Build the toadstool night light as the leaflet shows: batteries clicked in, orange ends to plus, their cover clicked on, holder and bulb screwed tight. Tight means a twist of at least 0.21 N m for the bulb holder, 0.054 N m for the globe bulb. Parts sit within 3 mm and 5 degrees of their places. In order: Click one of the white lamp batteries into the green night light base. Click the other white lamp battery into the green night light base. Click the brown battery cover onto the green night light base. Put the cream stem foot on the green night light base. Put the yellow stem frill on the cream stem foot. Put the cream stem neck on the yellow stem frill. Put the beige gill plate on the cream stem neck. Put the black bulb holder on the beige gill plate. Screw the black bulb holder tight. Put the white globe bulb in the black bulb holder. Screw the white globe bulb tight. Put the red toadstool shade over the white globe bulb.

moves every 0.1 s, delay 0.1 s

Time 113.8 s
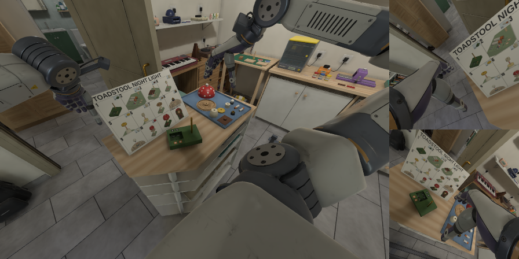C545 R521554360500600500426500568096t515488623i521606624m504606625r487607622l472604602e606522298 L408575336500600500574500432096t515512623i521394624m504394625r487393622l472396602e396535241

hold
R500498500 L500498500
R500492500e500492500 L500492500e500492500
R500485500e500484500 L500485500e500484500
R500478500e500478500 L500478500e500478500
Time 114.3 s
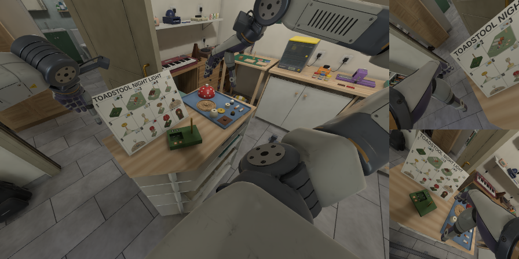C545 R521554360500600500426500568096t515488623i521606624m504606625r487607622l472604602e606523298 L408575336500600500574500432096t515512623i521394624m504394625r487393622l472396602e396536241

R500473499e499477501 L500473500e501476500
R500473500e499477501 L500473500e501476500
R500478500e500479500 L500477500e500478500
R500480500e500479500 L500480500e500479500
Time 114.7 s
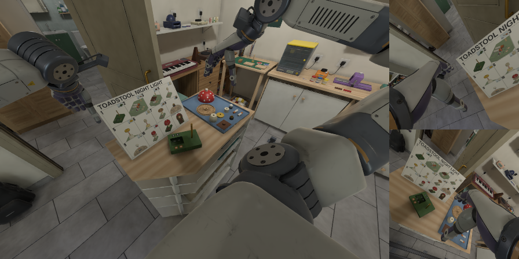C545 R521552360500600500426500568096t515488623i521606624m504606625r487607622l472604602e605523298 L408574336500600500574500432096t515512623i521394624m504394625r487393622l472396602e397536241

R500479500e500479500 L500479500e500479500
R500479500e500479500 L500480500e500479500
R500479500e500479500 L500479500e500479500
R500479500e500479500 L500479500e500479500
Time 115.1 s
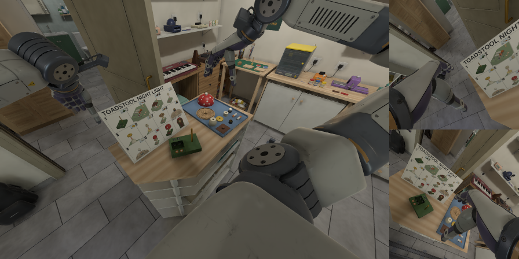C545 R521553360500600500426500568096t515488623i521606624m504606625r487607622l472604602e606523298 L408574336500600500574500432096t515512623i521394624m504394625r487393622l472396602e397536241

R500481500e500479500 L500480500e500480500
R500486500e501480499 L500486500e499483500
R500493500 L500493500e499490500
hold
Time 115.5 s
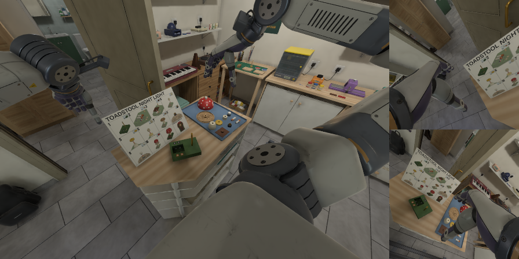C545 R521554360500600500426500568096t515488623i521606624m504606625r487607622l472604602e606523298 L408575336500600500574500432096t515512623i521394624m504394625r487393622l472396602e396536241

hold
hold
hold
hold
B500495500
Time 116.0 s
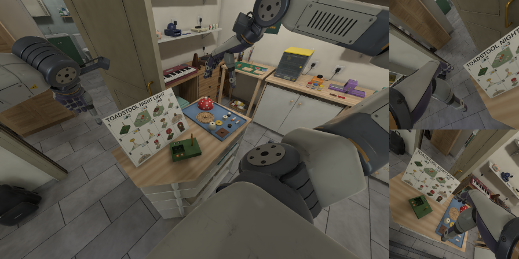C545 R521554360500600500426500568096t515488623i521606624m504606625r487607622l472604602e606522298 L408575336500600500574500432096t515512623i521394624m504394625r487393622l472396602e396535241

B500486500
B500474500
B500463500
B500454500
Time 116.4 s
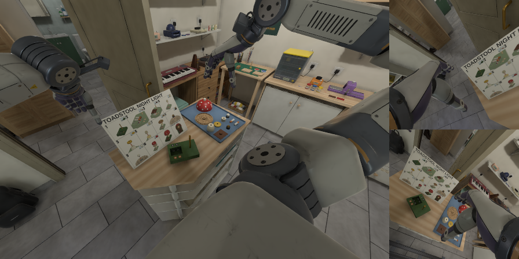C545 R521554360500600500426500568096t515488623i521606624m504606625r487607622l472604602e606522298 L409575336500600500574500432096t515512623i521394624m504394625r487393622l472396602e396535241

B500446500
B500439500
B501434501
B501431501
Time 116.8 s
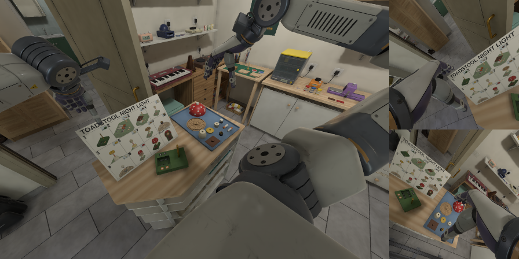C545 R521554360500600500426500568096t515488623i521606624m504606625r487607622l472604602e604522296 L409575336500600500574500432096t515512623i521394624m504394625r487393622l472396602e394535239

B500431500
B500432500
B500434500
B500439500
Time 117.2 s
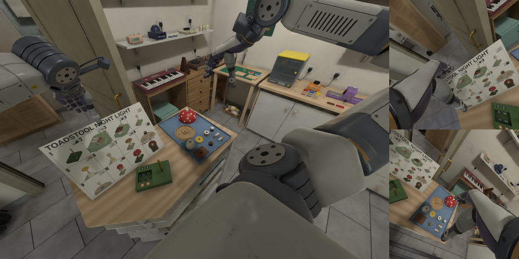C545 R521554360500600500426500568096t515488623i521606624m504606625r487607622l472604602e603522295 L408575336500600500574500432096t515512623i521394624m504394625r487393622l472396602e394535238

B500445500
B500453500
B500462500
B500472500
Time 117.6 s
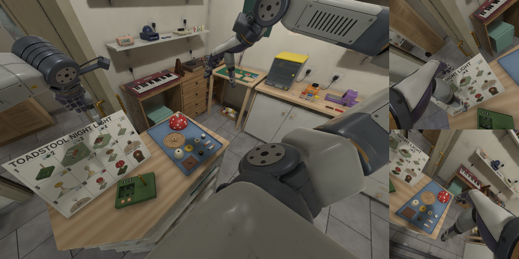C545 R521554360500600500426500568096t515488623i521606624m504606625r487607622l472604602e604522296 L408575336500600500574500432096t515512623i521394624m504394625r487393622l472396602e394535239

B500484500
hold
hold
B500500500
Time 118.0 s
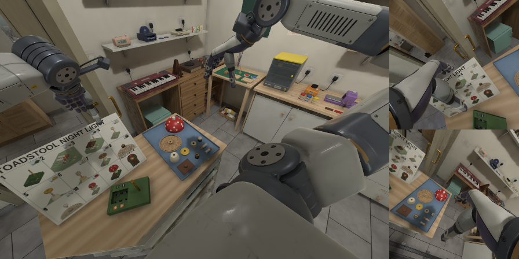C545 R521554360500600500426500568096t515488623i521606624m504606625r487607622l472604602e605522298 L408575336500600500574500432096t515512623i521394624m504394625r487393622l472396602e396535241

hold
Ri501500500r500487501l500497502
Ri502500500m501500500r500460494l502476507
Rm502500500r502439468l506444494
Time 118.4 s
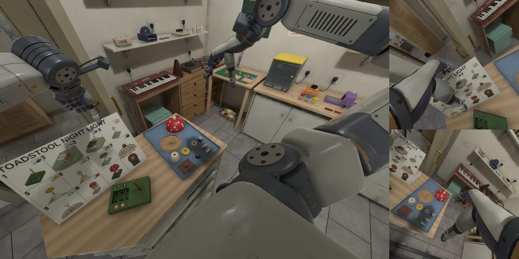C545 R521554360500600500426500568096t515488623i522605624m504606625r487599622l472603603e606522298 L408575336500600500574500432096t515512623i521394624m504394625r487393622l472396602e396535241

Ri502500500m502500500r503448451l507439465
Rr502474452l504461454
Rr501495473l502489464
Rl500500488
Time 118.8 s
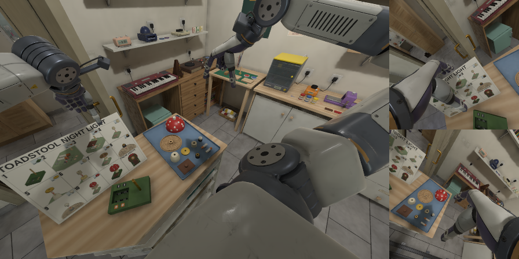C545 R521554360500600500426500568096t515488623i524605624m506606625r490540572l478538569e606522298 L409575336500600500574500432096t515512623i521394624m504394625r487393622l472396602e397535242

Rt500502501i500497501m500498500l501501494 Lt500498501i500502501m500502500r500502500l500502501
R500505500500495500500t500512501i500485501m500488500r500500499 L499501496500495500500t500496501i500505501m500505500r500505500l500503502
R499512500500489500500 L497502490500488500500t500496501r500505500
R500526501500476500500t500514501i500489500m500488500 L494505481500476500500t500493501i500506500m500505500r500505500
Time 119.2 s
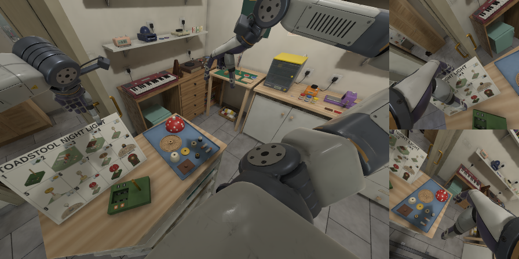C545 R521555360500600500425500566096t515491624i524600626m506603625r490540566l479539560e606523298 L408575335500600500575500434096t515510624i521397625m504396625r487395622l472397603e396535241

R501541503500463500500t500512500i500490500m500488500 L491508472500464500500t500494500i500505500m500505500r500505500l500503502
R501552504500453500500t500513500i500489500m500488500 L489510465499454500500t500495500i500505500m500505500r500505500l500504502
R501557504500449500500t500512500i500489500m500488500 L488510461499450500500t500496500i500505500m500505500r500505500e508483501
R500558503500447500500t500511500i500489500m500488500 L486511460499449500500t500495500i500505500m500505500r500505500e514468499
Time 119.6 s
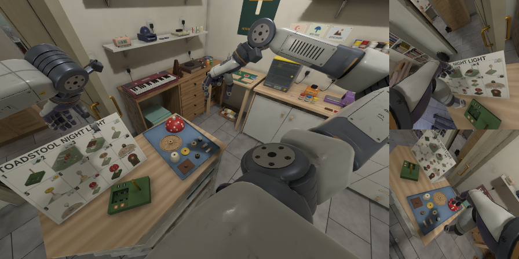C545 R521573361500600500401500515058t515510624i524582626m506585625r490540566l479539559e607537307 L404579322500600500599500485083t515502624i521405625m504403625r488403622l472401605e396534241

R500559502500446500500t500510500i500488500m500488500 L485510458499448501500t500495500i500505500m500505500r500505500l501502501e518463499
R500559502501446500500t500509500i500487500m500488500 L486509457499447500500t500495500i500505500m500505500r500505500e517469499
R500559503501445500500t500510500i500493500m500490500 L486509458499447500500t500495500i500505500m500505500r500505500l500502501e507485497
R500559504500445500500t500508500i500495500m500495500 L486510459499447500500t500495500i500505500m500505500r500505500l500504502e496498494
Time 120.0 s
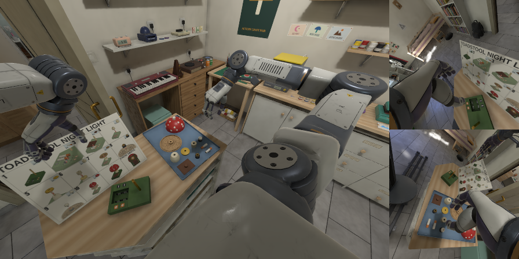C545 R521598362499600500419499442032t515522625i524568626m506570626r490540566l479539559e600548322 L399583305500600501583500556071t515497624i521411625m504409625r488409622l472404606e402521240

R499559504500446499500t500504500m500496500 L485511459499447499500t500495500i500505500m500505500r500505500e491500490
R499558503501447499500t500501499i500498499 L485510459500448499500t500496500i500505500m500505500r500505500l500504502e485501484
R500559502501446500500t500501500 L486510458500448500500t500496500i500505500m500505500r500505500l500504501e479505477
R501558502501445500500 L487510457499448499500t500496500i500505500m500505500r500505500l500504501e474507471
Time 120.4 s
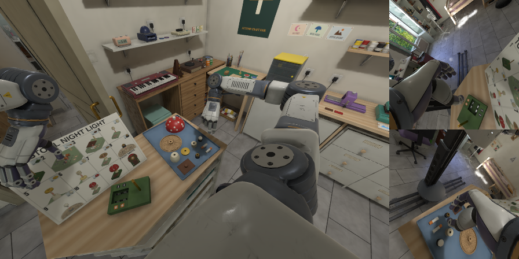C545 R522623363500600499484499401022t515527624i524564625m506565626r490540566l479539559e585560337 L393587288499600501523499597060t515491624i521417625m504415625r488415621l472408608e399520235

R501558502501446500500i500501500 L487511458499448499500t500496500i500505500m500505500r500505500l500504500e473506464
R500554503501452500500t500501500 L486511458500447499500t500496500i500505500m500505500r500505500l500501499e471506455
R500548503501460499500 L486511458500447499500t500496500i500505500m500505500r500505500l499499499e471508446
R500536502502474500500 L486510458500448499500t500496500i500505500m500505500r500505500l499498499
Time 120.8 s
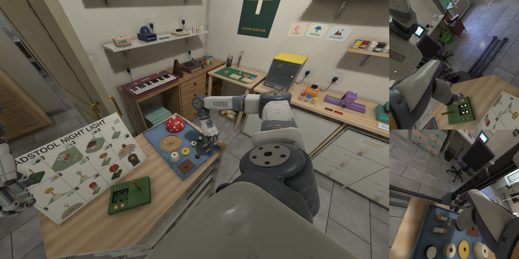C545 R522646364499600499553499415021t515528625i524565625m506565625r490540566l479539559e571572344 L388592271499600500451500587049t515487624i521423625m504421625r488421622l473417611e388523221

R500526500501487500500 L487510457500447500500t500496500i500505500m500505500r500505500l499497498
R501514501 L488510458500448500500t500496500i500505500m500505500r500505500l499497498e481516425
R501508501501499500500 L488509458501448499500t500496500i500505500m500505500r500505500l499492498e484527417
R500503500 L488509462501453499500t500496500i500505500m500505500r500505500e492530421
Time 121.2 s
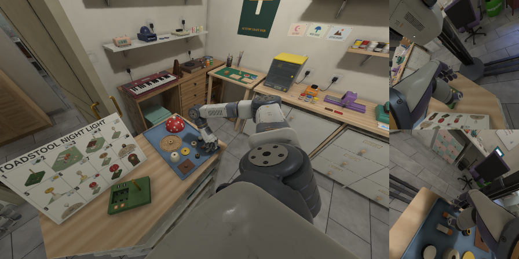C545 R522656364500600499567499426021t515529624i524565625m506565625r490540566l479539559e566577345 L383596254499600500404499529038t515482624i521429625m504427625r488427622l473418611e378527194

L489508467500459500500t500496500i500505500m500505500r500505500e501524432
L492506477499470500500t500496500i500505500m500505500r500505500
L496503486500481500500t500496500i500505500m500505500r500505500
L498502494500490500500t499496500i500505500m500505500r500505500
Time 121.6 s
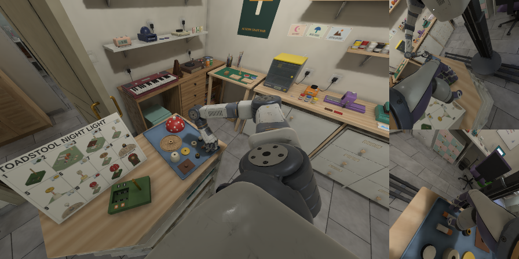C545 R522656365500600500567500426021t515529624i524565625m506565625r490540566l479539559e567577346 L379599242500600500403500477028t516477624i521436625m504434625r488433622l472410609e378537167

L499501497500495500500t499496500i500505500m500505500r500505500
L499501498500498500500t500496500i500505500m500505500r500505500
Lt500495500i500505500m500505500r500505500
Lt500495500i500505500m500505500r500505500
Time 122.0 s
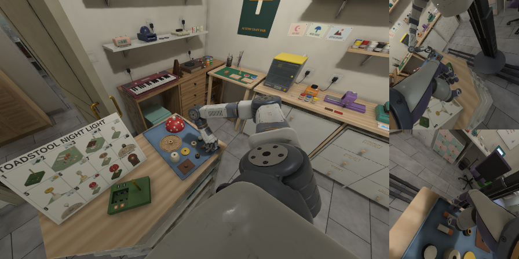C545 R522656364500600500567500426021t515529624i524565625m506565625r490540566l479539559e567577345 L378600240500600500405500470017t515473624i521442625m504440625r488439622l472410609e379538161

Lt500496500i500505500m500505500r500505500
Lt500496500i500506500m500505500r500505500
Lt500496500m500505500r500505500
Lt500495500m500505500r500504500
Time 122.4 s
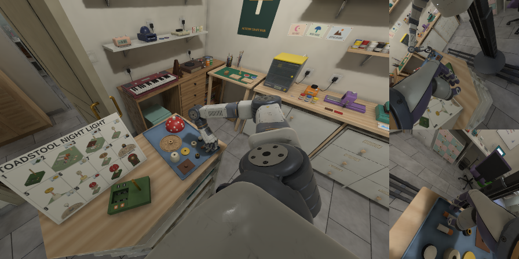C545 R522656364500600500567500426021t515529624i524565625m506565625r490540566l479539559e567577345 L378600240500600500405500470007t515468625i521447626m504445626r488445622l472410609e379538161

Lt500495500r500503500
R498504498 Lt500495500
R495510496500499500500 Lt500495500
R495515496 Lt500495500
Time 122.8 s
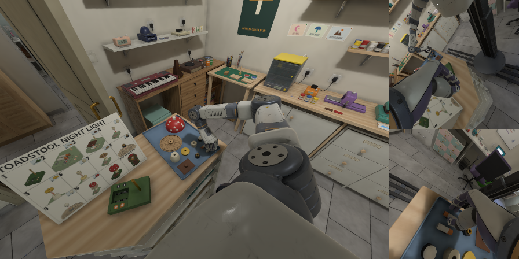C545 R521657364500600500567500426021t515529624i524565625m506565625r490540566l479539559e566578345 L378600240500600500404500470000t515462625i521449626m504450626r488449622l472410609e379538161

R498515498 Lt500498499i500501499
R500512499 Lt501489496i499506497m500502498
R501508500 Lt502478490i499513494m500506496l501501500
Lt502483494i499510497m500504498
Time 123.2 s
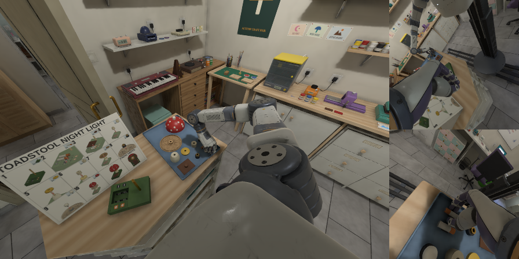C545 R520663363500600500568500427021t515529624i524565625m506564625r490540566l479539559e564580345 L378600240500600500404500470000t515459624i521449625m504451625r488449622l472410609e379538161

R500503500 Lt501494498i500505499m500501500
L500500501t501500500i499502499m500499501
Rm501501500 Lt501500499l500501500
hold
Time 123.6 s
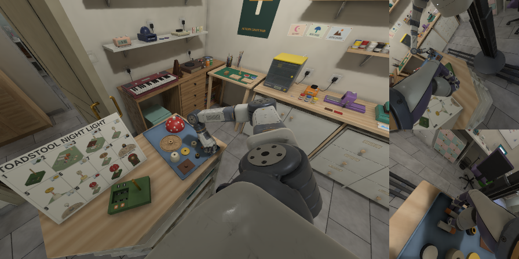C545 R520663363500600500568500427021t515529624i524565625m506564625r490540566l479539559e564581346 L378600240500600500404500470000t514458624i521450626m504451625r488449622l473411609e379538162

Rt499501500m500499500
Rt500504500i500496500m500495500 Lt501496499l500501500
hold
Rt500505500m500498500 Li501499500
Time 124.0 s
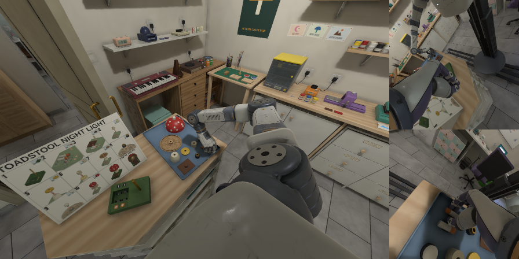C545 R520663363500600500568501427018t515530624i524563625m507563625r490540566l479539559e564581346 L378600240500600500404500470000t514461624i521452625m504451625r488449622l473413609e379538162

Rt500505500i500501500m500501500
Rt500505500
Rt500506500
R501503500t500507499 Li500498500
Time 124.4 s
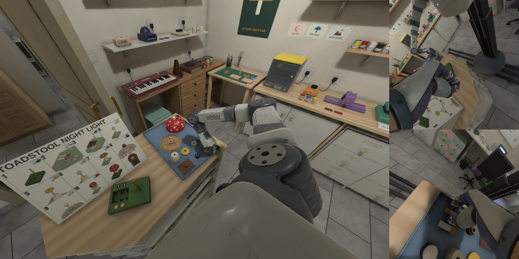C545 R520663363499600501568501427016t515533625i524564625m507564626r490540566l479539559e564580346 L378600240500600500404500470000t514461624i522452625m504450625r488449622l473413609e379538162

Rt499508499
Rt500508499
Rt500502499m500499499
Rt501508497i499496499m499495498r500500499l500500499 Lt501496498
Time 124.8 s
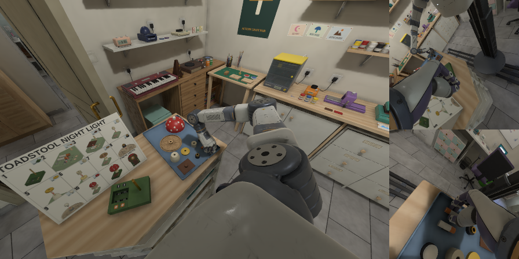C545 R520663363499600501568501427013t515536625i524564625m507564626r490540566l479539559e564580346 L378600240500600500404500470000t514461624i521452625m504450625r488449622l473413609e379538162

Rt501509496i499495499m499494498r500500497l500500498
R501497499t501511496l500500497 Lt501497499
R501486499t501511496m500494498r500500497
R498469500500501500500t501512496i499495498r500500497l501501497
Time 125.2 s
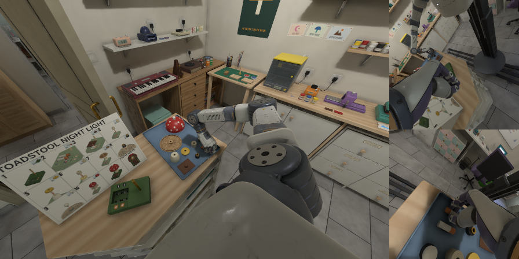C545 R520662363500600500568500427010t515538624i524563625m506563625r490540563l479539557e564580345 L378600240500600500404500470000t514461624i521452625m504450625r488449622l473413609e379538161

R493454501500503500500t501513496i499494498m500494498
R482450500500508500500t501514496i499493498m500493498r500500497l501501498
R468456500500514500500t501515495m500493497l500500498
R450469500500520500500
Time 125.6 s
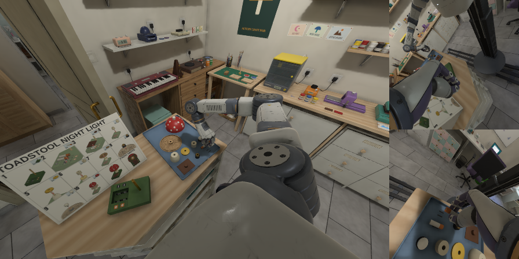C545 R515644363499600501562501422010t515538624i523563625m506563625r490540560l479540554e566575346 L378599240500600500404500470000t514461624i521452625m504450625r488449622l473413609e378538162

R436482500500526500500t501516494i499492497m499492496r500501498l500500498
R428491499500530500500
R425494498501531500500e452508508
R425495494502532501500m500492497r500501498l500501499e456507505
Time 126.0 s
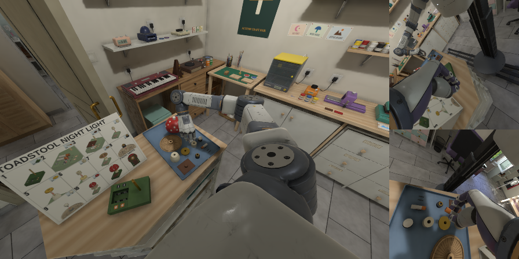C545 R489636363500600501528501404009t515538624i523562625m506562625r490541558l479540552e552579349 L378600240500600500404499470000t514461624i521452625m504450625r488449622l473413609e379538161

R426494488502534501500e462507502
R429495478501536501500
R432494468502537501500r499501499l500501499
R439495458502536500500
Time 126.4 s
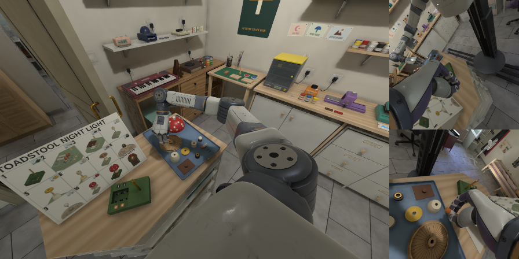C545 R459634356502600503480503402009t515538624i524562625m507562625r490542556l478541551e535582351 L378599240500600500404499470000t514461624i521452625m504450625r488449622l473413609e379538161

R446495449501536500500e491505498
R454495441501535501500
R461494436502533501500
R465496432501532501500
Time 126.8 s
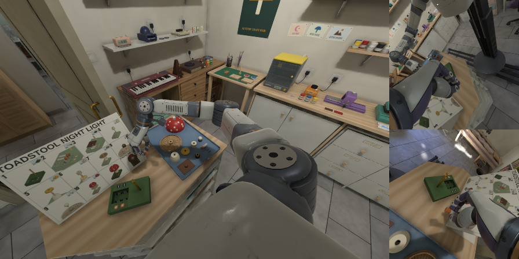C545 R437632335505600504435506424009t515538624i524562625m507562625r490542556l478542551e530585350 L378600240500600500404500470000t514461624i521452625m504450625r488449622l473413609e379538161

R467496431501532501500
R470506436501529500500
R473521444500525500500
R481536460500518501500
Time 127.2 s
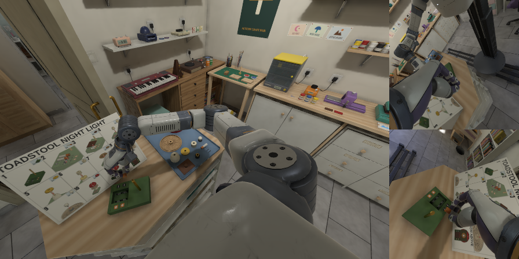C545 R424633308507600503409508459009t515538624i524562625m507562625r489542556l478542551e520588348 L378600240500600500404500470000t514461624i521452625m504450625r488449622l473413609e379538162

R490544477500510501500
R497540491500505501500
R501530498
R501518500
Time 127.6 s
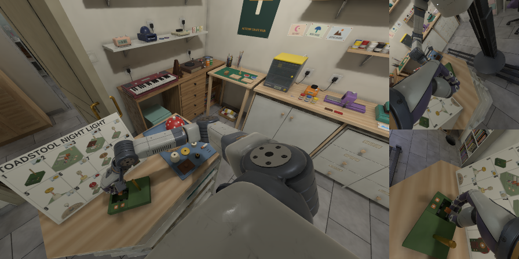C545 R420648299507600502404507473009t515538624i524562625m507562625r489542556l478542551e514598341 L378600240500600500404500470000t514461624i521452625m504450625r488449622l473413609e379538161

R500509500
R500504500
hold
hold
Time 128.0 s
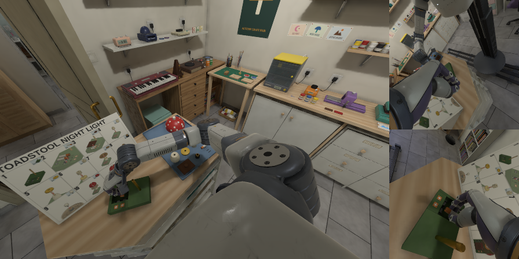C545 R420652299507600502404507472009t515538624i524562625m507562625r489542556l478542551e515601340 L378600240500600500404500470000t514461624i521452625m504450625r488449622l473413609e379538162

R500500500
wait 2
R499504496
R498509493500499500500
R499512493
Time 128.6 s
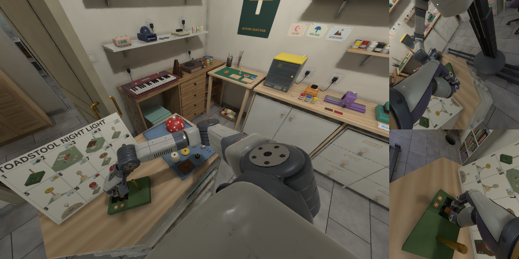C545 R420654298507600502404507472009t515538624i524562625m507562625r489542556l478542551e515601340 L378600240500600500404500470000t514461624i521452625m504450625r488449622l473413609e379538161

R499511497
R500509500
R500506501
hold
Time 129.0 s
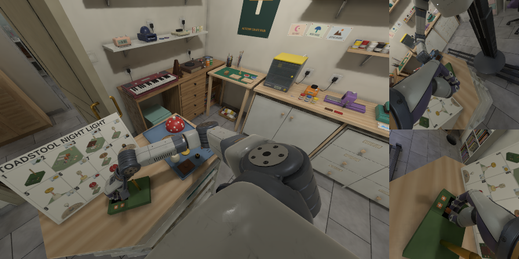C545 R420658297507600502404507472009t515538624i524562625m507562625r489542556l478542551e514603338 L378600240500600500404500470000t514461624i521452625m504450625r488449622l473413609e379538161

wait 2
Rt501508497i500496499m500496498
Rt500501500i500500501m500499500
Rt500498500i500502500m500502500
Rt500498500i500502500m500502500
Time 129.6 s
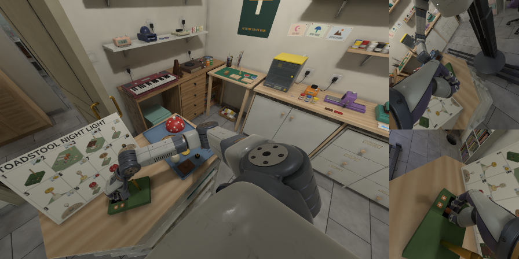C545 R420658297506600502404507472011t515537625i524563625m507563625r489542556l478542551e514604338 L378600240500600500404500470000t514461624i521452625m504450625r488449622l473413609e379538161

hold
hold
R501498500t500498500i500499500
R500494500i500496500
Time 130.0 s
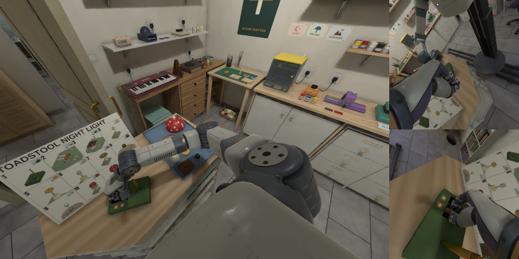C545 R420658297506600502404507472013t515537624i524565625m507565625r489542556l478542551e514604338 L378600240500600500404500470000t514461624i521452625m504450625r488449622l473413609e379538161

R500490500
R499489499i499496500
R498492499t500496500i500499500m500498500r500500503l501498504
R498495499i500501500r500499504l500499503 Lt500497499
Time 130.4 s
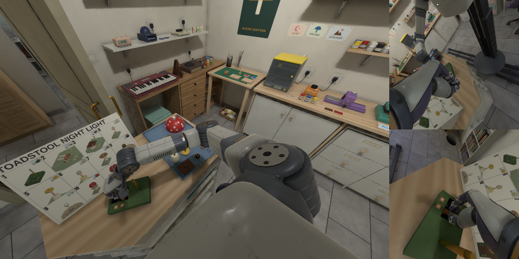C545 R419654297506600502404507472013t515535624i523561625m507565625r489542556l478542551e514603339 L378600240500600500404500470000t514461624i521452625m504450625r488449622l473413609e379538161

Rr500498507l501498506
Rt500498500i500502500l500499503
Rr500500504l500500503
Rt500504500i500496500m500495500r500500504l501499503
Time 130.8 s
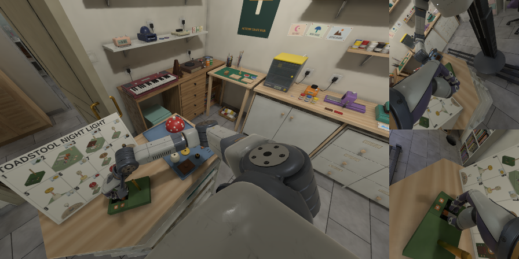C545 R419654296507600502404507472017t515531624i524562625m507563625r490540563l478539556e513602339 L378600240500600500404500470000t513461624i521452625m504450625r488449622l473413609e379538161

Ri500496500
Ri500496500m500495500
Rt500504500i500495500m500495500l500500501
Rt500504500m500495500
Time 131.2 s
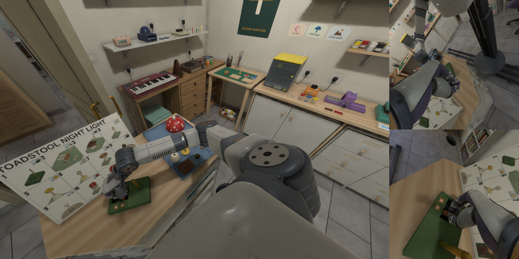C545 R419654296507600502404507472008t515535624i524558625m507558625r490540566l479539559e513602339 L378600240500600500404500470000t513461624i521452625m504450625r488449622l473413609e379538161

Ri500495500m500495500
Rt500504500i500495500m500495500 Lt501496499
Rt500504500i500495500
R500502501t500504500i500497500
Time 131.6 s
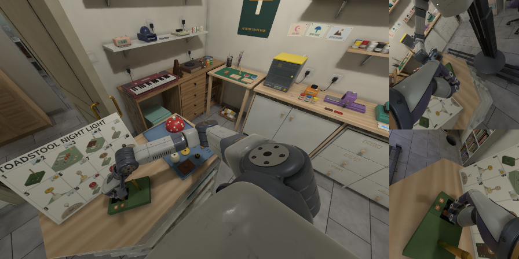C545 R419654296506600502404507472000t515539624i524553626m507552625r490540566l478539560e513602339 L378600240500600500404500470000t513461624i521452625m504450625r488449622l473413609e379538161

R500504501t500504499i499497499m499497499
R500506500t502516494i497491497m499492496r500500498l501501498
R500507500t502520491i497490495m499490494r500500497l501500497
R500508500t501512496i499494498m499493497l501501497e499500500
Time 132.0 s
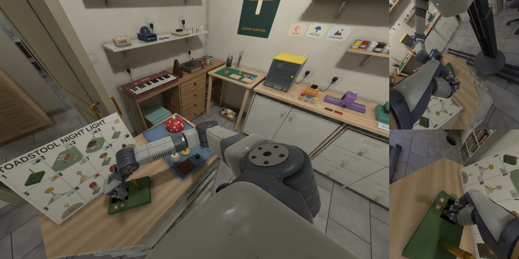C545 R419655296506600502404507472000t515542624i523550625m507550625r490540565l479539559e513603338 L378600240500600500404500470000t513461624i521452625m504450625r488449622l473413609e379538161

R501509500t500502499i500498499m499498500r500500497l501500497
R501509500t500502499i500499500r500500497
Rt501506498i499498499m500499500l500500498
Ri499497499m500499500r500501499
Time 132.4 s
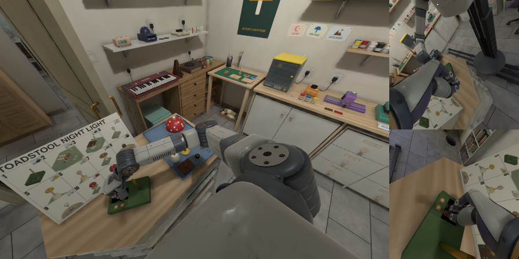C545 R418656297506600502404506472000t515541624i524550625m506547624r490540562l479539555e513602339 L378599240499600500404500470000t513461624i521452625m504450625r488449622l473413609e378538162

Rr500501500l500500501
Rt500507498r500501501
R503500501t500505498i499498499m500501500
R502491501t500498499i501507501m500507501r500500502l500500502
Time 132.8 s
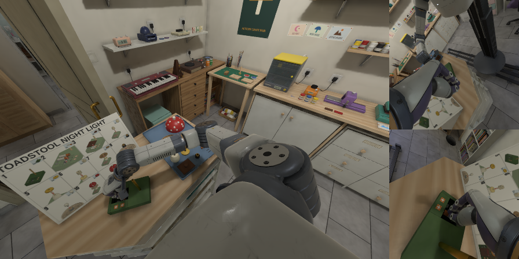C545 R418657297506600502404506472000t516541624i524550626m506547624r490541562l479539556e513603339 L378599240500600500404500470000t513461624i521452625m504450625r488449622l473413609e379538162

R503476504500501499500t499490500i500508499m500514501r500500502 Lt501497499
R505459508500502500500t499487501i501513501m500515501r500500502l500499502
R514459519500506500500i499510500r500500502l500500502
R525471535500511500500
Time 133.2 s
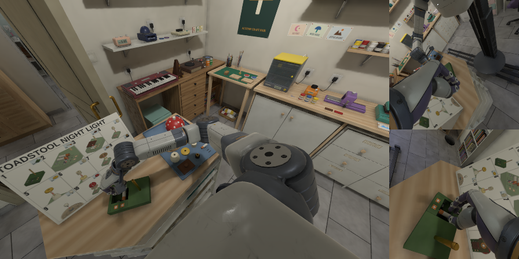C545 R421645299506600502404506474014t515532624i525560626m506562625r490541564l478539558e514599341 L378599240500600500404500470000t513461624i521452625m504450625r488449622l473413609e379538161

R534487549500515500500
R540496556500517501500r500499501e556485512
R543501559500518501500e559483508
R544502558500518501500e558483503
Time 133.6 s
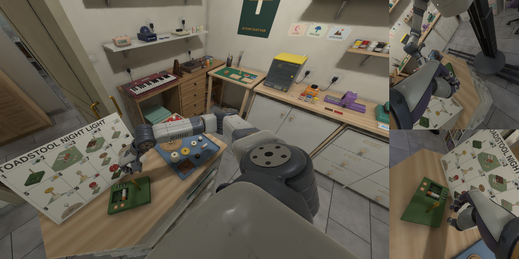C545 R435640319506600501400506495021t515529625i523564626m506565626r490540566l478539559e531593347 L378599240500600500404500470000t514461624i521452625m504450625r488449622l473413609e379538161

R547502555500518501500e558481499
R550502551500518501500e556477496
R554502548500519501500
R557502545500520501500
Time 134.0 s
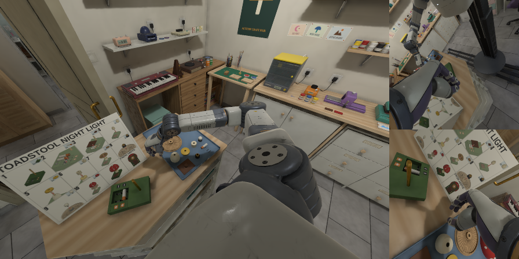C545 R455640342504600499402504522021t515529625i523564626m506565626r490540566l478539559e556584347 L378600240500600500404500470000t514461624i521452625m504450625r488449622l473413609e379538161

R560502539500519501500
R562502535501518501500
R565502531501518500500
R567502528501518500500
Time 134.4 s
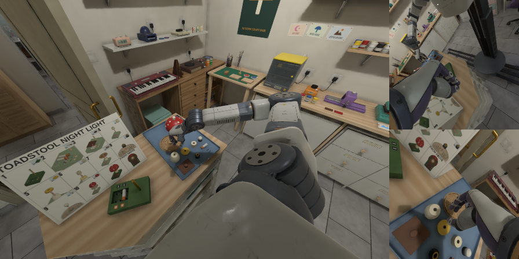C545 R480641358502600499412502547021t515529625i523564626m506565626r490540566l478539559e578571341 L378599240500600500404500470000t514461624i521452625m504450625r488449622l473413609e379538161

R567503526501518501500
R565505524501518501500
R554513520500515500500
R538526514500510500500
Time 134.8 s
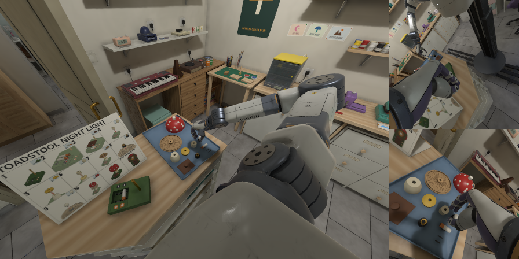C545 R507643369500600500427500568021t515529625i523564626m506565626r490540566l478539559e592553331 L378599240500600500404500470000t514461624i521452625m504450625r488449622l473413609e379538161

R520531508500505500500
R508527503
R501517501
R500509500
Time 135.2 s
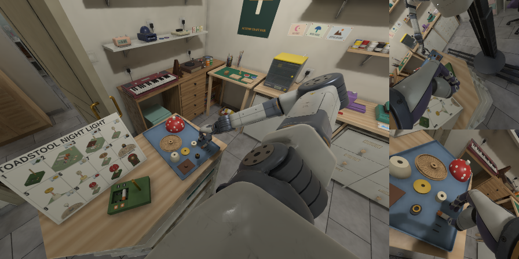C545 R515654371500600500432500573021t515529625i523564626m506565626r490540566l478539559e592553331 L378600240500600500404500470000t514461624i521452625m504450625r488449622l473413609e379538161

R500503500
Lt501496499
hold
hold
hold
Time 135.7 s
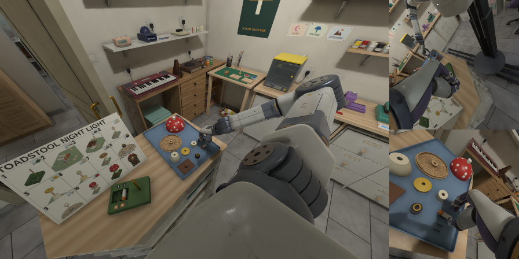C545 R515655372500600500432500573021t515529625i523564626m506565626r490540566l478539559e592554331 L378600240500600500404500470000t514461624i521452625m504450625r488449622l473413609e379538161

hold
R497507496500501500500
R495514493
R496517494
R499516498
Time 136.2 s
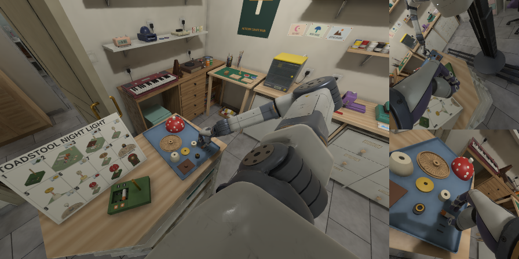C545 R514658370500600500432500574021t515529625i523564626m506565626r490540566l478539559e591557333 L378600240500600500404500470000t514461624i521452625m504450625r488449622l473413609e379538162

R500512500
R500507500
hold
hold
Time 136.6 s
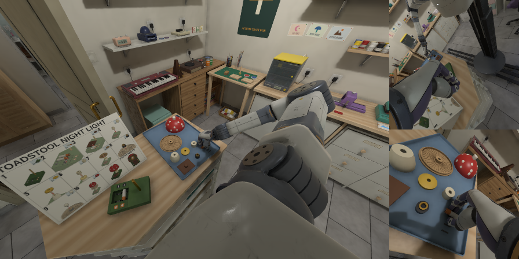C545 R514663370500600500432500574021t515529625i523564626m506565626r490540566l478539559e589560334 L378600240500600500404500470000t514461624i521452625m504450625r488449622l473413609e379538161

Rt501500500 Lt501497499
hold
Rt501506500i501494500m500494500
hold
Ri500493500m500494500
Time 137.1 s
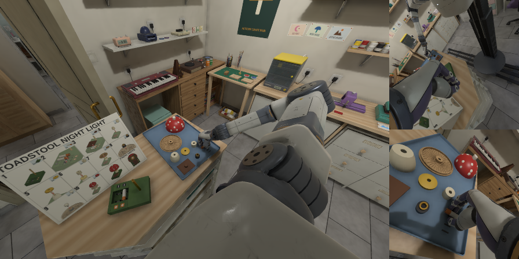C545 R514663370500600500432500574017t515530625i524562626m506562626r490540566l478539559e589560334 L378600240500600500404500470000t514461624i521452625m504450625r488449622l473413609e379538162

Rt500506499i499498499m500499499
Rt500504499i499496499m500497499
Rt501509497i499495498m500496498r500500498l501500499
R501500500i499494498m500495498r500500497l501500498
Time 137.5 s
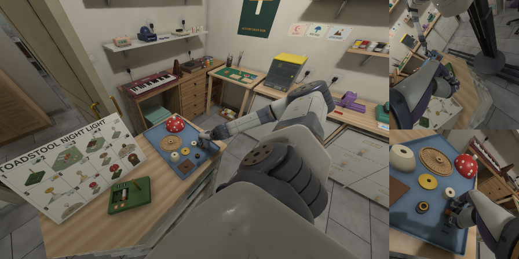C545 R514663370500600500432500574012t515534625i524560626m506561626r490540566l478539559e590560334 L378600240500600500404500470000t514461624i521452625m504450625r488449622l473413609e379538162

R501492500m500495498l501500497
R499481500500499500500t501509498i499494498m500494498r500500497
R488468499500497501500t501510497i499494498l500500498
R474462497501495501500t501512496r500501497l500501498
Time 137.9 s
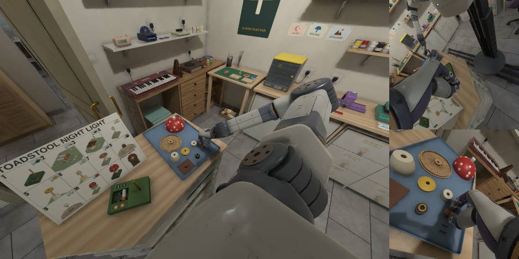C545 R513658369500600500432500573010t515534624i524559625m507559625r490540562l479539556e590557333 L378599240500600500404500470000t514461624i521452625m504450625r488449622l473413609e379538161

R455472495501490500500t502514496i499493498m499494498
R439487494501486500500
R430497494500485501500t502515495i499492498m499493497r500501498l500501498
R428499494500484502500t502516494i498491497m500492496r500501498e459540523
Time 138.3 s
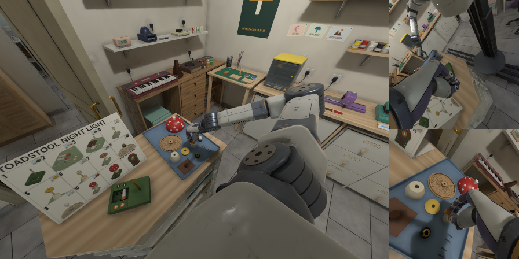C545 R493648367499600501421499562010t515534624i524559626m506559626r490541560l479540554e587562336 L378599240500600500404500470000t514461624i521452625m504450625r488449622l473413609e379538162

R427498490501483502500t502517494r500501497l500501498
R428497486502483502500
R431499478501483502500
R433499471501482502500r499501499l500500499
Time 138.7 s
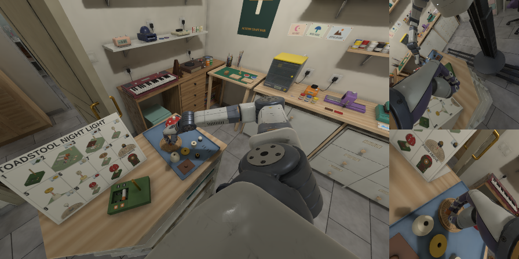C545 R466647363497600501410497544009t515535624i524558626m507559625r490542557l478542552e569577344 L378599240499600500404499470000t514461624i521452625m504450625r488449622l473413609e379538161

R438499462501482502500
R445499455501482502500e453516505
R452499446501482502500e456513503
R459498441500482502500
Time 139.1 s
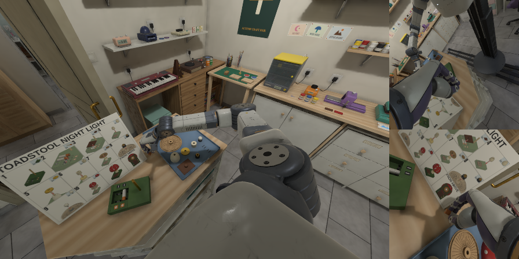C545 R437647346494600501401494516009t515535624i524558626m507559625r490542557l478542551e548587348 L378600240500600500404499470000t514461624i521452625m504450625r488449622l473413609e379538161

R465499436500483502500 Lt501496499
R469498434500484502500
R471499432500484502500
R473500435500485502500
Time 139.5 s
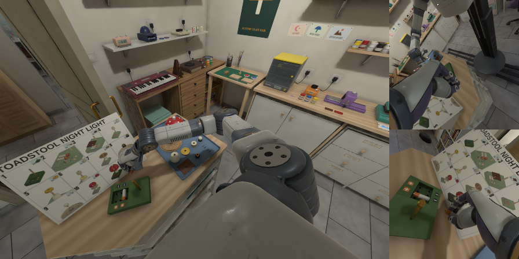C545 R423646319491600500401491491009t515535624i524558626m507559625r490542557l478542551e532593346 L378599240500600500404499470000t514461624i521452625m504450625r488449622l473413609e379538161

R476502442499486501500e463510489
R481505454499489501500e469507490
R488510472500493501500
R496514488
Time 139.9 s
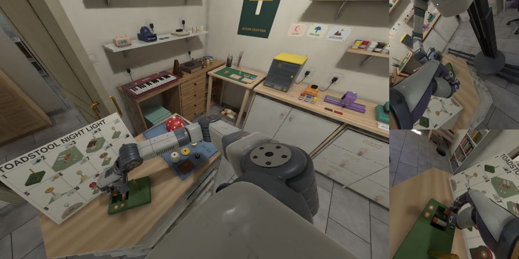C545 R414647298490599498404490475009t515535624i524558626m507559625r490542557l478542551e516598342 L378600240500600500404500470000t514461624i521452625m504450625r488449622l473413609e379538162

R500511498
R500506500
R500502500
R500501500
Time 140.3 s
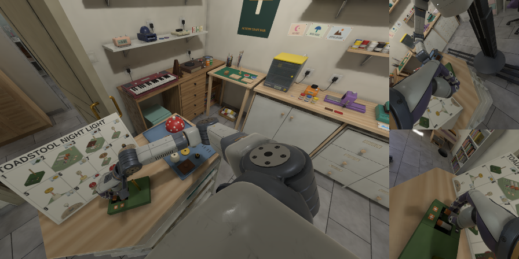C545 R413652295490599498405490472009t515535624i524558626m507559625r490542557l478542551e514600340 L378599240500600500404499470000t514461624i521452625m504450625r488449622l473413609e379538161

hold
hold
hold
R500505499500502500500
R500510498500503500500 Lt501497499
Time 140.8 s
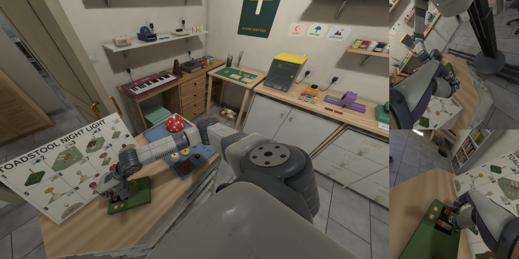C545 R413652295490599498404489472009t515535624i524558626m507559625r490542557l478542551e515600340 L378599240500600500404500470000t514461624i521452625m504450625r488449622l473413609e379538161

R501513498
R500512500
R500509500
R500505500
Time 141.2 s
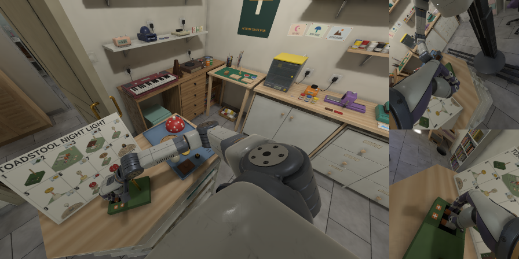C545 R413657295490599498404490475009t515535624i524558626m507559625r490542557l478542551e515603339 L378599240500600500404500470000t514461624i521452625m504450625r488449622l473413609e379538161

R500502500
hold
hold
Rt502513496i499494498m499494498
Rt500505499i500498499m500498499
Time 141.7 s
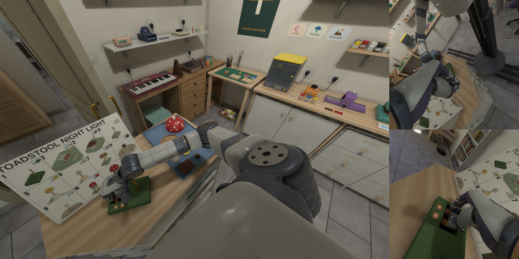C545 R413658295489599498404489475009t515534624i524558626m507558625r490543557l478542551e515604338 L378599240500600500404500470000t514461624i521452625m504450625r488449622l473413609e379538161

Rt500499500i500501500m500501500
Rt500497500i500503500m500504500
Rt500496500i500503500m500504500
Ri500503500
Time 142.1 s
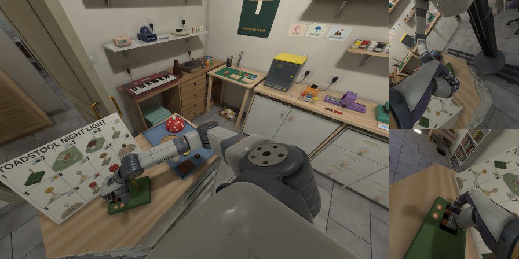C545 R413658295489599498404489475011t515534624i524560625m507559624r490542557l478542551e515604338 L378600240500600500404500470000t514461624i521452625m504450625r488449622l473413609e379538162

hold
Rt500495500i500503500m501504501
Rt500494501i500504501
R500497500500500498500m501505502
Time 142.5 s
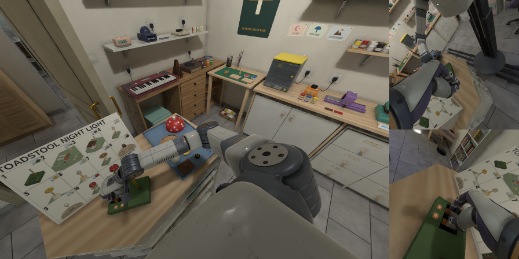C545 R413658295490599498404489475012t515534623i523560625m507560624r490542557l478542551e515604338 L378599240500600500404500470000t514461624i521452625m504450625r488449622l473413609e379538161

R500492500500500497500t500493501i500505501
R499489500501500494500i500504501
R499490500502500491500t500497501i500499500m500499500
R499494500t500502500i500499499m499498499r500500502l500499501 Lt501496499
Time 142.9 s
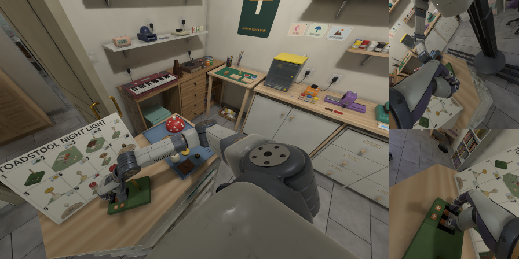C545 R413654295496600499403496475023t515527624i523565626m508565626r490543557l478542551e513602339 L378599240500600500404500470000t514461624i521452625m504450625r488449622l473413609e379538161

R499498500t500503500i500498499l501497503
R500500501500500499500t500503500m499499500r500498506l501498505
Rt500502500r500499504l500500504
Rr500501504l500500503
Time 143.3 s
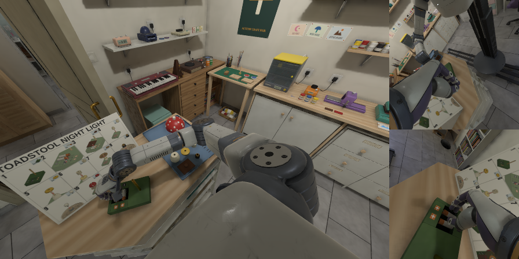C545 R413654295500600500403500475018t515530625i523563625m507563625r490541561l478539555e510600339 L378599240500600500404500470000t514461624i521452625m504450625r488449622l473413609e379538161

Rt500505500i500496500m500495500r500499504l501500504
Rt500505500
Rt500505500i500496500m500494500
Rt500505500i500495500m500494500r500500501
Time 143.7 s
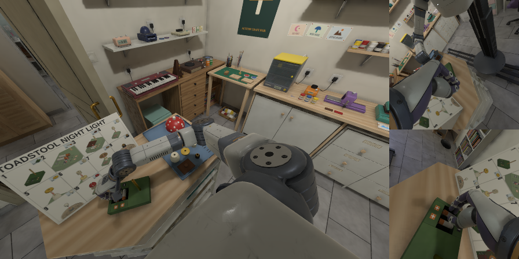C545 R413654295500600500403500475010t515534625i523560625m507559625r490540565l479539559e510600339 L378600240500600500404500470000t514461624i521452625m504450625r488449622l473413609e379538161

Rt500505500m500494500
Rt500505500i500495500m500494500
Rt500505500i500495500
R500503500t500504500i500495500
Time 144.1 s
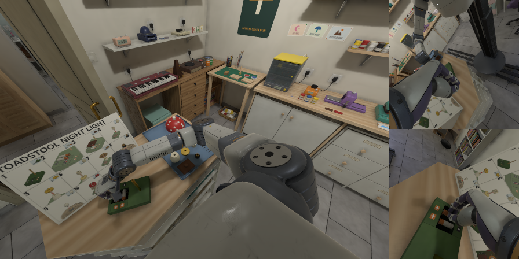C545 R413654295500600500403500475000t515540625i524555625m507552626r490540566l479539560e510600339 L378599240500600500404500470000t514461624i521452625m504450625r488449622l473413609e379538161

R500505500t501510496i499496498m499495497r500500499l500500499
R500507500t502524489i497490495m499489493r500500497l500500497
R500508500t503527487i497489494m498487492l501500497
R500508500t501518493i498492497m499491496r500500497 Li500499500
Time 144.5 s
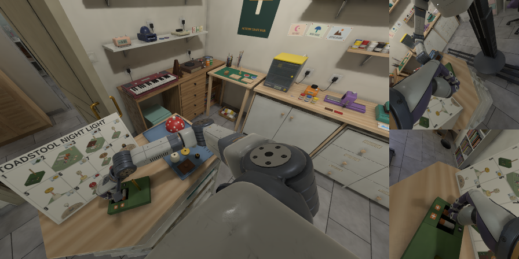C545 R413655295500600500403500475000t516544624i523552625m508549624r490540564l479539558e510600339 L378599240500600500404500470000t514461624i521452625m504450625r488449622l473413609e379538161

R501509499t500510497i499496499m498495499r500500497l501501497
Rt499506498i500498499m498497499
Rr500501498l500501498
Rt500508497i500497499r500501500l499500500
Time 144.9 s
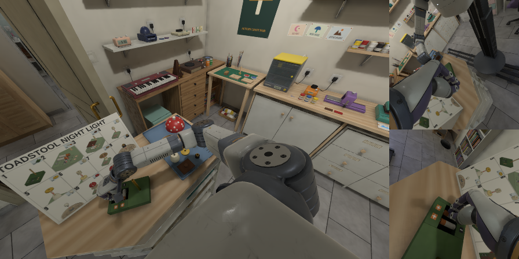C545 R412657295500600500403500475000t516543624i524552625m507548624r490540561l479540555e509601338 L378599240499600500404499470000t514461624i521452625m504450625r488449622l473413609e378538162

Rt500509497i499496499l500500501 Lt501497499
R501504501r500500501
R501496501t500503498i499501499m500503500r500500502l501500501
R502486503t499490500i501510501m501513502l500500502
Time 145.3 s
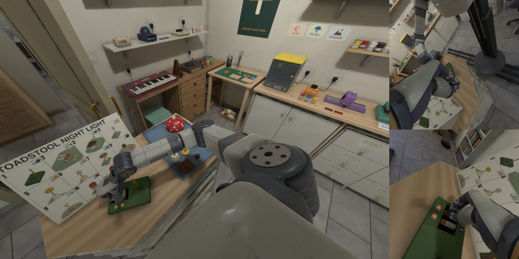C545 R413657295500600500403500475000t516544624i524552625m506549624r490541561l479540556e509601338 L378599240500600500404500470000t513461624i521452625m504450625r488449622l473413609e378538162

R507476510500501500500t499482500i500513500m501519501r500500502
R516473521500502500500t499482501i500514500r500500502e519481516
R528482536500503500500m499509500r500500502l500500502
R538493548499504500500t500495500m499503500r500500502
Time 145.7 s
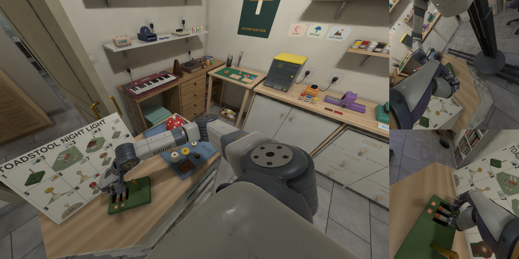C545 R418647301500600500403500476024t515528624i524566625m507567625r490541564l478540557e514597342 L378600240500600500404500470000t513461624i521452625m504450625r488449622l473413609e379538162

R545501554499505500500
R548502553500505500500r500499501l501499501
R553502546500505500500
R557501538500505500500e561476501 Li501498500
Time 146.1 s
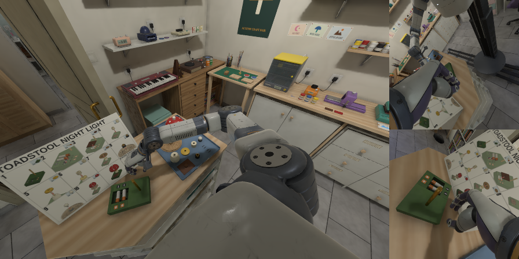C545 R436647322500600500401500483029t515525624i524569625m506569625r490541566l479540559e536590348 L378600240500600500404500470000t513461624i521452625m504450625r488449622l473413609e379538161

R563502529500505499500
R567502520500504499500
R571502513500504499500 L500500500i500498500
R569502509500505500500
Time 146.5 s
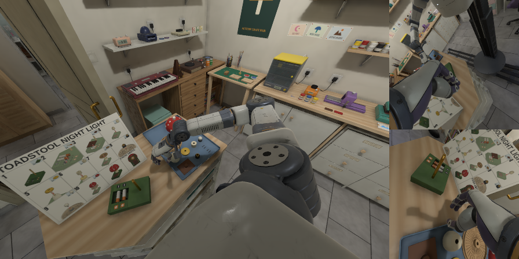C545 R463648333500600500401500490029t515525624i524569625m506569625r490540566l479539559e563580346 L378600240500600500404500470000t514461624i522452625m504450625r488449622l473413609e379538161

R559504505500504500500
R546508503499503500500
R527512502
R511514502
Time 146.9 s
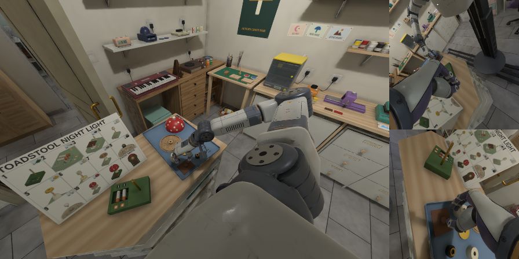C545 R486650336499600500400499496029t515525624i524569625m506569625r490540566l479539559e582567339 L378600240500600500404500470000t514461624i521452625m504450625r488449622l473413609e378538162

R502512501500500499500
R500506500
R500502500
hold
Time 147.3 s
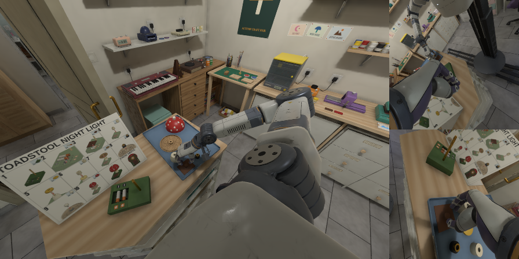C545 R488654336500600499400500496029t515525624i524569625m506569625r490540566l479539559e584566338 L378600240500600500404500470000t514461624i521452625m504450625r488449622l473413609e379538161

hold
hold
hold
R500508499
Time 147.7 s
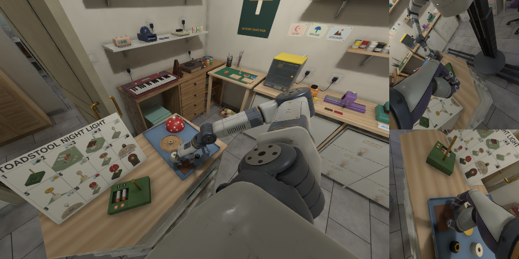C545 R488654336500600500400500496029t515525624i524569625m506569625r490540566l479539559e584567338 L378600240500600500404500470000t514461624i521452625m504450625r488449622l473413609e379538161

R500515497
R501517498
R501514499
R500510500
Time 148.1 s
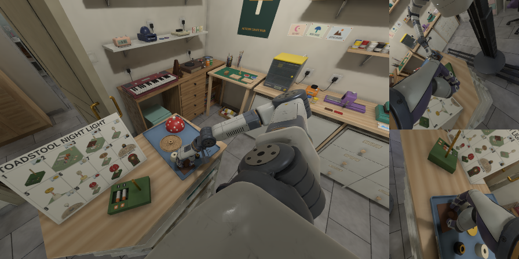C545 R488660335500600500400500496029t515525624i524569625m506569625r490540566l479539559e582569338 L378600240500600500404500470000t514461624i521452625m504450625r488449622l473413609e379538161

R500506500
hold
hold
Rt500504500i500496500m500495500
hold
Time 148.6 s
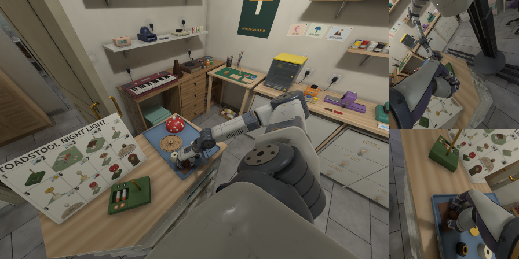C545 R488662336500600500400500496029t515525624i524569625m506569625r490540566l479539559e581570339 L378600240500600500404500470000t514461624i521452625m504450625r488449622l473413609e379538162

Rm500495500
Rt500505500i500496500m500495500
Rt500504500i500496500m500495500
Rt500505500m500499500
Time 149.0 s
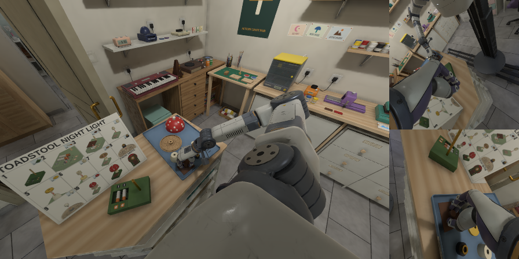C545 R488661335500600500400500496021t515527625i524564625m506563626r490540566l479539559e581570339 L378600240500600500404500470000t514461624i521452625m504450625r488449622l473413609e379538162

Rt500505500i500496501
Rt500505500i500496501
Rt500506500i500495500
Rt500507499i500499499
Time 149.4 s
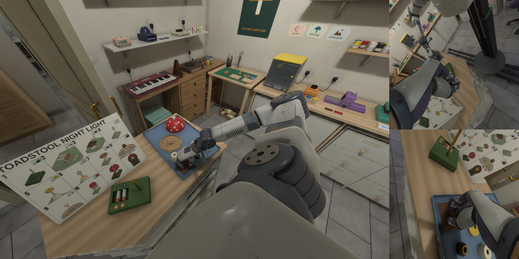C545 R487661336500600500400500496015t515532625i524560626m506563626r490540566l479539559e581570339 L378600240500600500404500470000t514461624i521452625m504450625r488449622l473413609e379538162

Rt500506498i499495498m500497499
Rt501513495i498491497m500493497r500500498l500500498
Rt502520492i498487496m499490496r500500497
Rt502522492i498487496m499490496l501500497
R501496500r500500497
R501486500r500500497l501501497 Li501497501
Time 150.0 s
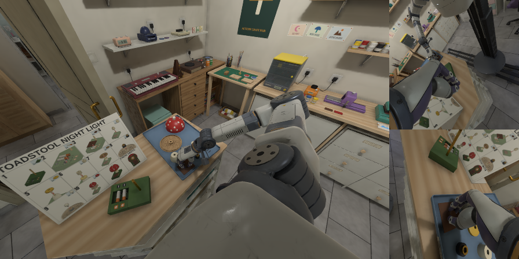C545 R488661335500600500400500496011t515534624i524558626m506560625r490540563l479539557e581570339 L378600240500600500404500470000t514461624i521452625m504450625r488449622l473413609e379538162

R500470501
R499455500t503521492r500500497l500500498 Li500498500
R496446499500501500500l500500498
R491444499500502500500r500501497l500500498
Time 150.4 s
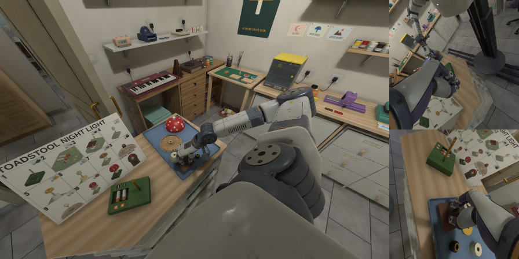C545 R488650335500600500400500496010t515534624i525557626m506561625r490540560l479540554e585565337 L378600240500600500404500470000t514460624i522451625m504450625r488449622l473413609e379538161

R480448499500503500500
R468455498500504500500l500501498
R454466496500506500500
R441477496500509499500r499501499e447527530
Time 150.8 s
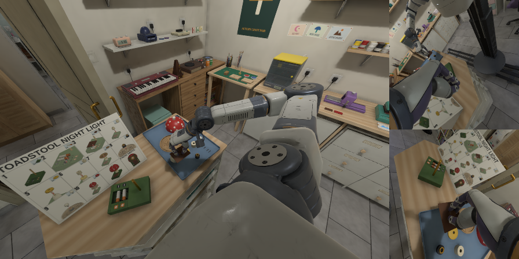C545 R480629335500600500400500500010t515534624i525557626m506561625r490541558l479540552e584562338 L378600240499600500404499470000t514461624i521452625m504450625r488449622l473413609e378538162

R432486492500510499500e431531531
R428490485500511500500e421532525
R432493474500511500500r500501499l500501500e419530516
R435493463500512501500e416523509
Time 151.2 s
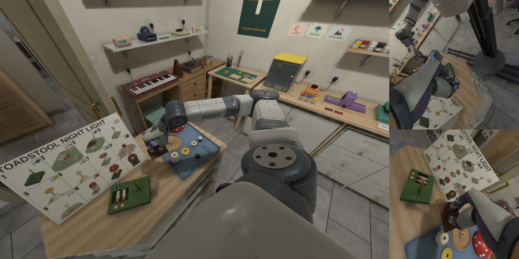C545 R454621331501600500401501513010t515534624i525557626m506561625r490542557l478541551e558575349 L378600240499600500404499470000t514461624i521452625m504450625r488449622l473413609e379538161

R442495454501512501500
R449497447501511500500
R456507445500510500500
R461523449500509500500
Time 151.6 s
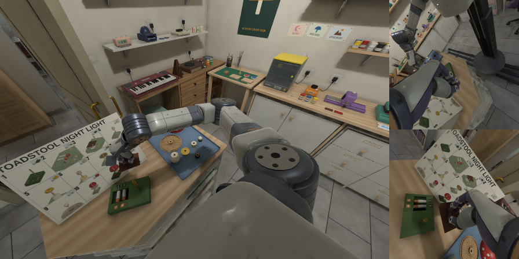C545 R429619313501600500405501530010t515534624i525557626m506561625r490542556l478542551e523584349 L378600240499600500404499470000t514461624i521452625m504450625r488449622l473413609e379538161

R472538461500507501500e458525476
R483547476500504501500e480525481
R493550490e497524486
R499550497e506522490 Li501498500
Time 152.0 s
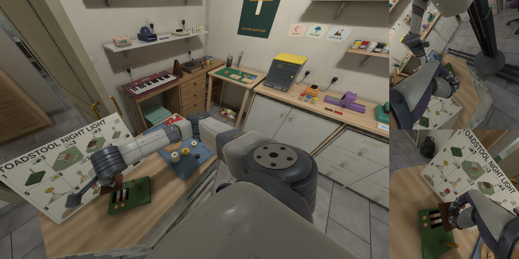C545 R417632297500600500408500540010t515534624i525557626m506561625r490542556l478542551e504593340 L378600240500600500404500470000t514461624i521452625m504450625r488449622l473413609e379538162

R501543500500500500500
R501531500
R500517500
R500510500
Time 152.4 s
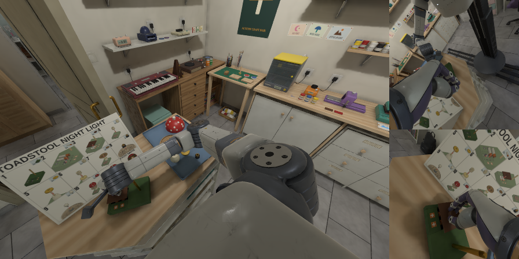C545 R416648296501600500408501540010t515534624i525557626m506561625r490542556l478542551e505601336 L378600240499600500404499470000t514461624i522452625m504450625r488449622l473413609e379538161

Ri497488495r500501499
R501501500
hold
hold
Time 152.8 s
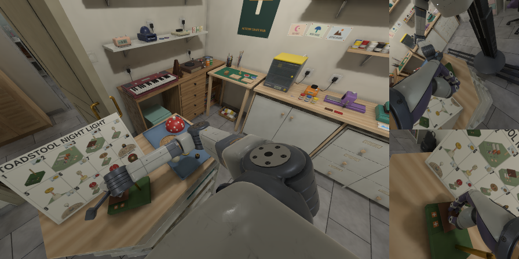C545 R416652296500600500408500540010t515534624i524557626m506561625r490543556l478542551e506602336 L378600240500600500404500470000t514461624i522452625m504450625r488449622l473413609e379538161

hold
Li500498500
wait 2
R500503501500502500500
R500506500501503501500
R500508500
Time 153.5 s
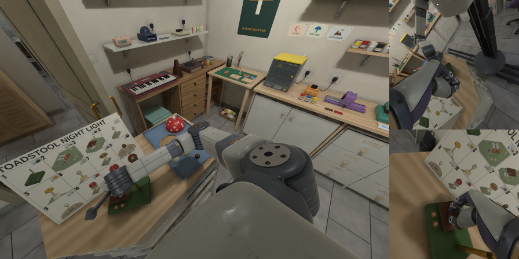C545 R416653296500600500409500541010t515534624i524557626m506561625r490543556l478542551e506603336 L378600240500600500404500470000t514461624i522452625m504450625r488449622l473413609e379538161

R500508500500501500500
R500508500
R500509501
R500509501
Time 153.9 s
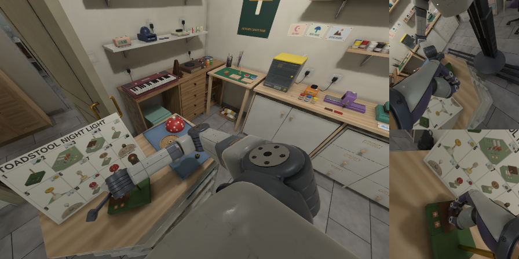C545 R415655296499600500410499543010t515534624i524557625m506560625r490543556l478542551e506604335 L378599240499600500404499470000t514461624i522452625m504450625r488449622l473413609e378538162

hold
hold
R500506501
R500503501
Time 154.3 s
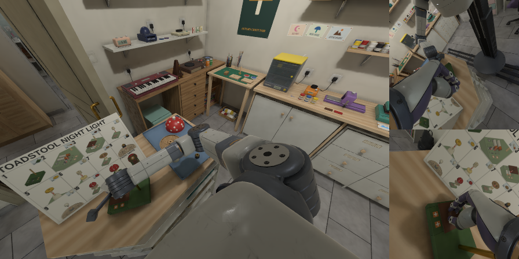C545 R415655296499600500410499543010t515534624i524557625m506560625r490543556l478542551e506604335 L378600240499600500404499470000t514461624i522452625m504450625r488449622l473413609e378538162

R500500501t504521492
R500498501
hold
hold
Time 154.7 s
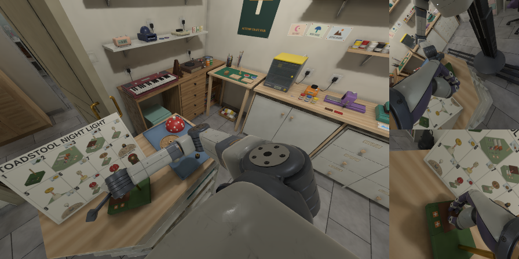C545 R416655296500600500409500543010t515534624i524557625m506560625r490543556l478542551e506604335 L378600240500600500404500470000t514461624i522452625m504450625r488449622l473413609e379538161

Rt503517495i497491497m500494498
Rt501506499i499497499m500498499
R500498501t500499500i500501500m500501500
Rt500497500i500503500m500503500
Rt500495500i500505500m500505500
Rt500484499i500517499m500516500r500498504l501498502
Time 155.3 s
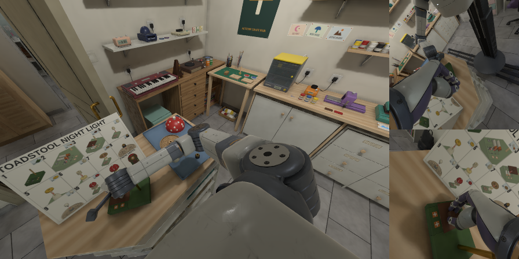C545 R416654296500600500409500543015t515531625i525559626m506562625r490543556l478542551e506604335 L378600240500600500404500470000t514461624i522452625m504450625r488449622l473413609e379538161

Rt500477499i500526499m500521500l500499503
Rt500482500i499521500r500498507l501498506
Rt500491500i499511500
Rr500500503l500499502
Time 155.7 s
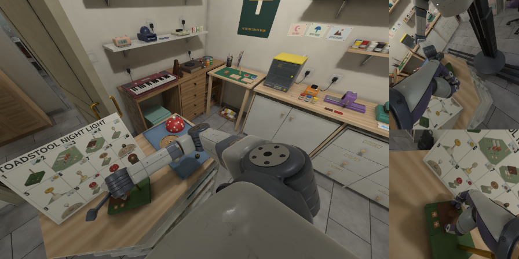C545 R416654296500600500410500543059t515510624i524584625m506583625r490541561l479540556e506604335 L378600240500600500404500470000t514461624i522452625m504450625r488449622l473413609e379538161

Rr500500502l500500502
Ri500499500r500500502
hold
Rr500500502l500500501
R500498499l500500501
R500490499
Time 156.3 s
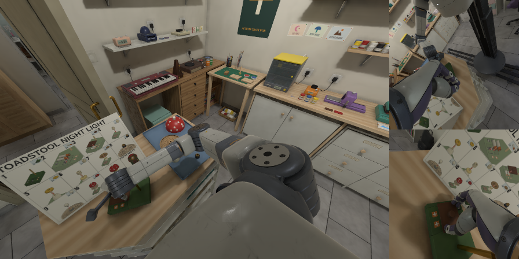C545 R416654296500600500410500543060t515509624i524584625m506584625r490541565l478539559e506604335 L378600240500600500404500470000t514461624i522452625m504450625r488449622l473413609e379538161

R500479500e496489506
R500464501e493482509
R501451501e492478510
R502445505e494476511
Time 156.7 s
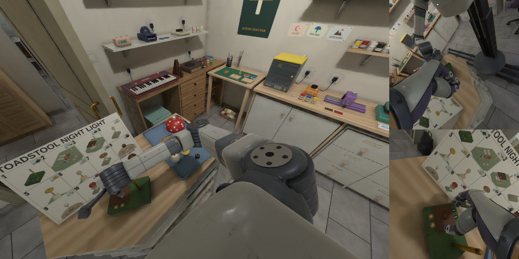C545 R416643296500600500410500543060t515509624i524584625m506584625r490541566l478539559e505600337 L378600240500600500404500470000t514461624i522452625m504450625r488449622l473413609e379538161

R505447512500498500500e501474514
R510459526500495500500e517475519
R515473541500493499500
R521493554500491499500
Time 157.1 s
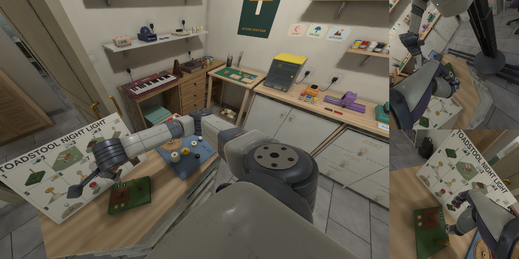C545 R419623304499600501408499539060t515509624i524584625m506584625r490541566l478539559e506590343 L378600240500600500404500470000t514461624i522452625m504450625r488449622l473413609e379538162

R526509561500489500500
R534519561500488500500
R541522556500488500500e568489506
R549523546500488500500e567485501
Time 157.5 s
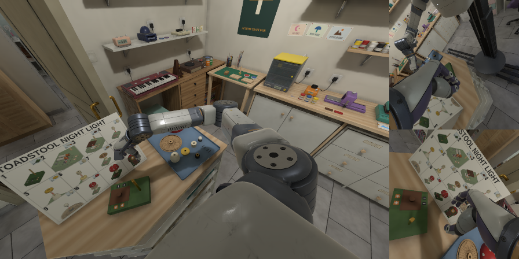C545 R431627328500600501403500523060t515509624i524584625m506584625r490541566l478539559e529585350 L378599240500600500404500470000t514461624i522452625m504450625r488449622l473413609e379538161

R556523538500488500500e567483496
R561523530499488500500e565481491
R563522524500488500500
R557522518500490500500
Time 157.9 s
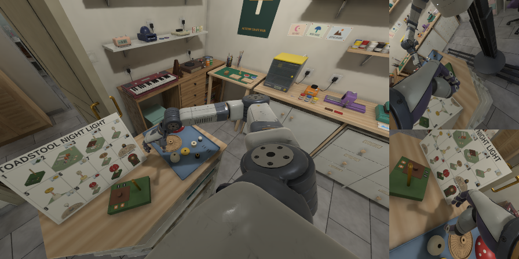C545 R455637343500600500400500506060t515509624i524584625m506584625r490541566l478539559e557578349 L378600240500600500404500470000t514461624i522452625m504450625r488449622l473413609e379538161

R547522514500492500500
R528520509500495500500
R511517504
R502512500
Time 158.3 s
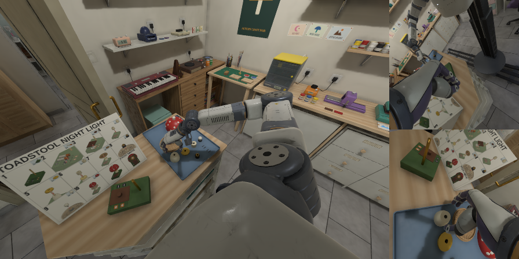C545 R471645348499600501400499496060t515509624i524584625m506584625r490541566l478539559e573572344 L378600240500600500404500470000t514461624i522452625m504450625r488449622l473413609e378538162

R500507500
R500503500
hold
hold
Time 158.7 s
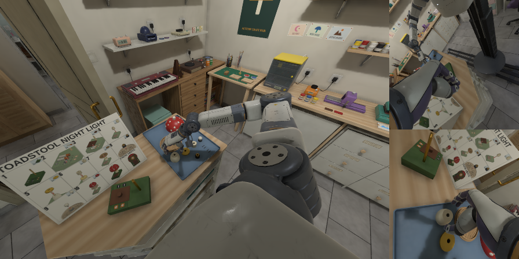C545 R471648348500600500400500496060t515509624i524584625m506584625r490541566l478539559e573573343 L378600240500600500404500470000t514461624i522452625m504450625r488449622l473413609e379538161

hold
hold
R500508499
R500516499499499500500
R500520499
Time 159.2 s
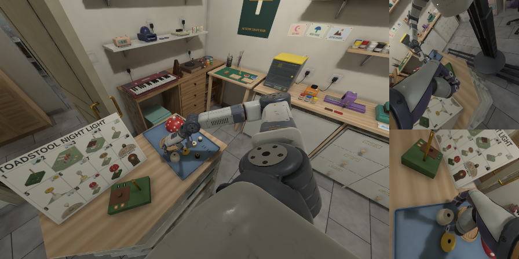C545 R471649348500600501400500496060t515509624i524584625m506584625r490541566l478539559e572574343 L378600240500600500404500470000t514461624i522452625m504450625r488449622l473413609e379538161

R500518500
R500513499
R501507500
R501503500
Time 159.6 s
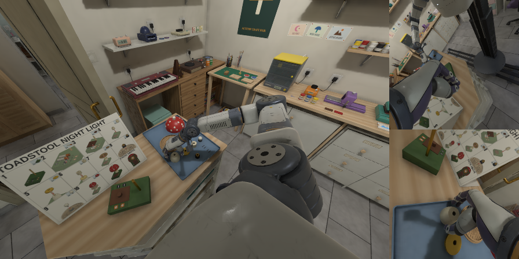C545 R471657347500600499400500495060t515509624i524584625m506584625r490541566l478539559e571576344 L378600240500600500404500470000t514461624i522452625m504450625r488449622l473413609e379538161

hold
hold
Rt500505500i500495500m501495500
hold
Rt500505500i500495500m500495500
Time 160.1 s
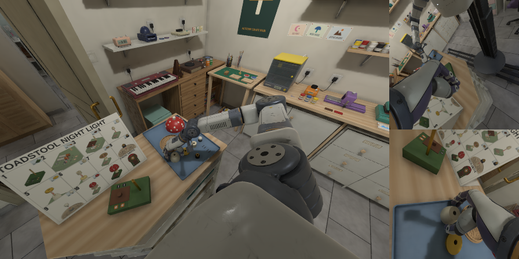C545 R472657348500600500400500495056t515511624i524582625m506582625r490541566l478539559e571577344 L378600240500600500404500470000t514461624i522452625m504450625r488449622l473413609e379538161

Rt500504500i500495500m500495500
Rt500504500i500495500m500495500
Rt500504500i500495500m500495500
Rt500504500i500495500m500495500
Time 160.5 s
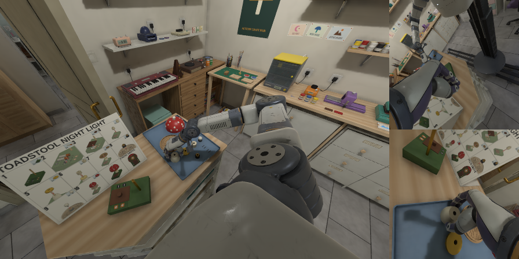C545 R471657348500600500400500495045t515516624i524575625m506576625r490541566l478539559e571577344 L378600240500600500404500470000t514461624i522452625m504450625r488449622l473413609e379538161

Rt499499500i500495500m499500500
Rt500503500i500498500m500499500
Rt500511499i499497499m500496499r500500498l501500499
Rt501518497i499494499m500492498r500500497l501500497
Rt501518496i499493498
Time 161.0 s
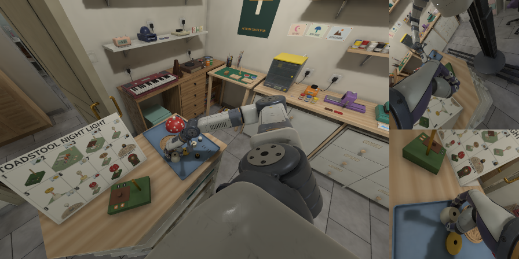C545 R471657348500600500400500495042t515517625i524573626m506574625r490541566l478539559e571577344 L378600240500600500404500470000t514461624i522452625m504450625r488449622l473413609e379538161

R500499500t502518496i499490498m500490497r500500497
R500491500r500500497l501500498
R499480500l501500498
R497464498r500500497l500500498
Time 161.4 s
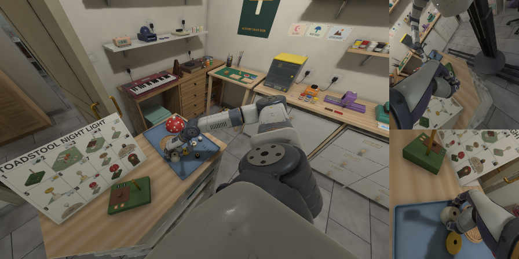C545 R472656347500600499400500495040t515519624i524573625m506574625r490541562l479539556e571576343 L378600240500600500404500470000t514461624i522452625m504450625r488449622l473413609e379538161

R495453493l500500498
R489450486
R482454477r500501497l500501498
R473461466e479499510
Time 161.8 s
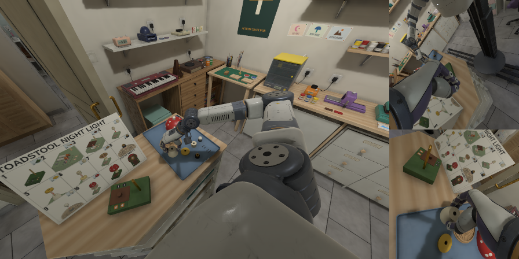C545 R469639345500600500400500495040t516519624i524573625m506574625r490540559l479540553e573571344 L378600240500600500404500470000t514461624i522452625m504450625r488449622l473413609e379538161

R467469458500500499500e468507513
R462475452e457512515
R460478448r499501499l500501499
R459479447
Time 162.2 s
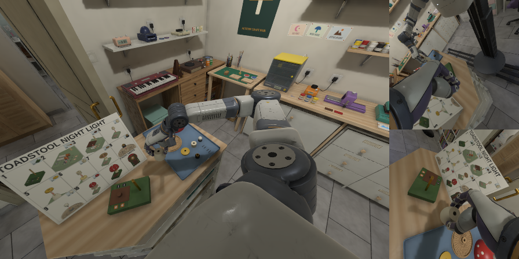C545 R456624328500600500400500496040t516519624i524573625m506574625r490541557l479540552e561574348 L378599240500600500404499470000t514461624i522452625m504450625r488449622l473413609e379538161

R459480448
R465486455
R474493465
R485503479
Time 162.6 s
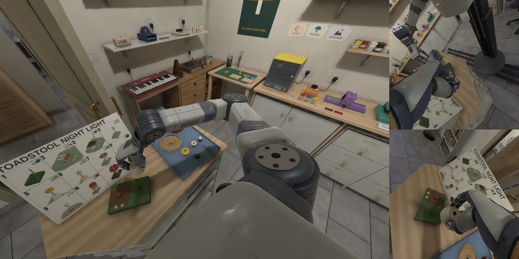C545 R440617307500600500400500496040t516519624i524573625m506574625r490542556l478541551e535579352 L378599240500600500404499470000t514461624i522452625m504450625r488449622l473413609e379538161

R494510491
R500511498
R501506500
R500502501
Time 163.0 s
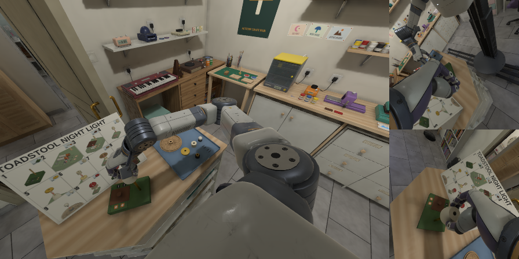C545 R436619302501600500400501496040t516519624i524573625m506574625r490542556l478541551e528583350 L378599240500600500404500470000t514461624i522452625m504450625r488449622l473413609e379538161

hold
hold
hold
hold
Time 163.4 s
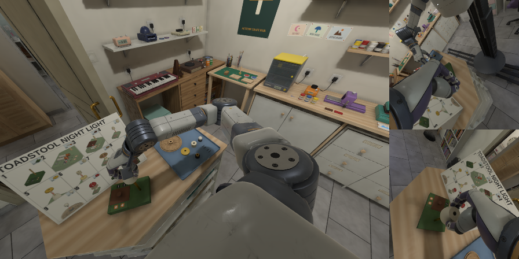C545 R436620302500600500400500496040t516519624i524573625m506574625r490542556l478541551e528583350 L378599240500600500404500470000t514461624i522452625m504450625r488449622l473413609e379538161

R500505500
R500510499500500501500
R500512499
R500512500
R500517500
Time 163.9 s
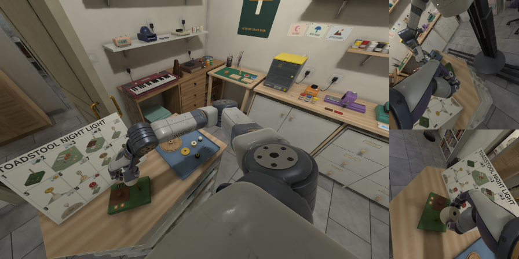C545 R436623302500600500400500495040t516519624i524573625m506574625r490542556l478541551e529585350 L378599240500600500404500470000t514461624i522452625m504450625r488449622l473413609e379538161

R500526500e504509497
R500532500e503511495
R500534500
R500535499
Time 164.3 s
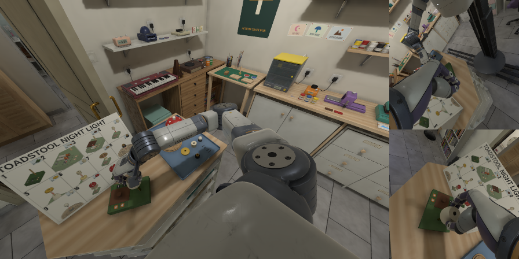C545 R436633302500600500400500496040t516519624i524573625m506574625r490542556l478541551e530588349 L378600240500600500404500470000t514461624i522452625m504450625r488449622l473413609e379538161

R500533500
R500527500
R500518500
R500510499
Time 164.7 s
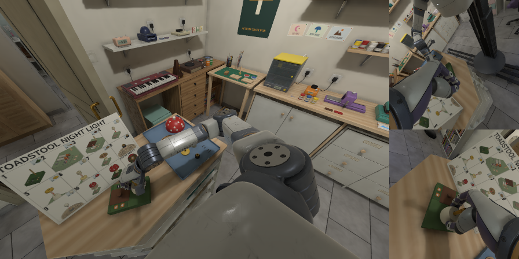C545 R436647302500600500400500495040t516518624i524573625m506574625r490542556l478541551e532595346 L378600240500600500404500470000t514461624i522452625m504450625r488449622l473413609e379538161

R500506500
hold
hold
Rt501514498i500493499m499493498r500501500
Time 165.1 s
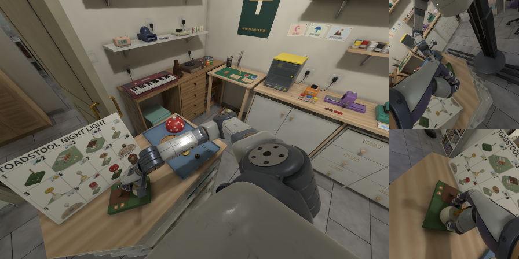C545 R436650302499600500400499495041t516518624i524573626m506574625r490543556l478541551e532596345 L378600240500600500404500470000t514461624i522452625m504450625r488449622l473413609e379538161

Rt500505500i500498500m500498500
Rt500499500i500501500m500501500r500499500
Rt500497500i499503500m500503500r500499500
Rt500495500i500505500m500505500
Rt500489500i500514500m500512500r500500503l500500503
Rt500492500i500511500m500510500r500499504l500499503
Ri500507500m500506500r500499508l501498506
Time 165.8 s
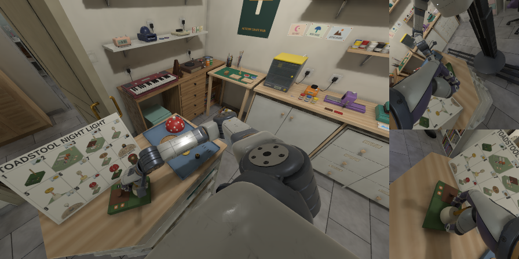C545 R436650302500600500400500496058t515510625i524583626m506583625r490541558l478541552e532596345 L378600240500600500404500470000t514461624i522452625m504450625r488449622l473413609e379538161

hold
Rl500500503
Rr500500502l500500502
Rr500500502
R500499500t500501500
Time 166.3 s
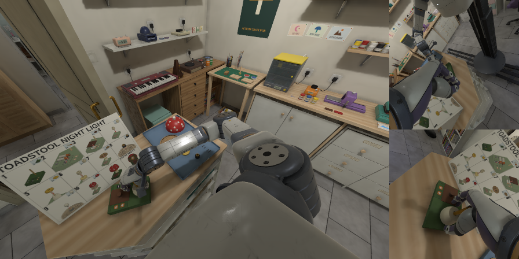C545 R436650302500600500400500496064t515507624i524586626m506586625r490540565l478540558e532596345 L378600240500600500404500470000t514461624i522452625m504450625r488449622l473413609e379538161

R500491500l500500501
R500480500
R500465500
R500454501e494477510
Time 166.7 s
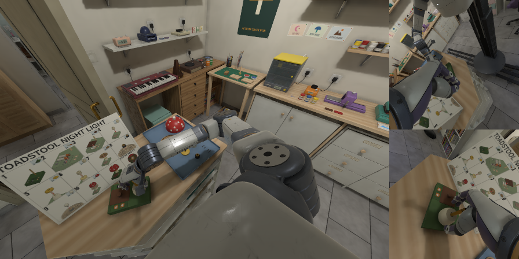C545 R436646302499600500400499496064t515508624i524586626m506586625r490540566l478539559e532595346 L378600240500600500404500470000t514461624i522452625m504450625r488449622l473413609e379538161

R502454507
R504464516
R509486532
R512505549
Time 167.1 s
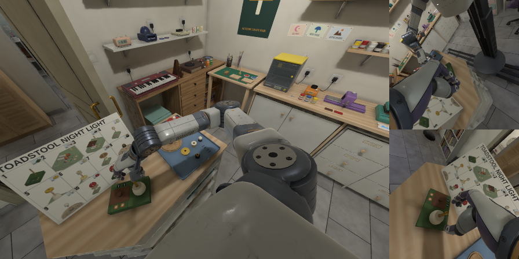C545 R437627306499600500400499495063t515508624i524586626m506586625r490540566l478540559e532585350 L378600240500600500404500470000t514461624i522452625m504450625r488449622l473413609e379538162

R517516560
R520520564
R528521561
R535522556
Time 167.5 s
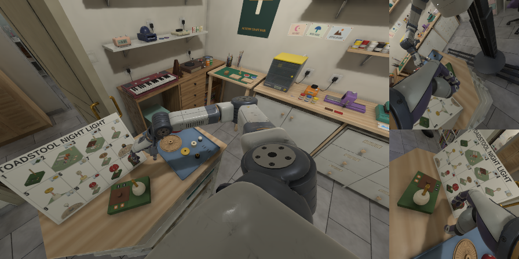C545 R444634330500600500400500495063t515508624i524586626m506586625r490540566l478540559e547581350 L378599240500600500404500470000t514461624i522452625m504450625r488449622l473413609e379538161

R545522549
R552522542e543482489
R558521534
R560521530
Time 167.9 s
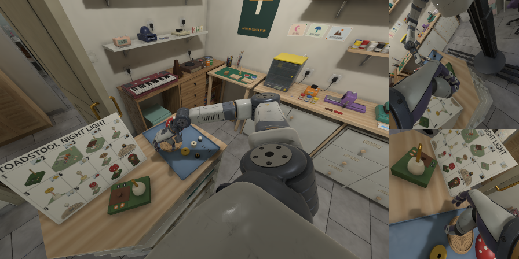C545 R464643350499600500400499496063t515508624i524586626m506586625r490540566l478540559e565576346 L378600240500600500404500470000t514461624i522452625m504450625r488449622l473413609e379538161

R554522523500501499500
R542521518
R525520511
R510517505
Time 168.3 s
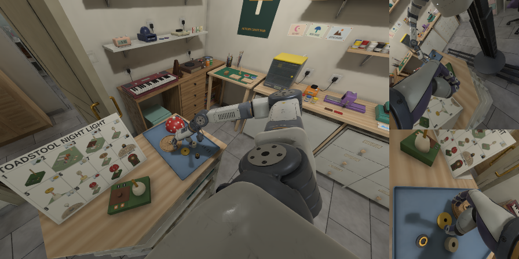C545 R484652359500600500400500497063t515508624i524586626m506586625r490540566l478540559e578569341 L378600240500600500404500470000t514461624i522452625m504450625r488449622l473413609e378538161

R501511501
R500506500
hold
R500501499
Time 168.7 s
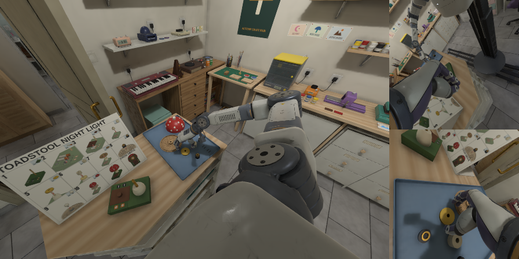C545 R486656360500600500400500496063t515508624i524586626m506586625r490540566l478540559e578570341 L378600240500600500404500470000t514461624i522452625m504450625r488449622l473413609e379538161

hold
hold
hold
R499507500
R499514501501499501500
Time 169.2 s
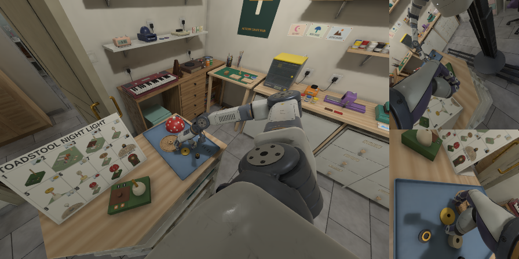C545 R485656360500600500400500496063t515508624i524586626m506586625r490540566l478540559e578570341 L378600240500600500404500470000t514461624i522452625m504450625r488449622l473413609e379538161

R500516501 Lt501498499
R500514501500500500500
R500509500
R500505499 Li500497500
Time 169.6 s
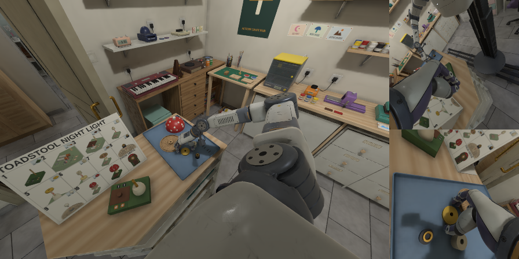C545 R485662360500600500400500496063t515508624i524586626m506586625r490540566l478540559e576573341 L378600240500600500404500470000t514461623i522452625m504450625r488449622l473413609e379538161

R500502500
hold
Lt501497499
Rt499500500
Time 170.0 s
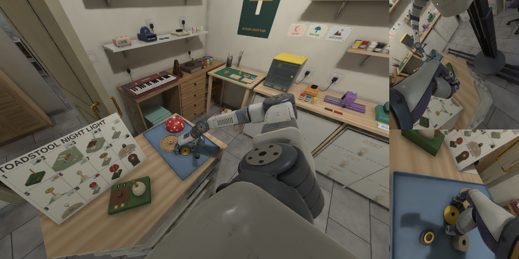C545 R485663360499600500400499496063t515508624i524586626m506585625r490540566l478540559e576574341 L378600240500600500404500470000t513461623i521452625m504450625r488449622l473413609e379538162

Rt499505500i500496500m500495500
hold
Rt500505500i500496500
Rt500505500i500495500m500495500
Rm500495500
Rt500504500i500495500m500495500
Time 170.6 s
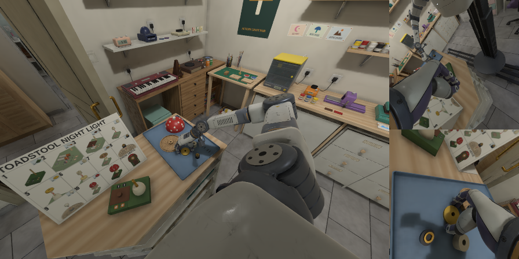C545 R485663360500600500400500496055t515511624i524582626m506580625r490540566l478540559e576574342 L378600240500600500404500470000t513461623i521452625m504450625r488449622l473413609e379538162

Rt500504500i500495500m500495500
Rt501500500i500495500m501500500
Ri500494500
Ri500494500m500501500
Rt500502500i500498500m500499500
Rt500507499i499497499m499497499r500500498l501500499
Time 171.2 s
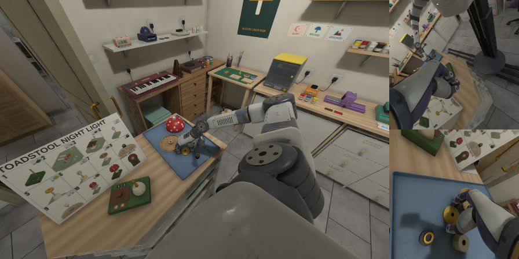C545 R485663360499600500400499496050t515511624i524574626m507577625r490540566l478540559e576574342 L378600240500600500404500470000t513461623i521452625m504450625r488449622l473413609e379538162

R501500500t500508499m500496499r500500497l501500497
R501492499
R498482497i500496500r500500497
R487471486r500500497l500500498
R477464472l500500498
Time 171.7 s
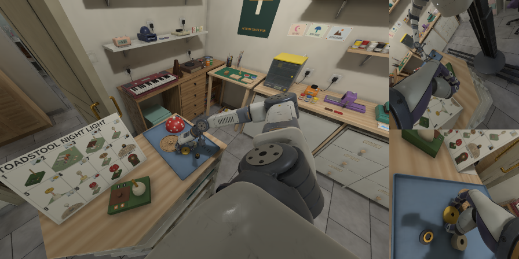C545 R485660359500600500400500496047t515513624i524575625m507576625r490540563l479540557e577572341 L378600240500600500404500470000t513461623i521452625m504450625r488449622l473413609e379538161

R468462461
R462464456r500501498l500501498
R460465453e477507511
R460465452e471509513
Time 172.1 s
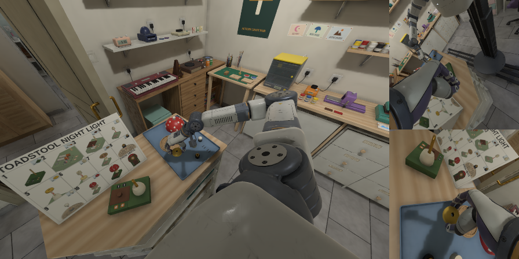C545 R473645345500600501400500496047t515513624i524575626m507576625r490540561l479540554e575572343 L378600240500600500404500470000t513461623i521452625m504450625r488449622l473413609e379538162

R460465452e463511514
R460466452
R460465452
R461466453
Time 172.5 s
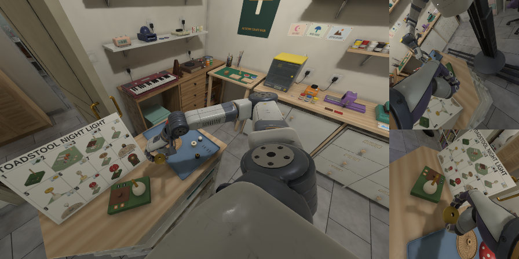C545 R456630325500600500400500496047t515513624i524575626m507576625r490541559l478541553e560576348 L378599240499600500404499470000t513461623i521452625m504450625r488449622l473413609e379538161

R463470455 Li500498500
R466478460
R475497470
R484516481e476510497
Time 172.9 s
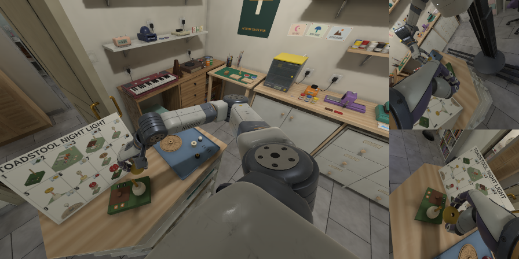C545 R441618307500600500400500496047t515513624i524575626m507576625r490541559l478541553e536580351 L378600240500600500404499470000t513461623i521452625m504450625r488449622l473413609e379538161

R494522492e492511496 Li501498500
R499517498e500508497
R501511500
R500506500
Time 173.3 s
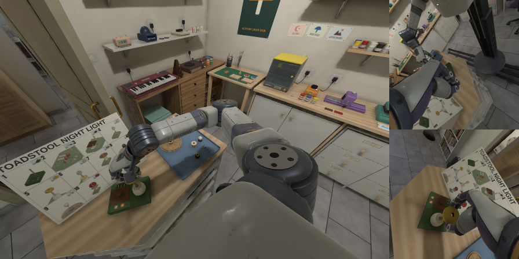C545 R437624301500600500400500496047t515513624i524575626m507576625r490541559l478541553e529585350 L378600240500600500404500470000t513461623i521452625m504450625r488449622l473413609e379538161

hold
R500501500 Lt501497499
hold
Li500498500
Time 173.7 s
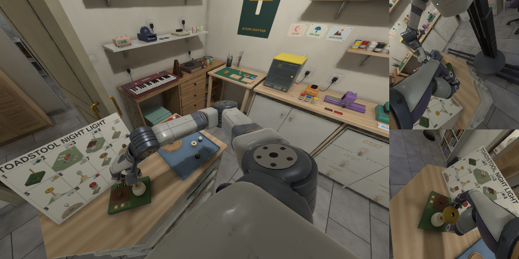C545 R437626301500600500400500496047t515513624i524575626m507576625r490541559l478541553e530585350 L378600240500600500404500470000t513461623i522452625m504450625r488449622l473413609e379538162

R500500500
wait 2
R498504500
R497509500
R498511501
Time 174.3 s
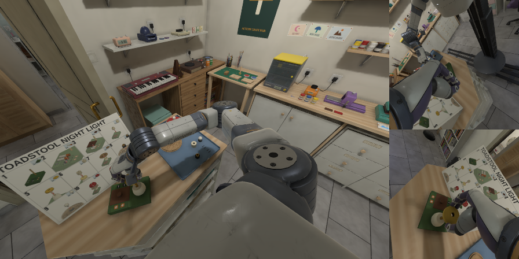C545 R436627301500600500400500496047t515513624i524575626m507576625r490541559l478541553e529586350 L378600240500600500404500470000t513461623i521452625m504450625r488449622l473413609e379538161

R500510501
R500514500
R500520500
R500525500
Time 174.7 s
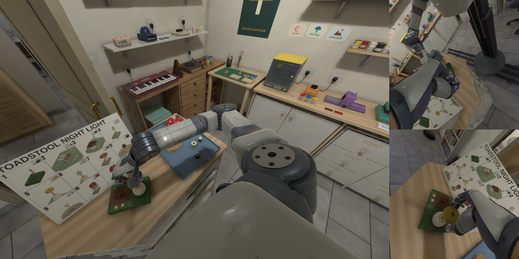C545 R436633302500600500400500496047t515513624i524575626m507576625r490541559l478541553e530588349 L378600240500600500404500470000t513461623i521452625m504450625r488449622l473413609e379538161

R500527500
R500522500
R500516500
R500509500
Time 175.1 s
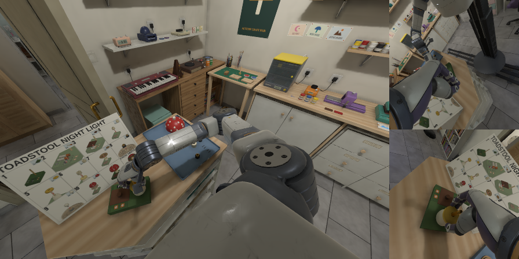C545 R436643302500600500400500496047t515513624i524575626m507576625r490541559l478541553e531593347 L378600240500600500404500470000t513461623i521452625m504450625r488449622l473413609e379538161

R500505500
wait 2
Rt501505500i499497499m500498500
Rt500502500i500499500m500499500
Rt500499500i500501500m500501500
Rt500497500i500503500m500503500
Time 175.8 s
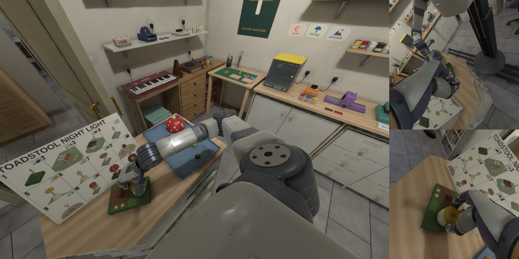C545 R436645302500600500400500496049t515512624i524575626m507577625r490541559l478541553e532594346 L378600240500600500404500470000t513461623i521452625m504450625r488449622l473413609e379538161

Rt500495500i500505500m500506500
Rt500494500i500510500m500507500r500500502l500499502
Rt500498500i500508500l500499504
Rt500501500i500504499
Rr500500502l501499504
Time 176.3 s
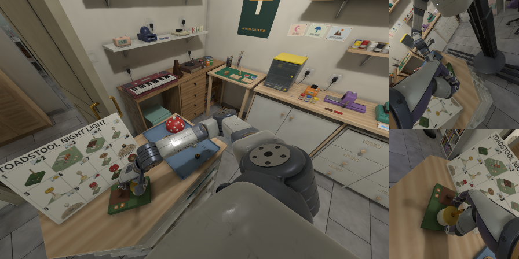C545 R436645302500600500400500496062t515507624i524585626m507584625r490541561l478540556e532594346 L378600240500600500404500470000t513461623i521452625m504450625r488449622l473413609e379538161

Rr500500502
R500498500r500500502l500500502
R500490500r500500502l500500501
R500479500r500500502
R501464501e496481508
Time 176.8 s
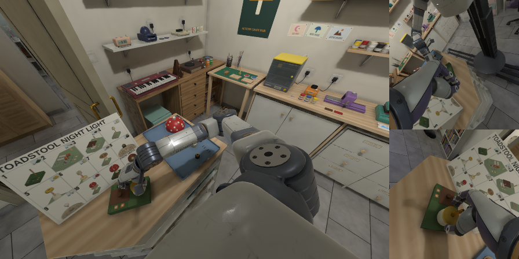C545 R436643302500600500400500496060t515509624i524584625m507584625r490541564l478539559e531594346 L378600240500600500404500470000t513461623i521452625m504450625r488449622l473413609e379538161

R503456505r500499501e498475510
R507466520r500499501
R513486536
R519502554
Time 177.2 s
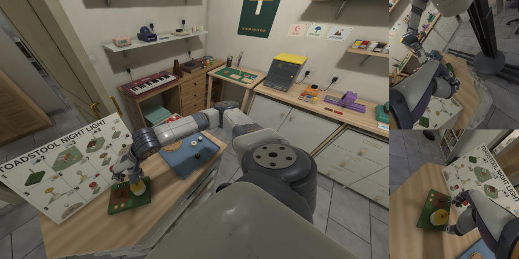C545 R437628305500600500400500496060t515509624i524584625m507584625r490540566l479539560e533585350 L378600240500600500404500470000t513461623i521452625m504450625r488449622l473413609e379538162

R524512564
R528516567
R532517566
R539517561
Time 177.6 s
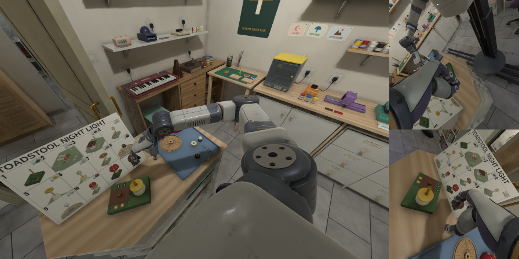C545 R446631329500600500400500496060t515509624i524584625m507584625r490540566l479539560e551579350 L378599240500600500404500470000t513461623i521452625m504450625r488449622l473413609e379538161

R545518556
R552517549
R558517544
R562517538
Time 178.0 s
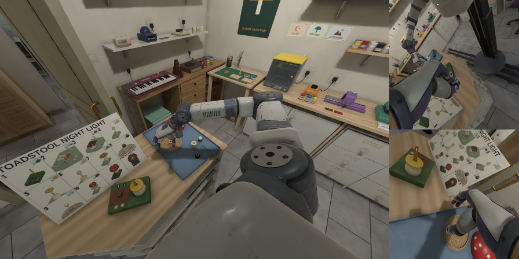C545 R465638353500600500400500496060t515509624i524584625m507584625r490540566l479539560e568573346 L378600240500600500404500470000t513461623i521452625m504450625r488449622l473413609e379538161

R563517534
R558517529
R547517523
R530518515
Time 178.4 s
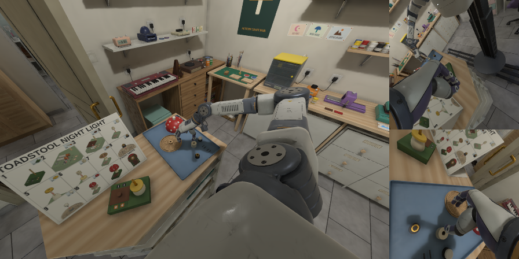C545 R490645368499600500400499496060t515509624i524584625m507584625r490540566l479539560e582566339 L378599240500600500404500470000t513461623i521452625m504450625r488449622l473413609e379538161

R513518507
R502513502500500499500
R500507500
hold
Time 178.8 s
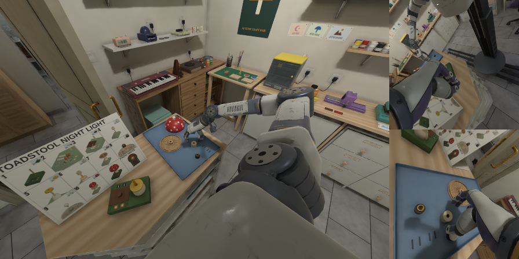C545 R498652372500600500400500496060t515509624i524584625m507584625r490540566l479539560e583566338 L378600240500600500404500470000t513461623i521452625m504450625r488449622l473413609e379538161

R500501499
hold
hold
hold
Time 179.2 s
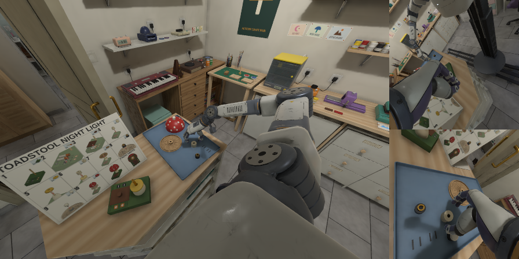C545 R498653372500600500400500496060t515509624i524584625m507584625r490540566l479539560e583566338 L378600240500600500404500470000t513461623i521452625m504450625r488449622l473413609e379538161

R500507501t500506500i500494500m500495500
R500515501
R501519500i500494500m500495500
R500517500t500504500i500496500m500495500
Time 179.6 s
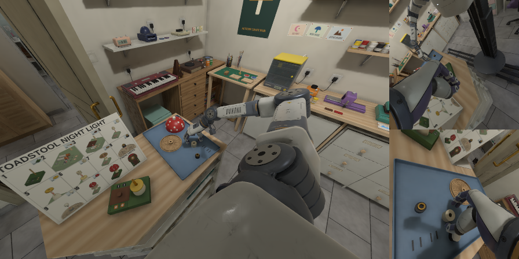C545 R498657372500600500400500496051t515514624i524579625m507580625r490540566l479539560e582567339 L378600240500600500404500470000t513461623i521452625m504450625r488449622l473413609e379538162

R500511500t500502500i500499500m500499500e495502503
R500506500t500505500i499498500m500498500r500501498l500501498
Rt500501500i499500500r500501500l501500500
Rt500505499i500497500m500496499r500500499l500500499
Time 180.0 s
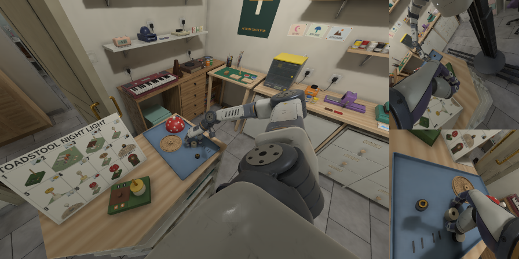C545 R498661372500600500400500496044t515518624i524577625m507577625r490540565l479539559e580569340 L378600240500600500404500470000t513461623i521452625m504450625r488449622l473413609e379538161

Rt500501500i500499500m500499500r500500501l500500501
Rt500499500
Rt500503501i500496501m500496501
hold
Ri500496500m500495500
Rt500505500i500494500m500494500
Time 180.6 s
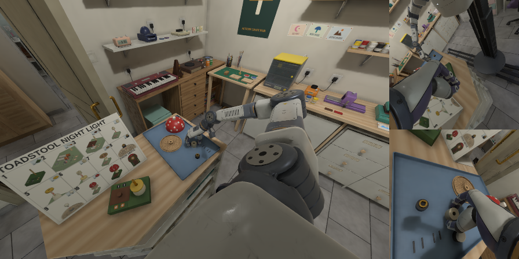C545 R498661372500600500400500496035t515522625i524572626m507571626r490541566l478539559e580569340 L378600240500600500404500470000t513461623i521452625m504450625r488449622l473413609e379538161

Rt500505500i500494500m500494500
Rt500505500i500495500m500495500
Rt500500499i500494500m500500499
Rt500505499i500497499m500497499
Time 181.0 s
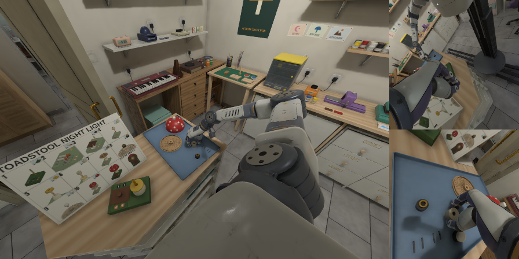C545 R498661372500600500400500496028t515524625i524567626m507568626r490541566l478539559e580569340 L378600240500600500404500470000t513461623i521452625m504450625r488449622l473413609e379538161

Rt500511497i499495498m499494498r500500498l501500498
Rt501516497i499495498m499493498r500500497
R500498500t501512497i499496499m500495498l501500497
R500489500r500500497
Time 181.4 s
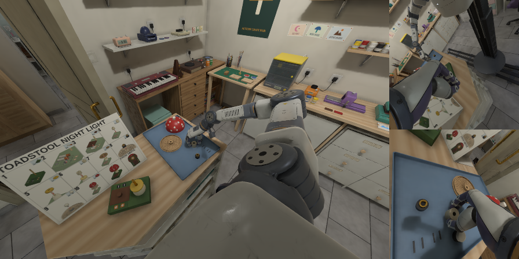C545 R498661372500600500400500496026t515525624i523565625m506567626r490541564l479539558e580569340 L378600240500600500404500470000t513461623i521452625m504450625r488449622l473413609e379538161

R498478498r500500497l500500498 Lt501496500
R492465491t501511498i500495499m500494498l500500498
R484457481r500500497l500500498
R471460467 Lt501497499i500499500
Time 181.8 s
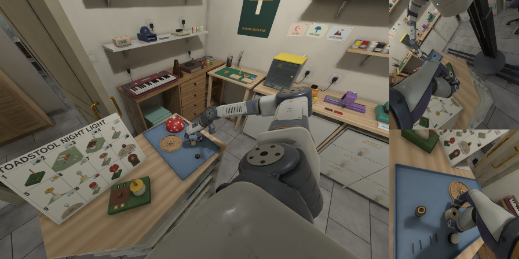C545 R496651369500600500400500496027t515525624i524566626m507567625r490540561l479540555e583566338 L378600240500600500404500470000t513460624i521452625m504450625r488449622l473413609e379538161

R460470455t501513497i499494498m499493498r500501497l500501498
R454477448l500501498
R451478446499500500500t502515496i499493498m499492497l500501498
R452478446r499501498l500501498
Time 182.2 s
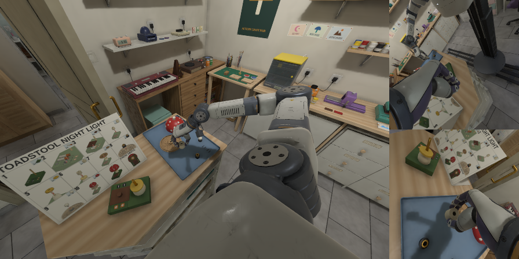C545 R482639354500600501400500496026t515525624i524565625m506567626r491541558l479540553e581565340 L378600240500600500404500470000t513461624i521452625m504450625r488449622l473413609e379538162

R451478445e463518518
R451478445r499501499l500501499e453520519
R451478445e444521518 Li500498500
R452479445e436521515
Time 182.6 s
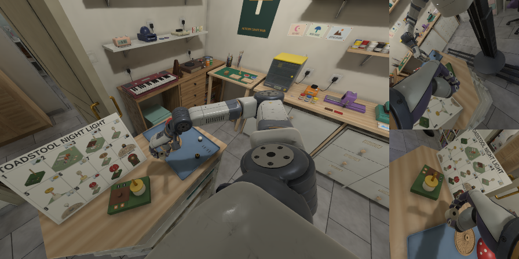C545 R459629328500600500400500496026t516525624i524565625m506567625r490542556l478542551e566573346 L378600240499600500404499470000t513461624i521452625m504450625r488449622l473413609e379538162

R452479446
R458483452
R465488460
R478500475
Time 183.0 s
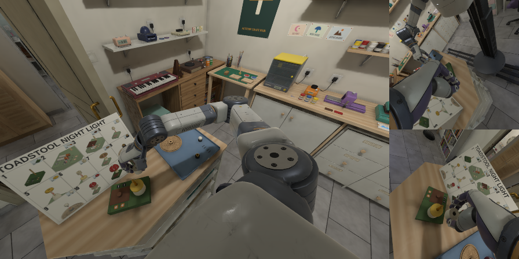C545 R441621307500600500400500496026t516526624i524565625m506567625r490542556l478542551e539581351 L378600240500600500404500470000t513461624i521452625m504450625r488449622l473413609e379538162

R490510489
R498512497
R501507500
R501503500 Lt501497499
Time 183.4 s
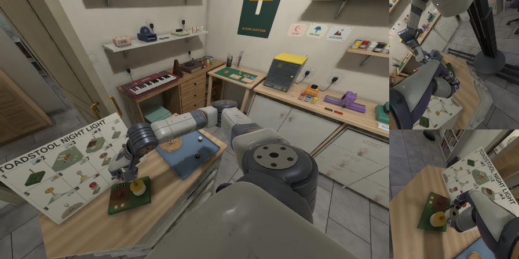C545 R436624302500600500400500496026t516526624i524565625m506567625r490542556l478542551e529585350 L378600240500600500404499470000t513461624i521452625m504450625r488449622l473413609e379538161

Li501498500
hold
hold
hold
R500506500
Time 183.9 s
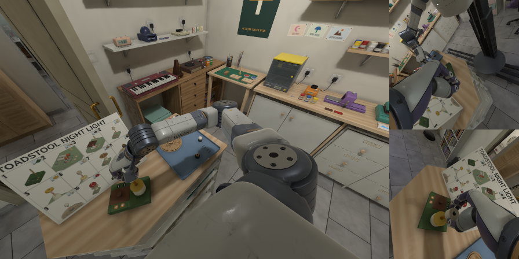C545 R436624302500600500400500496026t516526624i524565625m506567625r490542556l478542551e529585350 L378600240500600500404500470000t513461624i522452625m504450625r488449622l473413609e379538162

R499511499t500515496i498493498m500493498r500501500
R499512499
R499511500501500501500
R500518500
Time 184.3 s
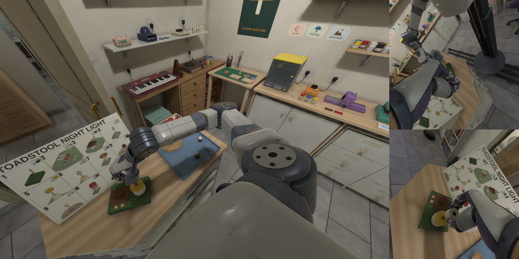C545 R436627301500600500400500496026t515526624i523566625m506567626r490543556l478542551e529587349 L378600240500600500404500470000t513461624i522452625m504450625r488449622l473413609e379538161

R501525500500500500500
R500525500e503508497
R500520501
R500512500
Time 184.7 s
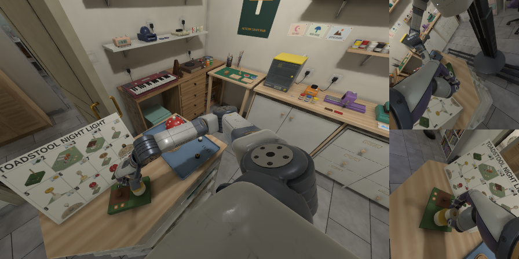C545 R436636302500600500400500496026t515526624i523566625m506567626r490543556l478542551e531591348 L378600240500600500404500470000t513461624i522452625m504450625r488449622l473413609e379538161

R500506500
R500502500
hold
hold
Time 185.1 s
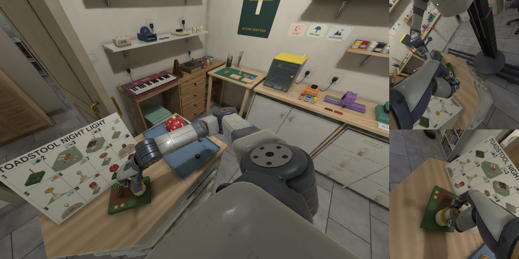C545 R436640302500600500400500496026t515526624i523566625m506567626r490543556l478542551e531592347 L378600240500600500404500470000t513461624i522452625m504450625r488449622l473413609e379538161

Rt500507499i500496499m500496499
Rt501500500i500499500m500499500
Rt500498500i500502500m500502500
Rt500496500i500505500m500505500
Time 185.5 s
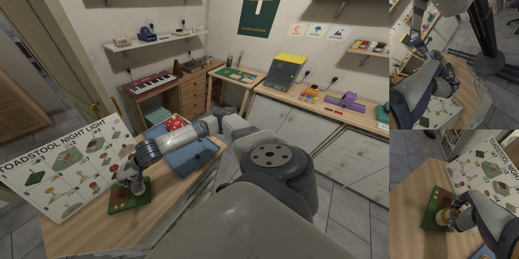C545 R436640302500600500400500496028t515524625i523566625m506567626r490543556l478542551e531592347 L378600240500600500404500470000t513461624i522452625m504450625r488449622l473413609e379538161

Rt500495500i500508500m500507500r500499502l500499501
Rr500500504l501497503 Li500498500
Rt500498500r500499504l500499504
Ri500501500m500500499r500497504l500499503
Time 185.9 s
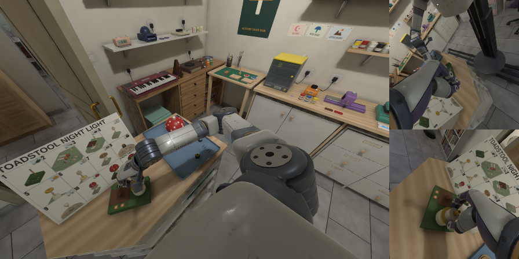C545 R436640302500600500400500496040t515519625i523574626m506574626r490542559l478540553e531592347 L378600240500600500404500470000t513461624i522452625m504450625r488449622l473413609e379538161

Rr500498504l500501504
Rr500498504l501499504
R500494500r500500502l501499504
R500485500r500500502
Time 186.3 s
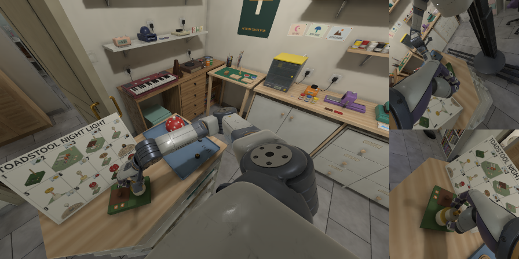C545 R436640302500600500400500496040t515519625i523574626m506574625r490540564l478539558e531592347 L378600240500600500404500470000t513461624i521452625m504450625r488449622l473413609e379538161

R499475503
R499468509r500500502
R497474523
R495492541
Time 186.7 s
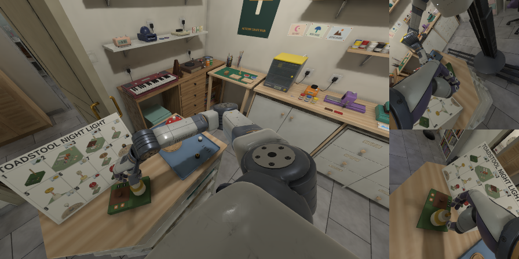C545 R436629304499600500400499496040t515519625i523574626m506574625r490540566l479539559e531588349 L378600240500600500404500470000t513461624i521452625m504450625r488449622l473413609e379538162

R494509557
R494516567
R499519570
R507521570e518493501
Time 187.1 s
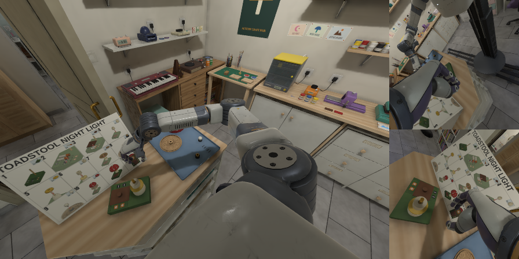C545 R433632328500600500400500496040t515519625i523574626m506574625r490540566l479539559e537583350 L378600240500600500404500470000t513461624i521452625m504450625r488449622l473413609e379538161

R518521567
R529520564
R537520558
R544520555
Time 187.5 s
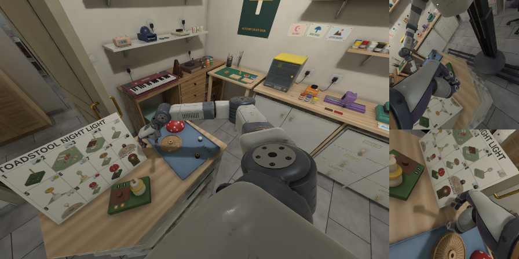C545 R442641356500600500400500496040t515519625i523574626m506574625r490540566l479539559e545581350 L378600240500600500404500470000t513461624i521452625m504450625r488449622l473413609e379538161

R544520548
R539520541
R529520529
R515519515 Li500498500
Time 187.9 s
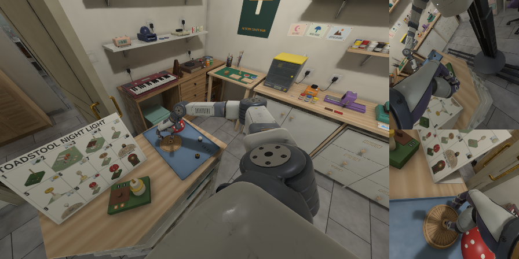C545 R459649375500600500400500496040t515519625i523574626m506574625r490540566l479539559e555581348 L378600240500600500404500470000t513461624i521452625m504450625r488449622l473413609e379538161

R504514505e498502500
R500509501
hold
R500502499
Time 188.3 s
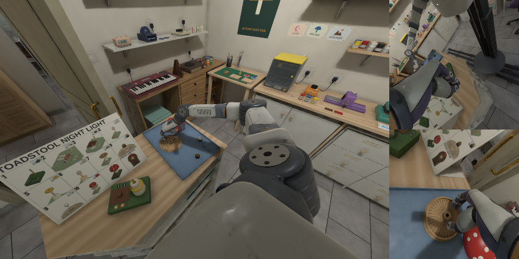C545 R462654377500600500400500496040t515519625i523574626m506574625r490540566l479539559e556582348 L378600240500600500404500470000t513461624i521452625m504450625r488449622l473413609e379538161

Li501498500
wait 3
R499507500t500501500i500499500
R499514500
R499517500
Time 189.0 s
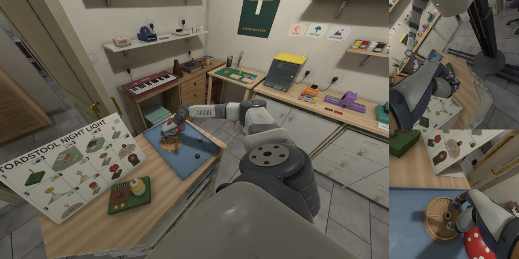C545 R461655377500600500400500496040t515519625i523574626m506574625r490540566l479539559e556583348 L378600240500600500404500470000t513461624i522452625m504450625r488449622l473413609e379538162

R499514500
R500510500
R500505499
R500502500
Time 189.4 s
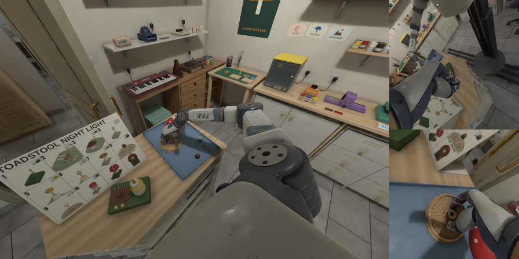C545 R461661377500600500400500496039t515520625i523573625m506574625r490540566l479539559e554586347 L378600240500600500404500470000t513461624i522452625m504450625r488449622l473413609e379538161

hold
hold
Rt500505500i500495500m500496501
hold
Rt500505500i500495500m500495500 Li500498500
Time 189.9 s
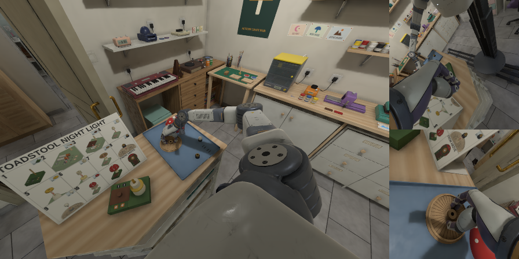C545 R461662377500600500400500496038t515520625i523572626m506573625r490540566l479539559e554586347 L378600240500600500404500470000t513461624i522452625m504450625r488449622l473413609e379538162

Rt500505500i500495500m500494500
Rt500505500i500495500m500494500
Rt500505500i500494500m500495500 Li500498500
Rt500505500i500494500m500494500
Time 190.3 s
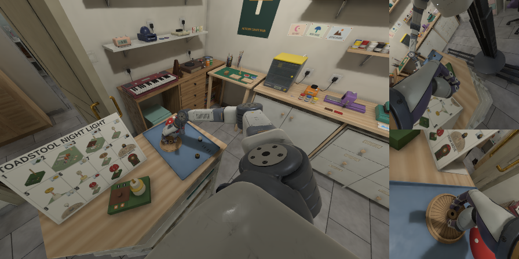C545 R461662377500600500400500496025t515526625i523565626m506566626r490540566l479539559e554586347 L378600240500600500404500470000t513461624i522452625m504450625r488449622l473413609e379538162

Rt500506499i500497499m500497499
Rt501516495i499493497m500492496r500501498l500501498
Rt502527490i498489495m500488494r500500497l501500497
R500496499t502522493i498491497m500490496l501500497
R500485498t501519494r500500497l501501497
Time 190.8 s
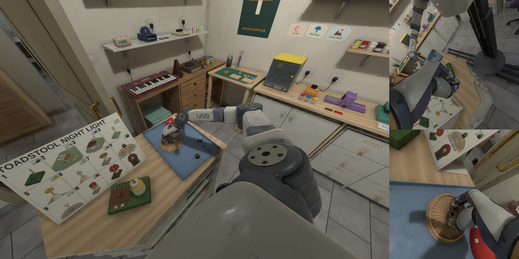C545 R461662377500600500400500496020t515529624i524563625m506564625r490540564l479539557e554586347 L378600240500600500404500470000t513461624i521452625m504450625r488449622l473413609e379538161

R501474487500500500500r500500497l501500498
R504466469l500500498
R506464450t502522492i499490497m499489495r500500497l500500498
R507465439t502525491i499488496m499488494l500500498
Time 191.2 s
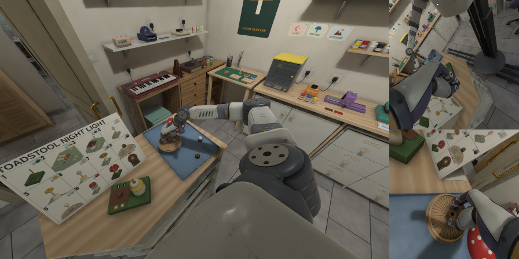C545 R462651368500600500400500496020t515529624i523563625m507564626r490540561l479539555e559581347 L378600240500600500404500470000t513461624i521452625m504450625r488449622l473413609e379538161

R505467434t503527490i498487496m499486494r500501497l500501498
R500467433l500501498
R491466435r500501498
R481465437r500501499l500501499e482502507
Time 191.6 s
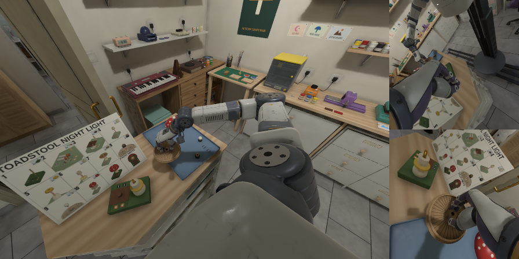C545 R463637342500600501400500496019t515529624i523563625m506564625r490540558l479541552e568574345 L378600240500600500404500470000t513461624i521452625m504450625r488449622l473413609e379538161

R471465440e464507512
R463466444e447511514
R458468449t502526490r499501499e436512513
R456470453
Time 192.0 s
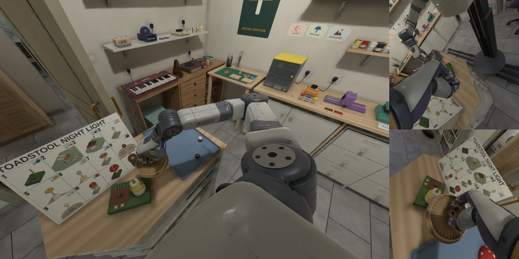C545 R451622317500600500400500496019t516529624i523563625m506564625r490541557l478541551e555577349 L378600240499600500404499470000t513461624i521452625m504450625r488449622l473413609e379538162

R463484461 Li500498500
R473505471
R485519483
R494521493 Li501497500
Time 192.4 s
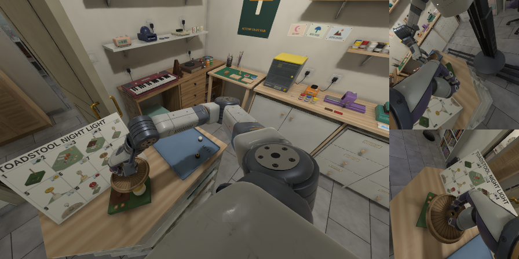C545 R437619303500600500400500496019t516530624i523563625m506564625r490542556l478541551e531582351 L378600240500600500404500470000t513461624i521452625m504450625r488449622l473413609e379538162

R499516498
R500510500
R500505500
hold
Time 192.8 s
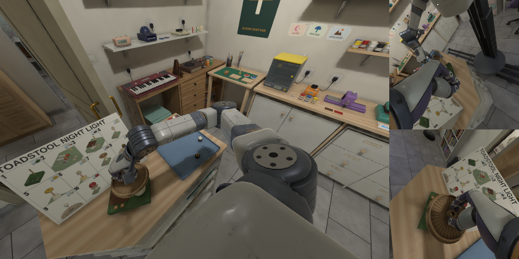C545 R436625301500600500400500496019t516530624i523563625m506564625r490542556l478541551e528586349 L378599240500600500404499470000t513461624i522452625m504450625r488449622l473413609e379538161

hold
Li500498500
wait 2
R502504501
R503509501
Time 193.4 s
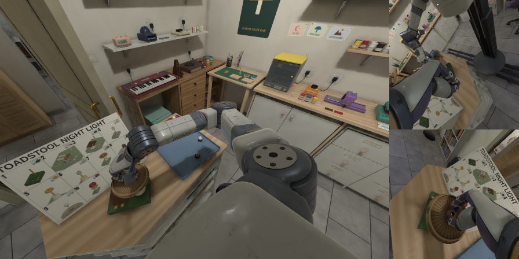C545 R436625301500600500400500496019t516530624i523563625m506564625r490542556l478541551e529586349 L378599240500600500404500470000t513461624i521452625m504450625r488449622l473413609e379538161

R502511501
R500511500
R500512500
R501514500t501526490i499486495r500501499
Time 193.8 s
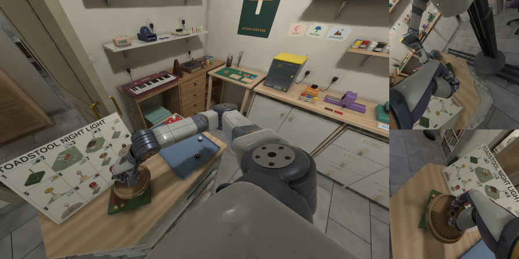C545 R437629302500600500400500496019t516530624i523563625m506564625r490542556l478541551e530588349 L378599240500600500404500470000t513461624i521452625m504450625r488449622l473413609e379538161

R501510500
R501506500
hold
R501501500
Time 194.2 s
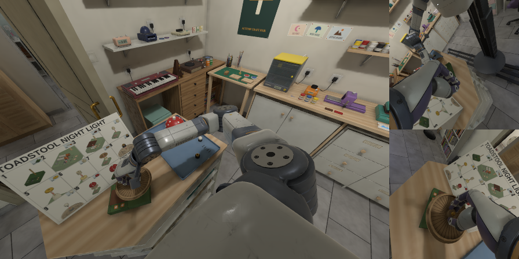C545 R437633302500600500400500496019t514530624i525562625m506565626r490543556l478541551e531590348 L378600240500600500404500470000t513461624i521452625m504450625r488449622l473413609e379538161

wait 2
Rt502520494i498490497m500489496
Rt501507498i499497499m500496499
Rt500499500i500501500m500501500
Rt500497500i500503500m500503500
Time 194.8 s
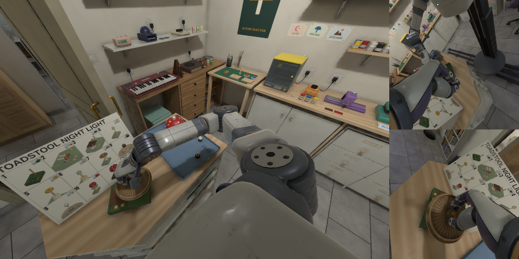C545 R437634302500600500400500496020t514529624i525563625m506565626r490543556l478541551e531590348 L378600240500600500404500470000t513461624i521452625m504450625r488449622l473413609e379538161

Rt500495500i500504500m500505500
R500500500t501491500i500510500m500509499r500500503l500499502
Rt501493500i499508500r500499504l500498505
Ri499505500m500503499r500498507l500499504
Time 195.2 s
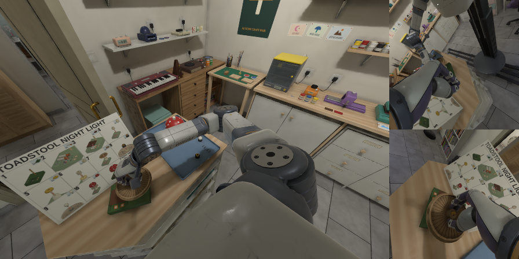C545 R437634302500600500400500496031t514524624i525568625m506571626r490542556l478541552e531590348 L378599240500600500404500470000t513461624i521452625m504450625r488449622l473413609e379538161

Rt500499500m500499500r500499504
Rr500500504l501500502
Rr500500502 L501501501500499499500
Rr500500502 L503505504502497494500
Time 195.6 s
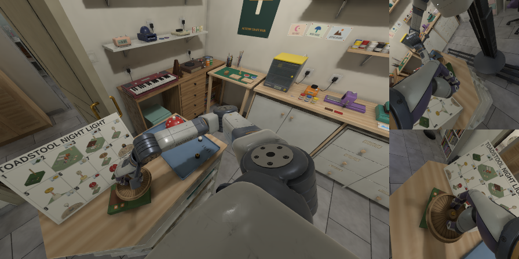C545 R437634302500600500400500496039t515520624i524574625m506574625r490541563l478540556e531590348 L378599240500600500404500470000t513461624i521452625m504450625r488449622l473413609e379538161

R500498500r500500502l500500502 L506511510504494488500
R500490500r500500502 L512522519509489478500
R500480502 L519532527515483468500
R504471509r500499501l501500501e504480507 L524541532520479463500
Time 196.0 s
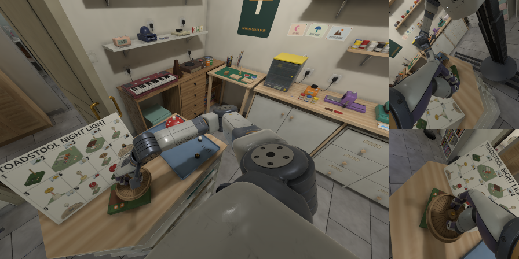C545 R437632302500600500400500496039t515520624i524573625m506573625r490541565l478540558e531589348 L382604245516598507409518463000t513461624i521452625m504450625r488449622l473413609e377543163

R510468517 L528545535522477464500
R519482533 L533547538520474473500
R528502549 L538548542514472484500e503545501
R535517558l500499500 L542546544505471496500e504537503
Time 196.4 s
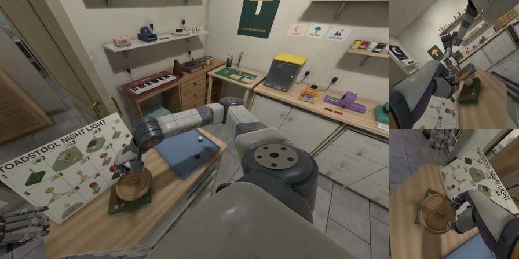C545 R441622309500600500400500496039t515520624i524573625m506573625r490540566l479540559e538581351 L395621261551574544444567451000t513461624i521452625m504450625r488449622l473413609e376563164

R539523559 L543546545497471503500
R544525553 L535542537493477505500
R549525548 L526539528493483504500
R556525539 L515531518496490503500
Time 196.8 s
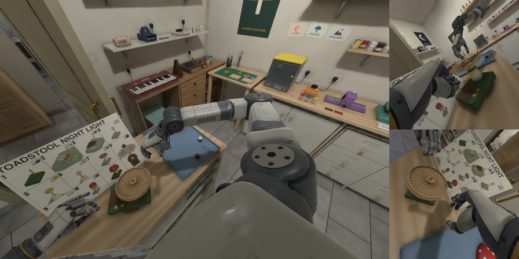C545 R456630332500600500400500496039t515520624i524573625m506573625r490540566l479539559e561575347 L409640279532574559467567434000t513461624i521452625m504450625r488449622l473413609e377579166

R562525531 L508523509499496502500
R565524523 L502513503
R566524518 L501507501
R561524514
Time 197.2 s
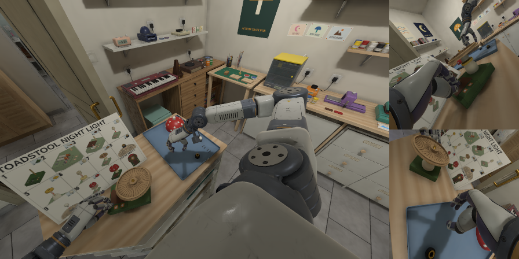C545 R481640346500600500400500496039t515520624i524573625m506573625r490540566l479539559e582565339 L413650284525577559471564429000t513461624i521452625m504450625r488449622l473413609e380589169

R551524512 L500501500
R533522508
R515519504
R503513500
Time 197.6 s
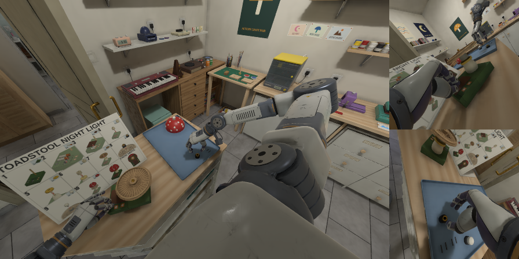C545 R503650352500600500400500496039t515520624i524573625m506573625r490540566l479539559e591557332 L413651284525577559471564429000t513461624i521452625m504450625r488449622l473413609e381590170

R500507499
R499502500
hold
R500500500
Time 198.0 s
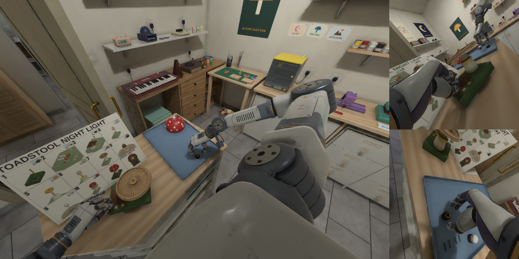C545 R504654352500600500400500496039t515520624i524573625m506573625r490540566l479539559e590558333 L414651284525577559471564429000t513461624i521452625m504450625r488449622l473413609e381590170

hold
hold
R500509500 L499504500
R499517500 L499508500
R499521500 L500511500
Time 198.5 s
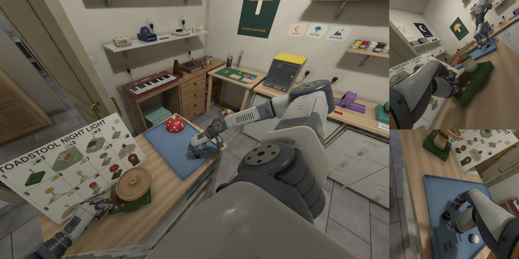C545 R504656352500600500400500496039t515520624i524573625m506573625r490540566l479539559e590559334 L413652284525577559471564429000t513461624i521452625m504450625r488449622l473413609e381590170

R500518500 L500511501
R500513500 L500511500
R500507499 L500510500t502492497i500501499m501502499l500501500
L500511499t504479490i499510495m501507496l500502500
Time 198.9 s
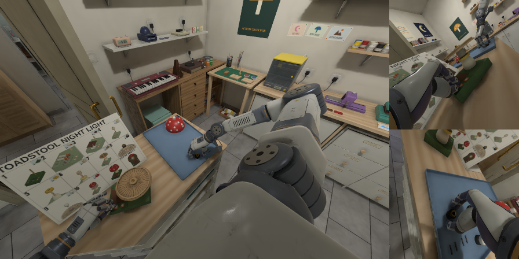C545 R503662352500600500400500496039t515520624i524573625m506573625r490540566l479539559e587563335 L413656284525576560471565430000t513458622i522451625m504449625r488449622l473413609e381592171

R500501501 L500512500t506469481i498517490m501511494l500503501
Lt505473484i498517491m501513494r500504500
Lt504482490i498509494m501511496l500501500
Lt504492496i502504498m502508498l500499500
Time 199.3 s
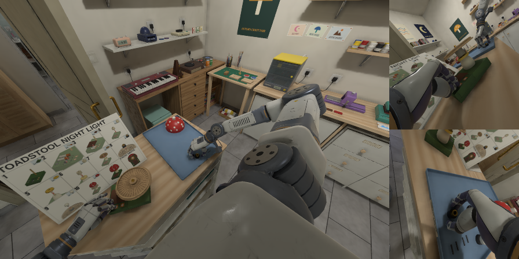C545 R503663352500600500400500496039t515520624i524573625m506573625r490540566l479539559e587563336 L413656284525576561470565431000t511452620i520455623m502448625r488451622l473416610e381594171

Lt503501499i502500500m502506499l500498499
Lt500509503i500494503m502504500
Ll500499500
R498501502 Lt500507502l499500500
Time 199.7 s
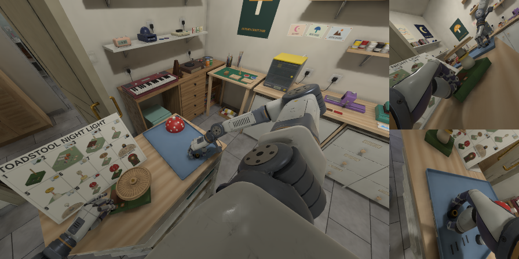C545 R503663352500600500400500496039t515520624i524573625m506573625r490540566l479539559e587563336 L413656284525576561470566431000t513453620i523453624m503448625r488453622l473414609e382594171

Li501498501l500501500
R498501502 Ll500499500
Ll501500500
Lt500500501i500502499m501505499
Li499502499l501500500
Rt500505500i500495500m500495500 Li499502499l499500500
Ll499500500
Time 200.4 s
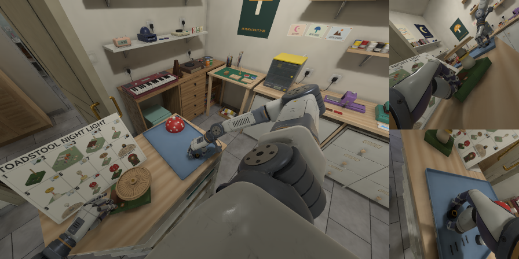C545 R503663352500600500400500496039t515520624i524573625m506573625r490540566l479539559e587563336 L413656284524576561470566431000t513456621i524451625m504448625r488453622l473414609e382594171

Ri500495500m500495500 Ll499500500
Rt500504500i500495500m500495500 Lt499503501i499501500
Rt500504500i500495500m500495500 Lt499500500i499502500
Ri500495500m500495500 Lt500499500
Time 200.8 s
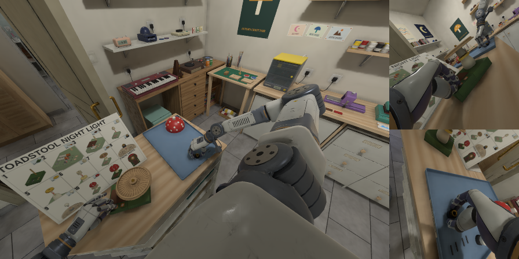C545 R503663352500600500400500496028t515525624i524568626m506567625r490540566l479539559e587563336 L413656284524576561470566431000t513456621i523451625m504448626r488453622l472414609e382594171

Rt500501500i500494500m500498500 Li499503499
Rt500499500i500496500m501500500 Lt500503501i499501500
Rt501511497i499495498m500495498r500500499
Rt502521494i498493497m500491496r500500497l501500498
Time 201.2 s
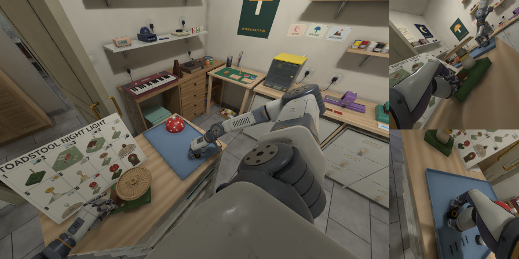C545 R503663352500600500400500496023t515525625i524562626m506565626r490540566l479539559e587563336 L413656284524576561470566431000t513456621i523451625m504448626r488453622l472414609e382594171

R499496501t502515496i499496498m500494497 Lt500499500i500503499
R498488501500499500500t501516496i499494498m500493497r500500497l501501497 Lt500499500
R493479497500492500500t501518495i499492498m499491497r500500497 Li500502499
R485474490500480500500t501519494i498491497m499490496r500500497l501500497 Lt500502501i499500500
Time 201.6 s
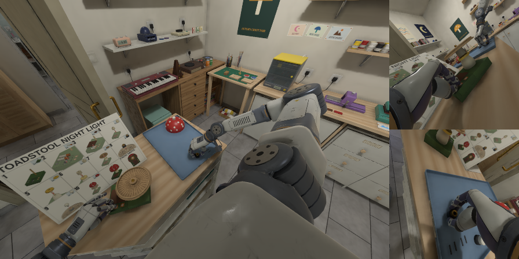C545 R503661352500600500400500495021t515528624i524563625m507564625r490540563l479539557e587562336 L413656284525576561470565430000t512456621i523452625m504449626r488453622l472414609e382593171

R475474484500467499500r500500497l500500498
R467476478499457499500t502520494i498490497r500500497l500500498 Lt500503501
R463477476499451500500t502522492i499489496m500488495r500501497l500500498e465523522 Lt500499500i500502499
R462478475499449500500t503525491i499488496m500487495l500501498e453525525 Lt500499500i500503499
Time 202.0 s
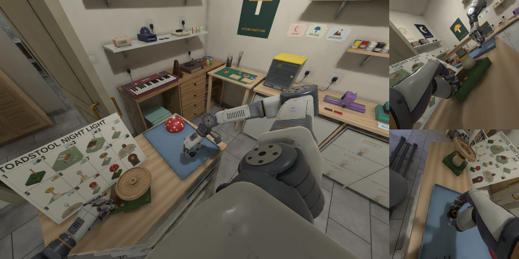C545 R496651347500600501407501462020t515529624i523563625m506564625r490540560l479539554e583565339 L413656284524576561470565430000t512456621i522451625m504448626r488453622l472414609e382594171

R461477475500448500500t503526490i498487495m500486494r500501498l500501498 Lt500499500
R462478473500449499500m499486494 Lt500503501i500501500
R461478474500449499500r500501499l500501499
R461478474500448499500e422512516
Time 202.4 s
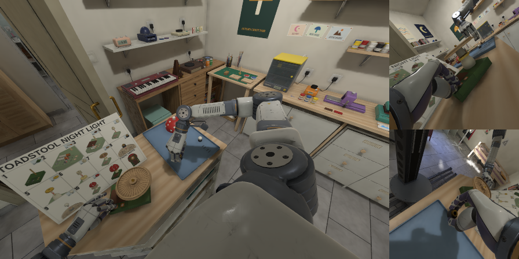C545 R479640334499600501465500406019t515529624i524562625m507564625r490541557l479540552e562575348 L413656284524576561470565430000t512456621i523451625m504448626r488453622l472414609e382593171

R461478474500449499500 Lt500499500i499502499
R461478474500449499500r499501499l500501499
R461478473500449499500e419492497 Lt500499500
R462478473500449499500e419471493 Lt500503501i500499500
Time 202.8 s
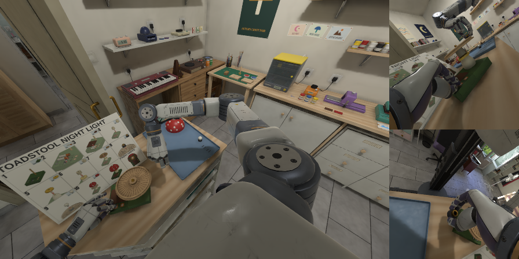C545 R463630323499600500538501408019t515529624i523563625m506564625r490542557l478541551e530579352 L413656284525576561470565430000t512456621i522452625m504449626r488453622l472414609e382593171

R462477473500448499500e420451487 Lm500504499
R462477474500448499500e423440478
R463480475500451500500e431440469 Lt500500499i501501500m500505499
R466485477500455500500e444452465
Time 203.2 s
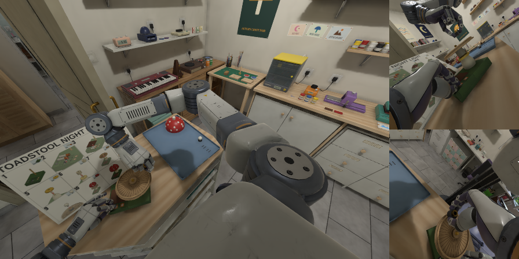C545 R448620311500600500591500459019t515529624i523563625m506564625r490542556l478542551e497561346 L413656284525576561470565431000t512456621i522452625m504449625r488453622l472414609e382593171

R473497482500463500500t502522493i499489497m500487495r500501500e458474469
R482515489500475500500t501517495i499491497m500490496e473498479 Lt500503501i500499500m501504499
R489524495499486500500
R495522499 Lt500502501
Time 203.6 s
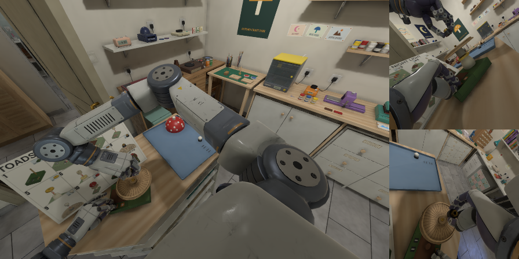C545 R437619303500600501599500510020t515529624i524563625m506564625r490543556l478542551e479549335 L413656284525575561470566431000t512457620i523453625m503448626r488453622l472414609e382593172

R498516501500499500500 Lt500499500i499500500m500505498
R499509501
R499505501t502519494 Li500499500
Lt500503501i501498500m501505499
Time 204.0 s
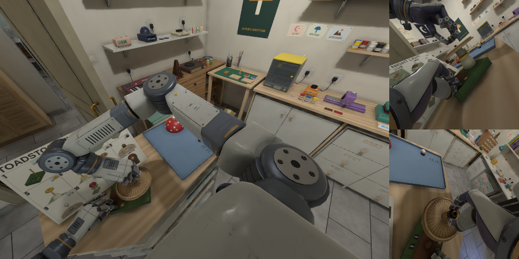C545 R436626302500600500599500515020t515528624i524562625m506564625r490543556l478542551e476553333 L413656284525576561470565430000t511457620i522453625m503448625r488453622l472414609e382593171

hold
Lt501500500i501500500
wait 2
R498504503t502517495i499493498m499491496 Lt500502501i500498501
R497507505t502516495
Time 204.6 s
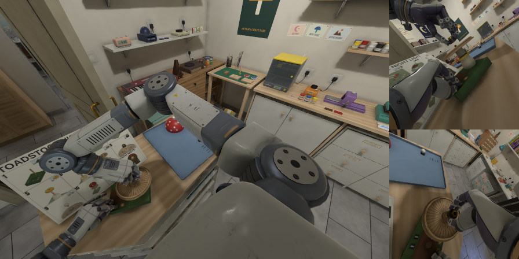C545 R436626302500600500599500515020t515529624i524562625m506564625r490543556l478542551e477554333 L413656284525576561470566431000t512457620i523454624m504449626r488453622l472414609e382593171

R498508505499500500500t501515496i499494498m500492497
R498506503t501514496 Lt500500501i499501500
R499506502 Lt500499500i499502499
R499505501500501500500
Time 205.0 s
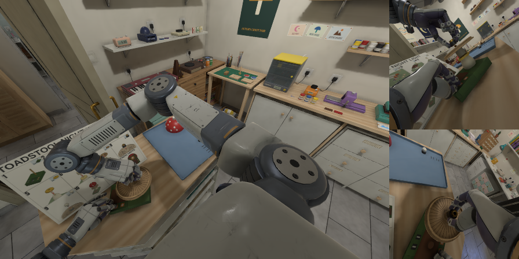C545 R435629303500600500599500515020t515528624i524562625m507564625r490543556l478542551e477555333 L413656284525576561470565431000t512456621i523452625m504448626r488453622l472414609e382593171

R499504501500508500500t501513496m499493497
R499502502500518500500t501514496m499492497 Lt500503501i500498501
R499501502500534500500e510505509
R499501501500547500500
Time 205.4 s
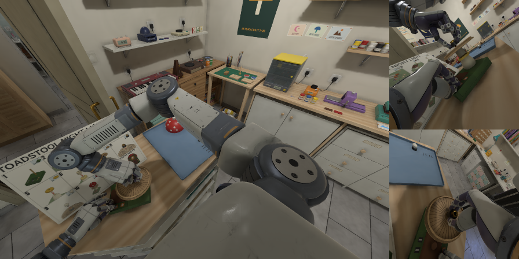C545 R436630303500600500600500497020t515528624i524562625m506564625r490543556l478542551e477557334 L413656284525576561470566431000t511457621i522453625m504448626r488453622l472414609e382593171

R499501501500555500500t502516496m500491497e525507519 Lt501500500i500501499
R499501501499557501500t502518495i498493498m500490496e531503522 Lt500499500i500502499
R499501501499557501500t502519494i498492498
R499501501499558500500m500489496e543502524 Lt500503501i501498501
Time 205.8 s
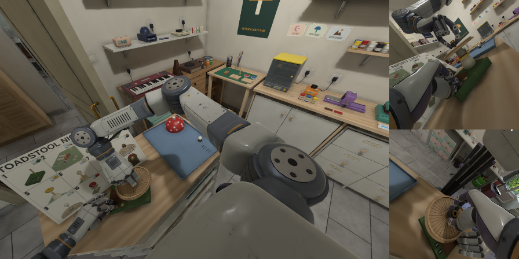C545 R436630303500600500569500428020t515529624i524562625m506564625r490543556l478542551e487560341 L413657284524576561470565430000t511457621i522454624m504448626r488453622l472414609e382594171

R498501501500558500500
R498501501500557501500e548493520
R498501502500557501500 Lt500499500i500501499
R498501502500556501500e543484512 Lt500499500i499502499
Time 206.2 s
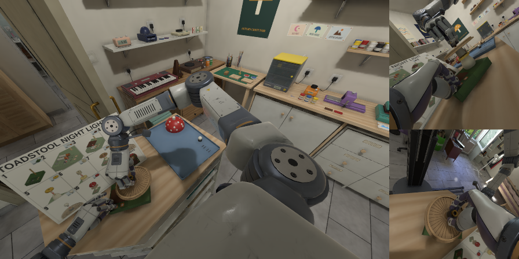C545 R436630303501600500494500400020t515529624i524562625m507564625r490543556l478542551e504559350 L413656284524576561470565430000t512457621i523451625m504448626r488453622l472414609e381593171

R498501502500549501500
R498501502500540501500e517474502 Lt500503501i499500500
R498501502500535501500e504462497
R498501502500530501500
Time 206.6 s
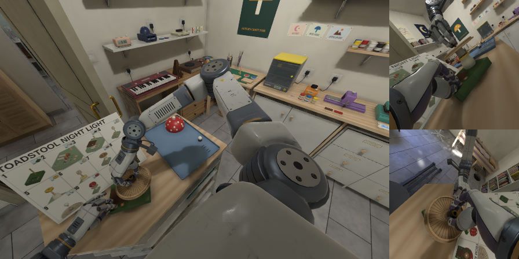C545 R436630303501600500433500425020t516529624i524563625m507564625r490543556l478542551e517551353 L413656284524576561470565430000t512456621i522452625m504448626r488453622l472414609e381594171

R498501502500524500500 Lt500499500i500502499
R498501502500520500500e491474492
R499501501500519499500e499494498
R499501501500519499500e510518506 Lt500503501i499500500
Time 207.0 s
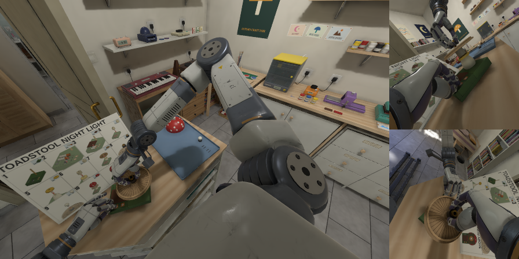C545 R436630303500600500412500452020t516529624i524562625m507564625r490543556l478542551e515537351 L413656284525575561470566431000t512456621i523452624m504448626r488453622l472414609e382594172

R499501501500520500500e516533510
R499502502500528500500e514542509
R498502502500539499500 Lt500499500i500503499
R498501502500548499500
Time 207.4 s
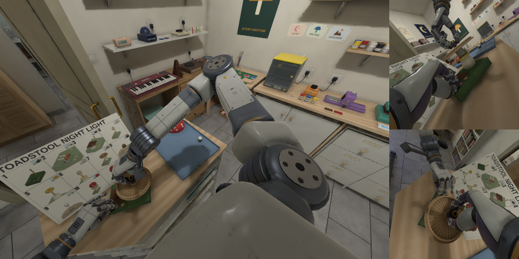C545 R436630302500600499401500486020t515529624i524562625m507564625r490543556l478542551e520548353 L413656284525576561470565430000t512456621i522451625m504448626r488453622l472414609e382594171

R498501502501553500500
R498501502500557500500e457522489 Lt500503501i499501500
R498501502500558500500
R498501502500557499500e447517479 Lt500499500i499503499
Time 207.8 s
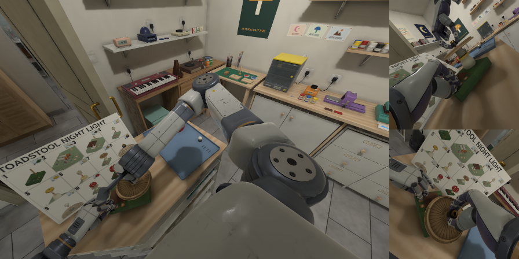C545 R435630303500600499414500550020t515528624i524562625m507564625r490543556l478542551e511561352 L413656284525576561470565431000t512456621i523452625m504448626r488453622l472414609e382594171

R498501502500557498500e448511476 Lt500499500
R498501502500557498500e448492473
R499501501500557498500e452474473 Lt500503501i500501500
R499501502500550499500e462473476
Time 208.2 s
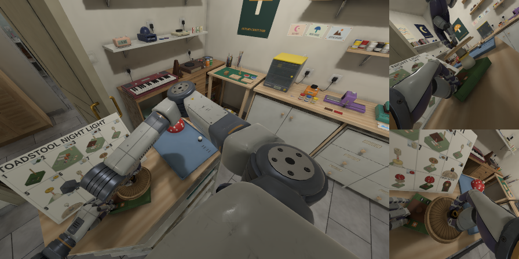C545 R435630303499600499488501599020t515528624i523561625m507564625r490543556l478542551e490564343 L413656284524576561470565430000t511456621i522452625m504448626r488453622l472414609e382593171

R499501501500538499500 Lt500499500i499503499
R499500501500524499500e489497492
R499499501499511499500e494494495
R499498501 Lt500502501i500501500
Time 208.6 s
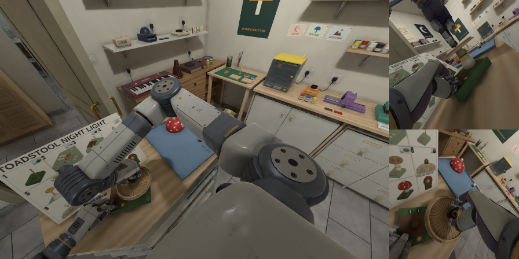C545 R435630303499600501535500594020t514528624i523561625m507564625r490543556l478542551e480558336 L413656284525576561470565431000t511456621i522452625m504448626r488453622l472414609e382594171

Lt500503501
Lt500500499i500502499
Lt500500499
Lt500499500
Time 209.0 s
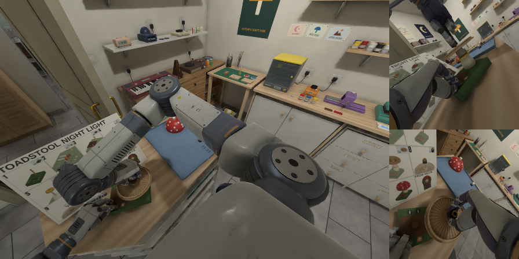C545 R435631303500600500536500593020t514528624i523562625m507564625r490543556l478542551e479557335 L413657284525576561470566431000t511456621i522453624m504448626r488453622l472414609e382594171

Rt501512497i500496499m499494498 Lt500502502i500498501m500505499
Rt500502500i500499500m500499500 Lt500502501
Rt500498500i500502500m500502500 Lt501500500i501500500
Rt500496500i499504500m501503500 Li500502499m501506498
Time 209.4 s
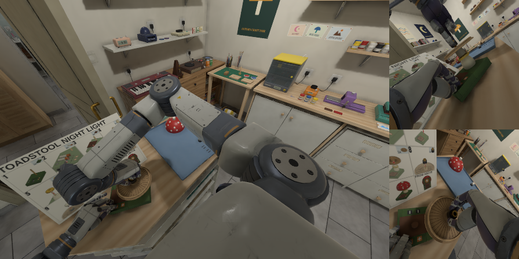C545 R435630303500600500536500593022t514527624i524563626m506565626r490543556l478542551e479557335 L413657284525576561470565431000t511456621i522452625m503448626r488453622l472414609e382594171

Rm500504499 Lt501500500
Rt500497500i500503500 Lt500503501i499500500m501505499
Rt500499500i500503500r500499502l500499501
Rt501500500l500498504
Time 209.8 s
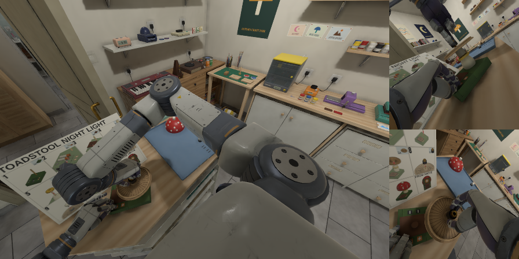C545 R435630303500600500536500593029t514524624i523567625m507569625r490543556l478542551e479557336 L413657284525576561470566431000t511456621i522452625m504448626r488453622l472414609e382594171

R499502501500497499500i500502500r500498506l501497504 Lt500499500i500503499m500506498
R499501501500489499500r500499504l501499505
R499501501500477500500e506488504
R499501502500462500500r500500502l500500502 Lt500501501i499501500m501505499
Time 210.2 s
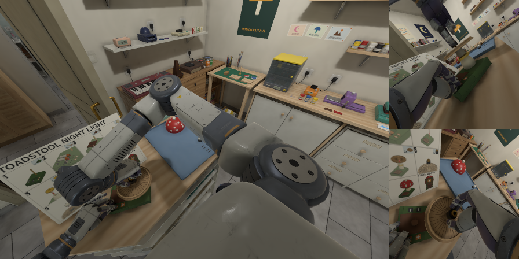C545 R435630303500600500529500596031t515524624i523569625m507570625r490541561l478539555e479557336 L413657284525575561470566431000t511456621i523453625m503448626r488453622l472414609e382594171

R499501502500451500500r500500502l500500502e523480516 Lt500503501i499500500
R499500502499445500500r500500502 Lt500501501i499501500
R500501502499443500500r500500502l501500502e538479520 L500511501t500499500i500502499m501506498
R500501501499442500500r500500502
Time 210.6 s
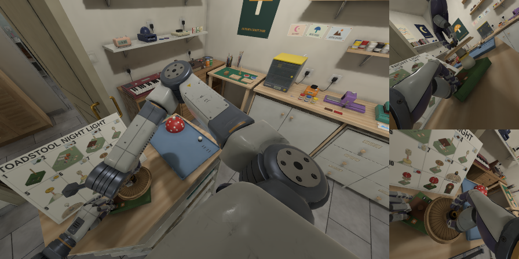C545 R435630303501600500457500590031t515524624i523569625m507570625r490541563l478540558e488549341 L413656284525575561470566431000t511456621i522452625m504448626r488453622l472414609e382593171

R499500501500442501500r500500502e549483520
R499501502499443501500l500500501 Lt500503501i499500500m500505498
R499501502499443500500e541480510
R499501502499446500500e523471500 Lt500500499i499502499m500506498
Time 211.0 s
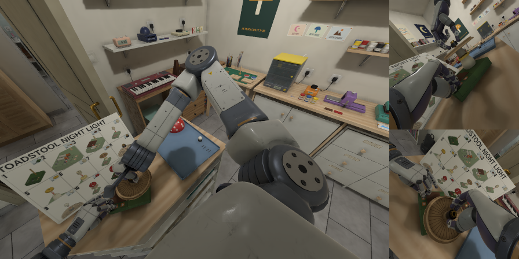C545 R435630303501600500408501538031t515524624i523569625m507570625r490541565l479539559e506541349 L413656284525576561470566431000t511456621i522453625m504448626r488453622l472414609e382593171

R498501501499452501500
R498500502499467501500r500499500 Lt501500500
R497500503499483500500 Lt500503501i500501500m501505499
R498501503499491500500
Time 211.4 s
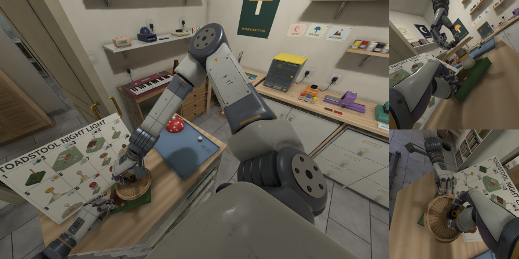C545 R436630303500600501404500471031t515524624i523569625m507570625r490540566l479539560e510529347 L413656284525575561470566431000t511456621i522453624m503448626r488453622l472414609e382594171

R498501502499492500500 Li500501500
R500501502500492499500e493491493 Lt501500500i499502499m501506498
R499501502500492499500e495494495
R498501501500492500500e497498498
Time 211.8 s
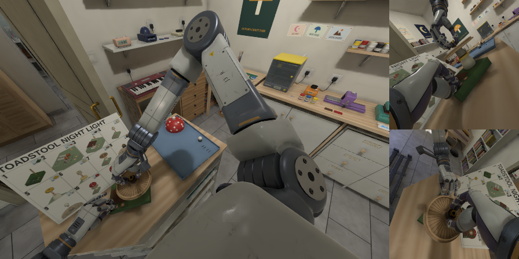C545 R436630303501600500409501459031t515524624i523569625m507570625r490540566l479539560e507523343 L413656284525575561470566431000t511456621i522453625m503448626r488453622l472414609e382594171

R497501503500492501500e501503502 Lt500502502i500501500m501505499
R498501502500492500500e506510507
R499502500499492500500e512519512 Lt500503501i500501500
R500501500499491500500 Lt500501500i500503499m500506498
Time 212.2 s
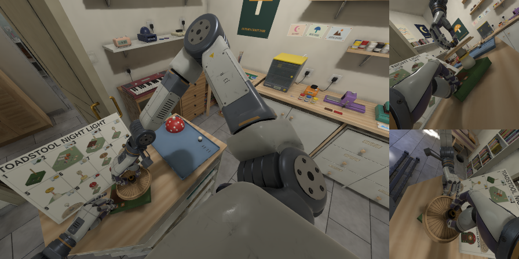C545 R435630303500600500414500449031t515524624i523569625m507570625r490540566l479539560e507524344 L413656284525576561470566431000t511455621i522452625m504447626r488453622l472414609e382594171

R500501502500491500500
R499501502500492500500t500501500
R498501501500488500500e514532512
R498501501500477500500e516551514
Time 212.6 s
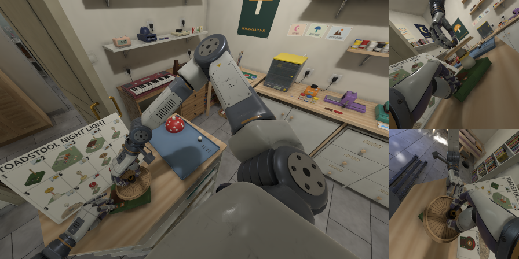C545 R435630303500600500421500439030t515524624i523569625m507570625r490540566l479539560e513535349 L413656284525576561470565431000t511456621i522453625m503448626r488453622l472414609e381593171

R499501502500467500500e511560511 Li499502499
R500502503499461500500
R499502502500453499500 Lt501500500
R498501500500446500500
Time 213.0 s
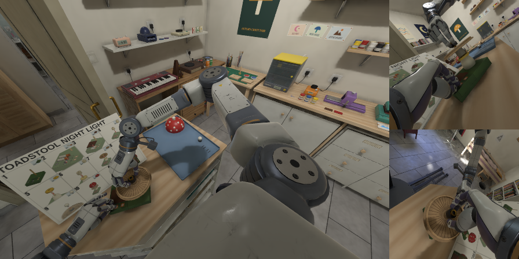C545 R435630303500600500458500409030t515524624i523569625m507570625r490540566l479539560e516556353 L413657284524576561470565431000t511456621i522453624m503448626r488453622l472414609e381594171

R498501500500442500500e453512485 Lt500501501i500501500
R498501501500442500500 Lt500503501i500501500m501505499
R498501501501441500500e451500478 Lt500501501
R499501501501442499500e454492476 Lt501500500i499503499m501506498
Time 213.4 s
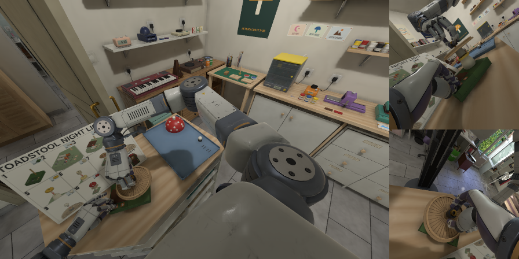C545 R436630303499600499538499408030t515524624i523569625m507570625r490540566l479539560e500562348 L413656284525576561470566431000t511456621i522452625m503448626r488453622l472414609e382594171

R499501501501443499500e457489475
R498501502501442500500e463489476
R498501502502443500500 Lt500503501i500501500m500505499
R499500502502449500500e477489482
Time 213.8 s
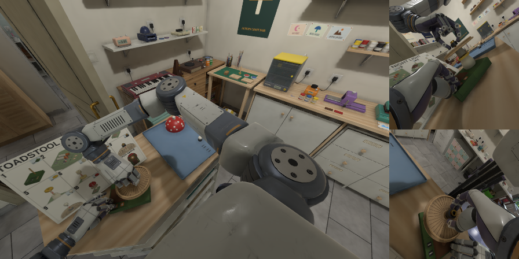C545 R436629303499600498594500465030t515524624i523569625m507570625r490540566l479539560e483558338 L413655284525575561470566431000t511456621i522453625m504448626r488453622l472414609e382593171

R499501502502461500500 Lt500502501m501506499
R498501503501475500500 Lt501500500i500502499m501506498
R499502502501488500500 Lt501500500
Lt500501500i500501500
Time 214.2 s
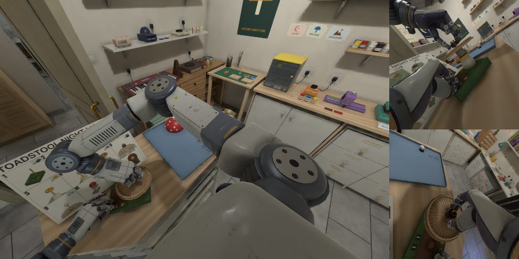C545 R436630303500600499599500515030t515524624i523569625m507570625r490540566l479539560e477556333 L413656284525575561470566431000t511456621i522454624m504448626r488453622l472414609e382593171

Lt500503501i500498501m500505499
Lt499500500i500499500m501506498
Rt500505500i500495500m500496500 Lt500500501
R498501502 Lt500500501i500502499
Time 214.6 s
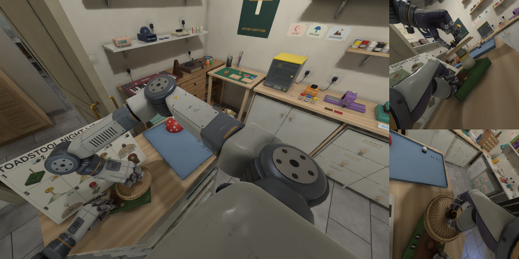C545 R436629303500600500599500516030t515524624i523569625m507570625r490540566l479539560e476556333 L413656284525576561470566431000t511456621i522453625m504448626r488453622l472414609e382593171

Rt500505500i500495500m500496500 Lt500503501i500500501m500505499
Rt500499500i500499500m500495500 Lt500501500i499502500m500506498
Rt501506499i500496499m500498499
Rt501514496i499493498m499495498r500501498l500500498
Rt502518495i499492497m499494497r500500497l501500497
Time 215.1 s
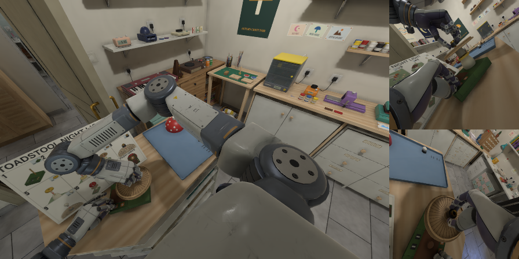C545 R436629303500600500599500515023t515528625i524565626m507566625r490540566l479539560e476556333 L413656284525576561470566431000t511456621i522453625m504448626r488453622l472414609e381593171

Rt501514496i499493498m500495498
Rt502514496i499492498m500494498r500500497l501501497
Rr500500497 Lt500503501i500501500m501505499
R499501502500502499500t502515496i499491498m500493498l500500498 Li501500500
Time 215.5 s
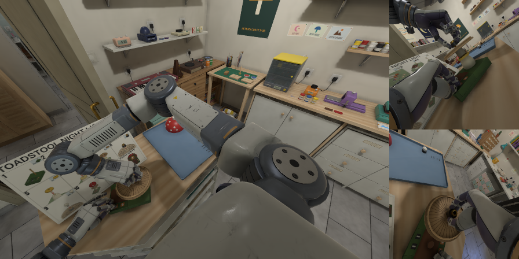C545 R435630303500600500599500515021t515529624i524565625m506565625r490540562l479540556e476556333 L413656284525576561470566431000t511456621i522453625m504448626r488453622l472414609e382593171

R498501502500510499500r500500497l500500498 Lt500501500i500502499m501506498
R499501502500521500500l500500498 Lm500506498
R499501502500537500500t502516495m499492497r500501497l500501498e511504510
R499501502500549500500t503516495i498491497l500501498 Lt501501501
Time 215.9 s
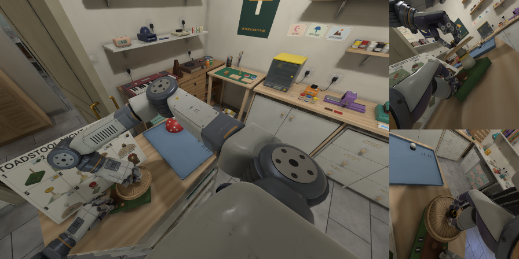C545 R436630303500600500600500495021t514529624i524564626m507565625r490540559l479540553e477557334 L413656284525575561470566431000t510457620i522455624m504448626r488453622l472414609e382593171

R499501502500555500500e527506520 Lt502499501
R499501501499556501500t503518495i498490497m500491497r500501499l500501498 Lt503498501
R498501501499558501500t503519494m500491496e538503524 Li499500500
R498501501499558500500r500501499 Lt504498501
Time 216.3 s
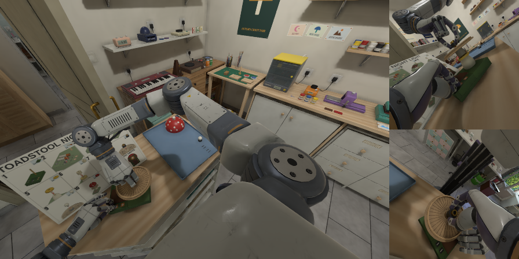C545 R436630303500600501566500425021t515530624i524565625m506565625r490541557l478541551e487560341 L413656284525576561470566431000t510456621i522455624m503447626r488453622l472414609e382593171

R498501501500557500500i498489497r499501499e544498521
R498501501500557500500
R498501502500557501500r499501499e546488516
R498500502499554501500 Lt504499500
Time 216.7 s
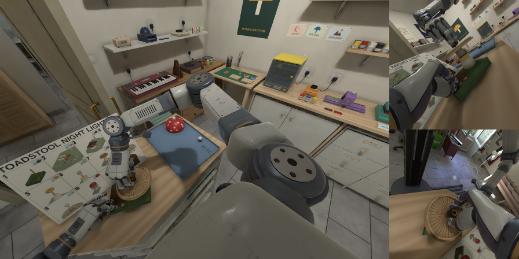C545 R436631303501600501489501401020t515529624i523565626m506564624r490542556l478542551e505560350 L413657284525576561470565431000t510455622i521454624m503447626r488453622l472414609e382594171

R498501501499547501500e528477506
R497501501500540501500 Lt505498500
R497500501500535500500e502460496 Lt504499500
R497500501500530500500 Lt504502502i500501500m501505499
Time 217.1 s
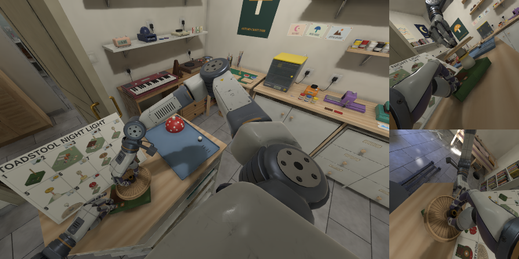C545 R435630303501600501432501427020t515529624i523564626m506564624r489543556l478542551e517550353 L413656284524576561470565431000t511455622i521453624m503447626r488453622l472414609e381593171

R497501502500525500500e492465492 Lt504502501
R498501501500521500500e497485496 Li500501500
R498501501499520500500t501520494m500493498e506506503
R498501501500520500500e511524507 Lt503503501i500502500
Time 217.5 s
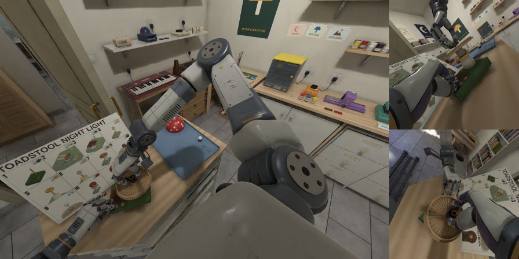C545 R436630303501600500411501455020t515529624i523564626m506564624r489543556l478542551e515537351 L413656284525576561470566431000t511455622i521452625m504447627r488453622l472414609e382593171

R498501501500524500500e515540509
R497501502501534500500 Lt503500500i500502499m500506498
R497501503501543500500 Lt502503501i500501500m500505499
R497501503501551500500t505520494i499491497
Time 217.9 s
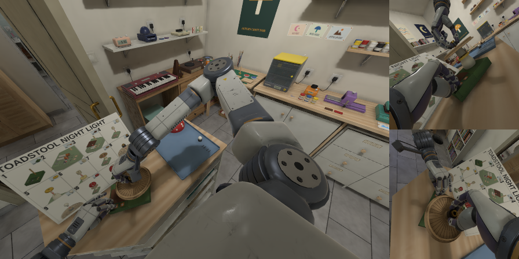C545 R436630303501600500400501494020t513529624i523563625m507565625r489543556l478542551e520550353 L413656284524576561470565430000t511455621i522452625m503447626r488453622l472414609e381593171

R497501503500556500500e465524493
R497501503500558500500 Li500501500
R497501503501558500500e448520482 Lt502500500i500502499m501506498
R498501503501559499500e447520477
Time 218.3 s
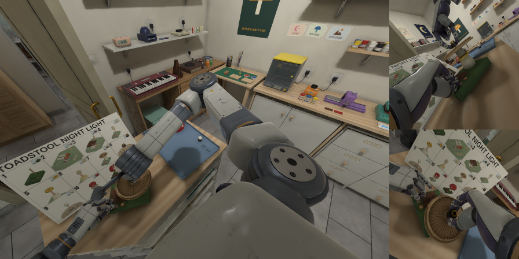C545 R436630303500600499425501566020t515529624i524563625m507564625r489543556l478542551e508560351 L413656284524576561470566431000t511455621i522452625m503447627r488453622l472414609e381593171

R498501502501558499500e448503475 Lt502503501i501500500m501505498
R498501502501557499500e450484473
R498501502501555498500e455471473 Li501498501
R499500502500546498500e468479479 Lt502500500i499500500m500506498
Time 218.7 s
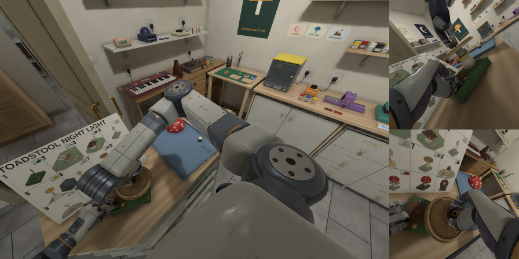C545 R435631303499600500497500600020t514529624i524563625m507564625r489543556l478542551e488563342 L413657284525576561470565430000t512455621i523454624m504447626r488453622l472414609e382594171

R499500502500532499500 Li500501500
R499500502500517499500
Lt501503501i500499500
hold
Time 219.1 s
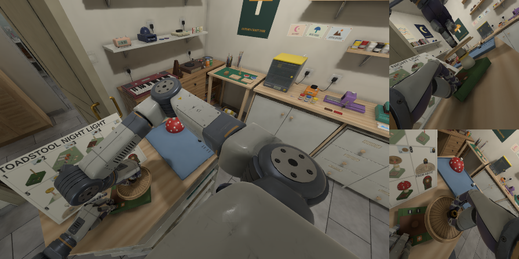C545 R435631303499600501535500594020t514529624i524563625m507565625r489543556l478542551e480559336 L413657284525576561470566431000t511455621i523454624m503447626r488453622l472414609e382594171

R499501501499501499500 Lt502500500i500499500m501507498
Rt505519494i499492498 Li501500500
Rt504512497i499495499m500495498 Lt501503501i501498501m501506499
Rt501505499i499498499m500498499
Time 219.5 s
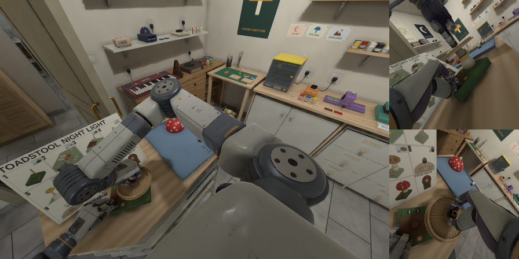C545 R435631303500600500536500593020t514529624i524563625m507565625r489543556l478542551e479559336 L413657284525575561470566431000t511456621i523454624m503447626r488453622l472414609e382594171

Rt499499500i500500499m500501500 Lt502499500i499500500m501506498
Rt499497500i500502500m500503500
Rt500496500i500504500m500504500 Lt503498501i499502499
Li499502499
Ri500503500r500499501l500499501
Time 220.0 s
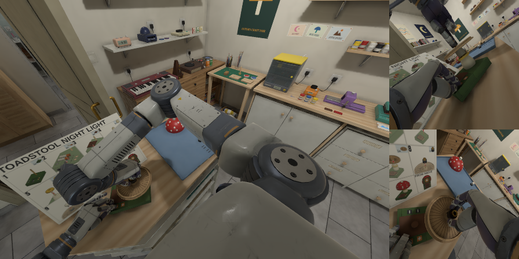C545 R435631303500600500536500593026t514526625i524566625m507568625r489543556l478542551e480559336 L413657284525575561470566431000t512455621i522453625m504447626r488453622l472414609e382594171

Rr500499502 Li499503499
R499501502500499500500t501500500r500500505l500499504 Lt503502501i499502499
R499501502500493500500r500499504l501497505
R499501502500484500500r500499507l501498506 Li499501499
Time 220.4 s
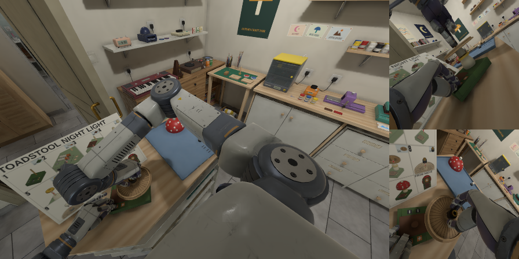C545 R435631303500600500536500593030t514524625i524569625m507570625r490542558l478541552e480559336 L413657284525575561470566431000t512454622i522452625m504447626r488453622l472414609e382594171

R499501501500469500500l501500503e510485508 Lt502503501
R499500501500456500500r500499504l500501503 Li500502500
R499500501500447500500r500500502l501500502e526476517
R500501501500444500500l500500502 Li500502500
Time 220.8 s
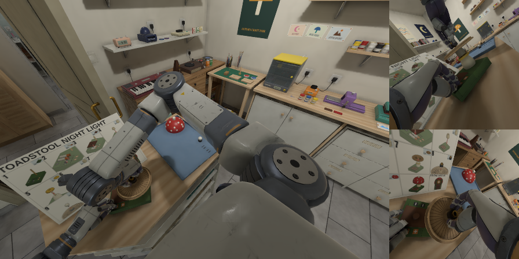C545 R435631303500600500495500600030t515524625i524569625m507570625r490540565l478539558e484554339 L413657284525575561470566431000t512454622i522451625m504447626r488453622l472414609e382594171

R500500501500443500500e542480522 Lt502500500i500503499
R499500502499443500500
R499500502499442500500e550483518 Lt502502500i500501499
R499501501499443500500l501500500 Lt502503501
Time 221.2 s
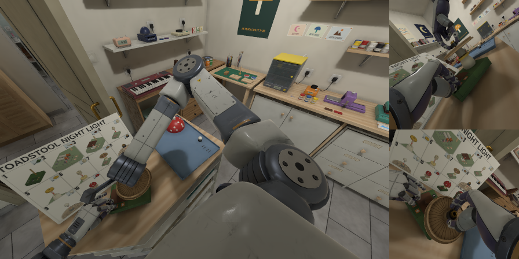C545 R435630303501600500424500565030t515524625i524569625m507570625r490540566l478539559e499546347 L413656284525576561470566431000t512455621i523453625m504447626r488453622l472414609e382594171

R499501501499446500500e532476505
R499501501499448500500 Li500499501
R498500502499458500500 Lt502500500i501500500
R497499502499475501500
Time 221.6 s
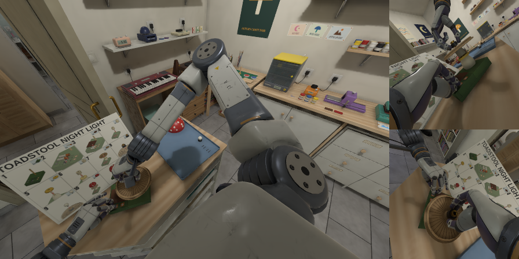C545 R436630303501600501400501491030t515524625i524569625m507570625r490540566l479539559e512535349 L413656284525576561470565431000t512455621i522453624m504447626r488453622l472414609e381593171

R497499502499488501500
R499501502499492500500e492488493 Lt501503501i500499500
R499501502499492499500e490487491 Li499499500
R499501502499492499500e491489492
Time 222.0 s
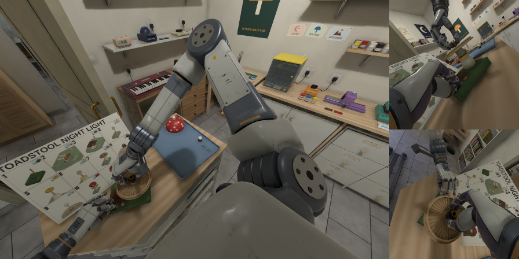C545 R435630303500600500406500465030t515524625i524569625m507570625r490540566l479539559e508526345 L413656284525576561470566431000t512455621i524453625m504447626r488453622l472414609e382594171

R498501501500492500500e492491493 Lt501500500i499502500
R498501502501492500500e497498498
R498501503500492500500e503506504 Lt501503501i500501500
R499501502499492500500e510515510
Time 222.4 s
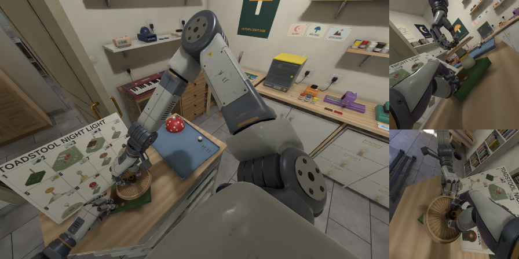C545 R435630303500600501411501454030t515524625i524569625m507570625r490540566l479539559e506523343 L413656284525575561470566431000t512455621i523452625m504447626r488453622l472414609e382594171

R499501500499491500500
R499501500500491500500 Lt502500500i499502499
R499501501500492500500
R499501501500491500500
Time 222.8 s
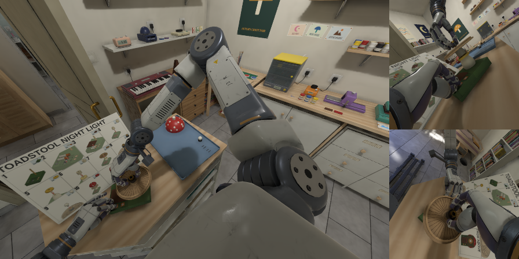C545 R435630303500600500417500445031t515524625i524569625m507570625r490540566l479539559e511532348 L413656284525575561470566431000t512456621i523452625m504447626r488453622l472414609e382594171

R498501501500482500500e517544514 Lt501502501i500500501
R499501502500470500500e514562513
R500501503499462500500e501558506
R499501502499454499500 Lt502499500i500503499
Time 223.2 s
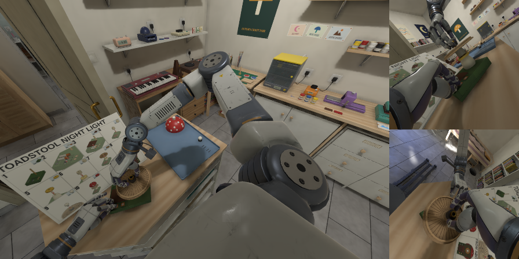C545 R435630303500600501435501424031t515524625i524569625m507570625r490540566l479539559e517549353 L413656284525576561470566431000t512456621i523451625m504447626r488453622l472414609e382594171

R498501500500446500500 Li500502499
R498501500500443500500e455514486
R498501500500442500500 Lt501502501i500499500
R498501501500442499500e449501478
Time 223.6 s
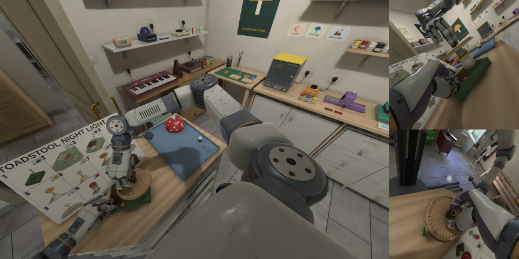C545 R436630303500600500502500400030t515524625i524569625m507570625r490540566l479539559e506562350 L413657284525576561470566431000t512456621i523454624m504447626r488453622l472414609e382594171

R499501501501442499500e452495476 Lt501503501
R498500501501442500500e456487475 Lt501500500i500499500
R498501501501443500500
R498501502501443500500e467489477 Lt501502501i501498501
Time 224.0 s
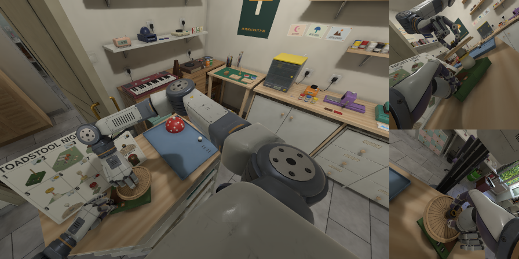C545 R436631303500600499568499426030t515524625i524569625m507570625r490540566l479539559e487561341 L413657284525576561470566431000t512456621i523454624m504447626r488453622l472414609e382594171

R499501502502446500500 Lt501503501
R498500502502457500500
R498501502502470500500 Lt501500500i500501500
R499501503501484500500
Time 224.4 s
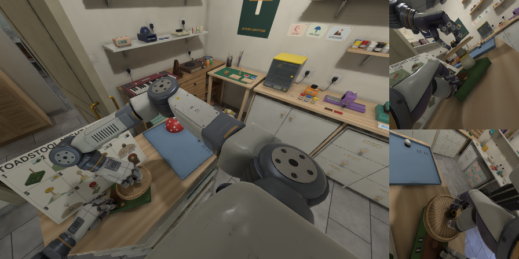C545 R436630303500600499600500495030t515524625i524569625m507570625r490540566l479539559e477557334 L413656284525575561470566431000t512456621i524452625m504447626r488453622l472414609e382593171

R499501502
Lt501502501i499500500
hold
Rt500506500i500495500m500495500 Lt501499500i499502499
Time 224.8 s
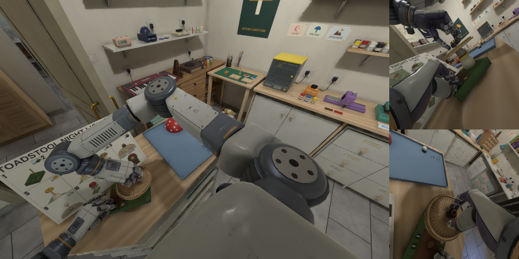C545 R435630303500600499599500515030t515524625i524569625m507570625r490540566l479539559e476557333 L413656284525575561470566431000t512456621i523452625m504447626r488453622l472414609e382593171

hold
Rt500506500i500495500m500495500 Lt502499500
Rt500505500i500501500m499500500 Lt501502501i500500501
Rt500507498i499496499m499496498
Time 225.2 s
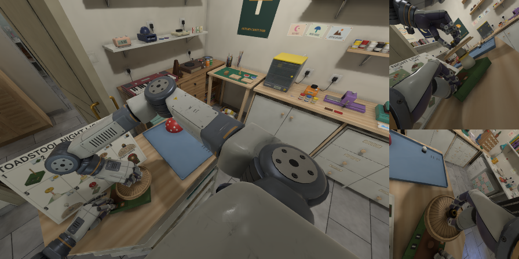C545 R435630303500600500599500515023t515528625i524566626m507566626r490540566l479539559e476557333 L413656284524576561470566431000t512456621i523452625m504447626r488453622l472414609e382593171

Rt501514496i499492498m499493497r500500497l500500497
Rt502519493i498487497m500489496 Lt502499500i499503499
R499501501501500499500t502516495i498489497m500491497r500500497l501500497
R499501500t502516495i498489497m500491497r500500497l501501498
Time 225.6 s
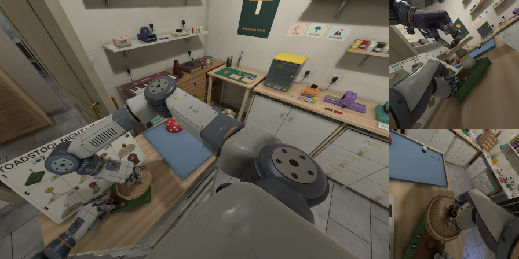C545 R435630303500600500599500515020t515531624i524565626m506565625r490540563l479540557e476557333 L413656284525576561470566431000t512456621i523452625m504447626r488453622l472414609e382593171

R499500500500507500500l501501498e500498500 Lt501502501i499500500
R499500501500517501500r500500497l500500498
R499501501500533501500t502519494i498489497m500491497r500501497l500500498 Li500501500
R499501501500546500500l500500498e517508514 Lt502499500i500502499
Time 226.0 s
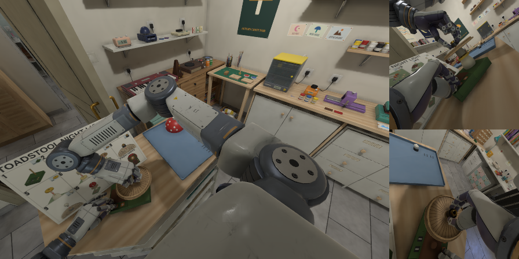C545 R435630303500600501600500499020t515530624i524565626m506565625r490540560l479540554e477557333 L413656284525576561470566431000t512455621i522451625m504447626r488453622l472414609e382593171

R499501501499554500500r500501497l500501498
R499501500500557501500l500501498e530506522
R499501500500557501500e537502524 Lt501503501i500501500
R499501500500557501500t501520493i498488496r500501499l500501499
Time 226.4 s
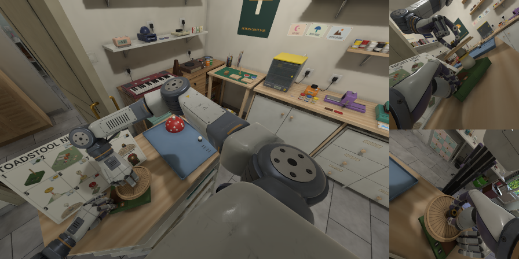C545 R435630303500600502570501429020t516530625i524565626m506564625r490541557l478541552e486559340 L413656284525576561470566431000t512455621i523452625m504447626r488453622l472414609e382593171

R499501501499557501500t501518494i498490497m500493497e546499523 Li500501500
R499501501499557501500t500515495i499492497m500495498r500501499 Lt501499500i499503499
R498501501500557501500i499493498r500501499e546490517
R498501500500557501500 Li499502499
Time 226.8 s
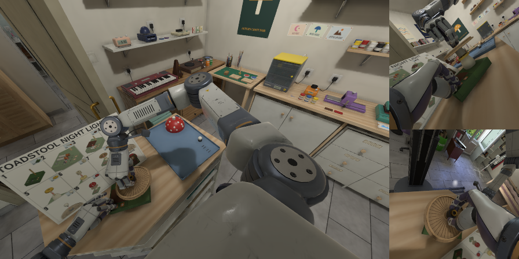C545 R436630303501600501496501400020t515529624i524564625m507564625r490542556l478542551e504559349 L413656284525576561470565431000t512455621i523452625m504447626r488453622l472414609e381593171

R498500500499549501500e530478507 Lt501502501i499500500
R497500500499540501500t502517495e516471502
R497501501500536500500t503519494i498492498m499494498
R497500501500532501500t504521493i498491497m499493497e496458493 Lt501500500i500502499
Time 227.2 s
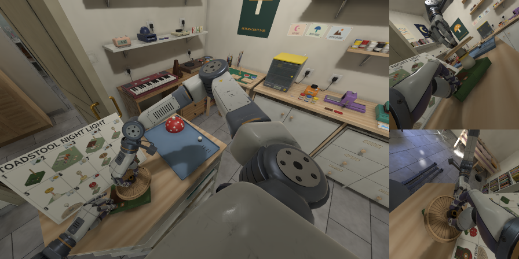C545 R435631303501600501435501424020t514529624i524564625m507564625r490543556l478542551e516551353 L413656284524576561470565430000t512455621i522451625m504447626r488453622l472414609e381594171

R498500501500526501500t504522493e492461491
R498500500500522500500e493476493 Lt501503501i500501500
R498501500500520499500t503521493e504502502
R497500500500521500500
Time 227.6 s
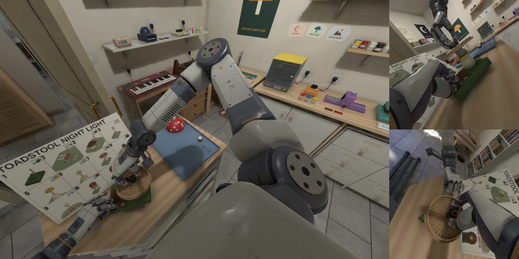C545 R436630303501600500412501453020t514529624i524564625m506564625r490543556l478542551e515537350 L413656284525575561470566431000t512455621i523451625m504447626r488453622l472414609e382594171

R497500501501523500500 Lt501500500i500503499
R497501501501530500500
R497501501501539500500
R497500501501547501500 Lt501502501i499500500
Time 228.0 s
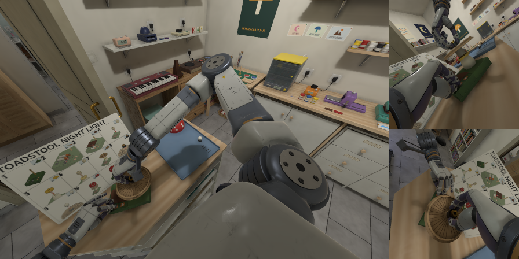C545 R436631303501600500401501489020t513529624i524564625m506564625r490543556l478542551e519547353 L413656284525576561470565431000t512455621i523452625m504447626r488453622l472414609e382594171

R497500501501553501500e470527495
R497500501501556501500t505521493m500492497
R497500502501558500500e449521483 Lt501499500i500503499
R497500502501558500500 Li500503499
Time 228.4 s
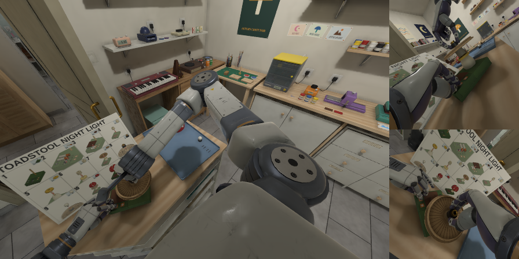C545 R436631302500600500420500560020t513530624i524564625m506564625r490543556l478542551e509559351 L413656284525576561470565431000t512456621i523451625m504447626r488453622l472414609e382594171

R497500501501558499500e447511475 Lt501502501i500501499
R497501501501558499500e447492472
R497500501501557499500e452478472 Le500503503
R498500501501551499500e466488477 Lt501500500i500501500
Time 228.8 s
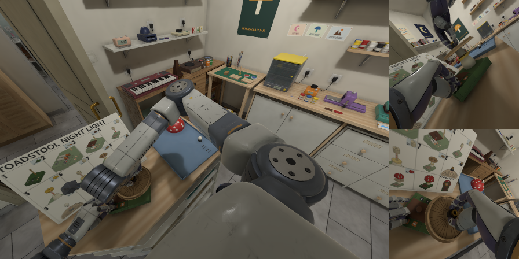C545 R435631303499600500489500599020t514530624i524564625m506564625r490543556l478542551e489562342 L413656284524576561470566431000t512455621i523453624m504447626r488453622l472414609e382594171

R498500501501537498500e479494485 Lt501502501i500499500
R498500502500522498500e487494490 Lt501503501
R498500501500510499500
Lt501500500i500502500
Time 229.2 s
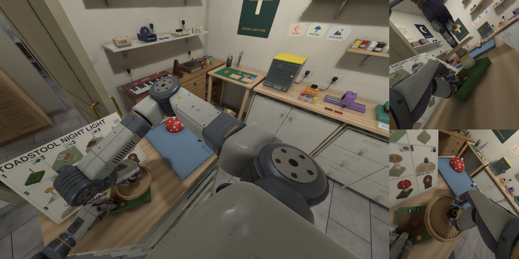C545 R435631303500600501535500594020t514530624i524564625m506565625r490543556l478542551e479558335 L413656284525576561470566431000t512455621i523452625m504447626r488453622l472414609e382594171

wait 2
Rt503512497i499494498m500495498 Lt501502501i499500500
Rt500501500i500499500m500499500 Li499500500
Rt500498500i500502500m500502500
Rt500496500i500504500m500504500 Lt502499500i499503499
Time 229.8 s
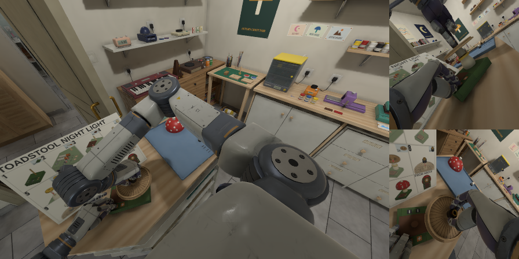C545 R435631303500600501536499593022t514529624i524566625m506565625r490543556l478542551e479558335 L413656284525576561470566431000t512455621i523451625m504447626r488453622l472414609e382594171

hold
hold
Ri499500500r500499502l500499501 Lt501502501i500501499
Rt501499500i499500500r500499504l501498503
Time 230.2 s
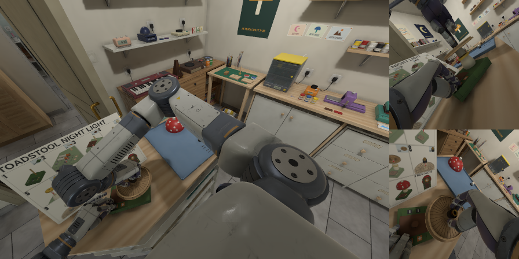C545 R435631303500600501536499593029t514526624i524569625m506569625r490543556l478542551e479558335 L413656284525575561470566431000t512455621i523452625m504447626r488453622l472414609e382594171

Ri500500501l501498506
Ri501500500r500499506l500500504e503510502 Lt501500500i500501500e500502503
Rl500499503e505520503
R500501502500498500500r500500503l500500502e507523504 Lt501501500i501500500
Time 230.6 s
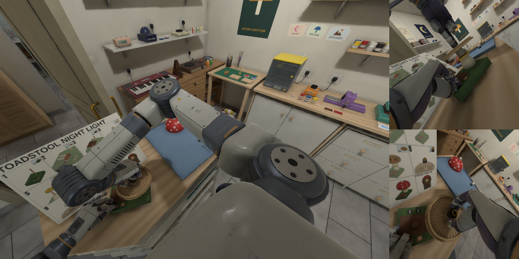C545 R435630303500600501536499593029t515525624i524569626m506569625r490541562l478540556e479559335 L413656284525575561470566431000t512455621i523453625m504447626r488453622l472414609e382593172

R499501502500490500500r500500502e507514504 Lt501503501i500499500
R499501501500479500500r500500502l500500502
R499500501500463500500 Lt501500500i499501499
R500501501500451499500e521476517 Lt501499500
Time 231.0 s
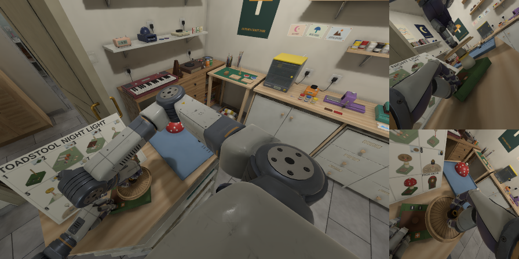C545 R435631303500600501516499599029t515525624i524569625m506569625r490541565l478540558e482565337 L413657284525575561470566431000t512456621i523451625m504447626r488453622l472414609e382594172

R500501501500445499500r500499501l501500501 Lt501500501i499502500
R499501501499443500500e538475522 Lt501502501i500501500
R499500502499442500500
R500500502499443500500 Lt501500500i499503499
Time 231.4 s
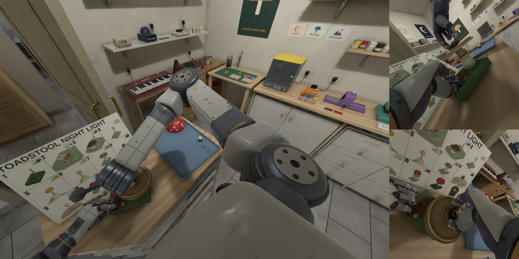C545 R435631303501600501440500580029t515525624i524569625m506569625r490540566l479539560e493555345 L413656284525576561470566431000t512455621i523452625m504447626r488453622l472414609e382594171

R500501501499443500500e548483515
R499501501499443500500
R499501501499443499500e528470503 Lt501502502i500501500
R499500502499449500500 Lt501502501
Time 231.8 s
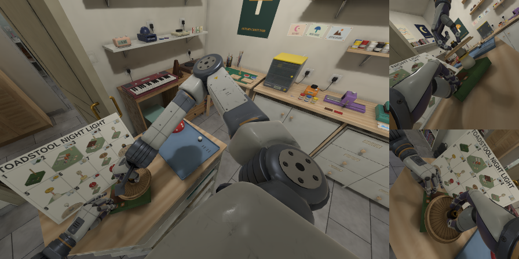C545 R436631302501600501401501511029t515525624i524569625m506569625r490540566l479540560e512547351 L413656284524576561470566431000t512455621i523452625m504447626r488453622l472414609e381593171

R497499502498466501500
R497499502498483501500 Lt501500500i499502499
R498501502499491500500
R498501502500492499500
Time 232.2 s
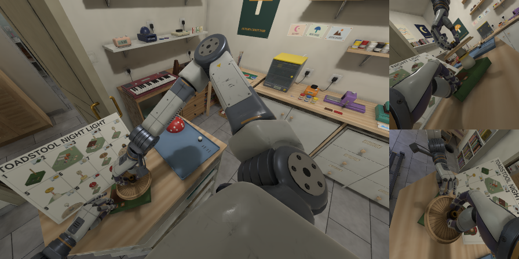C545 R436631303500600501405500467030t515525624i524569625m506569625r490540566l479540560e513535349 L413656284525575561470566431000t512455621i523453625m504447626r488453622l472414609e382593172

R498501501500492499500e483478487 Lt501503501i500499500
R498501501499492500500
R499501502500493500500e485479486
R498500504501493500500e494492494
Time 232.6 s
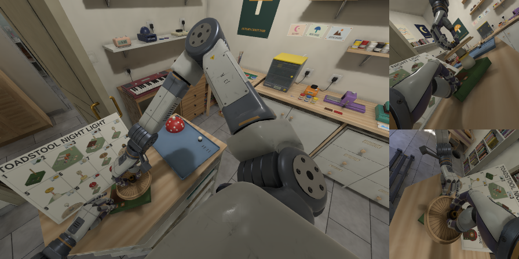C545 R436631303500600501410500456030t515524624i524569625m506569625r490540566l479540560e508526345 L413656284525575561470566431000t512455621i523453624m504447626r488453622l472414609e382593172

R498500503500493500500e504507504 Lt501500500i501500500
R499501500499492500500
R500501500499491500500
R499501501500491499500 Lt501503501i500498501
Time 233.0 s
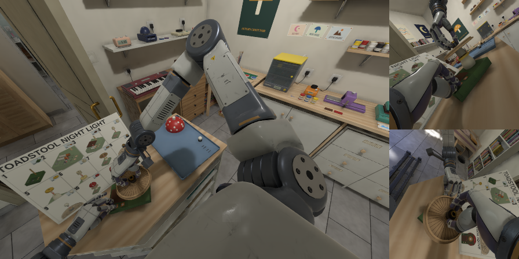C545 R435630303500600501414500448030t515524624i524569625m506569625r490540566l479540560e508527345 L413656284525575561470566431000t512455621i523454624m504447626r488453622l472414609e382593171

R499501501500491499500 Li500498501
R499501500500489500500 Lt501500500i500499500
R498501501500479500500e515548513 Li500501500
R499501502500468500500
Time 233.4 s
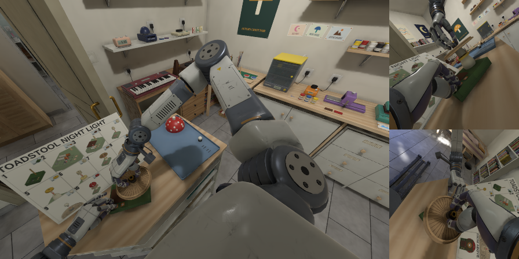C545 R435630303500600501425501434030t515524624i524569625m506569625r490540566l479540560e514538350 L413656284525575561470566431000t512455621i523452625m504447626r488453622l472414609e382593172

R500502503499461499500t500501500 Lt501503501i500500501
R499501502499453499500
R498501500500446499500e465520491
R498501500500443500500 Lt501500500i499502499
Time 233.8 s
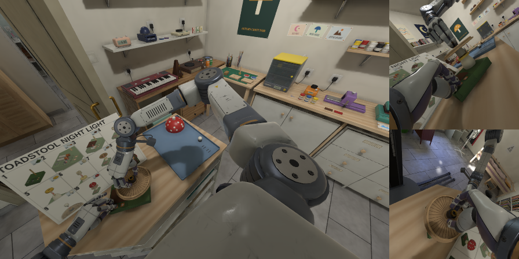C545 R436631303501600501475501403030t515524624i524569625m506569625r490540566l479540560e512557352 L413656284524576561470566431000t512456621i524452625m504447626r488453622l472414609e381593171

R498501500500442500500e451506481
R498501501500442499500
R498501502501442499500e452498475 Lt501502501i500499500
R499502501501442499500 Li501498501
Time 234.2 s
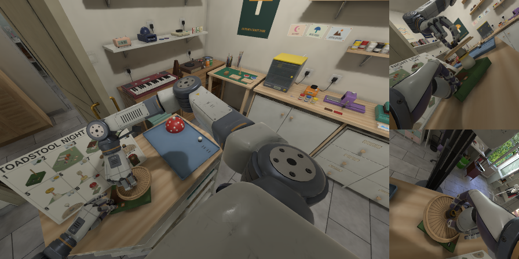C545 R435631303499600500554500416030t515524624i524569625m506569625r490540566l479540560e495561345 L413657284525575561470566431000t512456621i523454624m504447626r488453622l472414609e382594171

R498501501501443499500e463493475
R498501502501443499500 Lt500503501
R499501503502447499500e476491482 Lt501500500i500501499
R499502502502460500500
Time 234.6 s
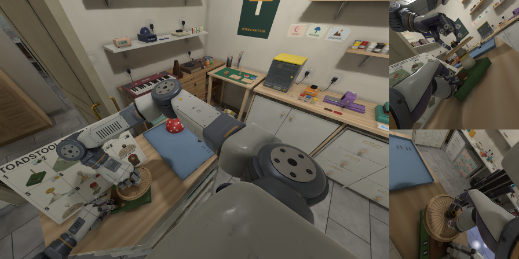C545 R436631302500600499598499482030t515524624i524569625m506569625r490540566l479540560e480560336 L413657284525575561470566431000t512456621i524452625m504447626r488453622l472414609e382594172

R498501502501473500500
R498501502501487500500 Lt501503501i500500501
R499501502
Lt501502501i499500500
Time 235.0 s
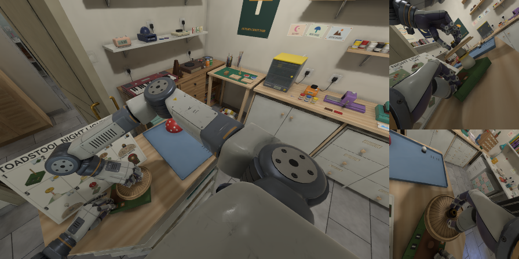C545 R435631303500600501599500515030t515524624i524569625m506569625r490540566l479540560e476557333 L413656284525575561470566431000t512456621i524452625m504447626r488453622l472414609e382593171

R499501501500500500500 Lt501499500i499502499
Rt500505500i500496500m501495500
hold
Ri500496500m500495500 Lt501502501i499500500
Rt500504500i499501500m499500500
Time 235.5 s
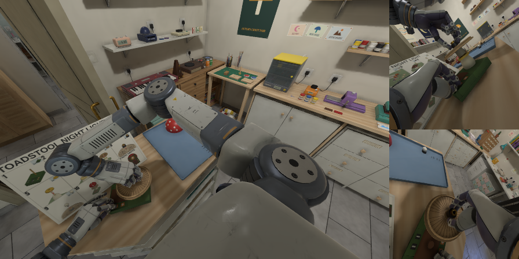C545 R435631303500600501599500515023t515528624i524566625m507566626r490540566l479540560e476557333 L413656284525576561470566431000t512456621i523452624m504447626r488453622l472414609e382593171

Rt500504499i499498499m500497499 Li499501500
Rt501511497i499494499m500494498r500500498l500500498 Lt501499500i500503499
Rt502518494i499489497m500490496r500500497
Rt502518494m499490496l501500497
Rt502519494i498489497m499489496r500500497 Lt501502501i499500500
R499500502m500490496r500500497l501500498 Li499500500
R499500502499502500500l500500498e500496500
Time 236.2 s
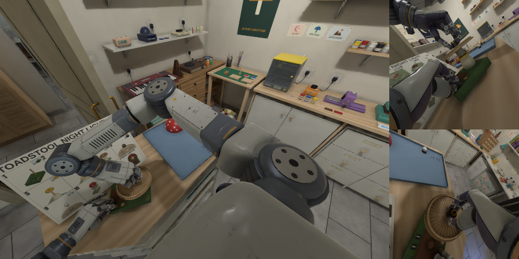C545 R435631303500600501599500515019t515530624i524565625m506564625r491540562l479540557e476557332 L413656284525575561470566431000t512455621i523452625m504447626r488453622l472414609e382593171

R499500502499509500500r500500497l500500498 Lt501499500i499503499
R499500502500520500500
R499500501500535500500r500500497l500500498
R499500501500548501500e519507515 Lt501502501i500501499e500502503
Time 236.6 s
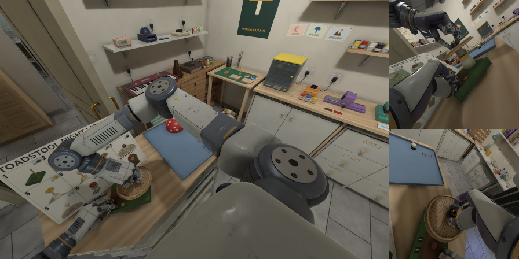C545 R436631303500600501600500495020t514530624i524565625m506564625r491540559l479540554e477557333 L413657284525575561470566431000t512455621i523452625m504447626r488453622l472414609e382594172

R499500502499555501500r499501498l500501498
R499500501499556500500e531505522 Li500501500
R499500501499557500500 Lt501499500i499503499
R499500501500558500500m499491497r500501499l500501499e543499524 Li499503499
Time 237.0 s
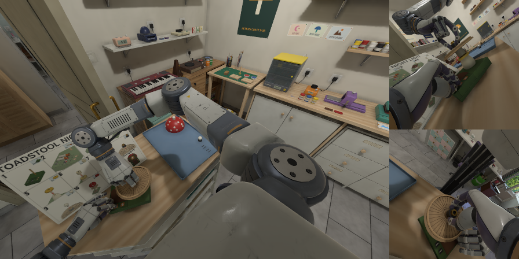C545 R435630303501600500568500426020t515530624i524565625m507564625r490540557l479541552e486560341 L413656284525575561470566431000t512455621i523451625m504447626r488453622l472414609e381593171

R499500501500558501500
R499500500500557501500e549494520 Lt501502501i500501500
R499500500499557501500r500502499e546490517
R499500500499555500500
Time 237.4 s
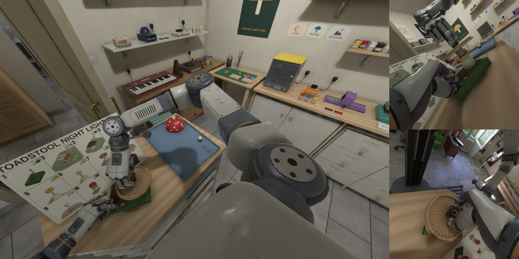C545 R435631303500600501491501400020t515530624i524564625m506563625r490541557l478541551e505560350 L413656284524576561470565431000t512455621i523451625m504447626r488453622l472414609e381593171

R499500500499548500500e528479506 Lt501499500i499503499
R498500500500540501500e514468501
R498500500501535501500
R498500500500530500500e493457492 Lt501501500i499502499
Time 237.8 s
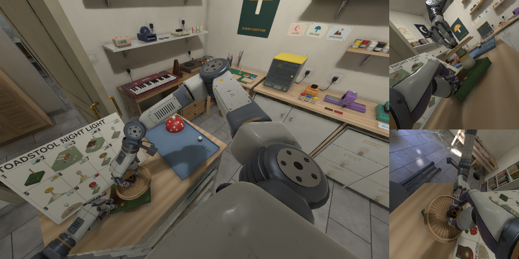C545 R436631303500600500432500427020t515529624i524564625m506563625r490543556l478541551e517551353 L413656284524576561470565430000t512455621i523452625m504447626r488453622l472414609e381593171

R498500501500524500500e490465491 Lt501502501i499501500
R498500501500521500500e492479493 Li500501500
R498500500500519500500 Lt501502501
R498500500500519500500 Lt501500500i500503499
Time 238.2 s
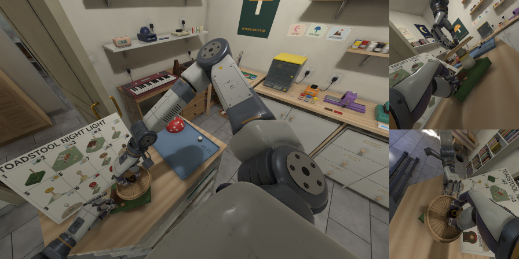C545 R436631303500600500411500455019t514529624i524564625m506563625r490543556l478541551e515537350 L413656284525575561470566431000t512455621i523452625m504447626r488453622l472414609e382593172

R498501500501523499500
R498501500501532499500
R498500501501541500500e499534504
R497500501501548500500 Lt501502501i499500500
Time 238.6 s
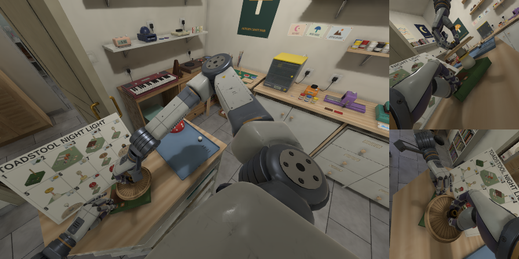C545 R436631302501600499400501492019t513529624i524563625m506564625r490543556l478541551e519547353 L413656284525576561470566431000t512455621i523453625m504447626r488453622l472414609e381593171

R497500501501554500500e467526494
R497500501501558500500e454523488
R497500501501559500500e446518482 Lt501500500i500502499
R497500501501559499500
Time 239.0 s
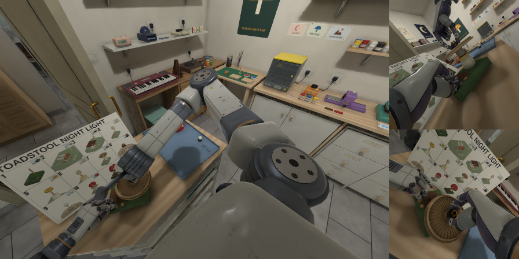C545 R436630303500600498423501563019t513529624i524564625m506564625r490543556l478541551e508557351 L413656284524576561470565431000t512455621i523451625m504447626r488453622l472414609e381593171

R497500501501558498500t505521493i499492497e450515476
R498501501501557498500e451495473 Lt501503501i500501500
R498500501501556498500e454478472
R497500501502548499500e467484478 Lt501502501i499501500
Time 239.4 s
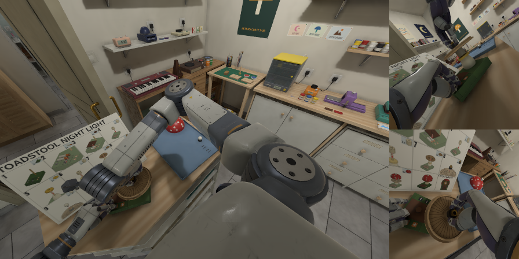C545 R436631303499600499493501600019t514530624i524564625m506563625r490543556l478541551e488562342 L413656284524576561470565431000t512455621i524452625m504447626r488453622l472414609e381593171

R497500502501534499500e481495486 Lt501499500i499503499
R498500502500519499500
R498499502500508499500
Lt501502501i499501500
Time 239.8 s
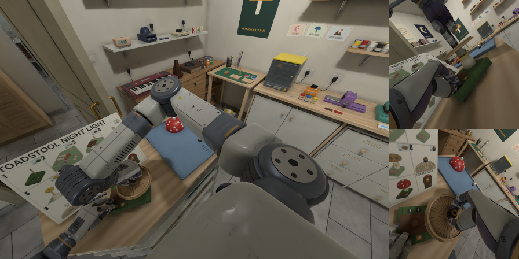C545 R436631303499600500534501594019t514530624i524564625m506564625r490543556l478541551e480558336 L413656284525575561470566431000t512455621i523452625m504447626r488453622l472414609e381593172

hold
Rt504519494m500492497
Rt502509498i499496499m500496499 Lt501499500i500502499
Rt500499500i500501500m500501500
Rt500498500i500502500m500502500 Lt501500500
Rt500496500i500504500m500504500 Lt501503501i500499500
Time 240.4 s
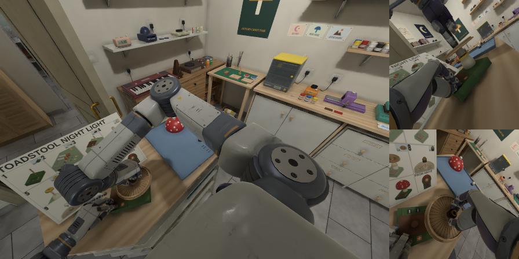C545 R436631303500600500536500593022t514528624i524565625m506565626r490543556l478541551e479558336 L413656284525576561470566431000t512455621i523454624m504447626r488453622l472414609e381593172

hold
Ri500501500
Rm500502500r500498502l500499502 Lt501500500i501500500
Rt501499500i500501500r500498506l500499503
R499502501500495499500m501501500r500500505l501497504e500495500
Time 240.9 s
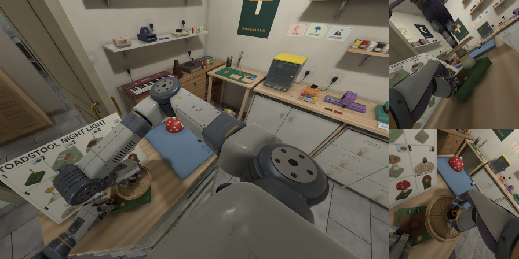C545 R435630303500600500536500593028t514525624i524568625m506568626r490542556l478541552e479558336 L413656284525575561470566431000t512455621i523454624m504447626r488453622l472414609e381593172

R499502501500487499500r500499503l501499505 Lt500503501i500498501
R499501501500473500500r500500502
R499500502499458500500r500500502l500500503e517483512
R500500502500448500500r500500502 Lt501500500i500501500
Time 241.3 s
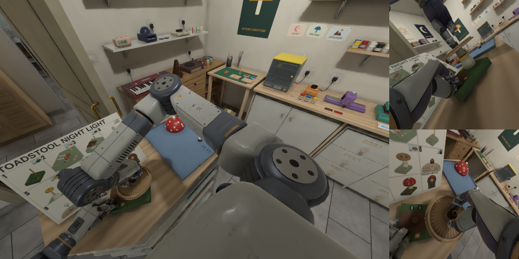C545 R435631303500600500517500599030t515524624i524569625m506569626r490541562l479539557e481555337 L413656284525575561470566431000t512455621i524452625m504447626r488453622l472414609e382593172

R500500501500444500500r500500502l500500502e531477518
R500501501499443500500r500500502 Li499502499
R499501501499443500500r500500502e545481521 Lt500503501i499500500
R499501501499443501500
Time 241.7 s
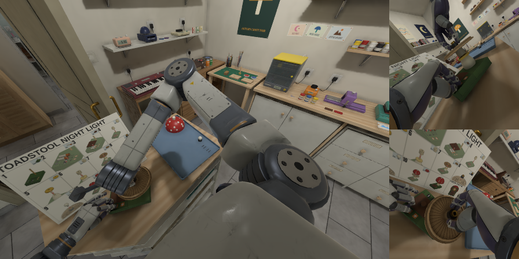C545 R436631303501600500442500581030t515524624i524569625m507569626r490541564l479539559e493547344 L413656284525575561470566431000t512455621i524453625m504447626r488453622l472414609e381593172

R499500501499443501500r500499501e546481514
R500500502499445500500 Lt501499500i500502499
R499500502499447500500e518467497
R498500502499455501500
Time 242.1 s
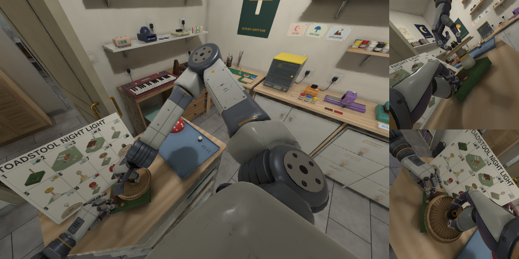C545 R436631303501600501401501514030t515524624i524569625m507569626r490540566l479539560e510539349 L413656284524576561470566431000t512455621i523452625m504447626r488453622l472414609e381593171

R497500502499472501500 Lt501502501i499500500
R498500502499486500500
R499501502499492500500e494489494
R499500502500492500500 Lt501499500i499503499
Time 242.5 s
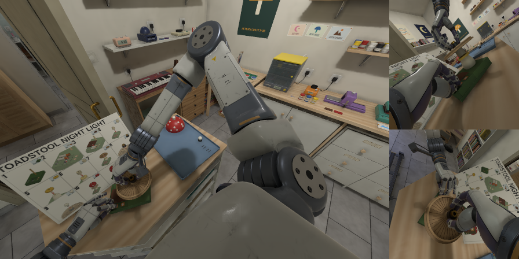C545 R436631303500600500405500468030t515524624i524569625m507569626r490540566l479539560e509527345 L413656284525575561470566431000t512455621i523451625m504447626r488453622l472414609e382593172

R499501502500492499500e493492494
R499501502500492499500e495494496 Lt501501501i500502500
R498501501500493500500e498499499 Lt501502501i500501500
R497501503500493501500e503506504
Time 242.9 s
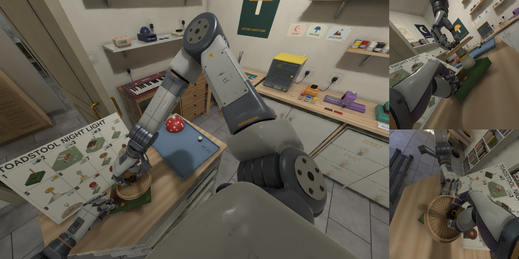C545 R436631303501600500409501458030t515524624i524569625m507569626r490540566l479539560e506524343 L413656284525575561470566431000t512455621i523452625m504447626r488453622l472414609e382593172

R498501502500492500500 Lt501500500i499502499
R499501500500491500500
R500501500499491500500
R500501501499492500500 Lt501503501i500501500
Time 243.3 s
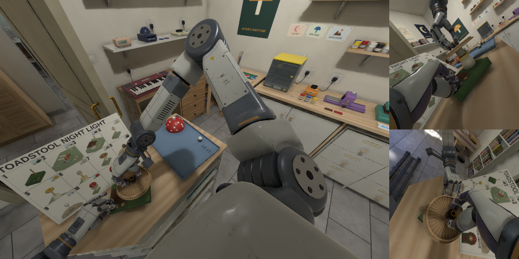C545 R435631303500600501415500448030t515524624i524569625m507569626r490540566l479539560e509528346 L413657284525575561470566431000t512455621i523452625m504447626r488453622l472414609e382593172

R500501502500492500500
R498501501500488500500e513529510 Lt501501500
R498501501500477499500e514550512 Lt501499500i499503499
R500501502500467499500
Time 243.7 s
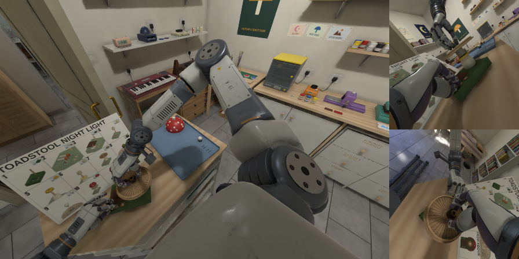C545 R435631303500600500423500437031t515524624i524569625m507569626r490540566l479539560e515540351 L413656284525575561470566431000t512455621i523452625m504447626r488453622l472414609e382593172

R500501503499460500500 Lt501502501i499501499
R499501501499453500500
R498501500500446500500e462518490
R498501500500443500500
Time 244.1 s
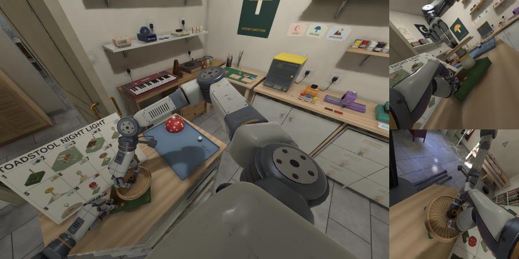C545 R436631303500600500459500409031t515524624i524569625m507569626r490540566l479539560e513557352 L413656284524576561470565431000t512455621i523453625m504447626r488453622l472414609e381593171

R498501500500442500500e451506481 Lt501502501i501499501
R499502501500442500500 Lt501503501
R499501501501442500500e454497476
R499502501502442499500 Lt501500500i500502499
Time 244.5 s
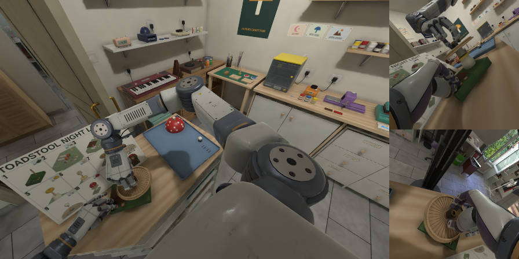C545 R436631303499600499547499412031t515524624i524569625m507569626r490540566l479539560e495562345 L413657284525576561470566431000t512455621i523452625m504447626r488453622l472414609e382594172

R498501502502442500500e463492476
R499502502501443500500
R499500502502448500500e478489483 Lt501503501i499500500
R499500502502461500500
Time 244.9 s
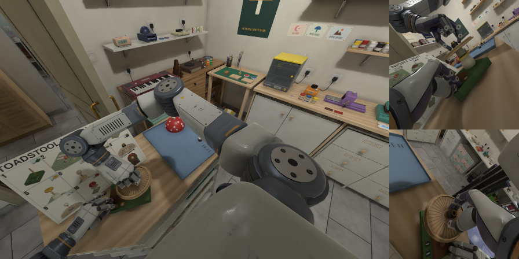C545 R436630303499600498597500475031t515524624i524569625m507569626r490540566l479539560e481558337 L413655284525575561470566431000t512455621i524453625m504447626r488453622l472414609e381593171

R498501503502475500500
R499502503501488499500 Lt501499500i500502499
hold
Lt501500501
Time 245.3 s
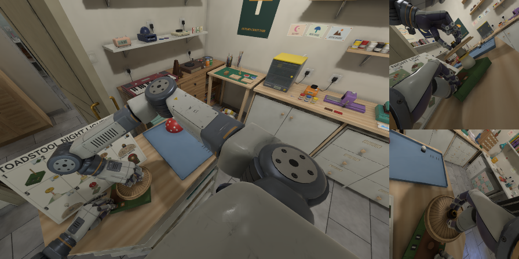C545 R436631303500600500599500515031t515524624i524569625m507569626r490540566l479539560e476557333 L413656284525575561470566431000t512455621i523452625m504447626r488453622l472414609e381593172

Lt501502501i499500500
Rt500505500i500496501m500494500
Lt501500500i499502500
Rt500505500i500496500m500494500
Rt500499500i500493500m500499500 Lt501502501i500502500
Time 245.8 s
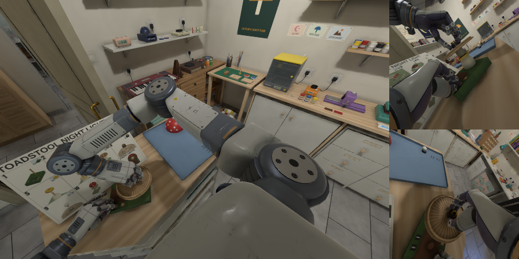C545 R436631303500600500599500515025t515527625i524567626m507566626r490540566l479539560e476557333 L413656284525575561470566431000t512455621i523451625m504447626r488453622l472414609e381593172

Ri500493500
Ri500497500
Rt501511498i499497499m499494498l500500499 Lt501500500i499502499
Rt502521494i498492496m499489495r500500497l500500497
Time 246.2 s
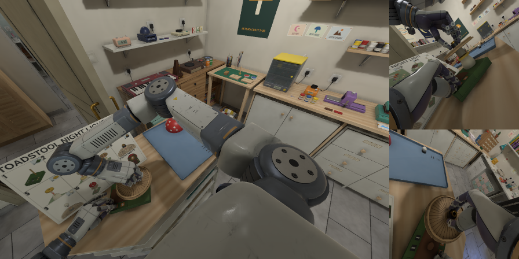C545 R436631303500600500599500515024t515525625i525563626m507565626r490540566l479539560e476557333 L413656284525576561470566431000t512455621i523453625m504447626r488453622l472414609e381593172

Rt502525492i497489495m499487494l501500497
Rr500500497 Lt501503501i500499500
Ri498488496m500487495r500500497l501501498
R498499500500500501500l500500498 Li501499501
R498499500500502501500r500500497l500500498 Lt501500500i501500500
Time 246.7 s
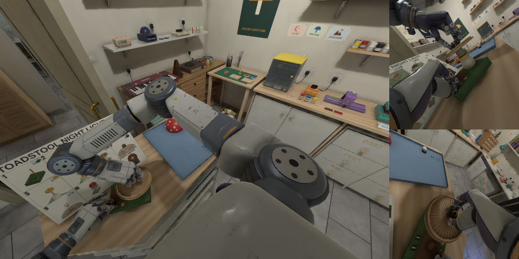C545 R436631303500600500599500515019t515529624i523562625m506564625r491540562l479540556e476557333 L413656284525575561470566431000t512455621i523454624m504447626r488453622l472414609e381593171

R498500500500510501500t502524492r500500497l500500498
R498500500500522500500t502526491i498487496m499485494l500501498e505502505
R498500500500537500500r500501497l500501498 Lt500503501i500499500
R498500501499549500500i497486495l500501498e519506515
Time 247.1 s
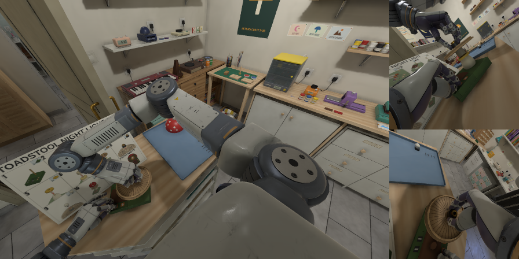C545 R436631303500600500600500500019t515529624i524562625m507564626r491540559l479540554e477558334 L413656284525576561470566431000t512455621i524453625m504447626r488453622l472414609e381593171

R499500501499555501500t502525491 Lt501501501i499501500
R499500501500557501500t502524491i497487495m499486494r499501499l500501499e533506523 Lt501499500
R498500500500557501500t502526490i497486495m499485493l500501499e539503524 Li499502499
R498500501499557501500t501522493i498489496m500487495r499501499
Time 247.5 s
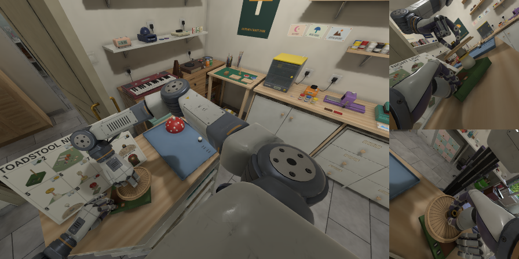C545 R436631303500600501573501432019t515529624i524562625m506564626r491541557l478541552e487561341 L413657284525575561470566431000t512455621i524452625m504447626r488453622l472414609e381593171

R498500501499557501500t501519494i498491497m500490496r500502499e547498522 Lt500502501i500501500
R498500501499557500500t501521493i498489496m500489495
R498500501500557500500t501524492i498488496m499487495e545488515
R498500501500554501500t501519494i498490497m500489496e539481511 Lt501499500i499503499e500501504
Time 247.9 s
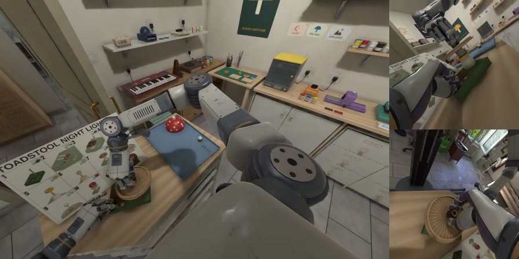C545 R436631303500600501499501400019t515529624i524562625m506564625r490543556l478542551e506560350 L413656284524576561470565431000t512455621i524452625m504447626r488453622l472414609e381593171

R498500501499546501500t501520494e527474506
R498500501499538501500t502522492i497489496m500488495
R497500502500534501500t502523492e504462497 Lt500502501i499501500
R498500502500530501500t502519494i498491497m500489496
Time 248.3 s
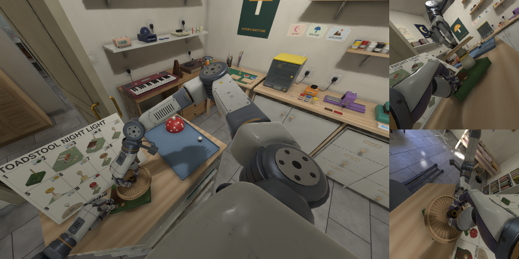C545 R436632303500600500437500423019t514529624i524562625m506564626r490543556l478542551e517552353 L413657284525576561470566431000t512455621i524453625m504447626r488453622l472414609e381593172

R498500502500525500500t502522493i498490497m500488495e491469492 Lt501499500i499502499
R499500501499522499500t502525491i498489496m499487494e498488497
R499500501499521499500t502522493i498490497m499488495e508511504 Lt501501501i500501500
R499500501500522500500t502519494i498492497m499489495 Lt500503501i500499500
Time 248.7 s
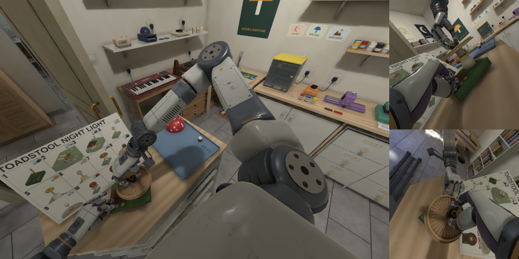C545 R436631303500600500413500452019t514529624i524562625m507564626r490543556l478542551e516539351 L413656284525575561470566431000t512455621i523454624m504447627r488453622l472414609e381593172

R499500501500526500500t503521493i498491497m500488495
R499500501500535500500 Lt501500500i500502500
R498500502500542500500
R498500502500548500500t504524491i498489496m500486494e480528497 Le500502503
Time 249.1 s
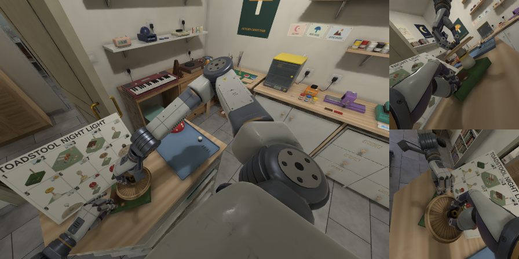C545 R436631303500600500401500488019t513529624i524562625m506564626r490543556l478542551e520551354 L413656284525575561470566431000t512455621i523452625m504447626r488453622l472414609e381593172

R498500501500554500500t504527490i498487496m500485494 Lt500503501i499501500
R498500501500558500500e453519488
R499500501500558500500i497488496 Lt501500500i499501500
R499500501500558499500e449519478
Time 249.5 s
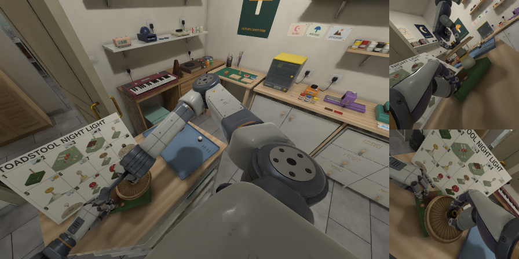C545 R436631303499600499419500559019t513529624i525561625m507564626r490543556l478542551e508562351 L413656284525575561470566431000t512455621i523452625m504447626r488453622l472414609e381593172

R499500501500557499500e449504475
R499500500500556499500e450482474 Lt500503501i500501500
R499500500500555498500e456470474 Li500499500e500502502
R499499500500545498500e470478481
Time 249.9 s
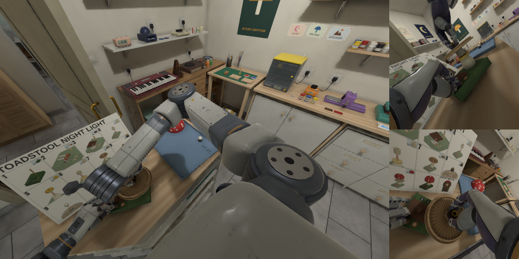C545 R436631303498600500478500598019t513529624i524561625m507564626r490543556l478542551e488564341 L413656284525575561470566431000t512455621i523453625m504447626r488453622l472414609e381593172

R500499500500531499500t506527490e482488487 Lt501500500i500502499
R500499500499517499500
Lt500501501i500501500
Lt500503501
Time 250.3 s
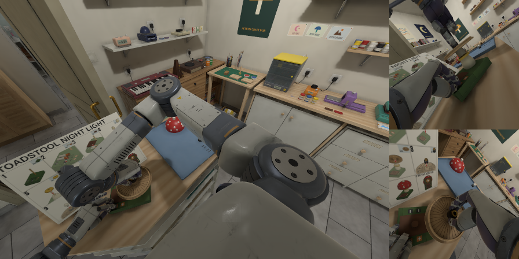C545 R436631303499600501535499594019t512529624i524561625m507564626r490543556l478542551e480558335 L413656284525575561470566431000t512455621i524453624m504447626r488453622l472414609e381592172

Rt508527490m498484493 Lt501500500i499502499
Rt507523492i498490496m499486494
Rt503510498i499496499m500494498 Li499502499
Rt499499500i500501500m501501500 Lt500502501i499500500
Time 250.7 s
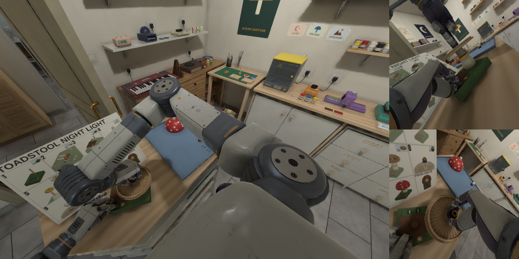C545 R436631303500600501536500593019t513529624i524562625m506564626r490543556l478542551e479558335 L413656284525575561470566431000t512455621i523453624m504447626r488453622l472414609e381592172

Rt499497500i500502500m501503500
R499500501t499496500i500504500m500504500
Rt501495499i499506499m500505499r500499504l501498502 Li500501500
Rt502497500i499506499m499503499l500499503
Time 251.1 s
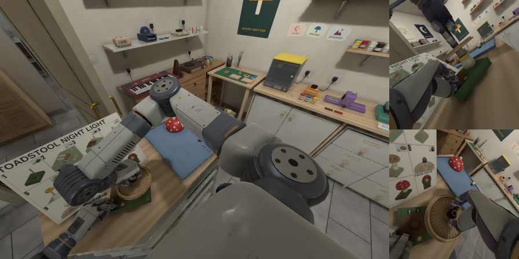C545 R436631303500600500536500593026t512526624i524565626m507568626r490543556l478542551e479558335 L413656284525575561470566431000t512455621i523452625m504447626r488453622l472414609e381593172

Rt502499500i500503500m500501499r500498507l501498506
Rm500499500l500500504 Lt501500500i499503499
R499501501500495500500t501501500m500499500r500500503l500499502
R499501501500487500500i500499500r500500502l500500502
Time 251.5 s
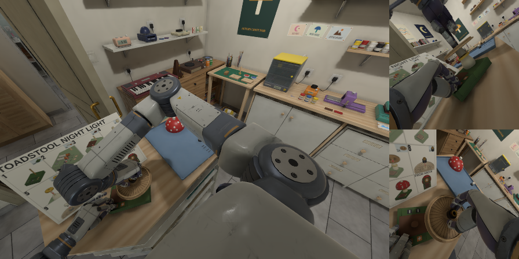C545 R436631303500600500536500593032t514523624i524570625m507570625r490541562l479540556e479558335 L413656284525575561470566431000t512455621i523452625m504447626r488453622l472414609e381593172

R499501501500474500500r500500502e507486505 Lt500502501i500501500
R499501502500462500500
R499500501500453500500r500500502l500500501
R499500501500449500500r500499501e528480518 Lt501500500i500502499
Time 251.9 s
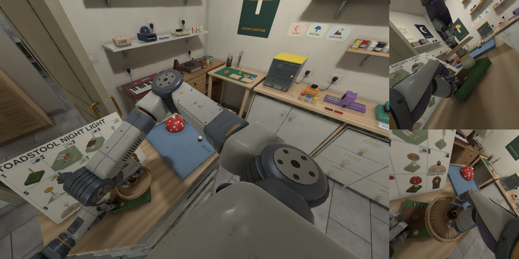C545 R436630303500600500502500600031t515524624i524569625m506570625r490541565l478540558e482553338 L413655284525575561470566431000t512455621i523453625m504447627r488453622l472414609e381592172

R500501501500449500500
R499501501500448500500l501499501e538479519
R499501501500450500500 Lt501499500i499500500
R499500501500452500500e541485515 Lt502499500i499500500
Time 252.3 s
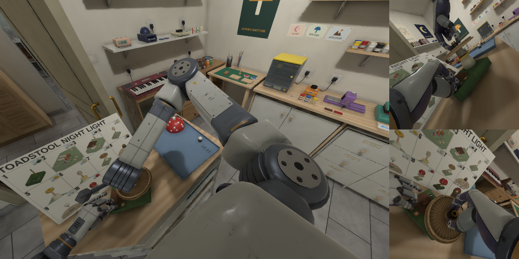C545 R435632303500600500434500575031t515524624i524569625m506570625r490540566l478540559e495546345 L413657284525575561470566431000t512455621i523455624m504447626r488453622l472414609e381593172

R499500502500462500500
R499500502499474501500
R498500502499487501500 Lt503499501i499502500
R499501501499495500500
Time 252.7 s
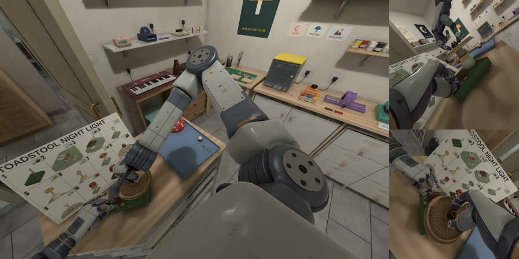C545 R435631303499600501404499529031t515524624i524569625m506570625r490540566l479539559e508541349 L413656284525576561470566431000t512455621i522454624m504447626r488453622l472414609e381593172

hold
Lt503499500i499503499
Rt500503500i500496500m500496500 Lt504499501i498504499
Rt500504500i500495500m500495500 Lt503501501i499503499
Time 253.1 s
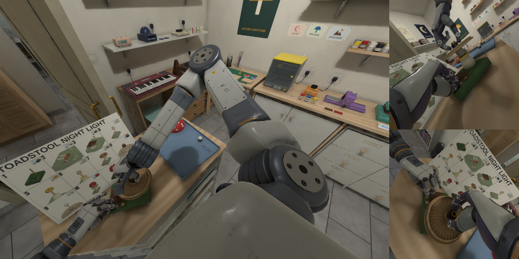C545 R436631303499600500403499525031t515524624i524569625m506570625r490540566l479539559e509541350 L413656284525575561470566431000t512454622i522452625m504446627r488453622l472414609e381593172

Rt500504500i500495500m500495500 Lt503503501i499502499
Rt500499500i500495500m500495500
Ri500495500m500497500 Li500501500
Ri500494500m500500499 Lt502503501i501501500m501506498
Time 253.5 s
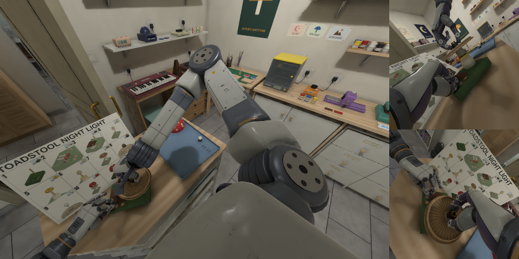C545 R436631303499600500403499525024t515526624i524564626m506565626r490540566l479539559e509541350 L413656284525575561470566431000t511454622i521452625m503447627r488453622l472414609e381593172

Rt501509498i499497499m500496498
Rt502518496i498493497m499492497r500500497l500500498
Rt502520495i498492497m499491497 Li500501500
R499501502i499491497m499491497r500500497l501500497
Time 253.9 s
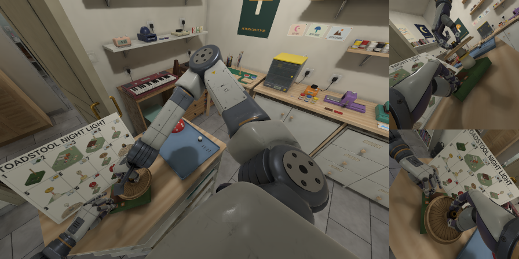C545 R436631303499600500403499525021t515527624i524562625m506563625r490540564l479539558e509541350 L413656284525575561470566431000t512454622i523452625m504446627r488453622l472414609e381593172

R498502503500501499500t502519495m500490496r500500497l501501497 Lt502501500i500502499m500507498
R498502503499506499500t502521493i498489496m500489495r500500497
R499501502500513500500t502523493m500489495r500500497l500500498e491502498 Lt501504501i500501500m500506498
R499501502500520500500t503525492i497488496m500488495r500500497l500500498
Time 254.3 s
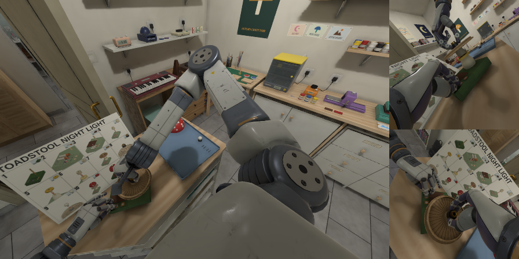C545 R435631303500600499405500530020t514527624i524561625m506563625r490540561l479540555e509541350 L413656284525575561470566431000t512454621i523453625m503446627r488453622l472414609e381593172

R499501503500525500500l500500498 Lt501503501m501507498
R499501503500528500500r500501498l500501498e477509492 Lt501500500i499502500
R500501503500529499500i498489496l500501498
R500501503500526499500 Lt501502501i499501500
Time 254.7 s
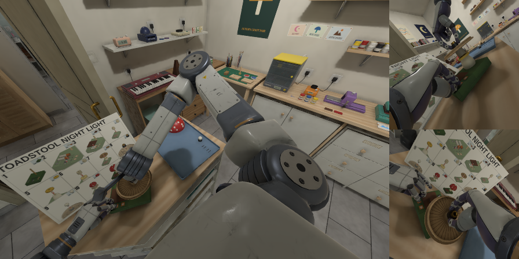C545 R435631303500600499421500562020t512527624i523560625m507563625r491540558l479540553e502544348 L413656284525575561470566431000t512455621i523452625m503446627r488453622l472414609e381593172

R500501503500521499500t506525492m498487494r499501499l500501499e482504492 Lt501503501
R501501503501513500500
R501501502t508525491i498490496r499501499l500501499
Li501500500
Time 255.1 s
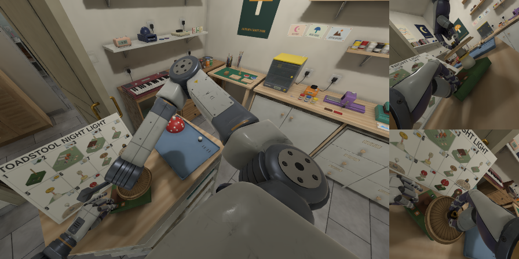C545 R436631303499600500439500579019t512527624i524560625m506563625r490541557l478541551e495547345 L413657284525575561470566431000t512455621i523452625m504446627r488453622l472414609e382593172

hold
Rt507521494i498491497m500488495r500501499 Lt501500500i500502499m501507497
Rt502509498i499496499m500495498
Rt499499500i500501500m500501500r500500501
Rt499497500i500503500m499503500r500499501 Lt501503501i500499500m500507498
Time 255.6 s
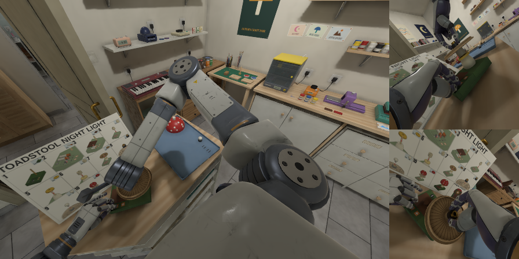C545 R436631303500600500439499579021t512527624i524561625m507564625r490542556l478542551e494547344 L413657284525575561470566431000t512455621i523453624m504446627r488453622l472414609e381593172

Rt500496500i500504500m499504500
Rt500496500i500504500m500504500
Rt500498500 Lt501500500i499502500m501507498
Rt501500500i500503500r500500501l500499501 Lt502500500
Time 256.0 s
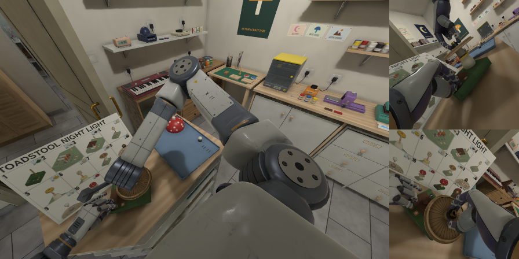C545 R436631303500600500439500580029t512523624i524565625m506568625r490541557l478542551e494547344 L413657284525575561470566431000t512455621i523452625m503447627r488453622l472414609e381593172

Rt502501500i500503500r500500502l501498503 Lt501501501i499501500
R498501501499493500500r500499506l500498505 Lt501503501
R499501501499484500500t502501500
R499501502500471499500r500500503
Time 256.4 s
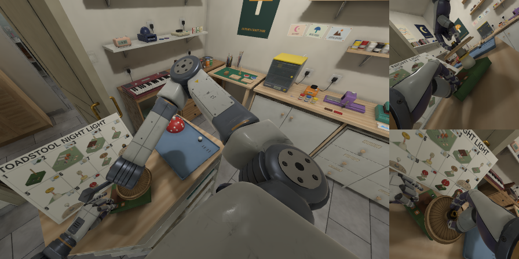C545 R436631303500600500434500575031t513523624i524569625m506569626r490540561l478540555e495547345 L413657284525575561470566431000t512455621i523451625m504446627r488453622l472414609e381593172

R499501501500460500500r500500502l501500502e532487511 Li500501500
R499500501500461500500r500500502l501500502 Lt501499500i500502499
R499500501499471500500
R498500501499484500500r500500502l500500502 Lt501501501
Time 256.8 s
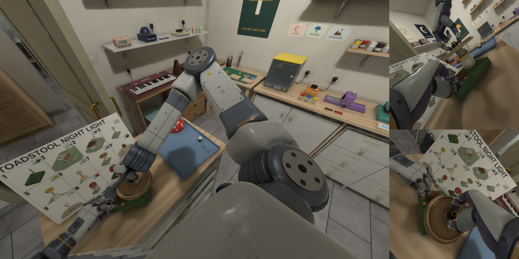C545 R435631303501600500406500534030t514524624i524569625m506569626r490540564l479539557e506542349 L413656284524575561470566431000t512455621i523453625m504447627r488453622l472414609e381593172

Lt501503501i500499501m500506498
hold
Rl500500501 Lt501500500i501500500m501507497
Rt501503500i500497500m500496500 Li500501500
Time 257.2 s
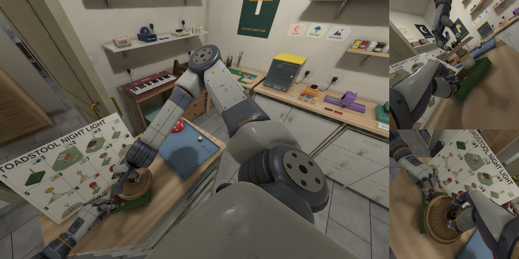C545 R435631303500600500403501526030t514524624i524569625m506569626r490540566l478539559e509541350 L413656284525575561470566431000t512455621i523452625m503447627r488453622l472414609e381593172

R499501501t501504500i500495500m500495500
R500500501500501501500t501501500m500494500 Lt501500500i499502499
Rt500499500i500495500m500494500 Lt501503501i499500500m500507498
Ri500495500m500494500 Li500499500
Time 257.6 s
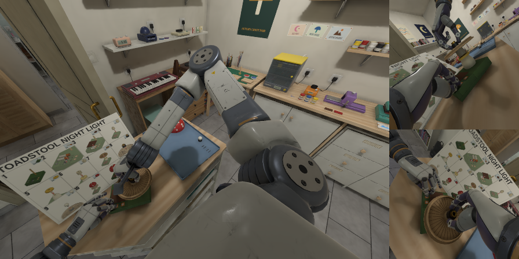C545 R436631303499600500404500526025t515525624i524564625m506564626r490540566l478539559e509541350 L413656284525575561470566431000t512455621i523453624m504446627r488453622l472414609e381593172

R499501500i500495500m500499499
R500502500500501499500t501505499i499498499m500497498 Lt501500500i500501500
Rt502518496i498493497m499491496r500500498l501500498
R500501501500501500500t503529491i497488495m499485494r500500497 Lt501501501i501499501
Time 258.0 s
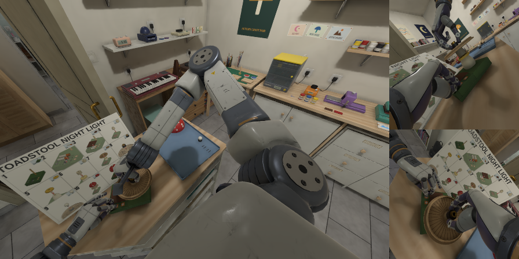C545 R436631303500600500404500527023t515525624i524562625m506563626r490540566l478539559e509541350 L413656284525575561470566431000t512455621i523453625m504447627r488453622l472414609e381593172

R500500501500505500500t503532488i497484494m499482492l501500497 Lt501503501
R499500501500511500500i497484494m499481491r500500497
R499500501500517500500i497483494r500500497l501500498e486502496 Lt501500500i499501499
R499500501500522500500t504531488l501500498
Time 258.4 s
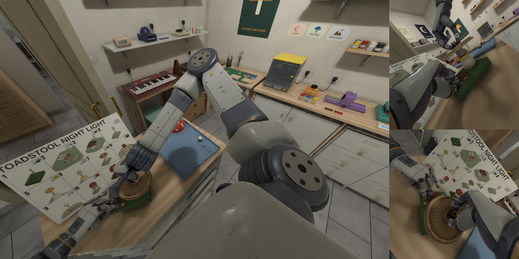C545 R436631303499600500407499537019t513528624i523561625m505562625r490540562l479539556e508543349 L413656284525575561470566431000t512456621i523453625m504447627r488453622l472414609e381593172

R500500502500525500500t506531488i498484494r500500497l500500498
R500500503499526499500 Lt501503501i501498501
R501500503499523499500t510531488r500501497l500500498e482503493 Lt502499500i500499500
R501499502500518499500 Lt503499501i499500500
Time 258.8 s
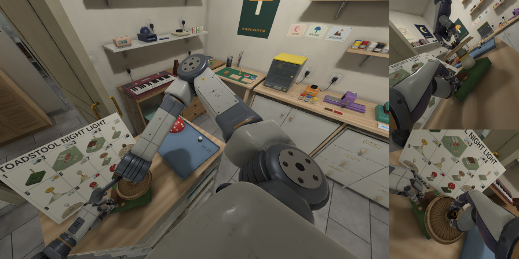C545 R436631303499600499425500566018t509528624i524559625m505562625r490540559l479539554e501546347 L413656284525575561470566431000t511456621i523453625m504446627r488453622l472414609e381593172

R501499502501511499500 Li499502499
Rt512531488r500501498l500501499
Lt503499500i499503499
hold
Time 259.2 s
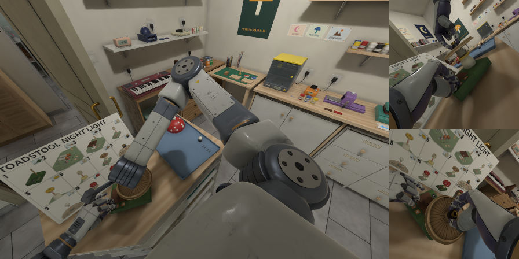C545 R436632303500600500434499575018t510528624i525559625m505562625r490541557l479540552e496547345 L413657284525575561470566431000t512454621i523452625m504446627r488453622l472414609e382593172

Rt510527490i497488495m500484492r499501499l500501499
Rt504512497i498495498m500493497r500501500 Lt503502501i499502499
Rt500499500i500501500m500501500r500500501l500500501
Rt500497500i500503500m500503500r500499501l500499501
R500500502t500495500i500504500m500504500 Lt502502501
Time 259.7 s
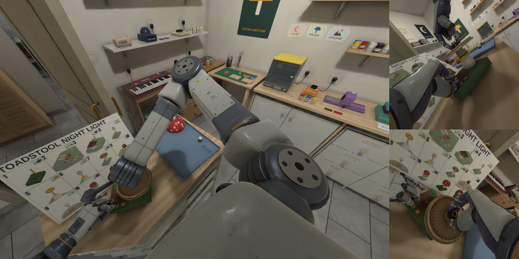C545 R436632303500600500434499575020t510527624i525560625m504563626r490542556l478541552e496547345 L413657284525575561470566431000t512455621i522453625m504446627r488453622l472414609e382593172

Rt502495500i500508500m501506499r500499502l500500502
Rt503498501i499508500r500499504l500500502 Li501500500
Rt504500501i498506500m501503500l501499505 Lt502503501
Rt503502500i499501500r500500506
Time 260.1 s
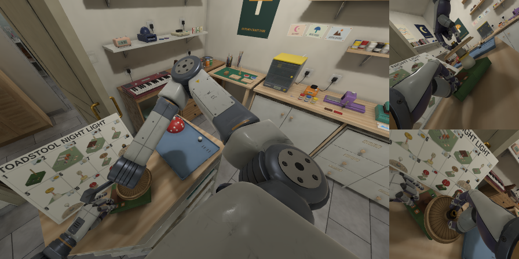C545 R436631303500600500435500576032t512522624i525568625m505569625r490540559l478540554e496547345 L413657284525575561470566431000t512455621i522453625m504447627r488453622l472414609e381593172

R499501501499494500500l500500503 Lt502500500i500501500
R499501501499486500500t501501500m501499500l500500502
R499501501500474500500r500500502l500500502 Lt502502500i500499500
R499500501500463500500e530487510 Lt501503501
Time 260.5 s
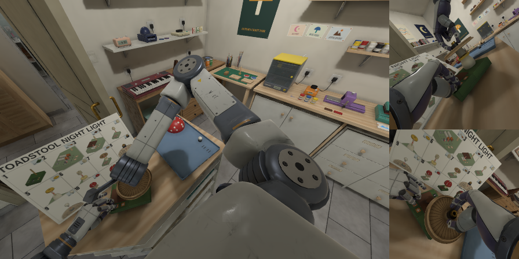C545 R436632303500600500428500569031t515524624i524569625m506570625r490540565l478540558e498546346 L413657284525575561470566431000t512455621i523453625m504446627r488453622l472414609e381593172

R499500501500464501500
R499500501500474501500
R499501501500486500500 Lt502500500i500502500
hold
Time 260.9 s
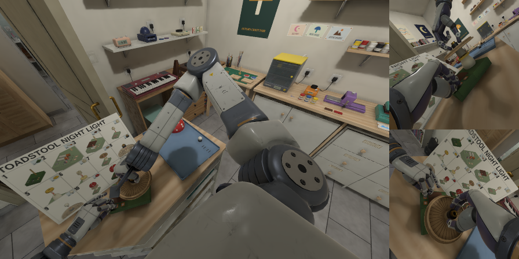C545 R436631303499600500405499530030t515524624i524569625m507569625r490540566l478539559e508542350 L413656284525575561470566431000t512455621i523452625m504447627r488453622l472414609e381593172

R499501501499499500500 Lt501501501i500501500
Lt501503501
hold
Rt500504500i500497500m500496500 Lt502500500i499502499
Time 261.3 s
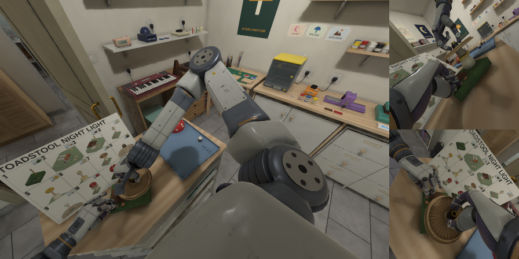C545 R436631303500600500403500525030t515524624i524569625m507569625r490540566l478539559e510542350 L413657284525575561470566431000t512455621i523452625m504446627r488453622l472414609e381593172

R498501501t500505500i500496500m500495500
R498501501500500499500t500505500i500496500m500495500 Lt501501501i500501500
R498501501500501499500t500500499i500496500m500495500 Lt501502501
Ri500496501m500499500 Li499500500
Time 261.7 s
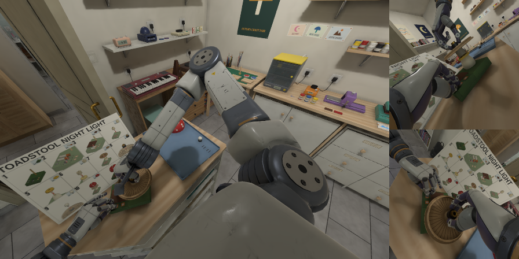C545 R436631303500600500403500526025t515526625i524566625m507565626r490540566l478539559e509542350 L413657284525575561470566431000t512455621i523452625m504447627r488453622l472414609e381593172

R498501501i500496500 Lt502500500i499502499
Ri500495500
R499501501500501500500t501503500i499497499m500497499 Lt501501501i500501500
R499501501500502500500t502515497i498492498m499492497r500500498l501500498 Lt501503501
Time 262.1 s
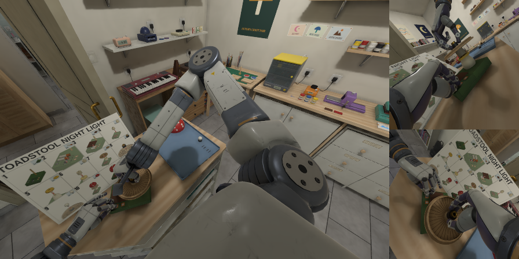C545 R435631303500600500404500527024t515524624i524562626m507564626r490540566l478539559e509542350 L413657284525575561470566431000t512455621i523452625m504447627r488453622l472414609e381593172

R499500501500507500500t503525493i498488496m499488495r500500497
R499500501500515500500t503526491i498487495m499488494l501500497e489503497 Lt502500500i499503499
R499500502500524500500t502526492i498486495m500487495r500500497
R499500502500529500500t503527491i497486495m500486494r500500497l501500498e477507492
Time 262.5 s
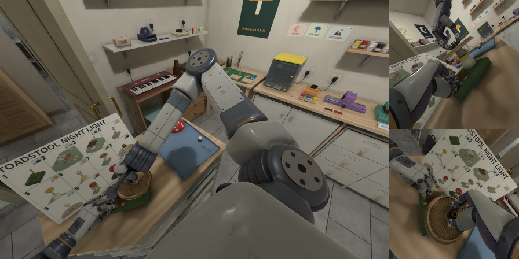C545 R435631303500600500409500541019t514527624i524560625m506563625r490540563l479539557e507543349 L413656284525575561470566431000t512455621i523452625m504447627r488453622l472414609e381593172

R500500502500528499500t506530489i497485495m499484493l501500498 Lt501502501i500501500
R500500502500524499500t509534486i496485494m498481491r500500497l500500498
R501500503500516499500t512535485i496485493m498480490l500500498 Lt501503501
R501500503m498479490r500501497l500500498 Lt502500500i500501499
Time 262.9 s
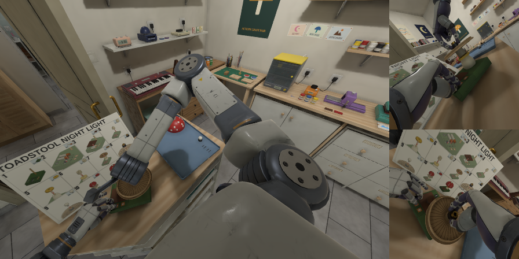C545 R435631303500600500429500571018t508528623i524558625m507564626r491540560l479539554e498546346 L413656284525575561470566431000t512455621i523452625m504446627r488453622l472414609e381593172

Rt515535485l500501498
Lt501501501
Rt513531489i497487495m498482492 Lt501503501i500498501
Rt505513497i499494498m500492497 Li500498501
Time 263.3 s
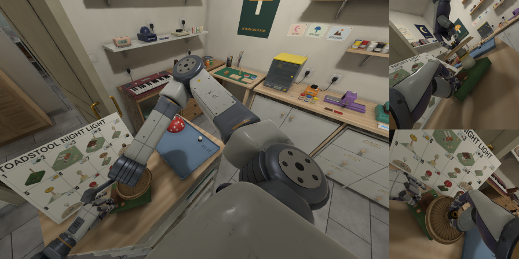C545 R435631303500600500431500573018t509528624i524558625m506564626r491541558l479540552e497546346 L413656284525575561470566431000t512455621i523454624m504446627r488453622l472414609e381593172

Rt499499500i500501500m501501500r500500501l500499501 Lt501500500i500500501
Rt499497500i500502500m501503500
Rt500495500i500504500m501504500 Lt501502501i500501500
Rt503494500i500510499m500506499r500500502l500500502 Lt501503501
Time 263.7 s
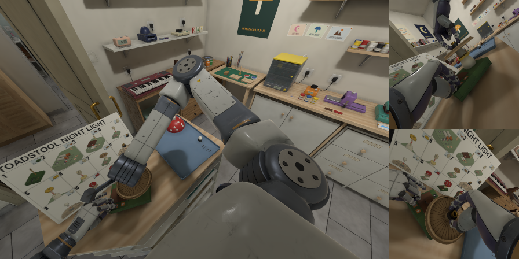C545 R436631303500600500431500573023t508526624i524561625m507566626r491541558l479540553e497546346 L413656284525575561470566431000t512455621i523452625m504446627r488453622l472414609e381593172

R500501502500500500500t505497500i500511499m499504499r500498503l501499502
R499501501t505500501i499509500r499499506l500500505 Lt501500500i499502499
Rt504501501i499502501m499500500
Rt503501500
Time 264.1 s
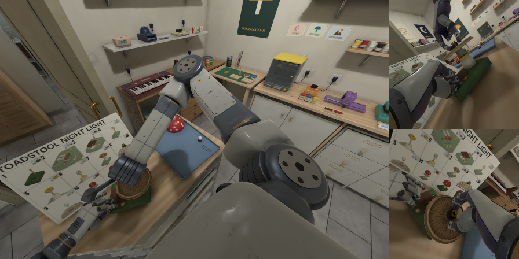C545 R436631303500600500432500573035t512522624i524572625m507571625r490539563l479539557e497546346 L413656284525575561470566431000t512455621i523452625m504446627r488453622l472414609e381592172

Rt502501500r500500502l500500502 Lt501502501i500500501
Rr500501501
Rl501500501
Lt502499500i499503499
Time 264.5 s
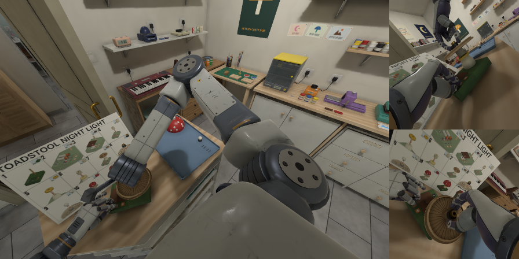C545 R436631303500600500432500573033t515523624i523571626m506571625r490540565l478539559e497546346 L413656284525575561470566431000t512455621i523451625m504446627r488453622l472414609e381592172

Rr500500501
R499500501t500499500i500501500m500501500
R499493501 Lt501502501i500501500
R500484503e506486501 Li500501500
R508481511500497500500e520482506 Li500501500
R518485521500493500500e540485513 Lt502500500i500502499
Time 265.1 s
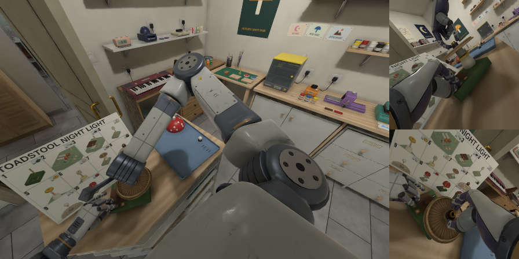C545 R436627303500600500432500573034t515522624i523571626m506572625r490540566l479539560e498544346 L413656284525575561470566431000t512455621i523452625m504446627r488453622l472414609e381593172

R530496536499490500500e563494518
R540508547499486500500e582502517
R546515552500484500500e595508512 Lt501503501i500498500
R548517553500484500500e603521502 Lt502499500i499500500
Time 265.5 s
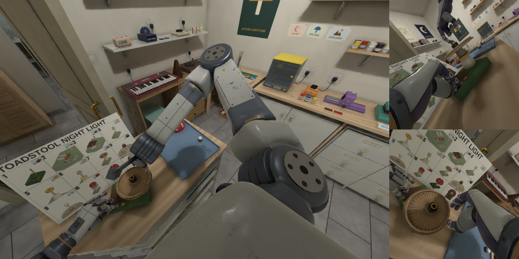C545 R447625316500600500422500563035t515522624i523572626m506572625r490540566l479539560e522541352 L413656284525575561470566431000t512456621i523454624m504446627r488453622l472414609e381593172

R547517553500484500500e604533490
R547518554500484500500e596538478 Lt503498501i499501500
R546516553500484500500e579529472
R542514549500485500500 Li499502499e502505501
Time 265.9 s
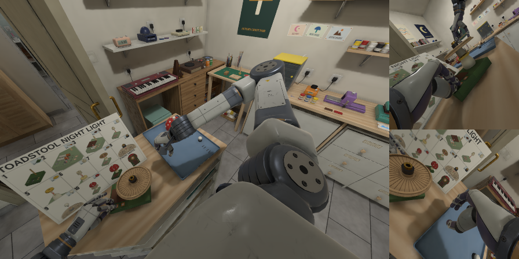C545 R467632338500600500410500543035t515522624i523572626m506572625r490540566l479539560e563552349 L413656284525575561470566431000t512455621i523453625m504446627r488453622l472414609e381593172

R539513546500486500500
R536514543501487500500 Lt504499500i498504498
R536513543501487500500 Lt503501501i499503499
R537514542500487499500 Lt503502501i499502499
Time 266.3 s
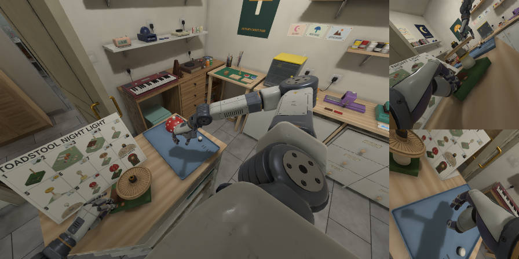C545 R484637357500600500403500524035t515522624i523572626m506572625r490540566l479539560e583558339 L413656284525575561470566431000t512454622i522452625m504446627r488453622l472414609e382593172

R538514543500486499500
R535514541500487500500 Lt502503501
R533516540500487500500 Li500502500
R526518532500489500500
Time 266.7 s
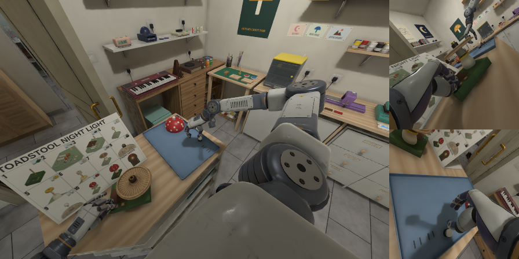C545 R500643375500600500400500506035t515522624i523572626m506572625r490540566l479539560e586559337 L413656284525575561470566431000t512454622i522451625m504446627r488453622l472414609e381593172

R514518519
R505516507 Lt502500500i500503499
R500511502
R499506501 Lt502502500i500502499
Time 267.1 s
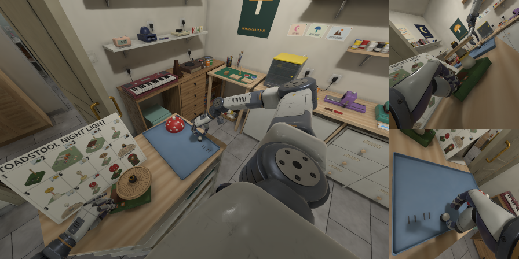C545 R508650383500600500400500496035t515522624i523572626m506572625r490540566l479539560e582559340 L413656284525575561470566431000t512454622i522451625m504446627r488453622l472414609e381593171

R499503501500499500500 Lt502503501i500501500
R499501501
hold
Lt502500500i499503499
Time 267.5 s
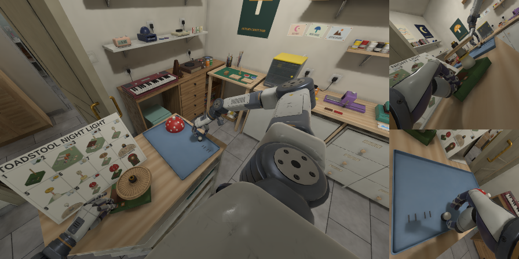C545 R508651383500600500400500496035t515522624i523572626m506572625r490540566l479539560e581560340 L413656284525575561470566431000t512455621i523451625m504446627r488453622l472414609e381593172

hold
Lt502502500i499502499
Lt502503501i500501500
hold
R499504501 Lt501502501i500499500
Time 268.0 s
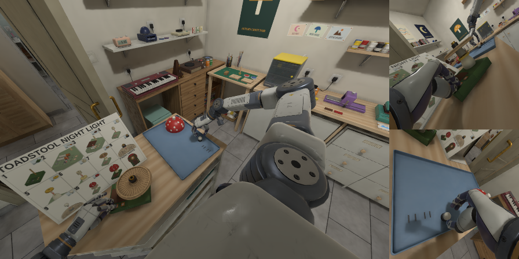C545 R508651383500600500400500496035t515522624i523572626m506572625r490540566l479539560e581560340 L413656284525575561470566431000t512455621i523452625m504447627r488453622l472414609e381593172

R499511501 Lt502500500i500502499
R499517502500500499500e493506503
R499519502e493508503 Lt501503501i500501500
R499516501e495507502 Li499500500
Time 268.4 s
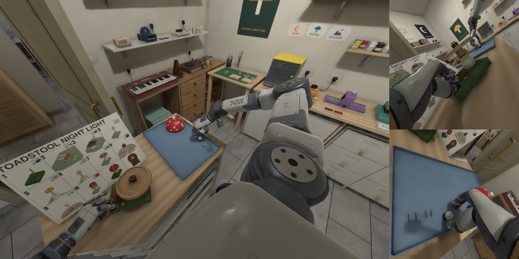C545 R508655384500600500400500496035t515522624i523572626m506572625r490540566l479539560e579560341 L413656284525575561470566431000t512455621i523452625m504446627r488453622l472414609e381593172

R499511501
R499506501 Lt502499500i499502499
hold
R499501501 Lt501502501i500499500
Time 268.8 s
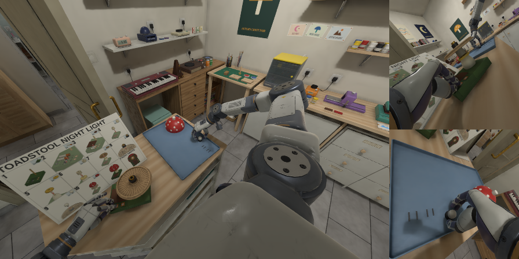C545 R508659383500600500400500496035t515522624i523572626m506572625r490540566l479539560e578563342 L413656284525575561470566431000t512456621i522453624m504447627r488453622l472414609e381593172

Lt501503501
Li501499501
Rt500505500i500494500m500495500
hold
Rt500505500i500494500m500495500 Lt501500500i500501499
Rt500504500i500494500m500495500
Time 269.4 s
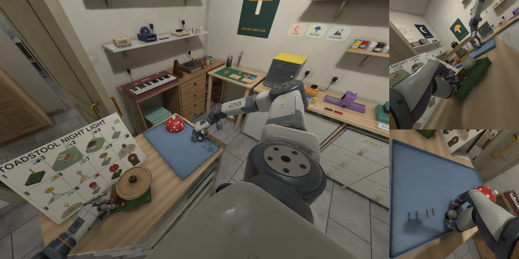C545 R508659383500600500400500496027t515526624i523567626m506568625r490540566l479539560e578563342 L413656284525575561470566431000t512456621i524452625m504447627r488453622l472414609e381593172

Rt500504500i500494500m500495500
Rt500504500i500494500m500495500 Lt501503501i499500500
Rt500501500i500498500m500499500 Li499500501
Rt501506499i500497499m500498499r500500499l500500499
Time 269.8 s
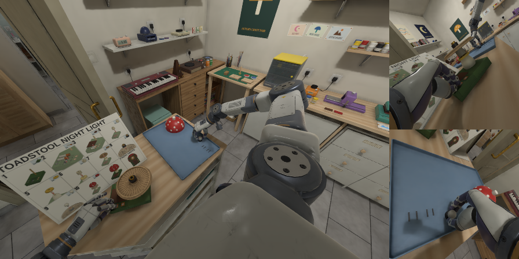C545 R508659384500600500400500496020t515528625i524562626m506564626r490540566l479539560e578563342 L413656284525575561470566431000t512456621i523452624m504447627r488453622l472414609e382593172

Rt501510497i499496498m500497498r500500497l500500497 Lt502499500i500502499
Rt501513497i499494498m500495498
R499498501r500500497
R498489500t501512497i499493498m499494498r500500497l501501498 Lt501502501i499500500
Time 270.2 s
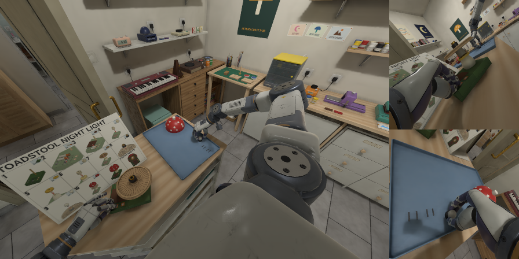C545 R508659383500600500400500496018t515530624i524561626m507563625r490540564l479539557e578563342 L413656284525575561470566431000t512456621i523452625m504447627r488453622l472414609e382593172

R494480496500494500500l501501498
R486476486500483500500r500500497l501501498
R474475474500470500500m500494498r500500497l500500498
R464477463500458500500
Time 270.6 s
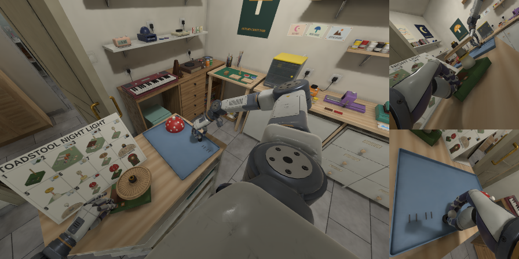C545 R505652381500600500401500486017t515530625i524561626m506563625r490540561l479540555e579561341 L413656284525575561470566431000t512456621i523451625m504447627r488453622l472414609e381593172

R458478457499450500500i499493498r500501497l500500498e466497519
R456479454499447499500e454495523
R455478454499447499500
R455478453499447499500r500501499l500501499 Lt501499500i500503499
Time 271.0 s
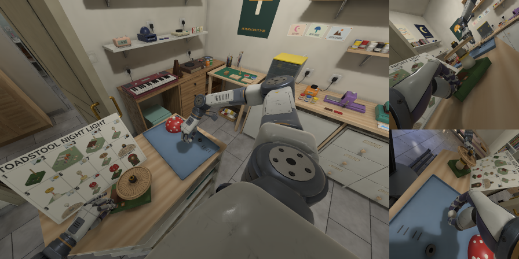C545 R492644366500600501425500434017t515530625i524561626m506563625r490541558l479540553e567560348 L413656284525575561470566431000t512456621i523451625m504447627r488453622l472414609e381593172

R455479453499447500500e437495516 Lt501501501i500502500
R455478452499446500500e429492512 Lt501502501
R456479454500447499500r499501499l500501499e425491506
R455478454500447499500e422490499 Lt502499500i499503499
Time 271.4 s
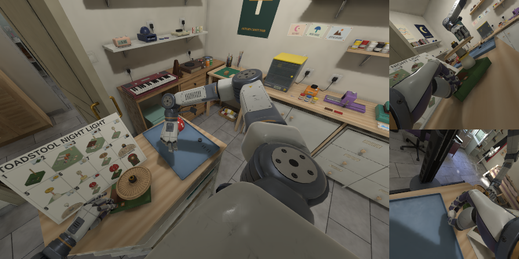C545 R472633344500600500501500400017t515530625i524561626m506563625r490542557l478541552e542558354 L413656284525575561470566431000t512455621i523451625m504447627r488453622l472414609e381593171

R456479454499447499500e421490491
R456479453499447499500e419487482
R456479453500447499500e421487474 Lt501502501i499501500
R457478455500449500500e428487468
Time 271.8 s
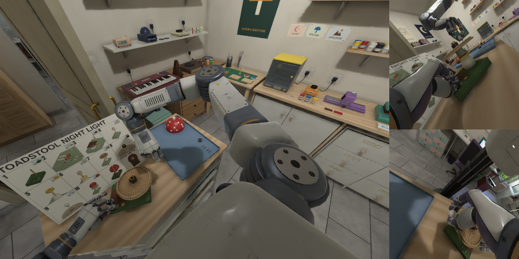C545 R454624324500600500571500430017t515530625i524561626m506563625r489542556l478542551e509553351 L413657284525575561470566431000t512455621i523452625m504447627r488453622l472414609e382593172

R461482459499453500500e439491466 Li500501500
R468488466499461500500e453493469 Lt501503501
R477496476500473500500e466496475
R487507489500486500500 Lt501500500i499503499
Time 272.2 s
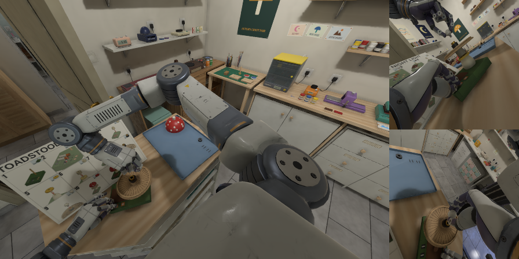C545 R439616306500600500599500490017t515530625i524561626m506563625r489542556l478542551e483549338 L413656285525575561470566431000t512455621i523451625m504446627r488453622l472414609e382593172

R494513497500494500500
R498511501
R499506501 Lt501503501i500501500
hold
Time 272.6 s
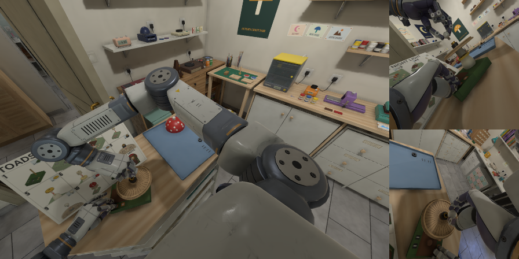C545 R435619303500600500600500503017t515530625i524561626m506563625r489542556l478542551e478550334 L413656284525575561470566431000t512455621i523452625m504447627r488453622l472414609e382593172

hold
Lt501500500i500502499
hold
hold
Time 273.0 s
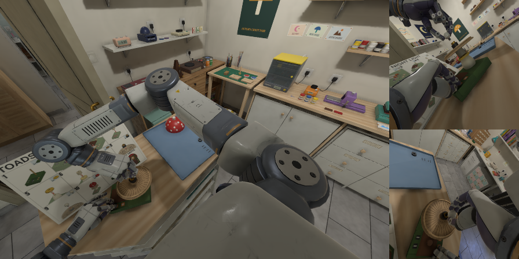C545 R435620303500600500600500503017t515530625i524561626m506563625r489542556l478542551e478551334 L413656284525575561470566431000t512456621i523453625m504447627r488453622l472414609e382593172

R501504503 Lt501503501i500499501
R502506504
R502507504t501510497m500495498r500501500
R500507502 Lt501500500i500502499
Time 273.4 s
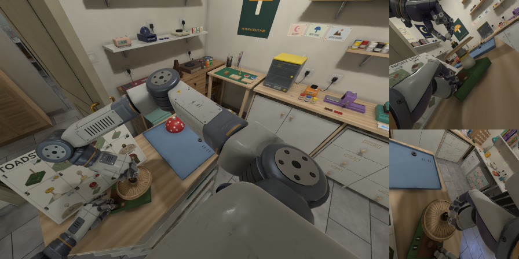C545 R436621304500600500600500503017t515530625i524561626m506563625r489542556l478542551e478551334 L413656284525575561470566431000t512456621i523452625m504447627r488453622l472414609e382593172

R499506501i499494498
R498505501500501500500
R499503501500509500500m500496499 Lt501502501i499500500
R499502501500520500500t501510498e506503505
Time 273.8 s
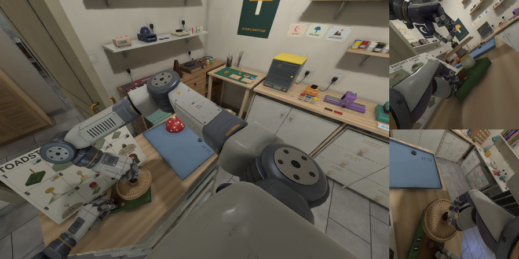C545 R436623304500600500600500501017t515529624i524560625m506563625r490543556l478542551e479553335 L413656284525575561470566431000t512456621i524453625m504446627r488453622l472414609e382593172

R500502501500536500500i499495499
R500502501500550500500e523506517 Lt502499500i499502499
R499502501499558500500e530505521
R499502501499561500500
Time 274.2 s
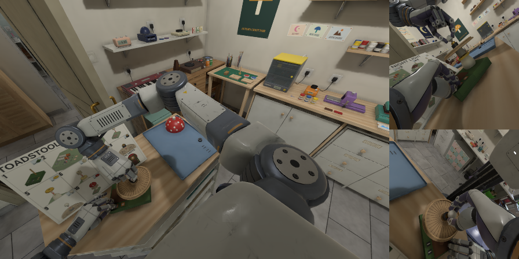C545 R436623304500600501585500447018t514529625i524560626m506563625r490543556l478542551e484554339 L413656284525575561470566431000t512455621i523452625m504446627r488453622l472414609e382593172

R499502501500560500500e544501524 Lt501502501i500501500
R499502501500560501500
R498502501500560501500e551493520 Li500501500
R498502502499560501500 Lt502499500i499503499
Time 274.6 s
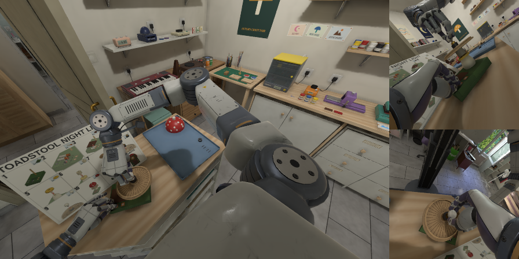C545 R436623303501600501514501401017t515530625i524560626m506563625r490543556l478542551e500555348 L413656284525575561470566431000t512455621i523451625m504446627r488453622l472414609e382593172

R498502502499556501500e541484510
R498502502500551501500
R498501502500542501500e519471500 Lt501502501i500501500
R498501502500530501500
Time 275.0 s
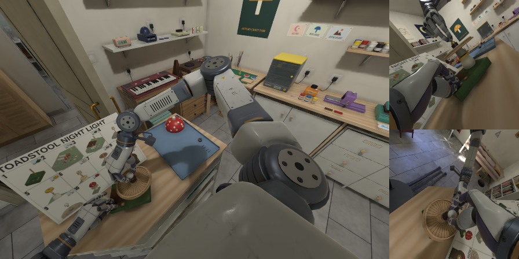C545 R436623303501600500441501419017t515530625i524561626m506563626r490543556l478542551e517548353 L413656284525575561470566431000t512455621i523452625m504446627r488453622l472414609e381593172

R498502502500521501500
R498502502500518500500e494471492 Lt502500500i499502499
R498502502500518500500
R498502502500517500500
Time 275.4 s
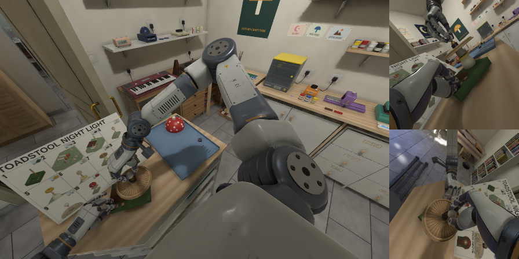C545 R436623303500600500419500442018t515530625i524561626m506563626r490543556l478542551e518537351 L413656284525575561470566431000t512455621i523453625m504446627r488453622l472414609e381593172

R498502502500517500500e488474488 Lt501503501i500499500
R499502501500519499500e501499500
R499502501500523499500e514529513
R498502502500526500500t502510497e517545517 Li501498501
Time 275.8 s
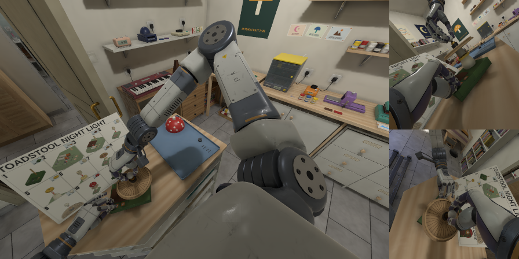C545 R436623303501600500406501465017t514529625i524560626m506563626r490543556l478542551e516528348 L413656285525575561470566431000t512456621i522453624m503446627r488453622l472414609e382593172

R498502503500526500500e513546514 Lt501500500i501500500
R498502503500528500500e504542508
R498502503501537500500
R499502503501547500500 Lt501503501i500499500
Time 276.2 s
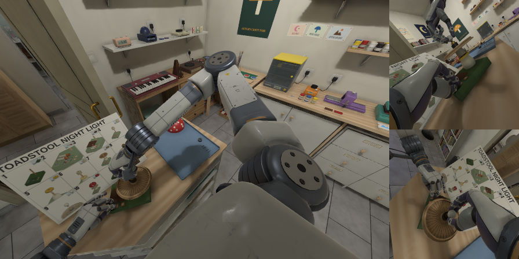C545 R436623303500600500400500504018t516529624i524560626m506563625r490543556l478542551e521545353 L413656284525575561470566431000t512455621i524452625m504446627r488453622l472414609e381593172

R498502503500554500500e457515491
R498502503500559499500
R499501503500561499500e441508478 Lt501500500i499502500
R499502502501560499500e444504476 Lt502499500
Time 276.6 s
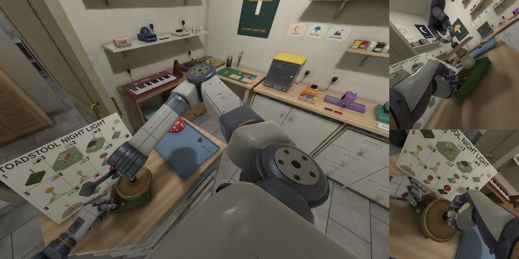C545 R436623303500600499432500574018t516529624i524560626m506562625r490543556l478542551e506553350 L413656285525575561470566431000t512456621i524451625m504446627r488453622l472414609e381593172

R499502502501559499500e447490471
R500502502500559498500e455478471 Lt501502502i499501500
R500501502500549498500e468485476
R500501502500535498500
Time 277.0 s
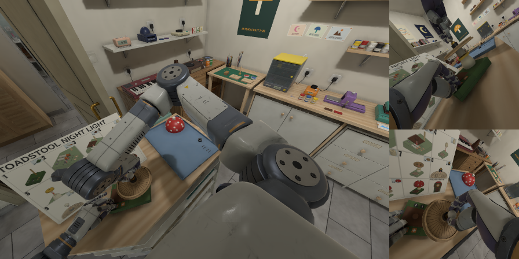C545 R436624304499600500509500600018t515529624i524560626m506562625r490543556l478542551e485550340 L413657285525575561470566431000t512455621i523451625m503446627r488453622l472414609e382594172

R500500502500520499500 Lt502500500i500503499
R500499502
R500499501500502499500
Lt501503501i499500500
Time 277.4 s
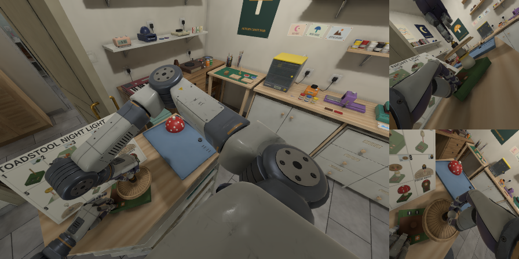C545 R436623304500600500533500594018t515528624i524560626m506562625r490543556l478542551e480550336 L413656284525575561470566431000t512455621i524452625m504446627r488453622l472414609e382593171

Li499500500
R500499502
Rt501510498m500497499 Lt501500500i500503499
Rt500504499i499498499m500499499
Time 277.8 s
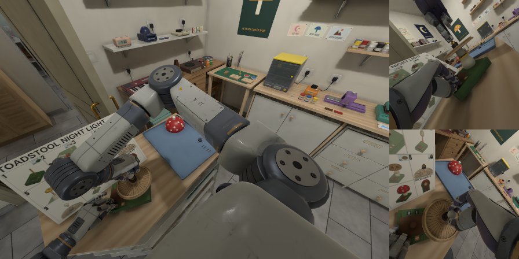C545 R436623304500600500533500594018t515528625i524560626m506562626r490543556l478542551e480550336 L413656284525575561470566431000t512455621i523452625m504446627r488453622l472414609e382593172

Rt500499500i500501500m500501500 Lt501501500i500502499
Rt500498500i500503500m500503500 Lt501503501i499500500
Rt500496500i500505500m500505500
Rt500496500i500508500m500505500r500499502l500499501
Ri500506500r500500504l501498505 Lt501500500i500502499
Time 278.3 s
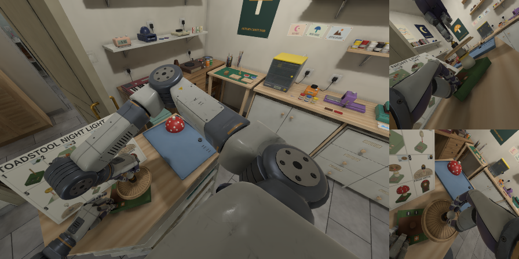C545 R436622304500600501533499594024t515525625i524563626m506565625r490543556l478542551e480549336 L413656284525575561470566431000t512455621i523452625m504446627r488453622l472414609e381593172

Rt500501500r500499504l500499503
Rr501497504l501498505
R498501501500493500500r500498504l500500503 Lt501503501i499500500
R498501501500484500500r500498504
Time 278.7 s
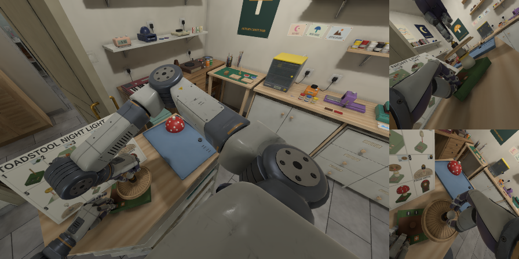C545 R436622304500600500533500595029t515524625i524569626m506568625r490540561l478540556e480549336 L413656284525575561470566431000t512455621i523452625m504446627r488453622l472414609e381593172

R499501501499469500500r500500502l500500502e512487507
R500501501499453500500r500500502 Li500501500
R500500501500444500500
R500501501500441500500r500500502l501500501e541484521 Lt501501500i500502499
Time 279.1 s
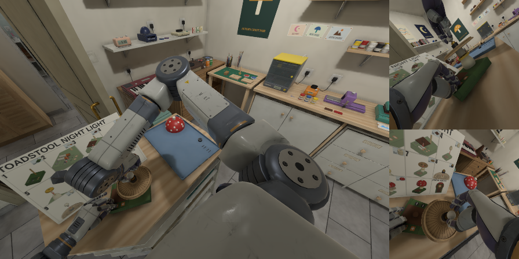C545 R436623304500600500481500598029t515525625i524569626m506568625r490540565l478540558e486545339 L413656284525575561470566431000t512456621i523451625m504446627r488453622l472414609e382593172

R499501501499440500500 Lt502499500i500503499
R499500501499439500500e555488521 Lt501500500
R499500501499440500500l500499501 Lt501502502i500501500
R500501501499440500500e547485510
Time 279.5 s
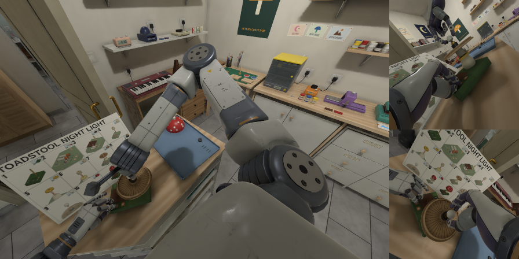C545 R436623304501600500413501549029t515525625i524569626m506568625r490540566l479540559e504540348 L413656284525575561470566431000t512456621i524452625m504446627r488453622l472414609e382593171

R499501501499451501500 Lt502501501i499501500
R498499502499466502500e513481497 Lt502500500i499502499
R498500501499475501500
R498501501499478500500
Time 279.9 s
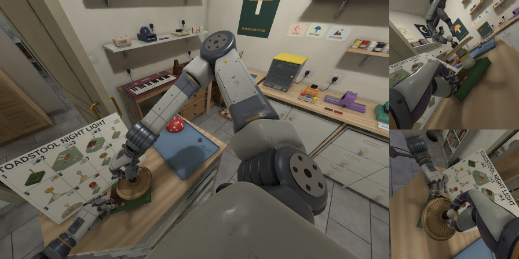C545 R436623303500600501401500488029t515525625i524569626m506568625r490540566l479539560e517533349 L413656284525575561470566431000t512455621i523452625m504446627r488453622l472414609e381593171

R499502501499478499500 Lt501503501i499501500
R498500502500480500500e478461476
R497499503500485500500e488481487
R497500501500489500500 Lt502500500i500503499
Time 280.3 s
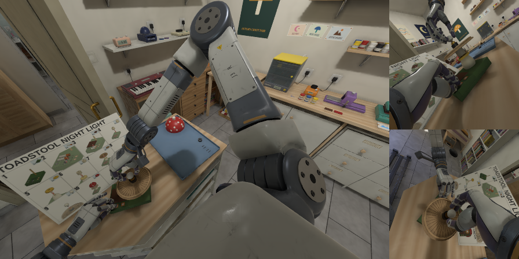C545 R436623304500600501409500459029t515525625i524569626m506568625r490540566l479539560e511519343 L413656284525575561470566431000t512455621i523451625m504446627r488453622l472414609e382593172

R499501501499490500500
R501502502499490500500
R500501502500490500500 Lt501502501i499501500
R499501501500490500500e511528511
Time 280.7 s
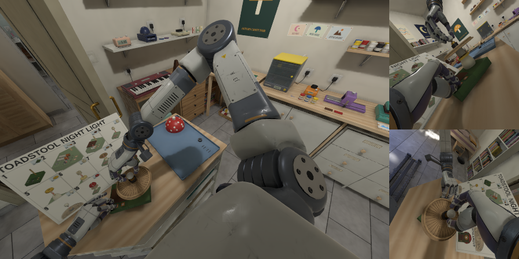C545 R436623304500600500415500447029t515525625i524569626m506568625r490540566l479539560e515527347 L413656284525576561470566431000t512455621i523452625m504447627r488453622l472414609e381593171

R498501500500490500500 Lt501502501
R499501501500490500500
R499501501500490500500
R499501501499490500500 Lt501501500
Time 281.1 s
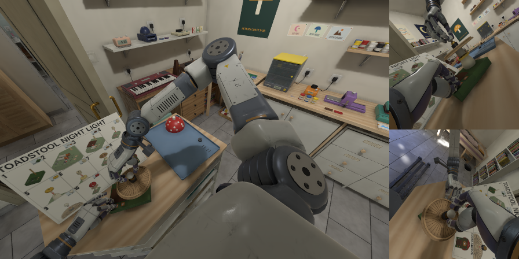C545 R436623303500600501424500435029t515525625i524569626m506568625r490540566l479539560e519537351 L413656284525575561470566431000t512455621i523452625m504446627r488453622l472414609e381593171

R499500501499490500500 Lt501500500i500502499
R499501501500488500500 Lt501503501i501500500
R499502502501475499500
R499502501500460499500e481527500
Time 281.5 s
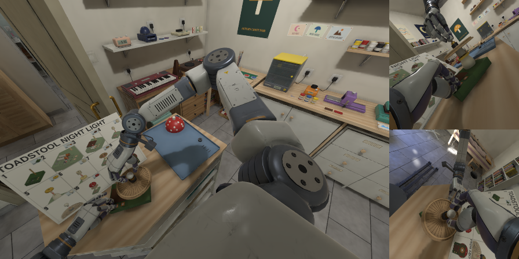C545 R436623304500600500437500423029t515525625i524569626m506568625r490540566l479539560e519543352 L413656284525575561470566431000t512456621i523453625m504446627r488453622l472414609e381593172

R498501501499448499500 Lt501500500i500501500
R498501501500443500500e458518490
R498501500500440500500e450510484
R498501500500440500500 Lt501503501i499500500
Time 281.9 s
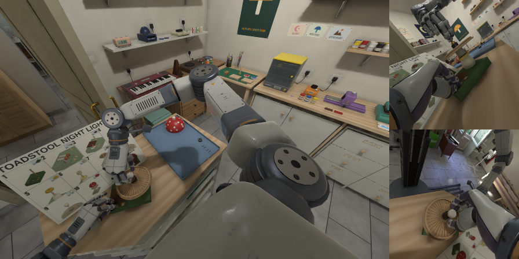C545 R436623304500600500506500400029t515525625i524569626m506568625r490540566l479539560e508554351 L413657284525575561470566431000t512456621i524452625m504446627r488453622l472414609e382593171

R498501500500439499500e449503476
R498501501501439499500 Lt501502501
R499501501501440499500e461493475 Lt502499500i499502499
R499501501501441500500
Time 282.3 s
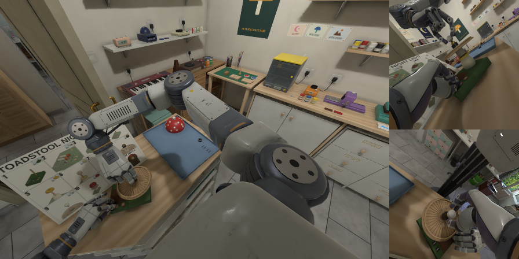C545 R436623303500600499580500440029t515525625i524569626m506568625r490540566l479539560e489555342 L413657284525575561470566431000t512456621i523452625m504446627r488453622l472414609e382593172

R498501502501450500500e477491482
R498501502501464500500 Lt501502501i500501500
R499501502502479499500
R499501502501491500500 Li500501500
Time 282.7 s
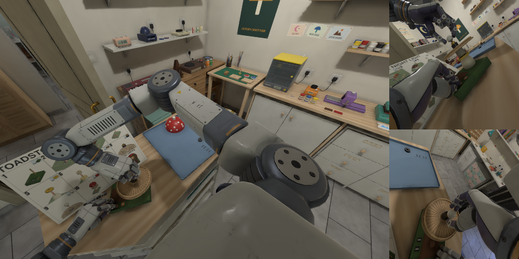C545 R436623303500600499600500499029t515525625i524569626m506568625r490540566l479539560e479552335 L413656284525575561470566431000t512455621i523451625m504446627r488453622l472414609e382593172

Lt502499500i499503499
hold
Rt500502500i500497500m500498500 Lt502500500i499502499
Rt500506500i500493500m500495500 Lt501502501i500501500
Rm500495500
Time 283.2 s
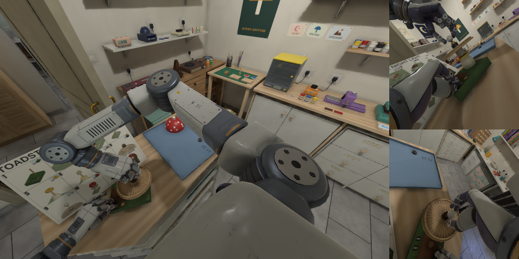C545 R436623303500600500600500503028t515525625i524568626m506568625r490540566l479539560e478552334 L413656284525575561470566431000t512455621i523452625m504446627r488453622l472414609e381593171

Rt499506500i500493500m500495500 Lt501502501
Rt499500500i500493500m500494500 Lt502500500i500502499
Rt500505499i499497499m500498499
R499501501t501510497i499496498m500497498r500501498l500501498
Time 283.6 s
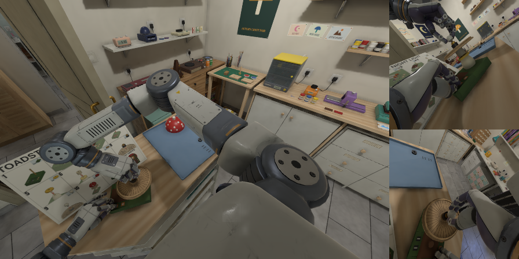C545 R436623304500600500600500503019t515528625i524562627m507563626r490540566l479539560e478552334 L413656284525575561470566431000t512455621i523452625m504446627r488453622l472414609e381593172

Rt501512497r500500497l501500497 Lt501502501i499500500
Rt501512497i499495498m500495498l501501497
Ri499494498r500500497l501501497
R499501501501500500500r500500497
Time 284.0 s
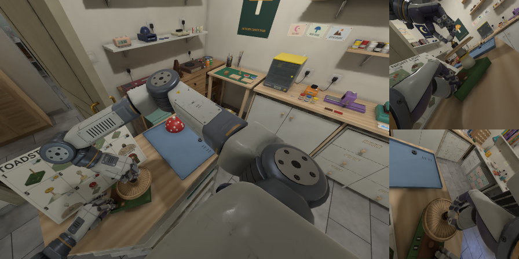C545 R436623303500600500600500503018t515530625i524562626m507563625r490540564l479539557e478552334 L413656284525575561470566431000t512455621i523451625m504446627r488453622l472414609e382593171

R499501501501506500500m499495498r500500497l500500498
R499500501500515500500r500500497l500500498 Lt501499500i500503499
R499501501500530500500e509505508 Lt501502501i500501499
R499501501500545500500r500501497l500501498e518505514
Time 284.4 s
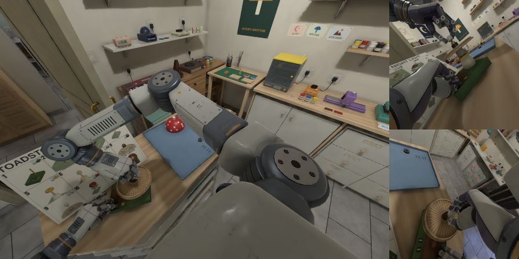C545 R436623304500600501599500488018t515530625i524561626m506563625r490540560l479540554e479553335 L413656284525575561470566431000t512455621i523452625m504446627r488453622l472414609e382593172

R499501501499555500500e526504519 Li499501500
R499501501499559501500
R499501501500560501500r499501498l500501498e543501525 Lt502500500i499503499
R499501501499561500500
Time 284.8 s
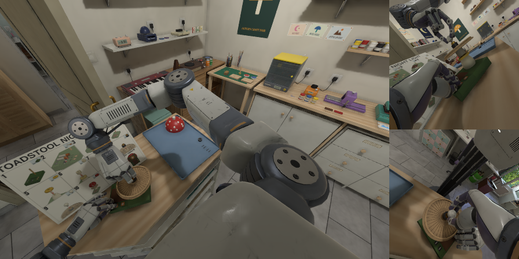C545 R436623303500600501562501421018t515530625i524561626m506563625r490541558l479541553e489554342 L413656284525575561470566431000t512455621i523451625m504446627r488453622l472414609e381593171

R498500501499561500500e549495521
R498501501500560501500r500502499 Lt501502501i500501500
R498501501500557501500e544484512
R498500502500553501500
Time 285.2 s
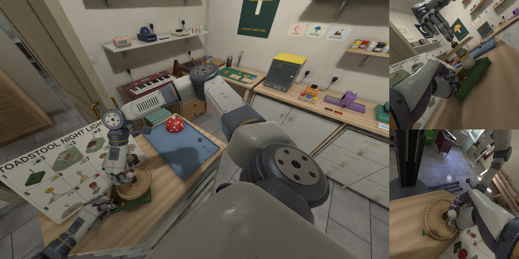C545 R436623303501600501480502402018t516530625i524561626m506563625r490542556l478542551e508553351 L413656284525575561470566431000t512455621i523451625m504446627r488453622l472414609e381593171

R498500502499547501500e526471502 Lt502499500i499503499
R498500501499535501500
R498500501500523501500 Lt501500500
R498501502500517500500 Lt501503501i500501499
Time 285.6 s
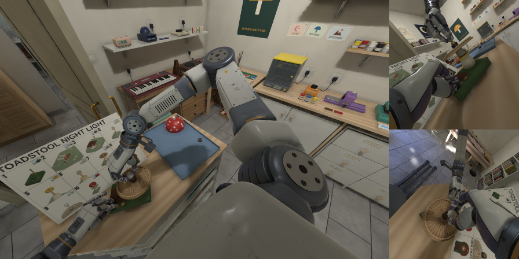C545 R436623303500600500431501428018t516530625i524562626m506563625r490543556l478542551e519542352 L413656284525575561470566431000t512455621i523452625m504446627r488453622l472414609e381593172

R498501501500517500500e492471491
R498500502500517500500
R498500502500517500500 Lt501499500i500501500
R499501501500517500500e492480491
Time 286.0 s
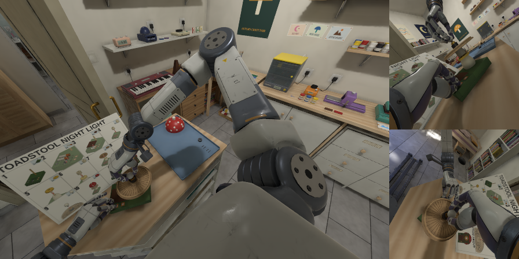C545 R436623303500600500414500450018t516530625i524562626m506563625r490543556l478542551e516531349 L413656284525575561470566431000t512456621i523453624m503446627r488453622l472414609e381593172

R499501500500520499500e507512506 Lt501500500
R499501501500524500500e518540517 Lt501503501i499500500
R499501502500526501500e518548517
R499500502500527501500e511545512
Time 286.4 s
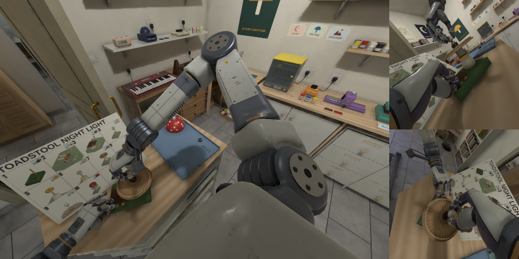C545 R436623303500600501403500477018t515530625i524561625m506563625r490543556l478542551e518533350 L413656284525575561470566431000t512455621i523452625m504446627r488453622l472414609e381593171

R498501502500532500500e500539507 Lt501500500i500502499
R498501502500541500500
R499501502500549500500
R499501502500556500500e453514489 Lt501503501i500501500
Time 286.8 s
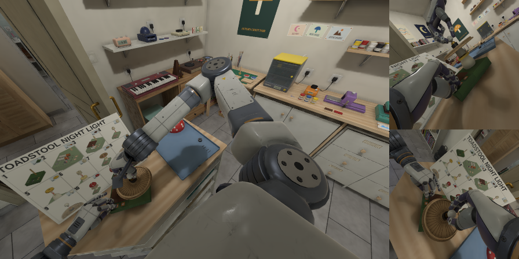C545 R436623303500600500404500528018t515530625i524561626m506563625r490543556l478542551e518549353 L413656284525575561470566431000t512455621i523452625m504446627r488453622l472414609e381593172

R498501502500559500500e442507481
R499501502501561500500e440505476 Lt501502501
R499501502501560499500e445498474 Lt502499500i499502499
R499501501500560499500e449483469
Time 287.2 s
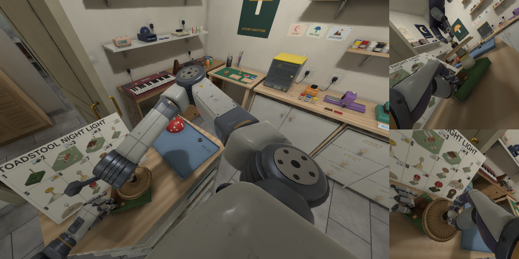C545 R436623303499600500457500590018t515530625i524561626m506563625r490543556l478542551e497553347 L413656284525575561470566431000t512456621i523452625m504446627r488453622l472414609e382593172

R499500502500556499500e460478472 Li499502499
R500500502501543499500 Lt501502501i500501500
R500500501500529499500
R500500501500515499500e494501495
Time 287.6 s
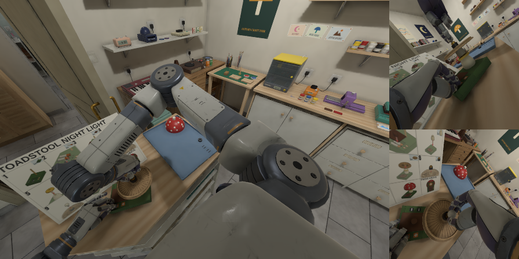C545 R436624304500600501525499597018t515530625i524561626m506563625r490543556l478542551e482549337 L413657285525575561470566431000t512455621i523451625m504446627r488453622l472414609e382594172

Lt502499500i499503499
hold
hold
Rt501508498i499495499m500497499 Lt501502501i499501499
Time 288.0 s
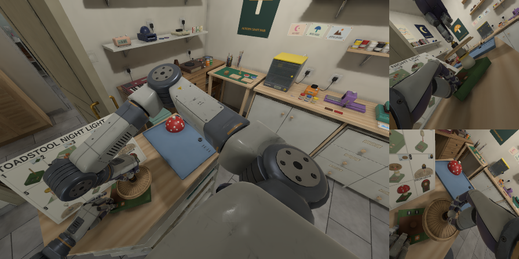C545 R436623303500600501533499594018t515530625i524561626m506563625r490543556l478542551e480549335 L413656284525575561470566431000t512455621i523452625m504446627r488453622l472414609e382593171

Rt500502500i500499500m500499500
Rt500499500i500501500m500501500
Rt500497500i500504500m500504500 Lt501502501
Rt500495500i500507500m500506500 Li500499500
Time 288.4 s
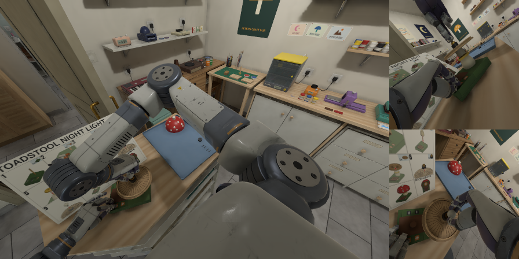C545 R436623303500600501533499594020t516528625i525563626m506564626r490543556l478542551e480549335 L413656284525575561470566431000t512455621i522453624m503446627r488453622l472414609e381593171

Rt500496499i499506499r500499502l500499501 Lt501503501i501499500
Rm500502500r500498506l501498505
Rt500500499i499501500r500498505l500498504
R498501501500498500500r500498504l501498506 Lt501500500i501500500
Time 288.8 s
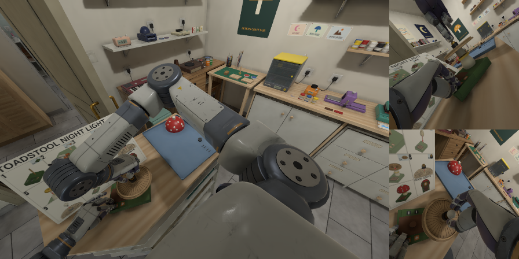C545 R436622303500600501533499594030t515524624i524569625m506569626r490541559l478540554e480548335 L413656284525575561470566431000t512455621i523453624m503446627r488453622l472414609e381593171

R499501501500490500500i500499500r500498503
R499501502499479500500r500499503l501500504
R499501502499463500500l500500502 Lt501503501i500498501
R499501502500449500500r500500502e525482515 Lt502500500i499500500
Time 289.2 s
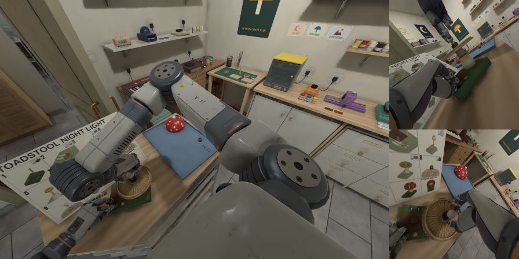C545 R436623304500600500513500599029t516525624i524568625m506569626r490539564l479539559e481547336 L413656284525575561470566431000t512455621i524454624m504446627r488453622l472414609e382593172

R500501501500441500500r500500502 Lt502499501
R500500501500440499500e544482522 Li498502499
R499501501500440500500r500501501e551486522
R499500501499440500500 Lt503499500
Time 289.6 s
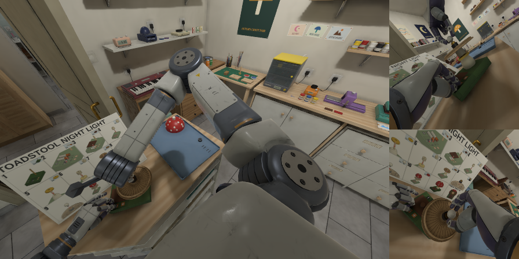C545 R436623303501600501435500576029t515525624i524568625m506569626r490539566l478539559e495541344 L413656284525575561470566431000t512455621i523453625m503446627r488453622l472414609e381593172

R500500501499440500500e553488515 Li499502499
R499500501499443500500 Lt503499500
R498500501499455501500e522479500 Lt503502501i500501500
R498500502499467501500
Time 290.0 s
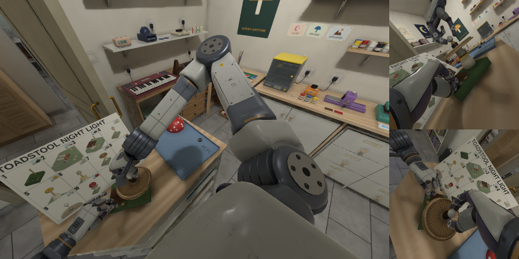C545 R436623303501600501400501503029t515525624i524568625m506569626r490540566l478539559e514535349 L413656284525576561470566431000t512455621i522453624m503446627r488453622l472414609e381593171

R498501501499474500500 Li501500500
R499501501499475499500 Lt502502501
R499500502500478499500e477461475
R497499503500485500500e489482487 Lt502500500i499502499
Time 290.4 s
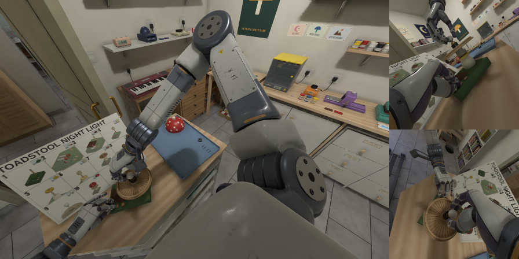C545 R436624303501600501406501465029t515525624i524568625m506569626r490540566l478539559e512523344 L413656284525575561470566431000t512455621i523453625m503446627r488453622l472414609e381593171

R497501502500489501500 Lt502502501i499500500
R499501502499490501500 Lt502503501
R500501501499490500500 Lt503500500i500501500
R500501501500490499500 Lt503499500i499502499
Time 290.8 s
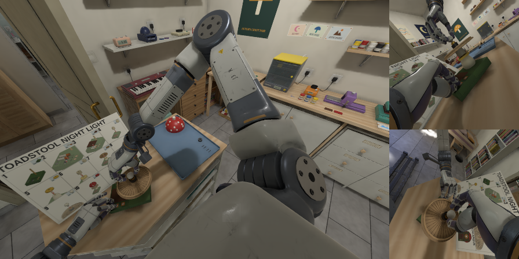C545 R436623303500600500413500450029t515525624i524568625m506569626r490540566l478539559e513523345 L413656284525575561470566431000t512455621i522452625m503446627r488453622l472414609e382593172

R498501501500490499500e511527512 Li499503499
R498501500500491500500e509526510
R499501501500491500500
R500501502500491500500 Lt504499501i498504499
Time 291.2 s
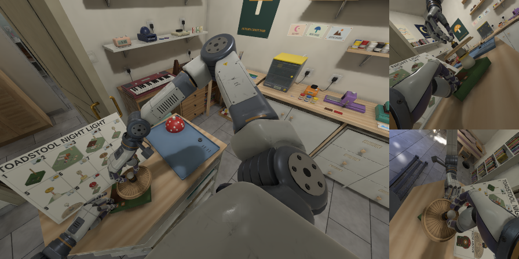C545 R436623303500600501421501439029t515525624i524568625m506569626r490540566l478539559e518535350 L413656284525575561470566431000t512454621i522452625m503446627r488453622l472414609e382593172

R499501502500490500500 Lt503501501i499502499
R499501501500491500500 Lt503502501i500501499
R499501501499491500500
R499501501499482500500 Lt503503501i500502500
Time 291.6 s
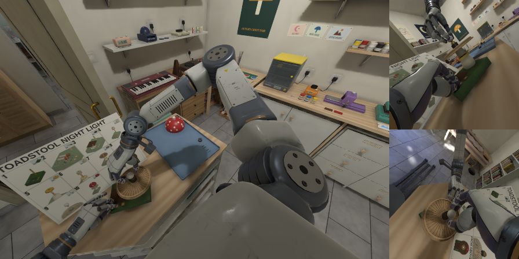C545 R436623303500600501430501428029t515525624i524568625m506569626r490540566l478539559e519541352 L413656284525575561470566431000t512454622i522452625m503446627r488453622l472414609e382593172

R498501501500466499500e486525501
R498501501500454499500
R498501501500446499500e462519492 Lt502503501
R498501501500442500500 Li500501500
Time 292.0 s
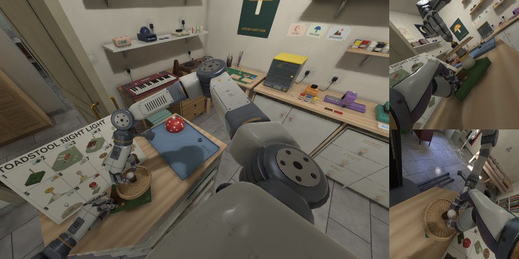C545 R436623303500600501474501403029t515525624i524568625m506569626r490540566l478539559e514550352 L413656284525575561470566431000t512454621i522452625m503446627r488453622l472414609e381593171

R498501500500440500500e450509482
R499501501500439499500e450502478
R499501501501439499500
R498501501501439499500e456498474
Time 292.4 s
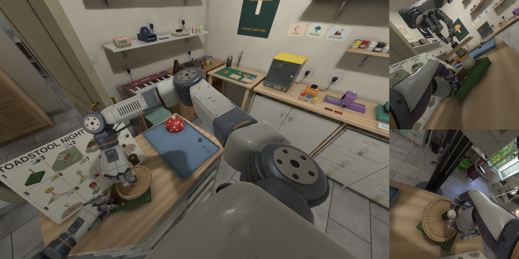C545 R436623303499600500557500418029t515525624i524568625m506569626r490540566l478539559e495555346 L413656284525575561470566431000t512455621i522452625m504446627r488453622l472414609e382593171

R498501501501440499500
R498500502502444499500e471490478
R499501502502457499500 Lt502503501i500501500
R499501502501472500500
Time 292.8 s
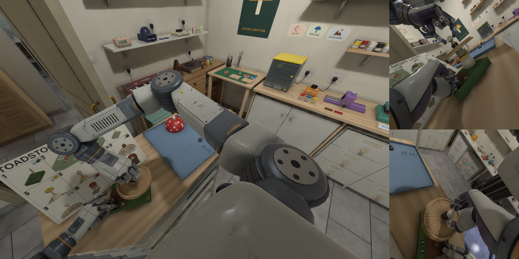C545 R436623303500600500599500485029t515525624i524568625m506569626r490540566l478539559e481553336 L413656284525575561470566431000t512455621i522452625m504446627r488453622l472414609e382593172

R499501502500486500500
hold
Lt502500500i500502499
R498501501501500500500
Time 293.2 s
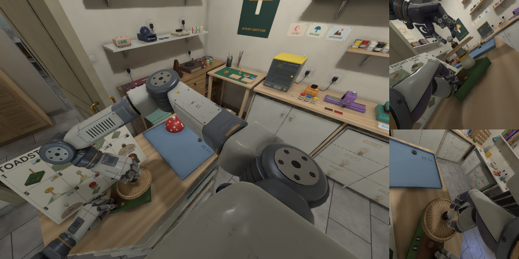C545 R436623303500600500600500503029t515525624i524568625m506569626r490540566l478539559e478552334 L413656284525575561470566431000t512455621i523452625m503446627r488453622l472414609e381593171

Rt500504500i500496500m500494499
Lt502503501i500500501
Ri500496500m500495500
Rt499503500i500496500m500496500
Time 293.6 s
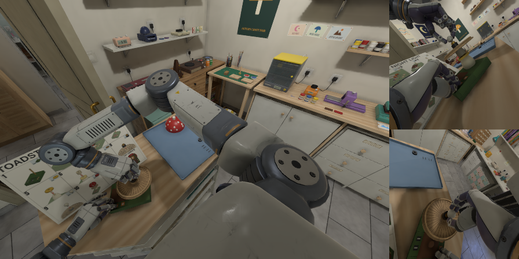C545 R436623303500600501600500503022t516528624i524565625m506564625r490540566l478539559e478552334 L413656284525575561470566431000t512455621i523452625m504446627r488453622l472414609e381593171

Rt499503500i500496500m500501500 Lt502500500i499502499
Rt500499500i499500500m500499500
Rt500503499i499499499m500498499
Rt501506499i499497499m500496499r500500497l501500498 Lt501503501i501499500
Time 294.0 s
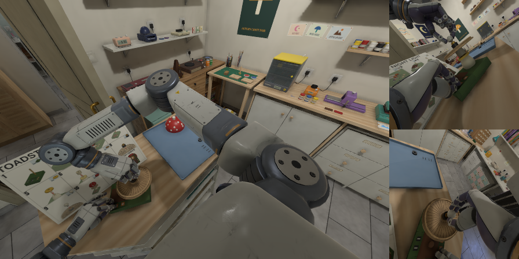C545 R436623303500600501600500503021t515528624i524564626m506564625r490540566l478539559e478552334 L413656284525575561470566431000t512455621i522454624m504446627r488453622l472414609e381593171

Rt501505499i500497499m500497499 Li501498501
Rr500500497l501500497
R498501501500502500500t500505499m500497499r500500497l501500497
R498502501500510500500r500500497 Lt501500500i500501500
R498502501500522500500l500501498e506502505
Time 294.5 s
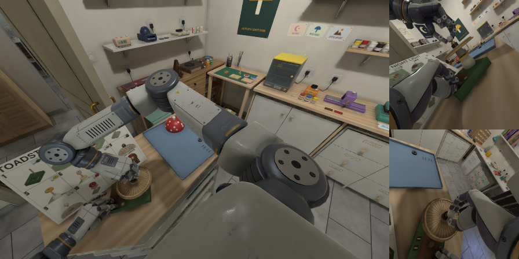C545 R436623303500600501600500502019t515529624i524563625m506563625r490540562l479539556e478552334 L413656284525575561470566431000t512455621i523452625m504446627r488453622l472414609e381593171

R499501501500538500500 Lt502500500
R499501501500551500500m500496499r500501498l500501499e524505518 Lt501503501i500499500
R499502501499558501500t501506498i499496499l500501498
R499502501499559501500r500501498e538503524 Lt501503501i499500500
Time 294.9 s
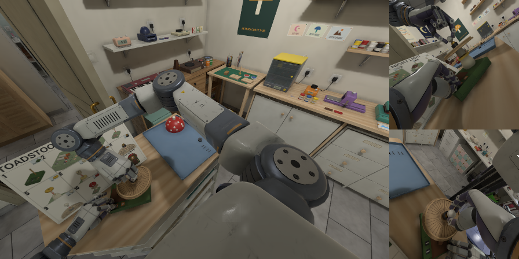C545 R436623303500600502589501454019t515529624i524563625m506563625r490540560l479540554e483554338 L413656284525575561470566431000t512455621i523452625m504446627r488453622l472414609e382593172

R499501501499560501500t500507498r499501498l500501498 Lt502499501i499502500
R498501501500560501500e546498522
R499501501500560501500r500501498e548493519
R499501501499559501500l500501499e548485515 Lt502503501i500501500
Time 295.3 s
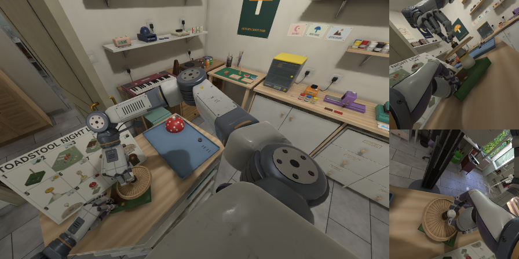C545 R436624303500600502523502403019t516529624i523563625m506562625r490541558l479541552e500555348 L413656284525575561470566431000t512455621i523452625m503446627r488453622l472414609e381593172

R499501501499555501500 Li500499500
R498501501499550501500r499501499 Lt501503501
R498501501499540501500e518473500 Lt502500500i500502499
R498500501499527501500
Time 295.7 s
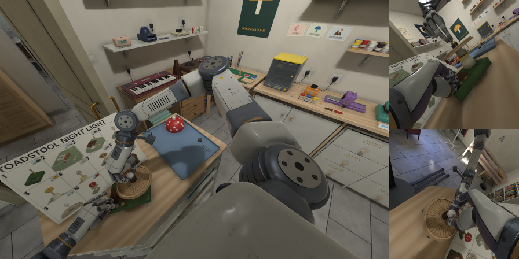C545 R436623303501600501446501416019t515529624i523563625m506562625r490542556l478542551e517547353 L413656284525575561470566431000t512455621i523451625m504446627r488453622l472414609e381593171

R498501500500519500500
R498501500500517500500 Lt501503501i499500500
R498501500500517500500e490467489
R498501501500517500500
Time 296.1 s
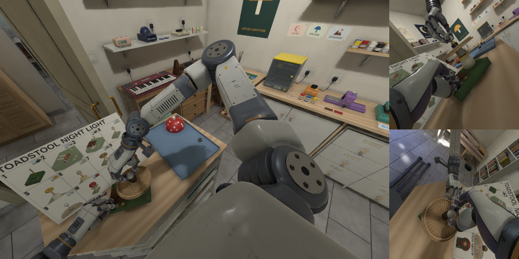C545 R436623303500600501421501438019t515529624i523562625m506562625r489543556l478542551e518537351 L413656284525575561470566431000t512455621i523452625m504446627r488453622l472414609e381593171

R499501501500516500500e486467485 Lt502500500i500502499
R499501500500517499500e497491496 Lt501501501i500502500
R499501500500521499500e512524512 Lt501503501i500501500
R499501501500526500500e521545520
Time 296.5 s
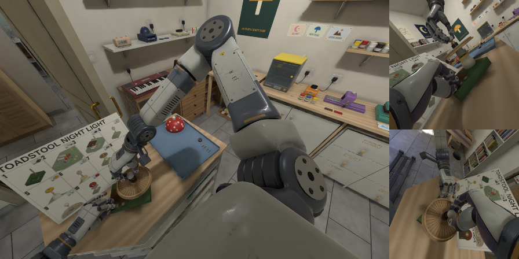C545 R436624303500600501409501459019t514529624i523562625m506562625r489543556l478542551e514526346 L413656285525575561470566431000t512455621i523452625m503446627r488453622l472414609e382593172

R499501502500528501500t504508498i500499500m500496498e516548516 Lt502500500i499503499
R498501502500529501500
R498501501500536500500
R498501501500547500500 Lt501502501i499500500
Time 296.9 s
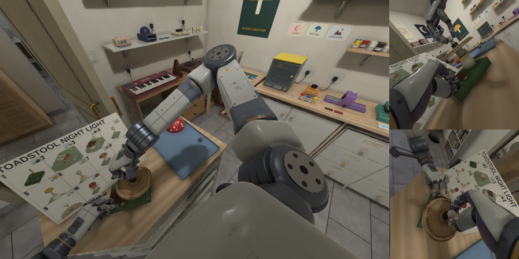C545 R436623303500600501400500495019t515529624i523563625m506562625r489543556l478542551e519542352 L413656284525576561470566431000t512455621i523452625m504446627r488453622l472414609e381593171

R498501501500556500500e457517492
R498501501500559500500
R498501501501560500500e441509478 Lt501503501i500501500
R498501501501561499500e444508476
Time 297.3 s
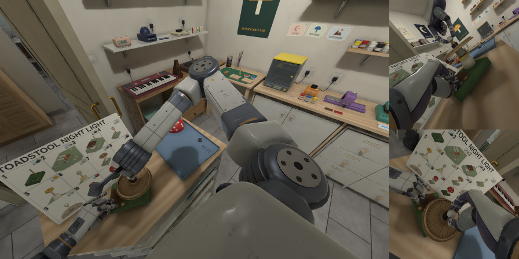C545 R436624303500600500423500564019t515529624i523563625m506562625r489543556l478542551e505550350 L413656284525576561470566431000t512455621i522451625m503446627r488453622l472414609e381593171

R498501500501561499500e447500471 Lt501500500i500503499
R498501501500560499500e453485468
R499500501501550499500e466486474
R499500501501537499500 Lt501503501i500501500
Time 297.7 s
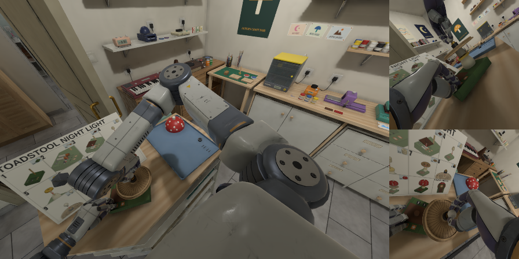C545 R436623303499600500498500600019t515529623i523563625m506562625r489543556l478542551e484548339 L413656284525575561470566431000t512455621i523452625m503446627r488453622l472414609e381593171

R499500501500521499500
R499500501499509499500
Lt502500500i499501499
hold
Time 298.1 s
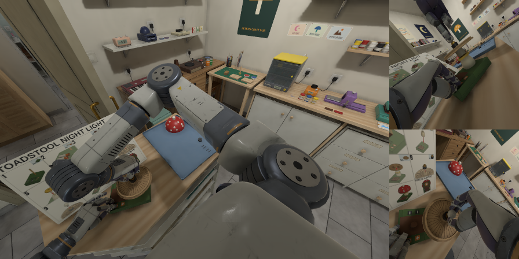C545 R436623303499600501533499594019t515529623i523563625m506563625r489543556l478542551e479549335 L413656284525575561470566431000t512456621i523453625m503446627r488453622l472414609e381593171

Rt501506499i500497499
Rt501503499i500498499m500498499 Lt501502501i501499500
Rt500499500i500501500m500501500 Lt501503501
Rt500498500i500503500m500502500 Li501498501
Rt500497500i500503500m500503500 Lt501500500i500499500
hold
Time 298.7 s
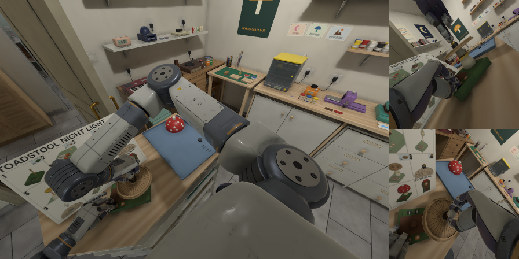C545 R436623303500600501533499594021t515528624i524564625m506564625r489543556l478542551e480549335 L413656284525575561470566431000t512456621i523454624m503446627r488453622l472414609e381593171

Rt501500500
R499501501500494499500t500500501i500502500m500502500r500500503l501498502 Lt501503501i500499500
R499501501500485499500r500499504l500499503
R499501501500471500500t499499500r500498507l501498506e510488506
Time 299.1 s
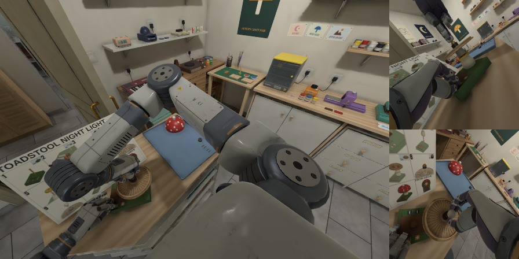C545 R436623303500600501530499595025t516527624i524567625m506567625r489543556l478542551e480548335 L413656284525575561470566431000t512456621i523452625m504446627r488453622l472414609e381593171

R499501502500455500500m500501500l500499503
R499501502500444499500t500499500r500501503e531481519 Lt501499501i500502500
R500501501500441499500r500500502l500500502
R500500501499440500500r500500502e547484521 Lt502499501
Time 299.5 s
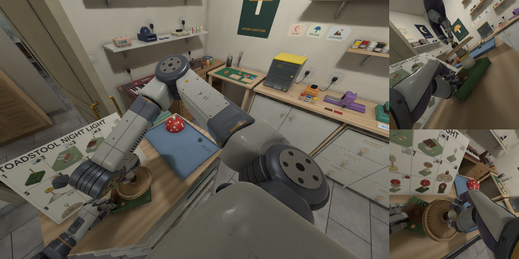C545 R436624303500600501473499596028t515526624i524568625m506568625r490541563l478540556e487543340 L413656284525575561470566431000t512456621i523451625m504446627r488453622l472414609e382593172

R500501501499440500500 Lt502500500
R500500501499440500500r500500501l501500502e555487518 Li499502499
R500500501500440500500r500499501 Lt501503501i499501500
R499500502500449500500e530482503
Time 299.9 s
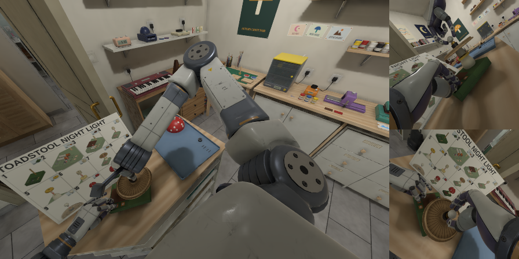C545 R436624303501600501414500551028t515525624i524568625m506568625r490541565l478540558e507537348 L413656284525575561470566431000t512455621i524452625m503446627r488453622l472414609e381593172

R498500502499462500500l500499501
R498500501498473500500 Lt502500500i499503499
R498501501499476500500e490469485
R499501501499476500500e479461476
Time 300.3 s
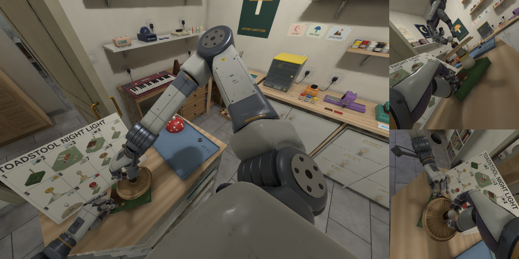C545 R436624303501600501401501483028t515525624i524568625m506568625r490540566l478539560e515529348 L413656284525575561470566431000t512455621i523451625m504446627r488453622l472414609e382593172

R498500502500480500500e481469479 Lt501502501i500501499
R497500502500487500500e492490492
R498501502500490500500
R499501502499491500500 Lt501503501
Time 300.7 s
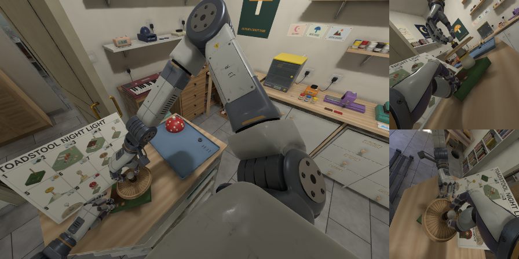C545 R436624303500600501410501457028t515525624i524568625m506568625r490540566l478539560e509518341 L413656285525575561470566431000t512455621i523453625m503446627r488453622l472414609e382593172

R500501501499491500500 Lt502500500i500501500
R500501501500491500500
R499501501500491500500e513528513 Lt501500500
R498500501500491499500 Lt501503501i500499500
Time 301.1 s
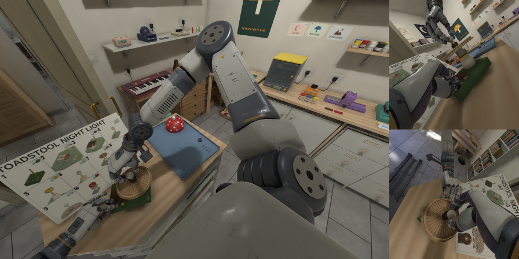C545 R436624303500600501416500445028t515525624i524568625m506568625r490540566l478539560e515529347 L413656284525576561470566431000t512455621i523453625m504446627r488453622l472414609e381593171

R499501502500491499500
R499501501500491500500
R499501501500491500500 Lt501500500i499502499
R499501501500491500500
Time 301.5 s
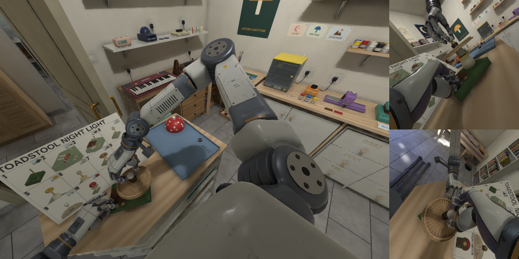C545 R436624303500600501424501435028t515525624i524568625m506568625r490540566l478539560e518538351 L413656284525575561470566431000t512455621i523452625m503446627r488453622l472414609e382593171

R499501501499491500500
R499501501499485500500 Lt501502501i500501500
R499501501500470499500
R499501501500456499500e476527498
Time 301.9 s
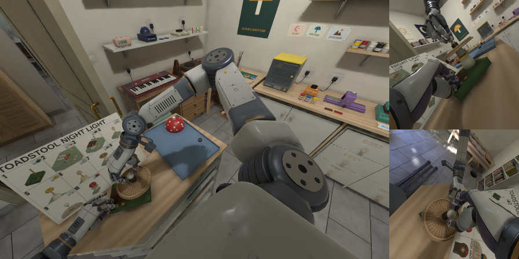C545 R436624303500600501436500423028t515525624i524568625m506568625r490540566l478539560e518544352 L413656284525575561470566431000t512455621i523452625m503446627r488453622l472414609e381593172

R498501501500446499500 Lt502499500i499502499
R497501501500442500500e456516488
R498501500500440499500e449508482
R499501500500439499500 Lt502502501i499500500
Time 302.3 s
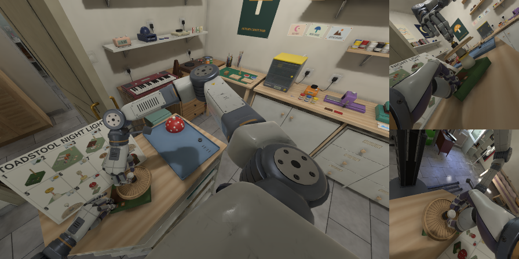C545 R436624303500600501502501400028t515525624i524568625m506568625r490540566l478539560e506554350 L413656284525575561470566431000t512455621i523452625m503446627r488453622l472414609e382593171

R499501501500440499500e452502476
R498501501501440499500 Li500501500
R498501501501440499500e463493475
R498501501501442499500
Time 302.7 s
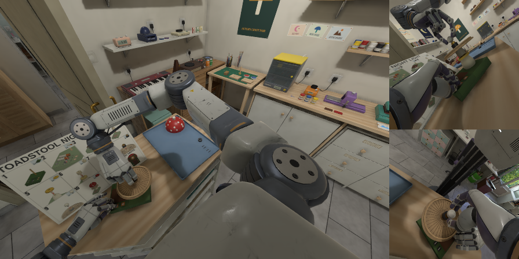C545 R436624303499600500577500437028t515525624i524568625m506568625r490540566l478539560e487555341 L413656284525575561470566431000t512455621i523451625m504446627r488453622l472414609e382593172

R498500502502454499500e479491483 Lt502499500i499503499
R499500502502469500500
R499501502501484500500 Lt502502501i499501499
Li500501500
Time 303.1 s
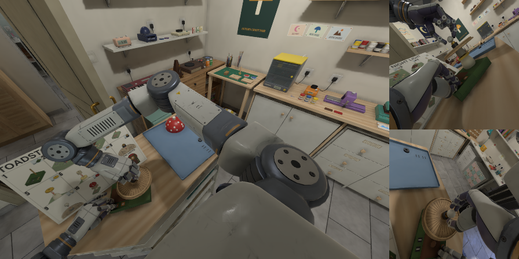C545 R436624303500600500600500498028t515525624i524568625m506568625r490540566l478539560e478553334 L413656284525575561470566431000t512455621i523452625m504446627r488453622l472414609e382593172

Lt501502501
hold
Rt500505500i500496500m500495500 Lt502500500i499502499
R499501502500499500500
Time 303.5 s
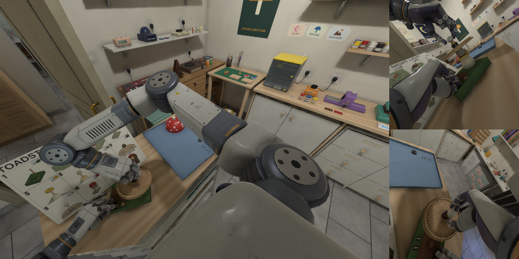C545 R436624303500600501600500503028t515525624i524568625m506568625r490540566l478539560e478553334 L413656284525575561470566431000t512455621i523452625m503446627r488453622l472414609e382593172

Rt500505500i500496500m500495500
R499501501500500500500t500504500i500495500m500495500 Lt501503501i500501500
Rt499500500i499500500m500499500
Rt500504499i499499500m500498499l501500499 Li500501500
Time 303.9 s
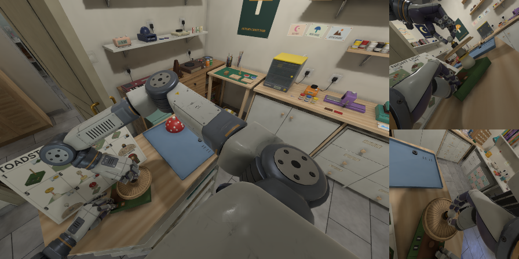C545 R436624303500600501600500503020t515529625i524564625m506564626r490540566l478539560e478553334 L413656284525575561470566431000t512455621i523452625m503446627r488453622l472414609e382593172

Rt500509497i499497499m500496498r500500497l501500497 Lt502499500i500503499
hold
Rt501509498i500495499m500495498r500500497 Li499502499
Rr500500497l501501497 Lt501502501i499500500
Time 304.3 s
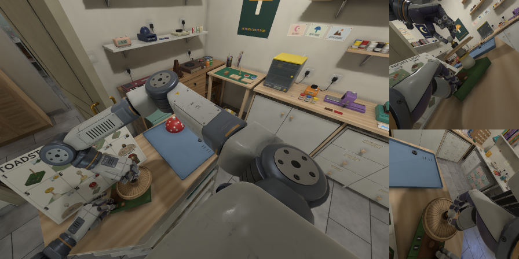C545 R436624303500600501600500503019t515530624i524564626m506564625r490540564l479539558e478553334 L413656284525575561470566431000t512455621i524452625m504446627r488453622l472414609e382593172

R500501501500501500500
R499501501500508500500r500500497
R499501502499519500500r500501497l500500498e506501505 Lt501503501
R499501502499535500500
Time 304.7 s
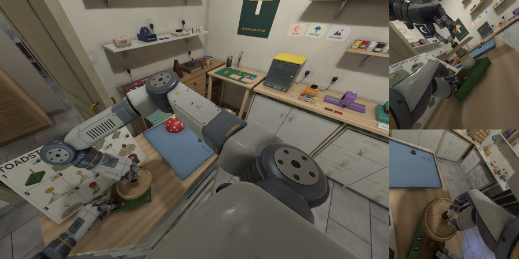C545 R436624303500600501600500499018t515530624i524563626m506563625r490540561l479540555e478553334 L413656284525575561470566431000t512455621i523452625m503446627r488453622l472414609e382593172

R499501501500549500500r500501497l500500498e521505516 Lt501500500i500502499
R499501501500557500500
R499501501500560501500e539504525
R500501501499560501500r500501499l500501499e543502525 Lt501503501i499500500
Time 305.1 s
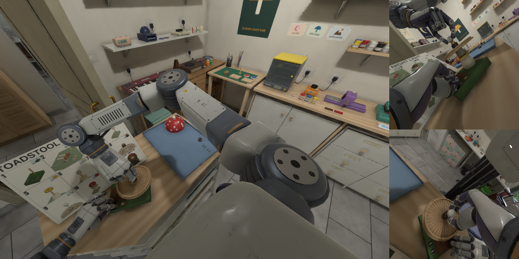C545 R436623303500600501580501440018t515530624i524563626m506563625r490541558l479540553e486554340 L413655284525575561470566431000t512455621i523452625m503446627r488453622l472414609e381593171

R500501501499560501500
R499501501499560501500e549493520
R499501501499560501500r500501499l500501499 Lt502499500i500503499
R499501501500556501500
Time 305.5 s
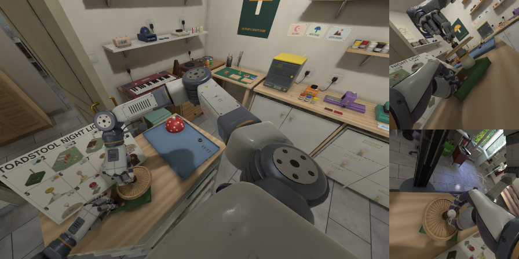C545 R436624303500600501505501400018t515530625i524563626m506563625r490541557l478541552e505554350 L413656284525575561470566431000t512456621i522451625m504446627r488453622l472414609e381593171

R499500501500551501500e531477505 Lt501502501i500501499
R499500500499543501500 Li499500500
R499500500499529501500
R498501500499520500500e501477496 Li500501500
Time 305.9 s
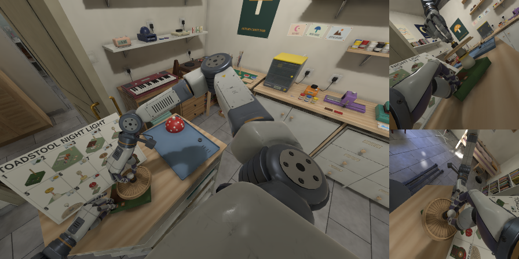C545 R436624304500600501437501422018t515530625i524563626m506563625r490542556l478542551e518545353 L413656284525575561470566431000t512455621i523452625m503446627r488453622l472414609e381593172

R498501501500517500500
R498501500500516500500 Lt502499500i500503499
R498501500500516500500e486464486
R498500501500516500500e483463483 Lt501502501i499501499
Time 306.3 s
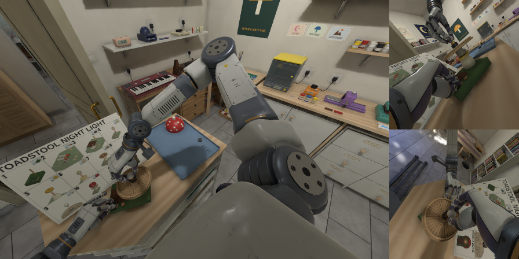C545 R436624303500600501418500442018t515530625i524563625m506563625r490542556l478542551e518535350 L413656284525575561470566431000t512455621i523452625m503446627r488453622l472414609e381593172

R499501501500516499500e490478489 Li499501500
R499501499499519499500e507512506
R499501500500524500500e519540518 Li500501500
R499501502500527501500e520551519
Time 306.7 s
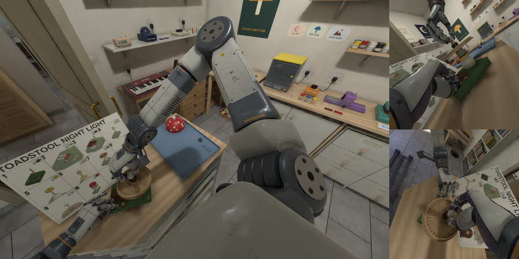C545 R436624303501600500407501463018t514529625i524562625m506563625r490542556l478542551e515528348 L413656285525575561470566431000t512455621i523451625m503446628r488453622l472414609e382593172

R498501502500528501500t504510497i499498499r499501500 Lt502499500i500503499
R498501501500533500500
R498501501500543499500
R498501501500553500500 Lt501502501i499501499
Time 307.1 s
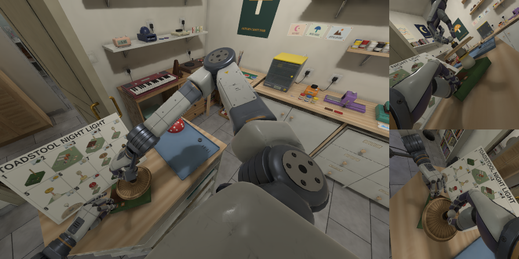C545 R436624303500600500400500503018t515530624i524563625m506563625r490543556l478542551e519544352 L413656284525576561470566431000t512455621i523452625m504446627r488453622l472414609e381593171

R498500501500558500500e451516488 Li499500500
R498500501501560500500e442509481
R498500501501561499500e441508476 Lt502501500i499502499
R498500501501561499500e447505475 Lt502499500i499503499
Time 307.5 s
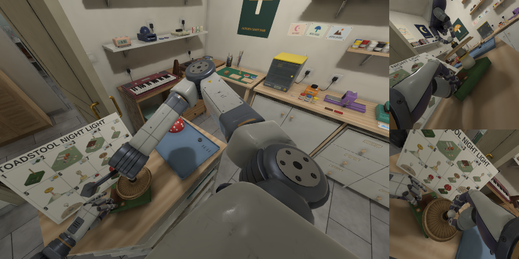C545 R436624303499600499432500573018t512530624i524563625m506563625r490543556l478542551e502550348 L413656284524575561470566431000t512455621i523451625m503446627r488453622l472414609e381593171

R498501501500560499500t507510498e451489470 Lt502500500
R498501501501555499500e461484473 Lt501502501i500501499
R499500501501543498500
R500500501500528498500e487503490
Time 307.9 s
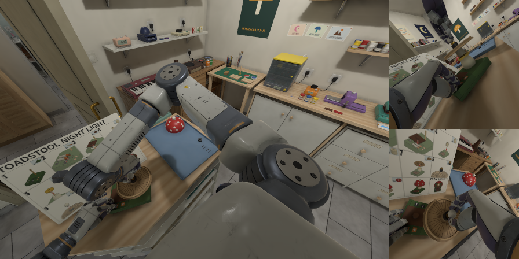C545 R436624303498600500508500600018t514530624i523562625m506564625r490543556l478542551e483549338 L413656284525575561470566431000t512455621i523452625m503446627r488453622l472414609e382593172

R501500502499514499500t504508498
Lt502500500i500501500
R500500501500501499500m499494498
Rt503509498 Lt501503501i500499500
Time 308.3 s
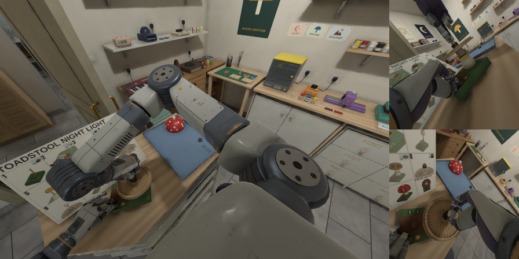C545 R436624303499600500533500594018t516530624i523563625m507564626r490543556l478542551e480549335 L413656284525575561470566431000t512455621i523453625m503446627r488453622l472414609e382593171

hold
Rt502506499m500497499 L500508499
Rt500501500i500499500m500499500 L500502499t501500500i500502500
R499500501t500498500i500502500m500502500 L499493495
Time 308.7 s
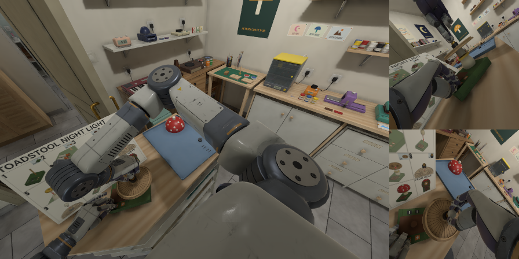C545 R436624303500600500533500594018t516530624i523563625m506563625r490543556l478542551e480549335 L413656284525576561470566431000t512455621i523451625m504446627r488453622l472414609e382593171

Rt500497500i500504500m500504500 L497481484t501502501i500501500
R500497500t501495500i500507500m500507500r500500501l500500501 L494473474i500498501m500502498r500496500
R500488500t500495500r500498503l500499504 L494476471
R501478502500499500500t500497500r500498506l500499503e504475499 L495482475
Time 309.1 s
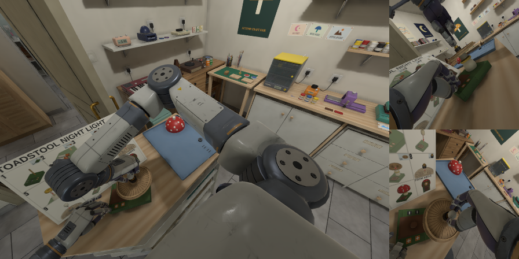C545 R436623303500600500533500594026t516526625i524566625m506567626r490543556l478542551e480549335 L412650278525577559471564429000t512457622i523452625m504450626r488453622l472414609e381587164

R503468511500495500500r500499504l501498505e512457500 L497489483i499500500
R505467524500489500500l501500503e526457508 L498494490
R510481542500480500500t499500500r500500502l500500503 L499497495
R514499557500472500500l500500502 L500499498
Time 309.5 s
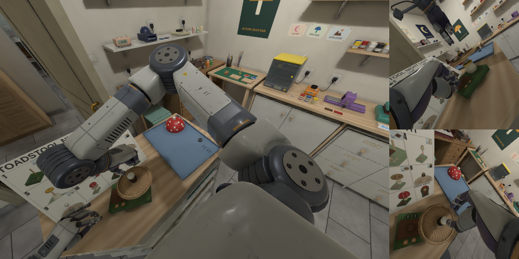C545 R437612308500600501526499597032t516523625i524570625m506571626r490541561l478540556e486535336 L411644270525577559471564429000t512457622i523450625m504449626r488449622l472414609e382581157

R517510566500468500500r500500502
R517514570500466500500r500500502l501500501e578506529 Li500501500
R517515570500466500500r500500502l501500501e579509521 L500500501
R517515569500466500500e579514514
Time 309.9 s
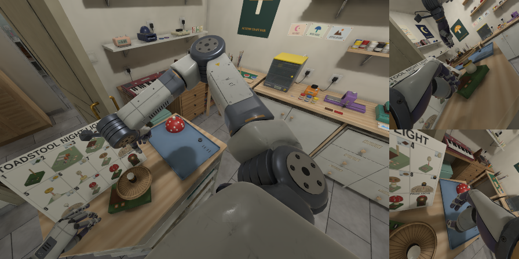C545 R443614333500600500483500598032t515523625i524570625m506571626r490541564l478540558e513535348 L410644269525577559471564429000t512457622i522450625m504449626r488449622l472414609e381580156

R517515569501465501500r500500501e576526508 Lt501500501
R517515569501466501500r500499501l500499501e564526502 Li499501500
R516515564500470500500 Lt500499501
R514513558500472500500
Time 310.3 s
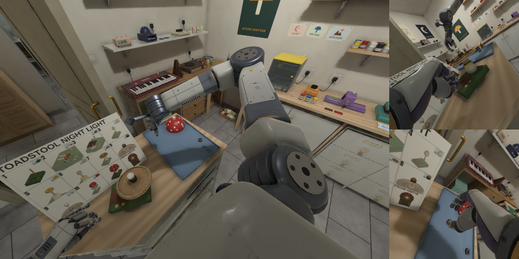C545 R450620362501600500438501578032t515523625i524570625m506571626r490541565l479539559e543543353 L410644270525577559471564429000t512457622i522450625m504449626r488449622l472414609e381580156

R511511551500475501500
R510509545501479502500
R509508542501481501500
R509508541501481500500e500523502
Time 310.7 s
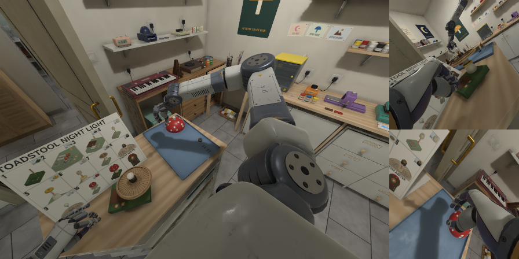C545 R455625383501600500414501551032t515523625i524570625m506571626r490540566l478539560e551547352 L410644270525577559471564429000t512457623i522451625m503449626r488449622l472414609e381580156

R509508542501480500500e494532504 L500500500
R511510543500479500500e488535503 Le500500500
R510509542500479501500e478532503
R509510536500481501500
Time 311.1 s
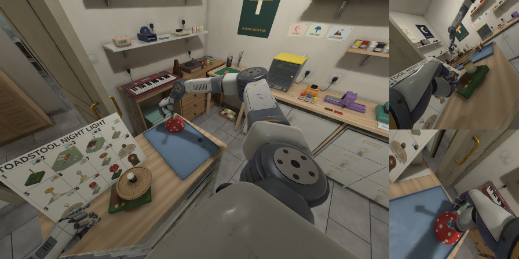C545 R459628401501600500403501525032t515523625i524570625m506571626r490540566l478539560e548558353 L410644269525577559471564429000t512457623i522451625m503449626r488449622l472414609e381580156

R507510530501484500500
R506510527501486500500
R505511522501489500500
R503514513501494500500
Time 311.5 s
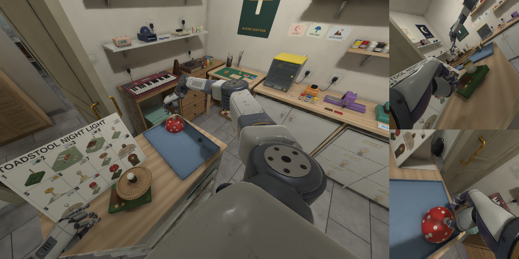C545 R462632414500600500400500501032t515523625i524570625m506571626r490540566l478539560e534568354 L410644269525577559471564429000t512457623i522451625m503449626r488449622l472414609e381580156

R502514506
R501509502
R501504501
R500501501
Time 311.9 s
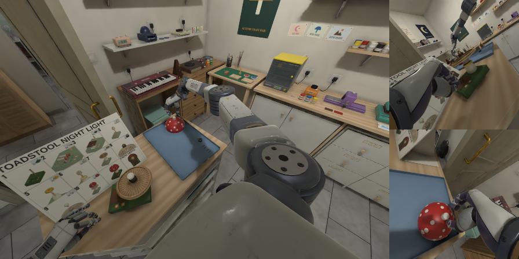C545 R463637418500600500400500496032t515523625i524570625m506571626r490540566l478539560e525572353 L410644269525577559471564429000t512457623i522451625m503449626r488449622l472414609e381580156

hold
R499500500500499500500
R500500500
hold
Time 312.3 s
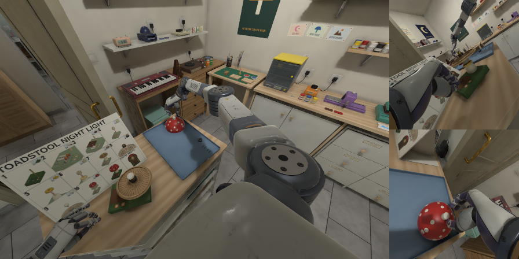C545 R463638418500600500400500496032t515523625i524570625m506571626r490540566l478539560e524572353 L410644269525577559471564429000t512457623i522451625m503449626r488449622l472414609e381580156

hold
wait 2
R501500499
hold
hold
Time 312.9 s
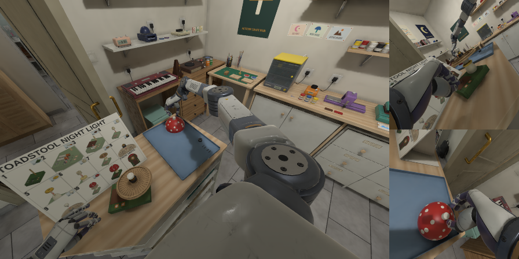C545 R463638418500600500400500495032t515523625i524570625m506571626r490540566l478539560e524572353 L410644269525577559471564429000t512457623i522451625m503449626r488449622l472414609e381580156

hold
R501507499500501499500
R502514497
R502517498
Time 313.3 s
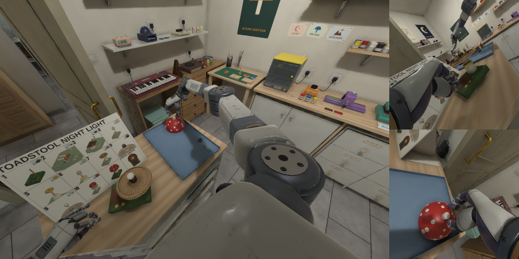C545 R463639418500600500400500496032t515523625i524570625m506571626r490540566l478539560e525572353 L410644269525577559471564429000t512457623i522451625m503449626r488449622l472414609e381580156

R502516499
R500511500
R499506500
hold
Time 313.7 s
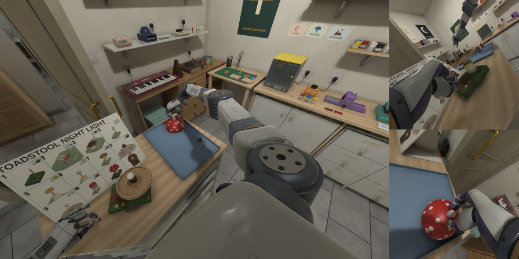C545 R464645417501600500400501496032t515523625i524570625m506571626r490540566l478539560e524576352 L410644269525577559471564429000t512457623i522451625m503449626r488449622l472414609e381580156

hold
R501500500
hold
hold
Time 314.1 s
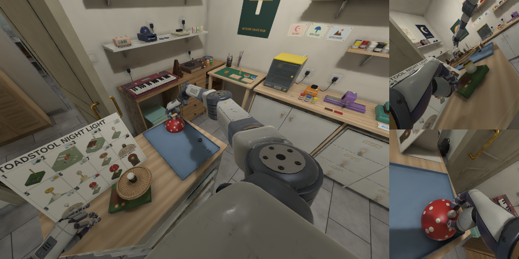C545 R464645417501600500400501496032t515523625i524570625m506571626r490540566l478539560e523576352 L410644269525577559471564429000t512457623i522451625m503449626r488449622l472414609e381580156

Rt500506500i500496501m501494500
hold
Rt500506500i500495500m500494500
Rt500505500i500493500m500494500
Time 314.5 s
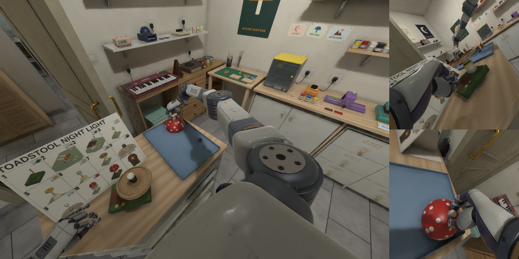C545 R464645417501600500400501496023t515528625i524566626m507566626r490540566l478539560e523576352 L410644269525577559471564429000t512457623i522451625m503449626r488449622l472414609e381580156

Rt500505500i500493500m500494500
Rt500505500i500494500m500494500
Rt500501499i500495499m500499499
Rt501510497i499495498m499495497l501500499
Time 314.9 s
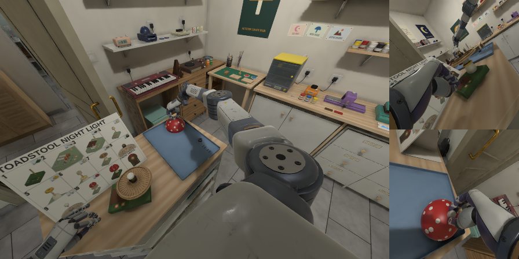C545 R464645417501600500400501496016t515530625i524560626m507561627r490540566l478539560e523576352 L410644269525577559471564429000t512457623i522451625m503449626r488449622l472414609e381580156

Rt502518494i498492497m499492496r500500497l501500497
Rt503524491i498490496m499489495
R500498500r500500497
R499489499t502522492i498489496r500500497l501501497
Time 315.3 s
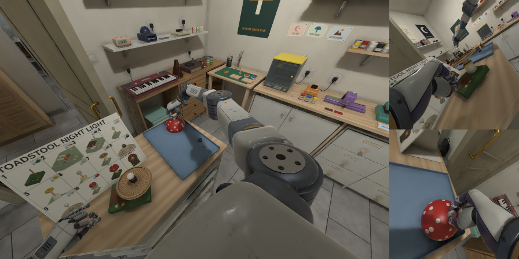C545 R464645417501600500400501496013t515532624i524559626m506561625r490540563l479539557e523576352 L410644269525577559471564429000t512457623i522451625m503449626r488449622l472414609e381580156

R499480496
R496475485r500500497e532480506
R494475473r500501497l500500498e541477504
R492475464e540478502
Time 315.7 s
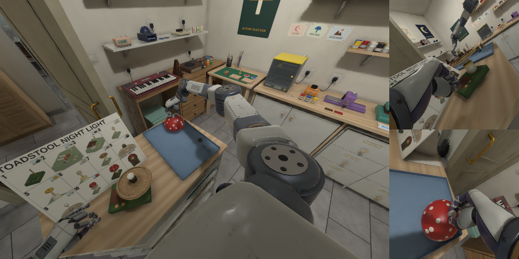C545 R463637413501600501400501496013t515533624i524560626m506561625r490540560l479540554e531571353 L410644269525577559471564429000t512457623i522451625m503449626r488449622l472414609e381580156

R489474453r500501497l500500498e537479500
R485471442e536478497
R483470435e530480496
R483468432r500501499l500501499e523481497
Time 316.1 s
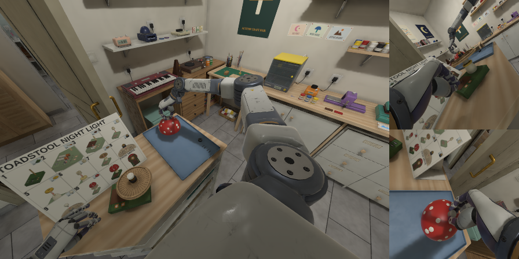C545 R458626392501600501400501496013t515533624i524560626m506561625r490541557l479540552e547562353 L410644269525577559471564429000t512457623i522451625m503449626r488449622l472414609e381580156

R483469431e516483496
R482468432e507484498
R483469432t501521493r500501499l500501499e502486499
R483468432e496483500
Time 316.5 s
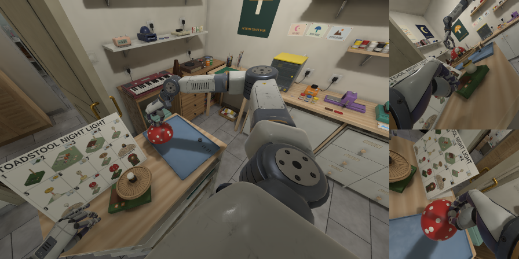C545 R451613364500600501400500496013t515533624i524560626m506561625r490542557l478541551e554554352 L410644269525577559471564429000t512457623i522451625m503449626r488449622l472414609e381580156

R483469432
R483469433
R483469433499500500500
R483469434
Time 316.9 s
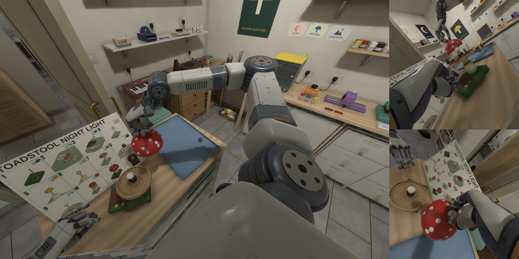C545 R445601339500600501400501496013t515533624i524560626m506561625r490542556l478542551e550547352 L410643270525577559471564429000t512457623i522451625m503449626r488449622l472414609e381580156

R483470434e464475500
R484475438e460472497
R488492450
R492512466
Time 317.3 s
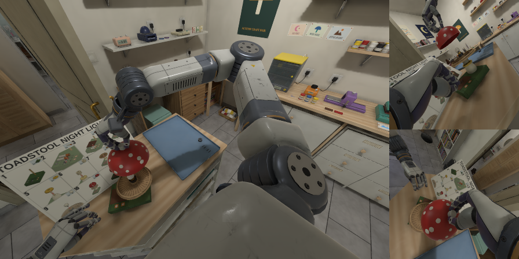C545 R437589310500600501400500496013t515533624i524560626m506561625r490542556l478542551e536538352 L410644269525577559471564429000t512457623i522451625m503449626r488449622l472414609e381580156

R496522483
R499521494
R500514500
R500507500
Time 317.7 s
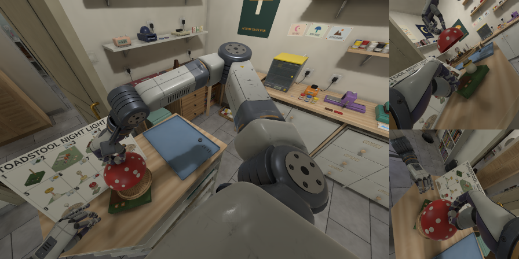C545 R436597303501600500400501496013t515533624i524560626m506561625r490542556l478542551e528539352 L410644269525577559471564429000t512457623i522451625m503449626r488449622l472414609e381580156

R500502500
hold
hold
hold
R500500500
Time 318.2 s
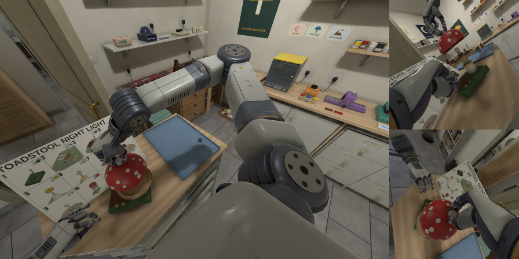C545 R436598303500600500400500496013t515533624i524560626m506561625r490542556l478542551e528540352 L410644270525577559471564429000t512457623i522451625m503449626r488449622l472414609e381580156

hold
hold
R501507499
R502515498
R503524498
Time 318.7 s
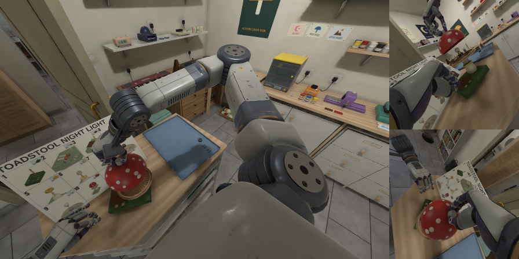C545 R436599303500600500400500496013t515533624i524560626m506561625r490542556l478542551e527541353 L410644270525577559471564429000t512457623i522451625m503449626r488449622l472414609e381580156

R502528498
R501529499e498514503
R500525500e496512501
R500519500e499509502
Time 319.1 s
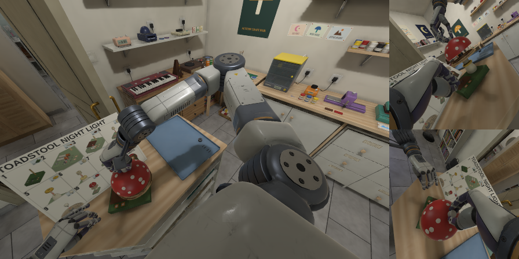C545 R437610302500600500400500496013t515533624i524560626m506561625r490542556l478542551e526546353 L410644269525577559471564429000t512457623i522451625m503449626r488449622l472414609e381580156

R500513500e499507501
R500508500e500505501
R500504500e499503500
R500501500e500501500
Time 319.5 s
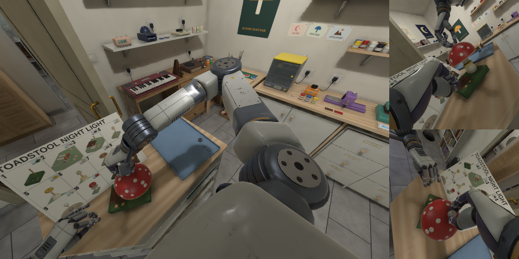C545 R437616302500600500400500496013t515532624i524560626m506561625r490542556l478542551e525549354 L410643269525577559471564429000t512457623i522451625m503449626r488449622l472414609e381580156

Re500501500
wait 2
R500501500t500516495i499491497m500492497
Rt500506498i500497499m500497499
Rt500499500i500501500m500501500
Rt500497500i499504500m500503500
Rt500495500i500505500m500505500
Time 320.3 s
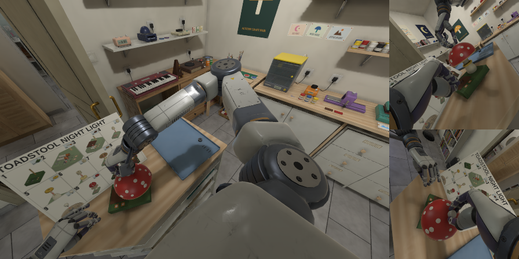C545 R437616302500600500400500496015t515531624i524560626m506562626r490542556l478542551e525550354 L410644269525577559471564429000t512457623i522451625m503449626r488449622l472414609e381580156

Rt500491500i500511500m500510500r500500503l500499504
Rt500493500i500509500m500507500r500499503l500499503
Rt500496500i500505500r500498507l501498506
Rm501500500r500500504l500500503
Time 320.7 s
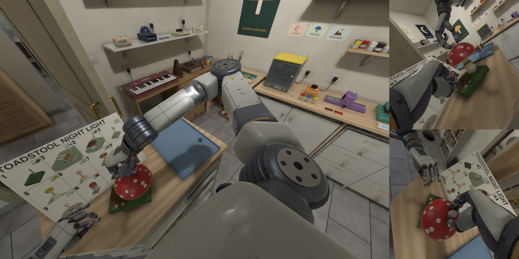C545 R437617302500600500400500496032t514523624i524570626m506570626r490542558l478541553e525550354 L410644269525577559471564429000t512457623i522451625m503449626r488449622l472414609e381580156

Rr500499503l500500503
R500498500t501501500r500500502l500500502
R501490501
R503481503r500500502
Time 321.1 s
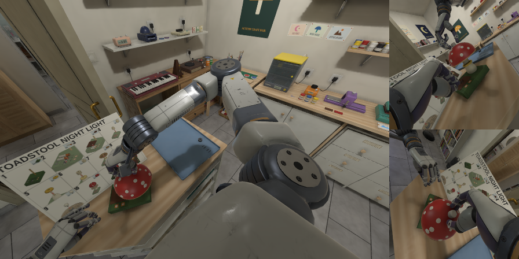C545 R437616302500600500400500496033t514523624i524571626m507570626r490541563l478540557e525550354 L410644269525577559471564429000t512457623i522451625m503449626r488449622l472414609e381580156

R514473515r500500502l501500501
R526469527e548485499
R533472535r500500502e559491497
R534479535499500500500l500499501e555498493
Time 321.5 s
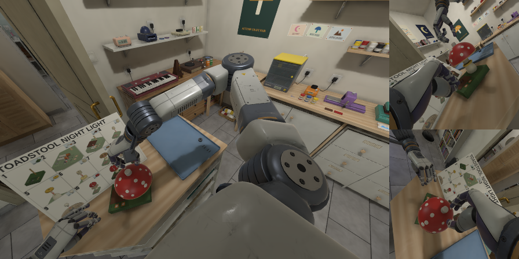C545 R442606308500600500400500496032t515523624i524570626m507570626r490541565l479540559e537545354 L410644270525577559471564429000t512457623i522451625m503449626r488449622l472414609e382580156

R525487527e540501493
R514492517
R506496508
R503498504
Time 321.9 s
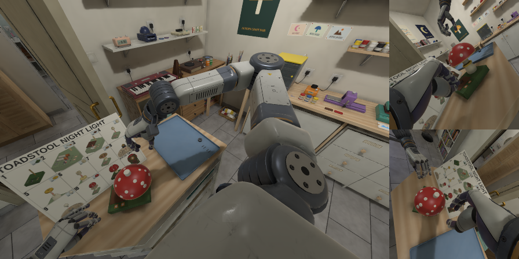C545 R453600319500600499400500496032t515523624i524570626m507570626r490540566l479539560e554545351 L410644269525577559471564429000t512457623i522451625m503449626r488449622l472414609e381580156

R501499502
hold
hold
hold
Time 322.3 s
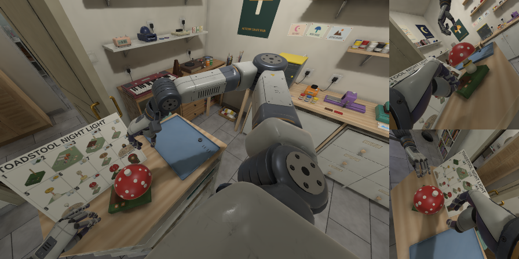C545 R454599321500600500400500496032t515523624i524570626m507570626r490540566l479539560e555545351 L410644269525577559471564429000t512457623i522451625m503449626r488449622l472414609e381580156

hold
hold
hold
hold
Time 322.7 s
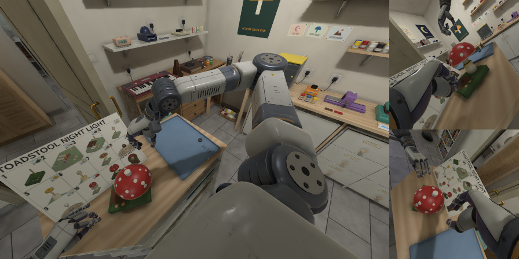C545 R454599321500600500400500496032t515523624i524570626m507570626r490540566l479539560e555545351 L410644269525577559471564429000t512457623i522451625m503449626r488449622l472414609e381580156

hold
hold
hold
hold
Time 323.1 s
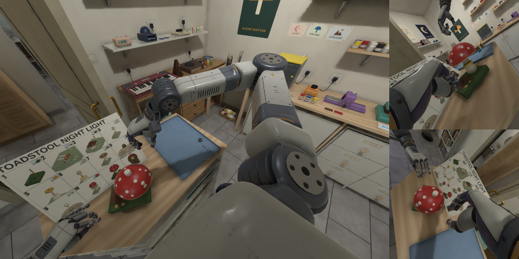C545 R454599321500600500400500496032t515523624i524570626m507570626r490540566l479539560e555545351 L410644269525577559471564429000t512457623i522451625m503449626r488449622l472414609e381580156

hold
hold
hold
hold
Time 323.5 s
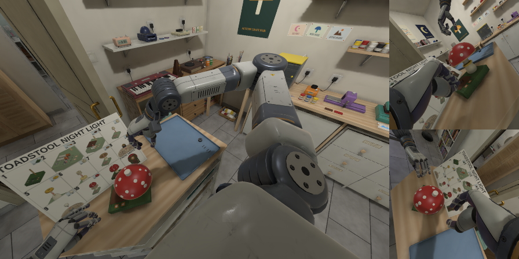C545 R454599321500600500400500496032t515523624i524570626m507570626r490540566l479539560e555545351 L410644269525577559471564429000t512457623i522451625m503449626r488449622l472414609e381580156

done
